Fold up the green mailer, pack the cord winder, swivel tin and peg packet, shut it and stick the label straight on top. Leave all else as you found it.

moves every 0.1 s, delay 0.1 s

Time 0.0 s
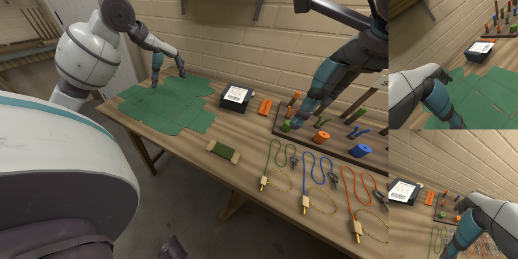C548 R570547309500600500576500565119t521486652i530630654m506630655e631497209 L476565381500600500423500436119t521513652i530370654m506370654e375583332 E550547

hold
R500497500e502508503 L500497500
R500491499e504519508 L500490500e502494501
R500482499e505524512 L500482500e502486501
R500475500e502520513 L500475500e502479501
R499471500e499515513 L500471499e501475503
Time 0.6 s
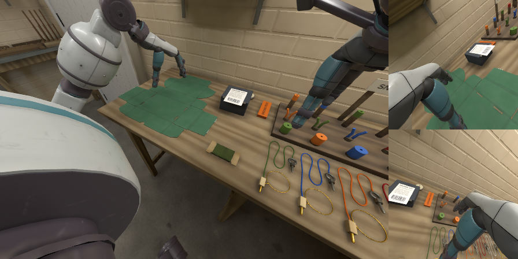C548 R571546310500600500576500565119t521486652i530630654m506630655e634511213 L477565382500600500423500436119t521513652i530370654m506370654e377583334 E550547

R499472500500500499500e498510512 L500470500e501475503
R500474500e497506511 L500473500e501476502
R501477501e496505509 L500476500e500478501
R500478501e495506510 L500478500e500479500
R500481500e495509510 L500480500e500481499
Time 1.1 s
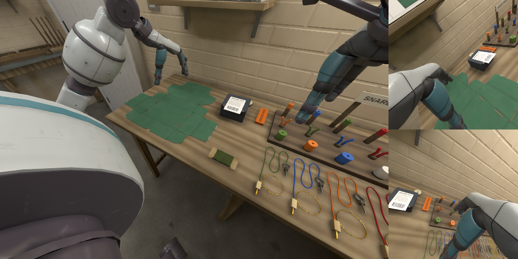C548 R574545313500600500576499565119t521486652i530630654m506630655e635528221 L480564384500600500423500436119t521513652i530370654m506370654e380585337 E550547

R500487500e495507507 L500486500e501486497
R500496500499500500500 L500495500
hold
hold
R500499501
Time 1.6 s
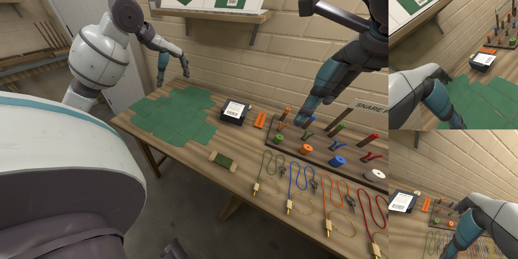C548 R575548313500600500576500565119t521486652i530630654m506630655e634534223 L480566385500600500423499436119t521513652i530370654m506370654e381586337 E550547

hold
hold
B499501501
B497504502
B495507504
L499500501 B492511506
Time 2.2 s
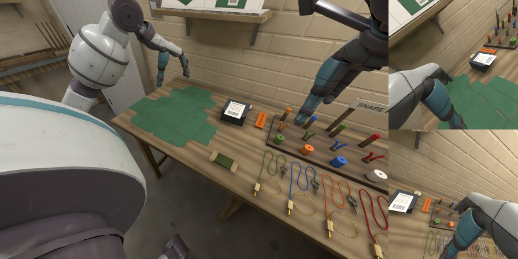C548 R575548313500600500576500565119t521486652i530630654m506630655e634534223 L480566385499600500423499436119t521513652i530370654m506370654e380586337 E550547

R498499500500500500500 B489515508
B486520510
B484523512
B482526514
B479528516
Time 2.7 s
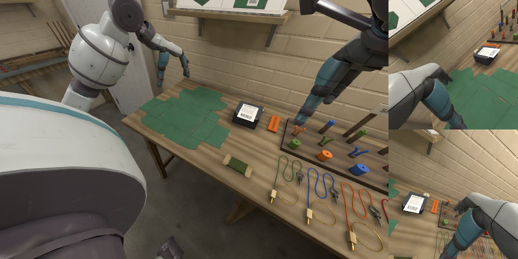C548 R575547313500600500576500565119t521486652i530630654m506630655e634534223 L480566385499600500423500436119t521513652i530370654m506370654e381585337 E550547

B477531517
B475534518
B474536520
R499500501 B473538521
B472539522
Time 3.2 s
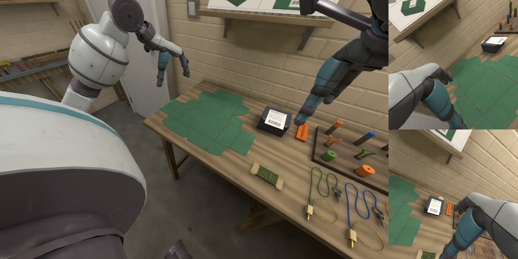C548 R575547313500600500576500565119t521486652i530630654m506630655e637534221 L480566385500600500423500436119t521513652i530370654m506370654e384586337 E550547

B471540522
B470541522
B469542522
B469542522
B470541523
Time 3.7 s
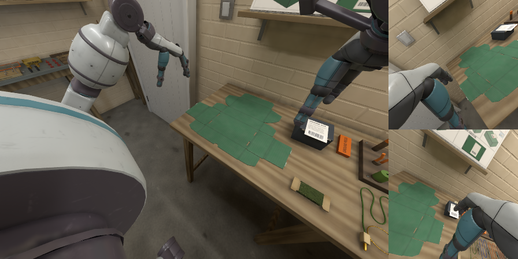C548 R575547313500600500576500565119t521486652i530630654m506630655e634534223 L480566385500600500423500436119t521513652i530370654m506370654e381586337 E550547

B471540522
B471539522
B472538521
B474536520
B476534518
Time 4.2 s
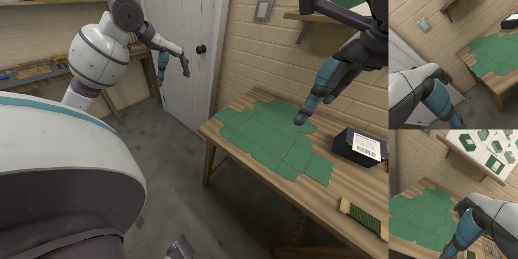C548 R575547313500600500576500565119t521486652i530630654m506630655e637534222 L481566385500600500423500436119t521514652i530370654m506370654e384586337 E550547

B477531517
B479528515
B482525514
B484522512
B487519511
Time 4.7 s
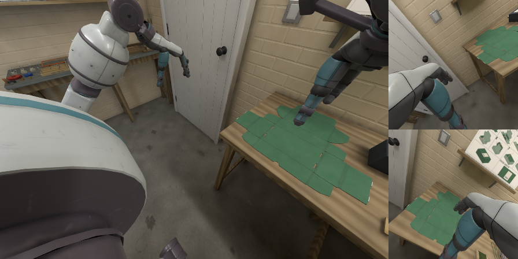C548 R575547313500600500576500565119t521486652i530630654m506630655e634534223 L481566385500600500423500436119t521514652i530370654m506370654e381586337 E550547

B489516508
B492512506
B494507504
B497503502
hold
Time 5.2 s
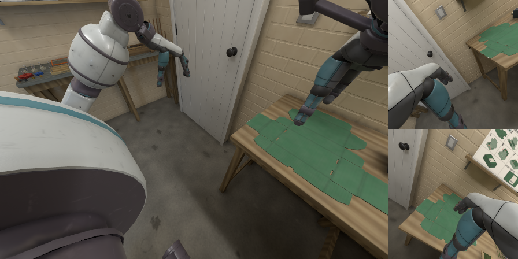C548 R575547313500600500576500565119t521486652i530630654m506630655e635534223 L481566385500600500423500436119t521514652i530370654m506370654e381586337 E550547

hold
hold
hold
hold
hold
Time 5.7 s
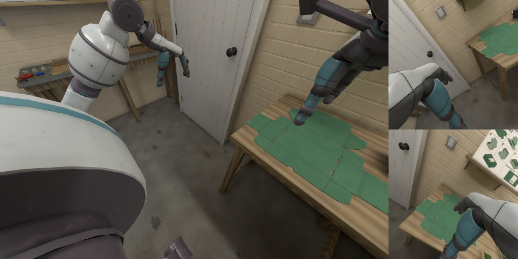C548 R575547313500600500576500565119t521486652i530630654m506630655e634534223 L481566385500600500423500436119t521513652i530370654m506370654e381586337 E550547

hold
hold
E495499
E475494
E443487
E407479
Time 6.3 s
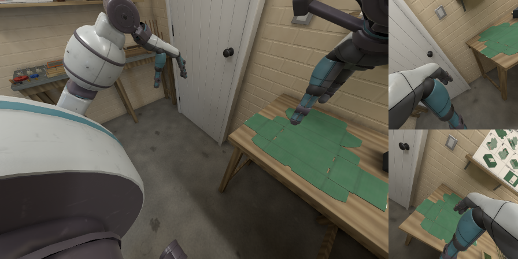C547 R568548318500600500571500570119t521486652i530630654m506630655e634535233 L469566383500600500428500431119t521513652i530370654m506370654e373586327 E546546

E378473
E363469
E365470
E383474
E417481
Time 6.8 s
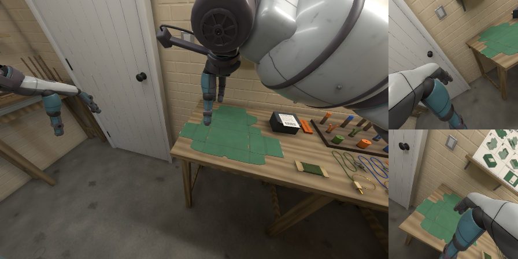C538 R502551338500600500515500599119t521486652i530630654m506630655e606538308 L384569330500600500483500401119t521513652i530370654m506370654e340589229 E509538

hold
hold
hold
hold
hold
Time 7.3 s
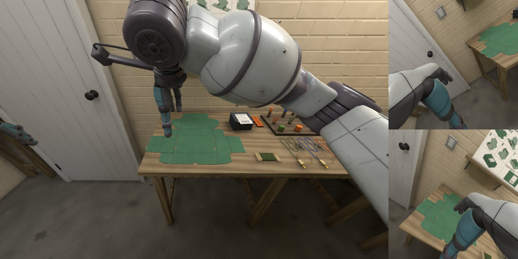C536 R484552335500600500499500600119t521486652i530630654m506630655e591539323 L368570309500600500500500400119t521514652i530370654m506370654e341590202 E500536

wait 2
Lm500501500
Li497500500m500518500
Li495500500m501556481
Li493500499m502565457
Lm502548444
Lm502519461
Li499500500
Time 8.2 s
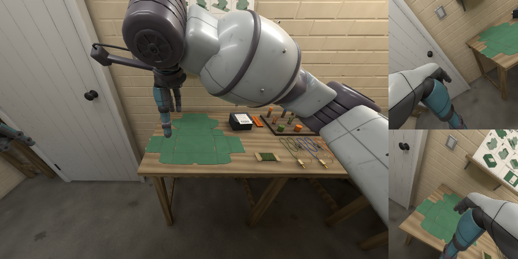C536 R484552335500600500499500600119t521486652i530630654m506630655e591539323 L368570309500600500500500400087t521514652i522371653m508443603e341590202 E500536

Lm500501494
hold
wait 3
Ri499500500m500498500
Ri497500500m500476498
Ri494500500m500446482
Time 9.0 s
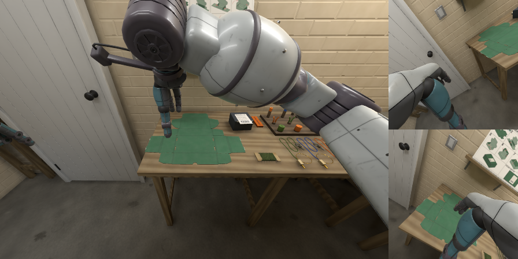C536 R484552335500600500499500600119t521486652i529630654m506628654e591539323 L368570309500600500500500400086t521514652i522371653m508446593e341590202 E500536

Ri493500499m502435454
Rm503455449
Rm502482466
hold
Rm500498492
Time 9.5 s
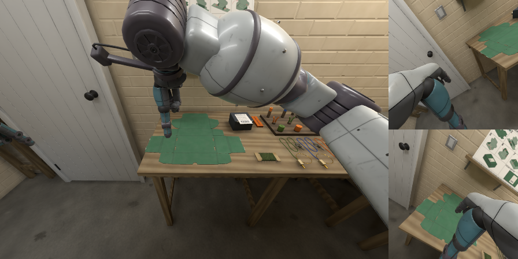C536 R484552335500600500499500600084t521486652i522626654m508555600e591539323 L368570309500600500500500400086t521514652i522371653m508446593e341590202 E500536

Rm500499494
hold
hold
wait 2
L501501501
L502501502
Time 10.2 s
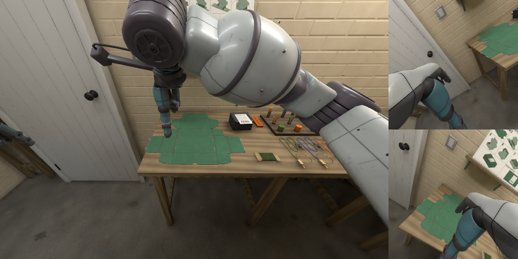C536 R484552335500600500499500600083t521486652i522626654m508554593e591539323 L368570309500600500500500400086t521514652i522371653m508446593e341590202 E500536

L504502505e501503506
L507504507500500499500e501503508
L510506509e502504510
L511506511500499499500e501503510
L513506513500499498500e502504512
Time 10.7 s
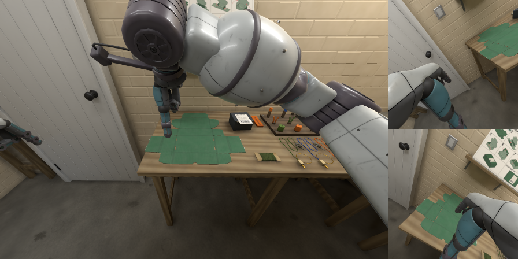C536 R484552335500600500499500600083t521486652i522626654m508554593e591539323 L372572313501600499500499400086t521514652i522371653m508446593e342591206 E500536

L516508515e502504514
L519508516500500498500e502505515
L521509517e503505518
L523508519501499498500e503505519
L525508520e504505521
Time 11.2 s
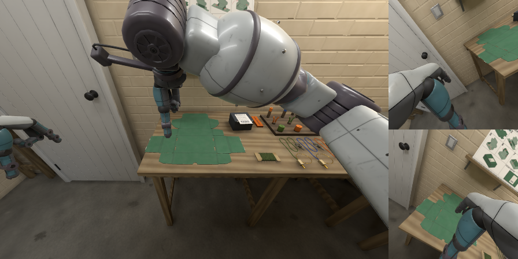C536 R484552335500600500499500600083t521486652i522626654m508554593e591539323 L382577321504600499501499400086t521514652i522371653m508446593e343593214 E500536

L526508520501499498500e504505522
L528508520e505505524
L530509521501500499500e505503525
L532507521502500499500e505501525
L533507520e505500525
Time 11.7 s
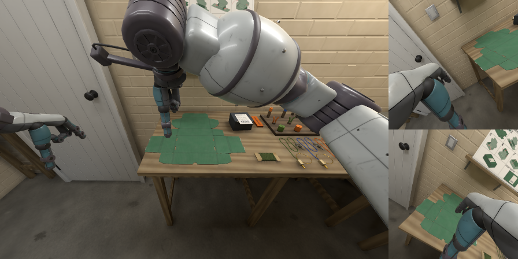C536 R484552335501600500499500600083t521486652i522626654m508554593e591539323 L398581332505600501502500400086t521514652i522371653m508446593e344593226 E500536

L533506519
L534505518502500500500
L534505517e504497524
L533504516503501500500e504495522
L531504514e504492522
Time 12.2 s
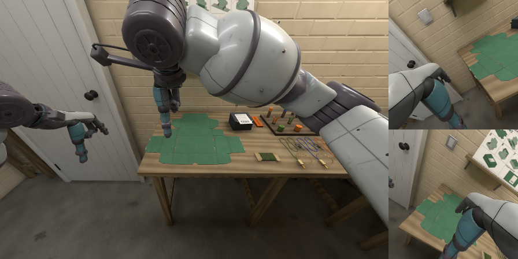C536 R484552335501600500499500600083t521486652i522626654m508554593e591539323 L413583340505600503502502400086t521514652i522371653m508446593e346591240 E500536

L531504512502500500500e504493522
L529504512502500501500e504492521
L528503511503500501500e503491519
L526502510503501501500e503491518
L524503508e502491516
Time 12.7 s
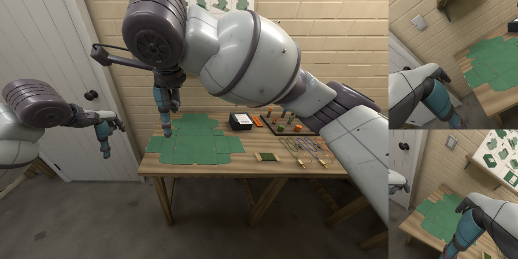C536 R484552335500600500499500600083t521486652i522626654m508554593e591539323 L427585346503600506501506400086t521514652i522371653m508446593e348587251 E500536

L521502507502500501500e503491515
L519502505502500501500e502491513
L517502504502500501500e501492511
L514502504e501492510
L512501504502500501500e501493508
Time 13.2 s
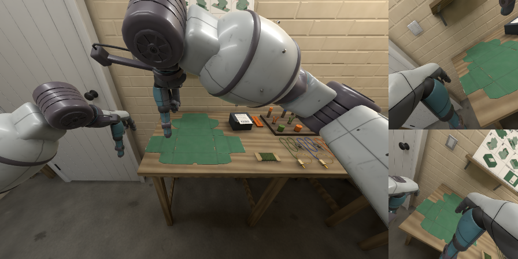C536 R484552335500600500499500600083t521486652i522626654m508554593e591539323 L436586349501600509501509400086t521514652i522371653m508446593e350583258 E500536

L510501503e501494507
L508501502e499496504
L505500501e500497503
L503501501e499498501
Le500499501
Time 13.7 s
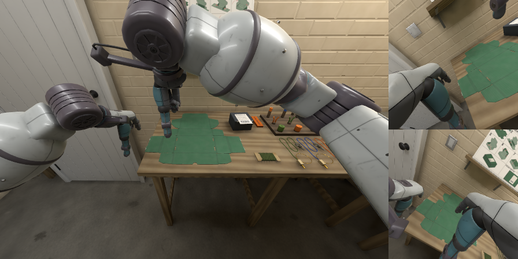C536 R484552336500600500499500600083t521486652i522626654m508554593e591539323 L440587350500600510501510400086t521514652i522371653m508446593e350580261 E500536

L500500500
hold
hold
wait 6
R509510513500491500500e523502492 L507503500t500499500i499507502
R518521526500482500500e544511484 L515505500t500496501i500511502
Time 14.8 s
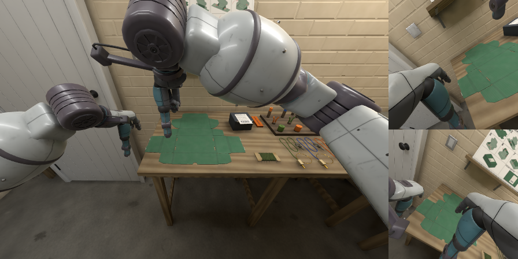C536 R485553337501600500495500600083t521486652i522626654m508554593e594539323 L441587350500599510501510401084t521513652i522372653m508446593e351581261 E500536

R528531537500476500500 L522508501t500493501i500512501
R531534542500474501500 L525508501t500491501i500511500
R532538546500471501500 L525509500t500490501i500510500
R532539547500468501500 L526509500t500490500i500510500
R532540546500466501500 L526510500t500489500i500510495
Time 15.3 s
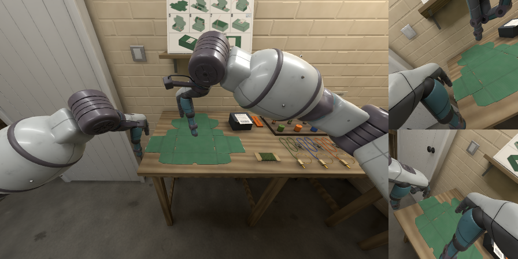C536 R498570357502600499450501587083t521486652i522626654m508554593e617553311 L452591350500599510501510401061t522500654i522392655m508446593e359587270 E500536

R531539545500465502500 L527510500t500489500i501510489
R529538541500464502500e517522484 L526510500t500491498i502509485
R526536537501464501500 L524509501t501491492i503508486
R524536535501465501500 L523509501t502490485i502508492
R524542536500468501500 L526510500t502490483i501504497
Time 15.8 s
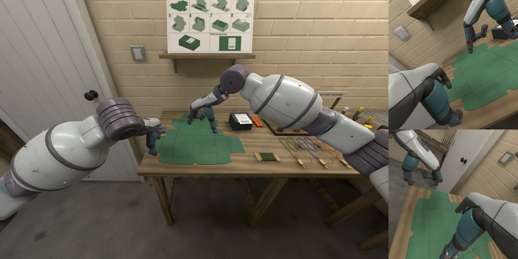C536 R512590379500600500407500537083t521486652i522626654m508554593e624565305 L466596351500599510501510401032t524480642i525410636m508446593e368593278 E500536

R525547537500471500500 L528512500t501491488i500503499
R523547534500473500500 L529513500t500496494
R518538527500477500500 L528513500t500498498i500502500e520509513
R510523516501485500500 L526513499i500501500
R504509507501493499500 L524514499t500498500
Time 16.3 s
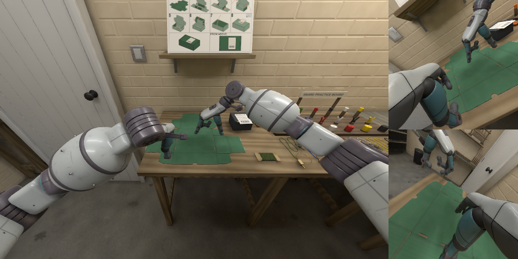C536 R521608392499600499400499501083t521486652i522626654m508554593e614573308 L479602351500599510501510401024t524474633i525413635m508446593e379598285 E500536

R502501501 L524517499t500499500i500501500
L524519500t500497499i500503499m500500499
L524521500t500498500i500499500m500500501
L522520500i500499500m500500501
L518518500
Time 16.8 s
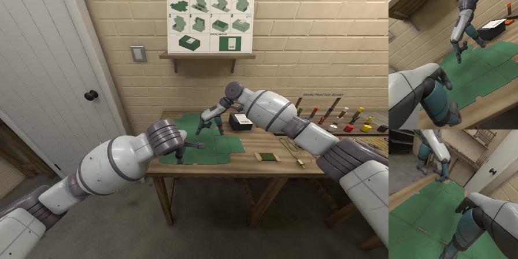C536 R521608392500600500400500499083t521486652i522626654m508554593e614573309 L491611351500599510501510401021t524471633i525413635m508446593e389605288 E500536

L515514500
L509509500
L504503500
hold
hold
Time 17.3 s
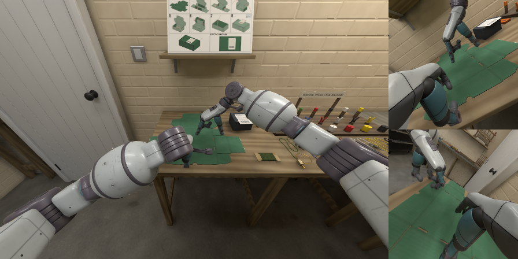C536 R521608392500600500400500499083t521486652i522626654m508554593e614573309 L495615351500599510501510401021t524471633i525413635m508446593e392608288 E500536

R497512499
R495524498e499509498 L500503500e498498501
R495531498e499512497 L502518501e498504496
R498527499e500510497 L504531502e499510491
R499522500 L504529504
R500518500 L502514507
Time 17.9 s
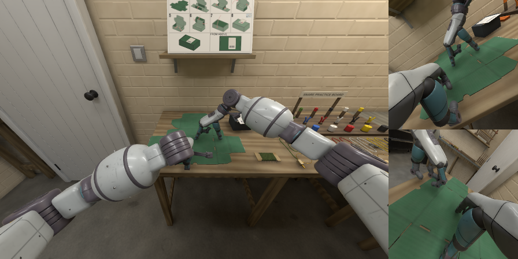C536 R520618392500600500400500500084t522486652i522626654m508554593e613577308 L496623351500600510501510400021t524471633i525413635m508446593e392610286 E500536

R500519500i500505498 L500505511
L499504514
Ri501506498
Ri501507498 L500504508
Rt502502501i502508498
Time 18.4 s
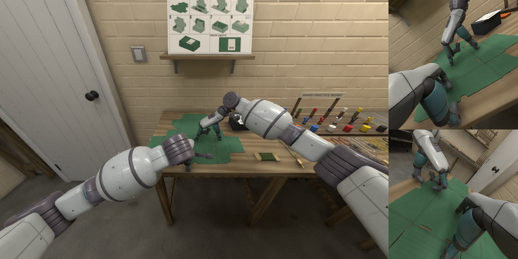C536 R520619393499600501400499500085t520485651i520626654m508554593e613578309 L496624355500599510500510401023t524472634i525413635m508446593e392610288 E500536

hold
Ri503507498 Lt501497499
Rt503501501 L500503507
R499518500499498499500i503507498 L500500509
R499518499499496499500i503507498 L500497510t501496499
Ri503506498 L500494509t501495498
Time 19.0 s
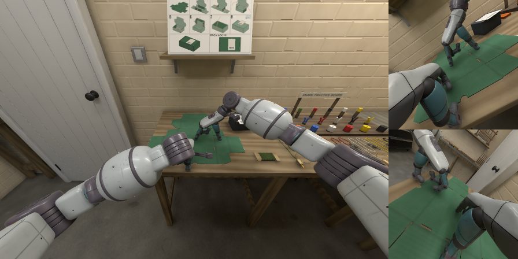C536 R520619393500600502400500499086t521486651i521631652m508554593e613577309 L496624355500599510500510401024t523474635i525413635m508446593e392610288 E500536

R500517499498498500500 L500490507t501494497
Ri504503499 L501488507t502492496
R501517499t502503501i504501500 L501486509
R501517499 L500485511t502491496e502490509
Ri504499501 L500485513t501495498e502489510
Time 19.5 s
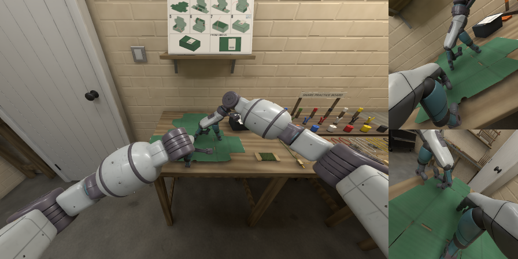C536 R520619392500600501400500497089t521485651i521634651m508554593e613577309 L496618357500599511500511401020t525470632i525413635m508446593e394607291 E500536

Rt503503501i504497502 L500486512t500502501
Ri504496502 L500486514t499504502
R501517499t503503501i504495502 L500487516
R501517500499500500500t503504501i504495502 L501489519
R501517500499501500500t503504501i504494503 L501490521
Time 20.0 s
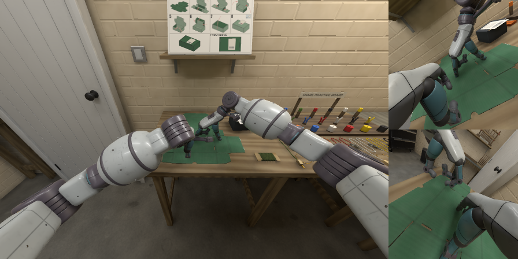C536 R519619392500600501400500497088t522485651i522634651m508554593e613577309 L496611363500599510501510401021t524470633i525413635m508446593e396603295 E500536

Rt502502500i503493503 L501493522
R502517500499501499500t502499500 L500495523
R502517500499501499500t502496499i502492503 L500498524e503492507
L500501524
Ri501492502 L497506522503500500500
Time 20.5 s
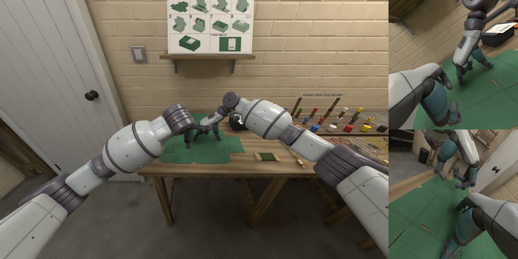C536 R519619393499600501400499499089t521484650i523632652m508554593e613578308 L496608374500599510501510401021t524470633i525413635m508446593e398600299 E500536

L490511519508500500500
Ri500492502 L485514516510500500500
Ri500489503 L483514516508500500500
Ri500487504 L486513516505500500500
Ri500485504 L489512514
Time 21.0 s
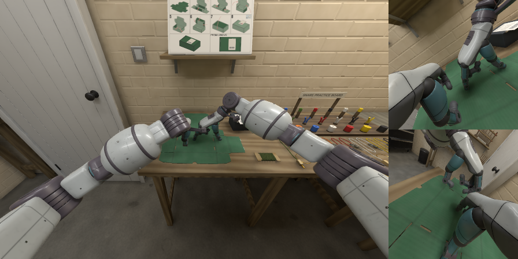C536 R519619393498600501400498499090t521483649i523631652m508554593e613578308 L490612383500598521500521402021t524470633i525413635m508446593e393602294 E500536

Ri500484504 L492510510
Rt503499499i500482504 L495506506
Rt503499499 L493499497500501500500
Rt503498499 L487492485500503500500e479493490
Rt503497500 L476489476501506500500e464490480
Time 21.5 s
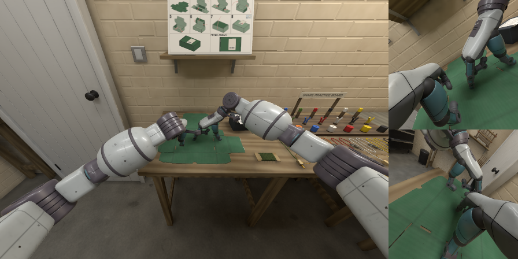C536 R519619392497600501400497499090t521482648i522629652m508554593e613579308 L486614384500597523499523403021t524470633i525413635m508446593e388602291 E500536

L467491471503508500500e452489468
Rt503499500i501483504 L459498471503509499500e446488457
L455506473501510500500e444484451
L464509485500515500500e453480458
L484504504499522500500e469478477
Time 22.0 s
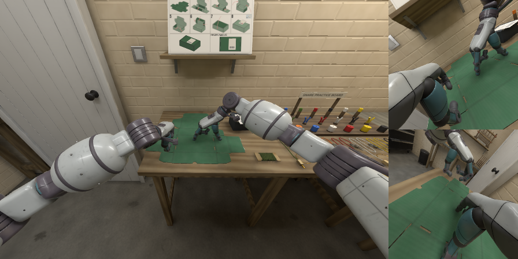C536 R519619392497600501400497499090t521481648i522629652m508554593e614579308 L467612369504596526482527405021t524471633i525413635m508446593e364594271 E500536

Rt504498499 L503499519499528500500e485478496
Rt504498500 L513497525499531500500
Rt504499500 L518499523499532499500
L522501521499533499500
Ri500483504 L526505518499533498500
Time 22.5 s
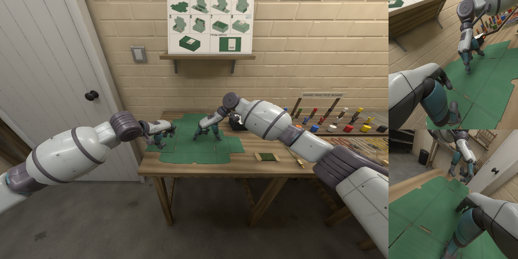C536 R519619392497600501400497499090t521481648i522629652m508554593e613579308 L472611377515597520437525426021t524471633i525413635m508446593e362586275 E500536

L529508515500533499500
L531509509500532499500
L531509502500532499500
L529509496499532499500
L527508490499531499500
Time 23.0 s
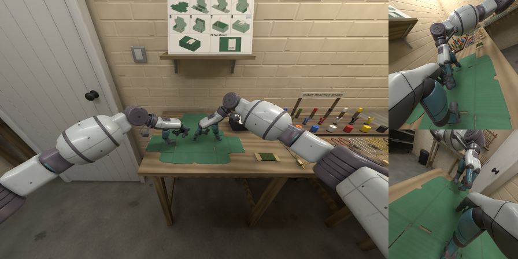C536 R519619392497600501400497498090t521481648i522629653m508554593e613579308 L485614379524597510410526465021t524471633i525413635m508446593e374587288 E500536

L524507487499527500500
Rt504499500 L519508486500520500500
L514508488500512501500
L510509489499506501500
L503505498
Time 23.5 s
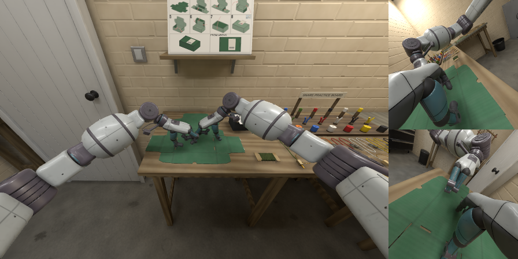C536 R519619392497600501400497498090t521481648i522629653m508554593e613579308 L495617372526597501403526499021t524471633i525413635m508446593e382591294 E500536

Ri501483504 L492501512499500500500e500495503
L481497522
L474498521
L471500513
L470501505
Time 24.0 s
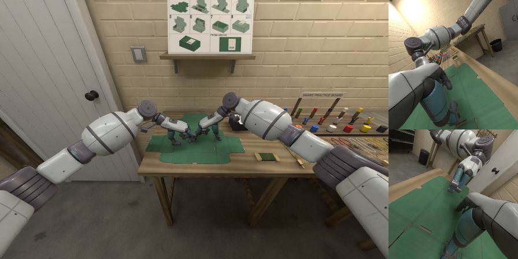C536 R519619392497600501400497498090t521481648i522629653m508554593e613579308 L487617377526597500403526500021t524471633i525413635m508446593e381589294 E500536

L469499511500500502500
L469495529500500504500e501485510
L470495548500500507500e515478524
L473502558499500509500e527477532
L477510559499500509500e535480533
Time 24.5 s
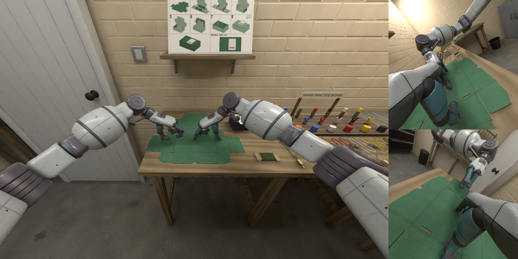C536 R519619392497600501400497498090t521481648i522629653m508554593e613579308 L471614390521598500402521500021t524471633i525413635m508446593e384582299 E500536

L481513555500500508500e537481532
L487512542500500506500
L494509525
L498505511501499503500
R505517501 L500503504
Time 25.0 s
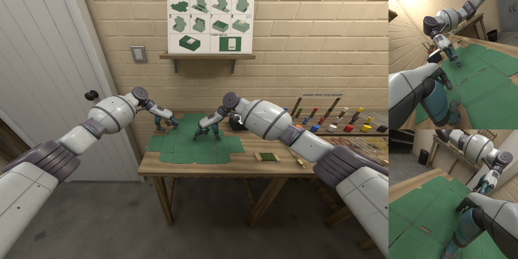C536 R519619392497600501400497498090t521481648i522629653m508554593e613578308 L463618409512599499401512500021t524471633i525413635m508446593e396576310 E500536

hold
hold
hold
L501503503
hold
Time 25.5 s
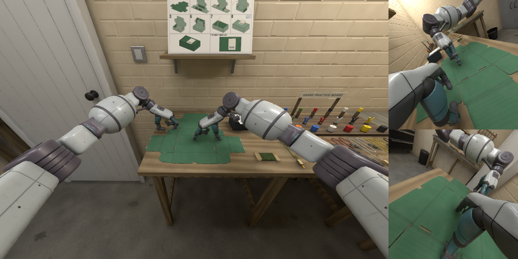C536 R519619392497600501400497498090t521481648i522629653m508554593e613578308 L463618409510599500401510500021t524471633i525413635m508446593e396576310 E500536

hold
hold
Ri500483504
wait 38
Ri501484504
hold
hold
hold
hold
hold
hold
hold
hold
hold
L501498485500492500500
L502493468500484500500
L501490453500477500500e438508455
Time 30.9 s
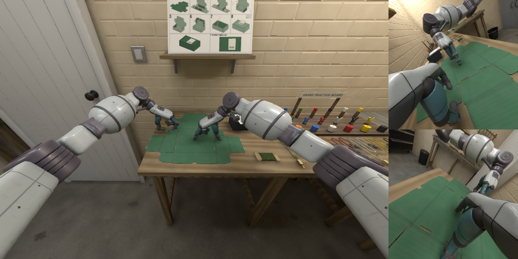C536 R518619392497600501400497498090t522481648i522629653m508554593e613578308 L463618406510600501401510493021t524471633i525413635m508445593e387578303 E500536

L503488449499474500500e440501452
L506490446499472499500e444497452
Ri500484504 L511493447499471499500
L515496450500470499500e467503463
L521499454500470499500e485521471
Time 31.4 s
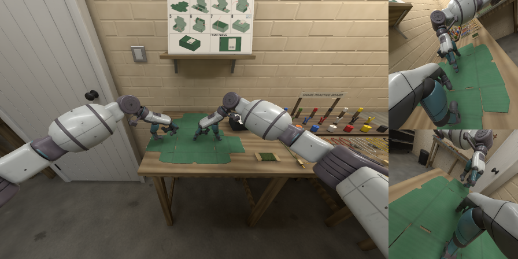C536 R519619392497600501400497498090t521481648i522628653m508554593e613578308 L466612380508600506415509449021t524471633i525413635m508446593e363577282 E500536

L527504457499469499500e499533480
L532506460499468499500e511532493
L537507462499467500500
L539509468499462500500
L539511474499455500500
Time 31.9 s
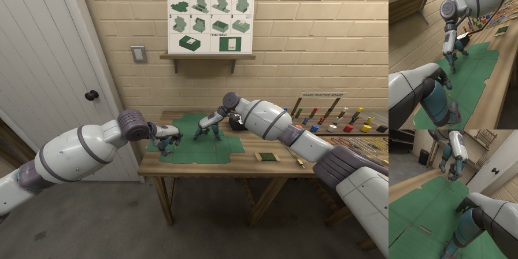C536 R519619392497600501400497498090t521481648i521628653m508554593e613579308 L481613358505599509454511412021t524471633i525413635m508446593e369593280 E500536

L537518484500460501500e557530534
L536527494500474501500e550522527
L526530503500488502500
Ri501484504 L513524507
L503513510
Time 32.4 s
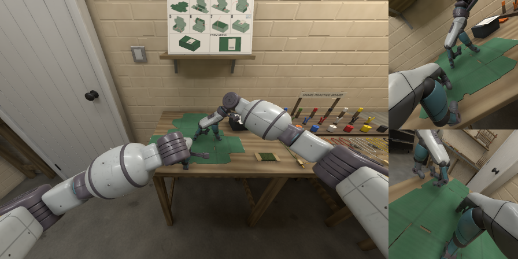C536 R518619392497600501400497498090t521481648i521628653m508554593e613579308 L496623353501599511500511401021t524471633i525413635m508445593e389605289 E500536

L500506513
L501503512
hold
hold
Ri502485503
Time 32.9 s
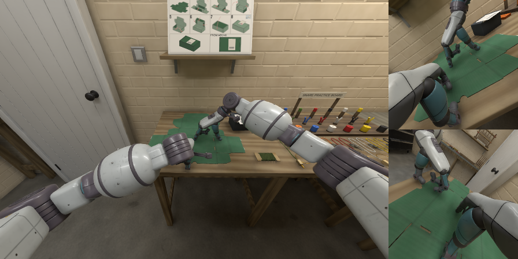C536 R519619393497600501400497499090t521480648i521627653m508554593e613579308 L496624356500599511499511401023t523472634i525413635m508446593e389605290 E500536

Lt501498499
Ri503485503
Ri503485504 Lt501497498
hold
hold
hold
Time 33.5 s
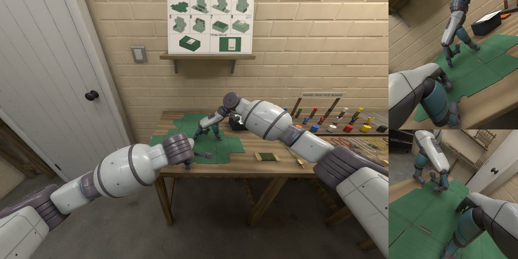C536 R519619393497600501400497499090t521480648i521627653m508554593e613579308 L496624356500599511499511401023t524472633i525413635m508446593e389605290 E500536

Lt502496498
hold
hold
Lt502495498
hold
Ri503485503
hold
Lt501495498
Ri503485504 Lt501494498
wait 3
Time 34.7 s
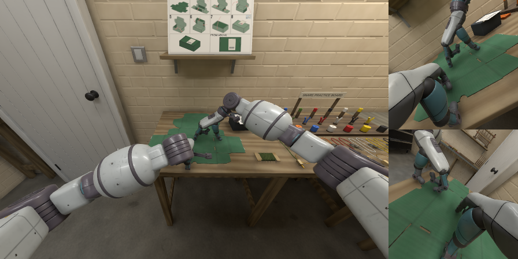C536 R519619393497600501400497499090t521480648i522627653m508554593e613579308 L496624356500599511499511401022t524472633i525413635m508446593e389605290 E500536

hold
Lt502493498
hold
hold
hold
hold
Lt502492498
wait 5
Lt502491497
hold
hold
R504517500498500496500
hold
hold
hold
hold
L501502506
R504518499499498496500 L501501509t503491498
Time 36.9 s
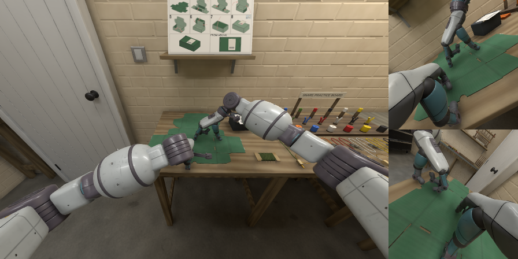C536 R519619393497600501400497500090t521480648i522627653m508554593e613579308 L496625356500599511499511401022t524471633i525413635m508446593e389605290 E500536

R504519498499497496500 L501501512
R503519498499497496500 L501500511
Ri506486504 L501500509
R502519498498498496500 L501499507
Ri507487504 L501498507t503488495
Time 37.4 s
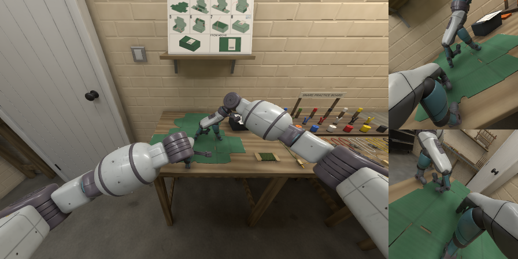C536 R519619393496600501400496498091t522479647i519625653m508554593e613579308 L496624357500599511499511401024t524473635i525413635m508446593e390604290 E500536

Ri508487504 L501498506
L501497507
Ri509487504 L501497507
L501497507
Ri509487504 L501497507
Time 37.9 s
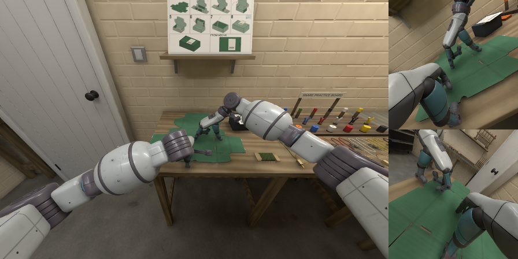C536 R519619393496600501400496498091t522479647i520625654m508554593e613579308 L496622357500599511499511401024t524473634i525413635m508446593e390604291 E500536

L501497507t502487495
Ri509487504
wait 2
Lt503488496
Ri509488503
hold
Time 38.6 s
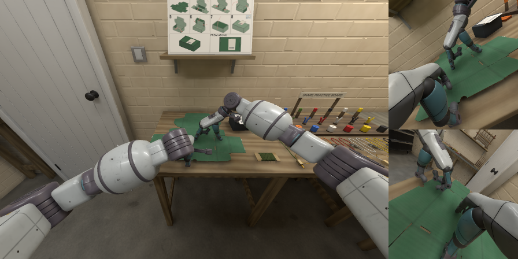C536 R519619393496600501400496499091t522478647i521625654m508554593e613579308 L496621357500599511499511401023t524473634i525413635m508446593e390603291 E500536

hold
hold
Ri507487504
hold
hold
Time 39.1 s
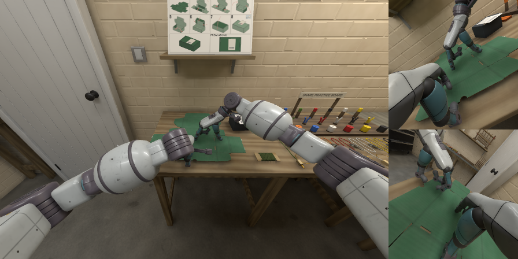C536 R519619393496600501400496498091t522479647i523625654m508554593e613579308 L496621357500599511499511401023t524473634i525413635m508446593e390603291 E500536

Ri506487503
hold
hold
Lt503488497
Ri505487503
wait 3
Ri505487503
hold
Ri504487503 Lt503487496
hold
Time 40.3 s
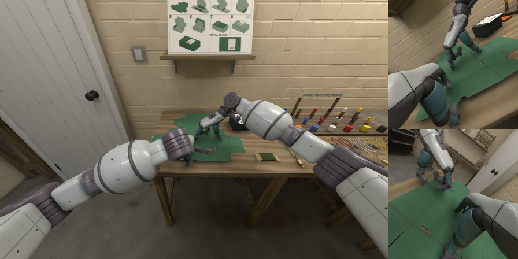C536 R519619393496600501400496497091t522478647i522625654m508554593e613579308 L496621357500599511499511401023t524473634i525413635m508446593e390603291 E500536

hold
R502519498499498495500
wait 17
L500498508e500495504
L500495508e501493506
L501493509
L501493510
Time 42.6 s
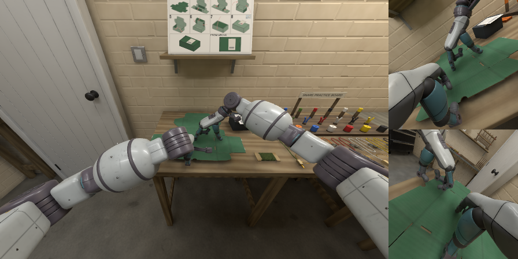C536 R519619393496600501400496497091t522478647i522625654m508554593e613579308 L496619358500599511499511401024t524473634i525413635m508445593e390602293 E500536

L501492511499500500500
L500491513
L500490515
L500490517t503486496
R502519499498499495500 L501491520
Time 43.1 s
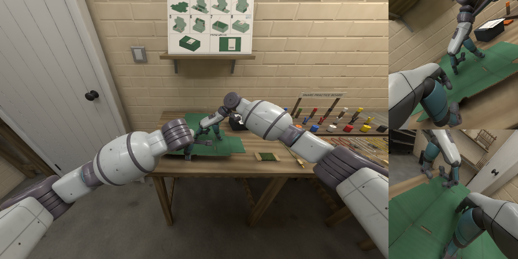C536 R519619393496600502400496497091t521478647i522626654m508554593e613579308 L496613361500599510499510401023t524472633i525413635m508446593e391599296 E500536

L501492523
R502519500498500495500 L501493525
R502519500499501495500 L500496526t502492500e504492507
R502519500499501495500i504487503 L500498526t501496501e504492507
R503519500499501495500 L500498525t499506502e504493507
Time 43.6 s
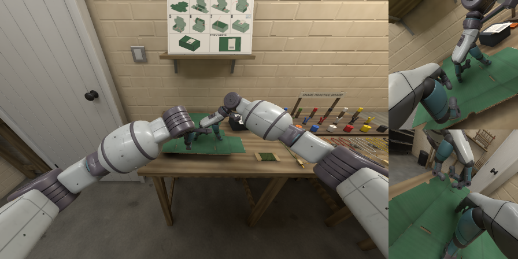C536 R519619393496600501400496499091t521478647i524626654m508554593e613579308 L496608372500599510499510401011t526461631i525413635m508445593e394595299 E500536

L501500523t498509502e505496506
Ri501487503 L499503523501500500500t498509502
L494508521505500500500
Ri500487503 L487513518509500499500
L483515516509500499500
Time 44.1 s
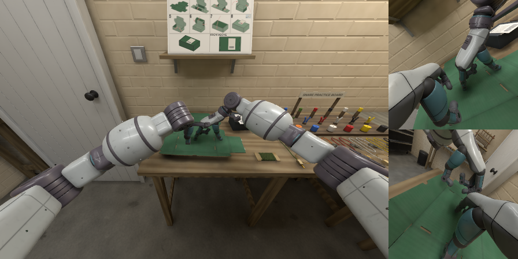C536 R519619393496600501400496499091t521479647i524626654m508554593e613579308 L493610382500598518499518402021t524471633i525413635m508445593e393595299 E500536

Ri500486503 L483514516507500500500
L488512515504500500500
Ri500487503 L490512513
L493508508
L495503503
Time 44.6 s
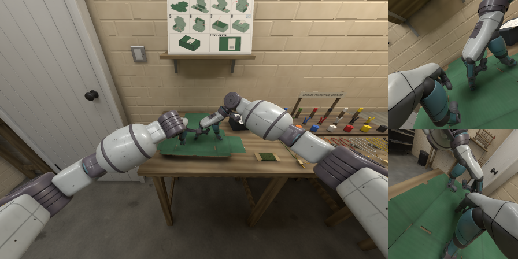C536 R519619392496600501400496498091t521478647i523625654m508554593e613579308 L487614387500597522499522403021t524471633i525413635m508446593e389597295 E500536

Ri500487503 L491495491500502500500e486494493
L482490481500504500500e473490486
L470489473502507500500e458488473
L461495471503509500500e449489461
R502519501i500487503 L455503473502510500500e445486453
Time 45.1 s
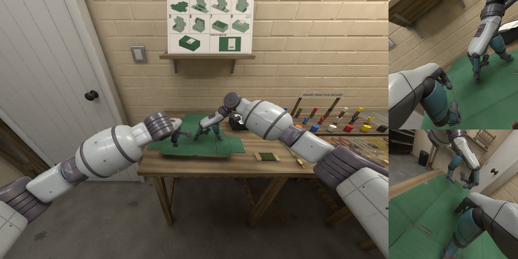C536 R519619392496600501400496498091t521478647i522625654m508554593e613579308 L477610377502597525491526404021t524471633i525413635m508445593e374593285 E500536

L456510478500511500500e448483452
L473507495499518500500e463480467
L494501512499525500500e479479487
Ri500488502 L509497523499530499500
L515499525499532499500
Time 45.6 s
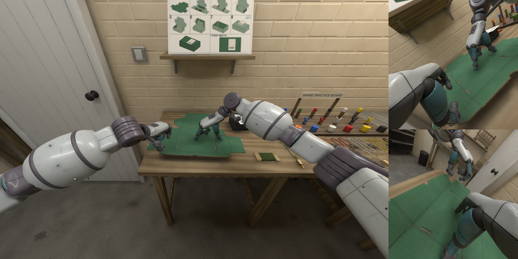C536 R519619392496600501400496498091t521478647i522625654m508554593e613579308 L468611375511597523455525415021t524471634i525413635m508445593e358584273 E500536

Ri500488502 L519501523499532499500
L523504521500532499500
Ri500487503 L528507516500533499500
L530509512500533499500
L531509506499533499500
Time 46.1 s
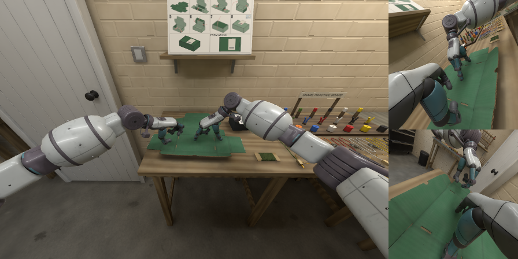C536 R519619392496600501400496498091t521478647i522625654m508554593e613579308 L479612382521597515419525447021t524471634i525413635m508445593e366580284 E500536

L530510500499532499500
L528509493499531499500
L525508488500529499500
L520507486500524500500e522505516
L516508487499517501500e515502511
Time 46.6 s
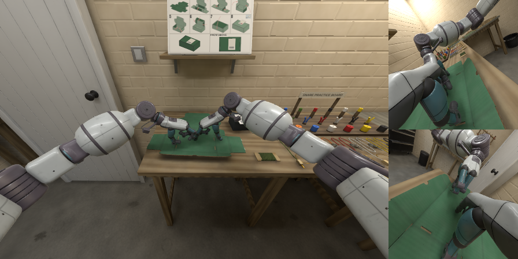C536 R519619392496600501400496498091t521478647i522625654m508554593e613579308 L492616377526596503404527493021t524471634i525413635m508445593e379586294 E500536

L512508489499509501500e507501505
L507509492
L496504505
L485499519
L476497523
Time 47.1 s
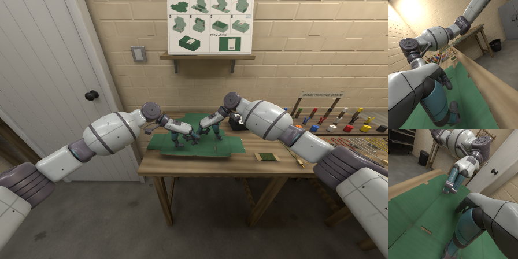C536 R519619393496600501400496498091t521478647i522625654m508554593e613579308 L493617376526597500403526501021t524471634i525413635m508445593e382586296 E500536

L472500518
L470502509
L469501506e487495492
L469497520500500503500e496488502
L469494540500500505500e510482517
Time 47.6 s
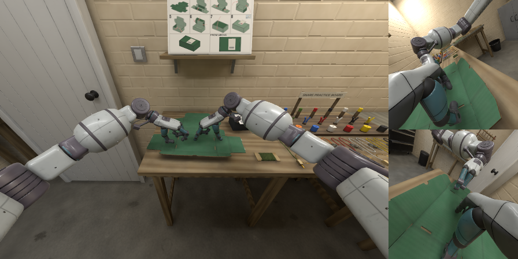C536 R519619393496600501400496498091t521478647i522625654m508554593e614579308 L476615384524597501403524501021t524471634i525413635m508445593e378583294 E500536

Ri500487503 L472499556499500508500e525479528
L475507560499500509500e534480533
L479512558500500509500e539482533
L483514551500500507500e539484529
L490511534500500505500
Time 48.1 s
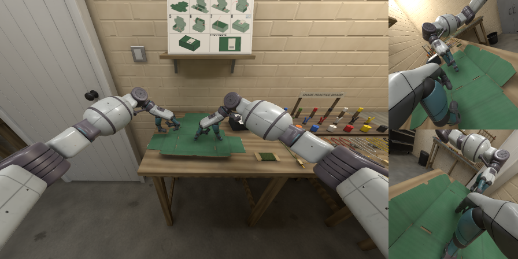C536 R519619392496600501400496498091t521478647i522625654m508554593e613579308 L463617409513599499401513501021t524471634i525413635m508445593e394574309 E500536

L496506519
Ri499487502
L500503504
hold
hold
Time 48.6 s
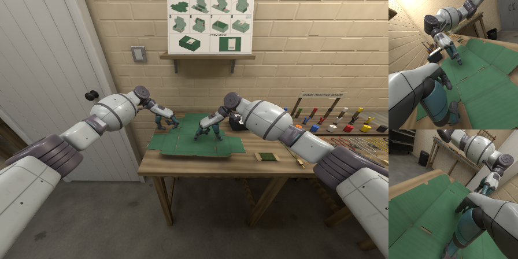C536 R519619392496600501400496498091t521478647i521625654m508554593e613579308 L463618411511599500401511501021t524471634i525413635m508445593e398573312 E500536

Ri500487503
L500503503
L500504504
L500505505
L501505505
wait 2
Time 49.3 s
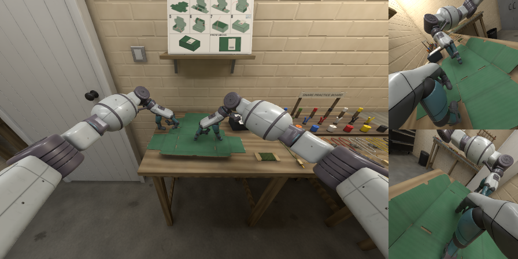C536 R519619392496600501400496498091t521478647i522625654m508554593e613579308 L463619412511599500401511501021t524471634i525413635m508445593e399573312 E500536

hold
hold
hold
hold
hold
hold
Ri501487503
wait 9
Ri500487502
hold
hold
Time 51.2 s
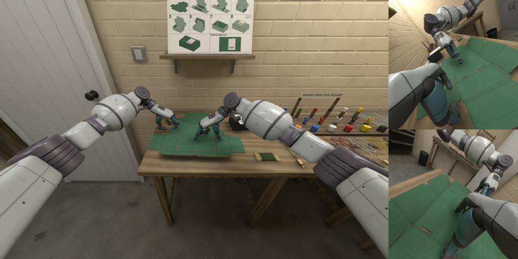C536 R519619392496600501400496498091t521478647i522625654m508554593e613579308 L463619412511599500401511501021t524471634i525413635m508445593e399573312 E500536

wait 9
Ri500487503
hold
hold
hold
Ri499487503
hold
hold
hold
hold
hold
hold
hold
hold
Ri500487503
hold
hold
hold
hold
hold
Ri501488502
hold
hold
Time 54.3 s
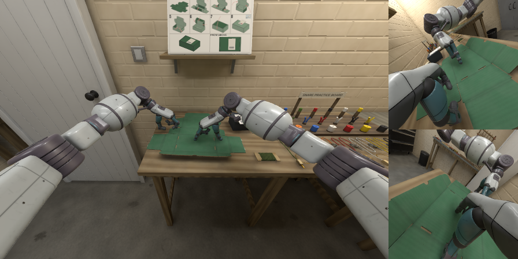C536 R519619392496600501400496498091t521478647i522625654m508554593e613579308 L463619412511599500401511501021t524471634i525413635m508445593e399573312 E500536

hold
Ri500487503
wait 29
Ri500487503
hold
Ri499487503
hold
hold
hold
Ri500488502
hold
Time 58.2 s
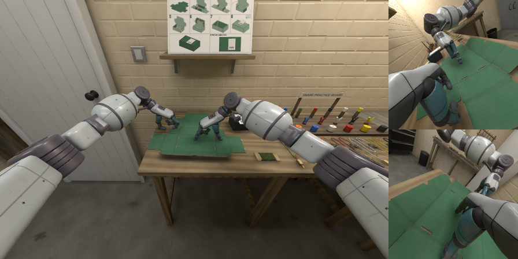C536 R519619392496600501400496498091t521478647i521625654m508554593e613579308 L463619412511599500401511501021t524471634i525413635m508445593e399573312 E500536

hold
hold
Ri500487503
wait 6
L499502500500498500500
L497496488500492500500
L494489473500484500500
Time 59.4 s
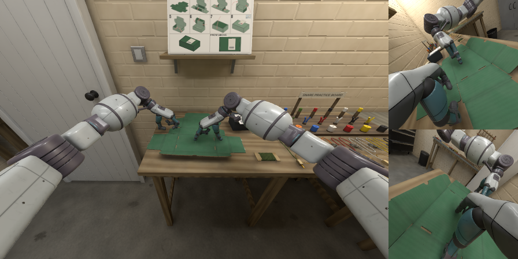C536 R519619392496600501400496498091t521478647i522625654m508554593e613579308 L463619411511599500401511499021t524471634i525413635m508445593e395574310 E500536

Ri500487503 L492484462500479499500e437504457
L493483455500475498500e434499450
L494483451500472498500e436494447
L498487450500470498500e443491448
L503492454501470497500e456491455
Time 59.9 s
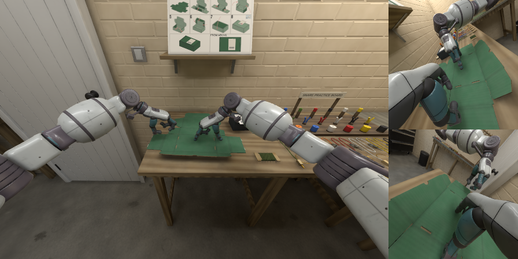C536 R519619392496600501400496498091t521478647i522625654m508554593e613579308 L460610390510599506409512460021t524471634i525413635m508445593e364572286 E500536

L509498458501470497500e470504461
L515501459500470498500e485522470
L522503460500470498500e500539480
L527503462500469499500e515550491
L533504466501465499500e532555505
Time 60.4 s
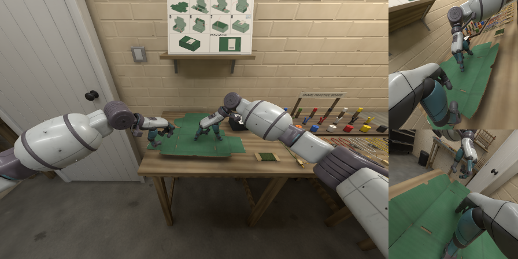C536 R519619393496600501400496498091t521478647i522625654m508554593e613579308 L467608368509599513442516420021t524471634i525413635m508445593e359584273 E500536

L540504470501460500500e549551524
L552510481501465500500
L563519493500475500500
L554529504499485501500
Ri501488502 L533532511499491502500e540519517
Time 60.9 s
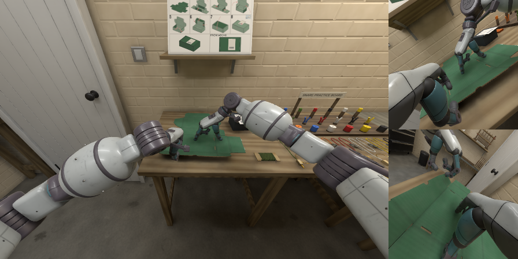C536 R519619392496600501400496498091t521478647i522625654m508554593e613579308 L493613357503598518493518402021t524471634i525413635m508445593e387606286 E500536

L512528515499495502500
L503520517
Ri500487503 L501511515
L501503512
L501496509
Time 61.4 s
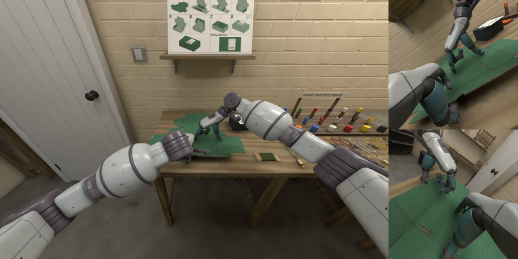C536 R519619393496600501400496498091t521478647i522625654m508554593e613579308 L496621363500598517497517402021t524471634i525413635m508445593e392609289 E500536

L501490510
L501487512
L501486514
L500487516t500499499e503490510
L500488519e503489511
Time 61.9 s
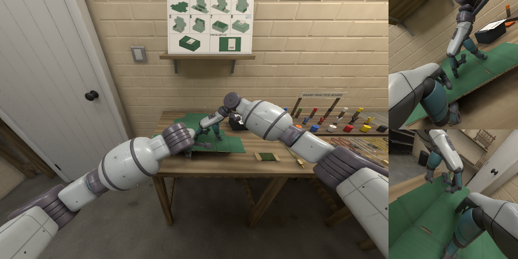C536 R519619392496600501400496498091t521478647i522625654m508554593e613579308 L497615368500598518497518402022t524472634i525413635m508445593e394606292 E500536

L501491521
L501493522t500498498
L501495523
L501499524
L496502524500500499500
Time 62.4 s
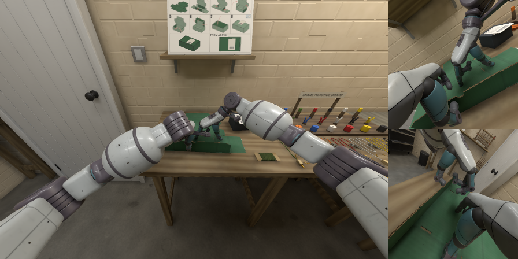C536 R519619393496600501400496498091t521478647i522625654m508554593e613579308 L497611377500598518497518402023t525472634i525413635m508445593e397602297 E500536

L489504524501500499500t499497498
L484507523503500500500
L484512521504500500500e487499493
Ri501487503 L486514518504500500500
L488514515
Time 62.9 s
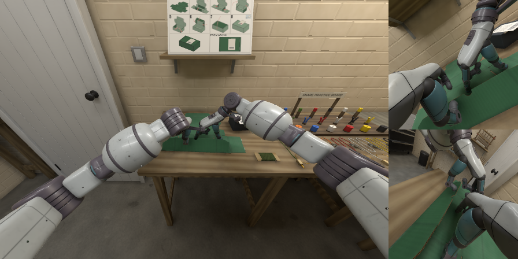C536 R519619393496600501400496498091t521478647i522625654m508554593e613579308 L491613386501598522497522402021t524470632i525413635m508445593e393601295 E500536

L491511511
L493510508t498499501
hold
Lt497500502
Lt496500503
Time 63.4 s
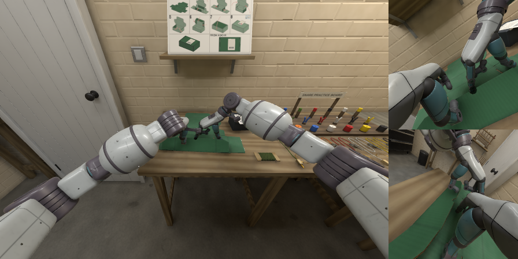C536 R519619393496600501400496499091t521478647i521626654m508554593e613579308 L489614389501597523497523403020t526469631i525413635m508445593e392602295 E500536

Lt495501503
Ri503486503 Lt495501503
Lt494501503
Lt494501503
hold
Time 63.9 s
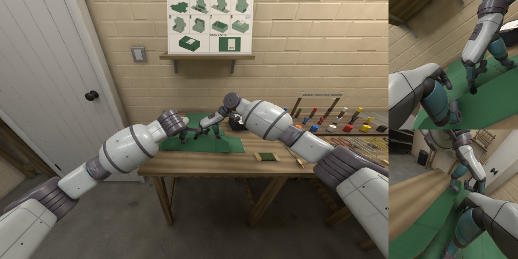C536 R519619393496600501400496499091t521478647i521626654m508554593e613579308 L489613389501597523497523403020t524470632i525413635m508445593e392602295 E500536

Lt495502503
hold
Ri503486503 Lt496502503
hold
Lt496502504
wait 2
Lt496503503
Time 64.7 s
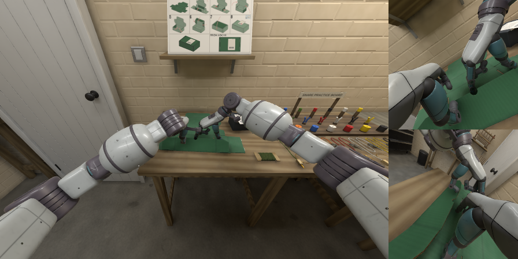C536 R519619393496600501400496499091t521478647i521626653m508554593e613579308 L489613389501597523497523403021t524470633i525413635m508445593e392601295 E500536

hold
Ri503486504
hold
hold
Lt496504503
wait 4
Lt496504503
hold
hold
hold
Ri504487503
Lt497505502
L493509500500501500500
L485503490500503500500
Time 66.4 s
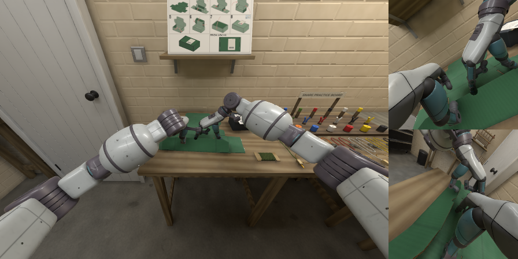C536 R519619393496600501400496500091t521478647i522626654m508554593e613579308 L488613388501597523497523403023t523472633i525413635m508445593e392601294 E500536

L476497480501506500500
Ri502486503 L466494474502508500500
L458498472503509500500t500499500e445488459
L453506474502510499500t501498500e442484452
Ri501487503 L459510482500514500500t502497499e449481456
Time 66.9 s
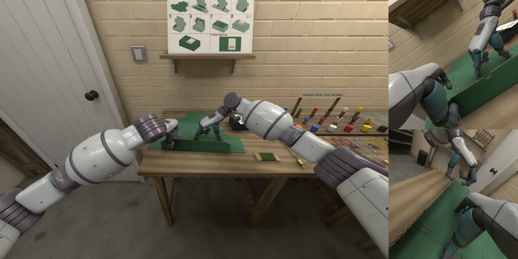C536 R519619393496600501400496500091t522478647i523625654m508554593e613579308 L472611376504596526484526405025t522474635i525413635m508445593e370597278 E500536

L479506500499521500500t502497498e467479475
L500500515499527500500e483478495
L512498522499531499500t501498499
L517499522499532499500
L521501521499533499500
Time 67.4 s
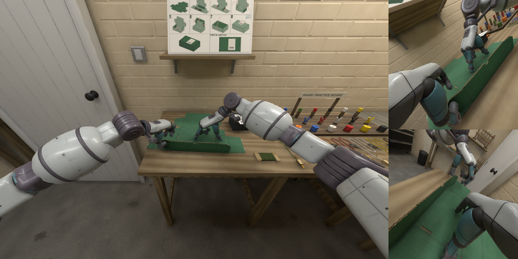C536 R519619393496600501400496499091t522478647i522626654m508554593e613579308 L470612380514597521445525421023t523472634i525413635m508445593e362587275 E500536

L526505518500533499500t501498499
L529508514500533498500
L531510508499532499500
L531510502499532499500
L530510495500532500500
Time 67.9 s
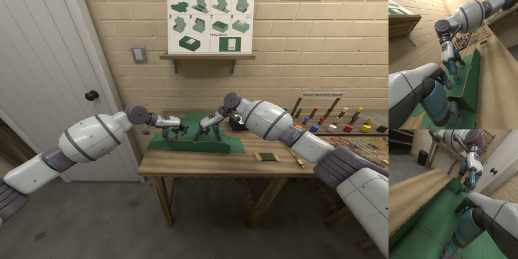C536 R519619393496600501400496499091t522478647i522625654m508554593e614579308 L484614384523597510411526462022t524471633i525413635m508445593e374587288 E500536

L527509489500531500500
L523508486499528500500
L519508486499521500500t501499500
L514509486499514500500
L510508487499507500500
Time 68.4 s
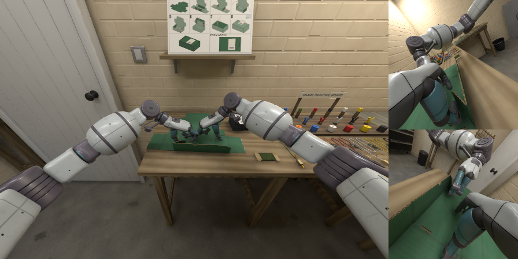C536 R519619393496600501400496499091t522478647i522626654m508554593e613579308 L495617376526596500404526502021t524470633i525413635m508445593e386591296 E500536

Ri501487503 L504506494
L494502510e500495503
L483499522
Rt503502501 L474498523t501500501
L471501516
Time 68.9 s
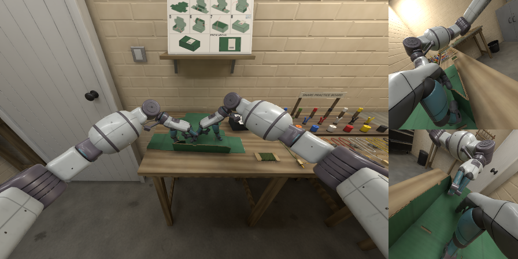C536 R519619393496600501400496499091t522478647i522626654m508554593e613579308 L490617380526596499404526504021t525470633i525413635m508445593e386589297 E500536

L469501508t500501500
L470500509500500502500
L470496526500500504500e500485508
L471496546500500506500t499500500e515477523
Ri502487503 L474501559500500508500
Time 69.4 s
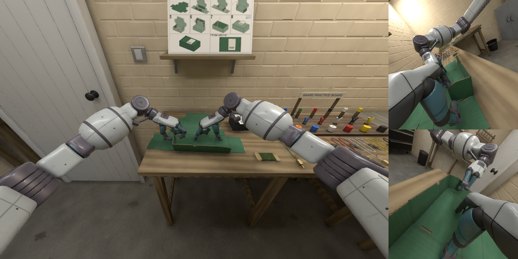C536 R519619393496600501400496499091t522478647i521625654m508554593e614579308 L475615390523597499403523504021t525471633i525413635m508445593e385584300 E500536

L478509561500500509500
L482513557500500509500
L487513546500500507500
L493510528501500505500
L498506514
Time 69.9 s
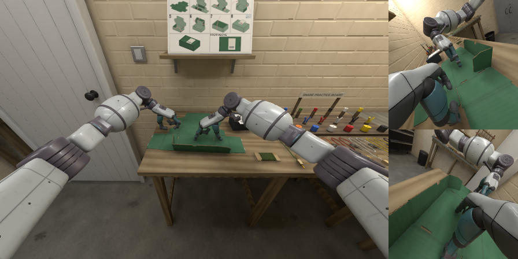C536 R519619392496600501400496499091t522478647i522626654m508554593e613579308 L465618413512599499401512504021t524471633i525413635m508445593e403575314 E500536

hold
L500503503
Rt502502501
hold
hold
hold
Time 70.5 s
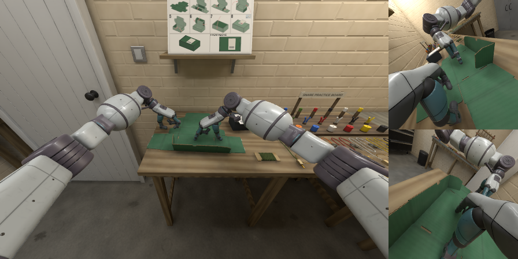C536 R519619393496600501400496499091t521479647i522625654m508554593e613579308 L465619414510599500401510504021t524471633i525413635m508445593e404574314 E500536

hold
hold
hold
hold
hold
hold
hold
hold
Rt502502501
hold
hold
hold
hold
hold
hold
hold
Rt501502501
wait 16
Rt501502501
hold
hold
R499519498499498495500
R495519496499495495500
R491519494499494495500t500502502
R490519493499493494500t500503502
R492519493i507491502
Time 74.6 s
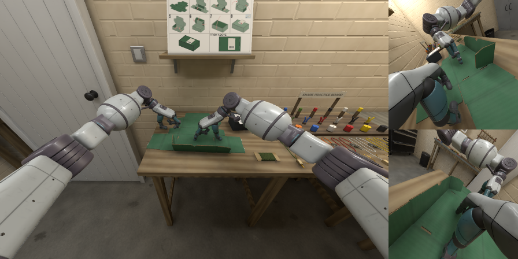C536 R517619392494600501400494495091t522476646i518621654m508554593e612580308 L465619414510599500401510504021t524471633i525413635m508445593e404574314 E500536

L499502502
R499520498498499494500t499504502i508492502
R501520498t499504502i508493503
R501520498498499493500i508492503
Ri508492503
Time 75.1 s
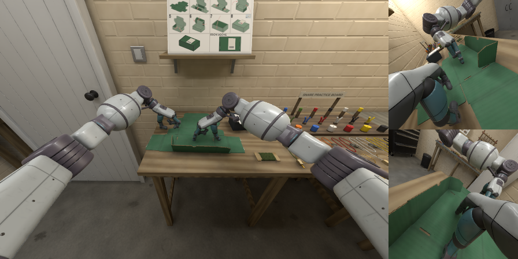C536 R516618391494600501400494494089t521477647i519620655m508554593e612580308 L465619414510599500401510504021t524471633i525413635m508445593e404574314 E500536

Ri508492502
Ri508493502
R500520497t499503501i508493502
Ri509493502
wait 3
Ri508491503
hold
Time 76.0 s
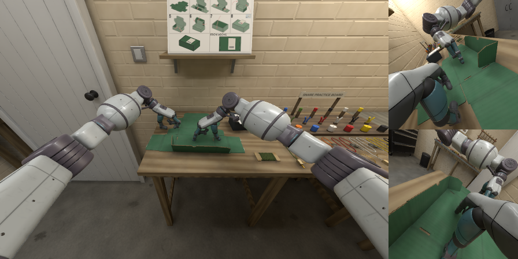C536 R517618391495600501400495496089t521478647i522622655m508554593e612580308 L465619414510599500401510504021t524471633i525413635m508445593e404574314 E500536

hold
hold
hold
Ri508492502
hold
Rt498502501
Ri508492502
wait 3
Ri507491503
Ri507490503
hold
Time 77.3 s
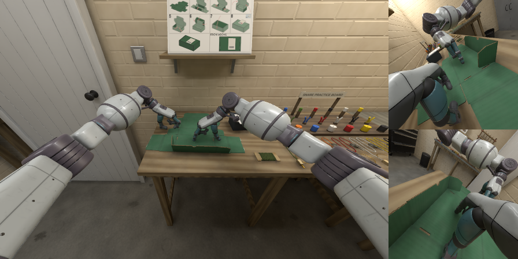C536 R517618391495600501400495496089t521478647i522622655m508554593e612580308 L465619414510599500401510504021t524471633i525413635m508445593e404574314 E500536

Ri507491502
hold
hold
Rt498503501
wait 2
L499512504
L498521506
L499523507499499500500e508503502
L503515506e506500502
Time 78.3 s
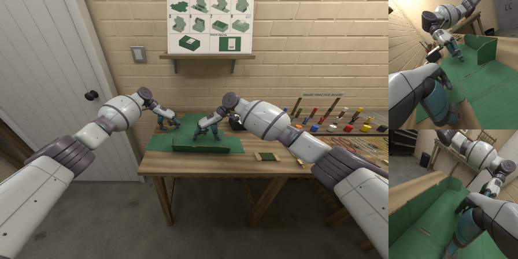C536 R517619391495600501400495496089t521478647i522622655m508554593e612580308 L464624415511599500401511504021t524471633i525413635m508445593e406576314 E500536

L508507504
L511507501
L510507501t500501501
Ri506491503
Lt500498500
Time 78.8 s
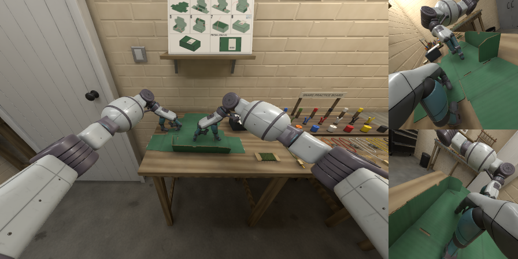C536 R517619392494600501400494496089t520478646i522621655m508554593e612580308 L466624416510600500401510503023t524473634i525413635m508445593e407575315 E500536

hold
Ri506492502
Ri506493502 Lt500496499
Ri506494501 Lt500495499
Ri506495501
Lt500494499
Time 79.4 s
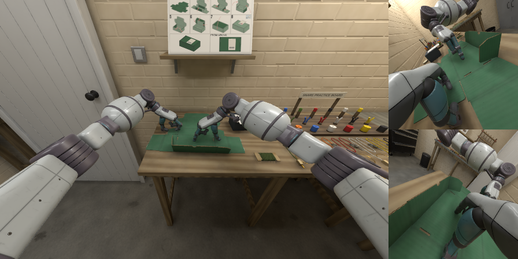C536 R517619391495600501400495495089t520478647i522622655m508554593e612580308 L466624416509600500400509503024t524474634i525413635m508445593e407575315 E500536

hold
Rt499502501 Lt500493498
Ri506493502
Lt500492498
Ri506492502
Lt500491498
Ri506491503
Rt500503502 Lt500490498
hold
Rt499503501
Rt499503501 Lt500490498
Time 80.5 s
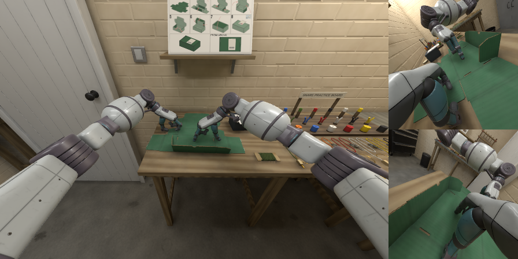C536 R517619391495600501400495495089t521478647i522621655m508554593e612580308 L466625416509600500400509503023t524473633i525413635m508445593e407575315 E500536

Ri506493501 Lt501489498
hold
Ri505494501
Ri505493502
Ri505492503
Rt498503501i505491503
hold
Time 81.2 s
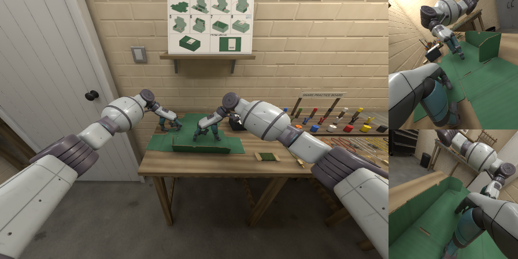C536 R517619391495600501400495495089t521478647i522621655m508554593e612580308 L466625416509600500400509503023t524472633i525413635m508445593e407575315 E500536

hold
Ri505492502
Ri505493502
hold
Ri505494502
hold
Ri505495501
hold
Rt497503501i505496501 L507505502
L507500502
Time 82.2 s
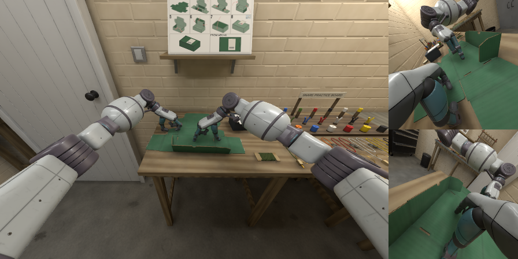C536 R517619391495600501400495495089t521478647i522622655m508554593e612580308 L466625416509600500400509503023t524472633i525413635m508445593e407575315 E500536

L508494502t501489498
L508489501
Ri505495502 L510486501
Ri505494502 L513485501
L516484501
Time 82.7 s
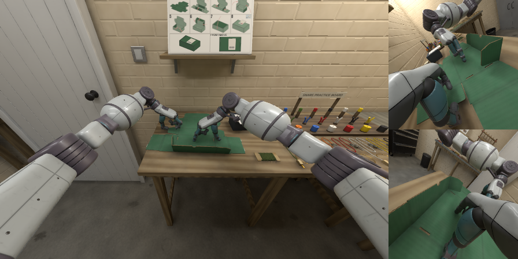C536 R517619391495600500400495495089t521479647i522622655m508554593e612580308 L467619416510599500401510503024t524474635i525413635m508445593e407573316 E500536

L520485501
Ri504495501 L522489501
L524493501
L525498501e508497504
L526502501
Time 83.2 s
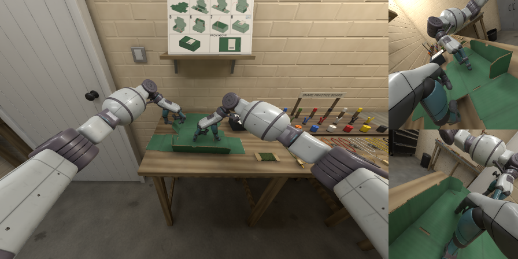C536 R517619391495600501400495495089t520479647i522622654m508554593e612580309 L475610416510599500401510503015t524464630i525413635m508445593e409570318 E500536

Ri505493502 L524505502t501500502
Ri505492502 L523507502t501504503
Rt499502501i505491502 L520509502500500498500t501508504
Ri505491503 L519512501500500494500t500509504
Rt499502501i505490503 L517516501499500491500t500510505
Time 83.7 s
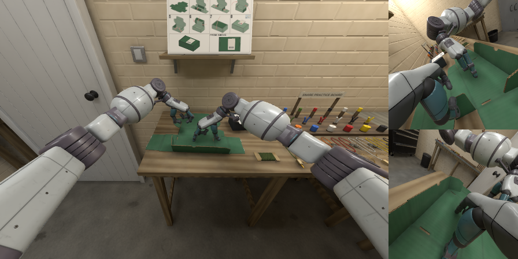C536 R516619391495600500400495495089t520479647i522622655m508554593e612580308 L488611415513599500401513503016t525466633i525413635m508445593e414572319 E500536

L518520502499500488500t499508503
Ri504491502 L517522502499500487500
L515525502500500487500t499503500
L507516502500500489500
L495498502t500500499e495502498
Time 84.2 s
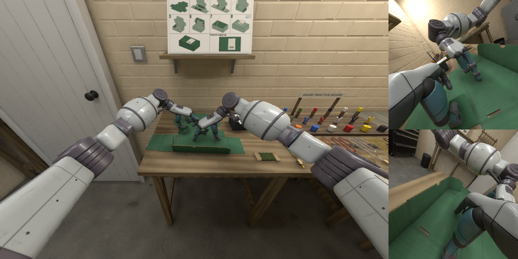C536 R516619391494600500400494495089t521479647i522621655m508554593e612580308 L496619415531595499405531503024t524474635i525413635m508445593e418582316 E500536

L483482503t500499499e487490499
L470477503t500498499e482487499
L460483501t500498499e477491496
L451487498499500501500e470492492
L447492491499500503500
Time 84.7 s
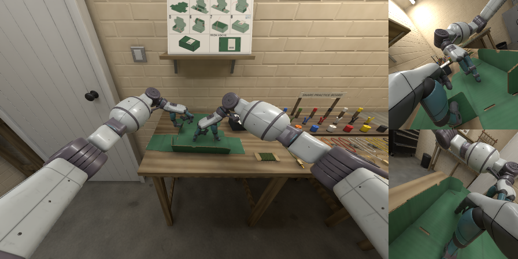C536 R516619391494600500400494494089t521479647i522621655m508554593e612580308 L483610415534594500406534503022t524472634i525413635m508445593e408578315 E500536

L449495483500500506500t500499500
L454503474500500508500
L462512464500500510500
L466521459499500511500e452506467
L468526460499500512500e457503469
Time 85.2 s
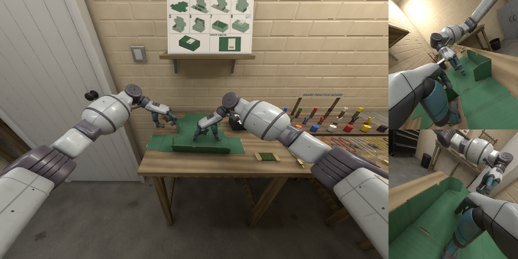C536 R517619391494600500400494494089t521478647i522621655m508554593e612580308 L459612399520598501402520503022t524471634i525413635m508445593e385580301 E500536

L464527469499501510500e465501473
L458527482499501506500e474503477
Ri504491502 L461524494
L479522500
L500517502
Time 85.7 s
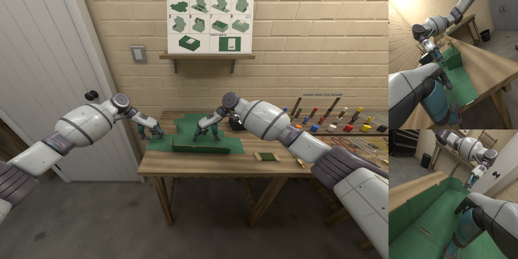C536 R517618391494600500400494494089t521478647i522621655m508554593e612580308 L442622389510599500401510503022t524471634i525413635m508445593e373581291 E500536

L512510502
L511504502
L506502502
hold
Ri503492502 Lt500497498
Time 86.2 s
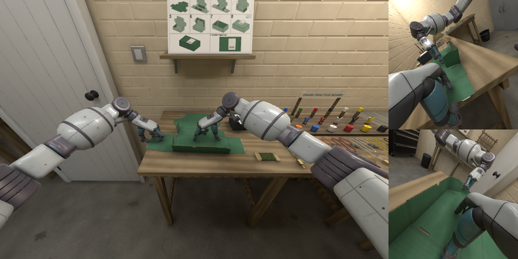C536 R517618391494600500400494494089t520478646i522620655m508554593e612580308 L444625389510599500401510503024t524473634i525413635m508445593e375582292 E500536

Lt500496498
hold
Lt500495498
hold
Lt500494497
hold
Lt500493497
Rt499503502
Ri504493502 Lt500493497
Lt500492497
hold
Lt500491497
Ri504494501
hold
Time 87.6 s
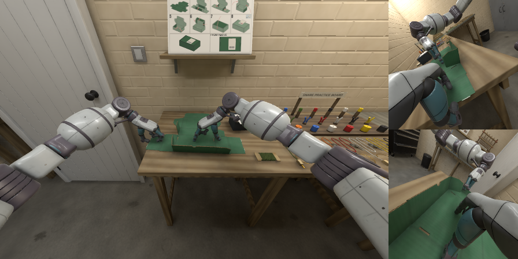C536 R517618391495600500400495494089t520478647i522621655m508554593e612580308 L444625389510599500401510503023t524473634i525413635m508445593e375583291 E500536

Rt500503501
Ri504494502 Lt500490496
Ri504493502
hold
Lt500490496
Ri504493502 Lt500489496
Ri504492502 L506502502500500500500
Li500500501
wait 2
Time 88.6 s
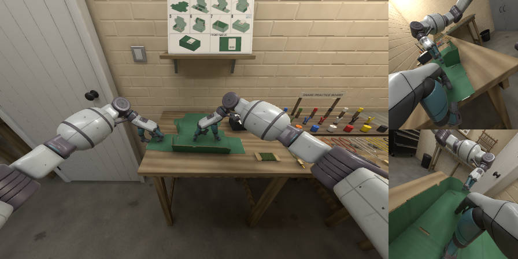C536 R517618391494600500400494494089t521478647i522621655m508554593e612580308 L444625389511599500401511503023t524472634i525413635m508445593e374583291 E500536

hold
hold
hold
hold
hold
Lt500489497
hold
Li499500500
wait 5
Li499499500
hold
hold
L507499502
L508495502
L509489502
L510485502i500501500
L511485502
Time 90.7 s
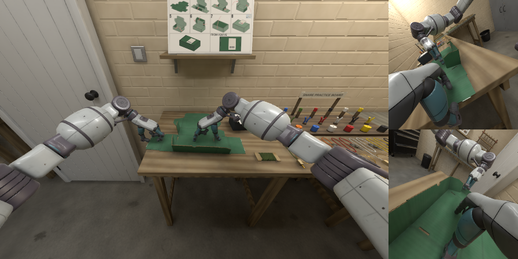C536 R517618391494600500400494494089t521478647i522620655m508554593e612580308 L445622389510599500401510503024t524473634i525412635m508445593e374581292 E500536

L513486502t501488497
L516486502e503492506
Rt499503501 L519486502
L522488502
L523492501
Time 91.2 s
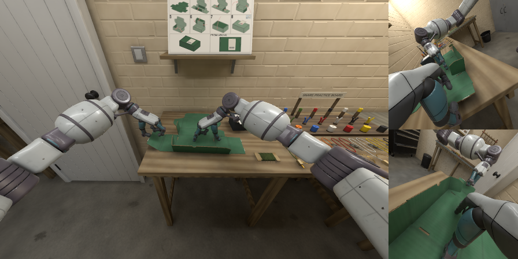C536 R517619391494600501400494494089t520478646i522621655m508554593e612580309 L449613389510599500401510503022t524471632i525413635m508445593e375578295 E500536

L524496502t501491500
L523499502
Ri505491502 L523499502t500499501
L522499501t500502501
L521502501t500504501
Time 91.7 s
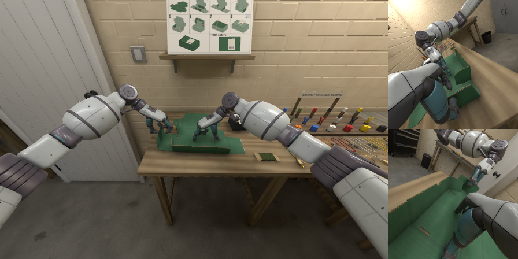C536 R516619391494600500400495494088t520479647i522621655m508554593e612580308 L460609388510599500401510503014t525463632i525413635m508445593e379578298 E500536

L520505502t500504501
L520506502t500504501e507501505
L519506502
L511507502t499502500
L502510502
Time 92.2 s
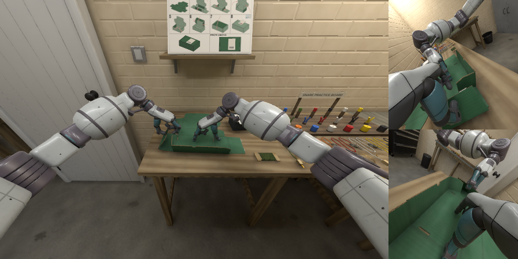C536 R516619391494600500400494494089t520479646i522621655m508554593e612580308 L470610388510599500401510503020t525470634i525413635m508445593e383579300 E500536

L494512502500500502500t499501499
Ri504491502 L491511503500500503500
Rt500502501
L497504503
hold
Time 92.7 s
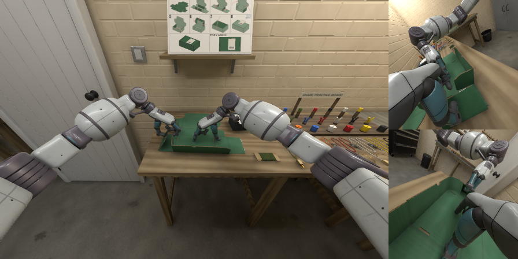C536 R516619391494600500400494494089t520479646i522621655m508554593e612580308 L467613388507600500400507503022t524471633i525413635m508445593e382579299 E500536

hold
L500503502
Lt501500500
L500504501
hold
hold
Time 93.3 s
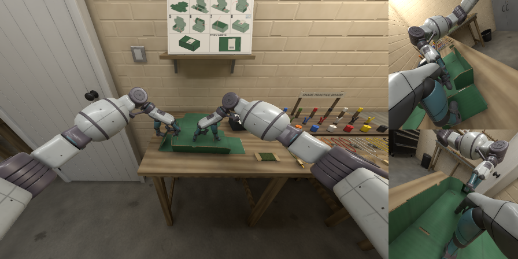C536 R516619391494600500400494494089t521478646i522621655m508554593e612580308 L467614388507600500400507503022t524471633i525413635m508445593e382580299 E500536

hold
hold
Lt500499500
hold
Ri503491502
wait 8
Ri504491502
hold
hold
hold
hold
hold
hold
hold
Rt500502502
Lt501499500
hold
hold
hold
hold
hold
hold
hold
Lt500499500
hold
hold
hold
hold
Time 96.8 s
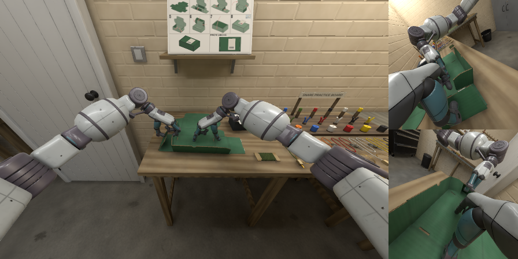C536 R516619391494600500400494494089t521478647i522621655m508554593e612580308 L467614388507600500400507503021t524471633i525413635m508445593e382580299 E500536

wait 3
Rt501503501
hold
hold
Lt500498499
hold
hold
Lt500499500
Li500501500
Ri505491502 L498502503500500501500t500500501i501505500
L496503503
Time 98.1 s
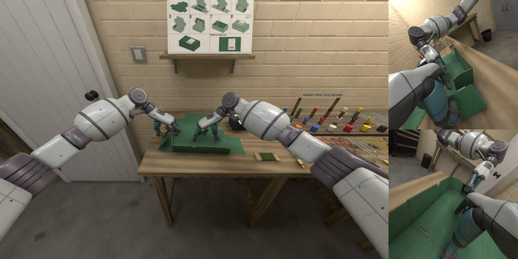C536 R516619391494600500400494494089t521478647i522621655m508554593e612580308 L467614388507600500400507503020t524470633i525414635m508445593e382580299 E500536

L494503503499500502500i501505500
L492504502i500505500
L491503503500500502500i500505500
L490503503500500502500i500505500
L491502503500500502500i501505500
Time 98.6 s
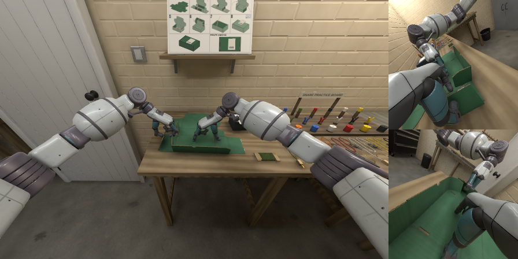C536 R516619391494600500400494494089t521478647i522621655m508554593e612580308 L464614388504600500400504503016t524470634i526422635m508445593e381579299 E500536

Ri504491502 L491503502500500502500i501505500
L491503502i501505500
L491503503500500502500i500505500
L492503503i500505500
L494503503i500505500
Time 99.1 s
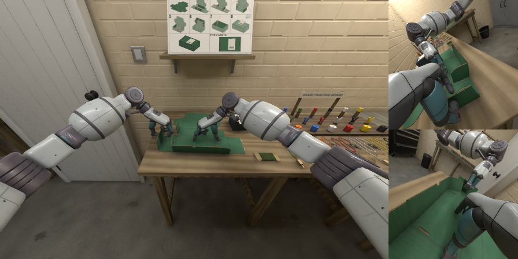C536 R516619391494600500400494494089t521478647i522621655m508554593e612580308 L459614388501600501400501503012t524470634i527430636m508446593e379578298 E500536

L496503502499500501500t500498499i500501499
L498502502t500495499i500502498m500500498
Lt500491497i501506496m500501496
Ri503491502 Lt501489497i502509496
Lm500500496
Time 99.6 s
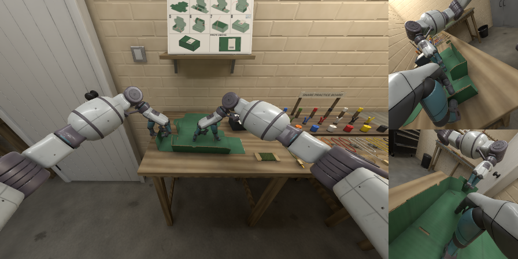C536 R516619391494600500400494494089t521478647i522621655m508554593e612580308 L457614388500600500400500503002t524463632i528437633m508446590e379577298 E500536

Lt501492498i501506498m500500496
Lt501490498i501506499
Lt501489497i501507498m500500496
Lt501488496m500500496
Li502507495m500500496
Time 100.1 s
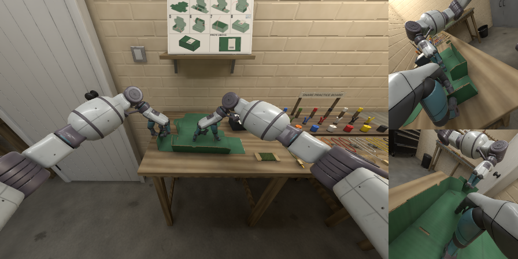C536 R516619391494600500400494494089t521478647i522621655m508554593e611580309 L458614388500600500400500503000t524460633i529441633m508445585e379578298 E500536

Lm500500496
Li502508495m500500496
hold
L500500503m500499498
L501494503e499493502
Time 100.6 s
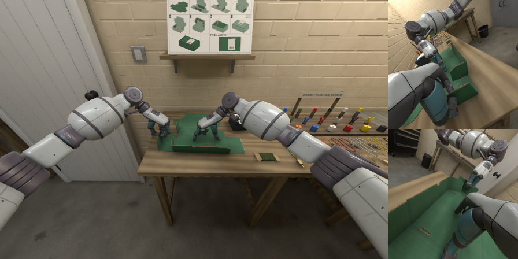C536 R516619391494600500400495494089t521478647i522621655m508554593e611580309 L458614388500600500400500503000t524459633i529441633m508445579e379578298 E500536

L504487503
L507481503
L511480502
L515480502
Ri504491502 L518481502
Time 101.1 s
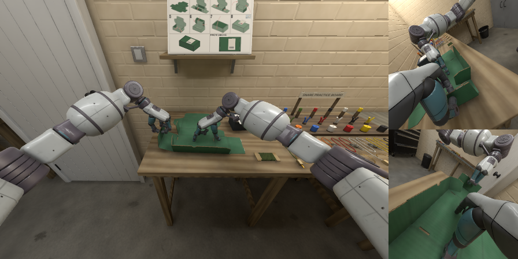C536 R516619391494600500400495494089t521478647i522621655m508554593e612580308 L461606388500600500400500503000t524459633i529440634m508444578e380573300 E500536

L522483502
L525486502
L528489502
L524494502e510495508
L514499502
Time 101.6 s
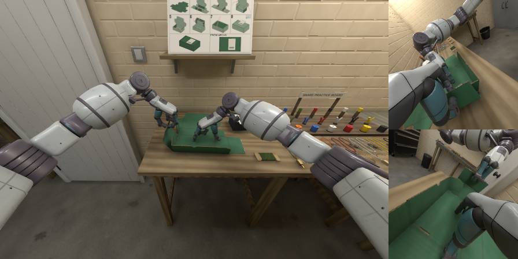C536 R516619391494600501400494494089t521478647i522621655m508554593e612580309 L472598388499600500400499503000t525460633i528440634m508444578e385571305 E500536

hold
Lt500489496i502510492
hold
hold
hold
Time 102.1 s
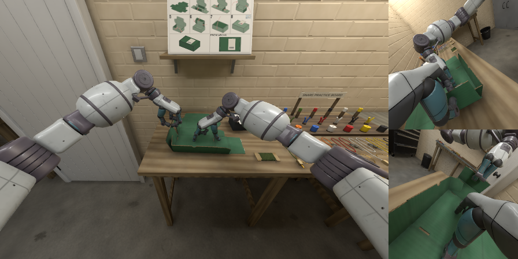C536 R516619391494600501400494494089t521478647i522621655m508554593e612580309 L474597388499600500400499503000t524460633i529439634m508444578e386570305 E500536

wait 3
Ri505491502
Lt500492498i501507495
L501503503t500498499i500502498
Ri505491503 Lt500501500i501500500
L501502503i501500500
L501501503t500501500i500499500
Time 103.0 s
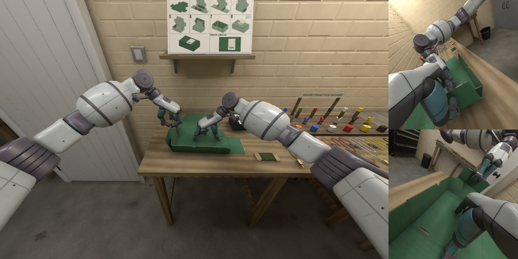C536 R516619391495600500400495494089t521478647i522621655m508554593e612580308 L474597388500600500400500503000t525462633i529438635m508444578e386570305 E500536

L501500503
Ri504492501 L500497503t500503499i500497500
Ri504493501 L500487502t500507499i499490500m500501505
L500476502t500510501i498483500m500502509
L504472505t499511500i497483500m500502509
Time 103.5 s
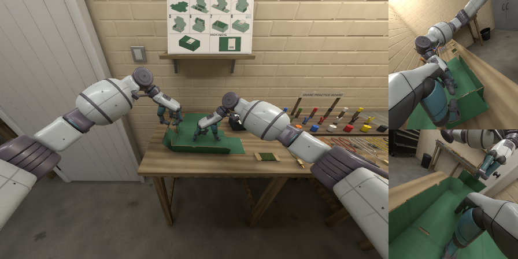C536 R516619391495600500400495494089t521478647i522621655m508554593e612580308 L474591388500600500400500503013t525469633i528427635m508446584e386568306 E500536

L507474509t499508502i497486500m500500508
Ri503491502 L513478514t498507507i498489500m500499505
L516483516t496508513i498490501m500499503
L512490512t498505509m500500502
Lt500501501m500500501
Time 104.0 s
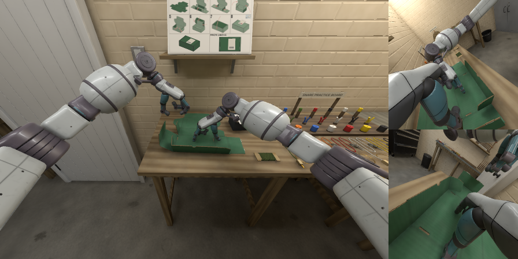C536 R516619391494600500400495494089t521478647i522621654m508554593e611580308 L480580393500600500400500503036t521483644i524408636m508446592e394562312 E500536

L499502503
Lt501498496
Lt501498496
Lt501498496
Lt501498496
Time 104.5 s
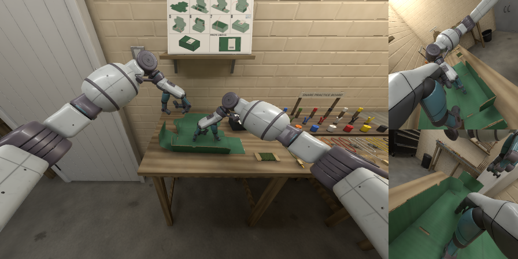C536 R516619391495600500400495494089t521478647i522621655m508554593e611580308 L480580393500600500400500503032t523479638i524407636m508446593e394562312 E500536

L499502504t501498496
Lt501498497
hold
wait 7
R501502499499500494500t500510505i501490502 L501502503
R503484499499502494500t500515506i500491501e504483504 L503503502
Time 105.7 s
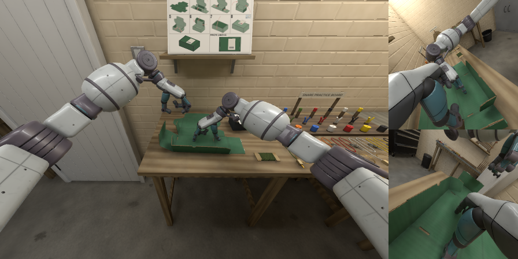C536 R517618391495600500400495494087t520480648i522621655m508554593e612579308 L480580393500600500400500503030t524477635i524407636m508446593e394562312 E500536

R509466500500505495500t501517505i500490500 L504503502
R517454500501507497500t501514503i499493499 L505501499
R524460496501511500500t500510501i499492499 L506500498e501497501
R529471493501516503500i500491494 L507501499
R535482488502523506500t499503498i501490488 L507503500
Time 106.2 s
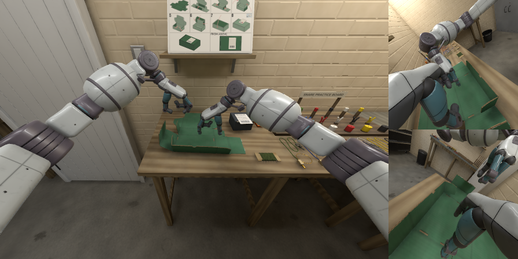C536 R524602389498600501400498507057t522502654i521605654m508554593e622571304 L482580393500600500400500503030t524477635i524407636m508446593e395561312 E500536

R539487483502528509500t500505499i502491484e557500453 L507504500
R538492480503530510500t500508500i502492487 L507503500
R530494479503529509500t501508499 L507501499
R516499479503531506500t501510492i501497497e534507458 L506502499
R503502479504534504500t502512484i500497499e519521467 L505503500
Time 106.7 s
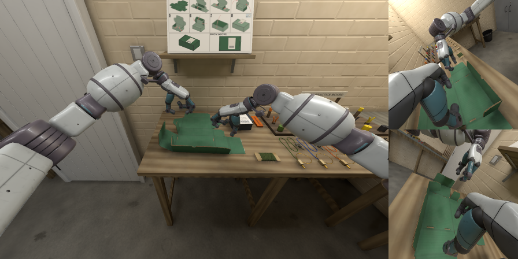C536 R541597380487599510419484557039t522513651i525590635m508554593e646572282 L486581393500600500400500503030t524477635i524407636m508446593e396562313 E500536

R494505474504536503500t502512482i501497500e508530474 L505503501
R491506470504535502500t501510488i500498500e502527482 L506502501
R490504467504534502500t500502501i501496499m500500499 L506501500
R489505466503532501500t500508502i501489496m500500497 L505502499
R489505469503528501500t500499498i500500501m501500500 L504502500
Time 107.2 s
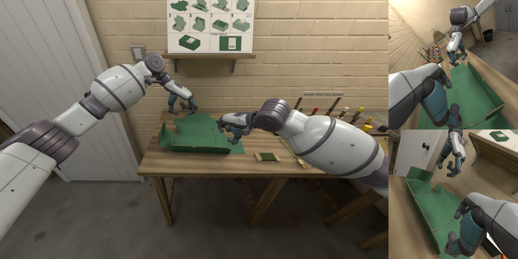C536 R538598368491597522461476589023t524526637i526585634m508554592e648584273 L488582393500600500400500503030t524477635i524407636m508446593e398562314 E500536

R490505475502524500500t500500496i499504502m500500501 L504502500
R494504485501515500500
Rt500502499
hold
hold
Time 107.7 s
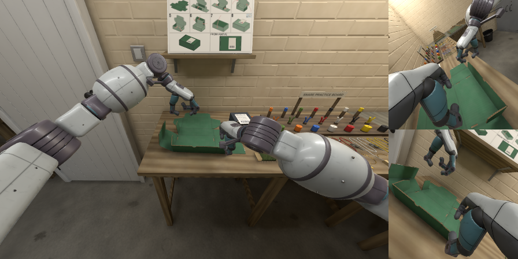C536 R536600359496596526487473596021t524529633i525587635m508554593e643589275 L490583392500600500400500503030t524477635i524407636m508446593e399562314 E500536

hold
hold
L500500500
L500499499
L500498498
hold
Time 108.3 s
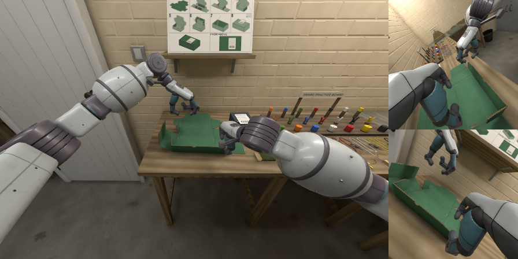C536 R535600359496597526487474596020t524530633i525587635m508554593e643589275 L490582392500600500400500503030t524477635i524407636m508446593e399562314 E500536

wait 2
Lt500500501i500499502m500500501
Lt500504507i500493509m500499509
Lt501516516i501480517m498487536
Lt500528516i503475515m497454555
Lt498528509i505475506m498429546
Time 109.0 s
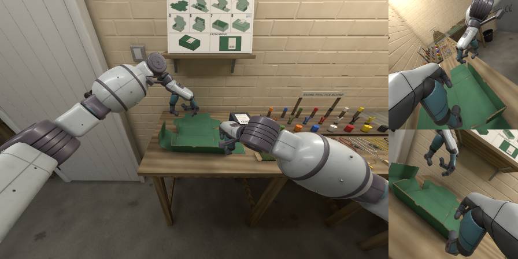C536 R535600359496597526487474596020t524530633i525587635m508554593e643589276 L490582392500600500400500503053t525488648i524390651m507440620e398562314 E500536

Lt498520501i505488501m500440521
Lt498509499i503493499m501473503
Lm500490499
Lm500496500
R501502500 L503508499t499497501i500503501m500504500
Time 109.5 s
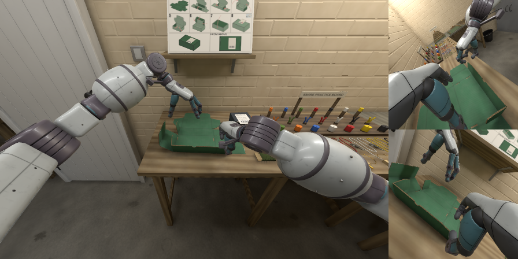C536 R535600359496597526487474596020t524530633i525587635m508554593e643589275 L490582392500600500400500503119t522513652i530372654m506371654e398562314 E500536

R501506501 L510527499t499494501i500506500m500508500
R502510503 L515547498500501500500t500492501i500509500m500505500
R503514504500501500500e502502497 L514556499i500503499m500505500e505526494
R503515505 L508555500i500503500m500505500e501524494
R503515505 L502551500t500499500e500522493
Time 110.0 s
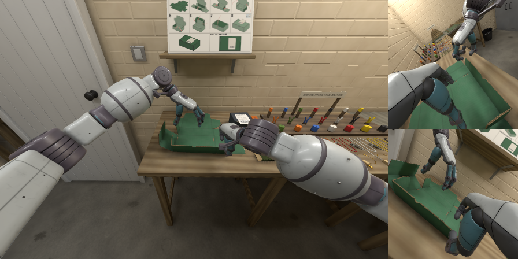C536 R536604360497597526488474596020t524530633i525587635m508554593e644590274 L495600391500600500400500504106t522506653i530380654m506379654e400572312 E500536

R503515504 L500546499e500522493
R504515504 L500539500t499500499e500517494
R504516504500501500500 L500532500i500501500
R504515505 L500524501t500495501i500504500m500502500
R504511506 L500517500t500498500i501500500m499500500
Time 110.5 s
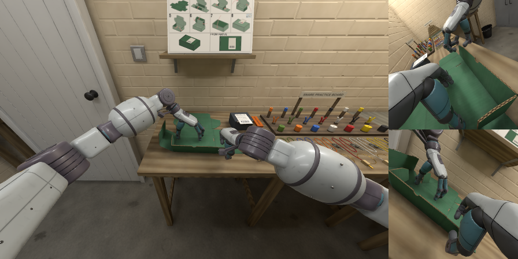C536 R538612363497597526488474596020t524530633i525587635m508554593e644593271 L495619391500600500400500504101t521504653i530383655m506383654e401580310 E500536

R506504511 L499517500i500498500m499499501
R506499517500495500500 L499518500t500496500
R502496522499485500500
R497495523499475500500 Lt501495501
R492494525500470500500 Li501498500
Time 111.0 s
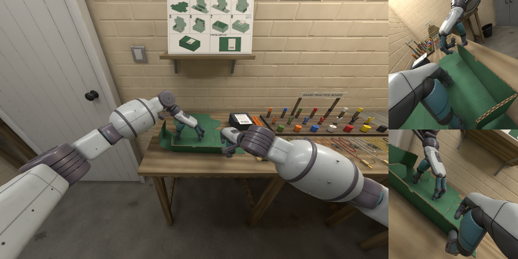C536 R539612369494597525476475594021t524529633i525587635m508554593e647589272 L495620392501600501400500504102t520505653i529383655m506383653e401580311 E500536

R487497524500468501500e503479510 Lt502494501m500498502
R482500524500468501500
R478503521500468502500 Lt502493501
R474506517499467502500 Lt502492501i500501499
R471508513499467501500t501500500 Lm500498502
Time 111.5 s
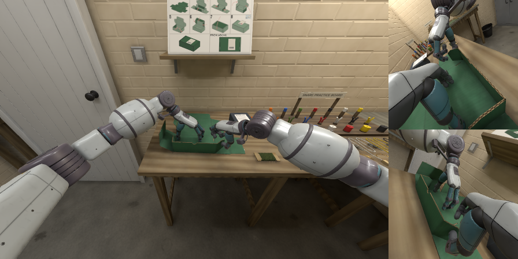C536 R531611379482597519431474568021t524529633i525587635m508554593e644582280 L495620392501600501400501504102t521505653i530381655m506383654e401580310 E500536

R470509507499468501500 Lt502491502i499501500
R470510500499469501500 Lm500498503
R472508493499469501500 Lt502491502
R475508489500472500500 Lt502490501m499498502
R480508488500478500500 Lm499497502
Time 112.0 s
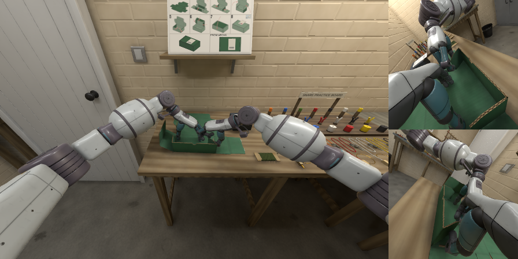C536 R516614377475597506406474521021t524529633i525587635m508554593e630586292 L495620392501600502400501504101t521504653i529382655m506382655e401581310 E500536

R485509489499486500500
R489509490499493500500 Lt502490501
R496507496
R507501509 Lt502490501m499498501
R519497520e502492503 Lt503489502
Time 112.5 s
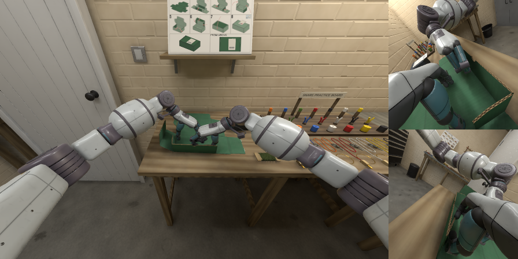C536 R511617372474597502404474504021t524529633i525587635m508554593e627588294 L495620392501600502400501504101t521503653i529382655m506382655e401581310 E500536

R528497520
R532500513t500500501
R532501504
R531500507499500499500t499500500 Lt503489501
R533498524499500496500t500500499 Lt503488501
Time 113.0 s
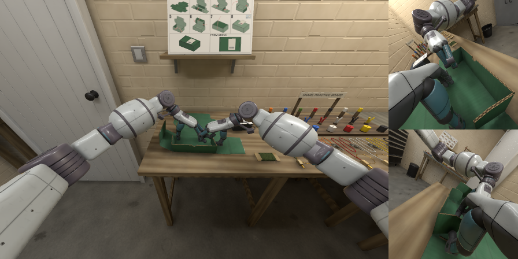C536 R524615378474597502404474505021t524529634i525587635m508554592e631586292 L495620392501600502400501504101t521503653i529382655m506382655e401580310 E500536

R534498544499500494500e489483518
R533502557499500492500e478479528
R530508559499500491500 Lm499499501
R526513555499500491500 Lt503488502
R520514545500501493500 Lt503487502
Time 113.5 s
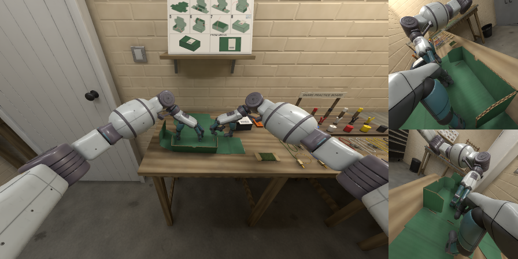C536 R541616400484599500401484505021t524529633i525587635m508554593e620578304 L495620392501600502400501505101t521503653i529382655m506381654e401580310 E500536

R511510529500501495500
R505505515
hold
hold
hold
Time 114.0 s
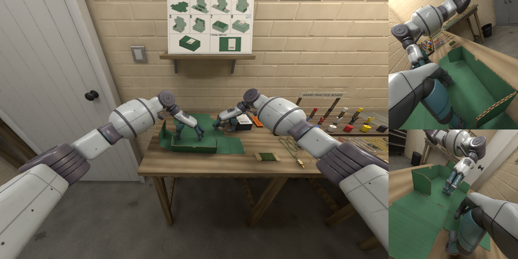C536 R545618409489599500401489505021t524529633i525587635m508554593e615576308 L495620392500600502400500505101t521503653i529382655m506381654e401580311 E500536

Lt503486501
Lm499500502
R501504504
R501505505
R500505505500500500500
hold
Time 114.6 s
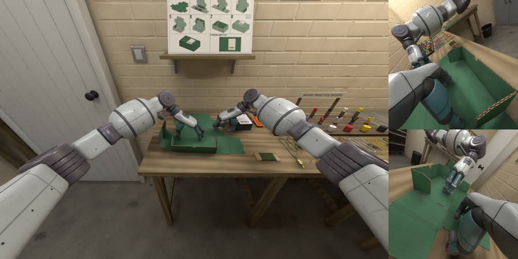C536 R545619410490599501401490505021t524529633i525587635m508554593e614576309 L495620392501600501400501505099t521502653i529382655m506382654e401580310 E500536

hold
R501503502
hold
R500507503 Lm499501501
R498515506 Lt503487502
R496520507
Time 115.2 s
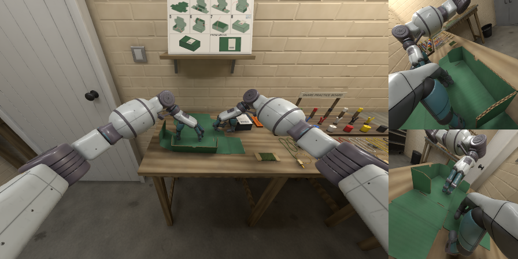C536 R544622411490599501401490505021t524529633i525587635m508554593e613577309 L495620392501600502400500505099t521502653i529382655m506382654e401580311 E500536

R493516507
R491509506e494499504
R489508504t500500501
R490508503 Lt504487501
R491508502i500502500 Lm500500502
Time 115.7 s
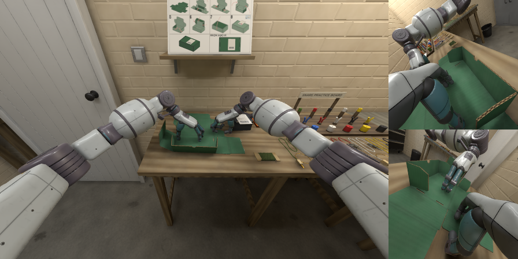C536 R541623412490600501401490506022t525528633i525586635m508554593e610577311 L495620392500600502400500505100t521503653i529382655m505383654e401580311 E500536

Rt499501501i500501500
R493509502t499502500
Rt499503500 Lt504485502
hold
R494505503t499505499 Lm500499502
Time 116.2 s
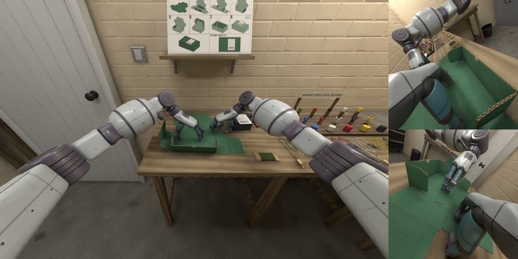C536 R541622412491600501401491506025t524526634i525588635m508554593e610576311 L495620392501600502400501505100t521502653i529382655m505382654e400581311 E500536

R494499503
R493493503t499506499
R492488503t499508498 Lt504486501
R490485503t499509497
R487484503t499510496 Lm500499501
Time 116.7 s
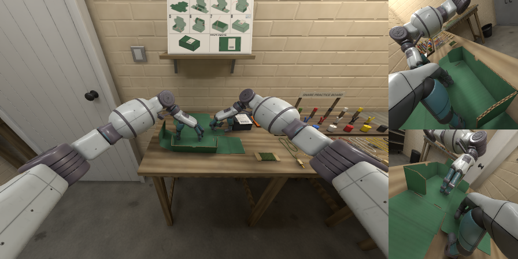C536 R540618412490600501401490506026t524524635i525588635m508554593e610575311 L495620392501600502400501504099t522502653i529382655m506382655e400580310 E500536

R483484503t499511495 Lt503486501
R480486503t500512495 Lm500499501
R477490503t500512496
R475494504e490494507
R475499504
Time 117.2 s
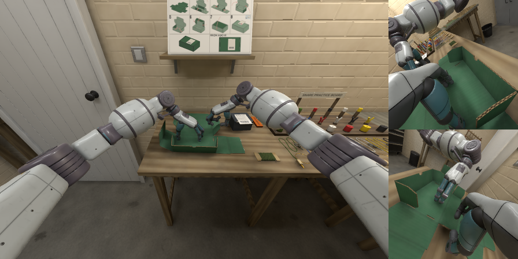C536 R531608412490600501401490505014t524536628i525588635m508554593e608571314 L495620392500600502400500504099t521501653i529382655m506381654e401580311 E500536

R476503504t501502502
R477505504t500498504
R478506504t500495504
R480510504500500504500t500493505 Lm500501502
R482514504500500507500t500492505 Lt503488502
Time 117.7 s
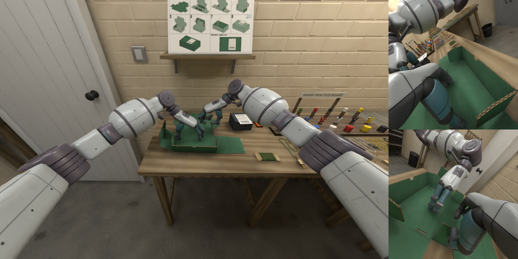C536 R521608413489599501401489505014t524537631i525588635m508554593e602571316 L495620392500600502400500504099t522501653i529382655m506381654e401580311 E500536

R483519504500500511500t500492504
R482520504501500512500t501494502 Lm500501502
R484524503501500513500e494523494
R487524503501500513500
R498510503500500509500t500499500 Lm500500501
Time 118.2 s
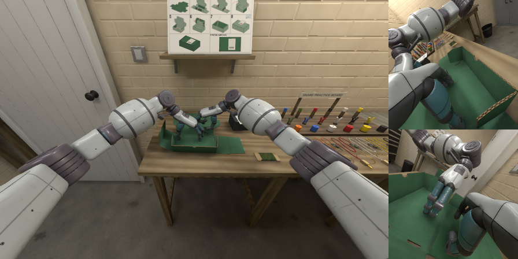C536 R511618413467595502406467505024t525527635i525588635m508554593e598582314 L495620392501600502400501504099t522502654i529382655m506382655e401580310 E500536

R508491501t500500499 Lt502488501
R523478501500500501500t500501499
R533479500
R543484495499500499500t500502499e530490489
R549489488499500498500
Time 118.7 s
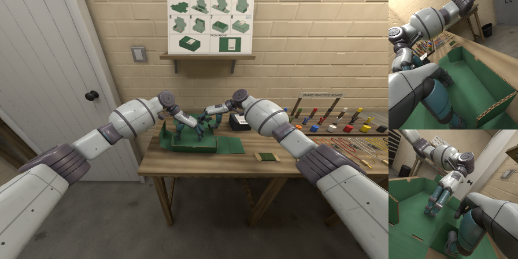C536 R523609412466594502406466505022t524528634i525588635m508554593e606580311 L495620392501600502400500504099t522502653i529382655m506382654e401580310 E500536

R551493482499500496500 Lt501489501
R549498478499500494500
R540507468499500492500e542497473
R531517458498500490500e544499467
R527524454498499489500e541500466
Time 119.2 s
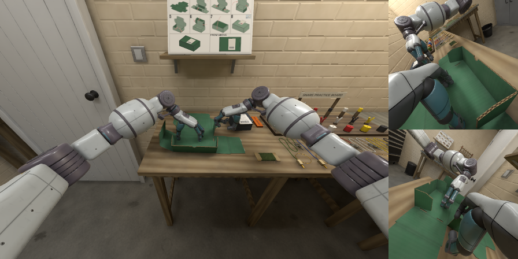C536 R546609397478597502403478506021t524529633i525588635m508554593e628579298 L495620392501600501400500504100t522502653i529382655m506382654e401580310 E500536

R529527459498499488500e535499469
R536527471498500491500e529499472
R542526482e523501475
R532523493
R512520499
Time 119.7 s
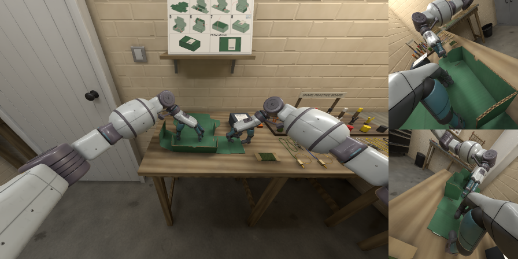C536 R563620383489599501401489506021t524529633i525588635m508554593e642579285 L495620392501600502400500504100t521502653i529382655m506382654e401580310 E500536

R493514503499499500500
R488508504
R491504503
R493505503
Rt499503499
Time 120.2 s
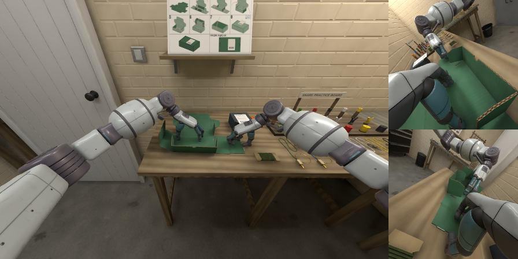C536 R561623383490599501401490505024t525526634i525588635m508554593e640580286 L495620392501600502400501504100t521503653i529382655m506383654e400581311 E500536

Rt499504499 Lm500499502
Rt499505499 Lt501487502
R494504502
R493501503t499506498
R492497503t499507498 Lm500498502
R491492503t499508497
R490487503t499510496
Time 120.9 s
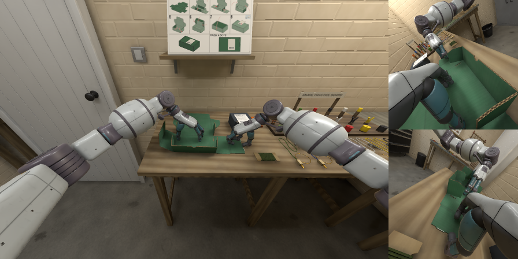C536 R561621383490599501401490506026t524524635i525588635m508554593e640580286 L495620392501600502400501504100t521503653i529382655m506383655e400581310 E500536

R488485503
R485485504t499512495 Lm500497501
R482485504t499513495e496493508 Lt501487501
R478487504t499513495
R476491505t499514495
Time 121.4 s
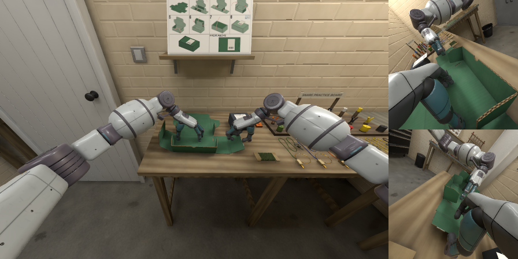C536 R558612383490600501401490506024t524526633i525588635m508554593e639576289 L494620392501600502400501504100t521503653i529382655m506383654e400581311 E500536

R474495505t499512497 Lm501497501
R475499505t499509500
R476502505t499503503
R478503506t499499504 Lt502489501
R479504506t499495505 Lt502490501
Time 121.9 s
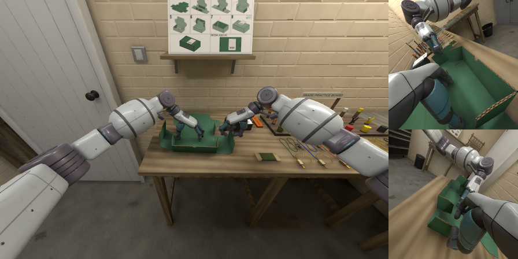C536 R547607383490599501401490505010t524540628i525588635m508554593e635576293 L495620392500600502400500504099t521501653i529382655m506381654e401580311 E500536

R479506505t499492505 Lm501499502
R479508505t499491505e491502507
R480508505t499491504e492501507 Lm500499502
R484509504t499491503
R491509503t500495501 Lm500499502
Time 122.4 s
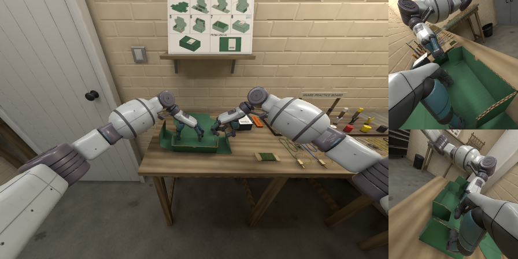C536 R537608384490599501401490505021t523529634i525588635m508554593e631577297 L495619392501600502400501504099t521502653i529382655m506382654e401580310 E500536

R501511503500500500500
R507512503500500498500t501499500
R509510502499500497500t501501500 Lt502490501
R506506502 Lm500499501
R502504503500500499500t501502499
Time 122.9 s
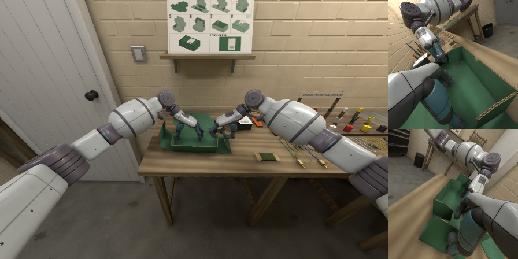C536 R538611384493600500400493505024t524526635i525588635m508554593e631577296 L495619392501600502400501504100t522502653i529382655m506382655e401580310 E500536

R500503503t501502499
Rt501503499
Rt500503499 Lt501489502
hold
Rt500503499
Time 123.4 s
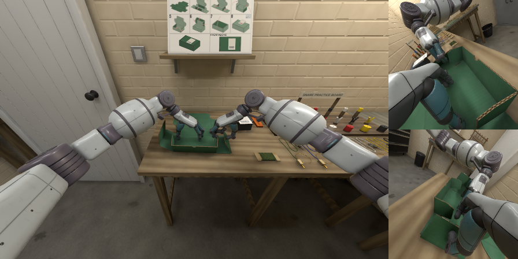C536 R538611384493600501400493505022t524528633i525588635m508554593e631577296 L495619392501600502400501504100t522502653i529382655m506382654e401580310 E500536

hold
hold
hold
R502503502t500501500i500498500
R505503502499500499500t500499500i500495500 Lt501490501
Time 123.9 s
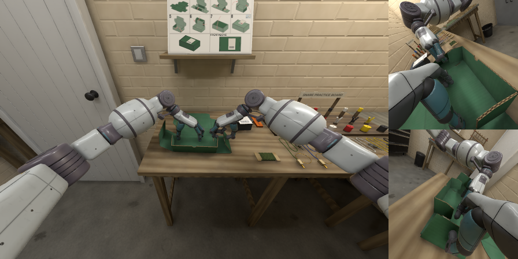C536 R538611384493600501400493505021t524529633i525587635m508554593e631577296 L495619392500600502400500504100t521502654i529382655m506382654e401580310 E500536

R507504502
R508504502499500498500i500495500 Lm500498501
R509504502500500498500i501495500
R509503502500500498500i501495500
R509503502500500498500i501495500
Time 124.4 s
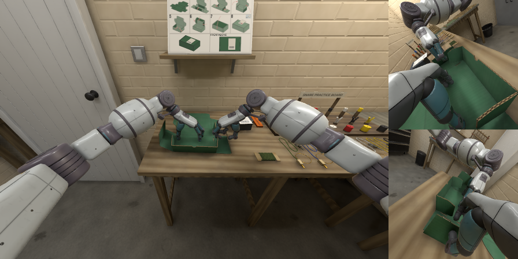C536 R542612384496600501400496505018t524528633i526580635m508554593e633576295 L495619392500600502400500504100t521502653i529382655m506382654e401580310 E500536

R509503502499500498500i500495500
R509503502499500498500i500495500 Lt501491501m499498502
R509504502499500498500i500495500
R508503503i501495500
R507503503500500499500i501495500
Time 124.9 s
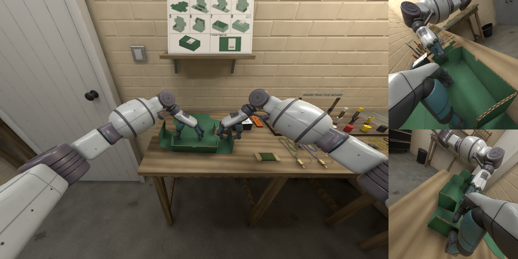C536 R547612384499600500400499505015t524528633i527572635m508554593e634575294 L495619392501600502400501504100t521502653i529382655m506382654e401580310 E500536

R504503503500500499500i501495500
R502503502i499500500 Lm500497502
Rt500503500i500499499m500500499
Rt501507499i501496497m500500496
Rt501510497i502492495 Lm500497501
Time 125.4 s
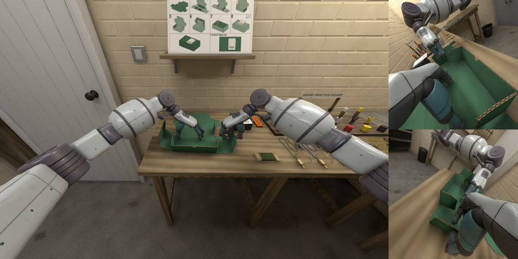C536 R548612384500600500400500505009t524531633i528567634m508554591e634575294 L495619392501600502400501504100t521502653i529382655m506382655e401580310 E500536

Rm500500496
Rt500508498i501493498m500500496
Rt500507499i500494499m500500496
Rt500508499i500494499m500500496
Rt500510498i501493497m500500496
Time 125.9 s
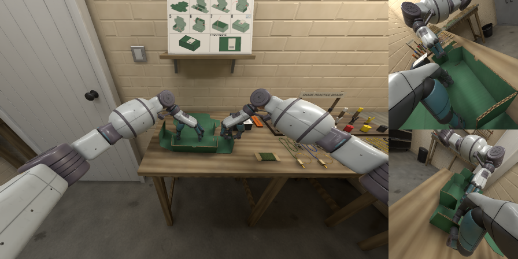C536 R548612384500600500400500505000t525539632i529559632m508554585e634575294 L495619392501600502400501504100t521502653i529382655m506382654e401580310 E500536

Rt501510497m500500496
R500500503t501510496m501500496
R498494503i500492495m500501497 Lt501492501
R496487503e499491504
R493482503m500501499e498489506
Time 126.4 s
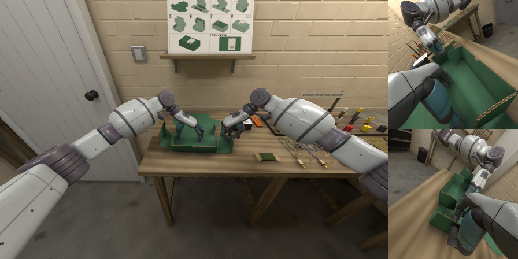C536 R547609384500600500400500505000t525541632i530559633m509555579e634574295 L495619392501600502400501504100t521502653i529382655m506382654e401580310 E500536

R490480504e496489507
R485481504
R482482504
R478484504
R475486505 Lm500496501
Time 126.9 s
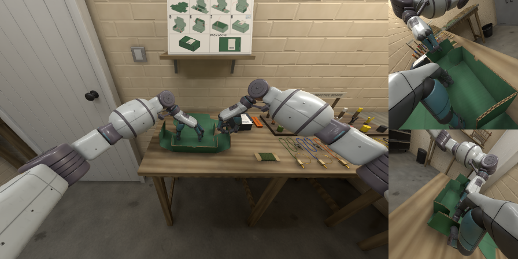C536 R541600384500600501400500505000t525540633i529559634m509556579e631570299 L495620392501600502400501504100t521502653i529382655m506382654e401580310 E500536

R473490505
R477495505
R486499504
hold
Rt501510497i502490493
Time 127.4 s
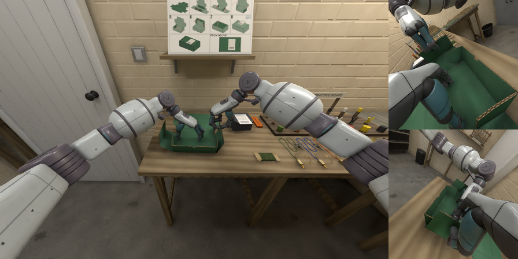C536 R532595385501600501400501505000t525539632i529560634m509556579e626569303 L495620392500600502400500504100t521502653i529382655m506382654e401580311 E500536

hold
Rt501508497i502492494 Lm501496502
Rt500503499i501497498
Rt500500499i501500500
Rt500499500i500501500
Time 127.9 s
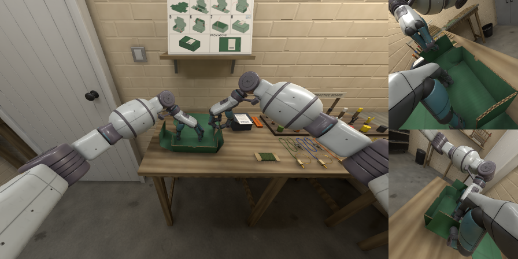C536 R532595384501600501400501505000t525538632i529561635m509556579e626569303 L495620392501600502400501504100t521502653i529382655m506382655e401580310 E500536

Ri500501500
Rt500499500
R500503503t500498500i500502501 Lm500496501
Rt500494500i500508500m500499504
Rt499491501i498515500m500498508 Lt501493500
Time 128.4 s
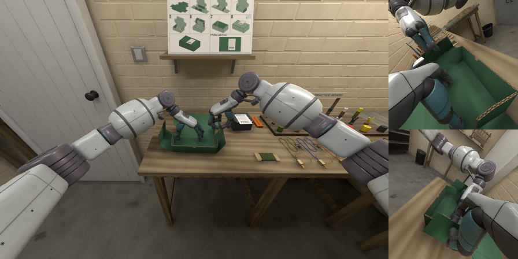C536 R532596385500600500400500505005t525534633i529565635m509555580e626569303 L495620392501600502400501504100t521502653i529382655m506382655e401580310 E500536

Rt499488501i497518500m500498509
Rt499487501i497515500m500500508
Rt499489502i498510500m500501506 Lt501492501
R500501503
R500489507t500501502
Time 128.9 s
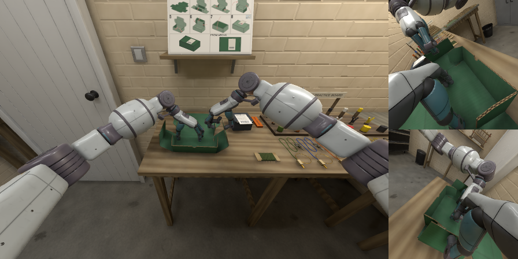C536 R532595385500600500400500505034t523516636i525587635m509555592e626569303 L495620392501600502400501504100t521503653i529382655m506382654e401580310 E500536

R499477514t500504501m500500501e493483510 Lt501492502
R496479537t500505500 Lm499496501
R495495559t500504499
R497516567t501503498
R503531560t501503498 Lt502492501
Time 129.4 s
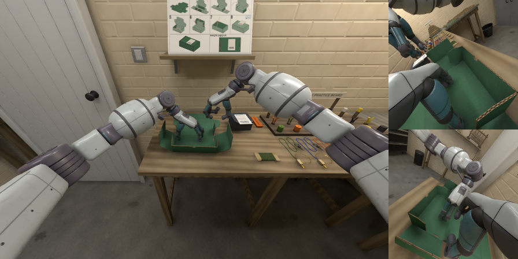C536 R530589403500600500400500505028t524522635i525587635m509554593e611563314 L495620392500600502400500504100t521502653i529382655m506382654e401580310 E500536

R506543543t500503498e470505514
R505548527t500503499e482510506 Lt501492501m500496502
R503548514
R502541506t500502500
R501526503t500503500
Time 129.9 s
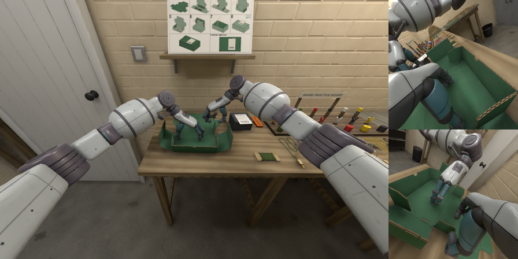C536 R531610415500600500400500505024t524526633i525587635m509554593e601568317 L495620392501600502400501504099t521502653i529382655m506382655e401580310 E500536

R501512502
Lm500496501
hold
hold
Rt500502500i501497500 L501519500499500501500
R500504503t500504500i501495500 L501519500500500501500
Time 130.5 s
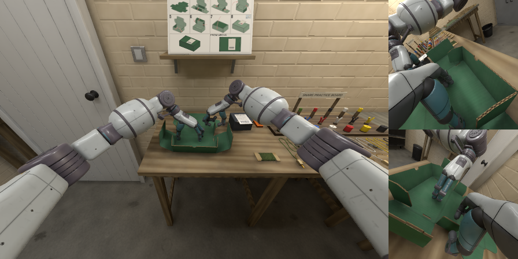C536 R531612415500600500400500505021t524529634i525586635m509554593e601569317 L495620392500600502400500504100t521502653i529382655m506382654e401580310 E500536

Rt500504500i501495500 L501519499501500500500
Rt500504500i500495500 L501519499502500500500
R500504503i500495500 L502519499502500500500
Rt500502500i501495500 L502519498502500500500m499496501
R499504502t500503500i501495500 L502519499502500500500
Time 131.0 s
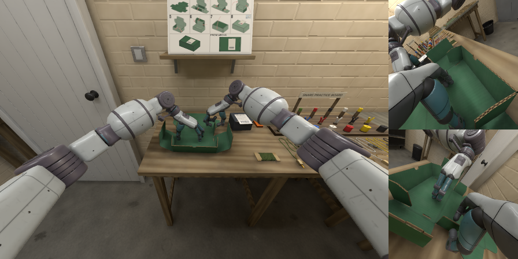C536 R531612415500600500400500505012t524534634i526578635m509554593e601569317 L495620392500600507400500503100t521502653i529383655m506382655e398581309 E500536

Rt500503500i501495500 L502519499503500500500i501500500
Rt500504500i500495500 L502519499503500500500
R500504503t500504500i500495500 L502519499502500500500i501499500
Rt499504500i500495500 L502519499502500500500t502494501i501500500m500497500
Rt500504499i501495500 L503520499502500501500t502493501i501502500m500501499
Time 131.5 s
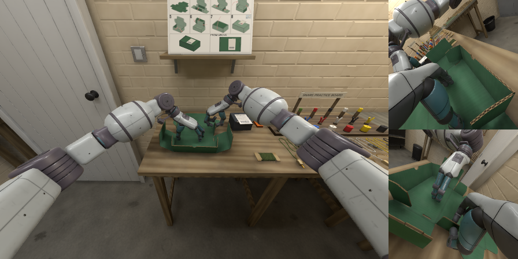C536 R531613415500600500400500505001t524540634i527570636m509554593e601570317 L495620391501599513400501503102t520503653i529383654m505378655e396582307 E500536

Rt500505499i501495500 Lt502489501i501505501m501504499
Rt500505500 Lt502485502i501508502m501505500
Rt500504500 Lt502486501i501506501
Rt500501499i500498499 Lt502489502i501503501m500501500
Rt501506496i501493495m500500497 Lt503491502i501502501m500499500
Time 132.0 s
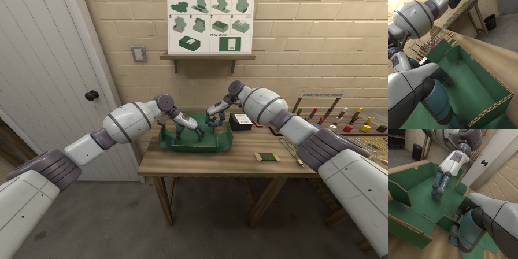C536 R531613415500600501400500505000t524545634i528566636m509554593e601570317 L496620391502599514400501503101t519504653i528384655m506383655e395583307 E500536

R498502501t501511494i502488492m500499496 Lt503493501i502501500
R495498497501500500500t502512494i503488493m500500496 Lt503494501i502500500
R493495491502500500500t502512494i502487492m500500496 Lt503490501i501502500
R494492485503500500500m500500496 Lt502491502
R494493481504500500500m500500496 Lt502492502i501500501
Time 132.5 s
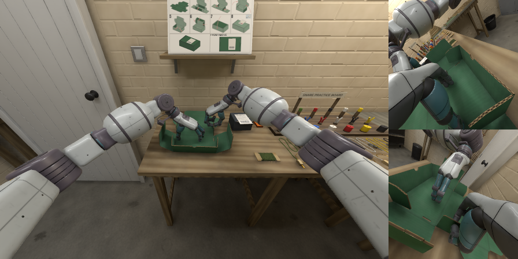C536 R529610412500600503400500506000t524546632i528564635m509554586e605571315 L496620391502599514400501503101t519505653i528385654m506382655e395583307 E500536

R496495479504500500500m500500496 L501519501t502493501
R496498478504499500500e525503485
R496502477503499500500t503513494m500500496 Lt502490501i501501500
R498505477503499500500 L501520501500500502500t502488502i501503501m500501500
R500509478503499501500 Lt502489502i501502501
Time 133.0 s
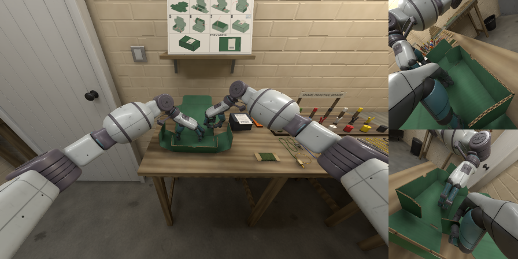C536 R528608402502599511400501506000t523546632i528564636m509554581e617572308 L496620391502599514400502503101t519505653i528385655m506382655e395583307 E500536

R502512480503499501500m500501498 Lt502491501i501501500m500500499
R503516483503499501500
R503516488502499500500 Lt502490501i501502500
R501516492501499500500 Lt503492502i501502501
R501513497 Lt503493502i502501501
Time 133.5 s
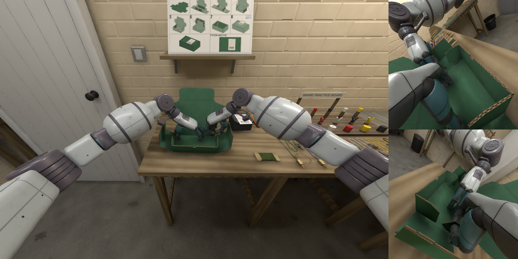C536 R529612394501598517400500506000t524546632i528564635m509555578e625577301 L496620391502599515400501503101t519504652i528384654m506382654e395583307 E500536

Lt503495501i502500500
hold
hold
hold
L500502499t503496501
L500483498498500501500i501499501m500499501
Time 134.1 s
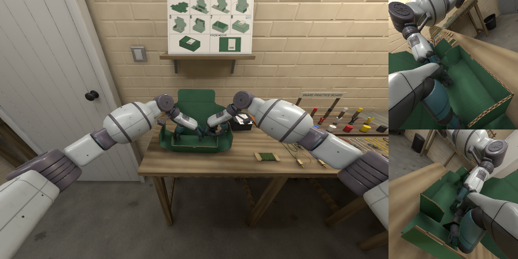C536 R529613392500598518400499505000t524546632i528564635m509555578e626577301 L495620391501599514400501503100t519503653i528383654m506382654e395583307 E500536

L500461496498500501500e497479507
L499445495t500501500i500499500m500499500e497471509
L497448493498500500500t500501500e495474506
L496459493496496498500
L491472493492485491500
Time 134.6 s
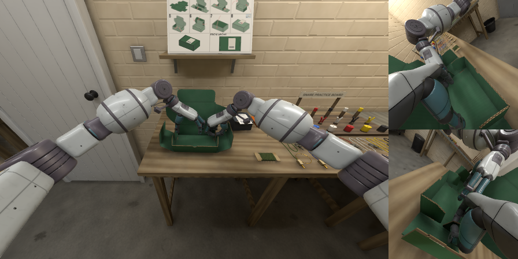C536 R529613392500598518400499505000t524546632i528564635m509555578e625577300 L495600388501599511400501502099t521502653i530383655m506382655e393572308 E500536

L486480492489473485500
L478488489486466481500
L475490487486464480500e453515459
L474494487486463479500e451513454
L475497487487464479500
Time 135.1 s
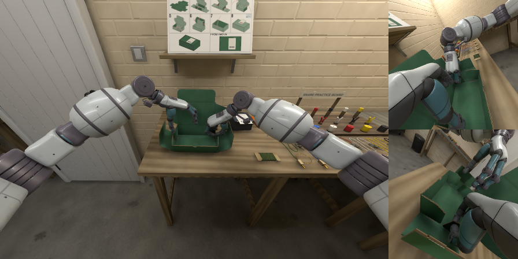C536 R529613392500598517400499505000t524546632i528564635m509555578e626577300 L487591381526597498415522452099t521502653i530382655m506382655e374578292 E500536

L476503486487465480500
L478505486487465480500
L480507487487466481500
L481508487488468482500
L482509487489469483500
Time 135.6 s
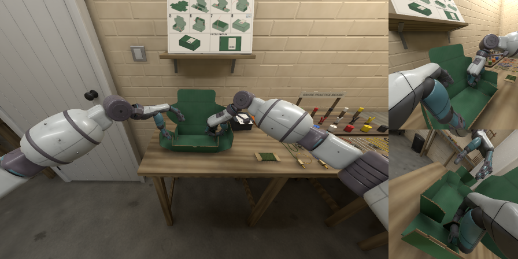C536 R529613392500598517400499505000t524546632i528564635m509555578e626577300 L477591374559581505473526407099t521502653i530382655m506382655e357583270 E500536

L483509488489471484500
L486508490491475486500
L492506495494484491500
L497504498497492496500
hold
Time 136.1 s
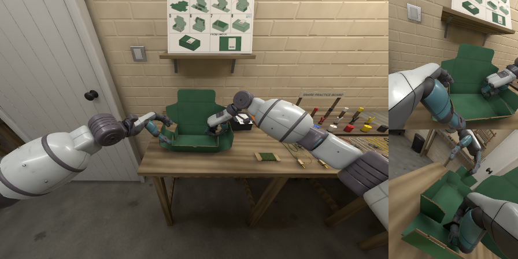C536 R529613392500598517400499505000t524546632i528564635m509555578e626577300 L472593370570569519511515402099t521502653i530382655m506382655e353590259 E500536

hold
hold
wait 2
L500502501
hold
hold
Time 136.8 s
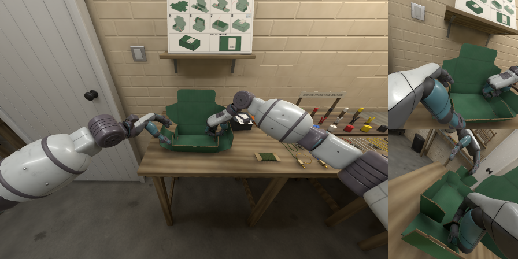C536 R529613392500598517400499505000t524546632i528564635m509555578e626577300 L472593370570569519512515402099t521502653i530382655m506382655e354590259 E500536

hold
L503508507500499498500t500503500i500497500m500497500
L506515513501498495500t500506500i500494500m500494500
L507522516501498493500t500509499i500491500m500491500
L507521515502497493500t500509499i500493500m500491500
L506521511501497495500i500495499
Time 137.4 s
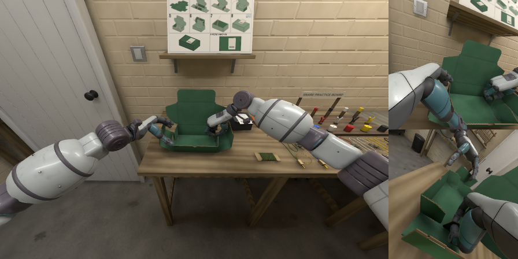C536 R529613392500598517400499505000t524546632i528564635m509555578e626577300 L474600375574563522516515402119t521512652i530372654m506373655e358597259 E500536

L506519506501498497500
L506515505
L507512505
L507509507e506504506
L506509508
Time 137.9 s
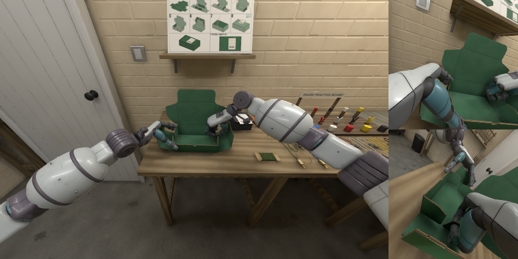C536 R529613392500598517400499505000t524546632i528564635m509555578e626577300 L477607378576561523518516403119t521514652i530370654m506370655e362603259 E500536

L504511507t500499500
L502512504
L501510502
hold
Li497501500
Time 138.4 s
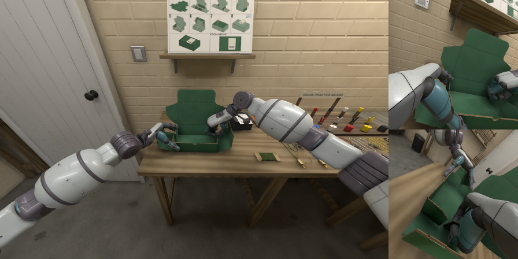C536 R529613392500598518400499505000t524546632i528564635m509555578e626577300 L479609380576561525518517403119t521513652i533369653m506370655e363605260 E500536

Li496501500
Li495501500
Li495502500
hold
Lt500498501i495502501
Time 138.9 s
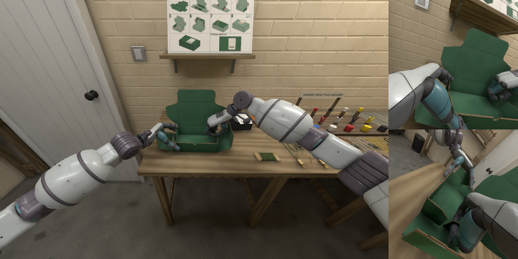C536 R529613392500598517400499505000t524546632i528564635m509555578e626577300 L478609380575561525518518403119t521513652i532369653m506370655e363605260 E500536

Lt502492502i497501501
Lt503487503
Lt503491502
Lt501498501i496500500
Lt500501500i496499499m501499500
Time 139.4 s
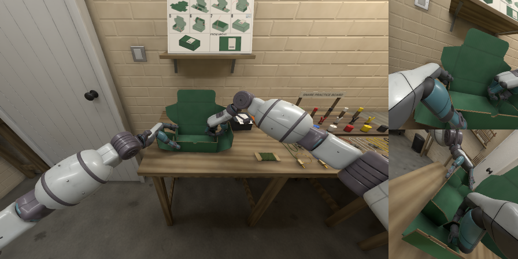C536 R529613392500598518400499505000t524546632i528564635m509555578e626577300 L478609380575561525518518403114t524505654i532370654m505370655e363605260 E500536

Li498498500
Lt502494501
hold
Rt501512495i503486491
hold
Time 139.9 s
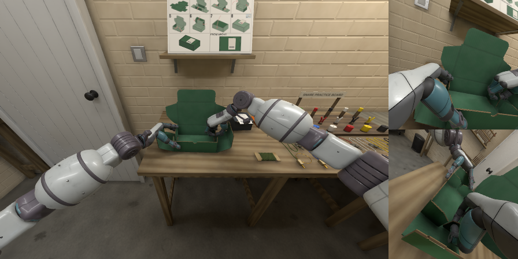C536 R529613392500598517400499505000t524546632i528564635m509555578e626577300 L479610380575561525518518403114t524503655i533368653m506368654e363605260 E500536

Li498500500
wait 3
Rt501509496i502490494
Rt500503499i500497498
Rt500499500i500501500
hold
Rt500499500i500501500
Rt500499500i500501500
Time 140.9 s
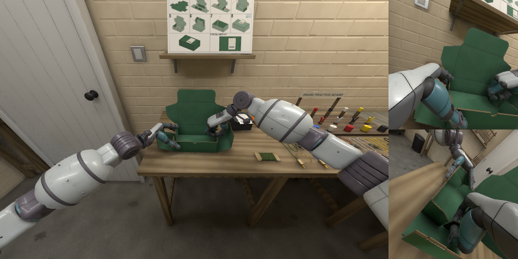C536 R529614392501599517400500505000t524544632i528565635m509556578e625577300 L479610380575561525517517403115t525503655i534368653m506368654e363605260 E500536

Rt500496500i499503500
Rt500492500i499509500m500501504
Rt500489502i498513500m500499507
Rt500489502i498514500m499499514
Rt500490501i499512500m499499511
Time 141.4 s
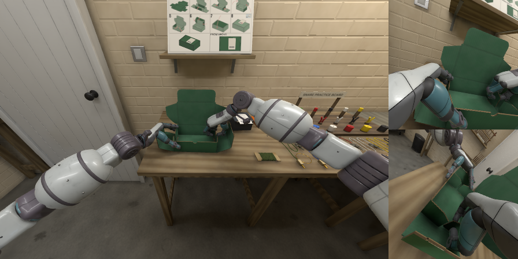C536 R529613392501598518400500505016t524531634i526581635m509554585e626577300 L479610380575561524517517403114t525502655i534368653m506368654e363605260 E500536

Rt500495500i499507500m500498513
Rt500499499m500500513
Rt500502499m500502512
Rm499504510
Rt500502500m499504509 Lt501498500
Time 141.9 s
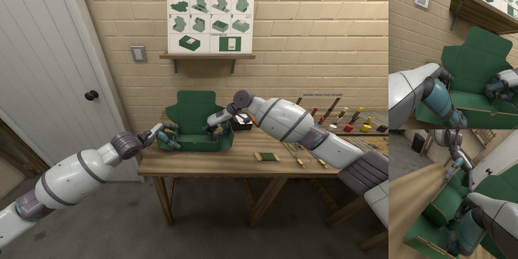C536 R529612392500598518400499505020t524529633i525586635m509553594e626576300 L479610380575561524518517403112t525501655i533368653m506368654e363605260 E500536

hold
hold
R501507502m500502506
R503490501497499499500e500490503
R506470499495499499500m500501505e500481506
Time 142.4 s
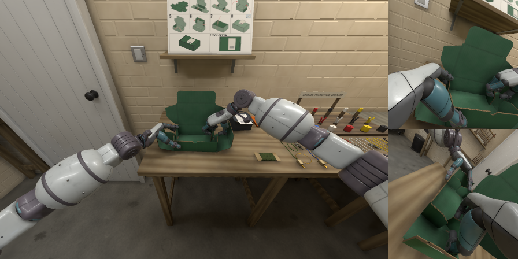C536 R530609392501599516400500504020t524531633i525586635m508556600e626575300 L479610380575561524518517403113t525500655i534368653m506368654e363605259 E500536

R509453495493499500500m500501503e501475508
R512448490490499501500m500499498e501475507
R515450487489499501500m500499496e502476506 L500503500
R516457488490500500500e502480504
R511476492493500500500m500499497e502488502
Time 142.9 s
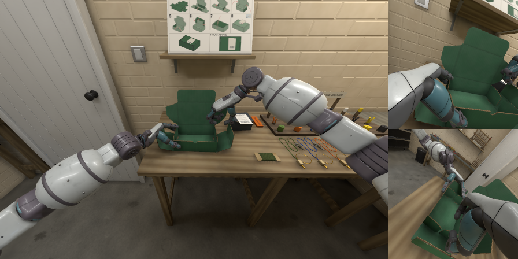C536 R536587386500600503400500503020t524531633i525586635m508555597e627564303 L479610380575561524518517403113t526501655i534367652m506367654e363605259 E500536

Rm500499497
Rm500499497
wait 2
Rm500500499
R500500500
R500499499
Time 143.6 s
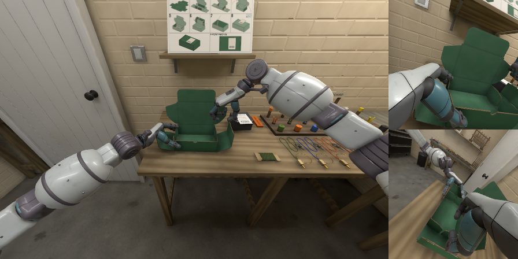C536 R537585385500600500400500503019t524531633i525586635m508554593e627563303 L479610380575561524518517403113t526501655i534367652m506367654e363605259 E500536

R500498499
hold
hold
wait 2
Rt501497505i499504507
Rt500486515i497518516
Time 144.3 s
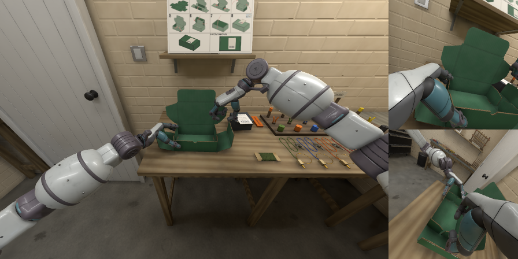C536 R537584385500600500400500503021t524530635i525588637m508554593e628562303 L479610380575561524518517403113t526501655i534367652m506367654e363605259 E500536

Rt499470519i496533517
Rt499467513i499531509
Rt499473503i500522500
Rt498487499
Rt498493498i500504499
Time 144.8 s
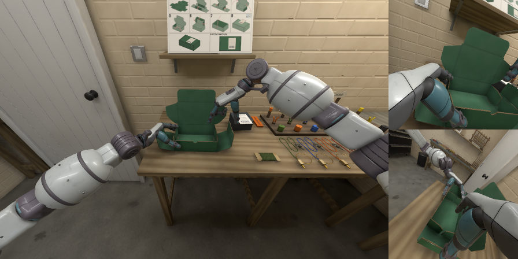C536 R537584385500600500400500503082t522489653i522629653m508554593e628562303 L479610380575561524518517403113t526501655i534367652m506367654e363605259 E500536

hold
hold
hold
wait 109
R504501500500500502500t500509502i500490502
R508502501500500504500t500512502i500487502
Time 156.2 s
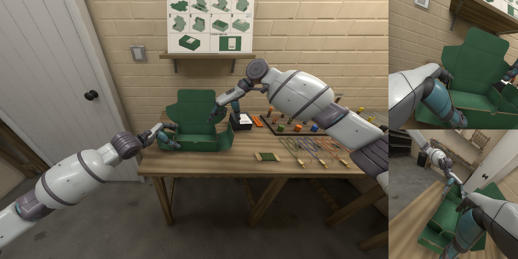C536 R537584385500600500400500503084t521487652i522629653m508554593e628563302 L479610380575561524518517403113t526501655i534367652m506367654e363605259 E500536

R512502501500500506500t500513501i500486501
R513502501500500506500t500512500i500489500
R514502501500500506500t500510500i500490500
R516502501500500506500t500510500i500490500
R517502501500500507500t500510500i500490500
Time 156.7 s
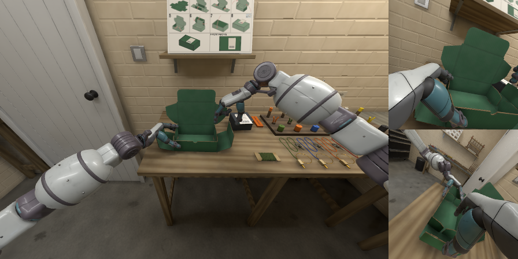C536 R543585385490599500401490503054t522507653i522608654m508554593e632566298 L479610380575561524518517403113t526501655i534367652m506367654e363605259 E500536

R517503501500500507500t500510500i500489500
R517503502500500508500t500510500i500489500
R517503502500500508500t500509500i501489500
R517503501501500509500t500509500i501490500e510507488
R517503501501500509500t500509500i501489500
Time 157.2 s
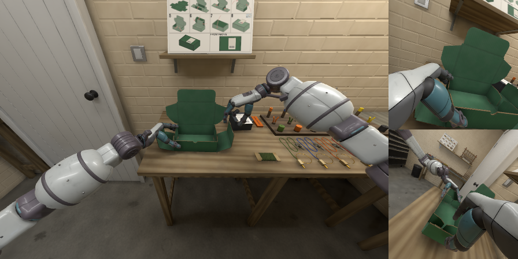C536 R551585386477597501403477503030t522522653i522590655m508554593e637571292 L479610380575561524518517403113t526501655i534367652m506367654e363605259 E500536

R517503501500500509500t500510500i501489501
R516504501500500510500t500510500i501490501
R514505501500500511500t500511500i500496500
R514505501500500511500t500502499i500495498
R512506501500500512500t501510497i502487496m500500497
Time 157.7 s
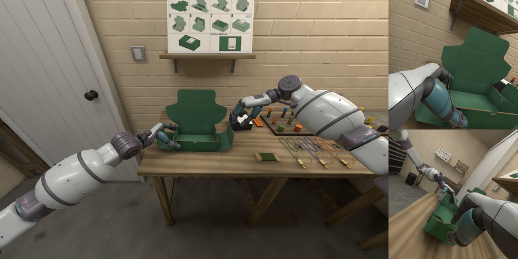C536 R558587386458591501409458503007t522537653i524576655m508554593e640577287 L479610380575561524518517403113t526500655i534367652m506367654e363605259 E500536

R510506501501500513500t500502500i500500501m500501500
R508508501500500512500t500502500i500501500
R506508501500500510500t500510497i501492497m500500498
R504513500500500507500t499500500i499503500m500500501
R503519500500500504500i499506502e500509494
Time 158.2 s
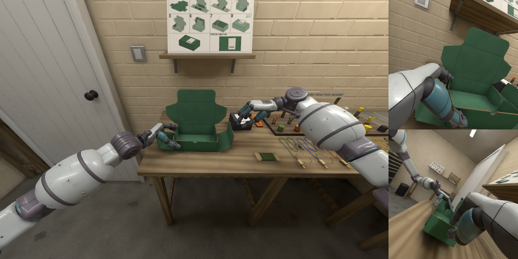C536 R562589386443582502418443502000t522546651i525567652m508555591e640584283 L479610380575561524518517403113t526500655i534367652m506367654e363605259 E500536

R502523500500500503500m500500502e499509495
R502525501500500503500t500498501e498511496
R501525500500500504500e497513496
R500523500500500503500
R496518501500500502500
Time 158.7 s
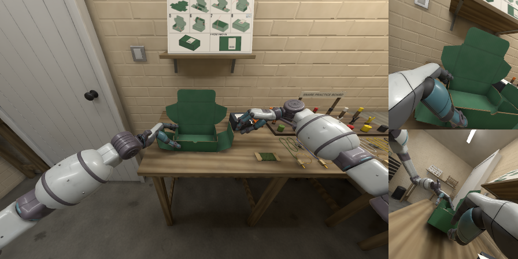C536 R562601386437578502422437502004t521540653i524575655m508555593e639590281 L478610380575561524518517403113t526501655i534367652m506367654e363605259 E500536

R491517501500500501500
R489514501500500501500
R488511501
R483501501
R475490502
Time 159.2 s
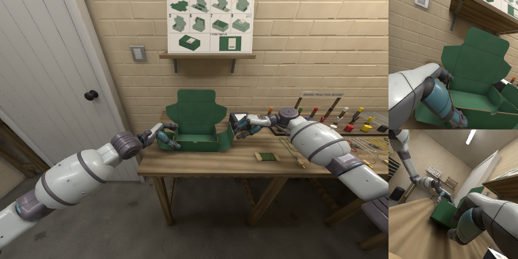C536 R558607386436577502423436502004t521540653i524575655m508555593e636594281 L479610380575561524518517403113t526500655i534367652m506367654e363605259 E500536

R469482502e494497508
R465482502e493496509
R465487502i500502500e492498509
R466492502e490502509
R467498502e489504509
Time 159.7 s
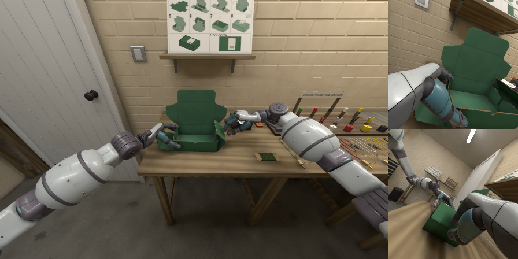C536 R540600387436577502423436502004t521540653i524575654m508555593e632593286 L479610380575561524518517403114t526501655i534367652m506367654e363605260 E500536

R468502502500500499500i499502501e489503509
R475505502500500492500i499502501e494492511
R483506502500500484500e499480513
R490506501500500479500
R492510500499500478500
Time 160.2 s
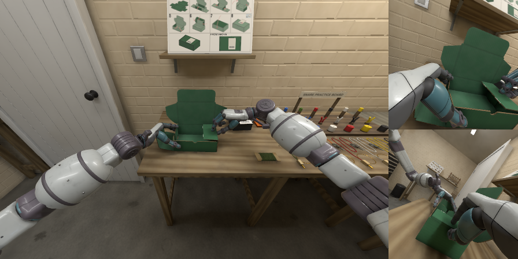C536 R530601387448585502415448502005t521540653i523577655m508555593e629587292 L478610380575561524518517403113t526500655i534367652m506367654e363605260 E500536

R492513501499500478500
R493514501499500479500i500499500
R495513501499500483500
R498511500499500488500t501503500i500498499
R499508501500500493500t501504500
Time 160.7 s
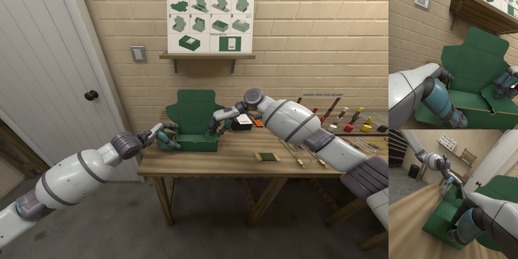C536 R529606387478598501402478503008t521538654i523578656m508555593e627578299 L479610380575561524518517403113t526500655i534367652m506367654e363605260 E500536

Ri500498499
R500503500t501504499
Ri500498500
Rt500505499
R500502501499500500500t501505499
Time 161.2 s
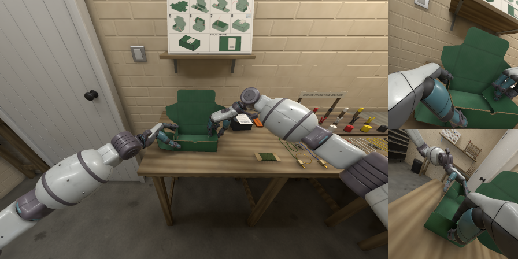C536 R529607387483598501402483503006t521539654i523577655m508555593e626577299 L478610380575561524518517403113t526500655i534367652m506367654e363605260 E500536

hold
Ri500498499
R499502500i500497499
Rt501506498
R500503500500500502500t501516495i502486496m500500498e503500498
R500505500500500503500t503527491i505475491m500499496
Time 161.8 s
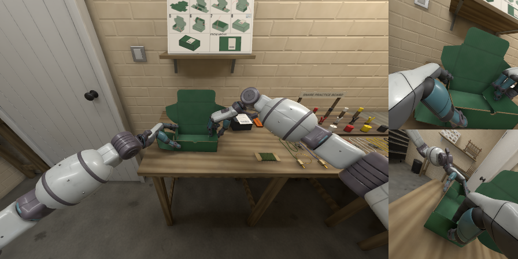C536 R529607387483599500402483503005t521540653i524576655m508555593e626577299 L478610380575561524518517403113t526500655i534367652m506367654e363605260 E500536

R501506500500500504500t504533487i506469487
R500508500500500504500m500500496
R499510500500500502500m500500496
R498513501500500500500m500500496
R497516501499499496500m500500496
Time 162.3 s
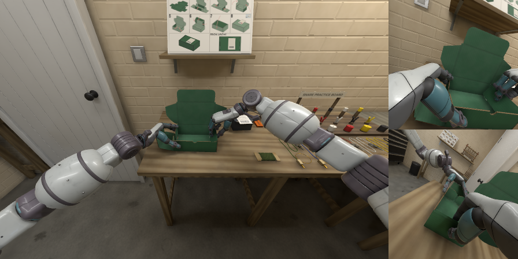C536 R529608387478598501402478503000t521544652i524574654m508554587e627578298 L478610380575561524518517403113t526500655i534366652m506367654e363605260 E500536

R496520501499499493500
R495522501499499490500m500500496 Lt501495501
R494524500499500490500 Lt502493501
R493526501498500490500m500500497
R494527501498500491500i505475489m500501497 Li498501500
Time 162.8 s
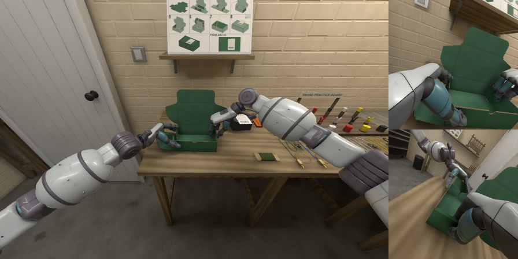C536 R530610388491600502400491504000t521547651i525569653m508554581e625575302 L478610380575561524518517403111t526498655i534366652m506367654e363605260 E500536

R495526501498499493500
R496528500499499495500
R497527500
hold
hold
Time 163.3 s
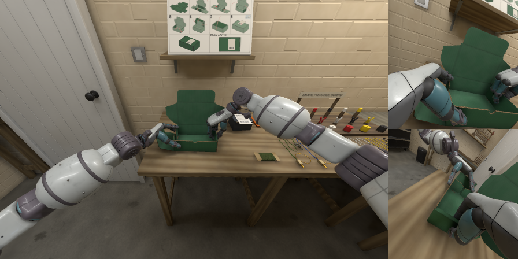C536 R529612388500600502400500504000t521544652i525566652m508556577e623574304 L479610380575561524517517403109t527497655i534368653m506367654e363605261 E500536

R498527501
R498528500t503524492i503483493
R498529500t502521493i502487495
Rt502519494i502489496
R499526500t502518495i501492497 Li498501500
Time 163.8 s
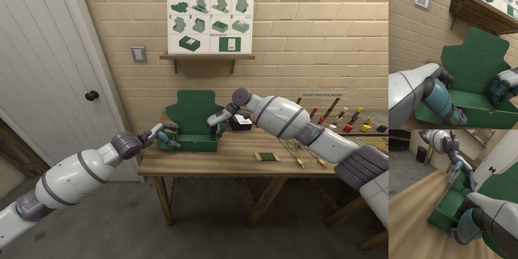C536 R529613388500600502400500503000t521542652i525565652m508556575e623574304 L479610380575561524518517403107t527496655i534369653m506368654e363605261 E500536

Rt502517495i501493498
Rt502517495i501495498 Li498499499
Rt502517495 Li498497499m501500500
Rt502516496 Lm501499500
Ri501496499
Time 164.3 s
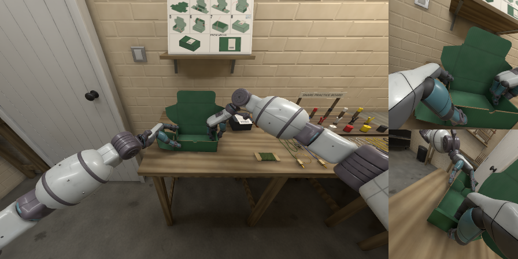C536 R529613388501600502400501503000t521541653i526565652m508556574e623574304 L479610380575561524518517403107t527496655i533369653m506368654e363605260 E500536

hold
hold
Rt502515496
hold
Ri500497499
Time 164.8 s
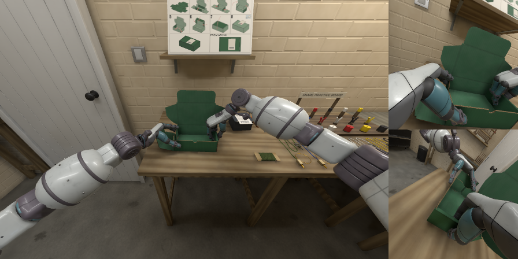C536 R529613388501600502400501503000t521540653i526565652m508556574e623574304 L479610380575561524518517403107t527496656i533369653m506368654e363605260 E500536

hold
hold
hold
R502514500498500505500t501509498i500498499m500500503 Lt500498500i499500500
R503506500498500509500t500502500i500499500m500500501e507508492 Lt500501500i500501500m500501500
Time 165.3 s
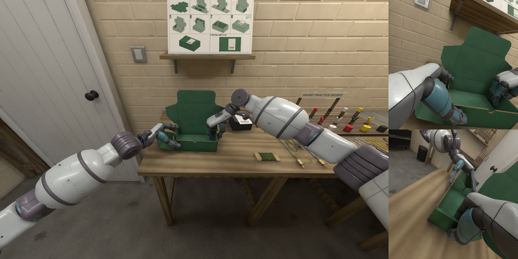C536 R529613388500600502400500503000t521540653i525565652m508556574e623574303 L479610380575561524518517403108t527495656i534368653m506367654e364605260 E500536

R504499501498500512500t500499500i500501500
R504493501499500511500 L500501502t500501500i499500500
R503493500499500508500i500501500 L497493499498501501500t500501500
Rt500500499i500501500 L494483496498501503500
Rt500499499i499503500m500499502 L490471493498502504500t500502500
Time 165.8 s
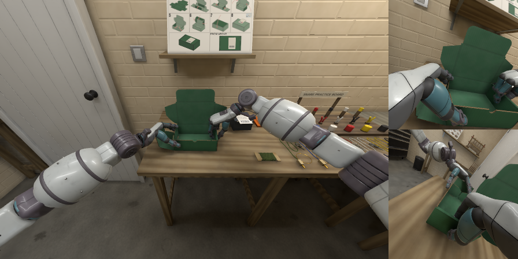C536 R529611387487599500401487503004t521538653i525568653m508556575e626576299 L477607379574563523517516403110t527498655i533368653m506367654e362602260 E500536

Rt500499500 L489463492498503506500t497510498i498501500m500501500
Ri500502500m500500501 L486450491497504511500t496512497m500502500
Ri499504501m500500502 L487444490497504514500t496511497i498501500e486453519
Rt500501500i499506502m500499507 L491459493498503510500t497507498
Ri499506502m500499512 L497483496t498504499i499500500
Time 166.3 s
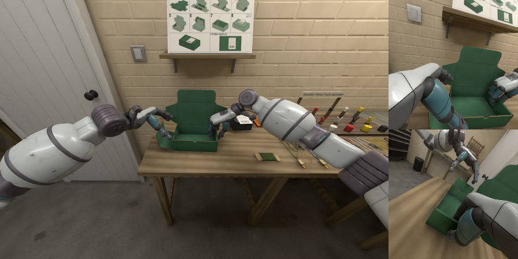C536 R529611387486599500401486503007t521537653i524574654m508555579e626577299 L471585375564575517510514401119t523511652i531370653m506369654e355584266 E500536

L499500500499501501500
Ri500502500m500500503 L499501501
Ri500501500m500500503
Rm500500504
Rm500500505
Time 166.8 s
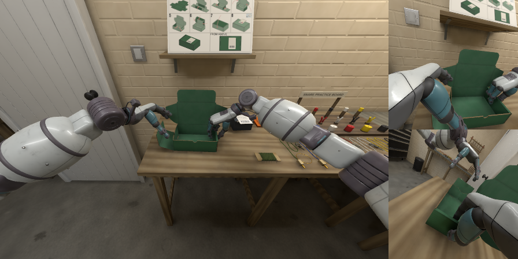C536 R529610387486599500401486503007t521538653i524578655m509554589e626577299 L471585374564575516509514401119t522514652i530370653m506369654e355584267 E500536

Rm500501506
Rm500501506 Li499500500m500502500
Li497500500m500518500
Rm500502505 Li495501500m500557482
Rm499502505 Li493501500m502565458
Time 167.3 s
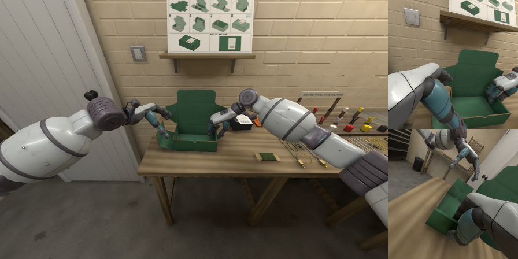C536 R529610387486599501401486503008t521538653i524578655m509554592e626576300 L471585374564575516509514401110t522514652i527370653m505398651e355584267 E500536

Lm503548444
Lm503519460
Li499500500
Lm500501494
Rm500501503
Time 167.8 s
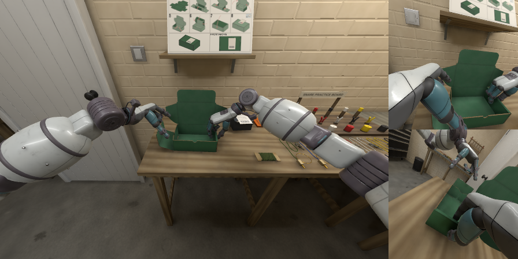C536 R529610387486599501401486503008t521538653i524578655m508554593e626576299 L471585374564575516509514401085t522513652i522370653m509446594e355584267 E500536

L498501502501502500500t500492501i500504501m500500499
L494501505504506501500t500488501i500507502
L491502507506509502500t500487501i500509501
Rm500500503 L489502508507511502500t499489500i499509500
L488502509507512501500t499489500i499509500
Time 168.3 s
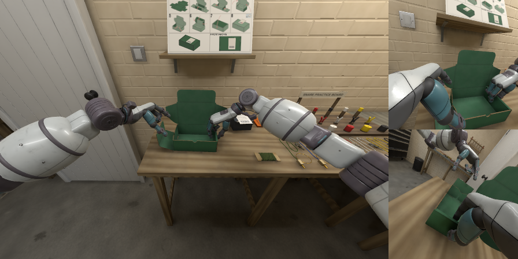C536 R529610387486599501401486503008t521538653i524578655m508554593e626576299 L468586376564576514498521402064t522498653i522382654m509446593e353582265 E500536

L486502510507512501500t500489500i500509500
L486503510508513501500t500489500i500510500
L485503511508513501500t500489500i500511500
Rm500501502 L484503511509514501500t500489500i500511500
L484502512509514502500t500491500i500511500
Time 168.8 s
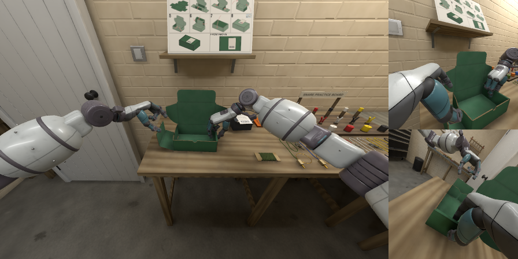C536 R529610387486599501401486503008t521538653i524578655m508554592e626576300 L460587382565576510473535410036t521479653i521400654m509446593e351580263 E500536

L484502511510515502500t500492500i500510500
L485502511511516502500t500492500i501510500
L485503511511518502500t500492500i501510500
L485503511512519502500t500491500i501511500
Rm501500502 L486503510513521503500t500491500i501511500e520515518
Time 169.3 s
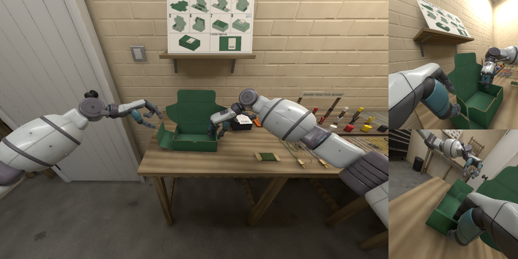C536 R529610387486599501401486503008t521538653i524578655m508554592e626576300 L453587386564576506450547427018t521468653i522415655m509446593e357587267 E500536

L487504509514522503500t500501500i500502500e521511522
L489504509514523503500t501493498i501507498m500500499
L490505508515524504500t500499500i500501500m500500501
L491504507517526504500t500497501i500502501
Rm499500503 L493505506518529505500t500499501m500500501
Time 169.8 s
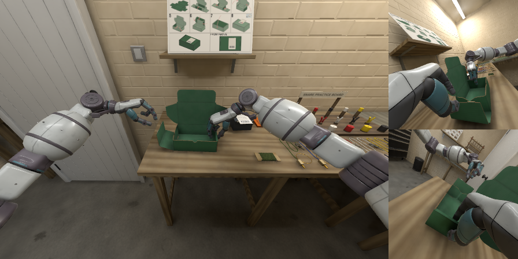C536 R529610387486599501401486503008t521538653i524578655m510554592e626576300 L447589390562579501426559467009t521463653i523421655m509446593e369591280 E500536

L495507505516527504500t500497499i500502499
L497509504513521503500t501485496i502515496m500500497
L497515502508513502500t500499500i500501500m500500499
L497522501503506500500t500498500i500501500e506502504
L497528501500502498500t501492498i501507498m500500497
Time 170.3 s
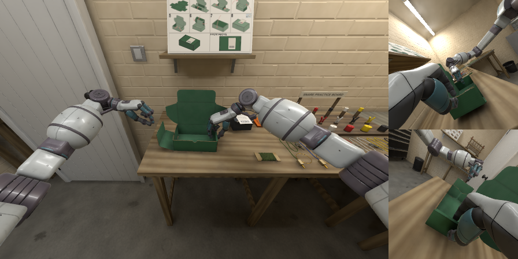C536 R529610387486599501401486503008t521538653i524578655m509554592e626576300 L445595391560580498420560503000t522456652i524427654m509446592e379590290 E500536

L497529501499500496500t500504501i500497501m500500501
L500527501i499494502
L505523500500500498500t499508502
Rm499500503 L509519500500500499500
L512516500500500499500
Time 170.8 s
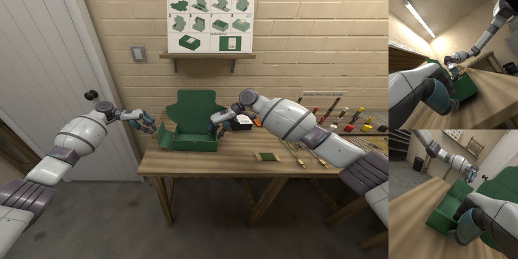C536 R529610387486599501401486503008t521538653i524578655m508554592e626576300 L446607391564577498423564503004t522460653i524424655m509446593e382596289 E500536

L516509500
Rm500501502 L522496500e504502500
L528485500e503498502
L533481499e505499504
L535485499e507501504
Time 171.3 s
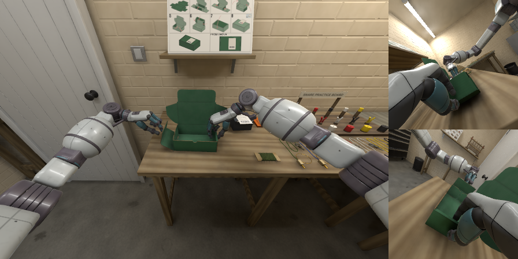C536 R529610387486599501401486503008t521538653i524578655m508554592e626576300 L459604391564577498423564503004t521460653i524425655m509446593e384597290 E500536

L535489499
L533494499
L533500499
L529504499500499504500
L522508500500499512500
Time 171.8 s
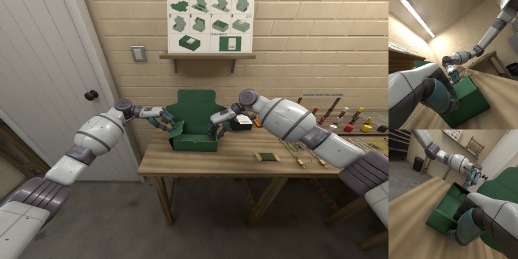C536 R529610387486599501401486503008t521538653i524578655m508554592e626576300 L475602390561579498421561503005t521460653i524423655m509446593e389599293 E500536

Rm501500503 L513506500501500519500e496478511
L509508501501500521500e495474513
L507510501501500522500i500502500
L507514500501500522500
Rm499500502 L506512500501500519500
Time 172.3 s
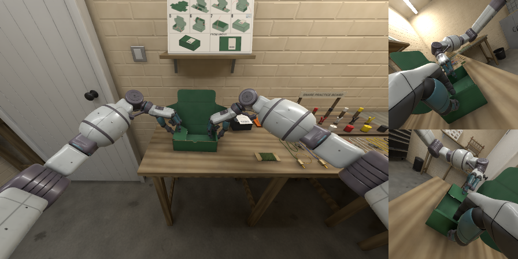C536 R529610387486599501401486503008t521538653i524578655m509554592e626576300 L477607390528596499404528504006t521461653i523423656m509446593e388588299 E500536

L504511501500500515500t500499500i500502499
L502508501500500509500
Li500502499
L499502501500500501500t500497499
Rm500501502 L499501501
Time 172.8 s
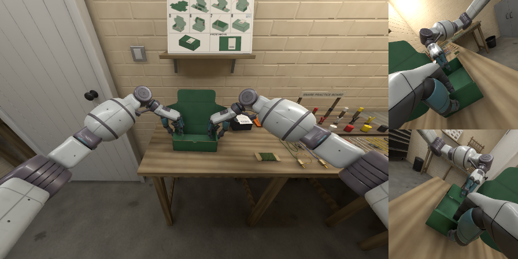C536 R529610387486599501401486503008t521538653i524578655m508554592e626576300 L478609390517598499402517504006t521461654i524423655m509446593e389584301 E500536

hold
Lt501494499i501505499
L499503501500500498500t502482495i503517495m500500497
L499505501500500496500t503471489i505527489m500501496
L499506500500500496500t503469487i505530487m500501496
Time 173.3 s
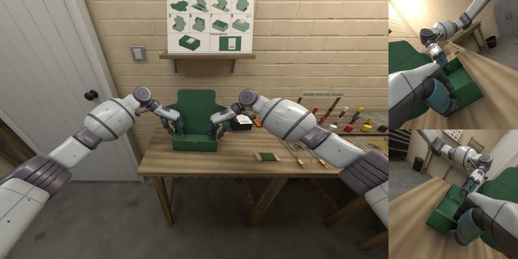C536 R529610387486599501401486503008t521538653i524578655m508554592e626576300 L477610390520598499402520503002t522457653i524425654m509446590e389585301 E500536

L500507500500500497500i505530487m500500496
L501510500500500499500t503472489m500500496
R500504501m500500503 L502513500500500502500i503531486m500500496
L504516500500501505500m500500496
L505519501499501508500i505530487m500500496
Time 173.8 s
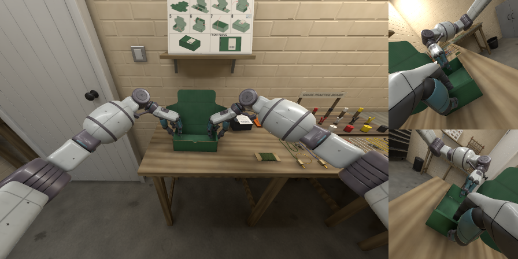C536 R529610387486599501401486503008t521538653i524578655m509554593e626577300 L477611391519598500402519503000t521453651i524426654m509446584e389586301 E500536

L506522501499500510500
Rt501500500 L506524501500500511500m500499497
L506525501500501510500
Rm500501501 L506526501499501508500i504524489m500499498
L505528501499500506500
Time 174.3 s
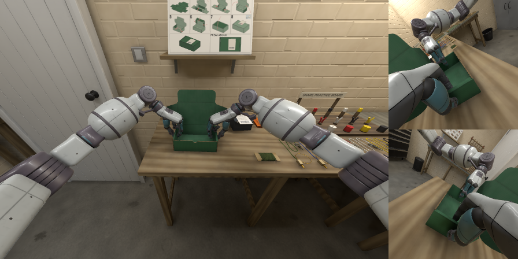C536 R529610388486599501401486503008t521537653i524578655m509554593e626577301 L477613391504600501400504503000t522454651i526432652m509445579e391582304 E500536

L504527501499500504500
hold
L503526499498501501500
hold
hold
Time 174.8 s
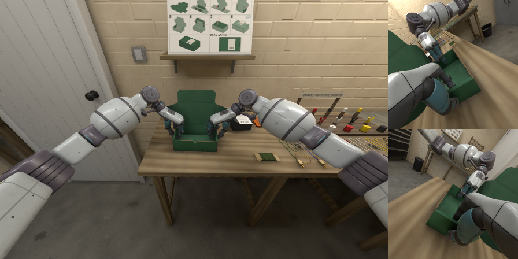C536 R529610387486599501401486503008t521537653i524578655m509555592e626577301 L477614391500600502400500502000t523455652i532433652m509444576e391582305 E500536

hold
Rm499500501 L503527500t502477492i497516493m500500502e502506498
L503529500t501480494i496513495
Lt501482494i496511496
Rm500499500 Lt501483495i498509497
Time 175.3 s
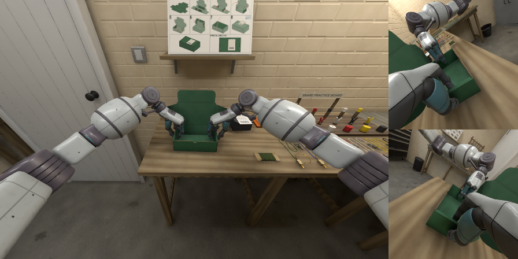C536 R529610388486599501401486503008t521537653i524578655m508555593e626577301 L478615391500600502400500503000t522458653i527434652m509444574e391582305 E500536

L501525500t502483495i500507498
Lt502484495i501506498
Rm501499501 Lt502485495i501505498
Lt501485496
Rt500501500 Li500504498
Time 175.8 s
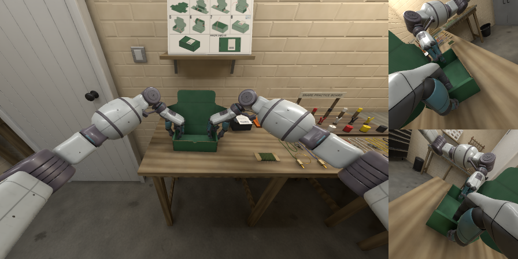C536 R529610387486599501401486502008t522537653i524578655m509554593e626577301 L478616391500600502400499503000t522459653i526434652m509444574e391582305 E500536

Lt501486496
hold
hold
R499505503499502495500t499497500i499504500m500501500 L498516501498500496500t500493498i500502499m500500503
R499504502499502491500t500492500i499508500 L498509501497500494500t500500501i500501500m500500501
R499504502499502492500t500491500i499508500 L497505501t500501500i500499500
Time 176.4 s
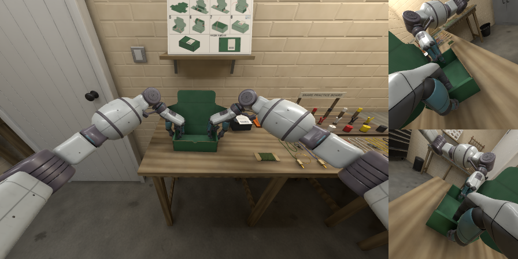C536 R529610387490600501401490504011t521536653i523580655m509554591e625575302 L478616391501600502400501504001t521460653i525434652m509443574e391582304 E500536

Rt500495500m499500502 L498501501
R500502501m499500503 L498495501499499498500t501500499i500498500
R500499501 L499488501i500498500m500501501
R500483501500500501500 L499473501500500498500t500505500i499493501m500501502
R500466500m500500502 L500461500500500498500t500508500i498486502m500503508
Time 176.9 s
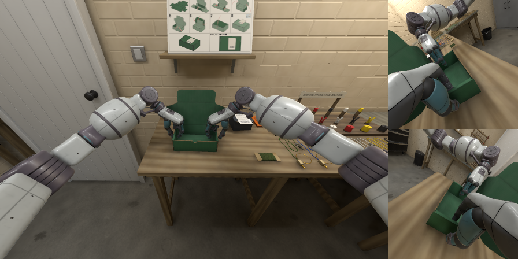C536 R529610387495600500400495505021t521529653i523587655m508554593e625573301 L478612390505600500400505503004t522462653i525431652m509444575e391581304 E500536

R501455499501501501500m501500500e504480504 L499455499501499498500t500508500i498486502m500502510e495481505
R505457497501504500500m500500499e509479500 L495457497502496499500i498490501m500500510e490481501
R521465488504510499500e528482483 L478465490504490501500i499495501m500500508e471486486
R538471479507515497500e546484465 L460472483507485502500m500499506e453490469
R550479472508516497500e553486453 L448480477508484503500m500500503e444493459
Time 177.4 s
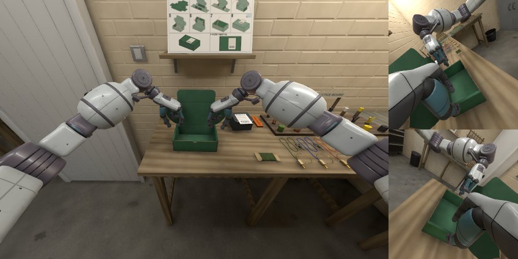C536 R534590384496600505401495514021t521529653i523587655m508554593e635564295 L472592388505600505400505494020t521470653i522414655m509447589e380573299 E500536

R548482472507514497500 L450483476507486502500m499499503e450493459
R533491481504509498500 L465490484504491501500
R516497492502504499500 L483498494502495501500
R504502501500501500500 L496502501i500499500
hold
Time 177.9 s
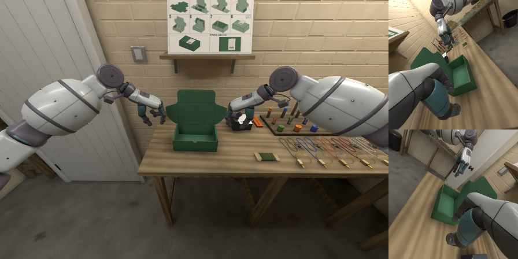C536 R551584376501599515405496530021t521529653i523587655m508554593e649560283 L455586381500599515403504477021t521471653i523414655m508446593e365571287 E500536

hold
L500499499
R500499499
hold
hold
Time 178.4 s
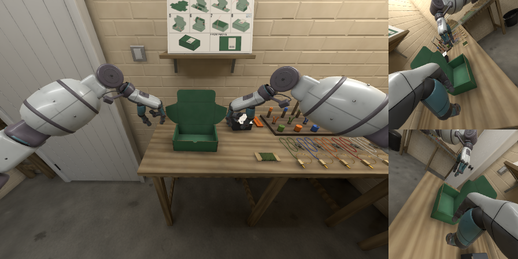C536 R551584376501599514405496530021t521529653i523587655m508554593e649560282 L455586381500599514403504478021t521471653i523413655m508445593e365571287 E500536

Rt500496501i499507502
Rt500483502i499520502
Rt501472501i499531500
Rt501465497i500530497
Rt500475497i500522496
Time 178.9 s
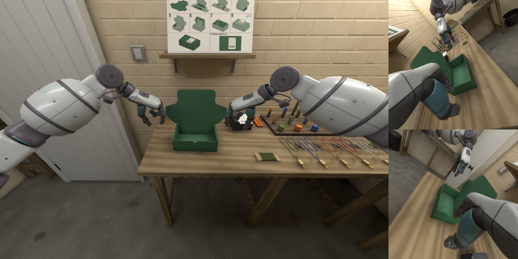C536 R551584376501599514405496530057t522507655i521614656m508554593e649560282 L455586381500599514403503478021t521471653i523413655m508445593e365571287 E500536

Rt500485497
hold
hold
hold
Lt500505501i500494501m500500504
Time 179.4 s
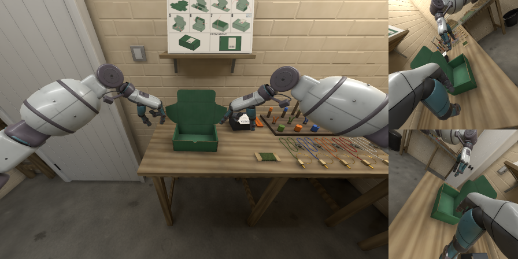C536 R551584376501599514405496530085t522486652i521630653m508554593e649560282 L455586380500599514403503478021t521471653i523413655m508445593e365571287 E500536

Lt500518503i500485502m499498523
Lt500532501i503470501m498473550
Lt500534498i505467498m498434553
Lt500525496i504480497m499438532
Li504489497m500461508
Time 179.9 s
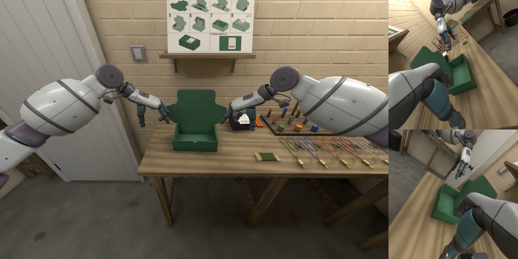C536 R551584376501599514405496530085t522486652i521630653m508554593e649560282 L455586380500599514403503478107t521509653i527375655m506389655e365571287 E500536

Li503495499m500480500
hold
hold
hold
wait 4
R512507495499511501500t500507502i500499501 L494500500t500493502i500504501m500501500
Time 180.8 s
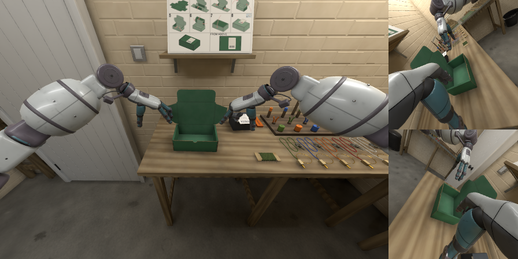C536 R551584376501599514405496530085t522486652i521630653m508554593e649560282 L455586380500599514403503478119t521514652i530370654m506370655e365571287 E500536

R526513489498523502500t500510502i500495502 L489500500500498499500t500490502i500508501m500505500
R539519484498533503500t500512501i500493502 L484500499501497499500t500488501i500510501m500508500
R543520482498537504500t500512500i500491501 L483499498501497500500t500489500i500509500m500510500
R546523481498540504500t500510500i500490501 L481500498501497500500t500490500i500509500m500510500
R546524481498542504500t500510500i500490500e525491452 L480501499501497500500t500490500i500510500m500511500
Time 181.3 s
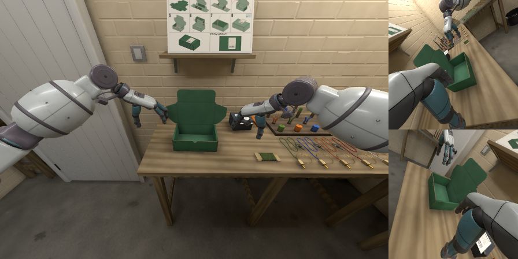C536 R569593369502600509434494575062t522503653i522618655m508554593e662559262 L447586380500599515404504474094t521497653i530385655m506381654e361571282 E500536

R545524481498541504500t500509499i500490500e520490457 L480501500501497499500t500490500i500510500m500511500
R544523482498539503500t500510494i500490500 L481499500501497499500t500489500i500510500m500511500
R539520484498534503500t500505497i500490494 L484499499501497500500t500490500i500510500m500510500
R531516487498528502500t500503494i500492493 L487501499501498500500t500491500i500511500m500510500
R520510493498518501500t500500497i500497495 L492501500t500493500i500505500m500511500
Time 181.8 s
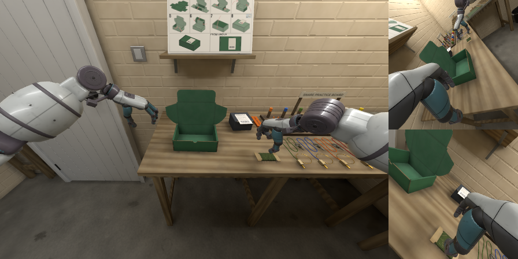C536 R588603361500600505487495599042t522515649i522601651m508554593e670556245 L439586380500599517405506469064t521483654i530400655m506397655e357570277 E500536

R509505497499509500500t499499500i500499497 L496501501500499500500t500499500i500504500m500505500
Rt500501498i500501500 Lt500498500i500503500m500505500
R500501500t499502498i500500499 Li500504500m500501500
Rt500502498i500500499 Lt501490498i500508498m500504499
Lt500500499i500501500m500501500
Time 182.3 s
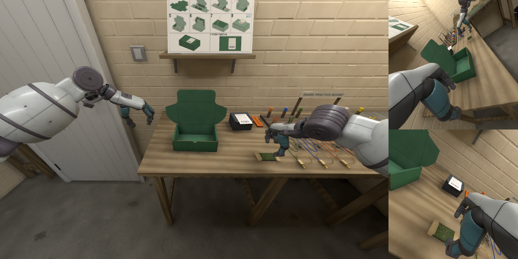C536 R592605360500600504499496600039t521517646i522600647m508554593e670556244 L438586380500598517405506468050t521477653i530408655m506406654e356570276 E500536

Lt500502500i500498500
Li500496501
hold
L500499499
hold
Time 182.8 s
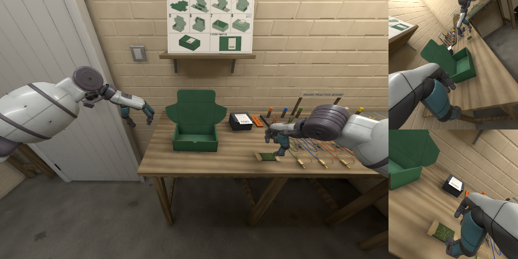C536 R592605360500600504499496600039t522517645i522600647m508554593e670556244 L438586380500598517405506468050t521477653i530407655m506407654e356570276 E500536

hold
hold
R502516502
R503530503500501500500
R503535502
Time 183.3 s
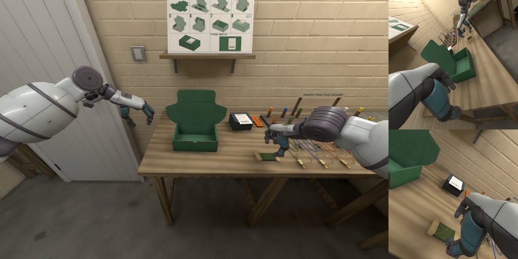C536 R592613360500600503500497600039t522517645i522600647m508554593e670558244 L438586380500598517405506468050t521477653i530407655m506407654e356570276 E500536

R501527501
R500520500
R500516499
R501509500
hold
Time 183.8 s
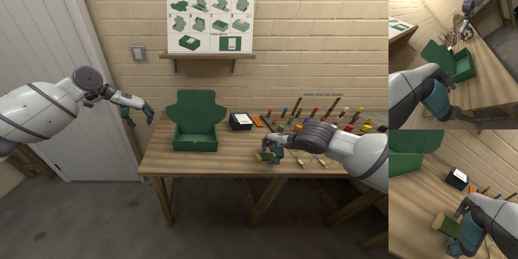C536 R593620361500600504500496600039t522518645i522600647m508554593e669560245 L438586380500598517405506468050t521477653i530407655m506407654e356570276 E500536

hold
Rt501498500
hold
R500503500t501502494i501496494
R500502500t502505492i502495492e501497499
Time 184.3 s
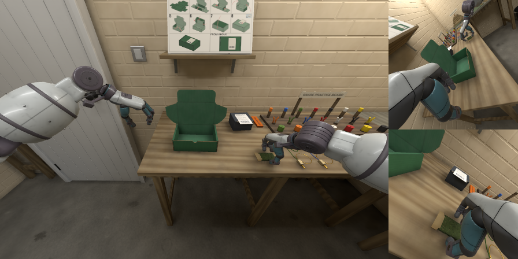C536 R593620361500600503500497600038t522518643i522598645m508554593e669560245 L438586380500598517405506468050t521477653i530407655m506407654e356570276 E500536

R500500501t502505492i502496492e501496500
R500497501t501505494i501496494
R500498500t501504496i501496496
R500501500t500504498i500496499
R500503500i501496500
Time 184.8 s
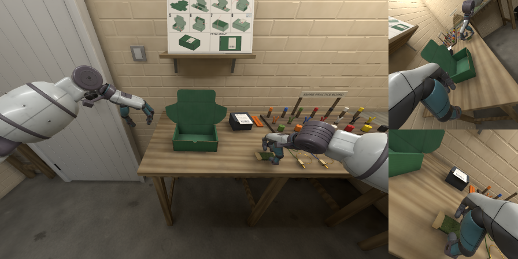C536 R593620361500600504500496600026t524525633i525590635m508554593e669559245 L438586380500598517405506468050t521477653i530407655m506407654e356570276 E500536

R500504500t500502500i501495500
Rt500502500i500495500
R500503500t500503499i500497499
Rt501508498i501493497m500500497
Rt501514496i502488495m501499496
Rt501515496i502486495m501500496
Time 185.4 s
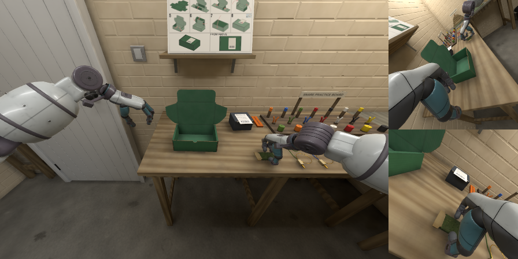C536 R593621361500600504500496600024t524527633i525588635m508554590e669559245 L438586380500598517405506468050t521477653i530407655m506407654e356570276 E500536

Rm500500496
Rm500500496
R501502500m500500496
R501496500
R500488500m500500496
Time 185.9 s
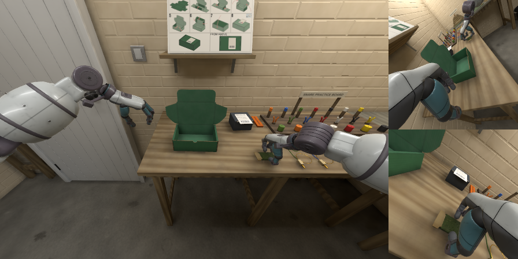C536 R593620360500600504500496600024t524527634i525588636m509554584e669559244 L438586380500598517405506468050t521477653i530407655m506407654e356570276 E500536

R500475500
R499464500500498500500m500500496
R499461501500485500500
R495465503499471500500m500501498
R490472507499463500500
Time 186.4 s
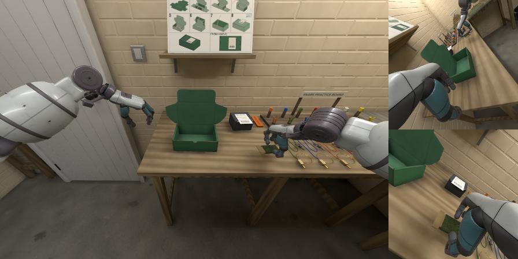C536 R592605361500600503481497598024t524527634i525588636m509554579e670555243 L438586380500598517405506468050t521477653i530407655m506407654e356570276 E500536

R483475511500461501500
R474477516500463501500e490502529
R467478519500466501500
R460479522499471500500
R456482523499474500500
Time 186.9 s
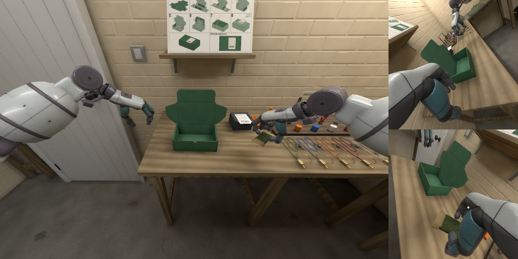C536 R579593368498600503429497570024t524527634i525588636m509555579e664557258 L438586380500598517405506468050t521477653i530407655m506407654e356570276 E500536

R452484524500476500500
R451487524500475501500
R450491523500473501500e460506556
R450494521499471500500e456504555
R448498518500476500500e456503550
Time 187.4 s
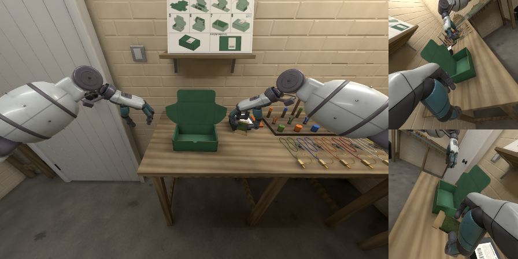C536 R554587379497600501405496531024t524527634i525588636m509555579e646561286 L438586380500598517405506468050t521477653i530407655m506407654e356570276 E500536

R445503515500483500500e458504543
R440508512500489500500
R435512508500492500500
R431516506501494500500
R432517505501495500500e458507528
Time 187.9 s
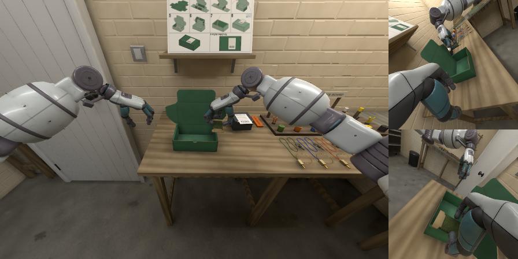C536 R523591384496600500401497510024t524527634i525588636m509555579e624565305 L438586380500598517405506468050t521477653i530407655m506407654e356570276 E500536

R439515504501495500500e461505524
R450512503501496500500e466504519
R468508502501497500500e478504511
R485504500
hold
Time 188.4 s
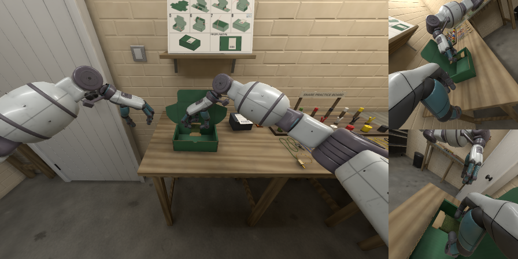C536 R502597385497600500400497503024t524527634i525588636m509555579e609567313 L438586380500599517405506468050t521477653i530407655m506407654e356570276 E500536

hold
R501500500500500501500
hold
hold
R500511505
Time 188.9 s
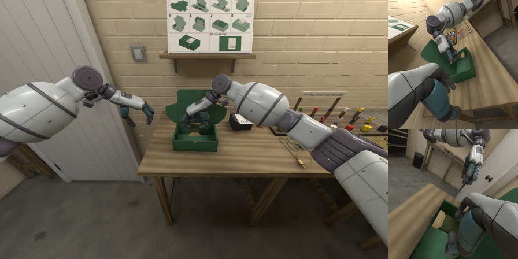C536 R502597385496600500400496503024t524527634i525588636m509555579e609567313 L438586380500598517405506468050t521477653i530407655m506407654e356570276 E500536

R500524508
R500538507
R500542503e498517496
R500539501
R501531499
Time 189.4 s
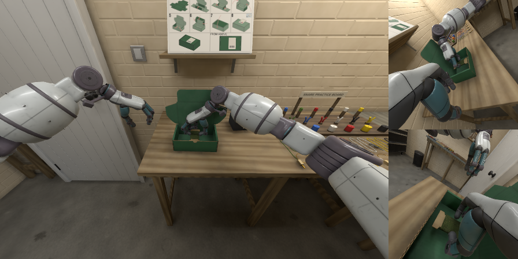C536 R502615388496600500400496503024t524527634i525588636m509555579e608575311 L438586380500598517405506468050t521477653i530407655m506407654e356570276 E500536

R500523499
R500517499
R500508500
R500504500
hold
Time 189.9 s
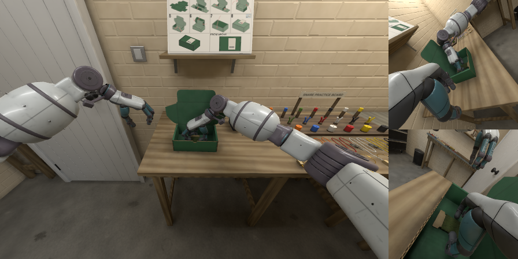C536 R502620388496600500400496503024t524527634i525588636m509555579e607578311 L438586380500598517405506468050t521477653i530407655m506407654e356570276 E500536

hold
R500503500t501511496i502489496m500501500
Rt500504499i500496499m500501500
R500502500500499500500t500499500i500501500m500499500
R500499500m500499500
R500486500t500498500i500501500
R500467501i500502500e502482505
R500445501t500496502i499504501m500499505e502472508
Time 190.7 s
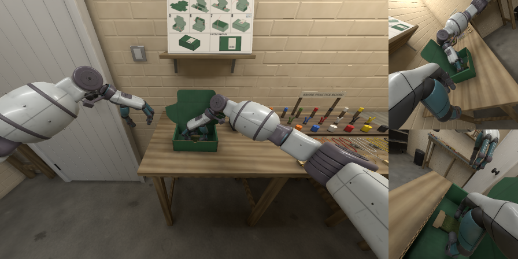C536 R502616388496600500400496502026t524525634i525589635m509555579e608575311 L438586380500598517405506468050t521477653i530407655m506407654e356570276 E500536

R501436500t500498501m500499508e501468509
R507448498499501500500m500499509
R517467497499502500500m500501508
R537482494499502500500
R554486491500502500500m500501503e539494479
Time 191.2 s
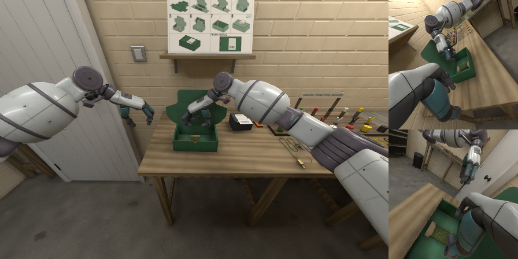C536 R506593387496600500400496504030t524523635i524593636m509554590e613565311 L438586380500598517405506468050t521477653i530407655m506407654e356570276 E500536

R571489489500502500500e548494471
R579491488500502500500e550495466
R580494489499502500500m500500501e546496465
R577497492499502500500e540496466
R572501498499503500500e533496469
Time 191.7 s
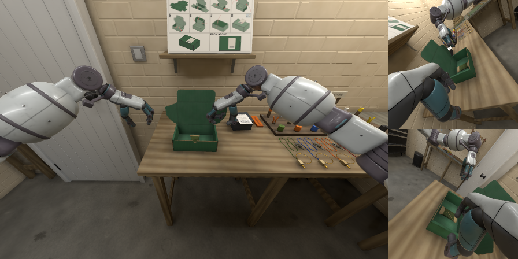C536 R542588382496600501400496508030t524523635i524593636m509554593e636563295 L438586380500598517405506468050t521477653i530407655m506407654e356570276 E500536

R570505503499505499500e527497473
R569509508499506499500e522498477
R569510511499507499500e518498480
R563510512500506500500e514498484
R553509510500505500500
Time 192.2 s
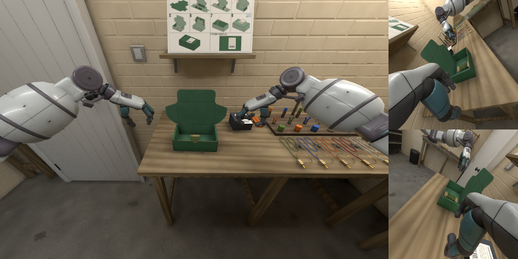C536 R577591385496600500402496517030t524523635i524593636m509554593e648562283 L438586380500598517405506468050t521477653i530407655m506407654e356570276 E500536

R532506506500503499500
R512502503
hold
hold
hold
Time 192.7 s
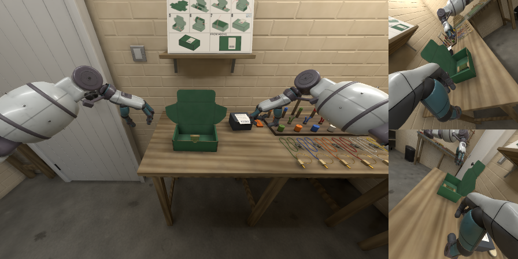C536 R588593388497600501402496520030t524523635i524593636m509554593e649562282 L438586380500598517405506468050t521477653i530407655m506407654e356570276 E500536

hold
hold
R500499500
hold
hold
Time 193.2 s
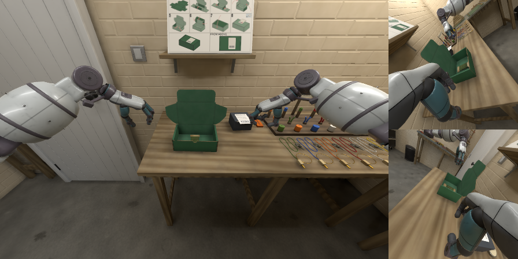C536 R588593388497600501402497520030t524523635i524593636m509554593e649562282 L438586380500598517405506468050t521477653i530407655m506407654e356570276 E500536

hold
B501500500
B509500501
B523500503
B539499505
B552499507
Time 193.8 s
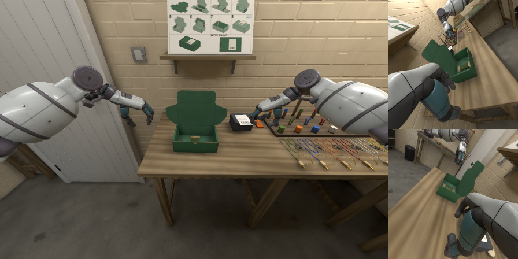C536 R588592388497600502402496520030t524523635i524593636m509554593e649562286 L438585380500598518405506468050t521477653i530407655m506407654e356570280 E500536

B559499508
B560500508
B553500507
B541500505
B525499503
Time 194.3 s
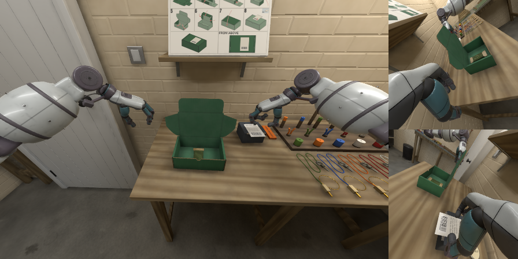C536 R588593387497600500402497520030t524523635i524593636m509554593e649561283 L438586379500599517405506468050t521477653i530407655m506407654e356570276 E500536

hold
hold
hold
hold
hold
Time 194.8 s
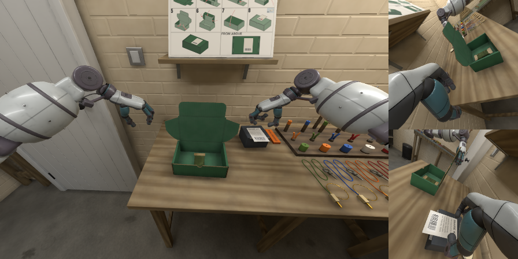C536 R588592388497600501402497520030t524523635i524593636m509554593e649562283 L438585380500598518405506468050t521477653i530407655m506407654e356570277 E500536

hold
hold
hold
hold
hold
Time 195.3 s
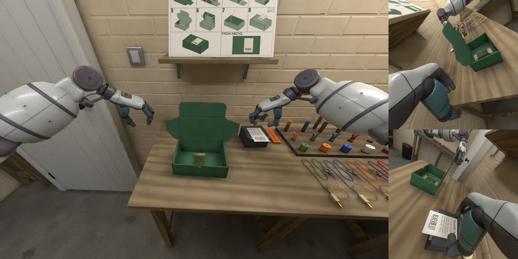C536 R588593388497600501402497520030t524523635i524593636m509554593e649562282 L438586380500598517405506468050t521477653i530407655m506407654e356570276 E500536

hold
Rt500499503i500503504m500500503
Rt501491512i500513514m499504521
Rt502477517i502526517m497520545
Rt498469513i504528511m497558554
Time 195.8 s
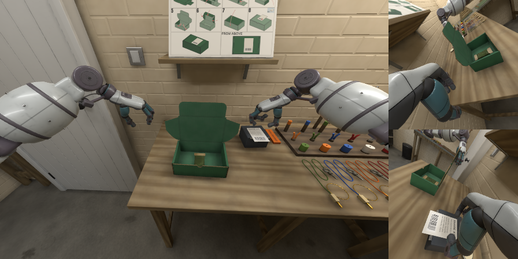C536 R588593388497600501402497520043t525517644i524604648m508556609e649562282 L438586380500598517405506468050t521477653i530407655m506407654e356570276 E500536

Rt498476505i506520502m498569536
Rt497488500m500550512
Rt498495499m501523500
Rt499498499
R500500501t499500500i500499500m500499499
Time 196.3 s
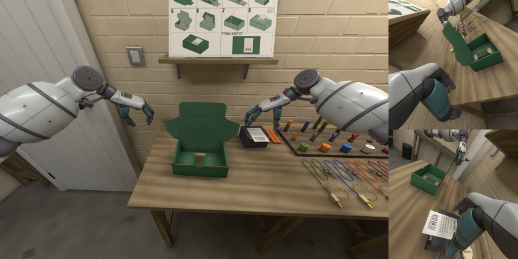C536 R588593388497600501402497520119t522487652i530630654m506629655e649562282 L438586380500598517405506468050t521477653i530407655m506407654e356570276 E500536

R501500510500501500500t500504501i500496501m500494500
R501501523500503500500t500508501i500493501m500491500
R501502534500505500500t500510501i500491500m500490500
R501503540500505500500t500511500i500490500m500489500
R502503542500506500500t500511500i500490500m500489500
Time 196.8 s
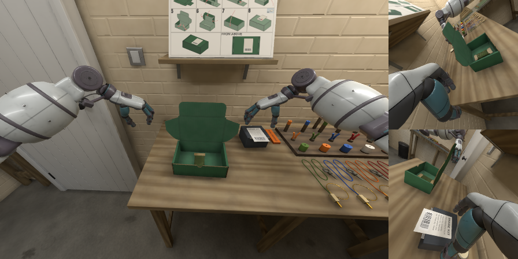C536 R588593399496600500403496526098t522498653i530618655m506616654e642562290 L438586380500598517405506468050t521477653i530407655m506407654e356570276 E500536

R504503542500507499500t500510500i500490500m500490500e473492528
R506506538501507499500t500506500i500490500m500495500e477492522
R509509533501506499500t500505500i500495500m500495500
R511518526501505499500t500504500i500496500m500496500
R511524520t500504500
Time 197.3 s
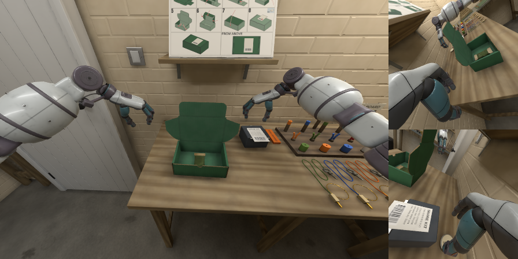C536 R591596416496600500406496535076t522509653i530606655m506606654e629559302 L438586380500598517405506468050t521477653i530407655m506407654e356570276 E500536

R509522512501502499500t500505500i500496500
R505512506t499500500i500499500
R502503502t499500500
hold
hold
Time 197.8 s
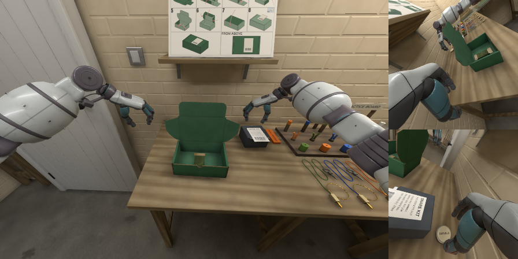C536 R594603421497600501407497537071t521512653i530603655m506604654e626561304 L438586380500598517405506468050t521477653i530407655m506407654e356570276 E500536

hold
R499516500
R498530499
R498535499t501500500
R499527500
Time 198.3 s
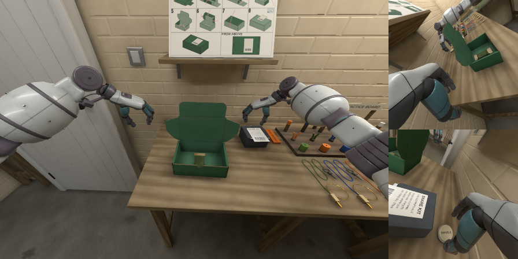C536 R593611421497600501407497537071t521512653i530603655m506604654e626565304 L438586380500598517405506468050t521477653i530407655m506407654e356570276 E500536

R499520500
R500516500e499504499
R500508500
hold
R501505500
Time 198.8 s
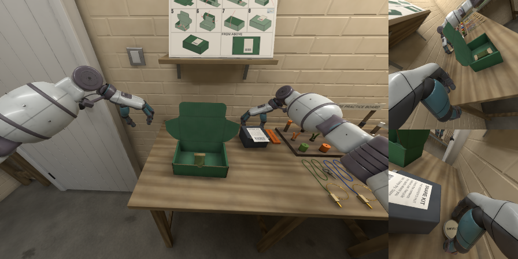C536 R593618421497600501407497537071t521512653i530603655m506604654e625567304 L438586380500598517405506468050t521477653i530407655m506407654e356570276 E500536

hold
hold
R501503500t500504500i500496500m500497500
R501502500t500505500i500495500m500495500
Rt500505500i500495500m500495500
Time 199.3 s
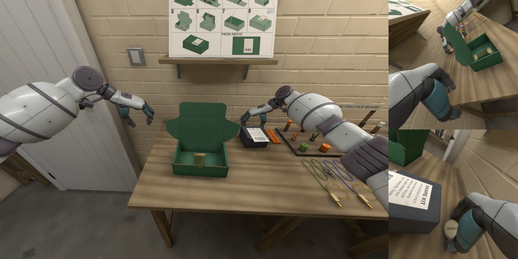C536 R593618421498600501407498537067t522513653i530600655m506601654e625567304 L438586380500598517405506468050t521477653i530407655m506407654e356570276 E500536

Rt500505500i500495500m500495500
Ri500495500m500495500
Rt500505500i500495500m500495500
Rt500505500i500495500m500495500
Rt500505500i500495500m500495500
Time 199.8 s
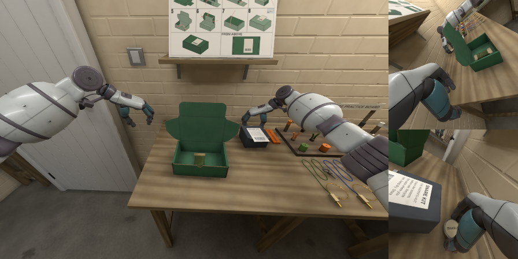C536 R593618421498600501407497537057t522515653i529592655m506593654e625567304 L438586380500598517405506468050t521477653i530407655m506407654e356570276 E500536

Rt500506500i500495500m500495500
Rt500501500i501500500m500495500
Ri500501500m500495500
Rm500495500
Rt500506500i500497500m499500500
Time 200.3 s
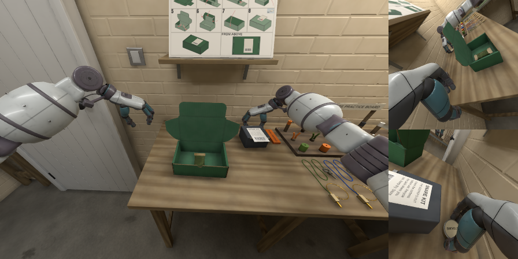C536 R593618421497600501407497537053t522515653i530591655m506586655e625567304 L438586380500598517405506468050t521477653i530407655m506407654e356570276 E500536

R500499500t500511499i500494499m500500499
R500493500t500516499i500492499m500498499
R500481500t500514499m500496499
R500468500i500490499m500494499
R497457496500499500500i500490498
R491451488500498500500e513481495
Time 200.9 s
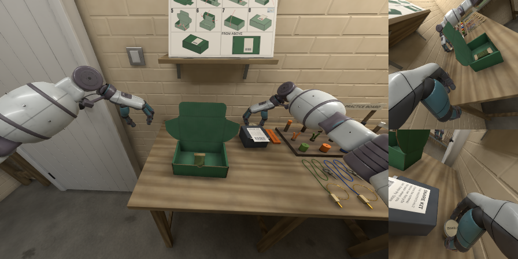C536 R593609421497600501407497537049t521518653i530589655m506587655e626563303 L438586380500598517405506468050t521477653i530407655m506407654e356570276 E500536

R487455477500496501500
R486468465500495501500t501514498
R485482454500495501500
R486490447499496500500e537504462
R486494441499496501500e538502459
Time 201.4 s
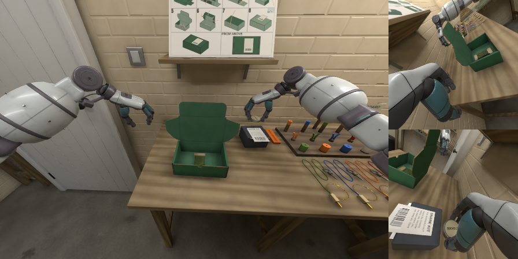C536 R587592405497600502405497531049t521518653i530588655m506587655e641561291 L438586380500598517405506468050t521477653i530407655m506407654e356570276 E500536

R486494437499497501500
R485496434499497501500
R484496434499497501500
R482496437499496501500e526497461
R479496440498495501500e521493467
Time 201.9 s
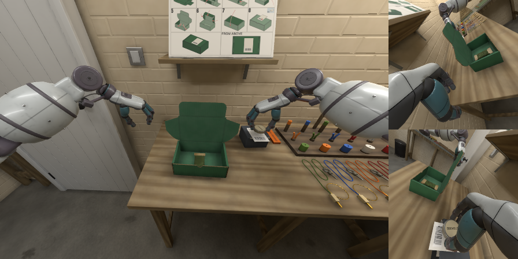C536 R579589370498600502403497525049t521518653i530588655m506587655e657560270 L438586380500598517405506468050t521477653i530407655m506407654e356570276 E500536

R472495444498494501500
R462495448498494501500
R454495454499493501500
R449495462499493501500
R447498474499494501500e490503518
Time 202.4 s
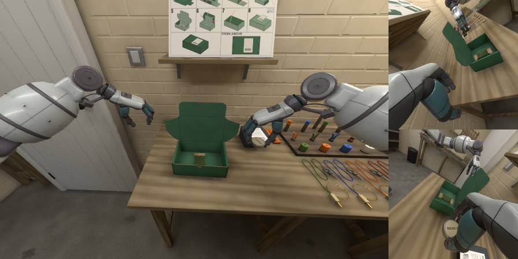C536 R560587346497600501401497515049t521518653i530588655m506587655e661559264 L438586380500598517405506468050t521477653i530407655m506407654e356570276 E500536

R446502487499496501500
R443505499499497501500
R437509506
R433511510e462513547
R432512512500499501500e459511546
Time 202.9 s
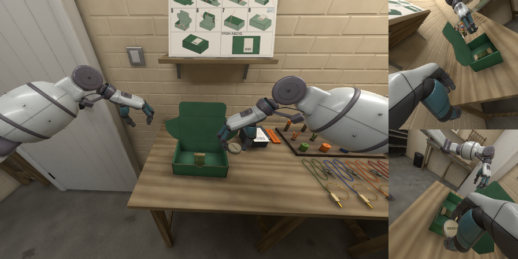C536 R531589344497600500401497510049t521518653i530588655m506587655e648564282 L438586380500599517405506468050t521477653i530407655m506407654e356570276 E500536

R437511512e458511542
R445511511501499501500e462510535
R460508508
R479504504
R493501502
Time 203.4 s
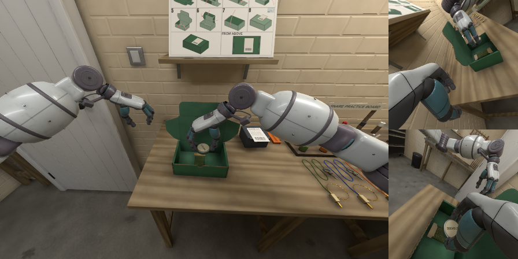C536 R507594348497600500400497509049t521518653i530588655m506587655e632568298 L438586380500599517405506468050t521477653i530407655m506407654e356570276 E500536

hold
hold
hold
hold
R499510504500498500500
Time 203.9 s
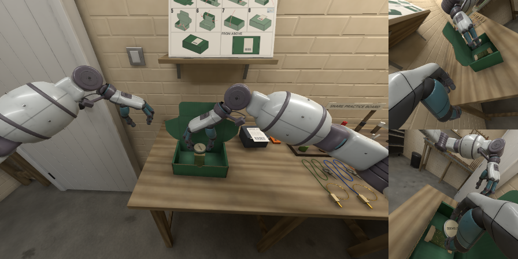C536 R506594348496600500400496509049t521518653i530588655m506587655e631569298 L438586380500598517405506468050t521477653i530407655m506407654e356570276 E500536

R499521507500497500500
R499533506
R500537503
R500534500
R500526500e501508496
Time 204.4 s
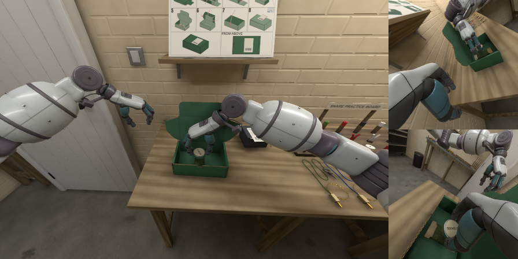C536 R506607350496600500400496506049t521518653i530588655m506587655e630576296 L438586380500598517405506468050t521477653i530407655m506407654e356570276 E500536

R500517500t502514499i499492498m501495498
R501513500
R500507500
hold
R500503500
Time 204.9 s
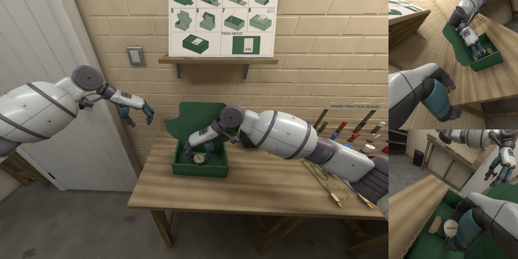C536 R506613351496600500400496506049t522518653i530588655m506587654e630577296 L438586380500598517405506468050t521477653i530407655m506407654e356570276 E500536

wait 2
R500502500t500507499i500496499m500498499
R500501500t499500500i500499500m500499500
Rt500499500i500501500m500501500
R500498500
R501485500t500499500i500501500m500501500
R500469501i500501500m500501500
R500454501t500496500i500506500m500506500
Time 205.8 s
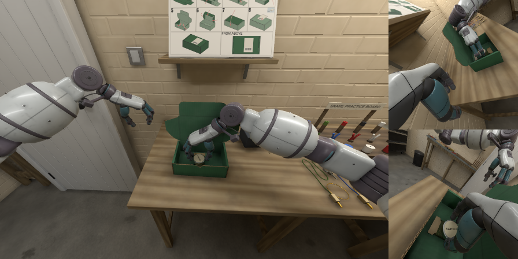C536 R506606351496600500400496507054t522515653i530591655m506589654e630575296 L438586380500598517405506468050t521477653i530407655m506407654e356570276 E500536

R502450499t500494500i500511500m500513500e500476508
R515458496t500497500i500509500
R532473493t500501500
R552484489
R567486487t500503500e543489459
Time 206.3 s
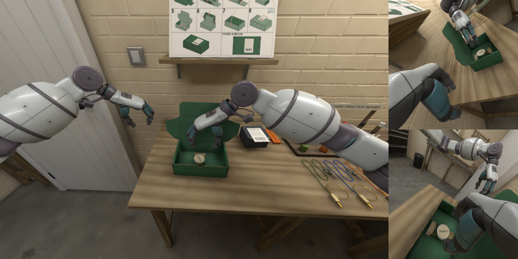C536 R517590348496600501400496506068t522513653i530601655m506601655e638567292 L438586380501598517405506468050t521477653i530407655m506407654e356570276 E500536

R575489486e547486451
R578493487e544486448
R572496492e536489452
R564498499499499499500e526490462
R557501511e516492475
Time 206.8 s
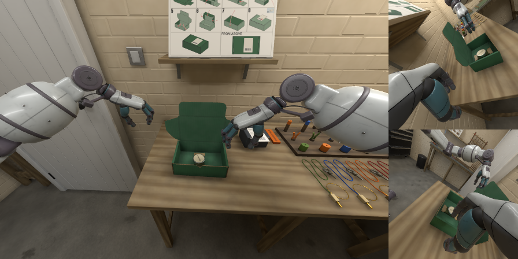C536 R555586344496600501400496506066t522514653i530601655m506601654e658561269 L438586380500598517405506468050t521477653i530407655m506407654e356570276 E500536

R553503523
R551505536
R551507543499499499500
R550508545
R550507544e491499516
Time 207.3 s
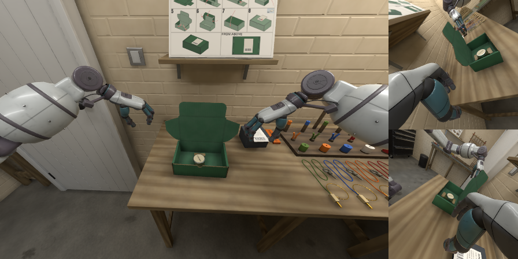C536 R579588361496600500400496505066t522514653i530601655m506601654e658561268 L438586380500598517405506468050t521477653i530407655m506407654e356570276 E500536

R550506544e489498519
R551505544e487498522
R550507544e483499527
R548508545501499499500e480497530
R543511544e476496534
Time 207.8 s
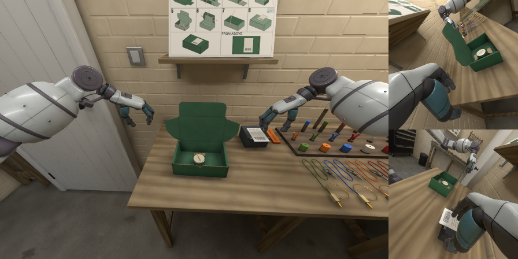C536 R603591382495600500400495504066t522514653i530601655m506601654e651560279 L438586380500598517405506468050t521477653i530407655m506407654e356570276 E500536

R537514542e473496535
R529524538500500498500e471498533
R521532532
R511528521
R505515511
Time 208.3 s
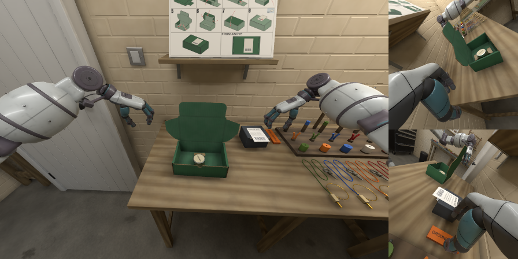C536 R616602399495600499400495503066t522514653i530601655m506601654e638560294 L438586380500598517405506468050t521477653i530407655m506407654e356570276 E500536

hold
hold
hold
hold
hold
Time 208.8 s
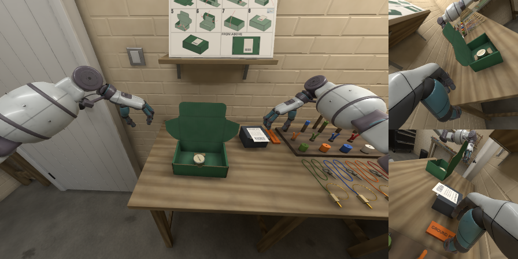C536 R617603400496600500400496503066t522514653i530601655m506601654e637560295 L438586380500598517405506468050t521477653i530407655m506407654e356570276 E500536

hold
R499509500t499502500i500498500m500498500
R499518500t499505500i500495500m500495500
R499524501i500495500
R500522501t500504500i500495500m500495500
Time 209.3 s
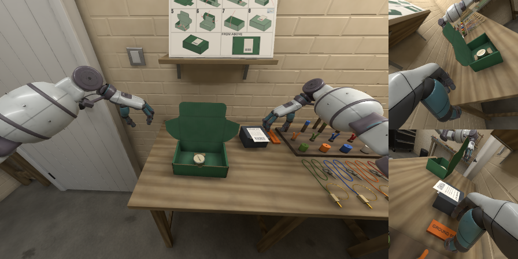C536 R617609401496600500400496503058t521518653i530597655m506597655e637563295 L438586380500598517405506468050t521477653i530407655m506407654e356570276 E500536

R500519500t500504500i500496500m500495500
R500515500t500504500i500497500
R500512500t500502500i500498500m500499500
R500512500t501509499i500493499m500497499
R500510500t501515497i500489498m500495498
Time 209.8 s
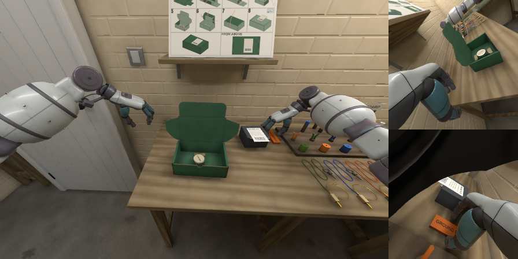C536 R617617401496600500400496504043t522526653i530589654m506591654e636566295 L438586380500598517405506468050t521477653i530407655m506407654e356570276 E500536

R500508500t500499500i500502500m500501500
R499504500
Rt499492501i500506501
Rt499491501i500502500
hold
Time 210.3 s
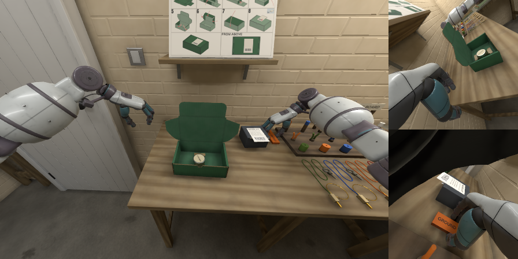C536 R616618401496600500400496504045t522527652i530593654m506591654e636567295 L438586380500598517405506468050t521477653i530407655m506407654e356570276 E500536

Rt499491502i500499500
Rt500500501i500497500m500498500
R500503500t500502500i500496500m500496500
R501503500t500504500i500495500m500496500
Ri500496500m500496500
R500502500t500504500i500496500m500501500
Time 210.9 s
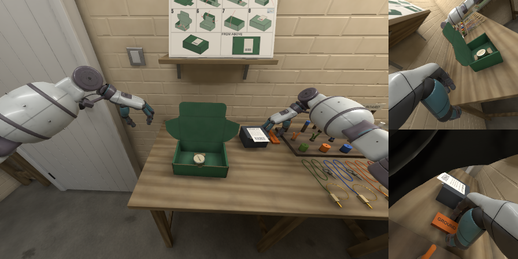C536 R617618401497600500400497504039t522528653i530587654m506587654e636567295 L438586380500598517405506468050t521477653i530407655m506407654e356570276 E500536

Rt500499500i500496500
Rt500501500i500501500m499500500
Rt500505499i500499500m500498500
Rt501510498i500496499m500496499
Rt501511498i500494499m500496499
hold
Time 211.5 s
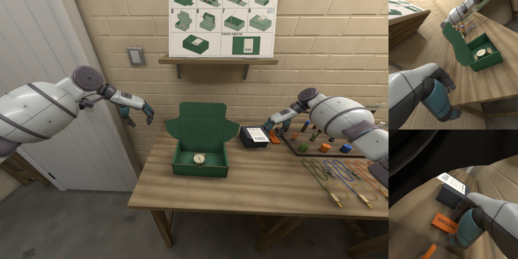C536 R617618401497600500400497504036t521529653i530586654m506586654e636567295 L438586380500598517405506468050t521477653i530407655m506407654e356570276 E500536

Ri500494499
Rt501510499
R499501500
R500495500t501511498e502495500
R500487501e503491500
R500473501
R499462498i500493498m500496499
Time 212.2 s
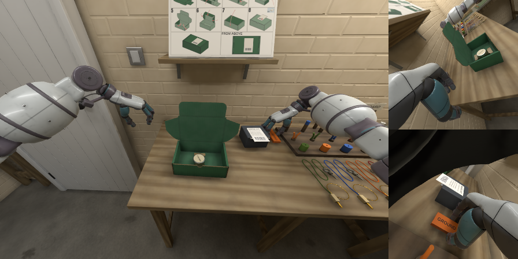C536 R616613401497600500400497503035t522530653i530585655m506586654e637564294 L438586380500599517405506468050t521477653i530407655m506407654e356570276 E500536

R494451490
R488449480
R479460469e527493472
R472476462e529498467
R462488458500501501500e528503465
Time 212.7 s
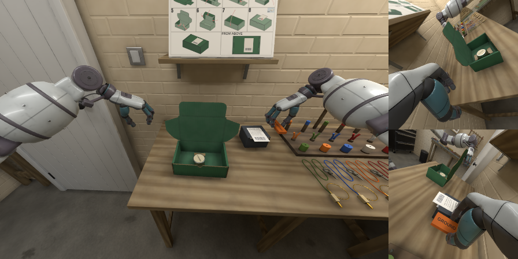C536 R609592390497600501400497504035t522530653i530585654m505586654e647559285 L438586380500598517405506468050t521477653i530407655m506407654e356570276 E500536

R455492456e524505467
R450493455e521503469
R448494454499500501500
R448495455
R448495456
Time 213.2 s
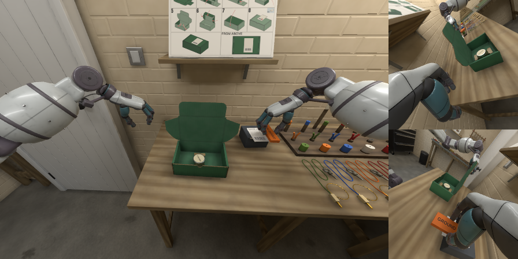C536 R585589367498600501400498505035t522530653i530585654m505586654e657560271 L438586380500598517405506468050t521477653i530407655m506407654e356570276 E500536

R448495455499501502500e510499483
R448495455e508497487
R448495459
R447496466
R445499479
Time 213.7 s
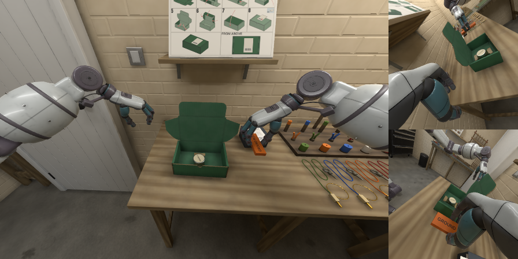C536 R560586346497600500400497506035t522530653i530585654m505586654e659560267 L438586380500598517405506468050t521477653i530407655m506407654e356570276 E500536

R442502490e483507526
R437507500500500501500e475509536
R432509506e468511542
R430512509e461514546
R431512512e459513544
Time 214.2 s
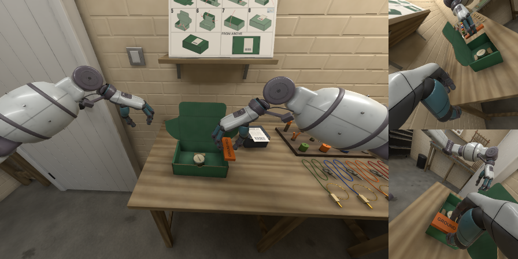C536 R529590345497600500400497506035t522530653i530585654m505586654e646565285 L438586380500598517405506468050t521477653i530407655m506407654e356570276 E500536

R439512511
R450510509
R469506505
R486503502
R497500501
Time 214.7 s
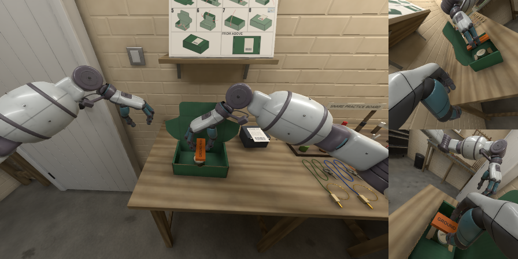C536 R508594348497600500400497506035t522530653i530585654m505586654e631569298 L438586380500598517405506468050t521477653i530407655m506407654e356570276 E500536

hold
hold
hold
R501507506
R502516510
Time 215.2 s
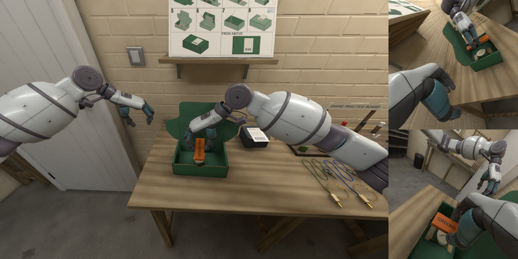C536 R507595349496600500400496506035t522530653i530585654m505586654e631570298 L438586380500598517405506468050t521477653i530407655m506407654e356570276 E500536

R502527508
R501531503e501511495
R500528500
R500521500
R500514500
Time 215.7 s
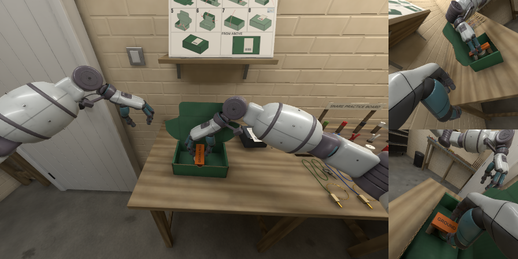C536 R508608351496600500400496506035t522530653i530585654m505586654e631575296 L438586380500598517405506468050t521477653i530407655m506407654e356570276 E500536

R500510500
hold
hold
R500503500
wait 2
R501502500t500505500i500497500m500498500
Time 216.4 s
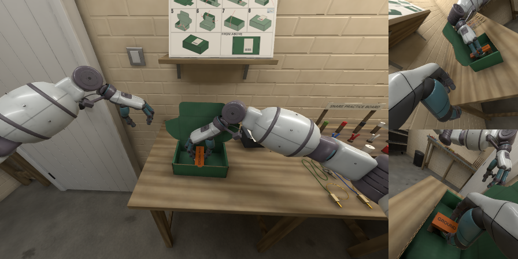C536 R508610351496600500400496506037t522529653i530586655m505586654e631576296 L438586380500598517405506468050t521477653i530407655m506407654e356570276 E500536

R501501500t500501500i500500501m500499500
Rt500499500i500501500m500501500
R500499500
R500488500t500499500i500501500m500501500
R500473500500501500500t500499500i500501500m500501500
R500457499500507500500t500495500i500505500m500505500e503479505
R501449497500514501500m500505500e508473502
R504444492501525501500i500504500
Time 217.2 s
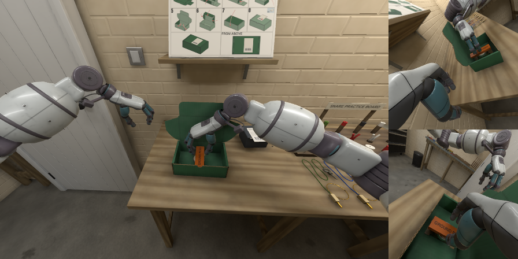C536 R508598351496600500401496512044t521525653i530590655m505590654e632569297 L438586380500598517405506468050t521477653i530407655m506407654e356570276 E500536

R508445486501534502500
R510447482501536502500
R510454482501531503500
R506471488500519502500
R503489495
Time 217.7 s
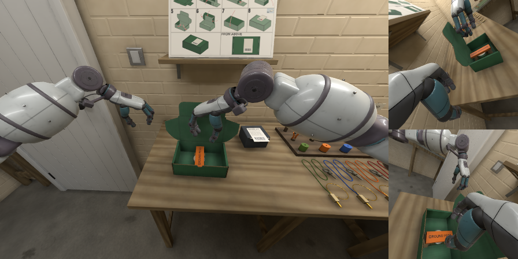C536 R512573344494600505420493560049t521523653i530593655m505592654e640557293 L438586380500598517405506468050t521477653i530407655m506407654e356570276 E500536

hold
R500501501500500500500
hold
hold
B497501499
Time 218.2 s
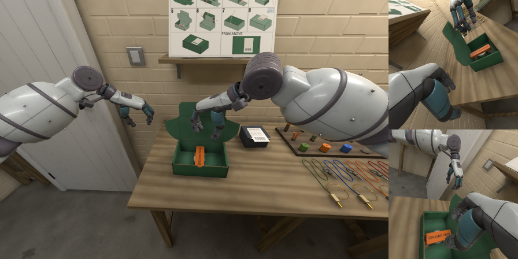C536 R512571343494600504422493562049t521523653i530593655m505592654e640557293 L438586380500598517405506468050t521477653i530407655m506407654e356570276 E500536

B486503496
B470506491
B455510486
B445513483
B442514482
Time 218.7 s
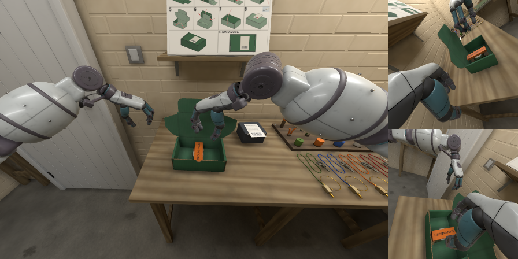C536 R512572343494600504422493562049t521523653i530593655m505592654e640557293 L437586380500599517405506468050t521477653i530407655m506407654e356570276 E500536

B447512483
B459509486
B475506492
hold
hold
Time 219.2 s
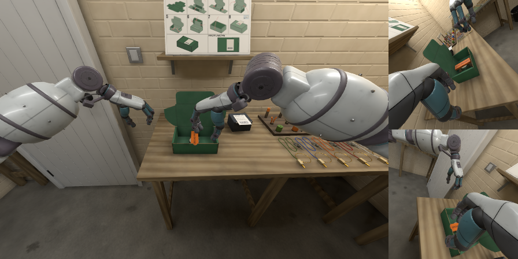C536 R512571344494600505422492562049t521523653i530593655m505592654e640557294 L438585380500598518405506468050t521477653i530407655m506407654e356570277 E500536

hold
hold
hold
hold
hold
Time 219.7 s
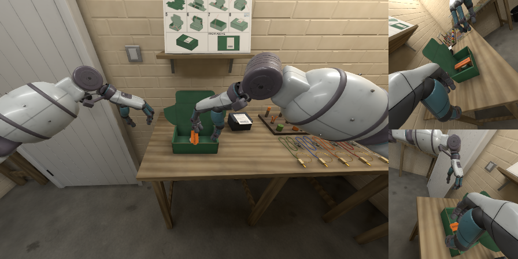C536 R512571344494600505422493562049t521523653i530593655m505592654e640557293 L438586380500598517405506468050t521477653i530407655m506407654e356570276 E500536

hold
hold
hold
R497486516501507500500t500502500i500499500m500499500 L511503498499503496500t500498500i500502500m500501500
R494473533501514501500t500506500i500495500m500496500 L523506498499506491500
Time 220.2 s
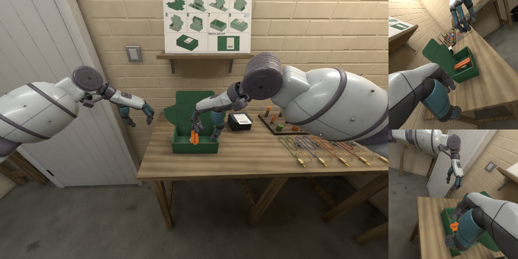C536 R512570346494600505424492564049t521523653i530592655m505592654e639556294 L439586380502599517405507469050t521477653i530407655m506407654e356571276 E500536

R491461548502519501500m500495500 L533511499498509487500t500492499i500505499m500502499
R491458555502521501500t500505500i500495500m500495500e471474528 L536512499498511485500t500499500i500502500m499500500
R491456559503525501500m500499500e465469530 L540513498497512484500t500495500i500504500m500502500
R491459560503528501500t501511498i499493498m501497499e463470529 L541513497497511484500t500502500i500499500m500501500
R492468562504530501500t500501500i500499500m500499500e460476528 L541513497497511484500t500502500i500498500m500501500
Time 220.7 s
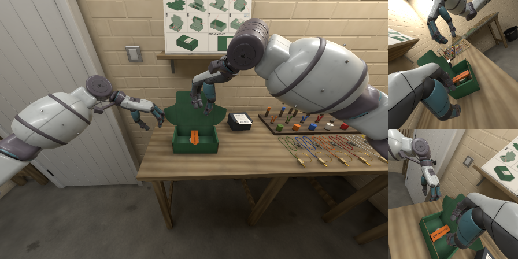C536 R508552369494599509450490586036t522530653i530586655m505587654e623544308 L457591378526596511405528484041t522472653i530412655m506409654e365582281 E500536

R495477564504530501500t500504499i500497500m500498500e458479526 L539513497498511484500
R497486563503529500500t499495501i500503501m500500501e458480523 L534512498498510486500
R499490557502525499500 L528510499498508489500
R500494538502517499500i500502500 L517505499499504493500
R501498519502509499500 L508503499500502497500
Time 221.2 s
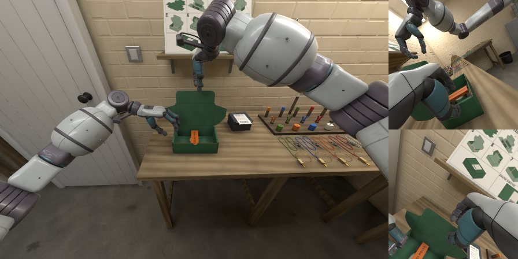C536 R506543399499599512494488599034t521531653i530585655m506586655e604535318 L475596377549587502413549498044t521474653i530410655m506409654e376594285 E500536

R501499505
L501499499500500500500
hold
hold
hold
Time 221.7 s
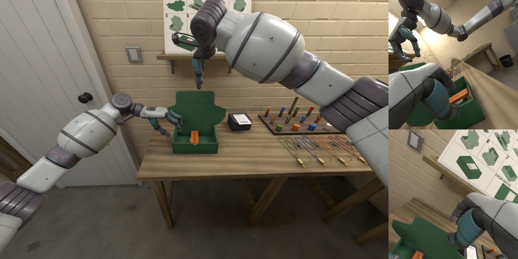C536 R506543402500599514499486599035t521530653i530585654m506586655e603535319 L476597377550587501413550498045t521474653i530410655m506409654e376594285 E500536

hold
R501507501501500500500t500503500i500499500m500498500 L501507499t500499500i500502500m500501500
R502514501t500506500i500496500m500494500 L501514498t500496500i500505500m500504500
R502521502501500500500 L502520497i500505500m500504500
R502521502502500500500t500505500i500496500m500494500 L501520498t500496500i500505500m500504500
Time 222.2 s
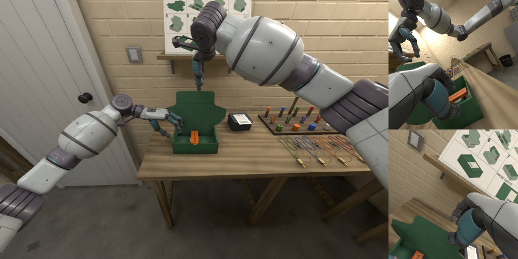C536 R506546402500599515498485599028t521534653i530583654m506582655e604538319 L476600376550587501413550498039t521472653i530413655m506412654e376596284 E500536

R502520501502500500500t500504500i500496500m500494500e508510497 L501520497t500497500i500505500m500504500e499506495
R503518501502500500500t500504500i500496500m500494500e508508497 L501517498t500497500i500505500m500504500e499505496
R501510500t500504500i500496500m500494500 L501509498t500497500i500505500m500504500e499502498
Rt500504500i500496500m500494500 Lt500497500i500505500m500504500
Rt500505500i500496500m500494499 L500500500t500497500i500505500m500504500
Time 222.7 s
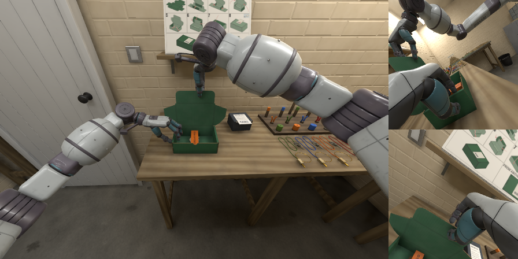C536 R507554403500598518498482598013t522541653i530577654m506573655e607541317 L477608375550587501413550498028t522467653i529421655m506418654e376598282 E500536

R500500500501500500500t500505500i500495500m500494499 Lt500496500i500505500m500504500
R500501496510500500500t500505500i500495500m500495500 Li500506500m500504500
R501502492519500500500t500505500i500495500 Lt500496500i500506500m500504500
R501504487526499500500t500500499i500495500m500501500 Lt500496500i500506500m500505500
R501506484529499500500i500495500m500500499e525522485 Lt499501500i500506500m500505500
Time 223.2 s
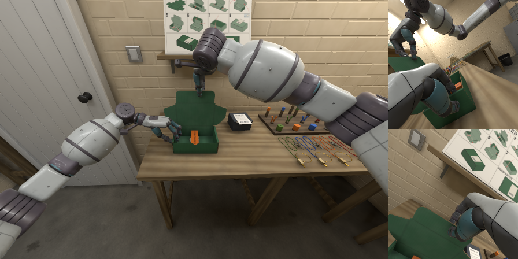C536 R507554401500592538498462592002t522546654i530569655m506568656e613546314 L477608375550587501413550498014t522462653i529430655m506426654e376599282 E500536

R500509481530500500500t500504499i500499500m500496499e523526485 Li500504500m500505500
R499511479530500500500t500511498i500497498m500494498e519529486 Li500501499m500505500
R499516479528500500500t501516496i500493496m500493497e516534486 Lm500505500
R499521480526500500500t501515495i499490496m501492496e512534487 Lm500505500
R500525483523500500500t501512496i499489496m501490495e508533488 Lt501496499i500504499m500500499
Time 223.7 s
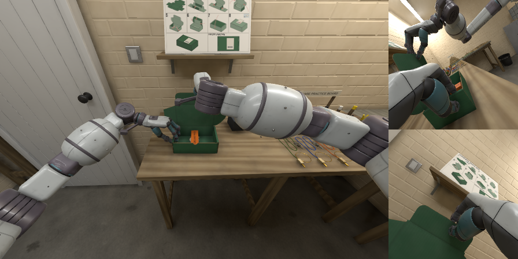C536 R507556394499566575499425566000t521550653i530570655m505569656e621559308 L477608375550587501413550498012t521464653i530432655m506432655e376599282 E500536

R500530487519500500500i499488496e505532489 Lt501490498i500507498m500501498
R499533492517500500500t501510497i500489497m501490496e502530491 Lt501486497i500510497m500503498
R500535497515500500500 Lt501486497m500505498
R500533501515500500500 Li499510497
R499531503514500500500t502513495i500492496m500492496 Li499511496m501505498
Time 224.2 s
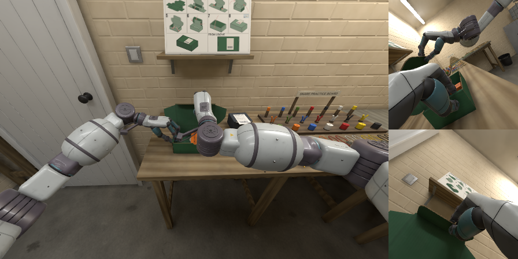C536 R508567388498539592500408539000t521550653i530569655m506569656e623573303 L477607375550587501413550498008t521461653i530433655m505432654e376598282 E500536

R499530507514500500500e494522496
R499528510512500500500
R499522509
R499515505500500500500
R500509503
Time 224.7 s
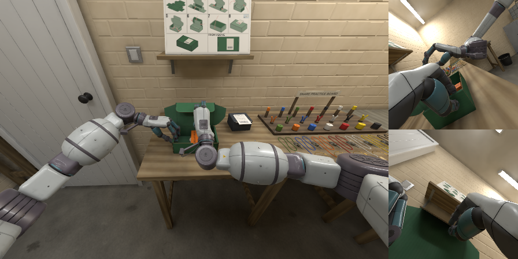C536 R507575391499519598500402519004t521548653i530571655m505574657e620581302 L477608375550587501413550498008t521462653i529434655m506432654e376598283 E500536

hold
hold
R500503499495499501500t501507498i500495499m501493498 Lt501493498i500505498m500502499
R500497495493499501500t500499500i500499500m500499500 Lt500501500i500501500m500501500
R500491492492499500500i500500499m500501500 Li500499500m500499500
R499487489493500500500t500499500i500500499e506488501
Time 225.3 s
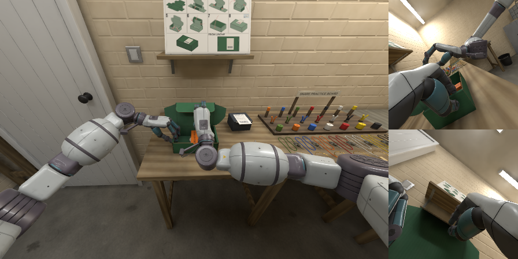C536 R507574389498522597500403522006t522547653i530573655m505574657e621579302 L477607375550587501413550498010t521463653i530433655m506432655e376598282 E500536

R499484483493500500500t500499500i500501500m500502500e506488501 Lt500501500i500500499m500499500
R499484476494500501500i500501500m500502500e506492499 L499497500498498499500i500499500m500499500
R500486469494500500500t500495500i500505500m500505500e507494497 L495479501490485495500t500505500i500495500m500495500
R505489467494500502500t500491500i500508500m500506499e511496494 L490460502480471490500t500509500i500486500m500488500
R526495475488498509500t500489500i499512499m500507498e530493479 L478458503475462487500t500509500i500484499m500487499
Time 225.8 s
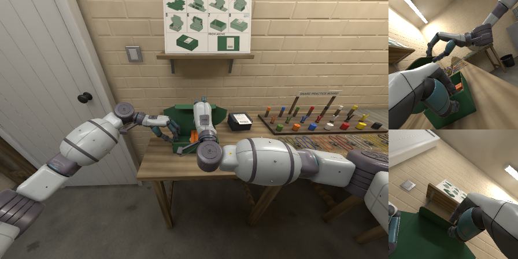C536 R508567376498534594500406534017t522542653i530579655m505579657e625575300 L475600375555584500419553475022t521468653i530426655m506425655e371597278 E500536

R550502487481495517500t500490500m501506498e552488459 L468468505474460486500t500504500i500490500m500491500
R569506499476494523500i500503500m501503499e568479442 L460477509477463487500
R572509504474493525500i500498501e566473435 L460482510480469488500t500498500e462470465
R564510511476494524500e554472440 L465486510483473490500t500497500e468464473
R554510517479495521500e540474449 L473489509484475491500t500497500e473463480
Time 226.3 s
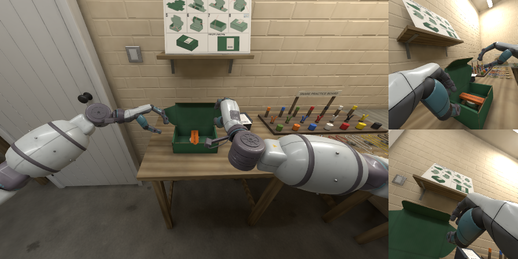C536 R533570374475559576522427564032t522532653i530585655m506584655e653565275 L459588379569572506458546422035t521471653i530416655m506416655e351583261 E500536

R547510522481495518500e528478460 L480491509484476492500e481468486
R537509526482496517500e518483474 L487492515485477492500e490478496
R527508529483496516500e508487489 L494493521486478493500e501496506
R520508531484496516500e503489498 L498495524486478493500e512516512
R517508534484496516500 L497494526485478493500e520530516
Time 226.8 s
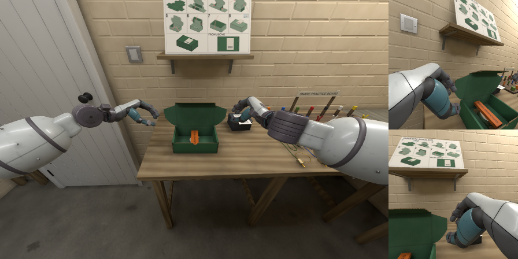C536 R551575385449569552534460585032t522532653i530584655m506584655e662557264 L452583387574565516498526403033t521469653i530416655m506416655e348576260 E500536

R513507538483496517500 L497494526486478493500e523529520
R509508541481495517500 L498495526487479494500
R507506538483496516500 L499495524489481495500
R504503526489497511500 L500496516492488496500
R501502513495499505500 L501499508496494498500
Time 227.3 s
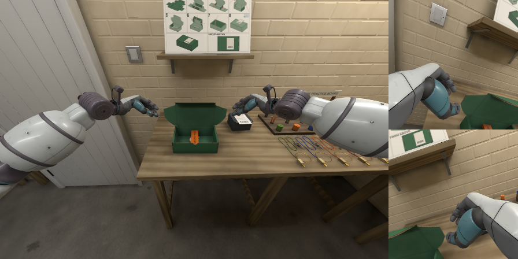C536 R555578402426562526533499595032t522532653i530584655m506584655e658553271 L451580400574561528534501406033t521469653i530416655m506416655e357585269 E500536

hold
hold
hold
L500501500
hold
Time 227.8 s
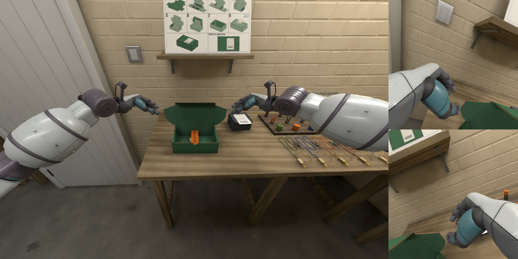C536 R555578403425561526533500595032t522532653i530584655m506584655e657553272 L451580400574561528536500407033t521469653i530416655m506416655e358585270 E500536

hold
R491500499t500503500i500495500m500497500 L509500500t500498500i500504500m500503500
R482500498t500505500i500493500m500495500 L518500500500499500500t500496500i500506500m500505500
R474501497t500505500i500493500m500495500e492502512 L527500501t500496500i500506500m500505500
R472501497t500504500i500493500m500495500e491501513 L528501501t500496500i500506500m500505500
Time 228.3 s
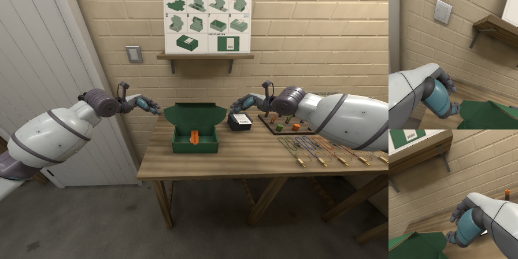C536 R551578403426562526533500594024t522536653i530579655m506581655e655554275 L456580400574561529536500407026t521466653i530420655m506420655e361587273 E500536

R473500497t500504500i500493500m500495500 L528500501t500496500i500506500m500505500
R477500498t500504500i500493499m500495500 L523500501500499500500t500496500i500506500m500505500
R485500498t500504500i500493499m500494500 L515500500t500496500i500507499m500506499
Rt500504500i500494500m500494500 Lt500496500i500507499m500506499
Rt499505500i500495500m500494500 Lt500496500i500506500m500505500
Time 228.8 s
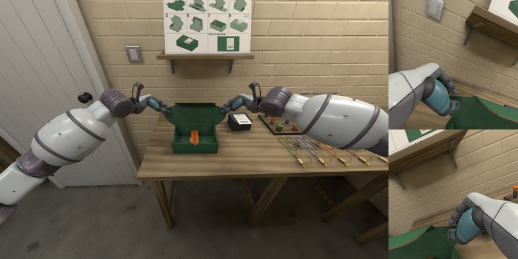C536 R540578402426562526533500594008t522542653i530568655m506572655e652556279 L467580401573561529537500407011t522460653i530430655m506428654e367590278 E500536

Rt500505500m500494500 Lt500496500i500504500m500504500
R500501499500502500500t500501499m500499499 L500500499500498500500t500496500i500503500m500501500
R499501497500506500500t501505498i500497499m500498498 L500500497500495500500t500499500
R498502493500515500500t501509497i500494498m500497498 L502501493499485500500t500495498i500503499m500502499
R497501489500525501500t501512497i500493497m500496498e493512507 L503502489500475499500t501491497i500506497m500504498
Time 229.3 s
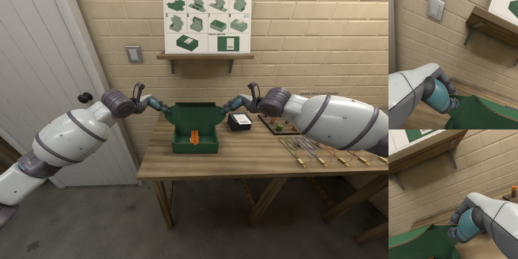C536 R540578401427562530538500593001t522544653i530564655m506569655e652558279 L467580400572561533542500409004t522457653i530436655m506430655e368592278 E500536

R496502486504529506500t501511497 L505503486504471494500t501490497i500506497m500505498
R494503484509527511500m500495498 L506504484509472490500t501490497i500506498m500506498e523537495
R491504483511521511500 L508505483510478489500
R488503483509516509500i499493498 L511504483509484492500
R485502484507512506500 L514503485507488494500
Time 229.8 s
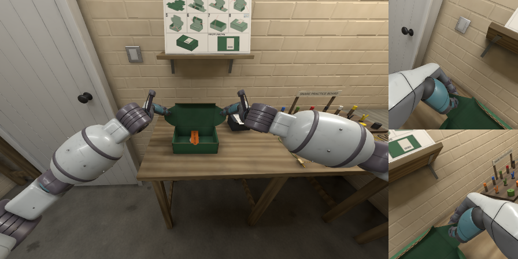C536 R539579395439548564572499569000t521547653i530564654m506570655e647570281 L468580394558548566575500434000t521454652i530437654m506431655e378608276 E500536

R482502486506509505500 L517503487505490495500
R479502489505508504500i500490496e482516515 L521503489505492496500
R477502492504507504500e478515518 L523503492505493497500
R476501496504508503500i499490496m500499500 L524503496504492498500m500501500
R477502497504508502500m500501501e470525519 L523504498503491498500e532513512
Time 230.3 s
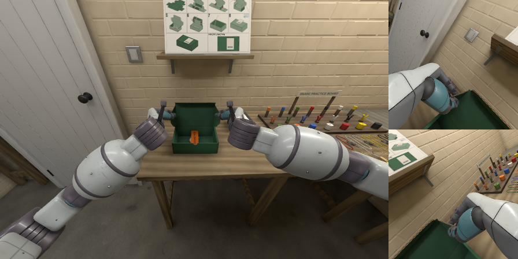C536 R530579389449536578583500555001t523545653i530568656m506565653e638578288 L477580389548536580586500448001t523455653i530433656m506435653e390618278 E500536

R482505493502506501500e474529511 L519507494502494499500
R487510487501503500500m500498498e485526501 L513512488501497499500
R491516482500500500500e493526492 L510517483
R492521480e497527486 L508522481
R494525482e500524485 L507526483
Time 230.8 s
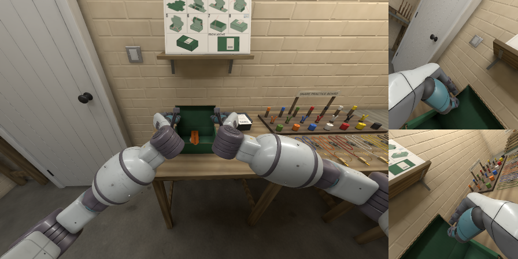C536 R528582384455533583588499548005t522545653i530572657m506568654e631591288 L480583384541532585590500456005t522456653i531428657m506432655e396623277 E500536

R494527485 L507528485
R495528488t502512496m500498500e501520485 L506529489
R496527491e499524482 L504528491
R498524493e501519483 L502524494
R501519496 L499519496
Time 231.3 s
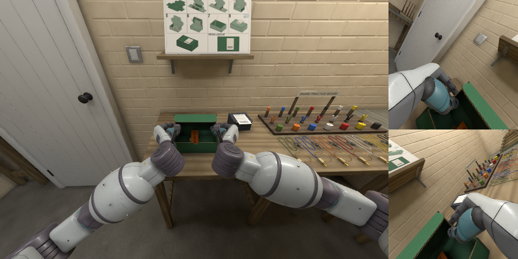C536 R528592377455533583588500548004t522545653i530572657m506566654e631602280 L480594376542533585590500456005t522455653i531428657m506433654e393627268 E500536

R504513498 L496513498498502501500
R505507500 L495508500
R503503501 L497504501
hold
Lt503490497m500501499
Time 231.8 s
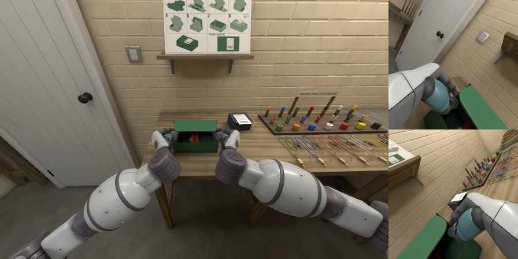C536 R530596375454533582587500549002t521546653i530570656m506566654e634602277 L478598375542534584589500455002t521455652i531431656m506434654e390627265 E500536

Rt504511497
hold
Rt502506499i500493498 L501502501t502492498i499510496
Rt499500500i500501500m500500501 Lt502494499i499509497m501500500
Rm500501500 Lt502495499
Rt500499500 Li499508497
Ri500500499m500502500 Lt502495499m499500500
Rt500499500i500501500m500502500 Lt502496499i499507498
Rt500495499i500505499m500506500 Lm499499500
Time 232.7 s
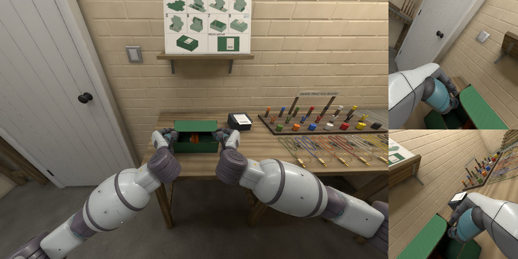C536 R530596375454534582587500549006t521544653i530572656m505568654e634602277 L478598375542534584589500455003t522455653i530431656m506433654e390627265 E500536

R500501501t500491499i500512499m500509500
Rt500489500i500517499m500512501 Lm500501500
Rt500488501i500511499m500512501 Lt501496499
Rt500488500i500506499m500512500
Rt500491500i500503500m500509500
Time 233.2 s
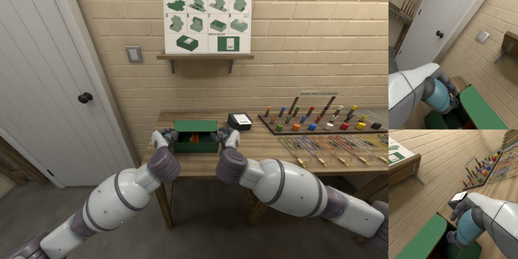C536 R530597375453534582587500550035t521530653i530588655m505584655e634602277 L478598375543534584589500455003t522456653i530432656m505433654e390627265 E500536

Rt500496500
Ri500501500
R501499498t500501500
R504496493
R508493487
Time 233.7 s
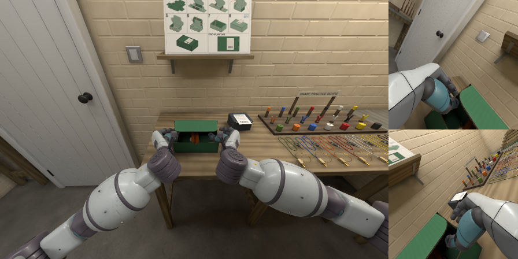C536 R530596375453534582587500550045t521524653i530590655m505590654e635601276 L478598375543534584589500455003t522456653i530432656m505434654e390627265 E500536

R511490482e514492491
R512490479e516490490
R512490478
R516487481495495496500e522485483
R522479487487488490500
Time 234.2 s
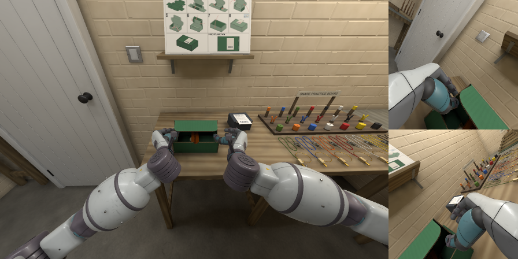C536 R535591365453534581587500550045t521525653i530590655m505590654e643597270 L478598375543534584589500455003t522456653i530432656m505434654e390627265 E500536

R526471493480481484500
R522467496477478481500 Lt499496499i500505498
R516467499477477479500
R498465506479475477500e503450523
R479464515482473475500e480460547 Lt500495499
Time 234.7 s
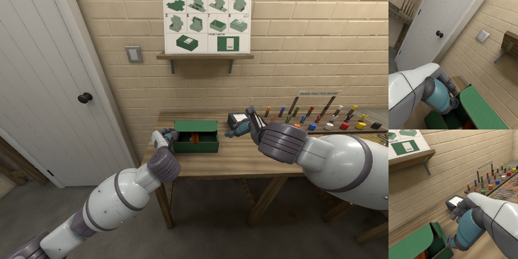C536 R545579361448572547565498576045t521525653i530590655m505591654e655570270 L478598375543534584589500455003t522456653i531432656m505434654e390627265 E500536

R460465522484472473500e459466568
R448470526485473472500e443467577
R444481524490476474500e441470569
R447493519498481478500e448479552
R453506513505485482500e458489536
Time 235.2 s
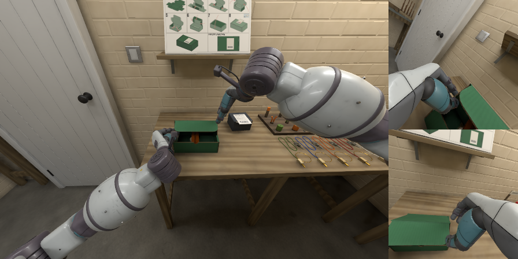C536 R524566369476597509524497597045t521525653i530590655m505591654e631554301 L479598375543534584589500455003t522456653i531432656m505434654e391627265 E500536

R456513511509487484500e463495528
R459516511510488486500e466498523
R462516510509490487500e469499520
R473512507506493491500
hold
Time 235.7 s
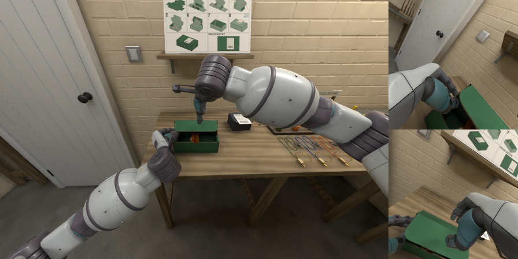C536 R504572375499598519501481598045t521525653i530590655m505591654e614552313 L478598375543534584589500455003t522456653i531432656m505434654e390627265 E500536

R499502501501499500500
hold
R500500500
hold
hold
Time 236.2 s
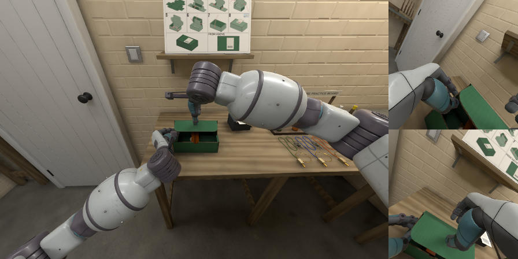C536 R502573375500598521499479598045t521525653i530590655m505591654e614553313 L478598375543534584589500455003t522456653i531432656m505434654e390627265 E500536

hold
R500500501
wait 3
Lt499497499i499503499
Lt500499500i500501500
Lt500501500i500499500
Lm500499500
Lt500501500i500499500m500498500
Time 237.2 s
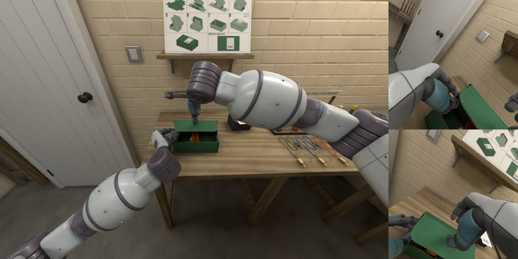C536 R502573375500598521499479598045t521525653i530590655m505591654e614553313 L478598375543534584589500455005t522457653i530430656m505433654e390627265 E500536

Lt500501500i500499500m500498500
Lt500504500i500497500m500496500
Lt500507500i500489500m500491500
Lt499509500i500488499m500489500
Rt500501501 Lt499506500i500493499
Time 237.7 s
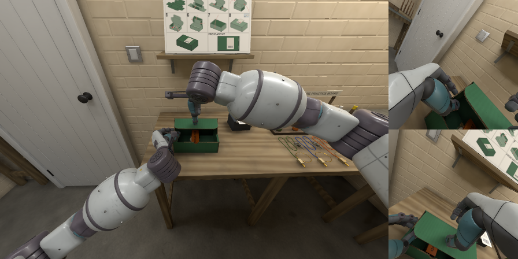C536 R502573375500598521499479598045t521525653i530590655m505591654e614553313 L478598375543534584589500454021t522464653i530421655m505424654e390627265 E500536

Lt500502500
Lt500499500i499501500
L500499499t500498500
L497497495e494496499
L494494490e491495496
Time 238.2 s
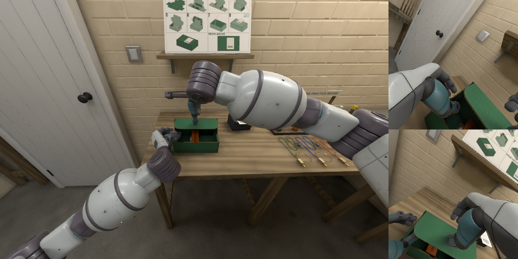C536 R502573375500598521499479598044t521526654i530590655m505591654e613553313 L478598374543534584589500454025t522465653i530420655m505420654e389627265 E500536

Rt500500499 L491491484e488495493
L490490479e487497490
L489490477e485497489
L486490479498502502500e479491490
L479487488490511508500e468479491
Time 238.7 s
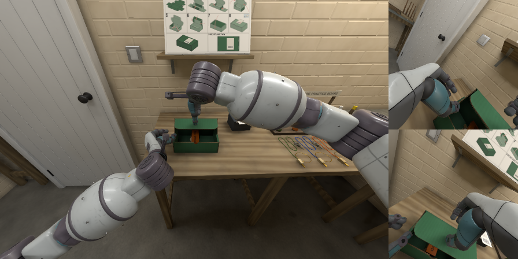C536 R502573375500598521499479598044t521526653i530590655m505591654e613553313 L473593364543535583589500454024t522465653i530420655m505420654e382624260 E500536

L472485497482520515500e463472492
L468482502477526520500e469472497
L469484503476528521500e480476505
L474485506479530523500e479467513
L480489509484531526500e475455518
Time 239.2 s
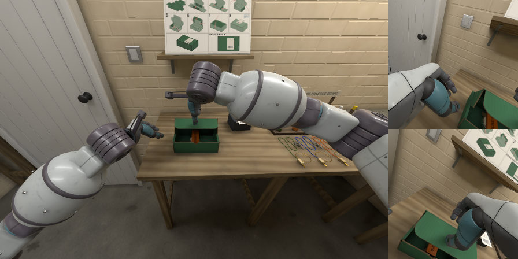C536 R502573375500598521499479598044t521526653i530590655m505591654e614553313 L459588363552574543562502421024t522465653i530420655m505420654e369611261 E500536

L483490515490532528500e477451521
L486493520493532527500e485456523
L490495525494531525500
Rt500499501 L495496528495530525500
L501497530495531526500
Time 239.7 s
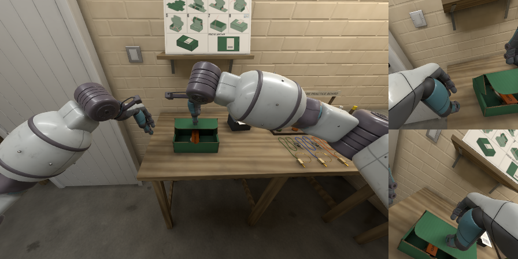C536 R502573376500598521499479598044t521526653i530590655m505591654e614553313 L452586371525597509509507401024t522465653i530420655m505420654e363590273 E500536

L506499531496534526500
L511500537500536517500
L515503546503537504500
L518506553505538495500
L521508558505539492500
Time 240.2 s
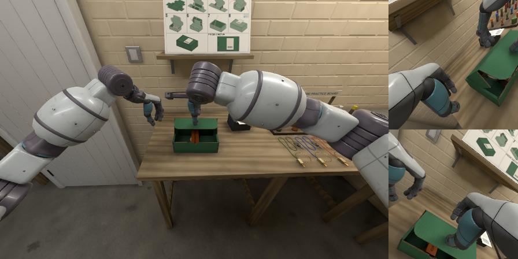C536 R502573376500598521499479598045t521525654i530590655m505591654e614553313 L456587391505600502449504414024t522465653i530420655m505420654e374583290 E500536

Rt500500499 L526511554506537490500
Rt500501499 L531515546506534488500
L540520533505530485500
L551524524504527483500
L556526516504523484500
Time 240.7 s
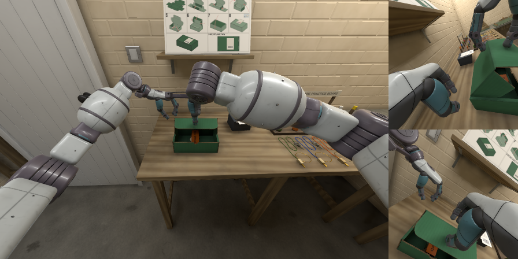C536 R502573376500598521499479598044t521526653i530590655m505591654e614553313 L475594412528596500414525457024t522465653i530420655m505420654e399587306 E500536

L554524511503519486500
L539517506502513490500
L521509503501507495500
L506503501501502498500
Rt500500501
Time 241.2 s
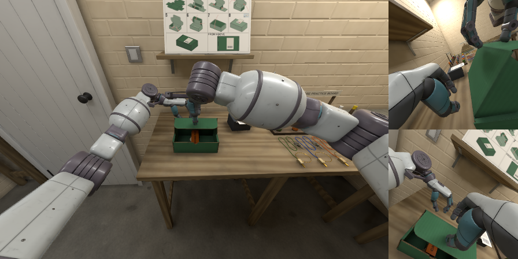C536 R502573375500598521499479598044t521526653i530590655m505591654e613553313 L492601415542591496411540476024t522465653i530420655m505420654e416590311 E500536

hold
hold
Rt500499500
hold
hold
R501499501502500500500 L506507497500501500500
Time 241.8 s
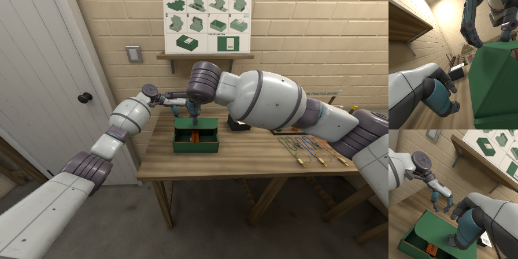C536 R502573376500598521499479598045t521525654i530590655m505591654e614553313 L492601415542591496412540476024t522465653i530420655m505420654e415590311 E500536

R503498503503501500500 L515518492
R504499503506501500500 L520526488500502500500e503515494
R503503501510501500500t500500499 L518524487500502500500
R501509500513501500500 L512517487
R500513500514500500500 L507511486
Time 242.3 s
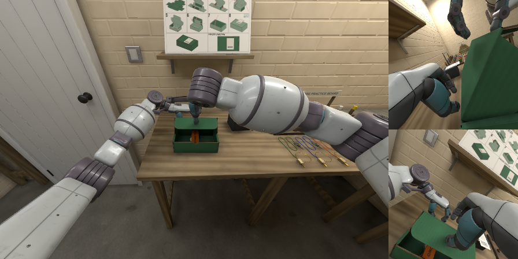C536 R503575377500594535500465594045t522525653i530590655m505591654e616555312 L500612409542591495411540478024t522465653i530420655m505420654e416597308 E500536

R499515503513500499500 L503505490
R499517506511500499500t500501500e505511496
R499518509
R501518512t500501501
R501520507
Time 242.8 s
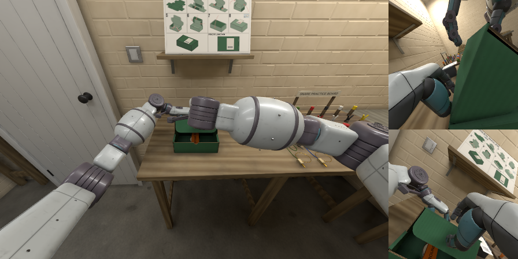C536 R503580380500589546500454589045t521525653i530590655m505591654e617560310 L500612407542591495411540478024t520464653i530420655m505420654e415599307 E500536

R500525498501500500500
R500525491503500500500e504514495 Lt502501500
R500522488504500500500t501502500e504512495
R500517488504500500500e504510495 L500501500
R500515491
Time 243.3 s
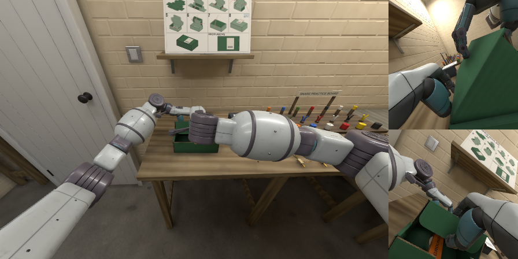C536 R503590377500587550500450587048t521524654i530592655m505592655e618566308 L500612407542591495411540478024t521465653i530420655m505420654e415598307 E500536

R500513493 Lm500499500
R500512493t501504500i500497500m501497500
R499509492495500500500
R497506490488500500500
R496504491483500500500t500505499i500496500m500496499e495492506
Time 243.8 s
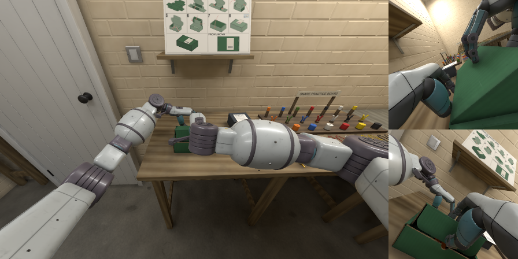C536 R503595372500589545500455589048t522524654i530592655m506593655e618568308 L500613407542591495411540478025t522465653i530420655m505419654e415599307 E500536

R497503494481500501500m500495499e495490506
R499503498484500501500
Rt500503499i500497499m500494498 Lt499500500
hold
Rt500501500i500500499
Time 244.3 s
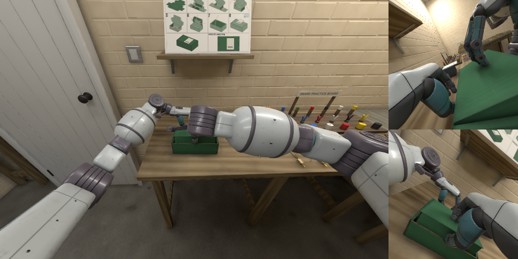C536 R502596370500596526500474596042t522527653i530588654m506591654e617565309 L500613407542591495411540478025t521465653i530420655m505419654e415599307 E500536

Rm500495499
R500501499498500500500i500501500
R500504499492500500500i500502501
R500506500487500500500t499500500
R500507499485500500500t499499500m500496500
R500507498487500500500t500498500
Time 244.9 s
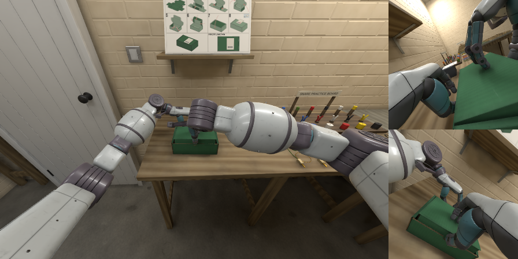C536 R502597369500599512500488599042t521527653i530591655m506589654e615565310 L500612407542591495411540478025t521465653i530420655m505419654e415599307 E500536

R500506498491500500500
R500506498495500500500m500499500
R500506498m500503500
R500506499i500497499
R501505500m500503500
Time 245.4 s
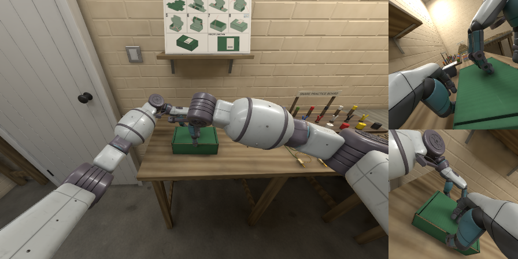C536 R502600368500600504500496600045t521526653i530592655m506589654e614566311 L500612407542591495411540478025t521465653i530420655m505419654e415599307 E500536

R501503500i500497499
Ri500497500e501497500
hold
hold
Ri500499500 L499499501
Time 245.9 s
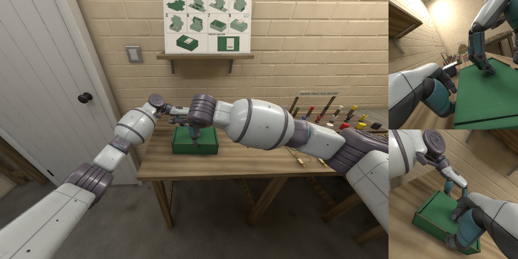C536 R502600368500600504500496600044t521526653i530590654m506590654e614565311 L500612407542591495411540478026t521465653i530420655m505419654e415599307 E500536

Rt500503500i500496500m500497500 L492488506
R500499501t500505500m500496500 L484476512
R500488500t500501500i500499500m500500501 L477467516
R501476501501500500500t500507499i500496499m500499500 L475467515500501502500
R509472503507500500500t501516497i500490498m500495499 L473469509501504511500
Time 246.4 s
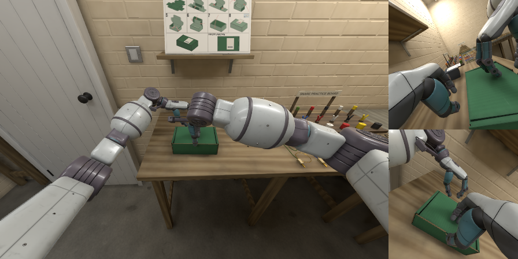C536 R503594368500600505500495600034t522532653i530586654m506588654e614563311 L491600413540591495410539479026t521465653i530420655m505419654e415591311 E500536

R520479505513499501500t500499500i500500501m500499500e522491488 L472473501503507520500
R537486511515498501500t500498501i500501501m500499500e539494476 L469477492504508525500
R553488518514498501500t499492502i500504501e549496466 L466480485504509526500
R564490524513498500500i500501500e554498458 L463482480503508524500
R568494525512498500500e553498453 L463484478502508522500
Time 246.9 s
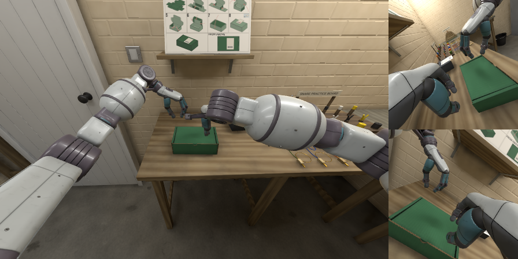C536 R522587376499596526497474596034t521531653i530586655m506585654e633560299 L474590409504600497400504492026t521465653i530420655m505419654e407573315 E500536

R566498524513498501500e549500451 L466487480502506519500
R563500523514498501500e543502451 L473488484501505516500
R561505521515498501500e538505451 L484494489500503510500
R561508522516498501500e534506451 L493496496500502505500
R559513522516498501500e529507454 L498501499
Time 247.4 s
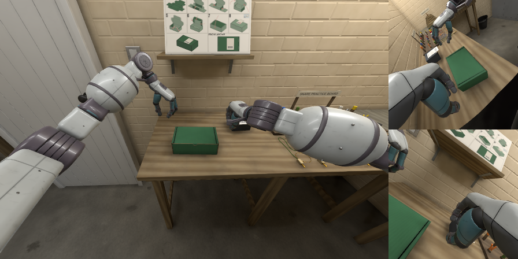C536 R553588389496587549495451587035t521530654i530586655m506585654e654561275 L461586402481598500402481499026t521465653i530420655m505419654e400567314 E500536

R557514521516498500500e523507459
R550513518514498500500
R541511514511498501500
R525507509507499501500
R512504505504500500500
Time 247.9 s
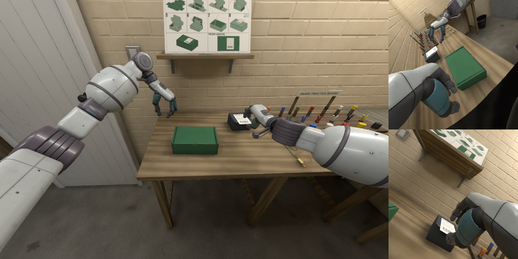C536 R576592398494575565493434575035t521530654i530586655m506585654e662564259 L461586402481598500402481499026t521465653i530420655m505419654e400567313 E500536

R502501502502500500500
R500500501
hold
hold
hold
R501510503508500501500
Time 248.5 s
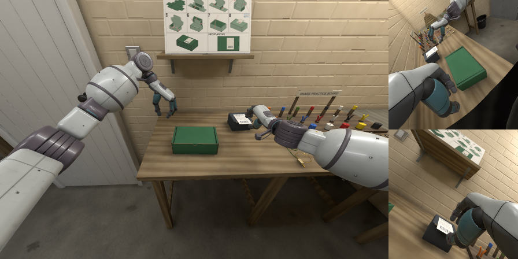C536 R577592399493574567493433573035t521530654i530586655m506585654e663565259 L461586402481598500402481499026t521465653i530420655m505419654e400567313 E500536

R501521506516500501500
R501530507519500502500e491542493
R500525510519500502500e488541497
R500519513516500501500
R498512517510500500500
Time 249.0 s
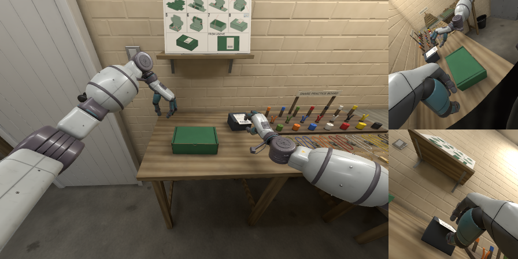C536 R577602404492553584495415553035t521530654i530586655m506585654e658581257 L461586402481598500402481499026t521465653i530420655m505419654e400567313 E500536

R498505520
R498502519
R498502515
R499501508
hold
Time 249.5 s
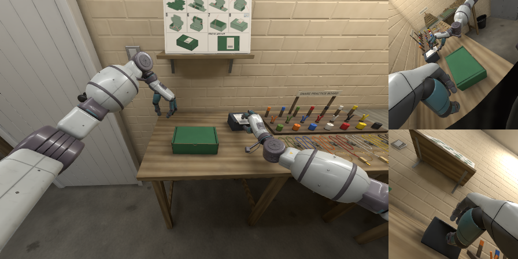C536 R576603412492550586495413550035t521530654i530586655m506585654e653587262 L461586402481598500402481499026t521465653i530420655m505419654e400567313 E500536

hold
hold
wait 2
Rt500505500i500497500m500498501
Rt500507500i500495500m500496501
Ri500495500m500495500
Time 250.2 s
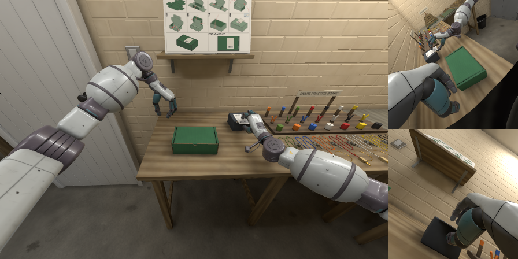C536 R576603412492550586495413550029t521534654i530583655m506583655e654587262 L461586402481598500402481499026t521465653i530420655m505419654e400567313 E500536

Rt500505500i500495500m500494500
Rt500505500i500495500m500494500
Rt500505500i500495500m500494500
Rt500505500i500494500m500494500
Rt500505500i500494500m500494500
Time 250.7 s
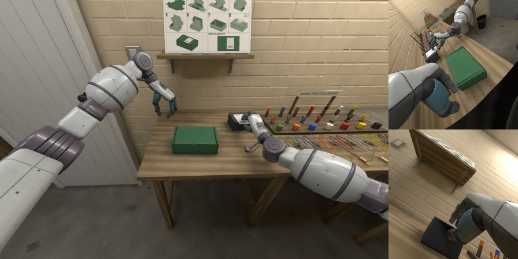C536 R576603412492550586495413550014t521541654i530576655m506575655e654587262 L461586402481598500402481499026t521465653i530420655m505419654e400567313 E500536

Rt500505500i500494500m500494500
Rt500506500i500494500m500494500
Rt500506499i500499499m500499499
Rt500503499i500497499m500497498
Rt500505498i500494498m500496498
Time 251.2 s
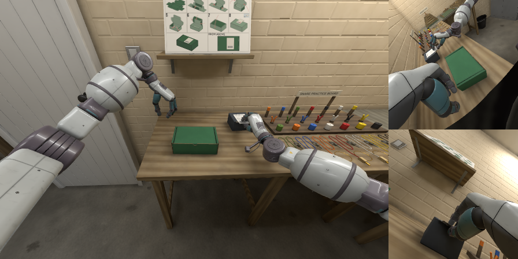C536 R576603412492550586495413550002t521548654i530570655m506570655e654587262 L461586402481598500402481499026t521465653i530420655m505419654e400567314 E500536

Rt501508497i499491498m500494498
Rt501511496i499490497m500494498
hold
hold
R500501501
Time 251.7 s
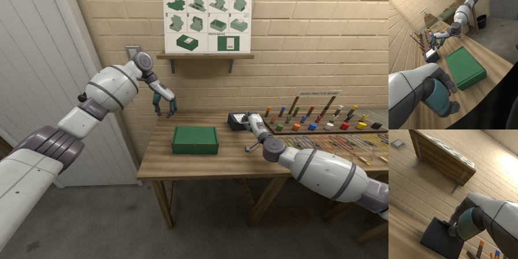C536 R576603412492550586495413549000t521549653i530568655m505569655e654587262 L461586402481598500402481499026t521465653i530420655m505419654e400567314 E500536

hold
R500500501
R500499501
R500497501
R500496501
R500495501
R500493501
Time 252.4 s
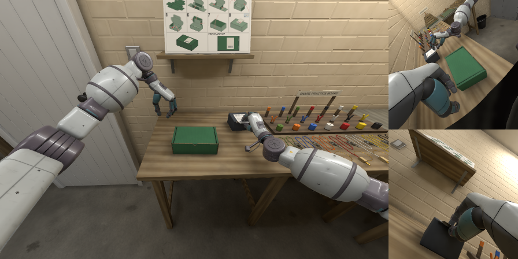C536 R576602412492550586495413550000t521547653i529566654m505567654e654586262 L461586402481598500402481499026t521465653i530420655m505419654e400567313 E500536

R500491501i500495498m501498499
R500488500t501510497i500499499m501500500e503492501
R500486499t501506498i500501500m500501500e504490500
R500482497t501507498e505489499
R500475494i500499500m500499500e506488497
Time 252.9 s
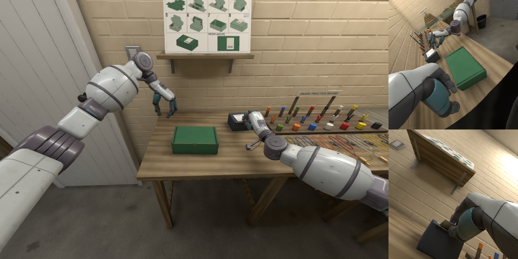C536 R576598411492550586495414550000t521547653i529565653m506566654e655582261 L461586402481598500402481499026t521465653i530420655m505419654e400567313 E500536

R501474492t500505499m500498499e507486497
R501470491t500505499i500496499e509484495
R501467489t500506498i500495498m500497499e509482495
R500462487500500501500t501508498i500494498e510480494
R497464485500501501500e508482495
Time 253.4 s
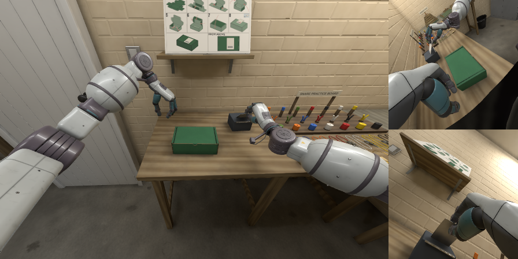C536 R577583406492550586495413550000t521549653i530565654m506566654e660574259 L461586402481598500402481499026t521465653i530420655m505419654e400567313 E500536

R489479484500503502500t501510497i500494498m500496498e502493500
R478494483500505503500t501511497i500493497e495505507
R466502483500505503500e489513514
R456502483500504503500e483517521
R448501482500504502500e478520527
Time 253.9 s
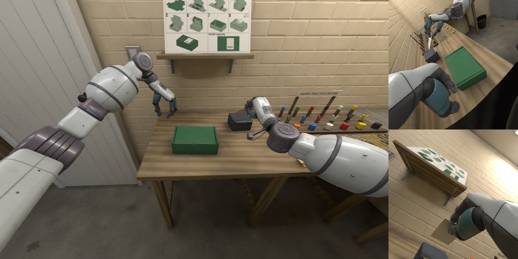C536 R567576398495550587502413550000t522549653i530565654m505566654e657576263 L461586402481598500402481499026t521465653i530420655m505419654e400567313 E500536

R442501481500504502500e472524532
R438500481500503501500e466526535
R436501482500502501500e461527537
R436502482500502501500e457527537
R437502483500502501500e453526537
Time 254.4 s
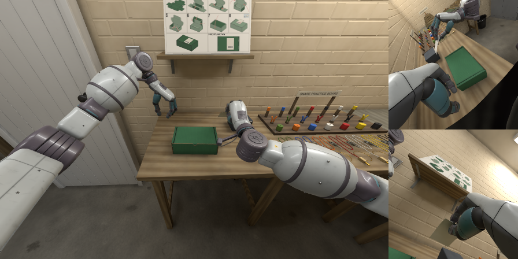C536 R538576388498550587507414550000t522549653i530565654m505566654e640589280 L461586402481598500402481499026t521465653i530420655m505419654e400567313 E500536

R441500484500502501500e452523534
R446501485500502501500e453521530
R453500486e458517524
R463501489500501500500e465513518
R481500494500501500500e480507510
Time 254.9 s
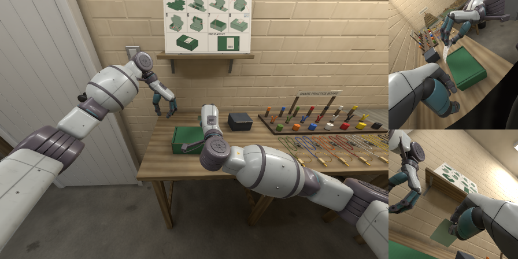C536 R511577380500550587510414550000t522549653i530565654m505566654e618598294 L461586402481598500402481499026t521465653i530420655m505419654e400567313 E500536

hold
R501500500
hold
R500501500
R499512501500499499500 L506500500
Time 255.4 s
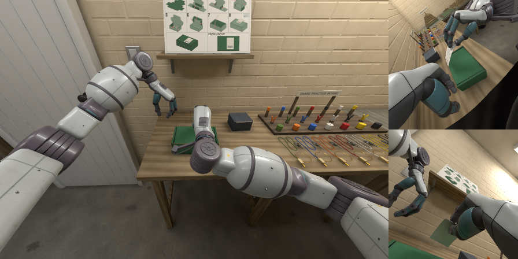C536 R508576379500550587510414550000t522549653i530565654m505566654e616599295 L461586402481598500402481499026t521465653i530420655m505419654e400567313 E500536

R499526500500498496500t500509497i499492497m501495498e504506492 L514501501
R500530497e505507491 L522501501
R501524494e504507492 L526501502
R500517491e502508493 L527501502500501500500
R499516489e501508493 L528502502
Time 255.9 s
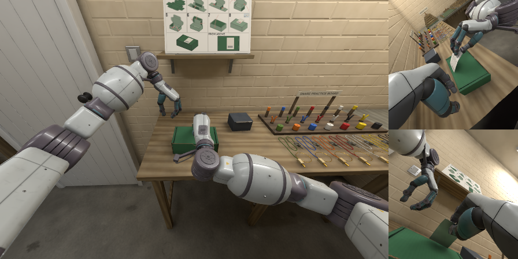C536 R508587378501550587506413550000t521549653i530565654m506566654e618602291 L470586402481598500402481500026t521465653i530420655m505419654e406567316 E500536

R499516488e501508492 L528502501
R500516489e501508492 L527502501
R500514491e501506493 L525501501
R500512493 L521501501
R500507496 L514500501
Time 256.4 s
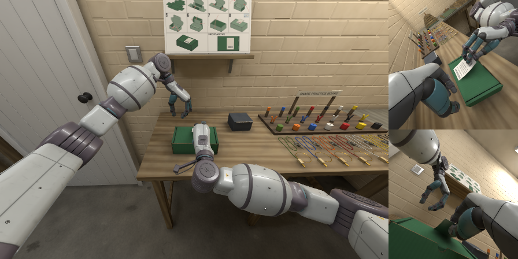C536 R507595372501550587506413550000t521549653i530565654m506566654e619606287 L484587403481598500402481500026t521465653i530420655m505419654e414567319 E500536

R500503498
hold
hold
hold
hold
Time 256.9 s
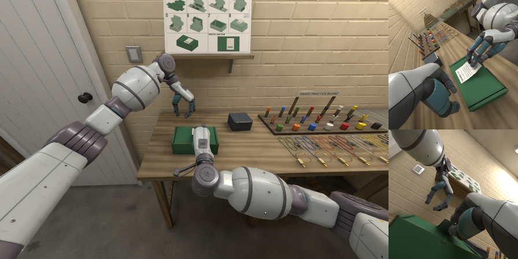C536 R507596372501550587506413550000t521549653i530565654m506566654e619607287 L486587403481598500402481500026t521465653i530420655m505419654e415567319 E500536

hold
hold
R501500500
hold
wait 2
L518505489
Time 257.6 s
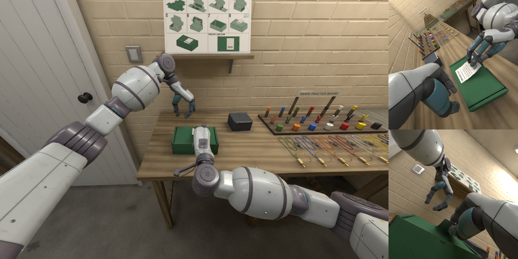C536 R508596372501550587506413550000t521549653i530565654m506566654e619607287 L486587403481598500402481500026t521465653i530420655m505419654e415567319 E500536

L535511478e505512499
L547517471
L542518473
L529520481
L513520490
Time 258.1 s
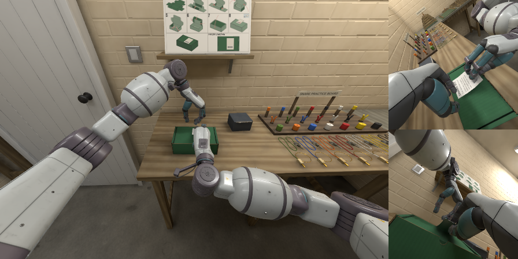C536 R508596372501550587506413550000t521549653i530565654m506566654e619607287 L503594393481598501402481500026t521465653i530420655m505419654e418574319 E500536

R499500500 L502519497
L500516498
L500510499
hold
Li501498500
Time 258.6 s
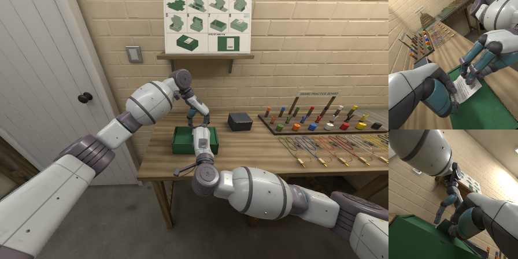C536 R508596372501550587506413550000t521549653i530565654m506566654e619607287 L505600391481598500402481500025t521465653i529422654m505419654e418578317 E500536

Li501497500
Li501496501
Rt500505499i500496499m500498499 L499504500i500496501m500500501
R500499500t501500500i500499500m500499500 L499505500i500496501
Rt500499500i500501500m500501500 L499506501m501499501
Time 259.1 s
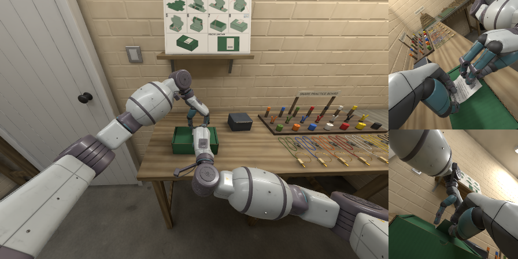C536 R508596372501550587506413550000t521548654i530565654m506566655e619607287 L505600391482598500402482500024t521465653i530421654m505420654e418578317 E500536

L499506501i500495501
Rt500500499i500502500m500502500 Li500495502
Rt500499500i500502500m500502500 Li500494502
Rt500495500i500505500m500505500 Lm500498502
Rt500491499i500509500m500509500 Li499493502
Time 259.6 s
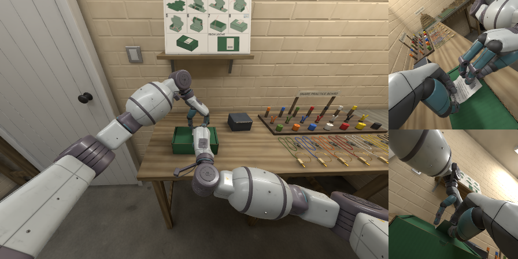C536 R508596372501550587506413550001t521546654i530567654m506568655e619607287 L505600391482598500402482501024t521465653i530421654m506420654e418578317 E500536

Rt500490499i500509501m500508500 Lm499497501
R500500499t500493499 Li499492502
Li500492502
R500499497i500501500
R500499496t501501500 Li500492502
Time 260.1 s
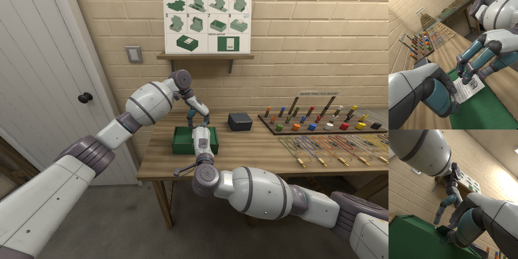C536 R508596372501550587506413550023t521534653i530577655m506577654e619607287 L505600391482598500402482501024t521465653i530421654m506420654e418578317 E500536

Rt500502500 Li500491502
R499499496t500504500
R499499496t500504499
R500499496t500504499 Li500490502m500497502
R500499496t501504499
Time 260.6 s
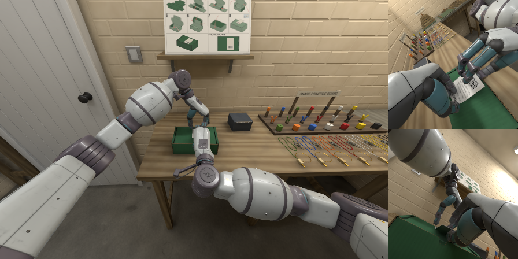C536 R508596371501550587506413549021t521536653i530577655m506577654e619607286 L505600391482598500402482501025t521465653i530421655m506420654e418578317 E500536

R500499496t500504499
R499499496 Lm500497501
R500499496 Li500490501
R500499496t500503500
Lm500497501
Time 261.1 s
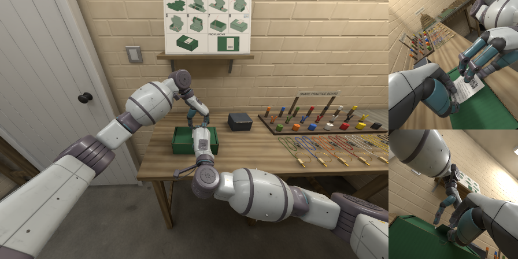C536 R508595370501550587506413549019t521538653i530577655m506577654e619607286 L505600391482598500402482501025t521465653i530420654m506419654e418578317 E500536

Rt500503500
Rt500501500 Li500491502
Rt500499500
R500501501
hold
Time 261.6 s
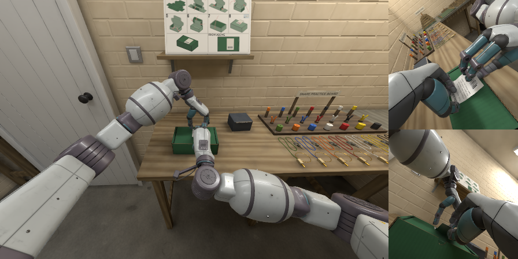C536 R508595369501550587506413550017t522540653i530577655m506577654e619607286 L505600391482598500402482501026t521465653i530419654m506419654e418578318 E500536

Rt500499500
R500502502
Lm499498501
Li500492503
hold
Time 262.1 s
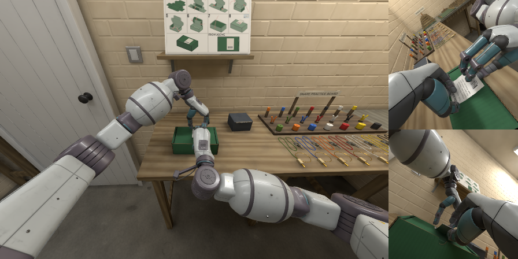C536 R508595369501550587506413550018t521538653i530577655m506577654e619608286 L505600391482598500402482501026t521465653i530419654m506419654e418578318 E500536

hold
Lm500499501
R500501501
R500501499
R500500496 Lm501500500
R500500493e501499501 Li501491501
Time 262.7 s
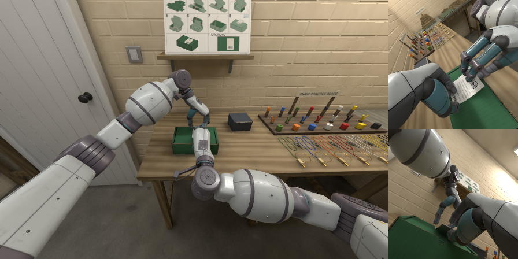C536 R508595368501550587506413550018t521538653i530577655m506577654e619608286 L505600391482598500402482501026t521465653i530420655m505418655e418578318 E500536

R500499491
R500499490
R500498488 L499506500
R500495488 L499501499
R501491490499500499500 L499496496i500491501
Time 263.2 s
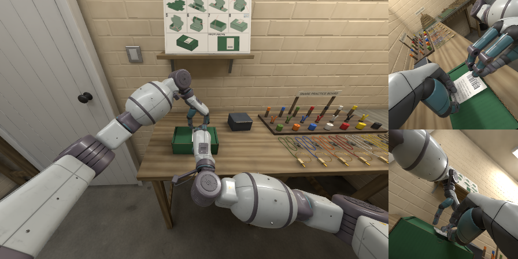C536 R508593362500550587506413550018t521538653i530577655m506577654e620608285 L505600391482598500402482500026t521465653i530418655m506419655e418578317 E500536

R508489495497497499500e513487499 L500495484i500492501
R515488499494494498500e527476495 L500497472i500498500m500501500
R522487501492491498500e539467490 L499503475i500506499
R525485501490489498500 L500508487i500508499
R527486501489488497500 L500510497
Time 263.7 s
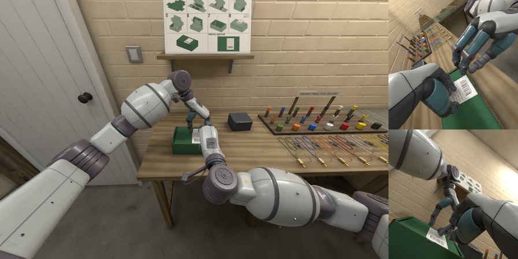C536 R515588361493559581497419558018t521538653i530577655m506577654e633597282 L505600382481598501402481500027t521465653i530417655m506419655e413581315 E500536

R528485502489488497500 L500507500
R528487503489488497500e543454477 Li500501500
R527486503490489498500e539453476 L498505501m499499500
R526487504490490498500 L498500500
R527488505490492498500 L498495497
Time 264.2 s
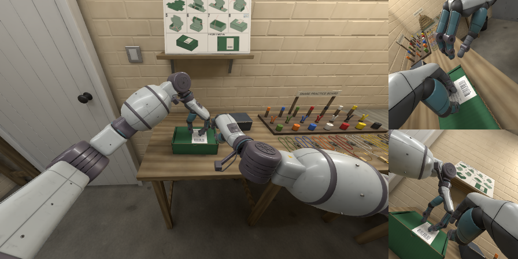C536 R529581361482573565479432570018t521538653i530577655m506577654e653575271 L505600381482598500402482501025t521465653i530420655m505419655e413582314 E500536

R527489507490493497500 L498494484
R528488507490493497500 L499495472e485503494
R527488506490493497500 L500503475
R526489506491494497500 L500508487
R523491506492495498500 L501510497
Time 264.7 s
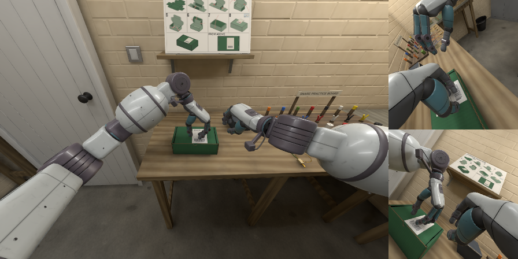C536 R541576364480583552468444577018t521538653i530577655m506577654e663559261 L505600373481598501402481500026t521465653i530420655m505419655e409583312 E500536

R520493506493496498500 L500507501
R512496504495497499500e504486494
R504498502 L499503501m501499500
L499499501i499498500
L499494501
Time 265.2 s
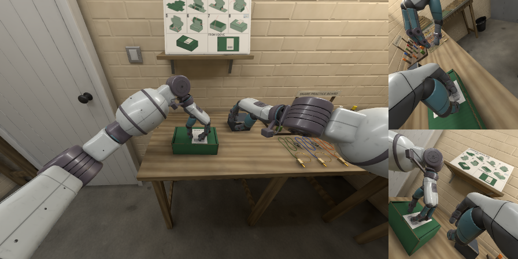C536 R546575365479587545464450579018t521538653i530577655m506577654e665554258 L505601372482598500402482501025t521465653i530420654m506419654e408584312 E500536

L500486501
L500482501
L501486501i501500500
L500495500
hold
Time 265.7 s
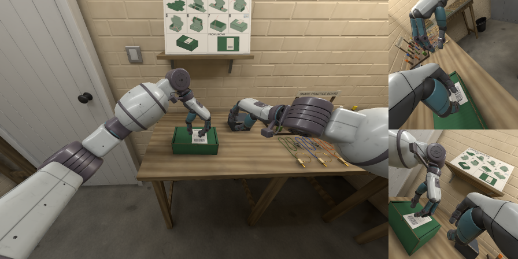C536 R546575365479587545464450579018t521538653i530577655m506577654e665554258 L505595373481598500402481501026t521465653i530419654m506419654e409581313 E500536

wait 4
R500500499
hold
hold
hold
R503498500500499500500t500497500i500504500m500504500 L486495505500498498500t500504500i500496500m499496500
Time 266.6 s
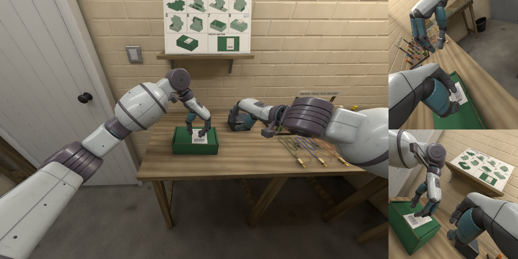C536 R546575364479587545464450579018t521538653i530577655m506577654e665554258 L505595373481598500402481501026t521465653i530419654m506419654e409581313 E500536

R507496500499498499500t500493500i500507500m500507500 L472489510500497495500t500507500i500493500m499492500
R509495500498498499500t500490500i500510500m500510500 L458484515501495493500t500510500i500490500m500490500
R509494500497498499500t500489500i500510500m500510500 L454484515501495492500t500511500i500489500m500490500
R511494500497497499500t500489500i500511500m500511500 L450482517501494491500t500511500i500489500m500490500
R512494501497497499500t500489500i500511500m500511500 L449481518501494490500t500511500i500490500m500489500
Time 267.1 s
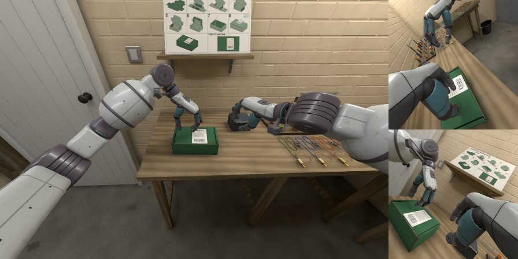C536 R550572364479588542460453579046t521525653i530591655m506591654e667551255 L486588379493600500401493493054t521479653i530405654m506405654e397581307 E500536

R512494501497497499500t500492500i500508500m500508500 L450481518500494491500
R511494501498497499500t500495500 L453483516500495492500e475495487
R510494500498498499500 L459486514501496493500m500499500
R508496500498498499500 L466488512501496494500
R505496500 L479493507
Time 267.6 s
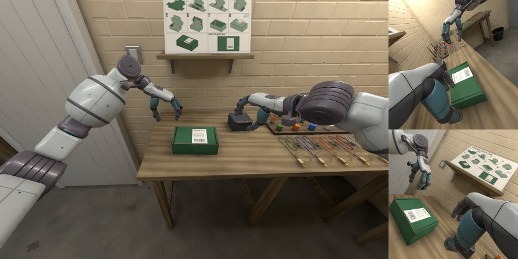C536 R555570364479590538457457579061t521517653i530599655m506599655e668548252 L466580386506600501401506485068t521486653i530399654m506398654e385580301 E500536

L490496504500499499500
hold
hold
hold
hold
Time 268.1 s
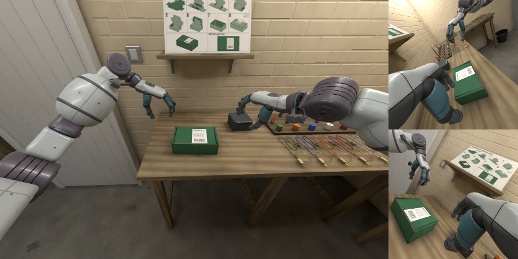C536 R556569364479591537456458579062t521517653i530599655m506599655e668548252 L462579388508600501402508483068t521486653i530398654m506398654e384579300 E500536

hold
hold
hold
hold
hold
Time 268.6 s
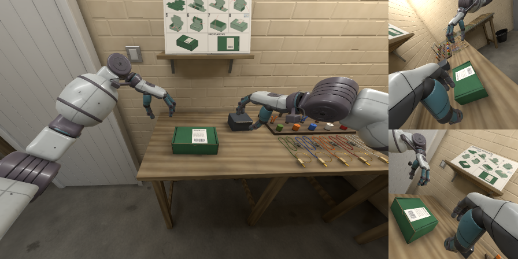C536 R556569364479591537456458579062t521517653i530599655m506599655e668548252 L462579388508600502402508484068t521486653i530398654m506398654e385579300 E500536

hold
hold
hold
hold
hold
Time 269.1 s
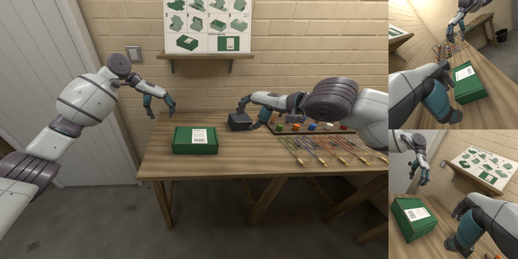C536 R556569364479591537456458579062t521517653i530599655m506599655e668548252 L462579388508600502402508484068t521486653i530398654m506398654e385579300 E500536

done
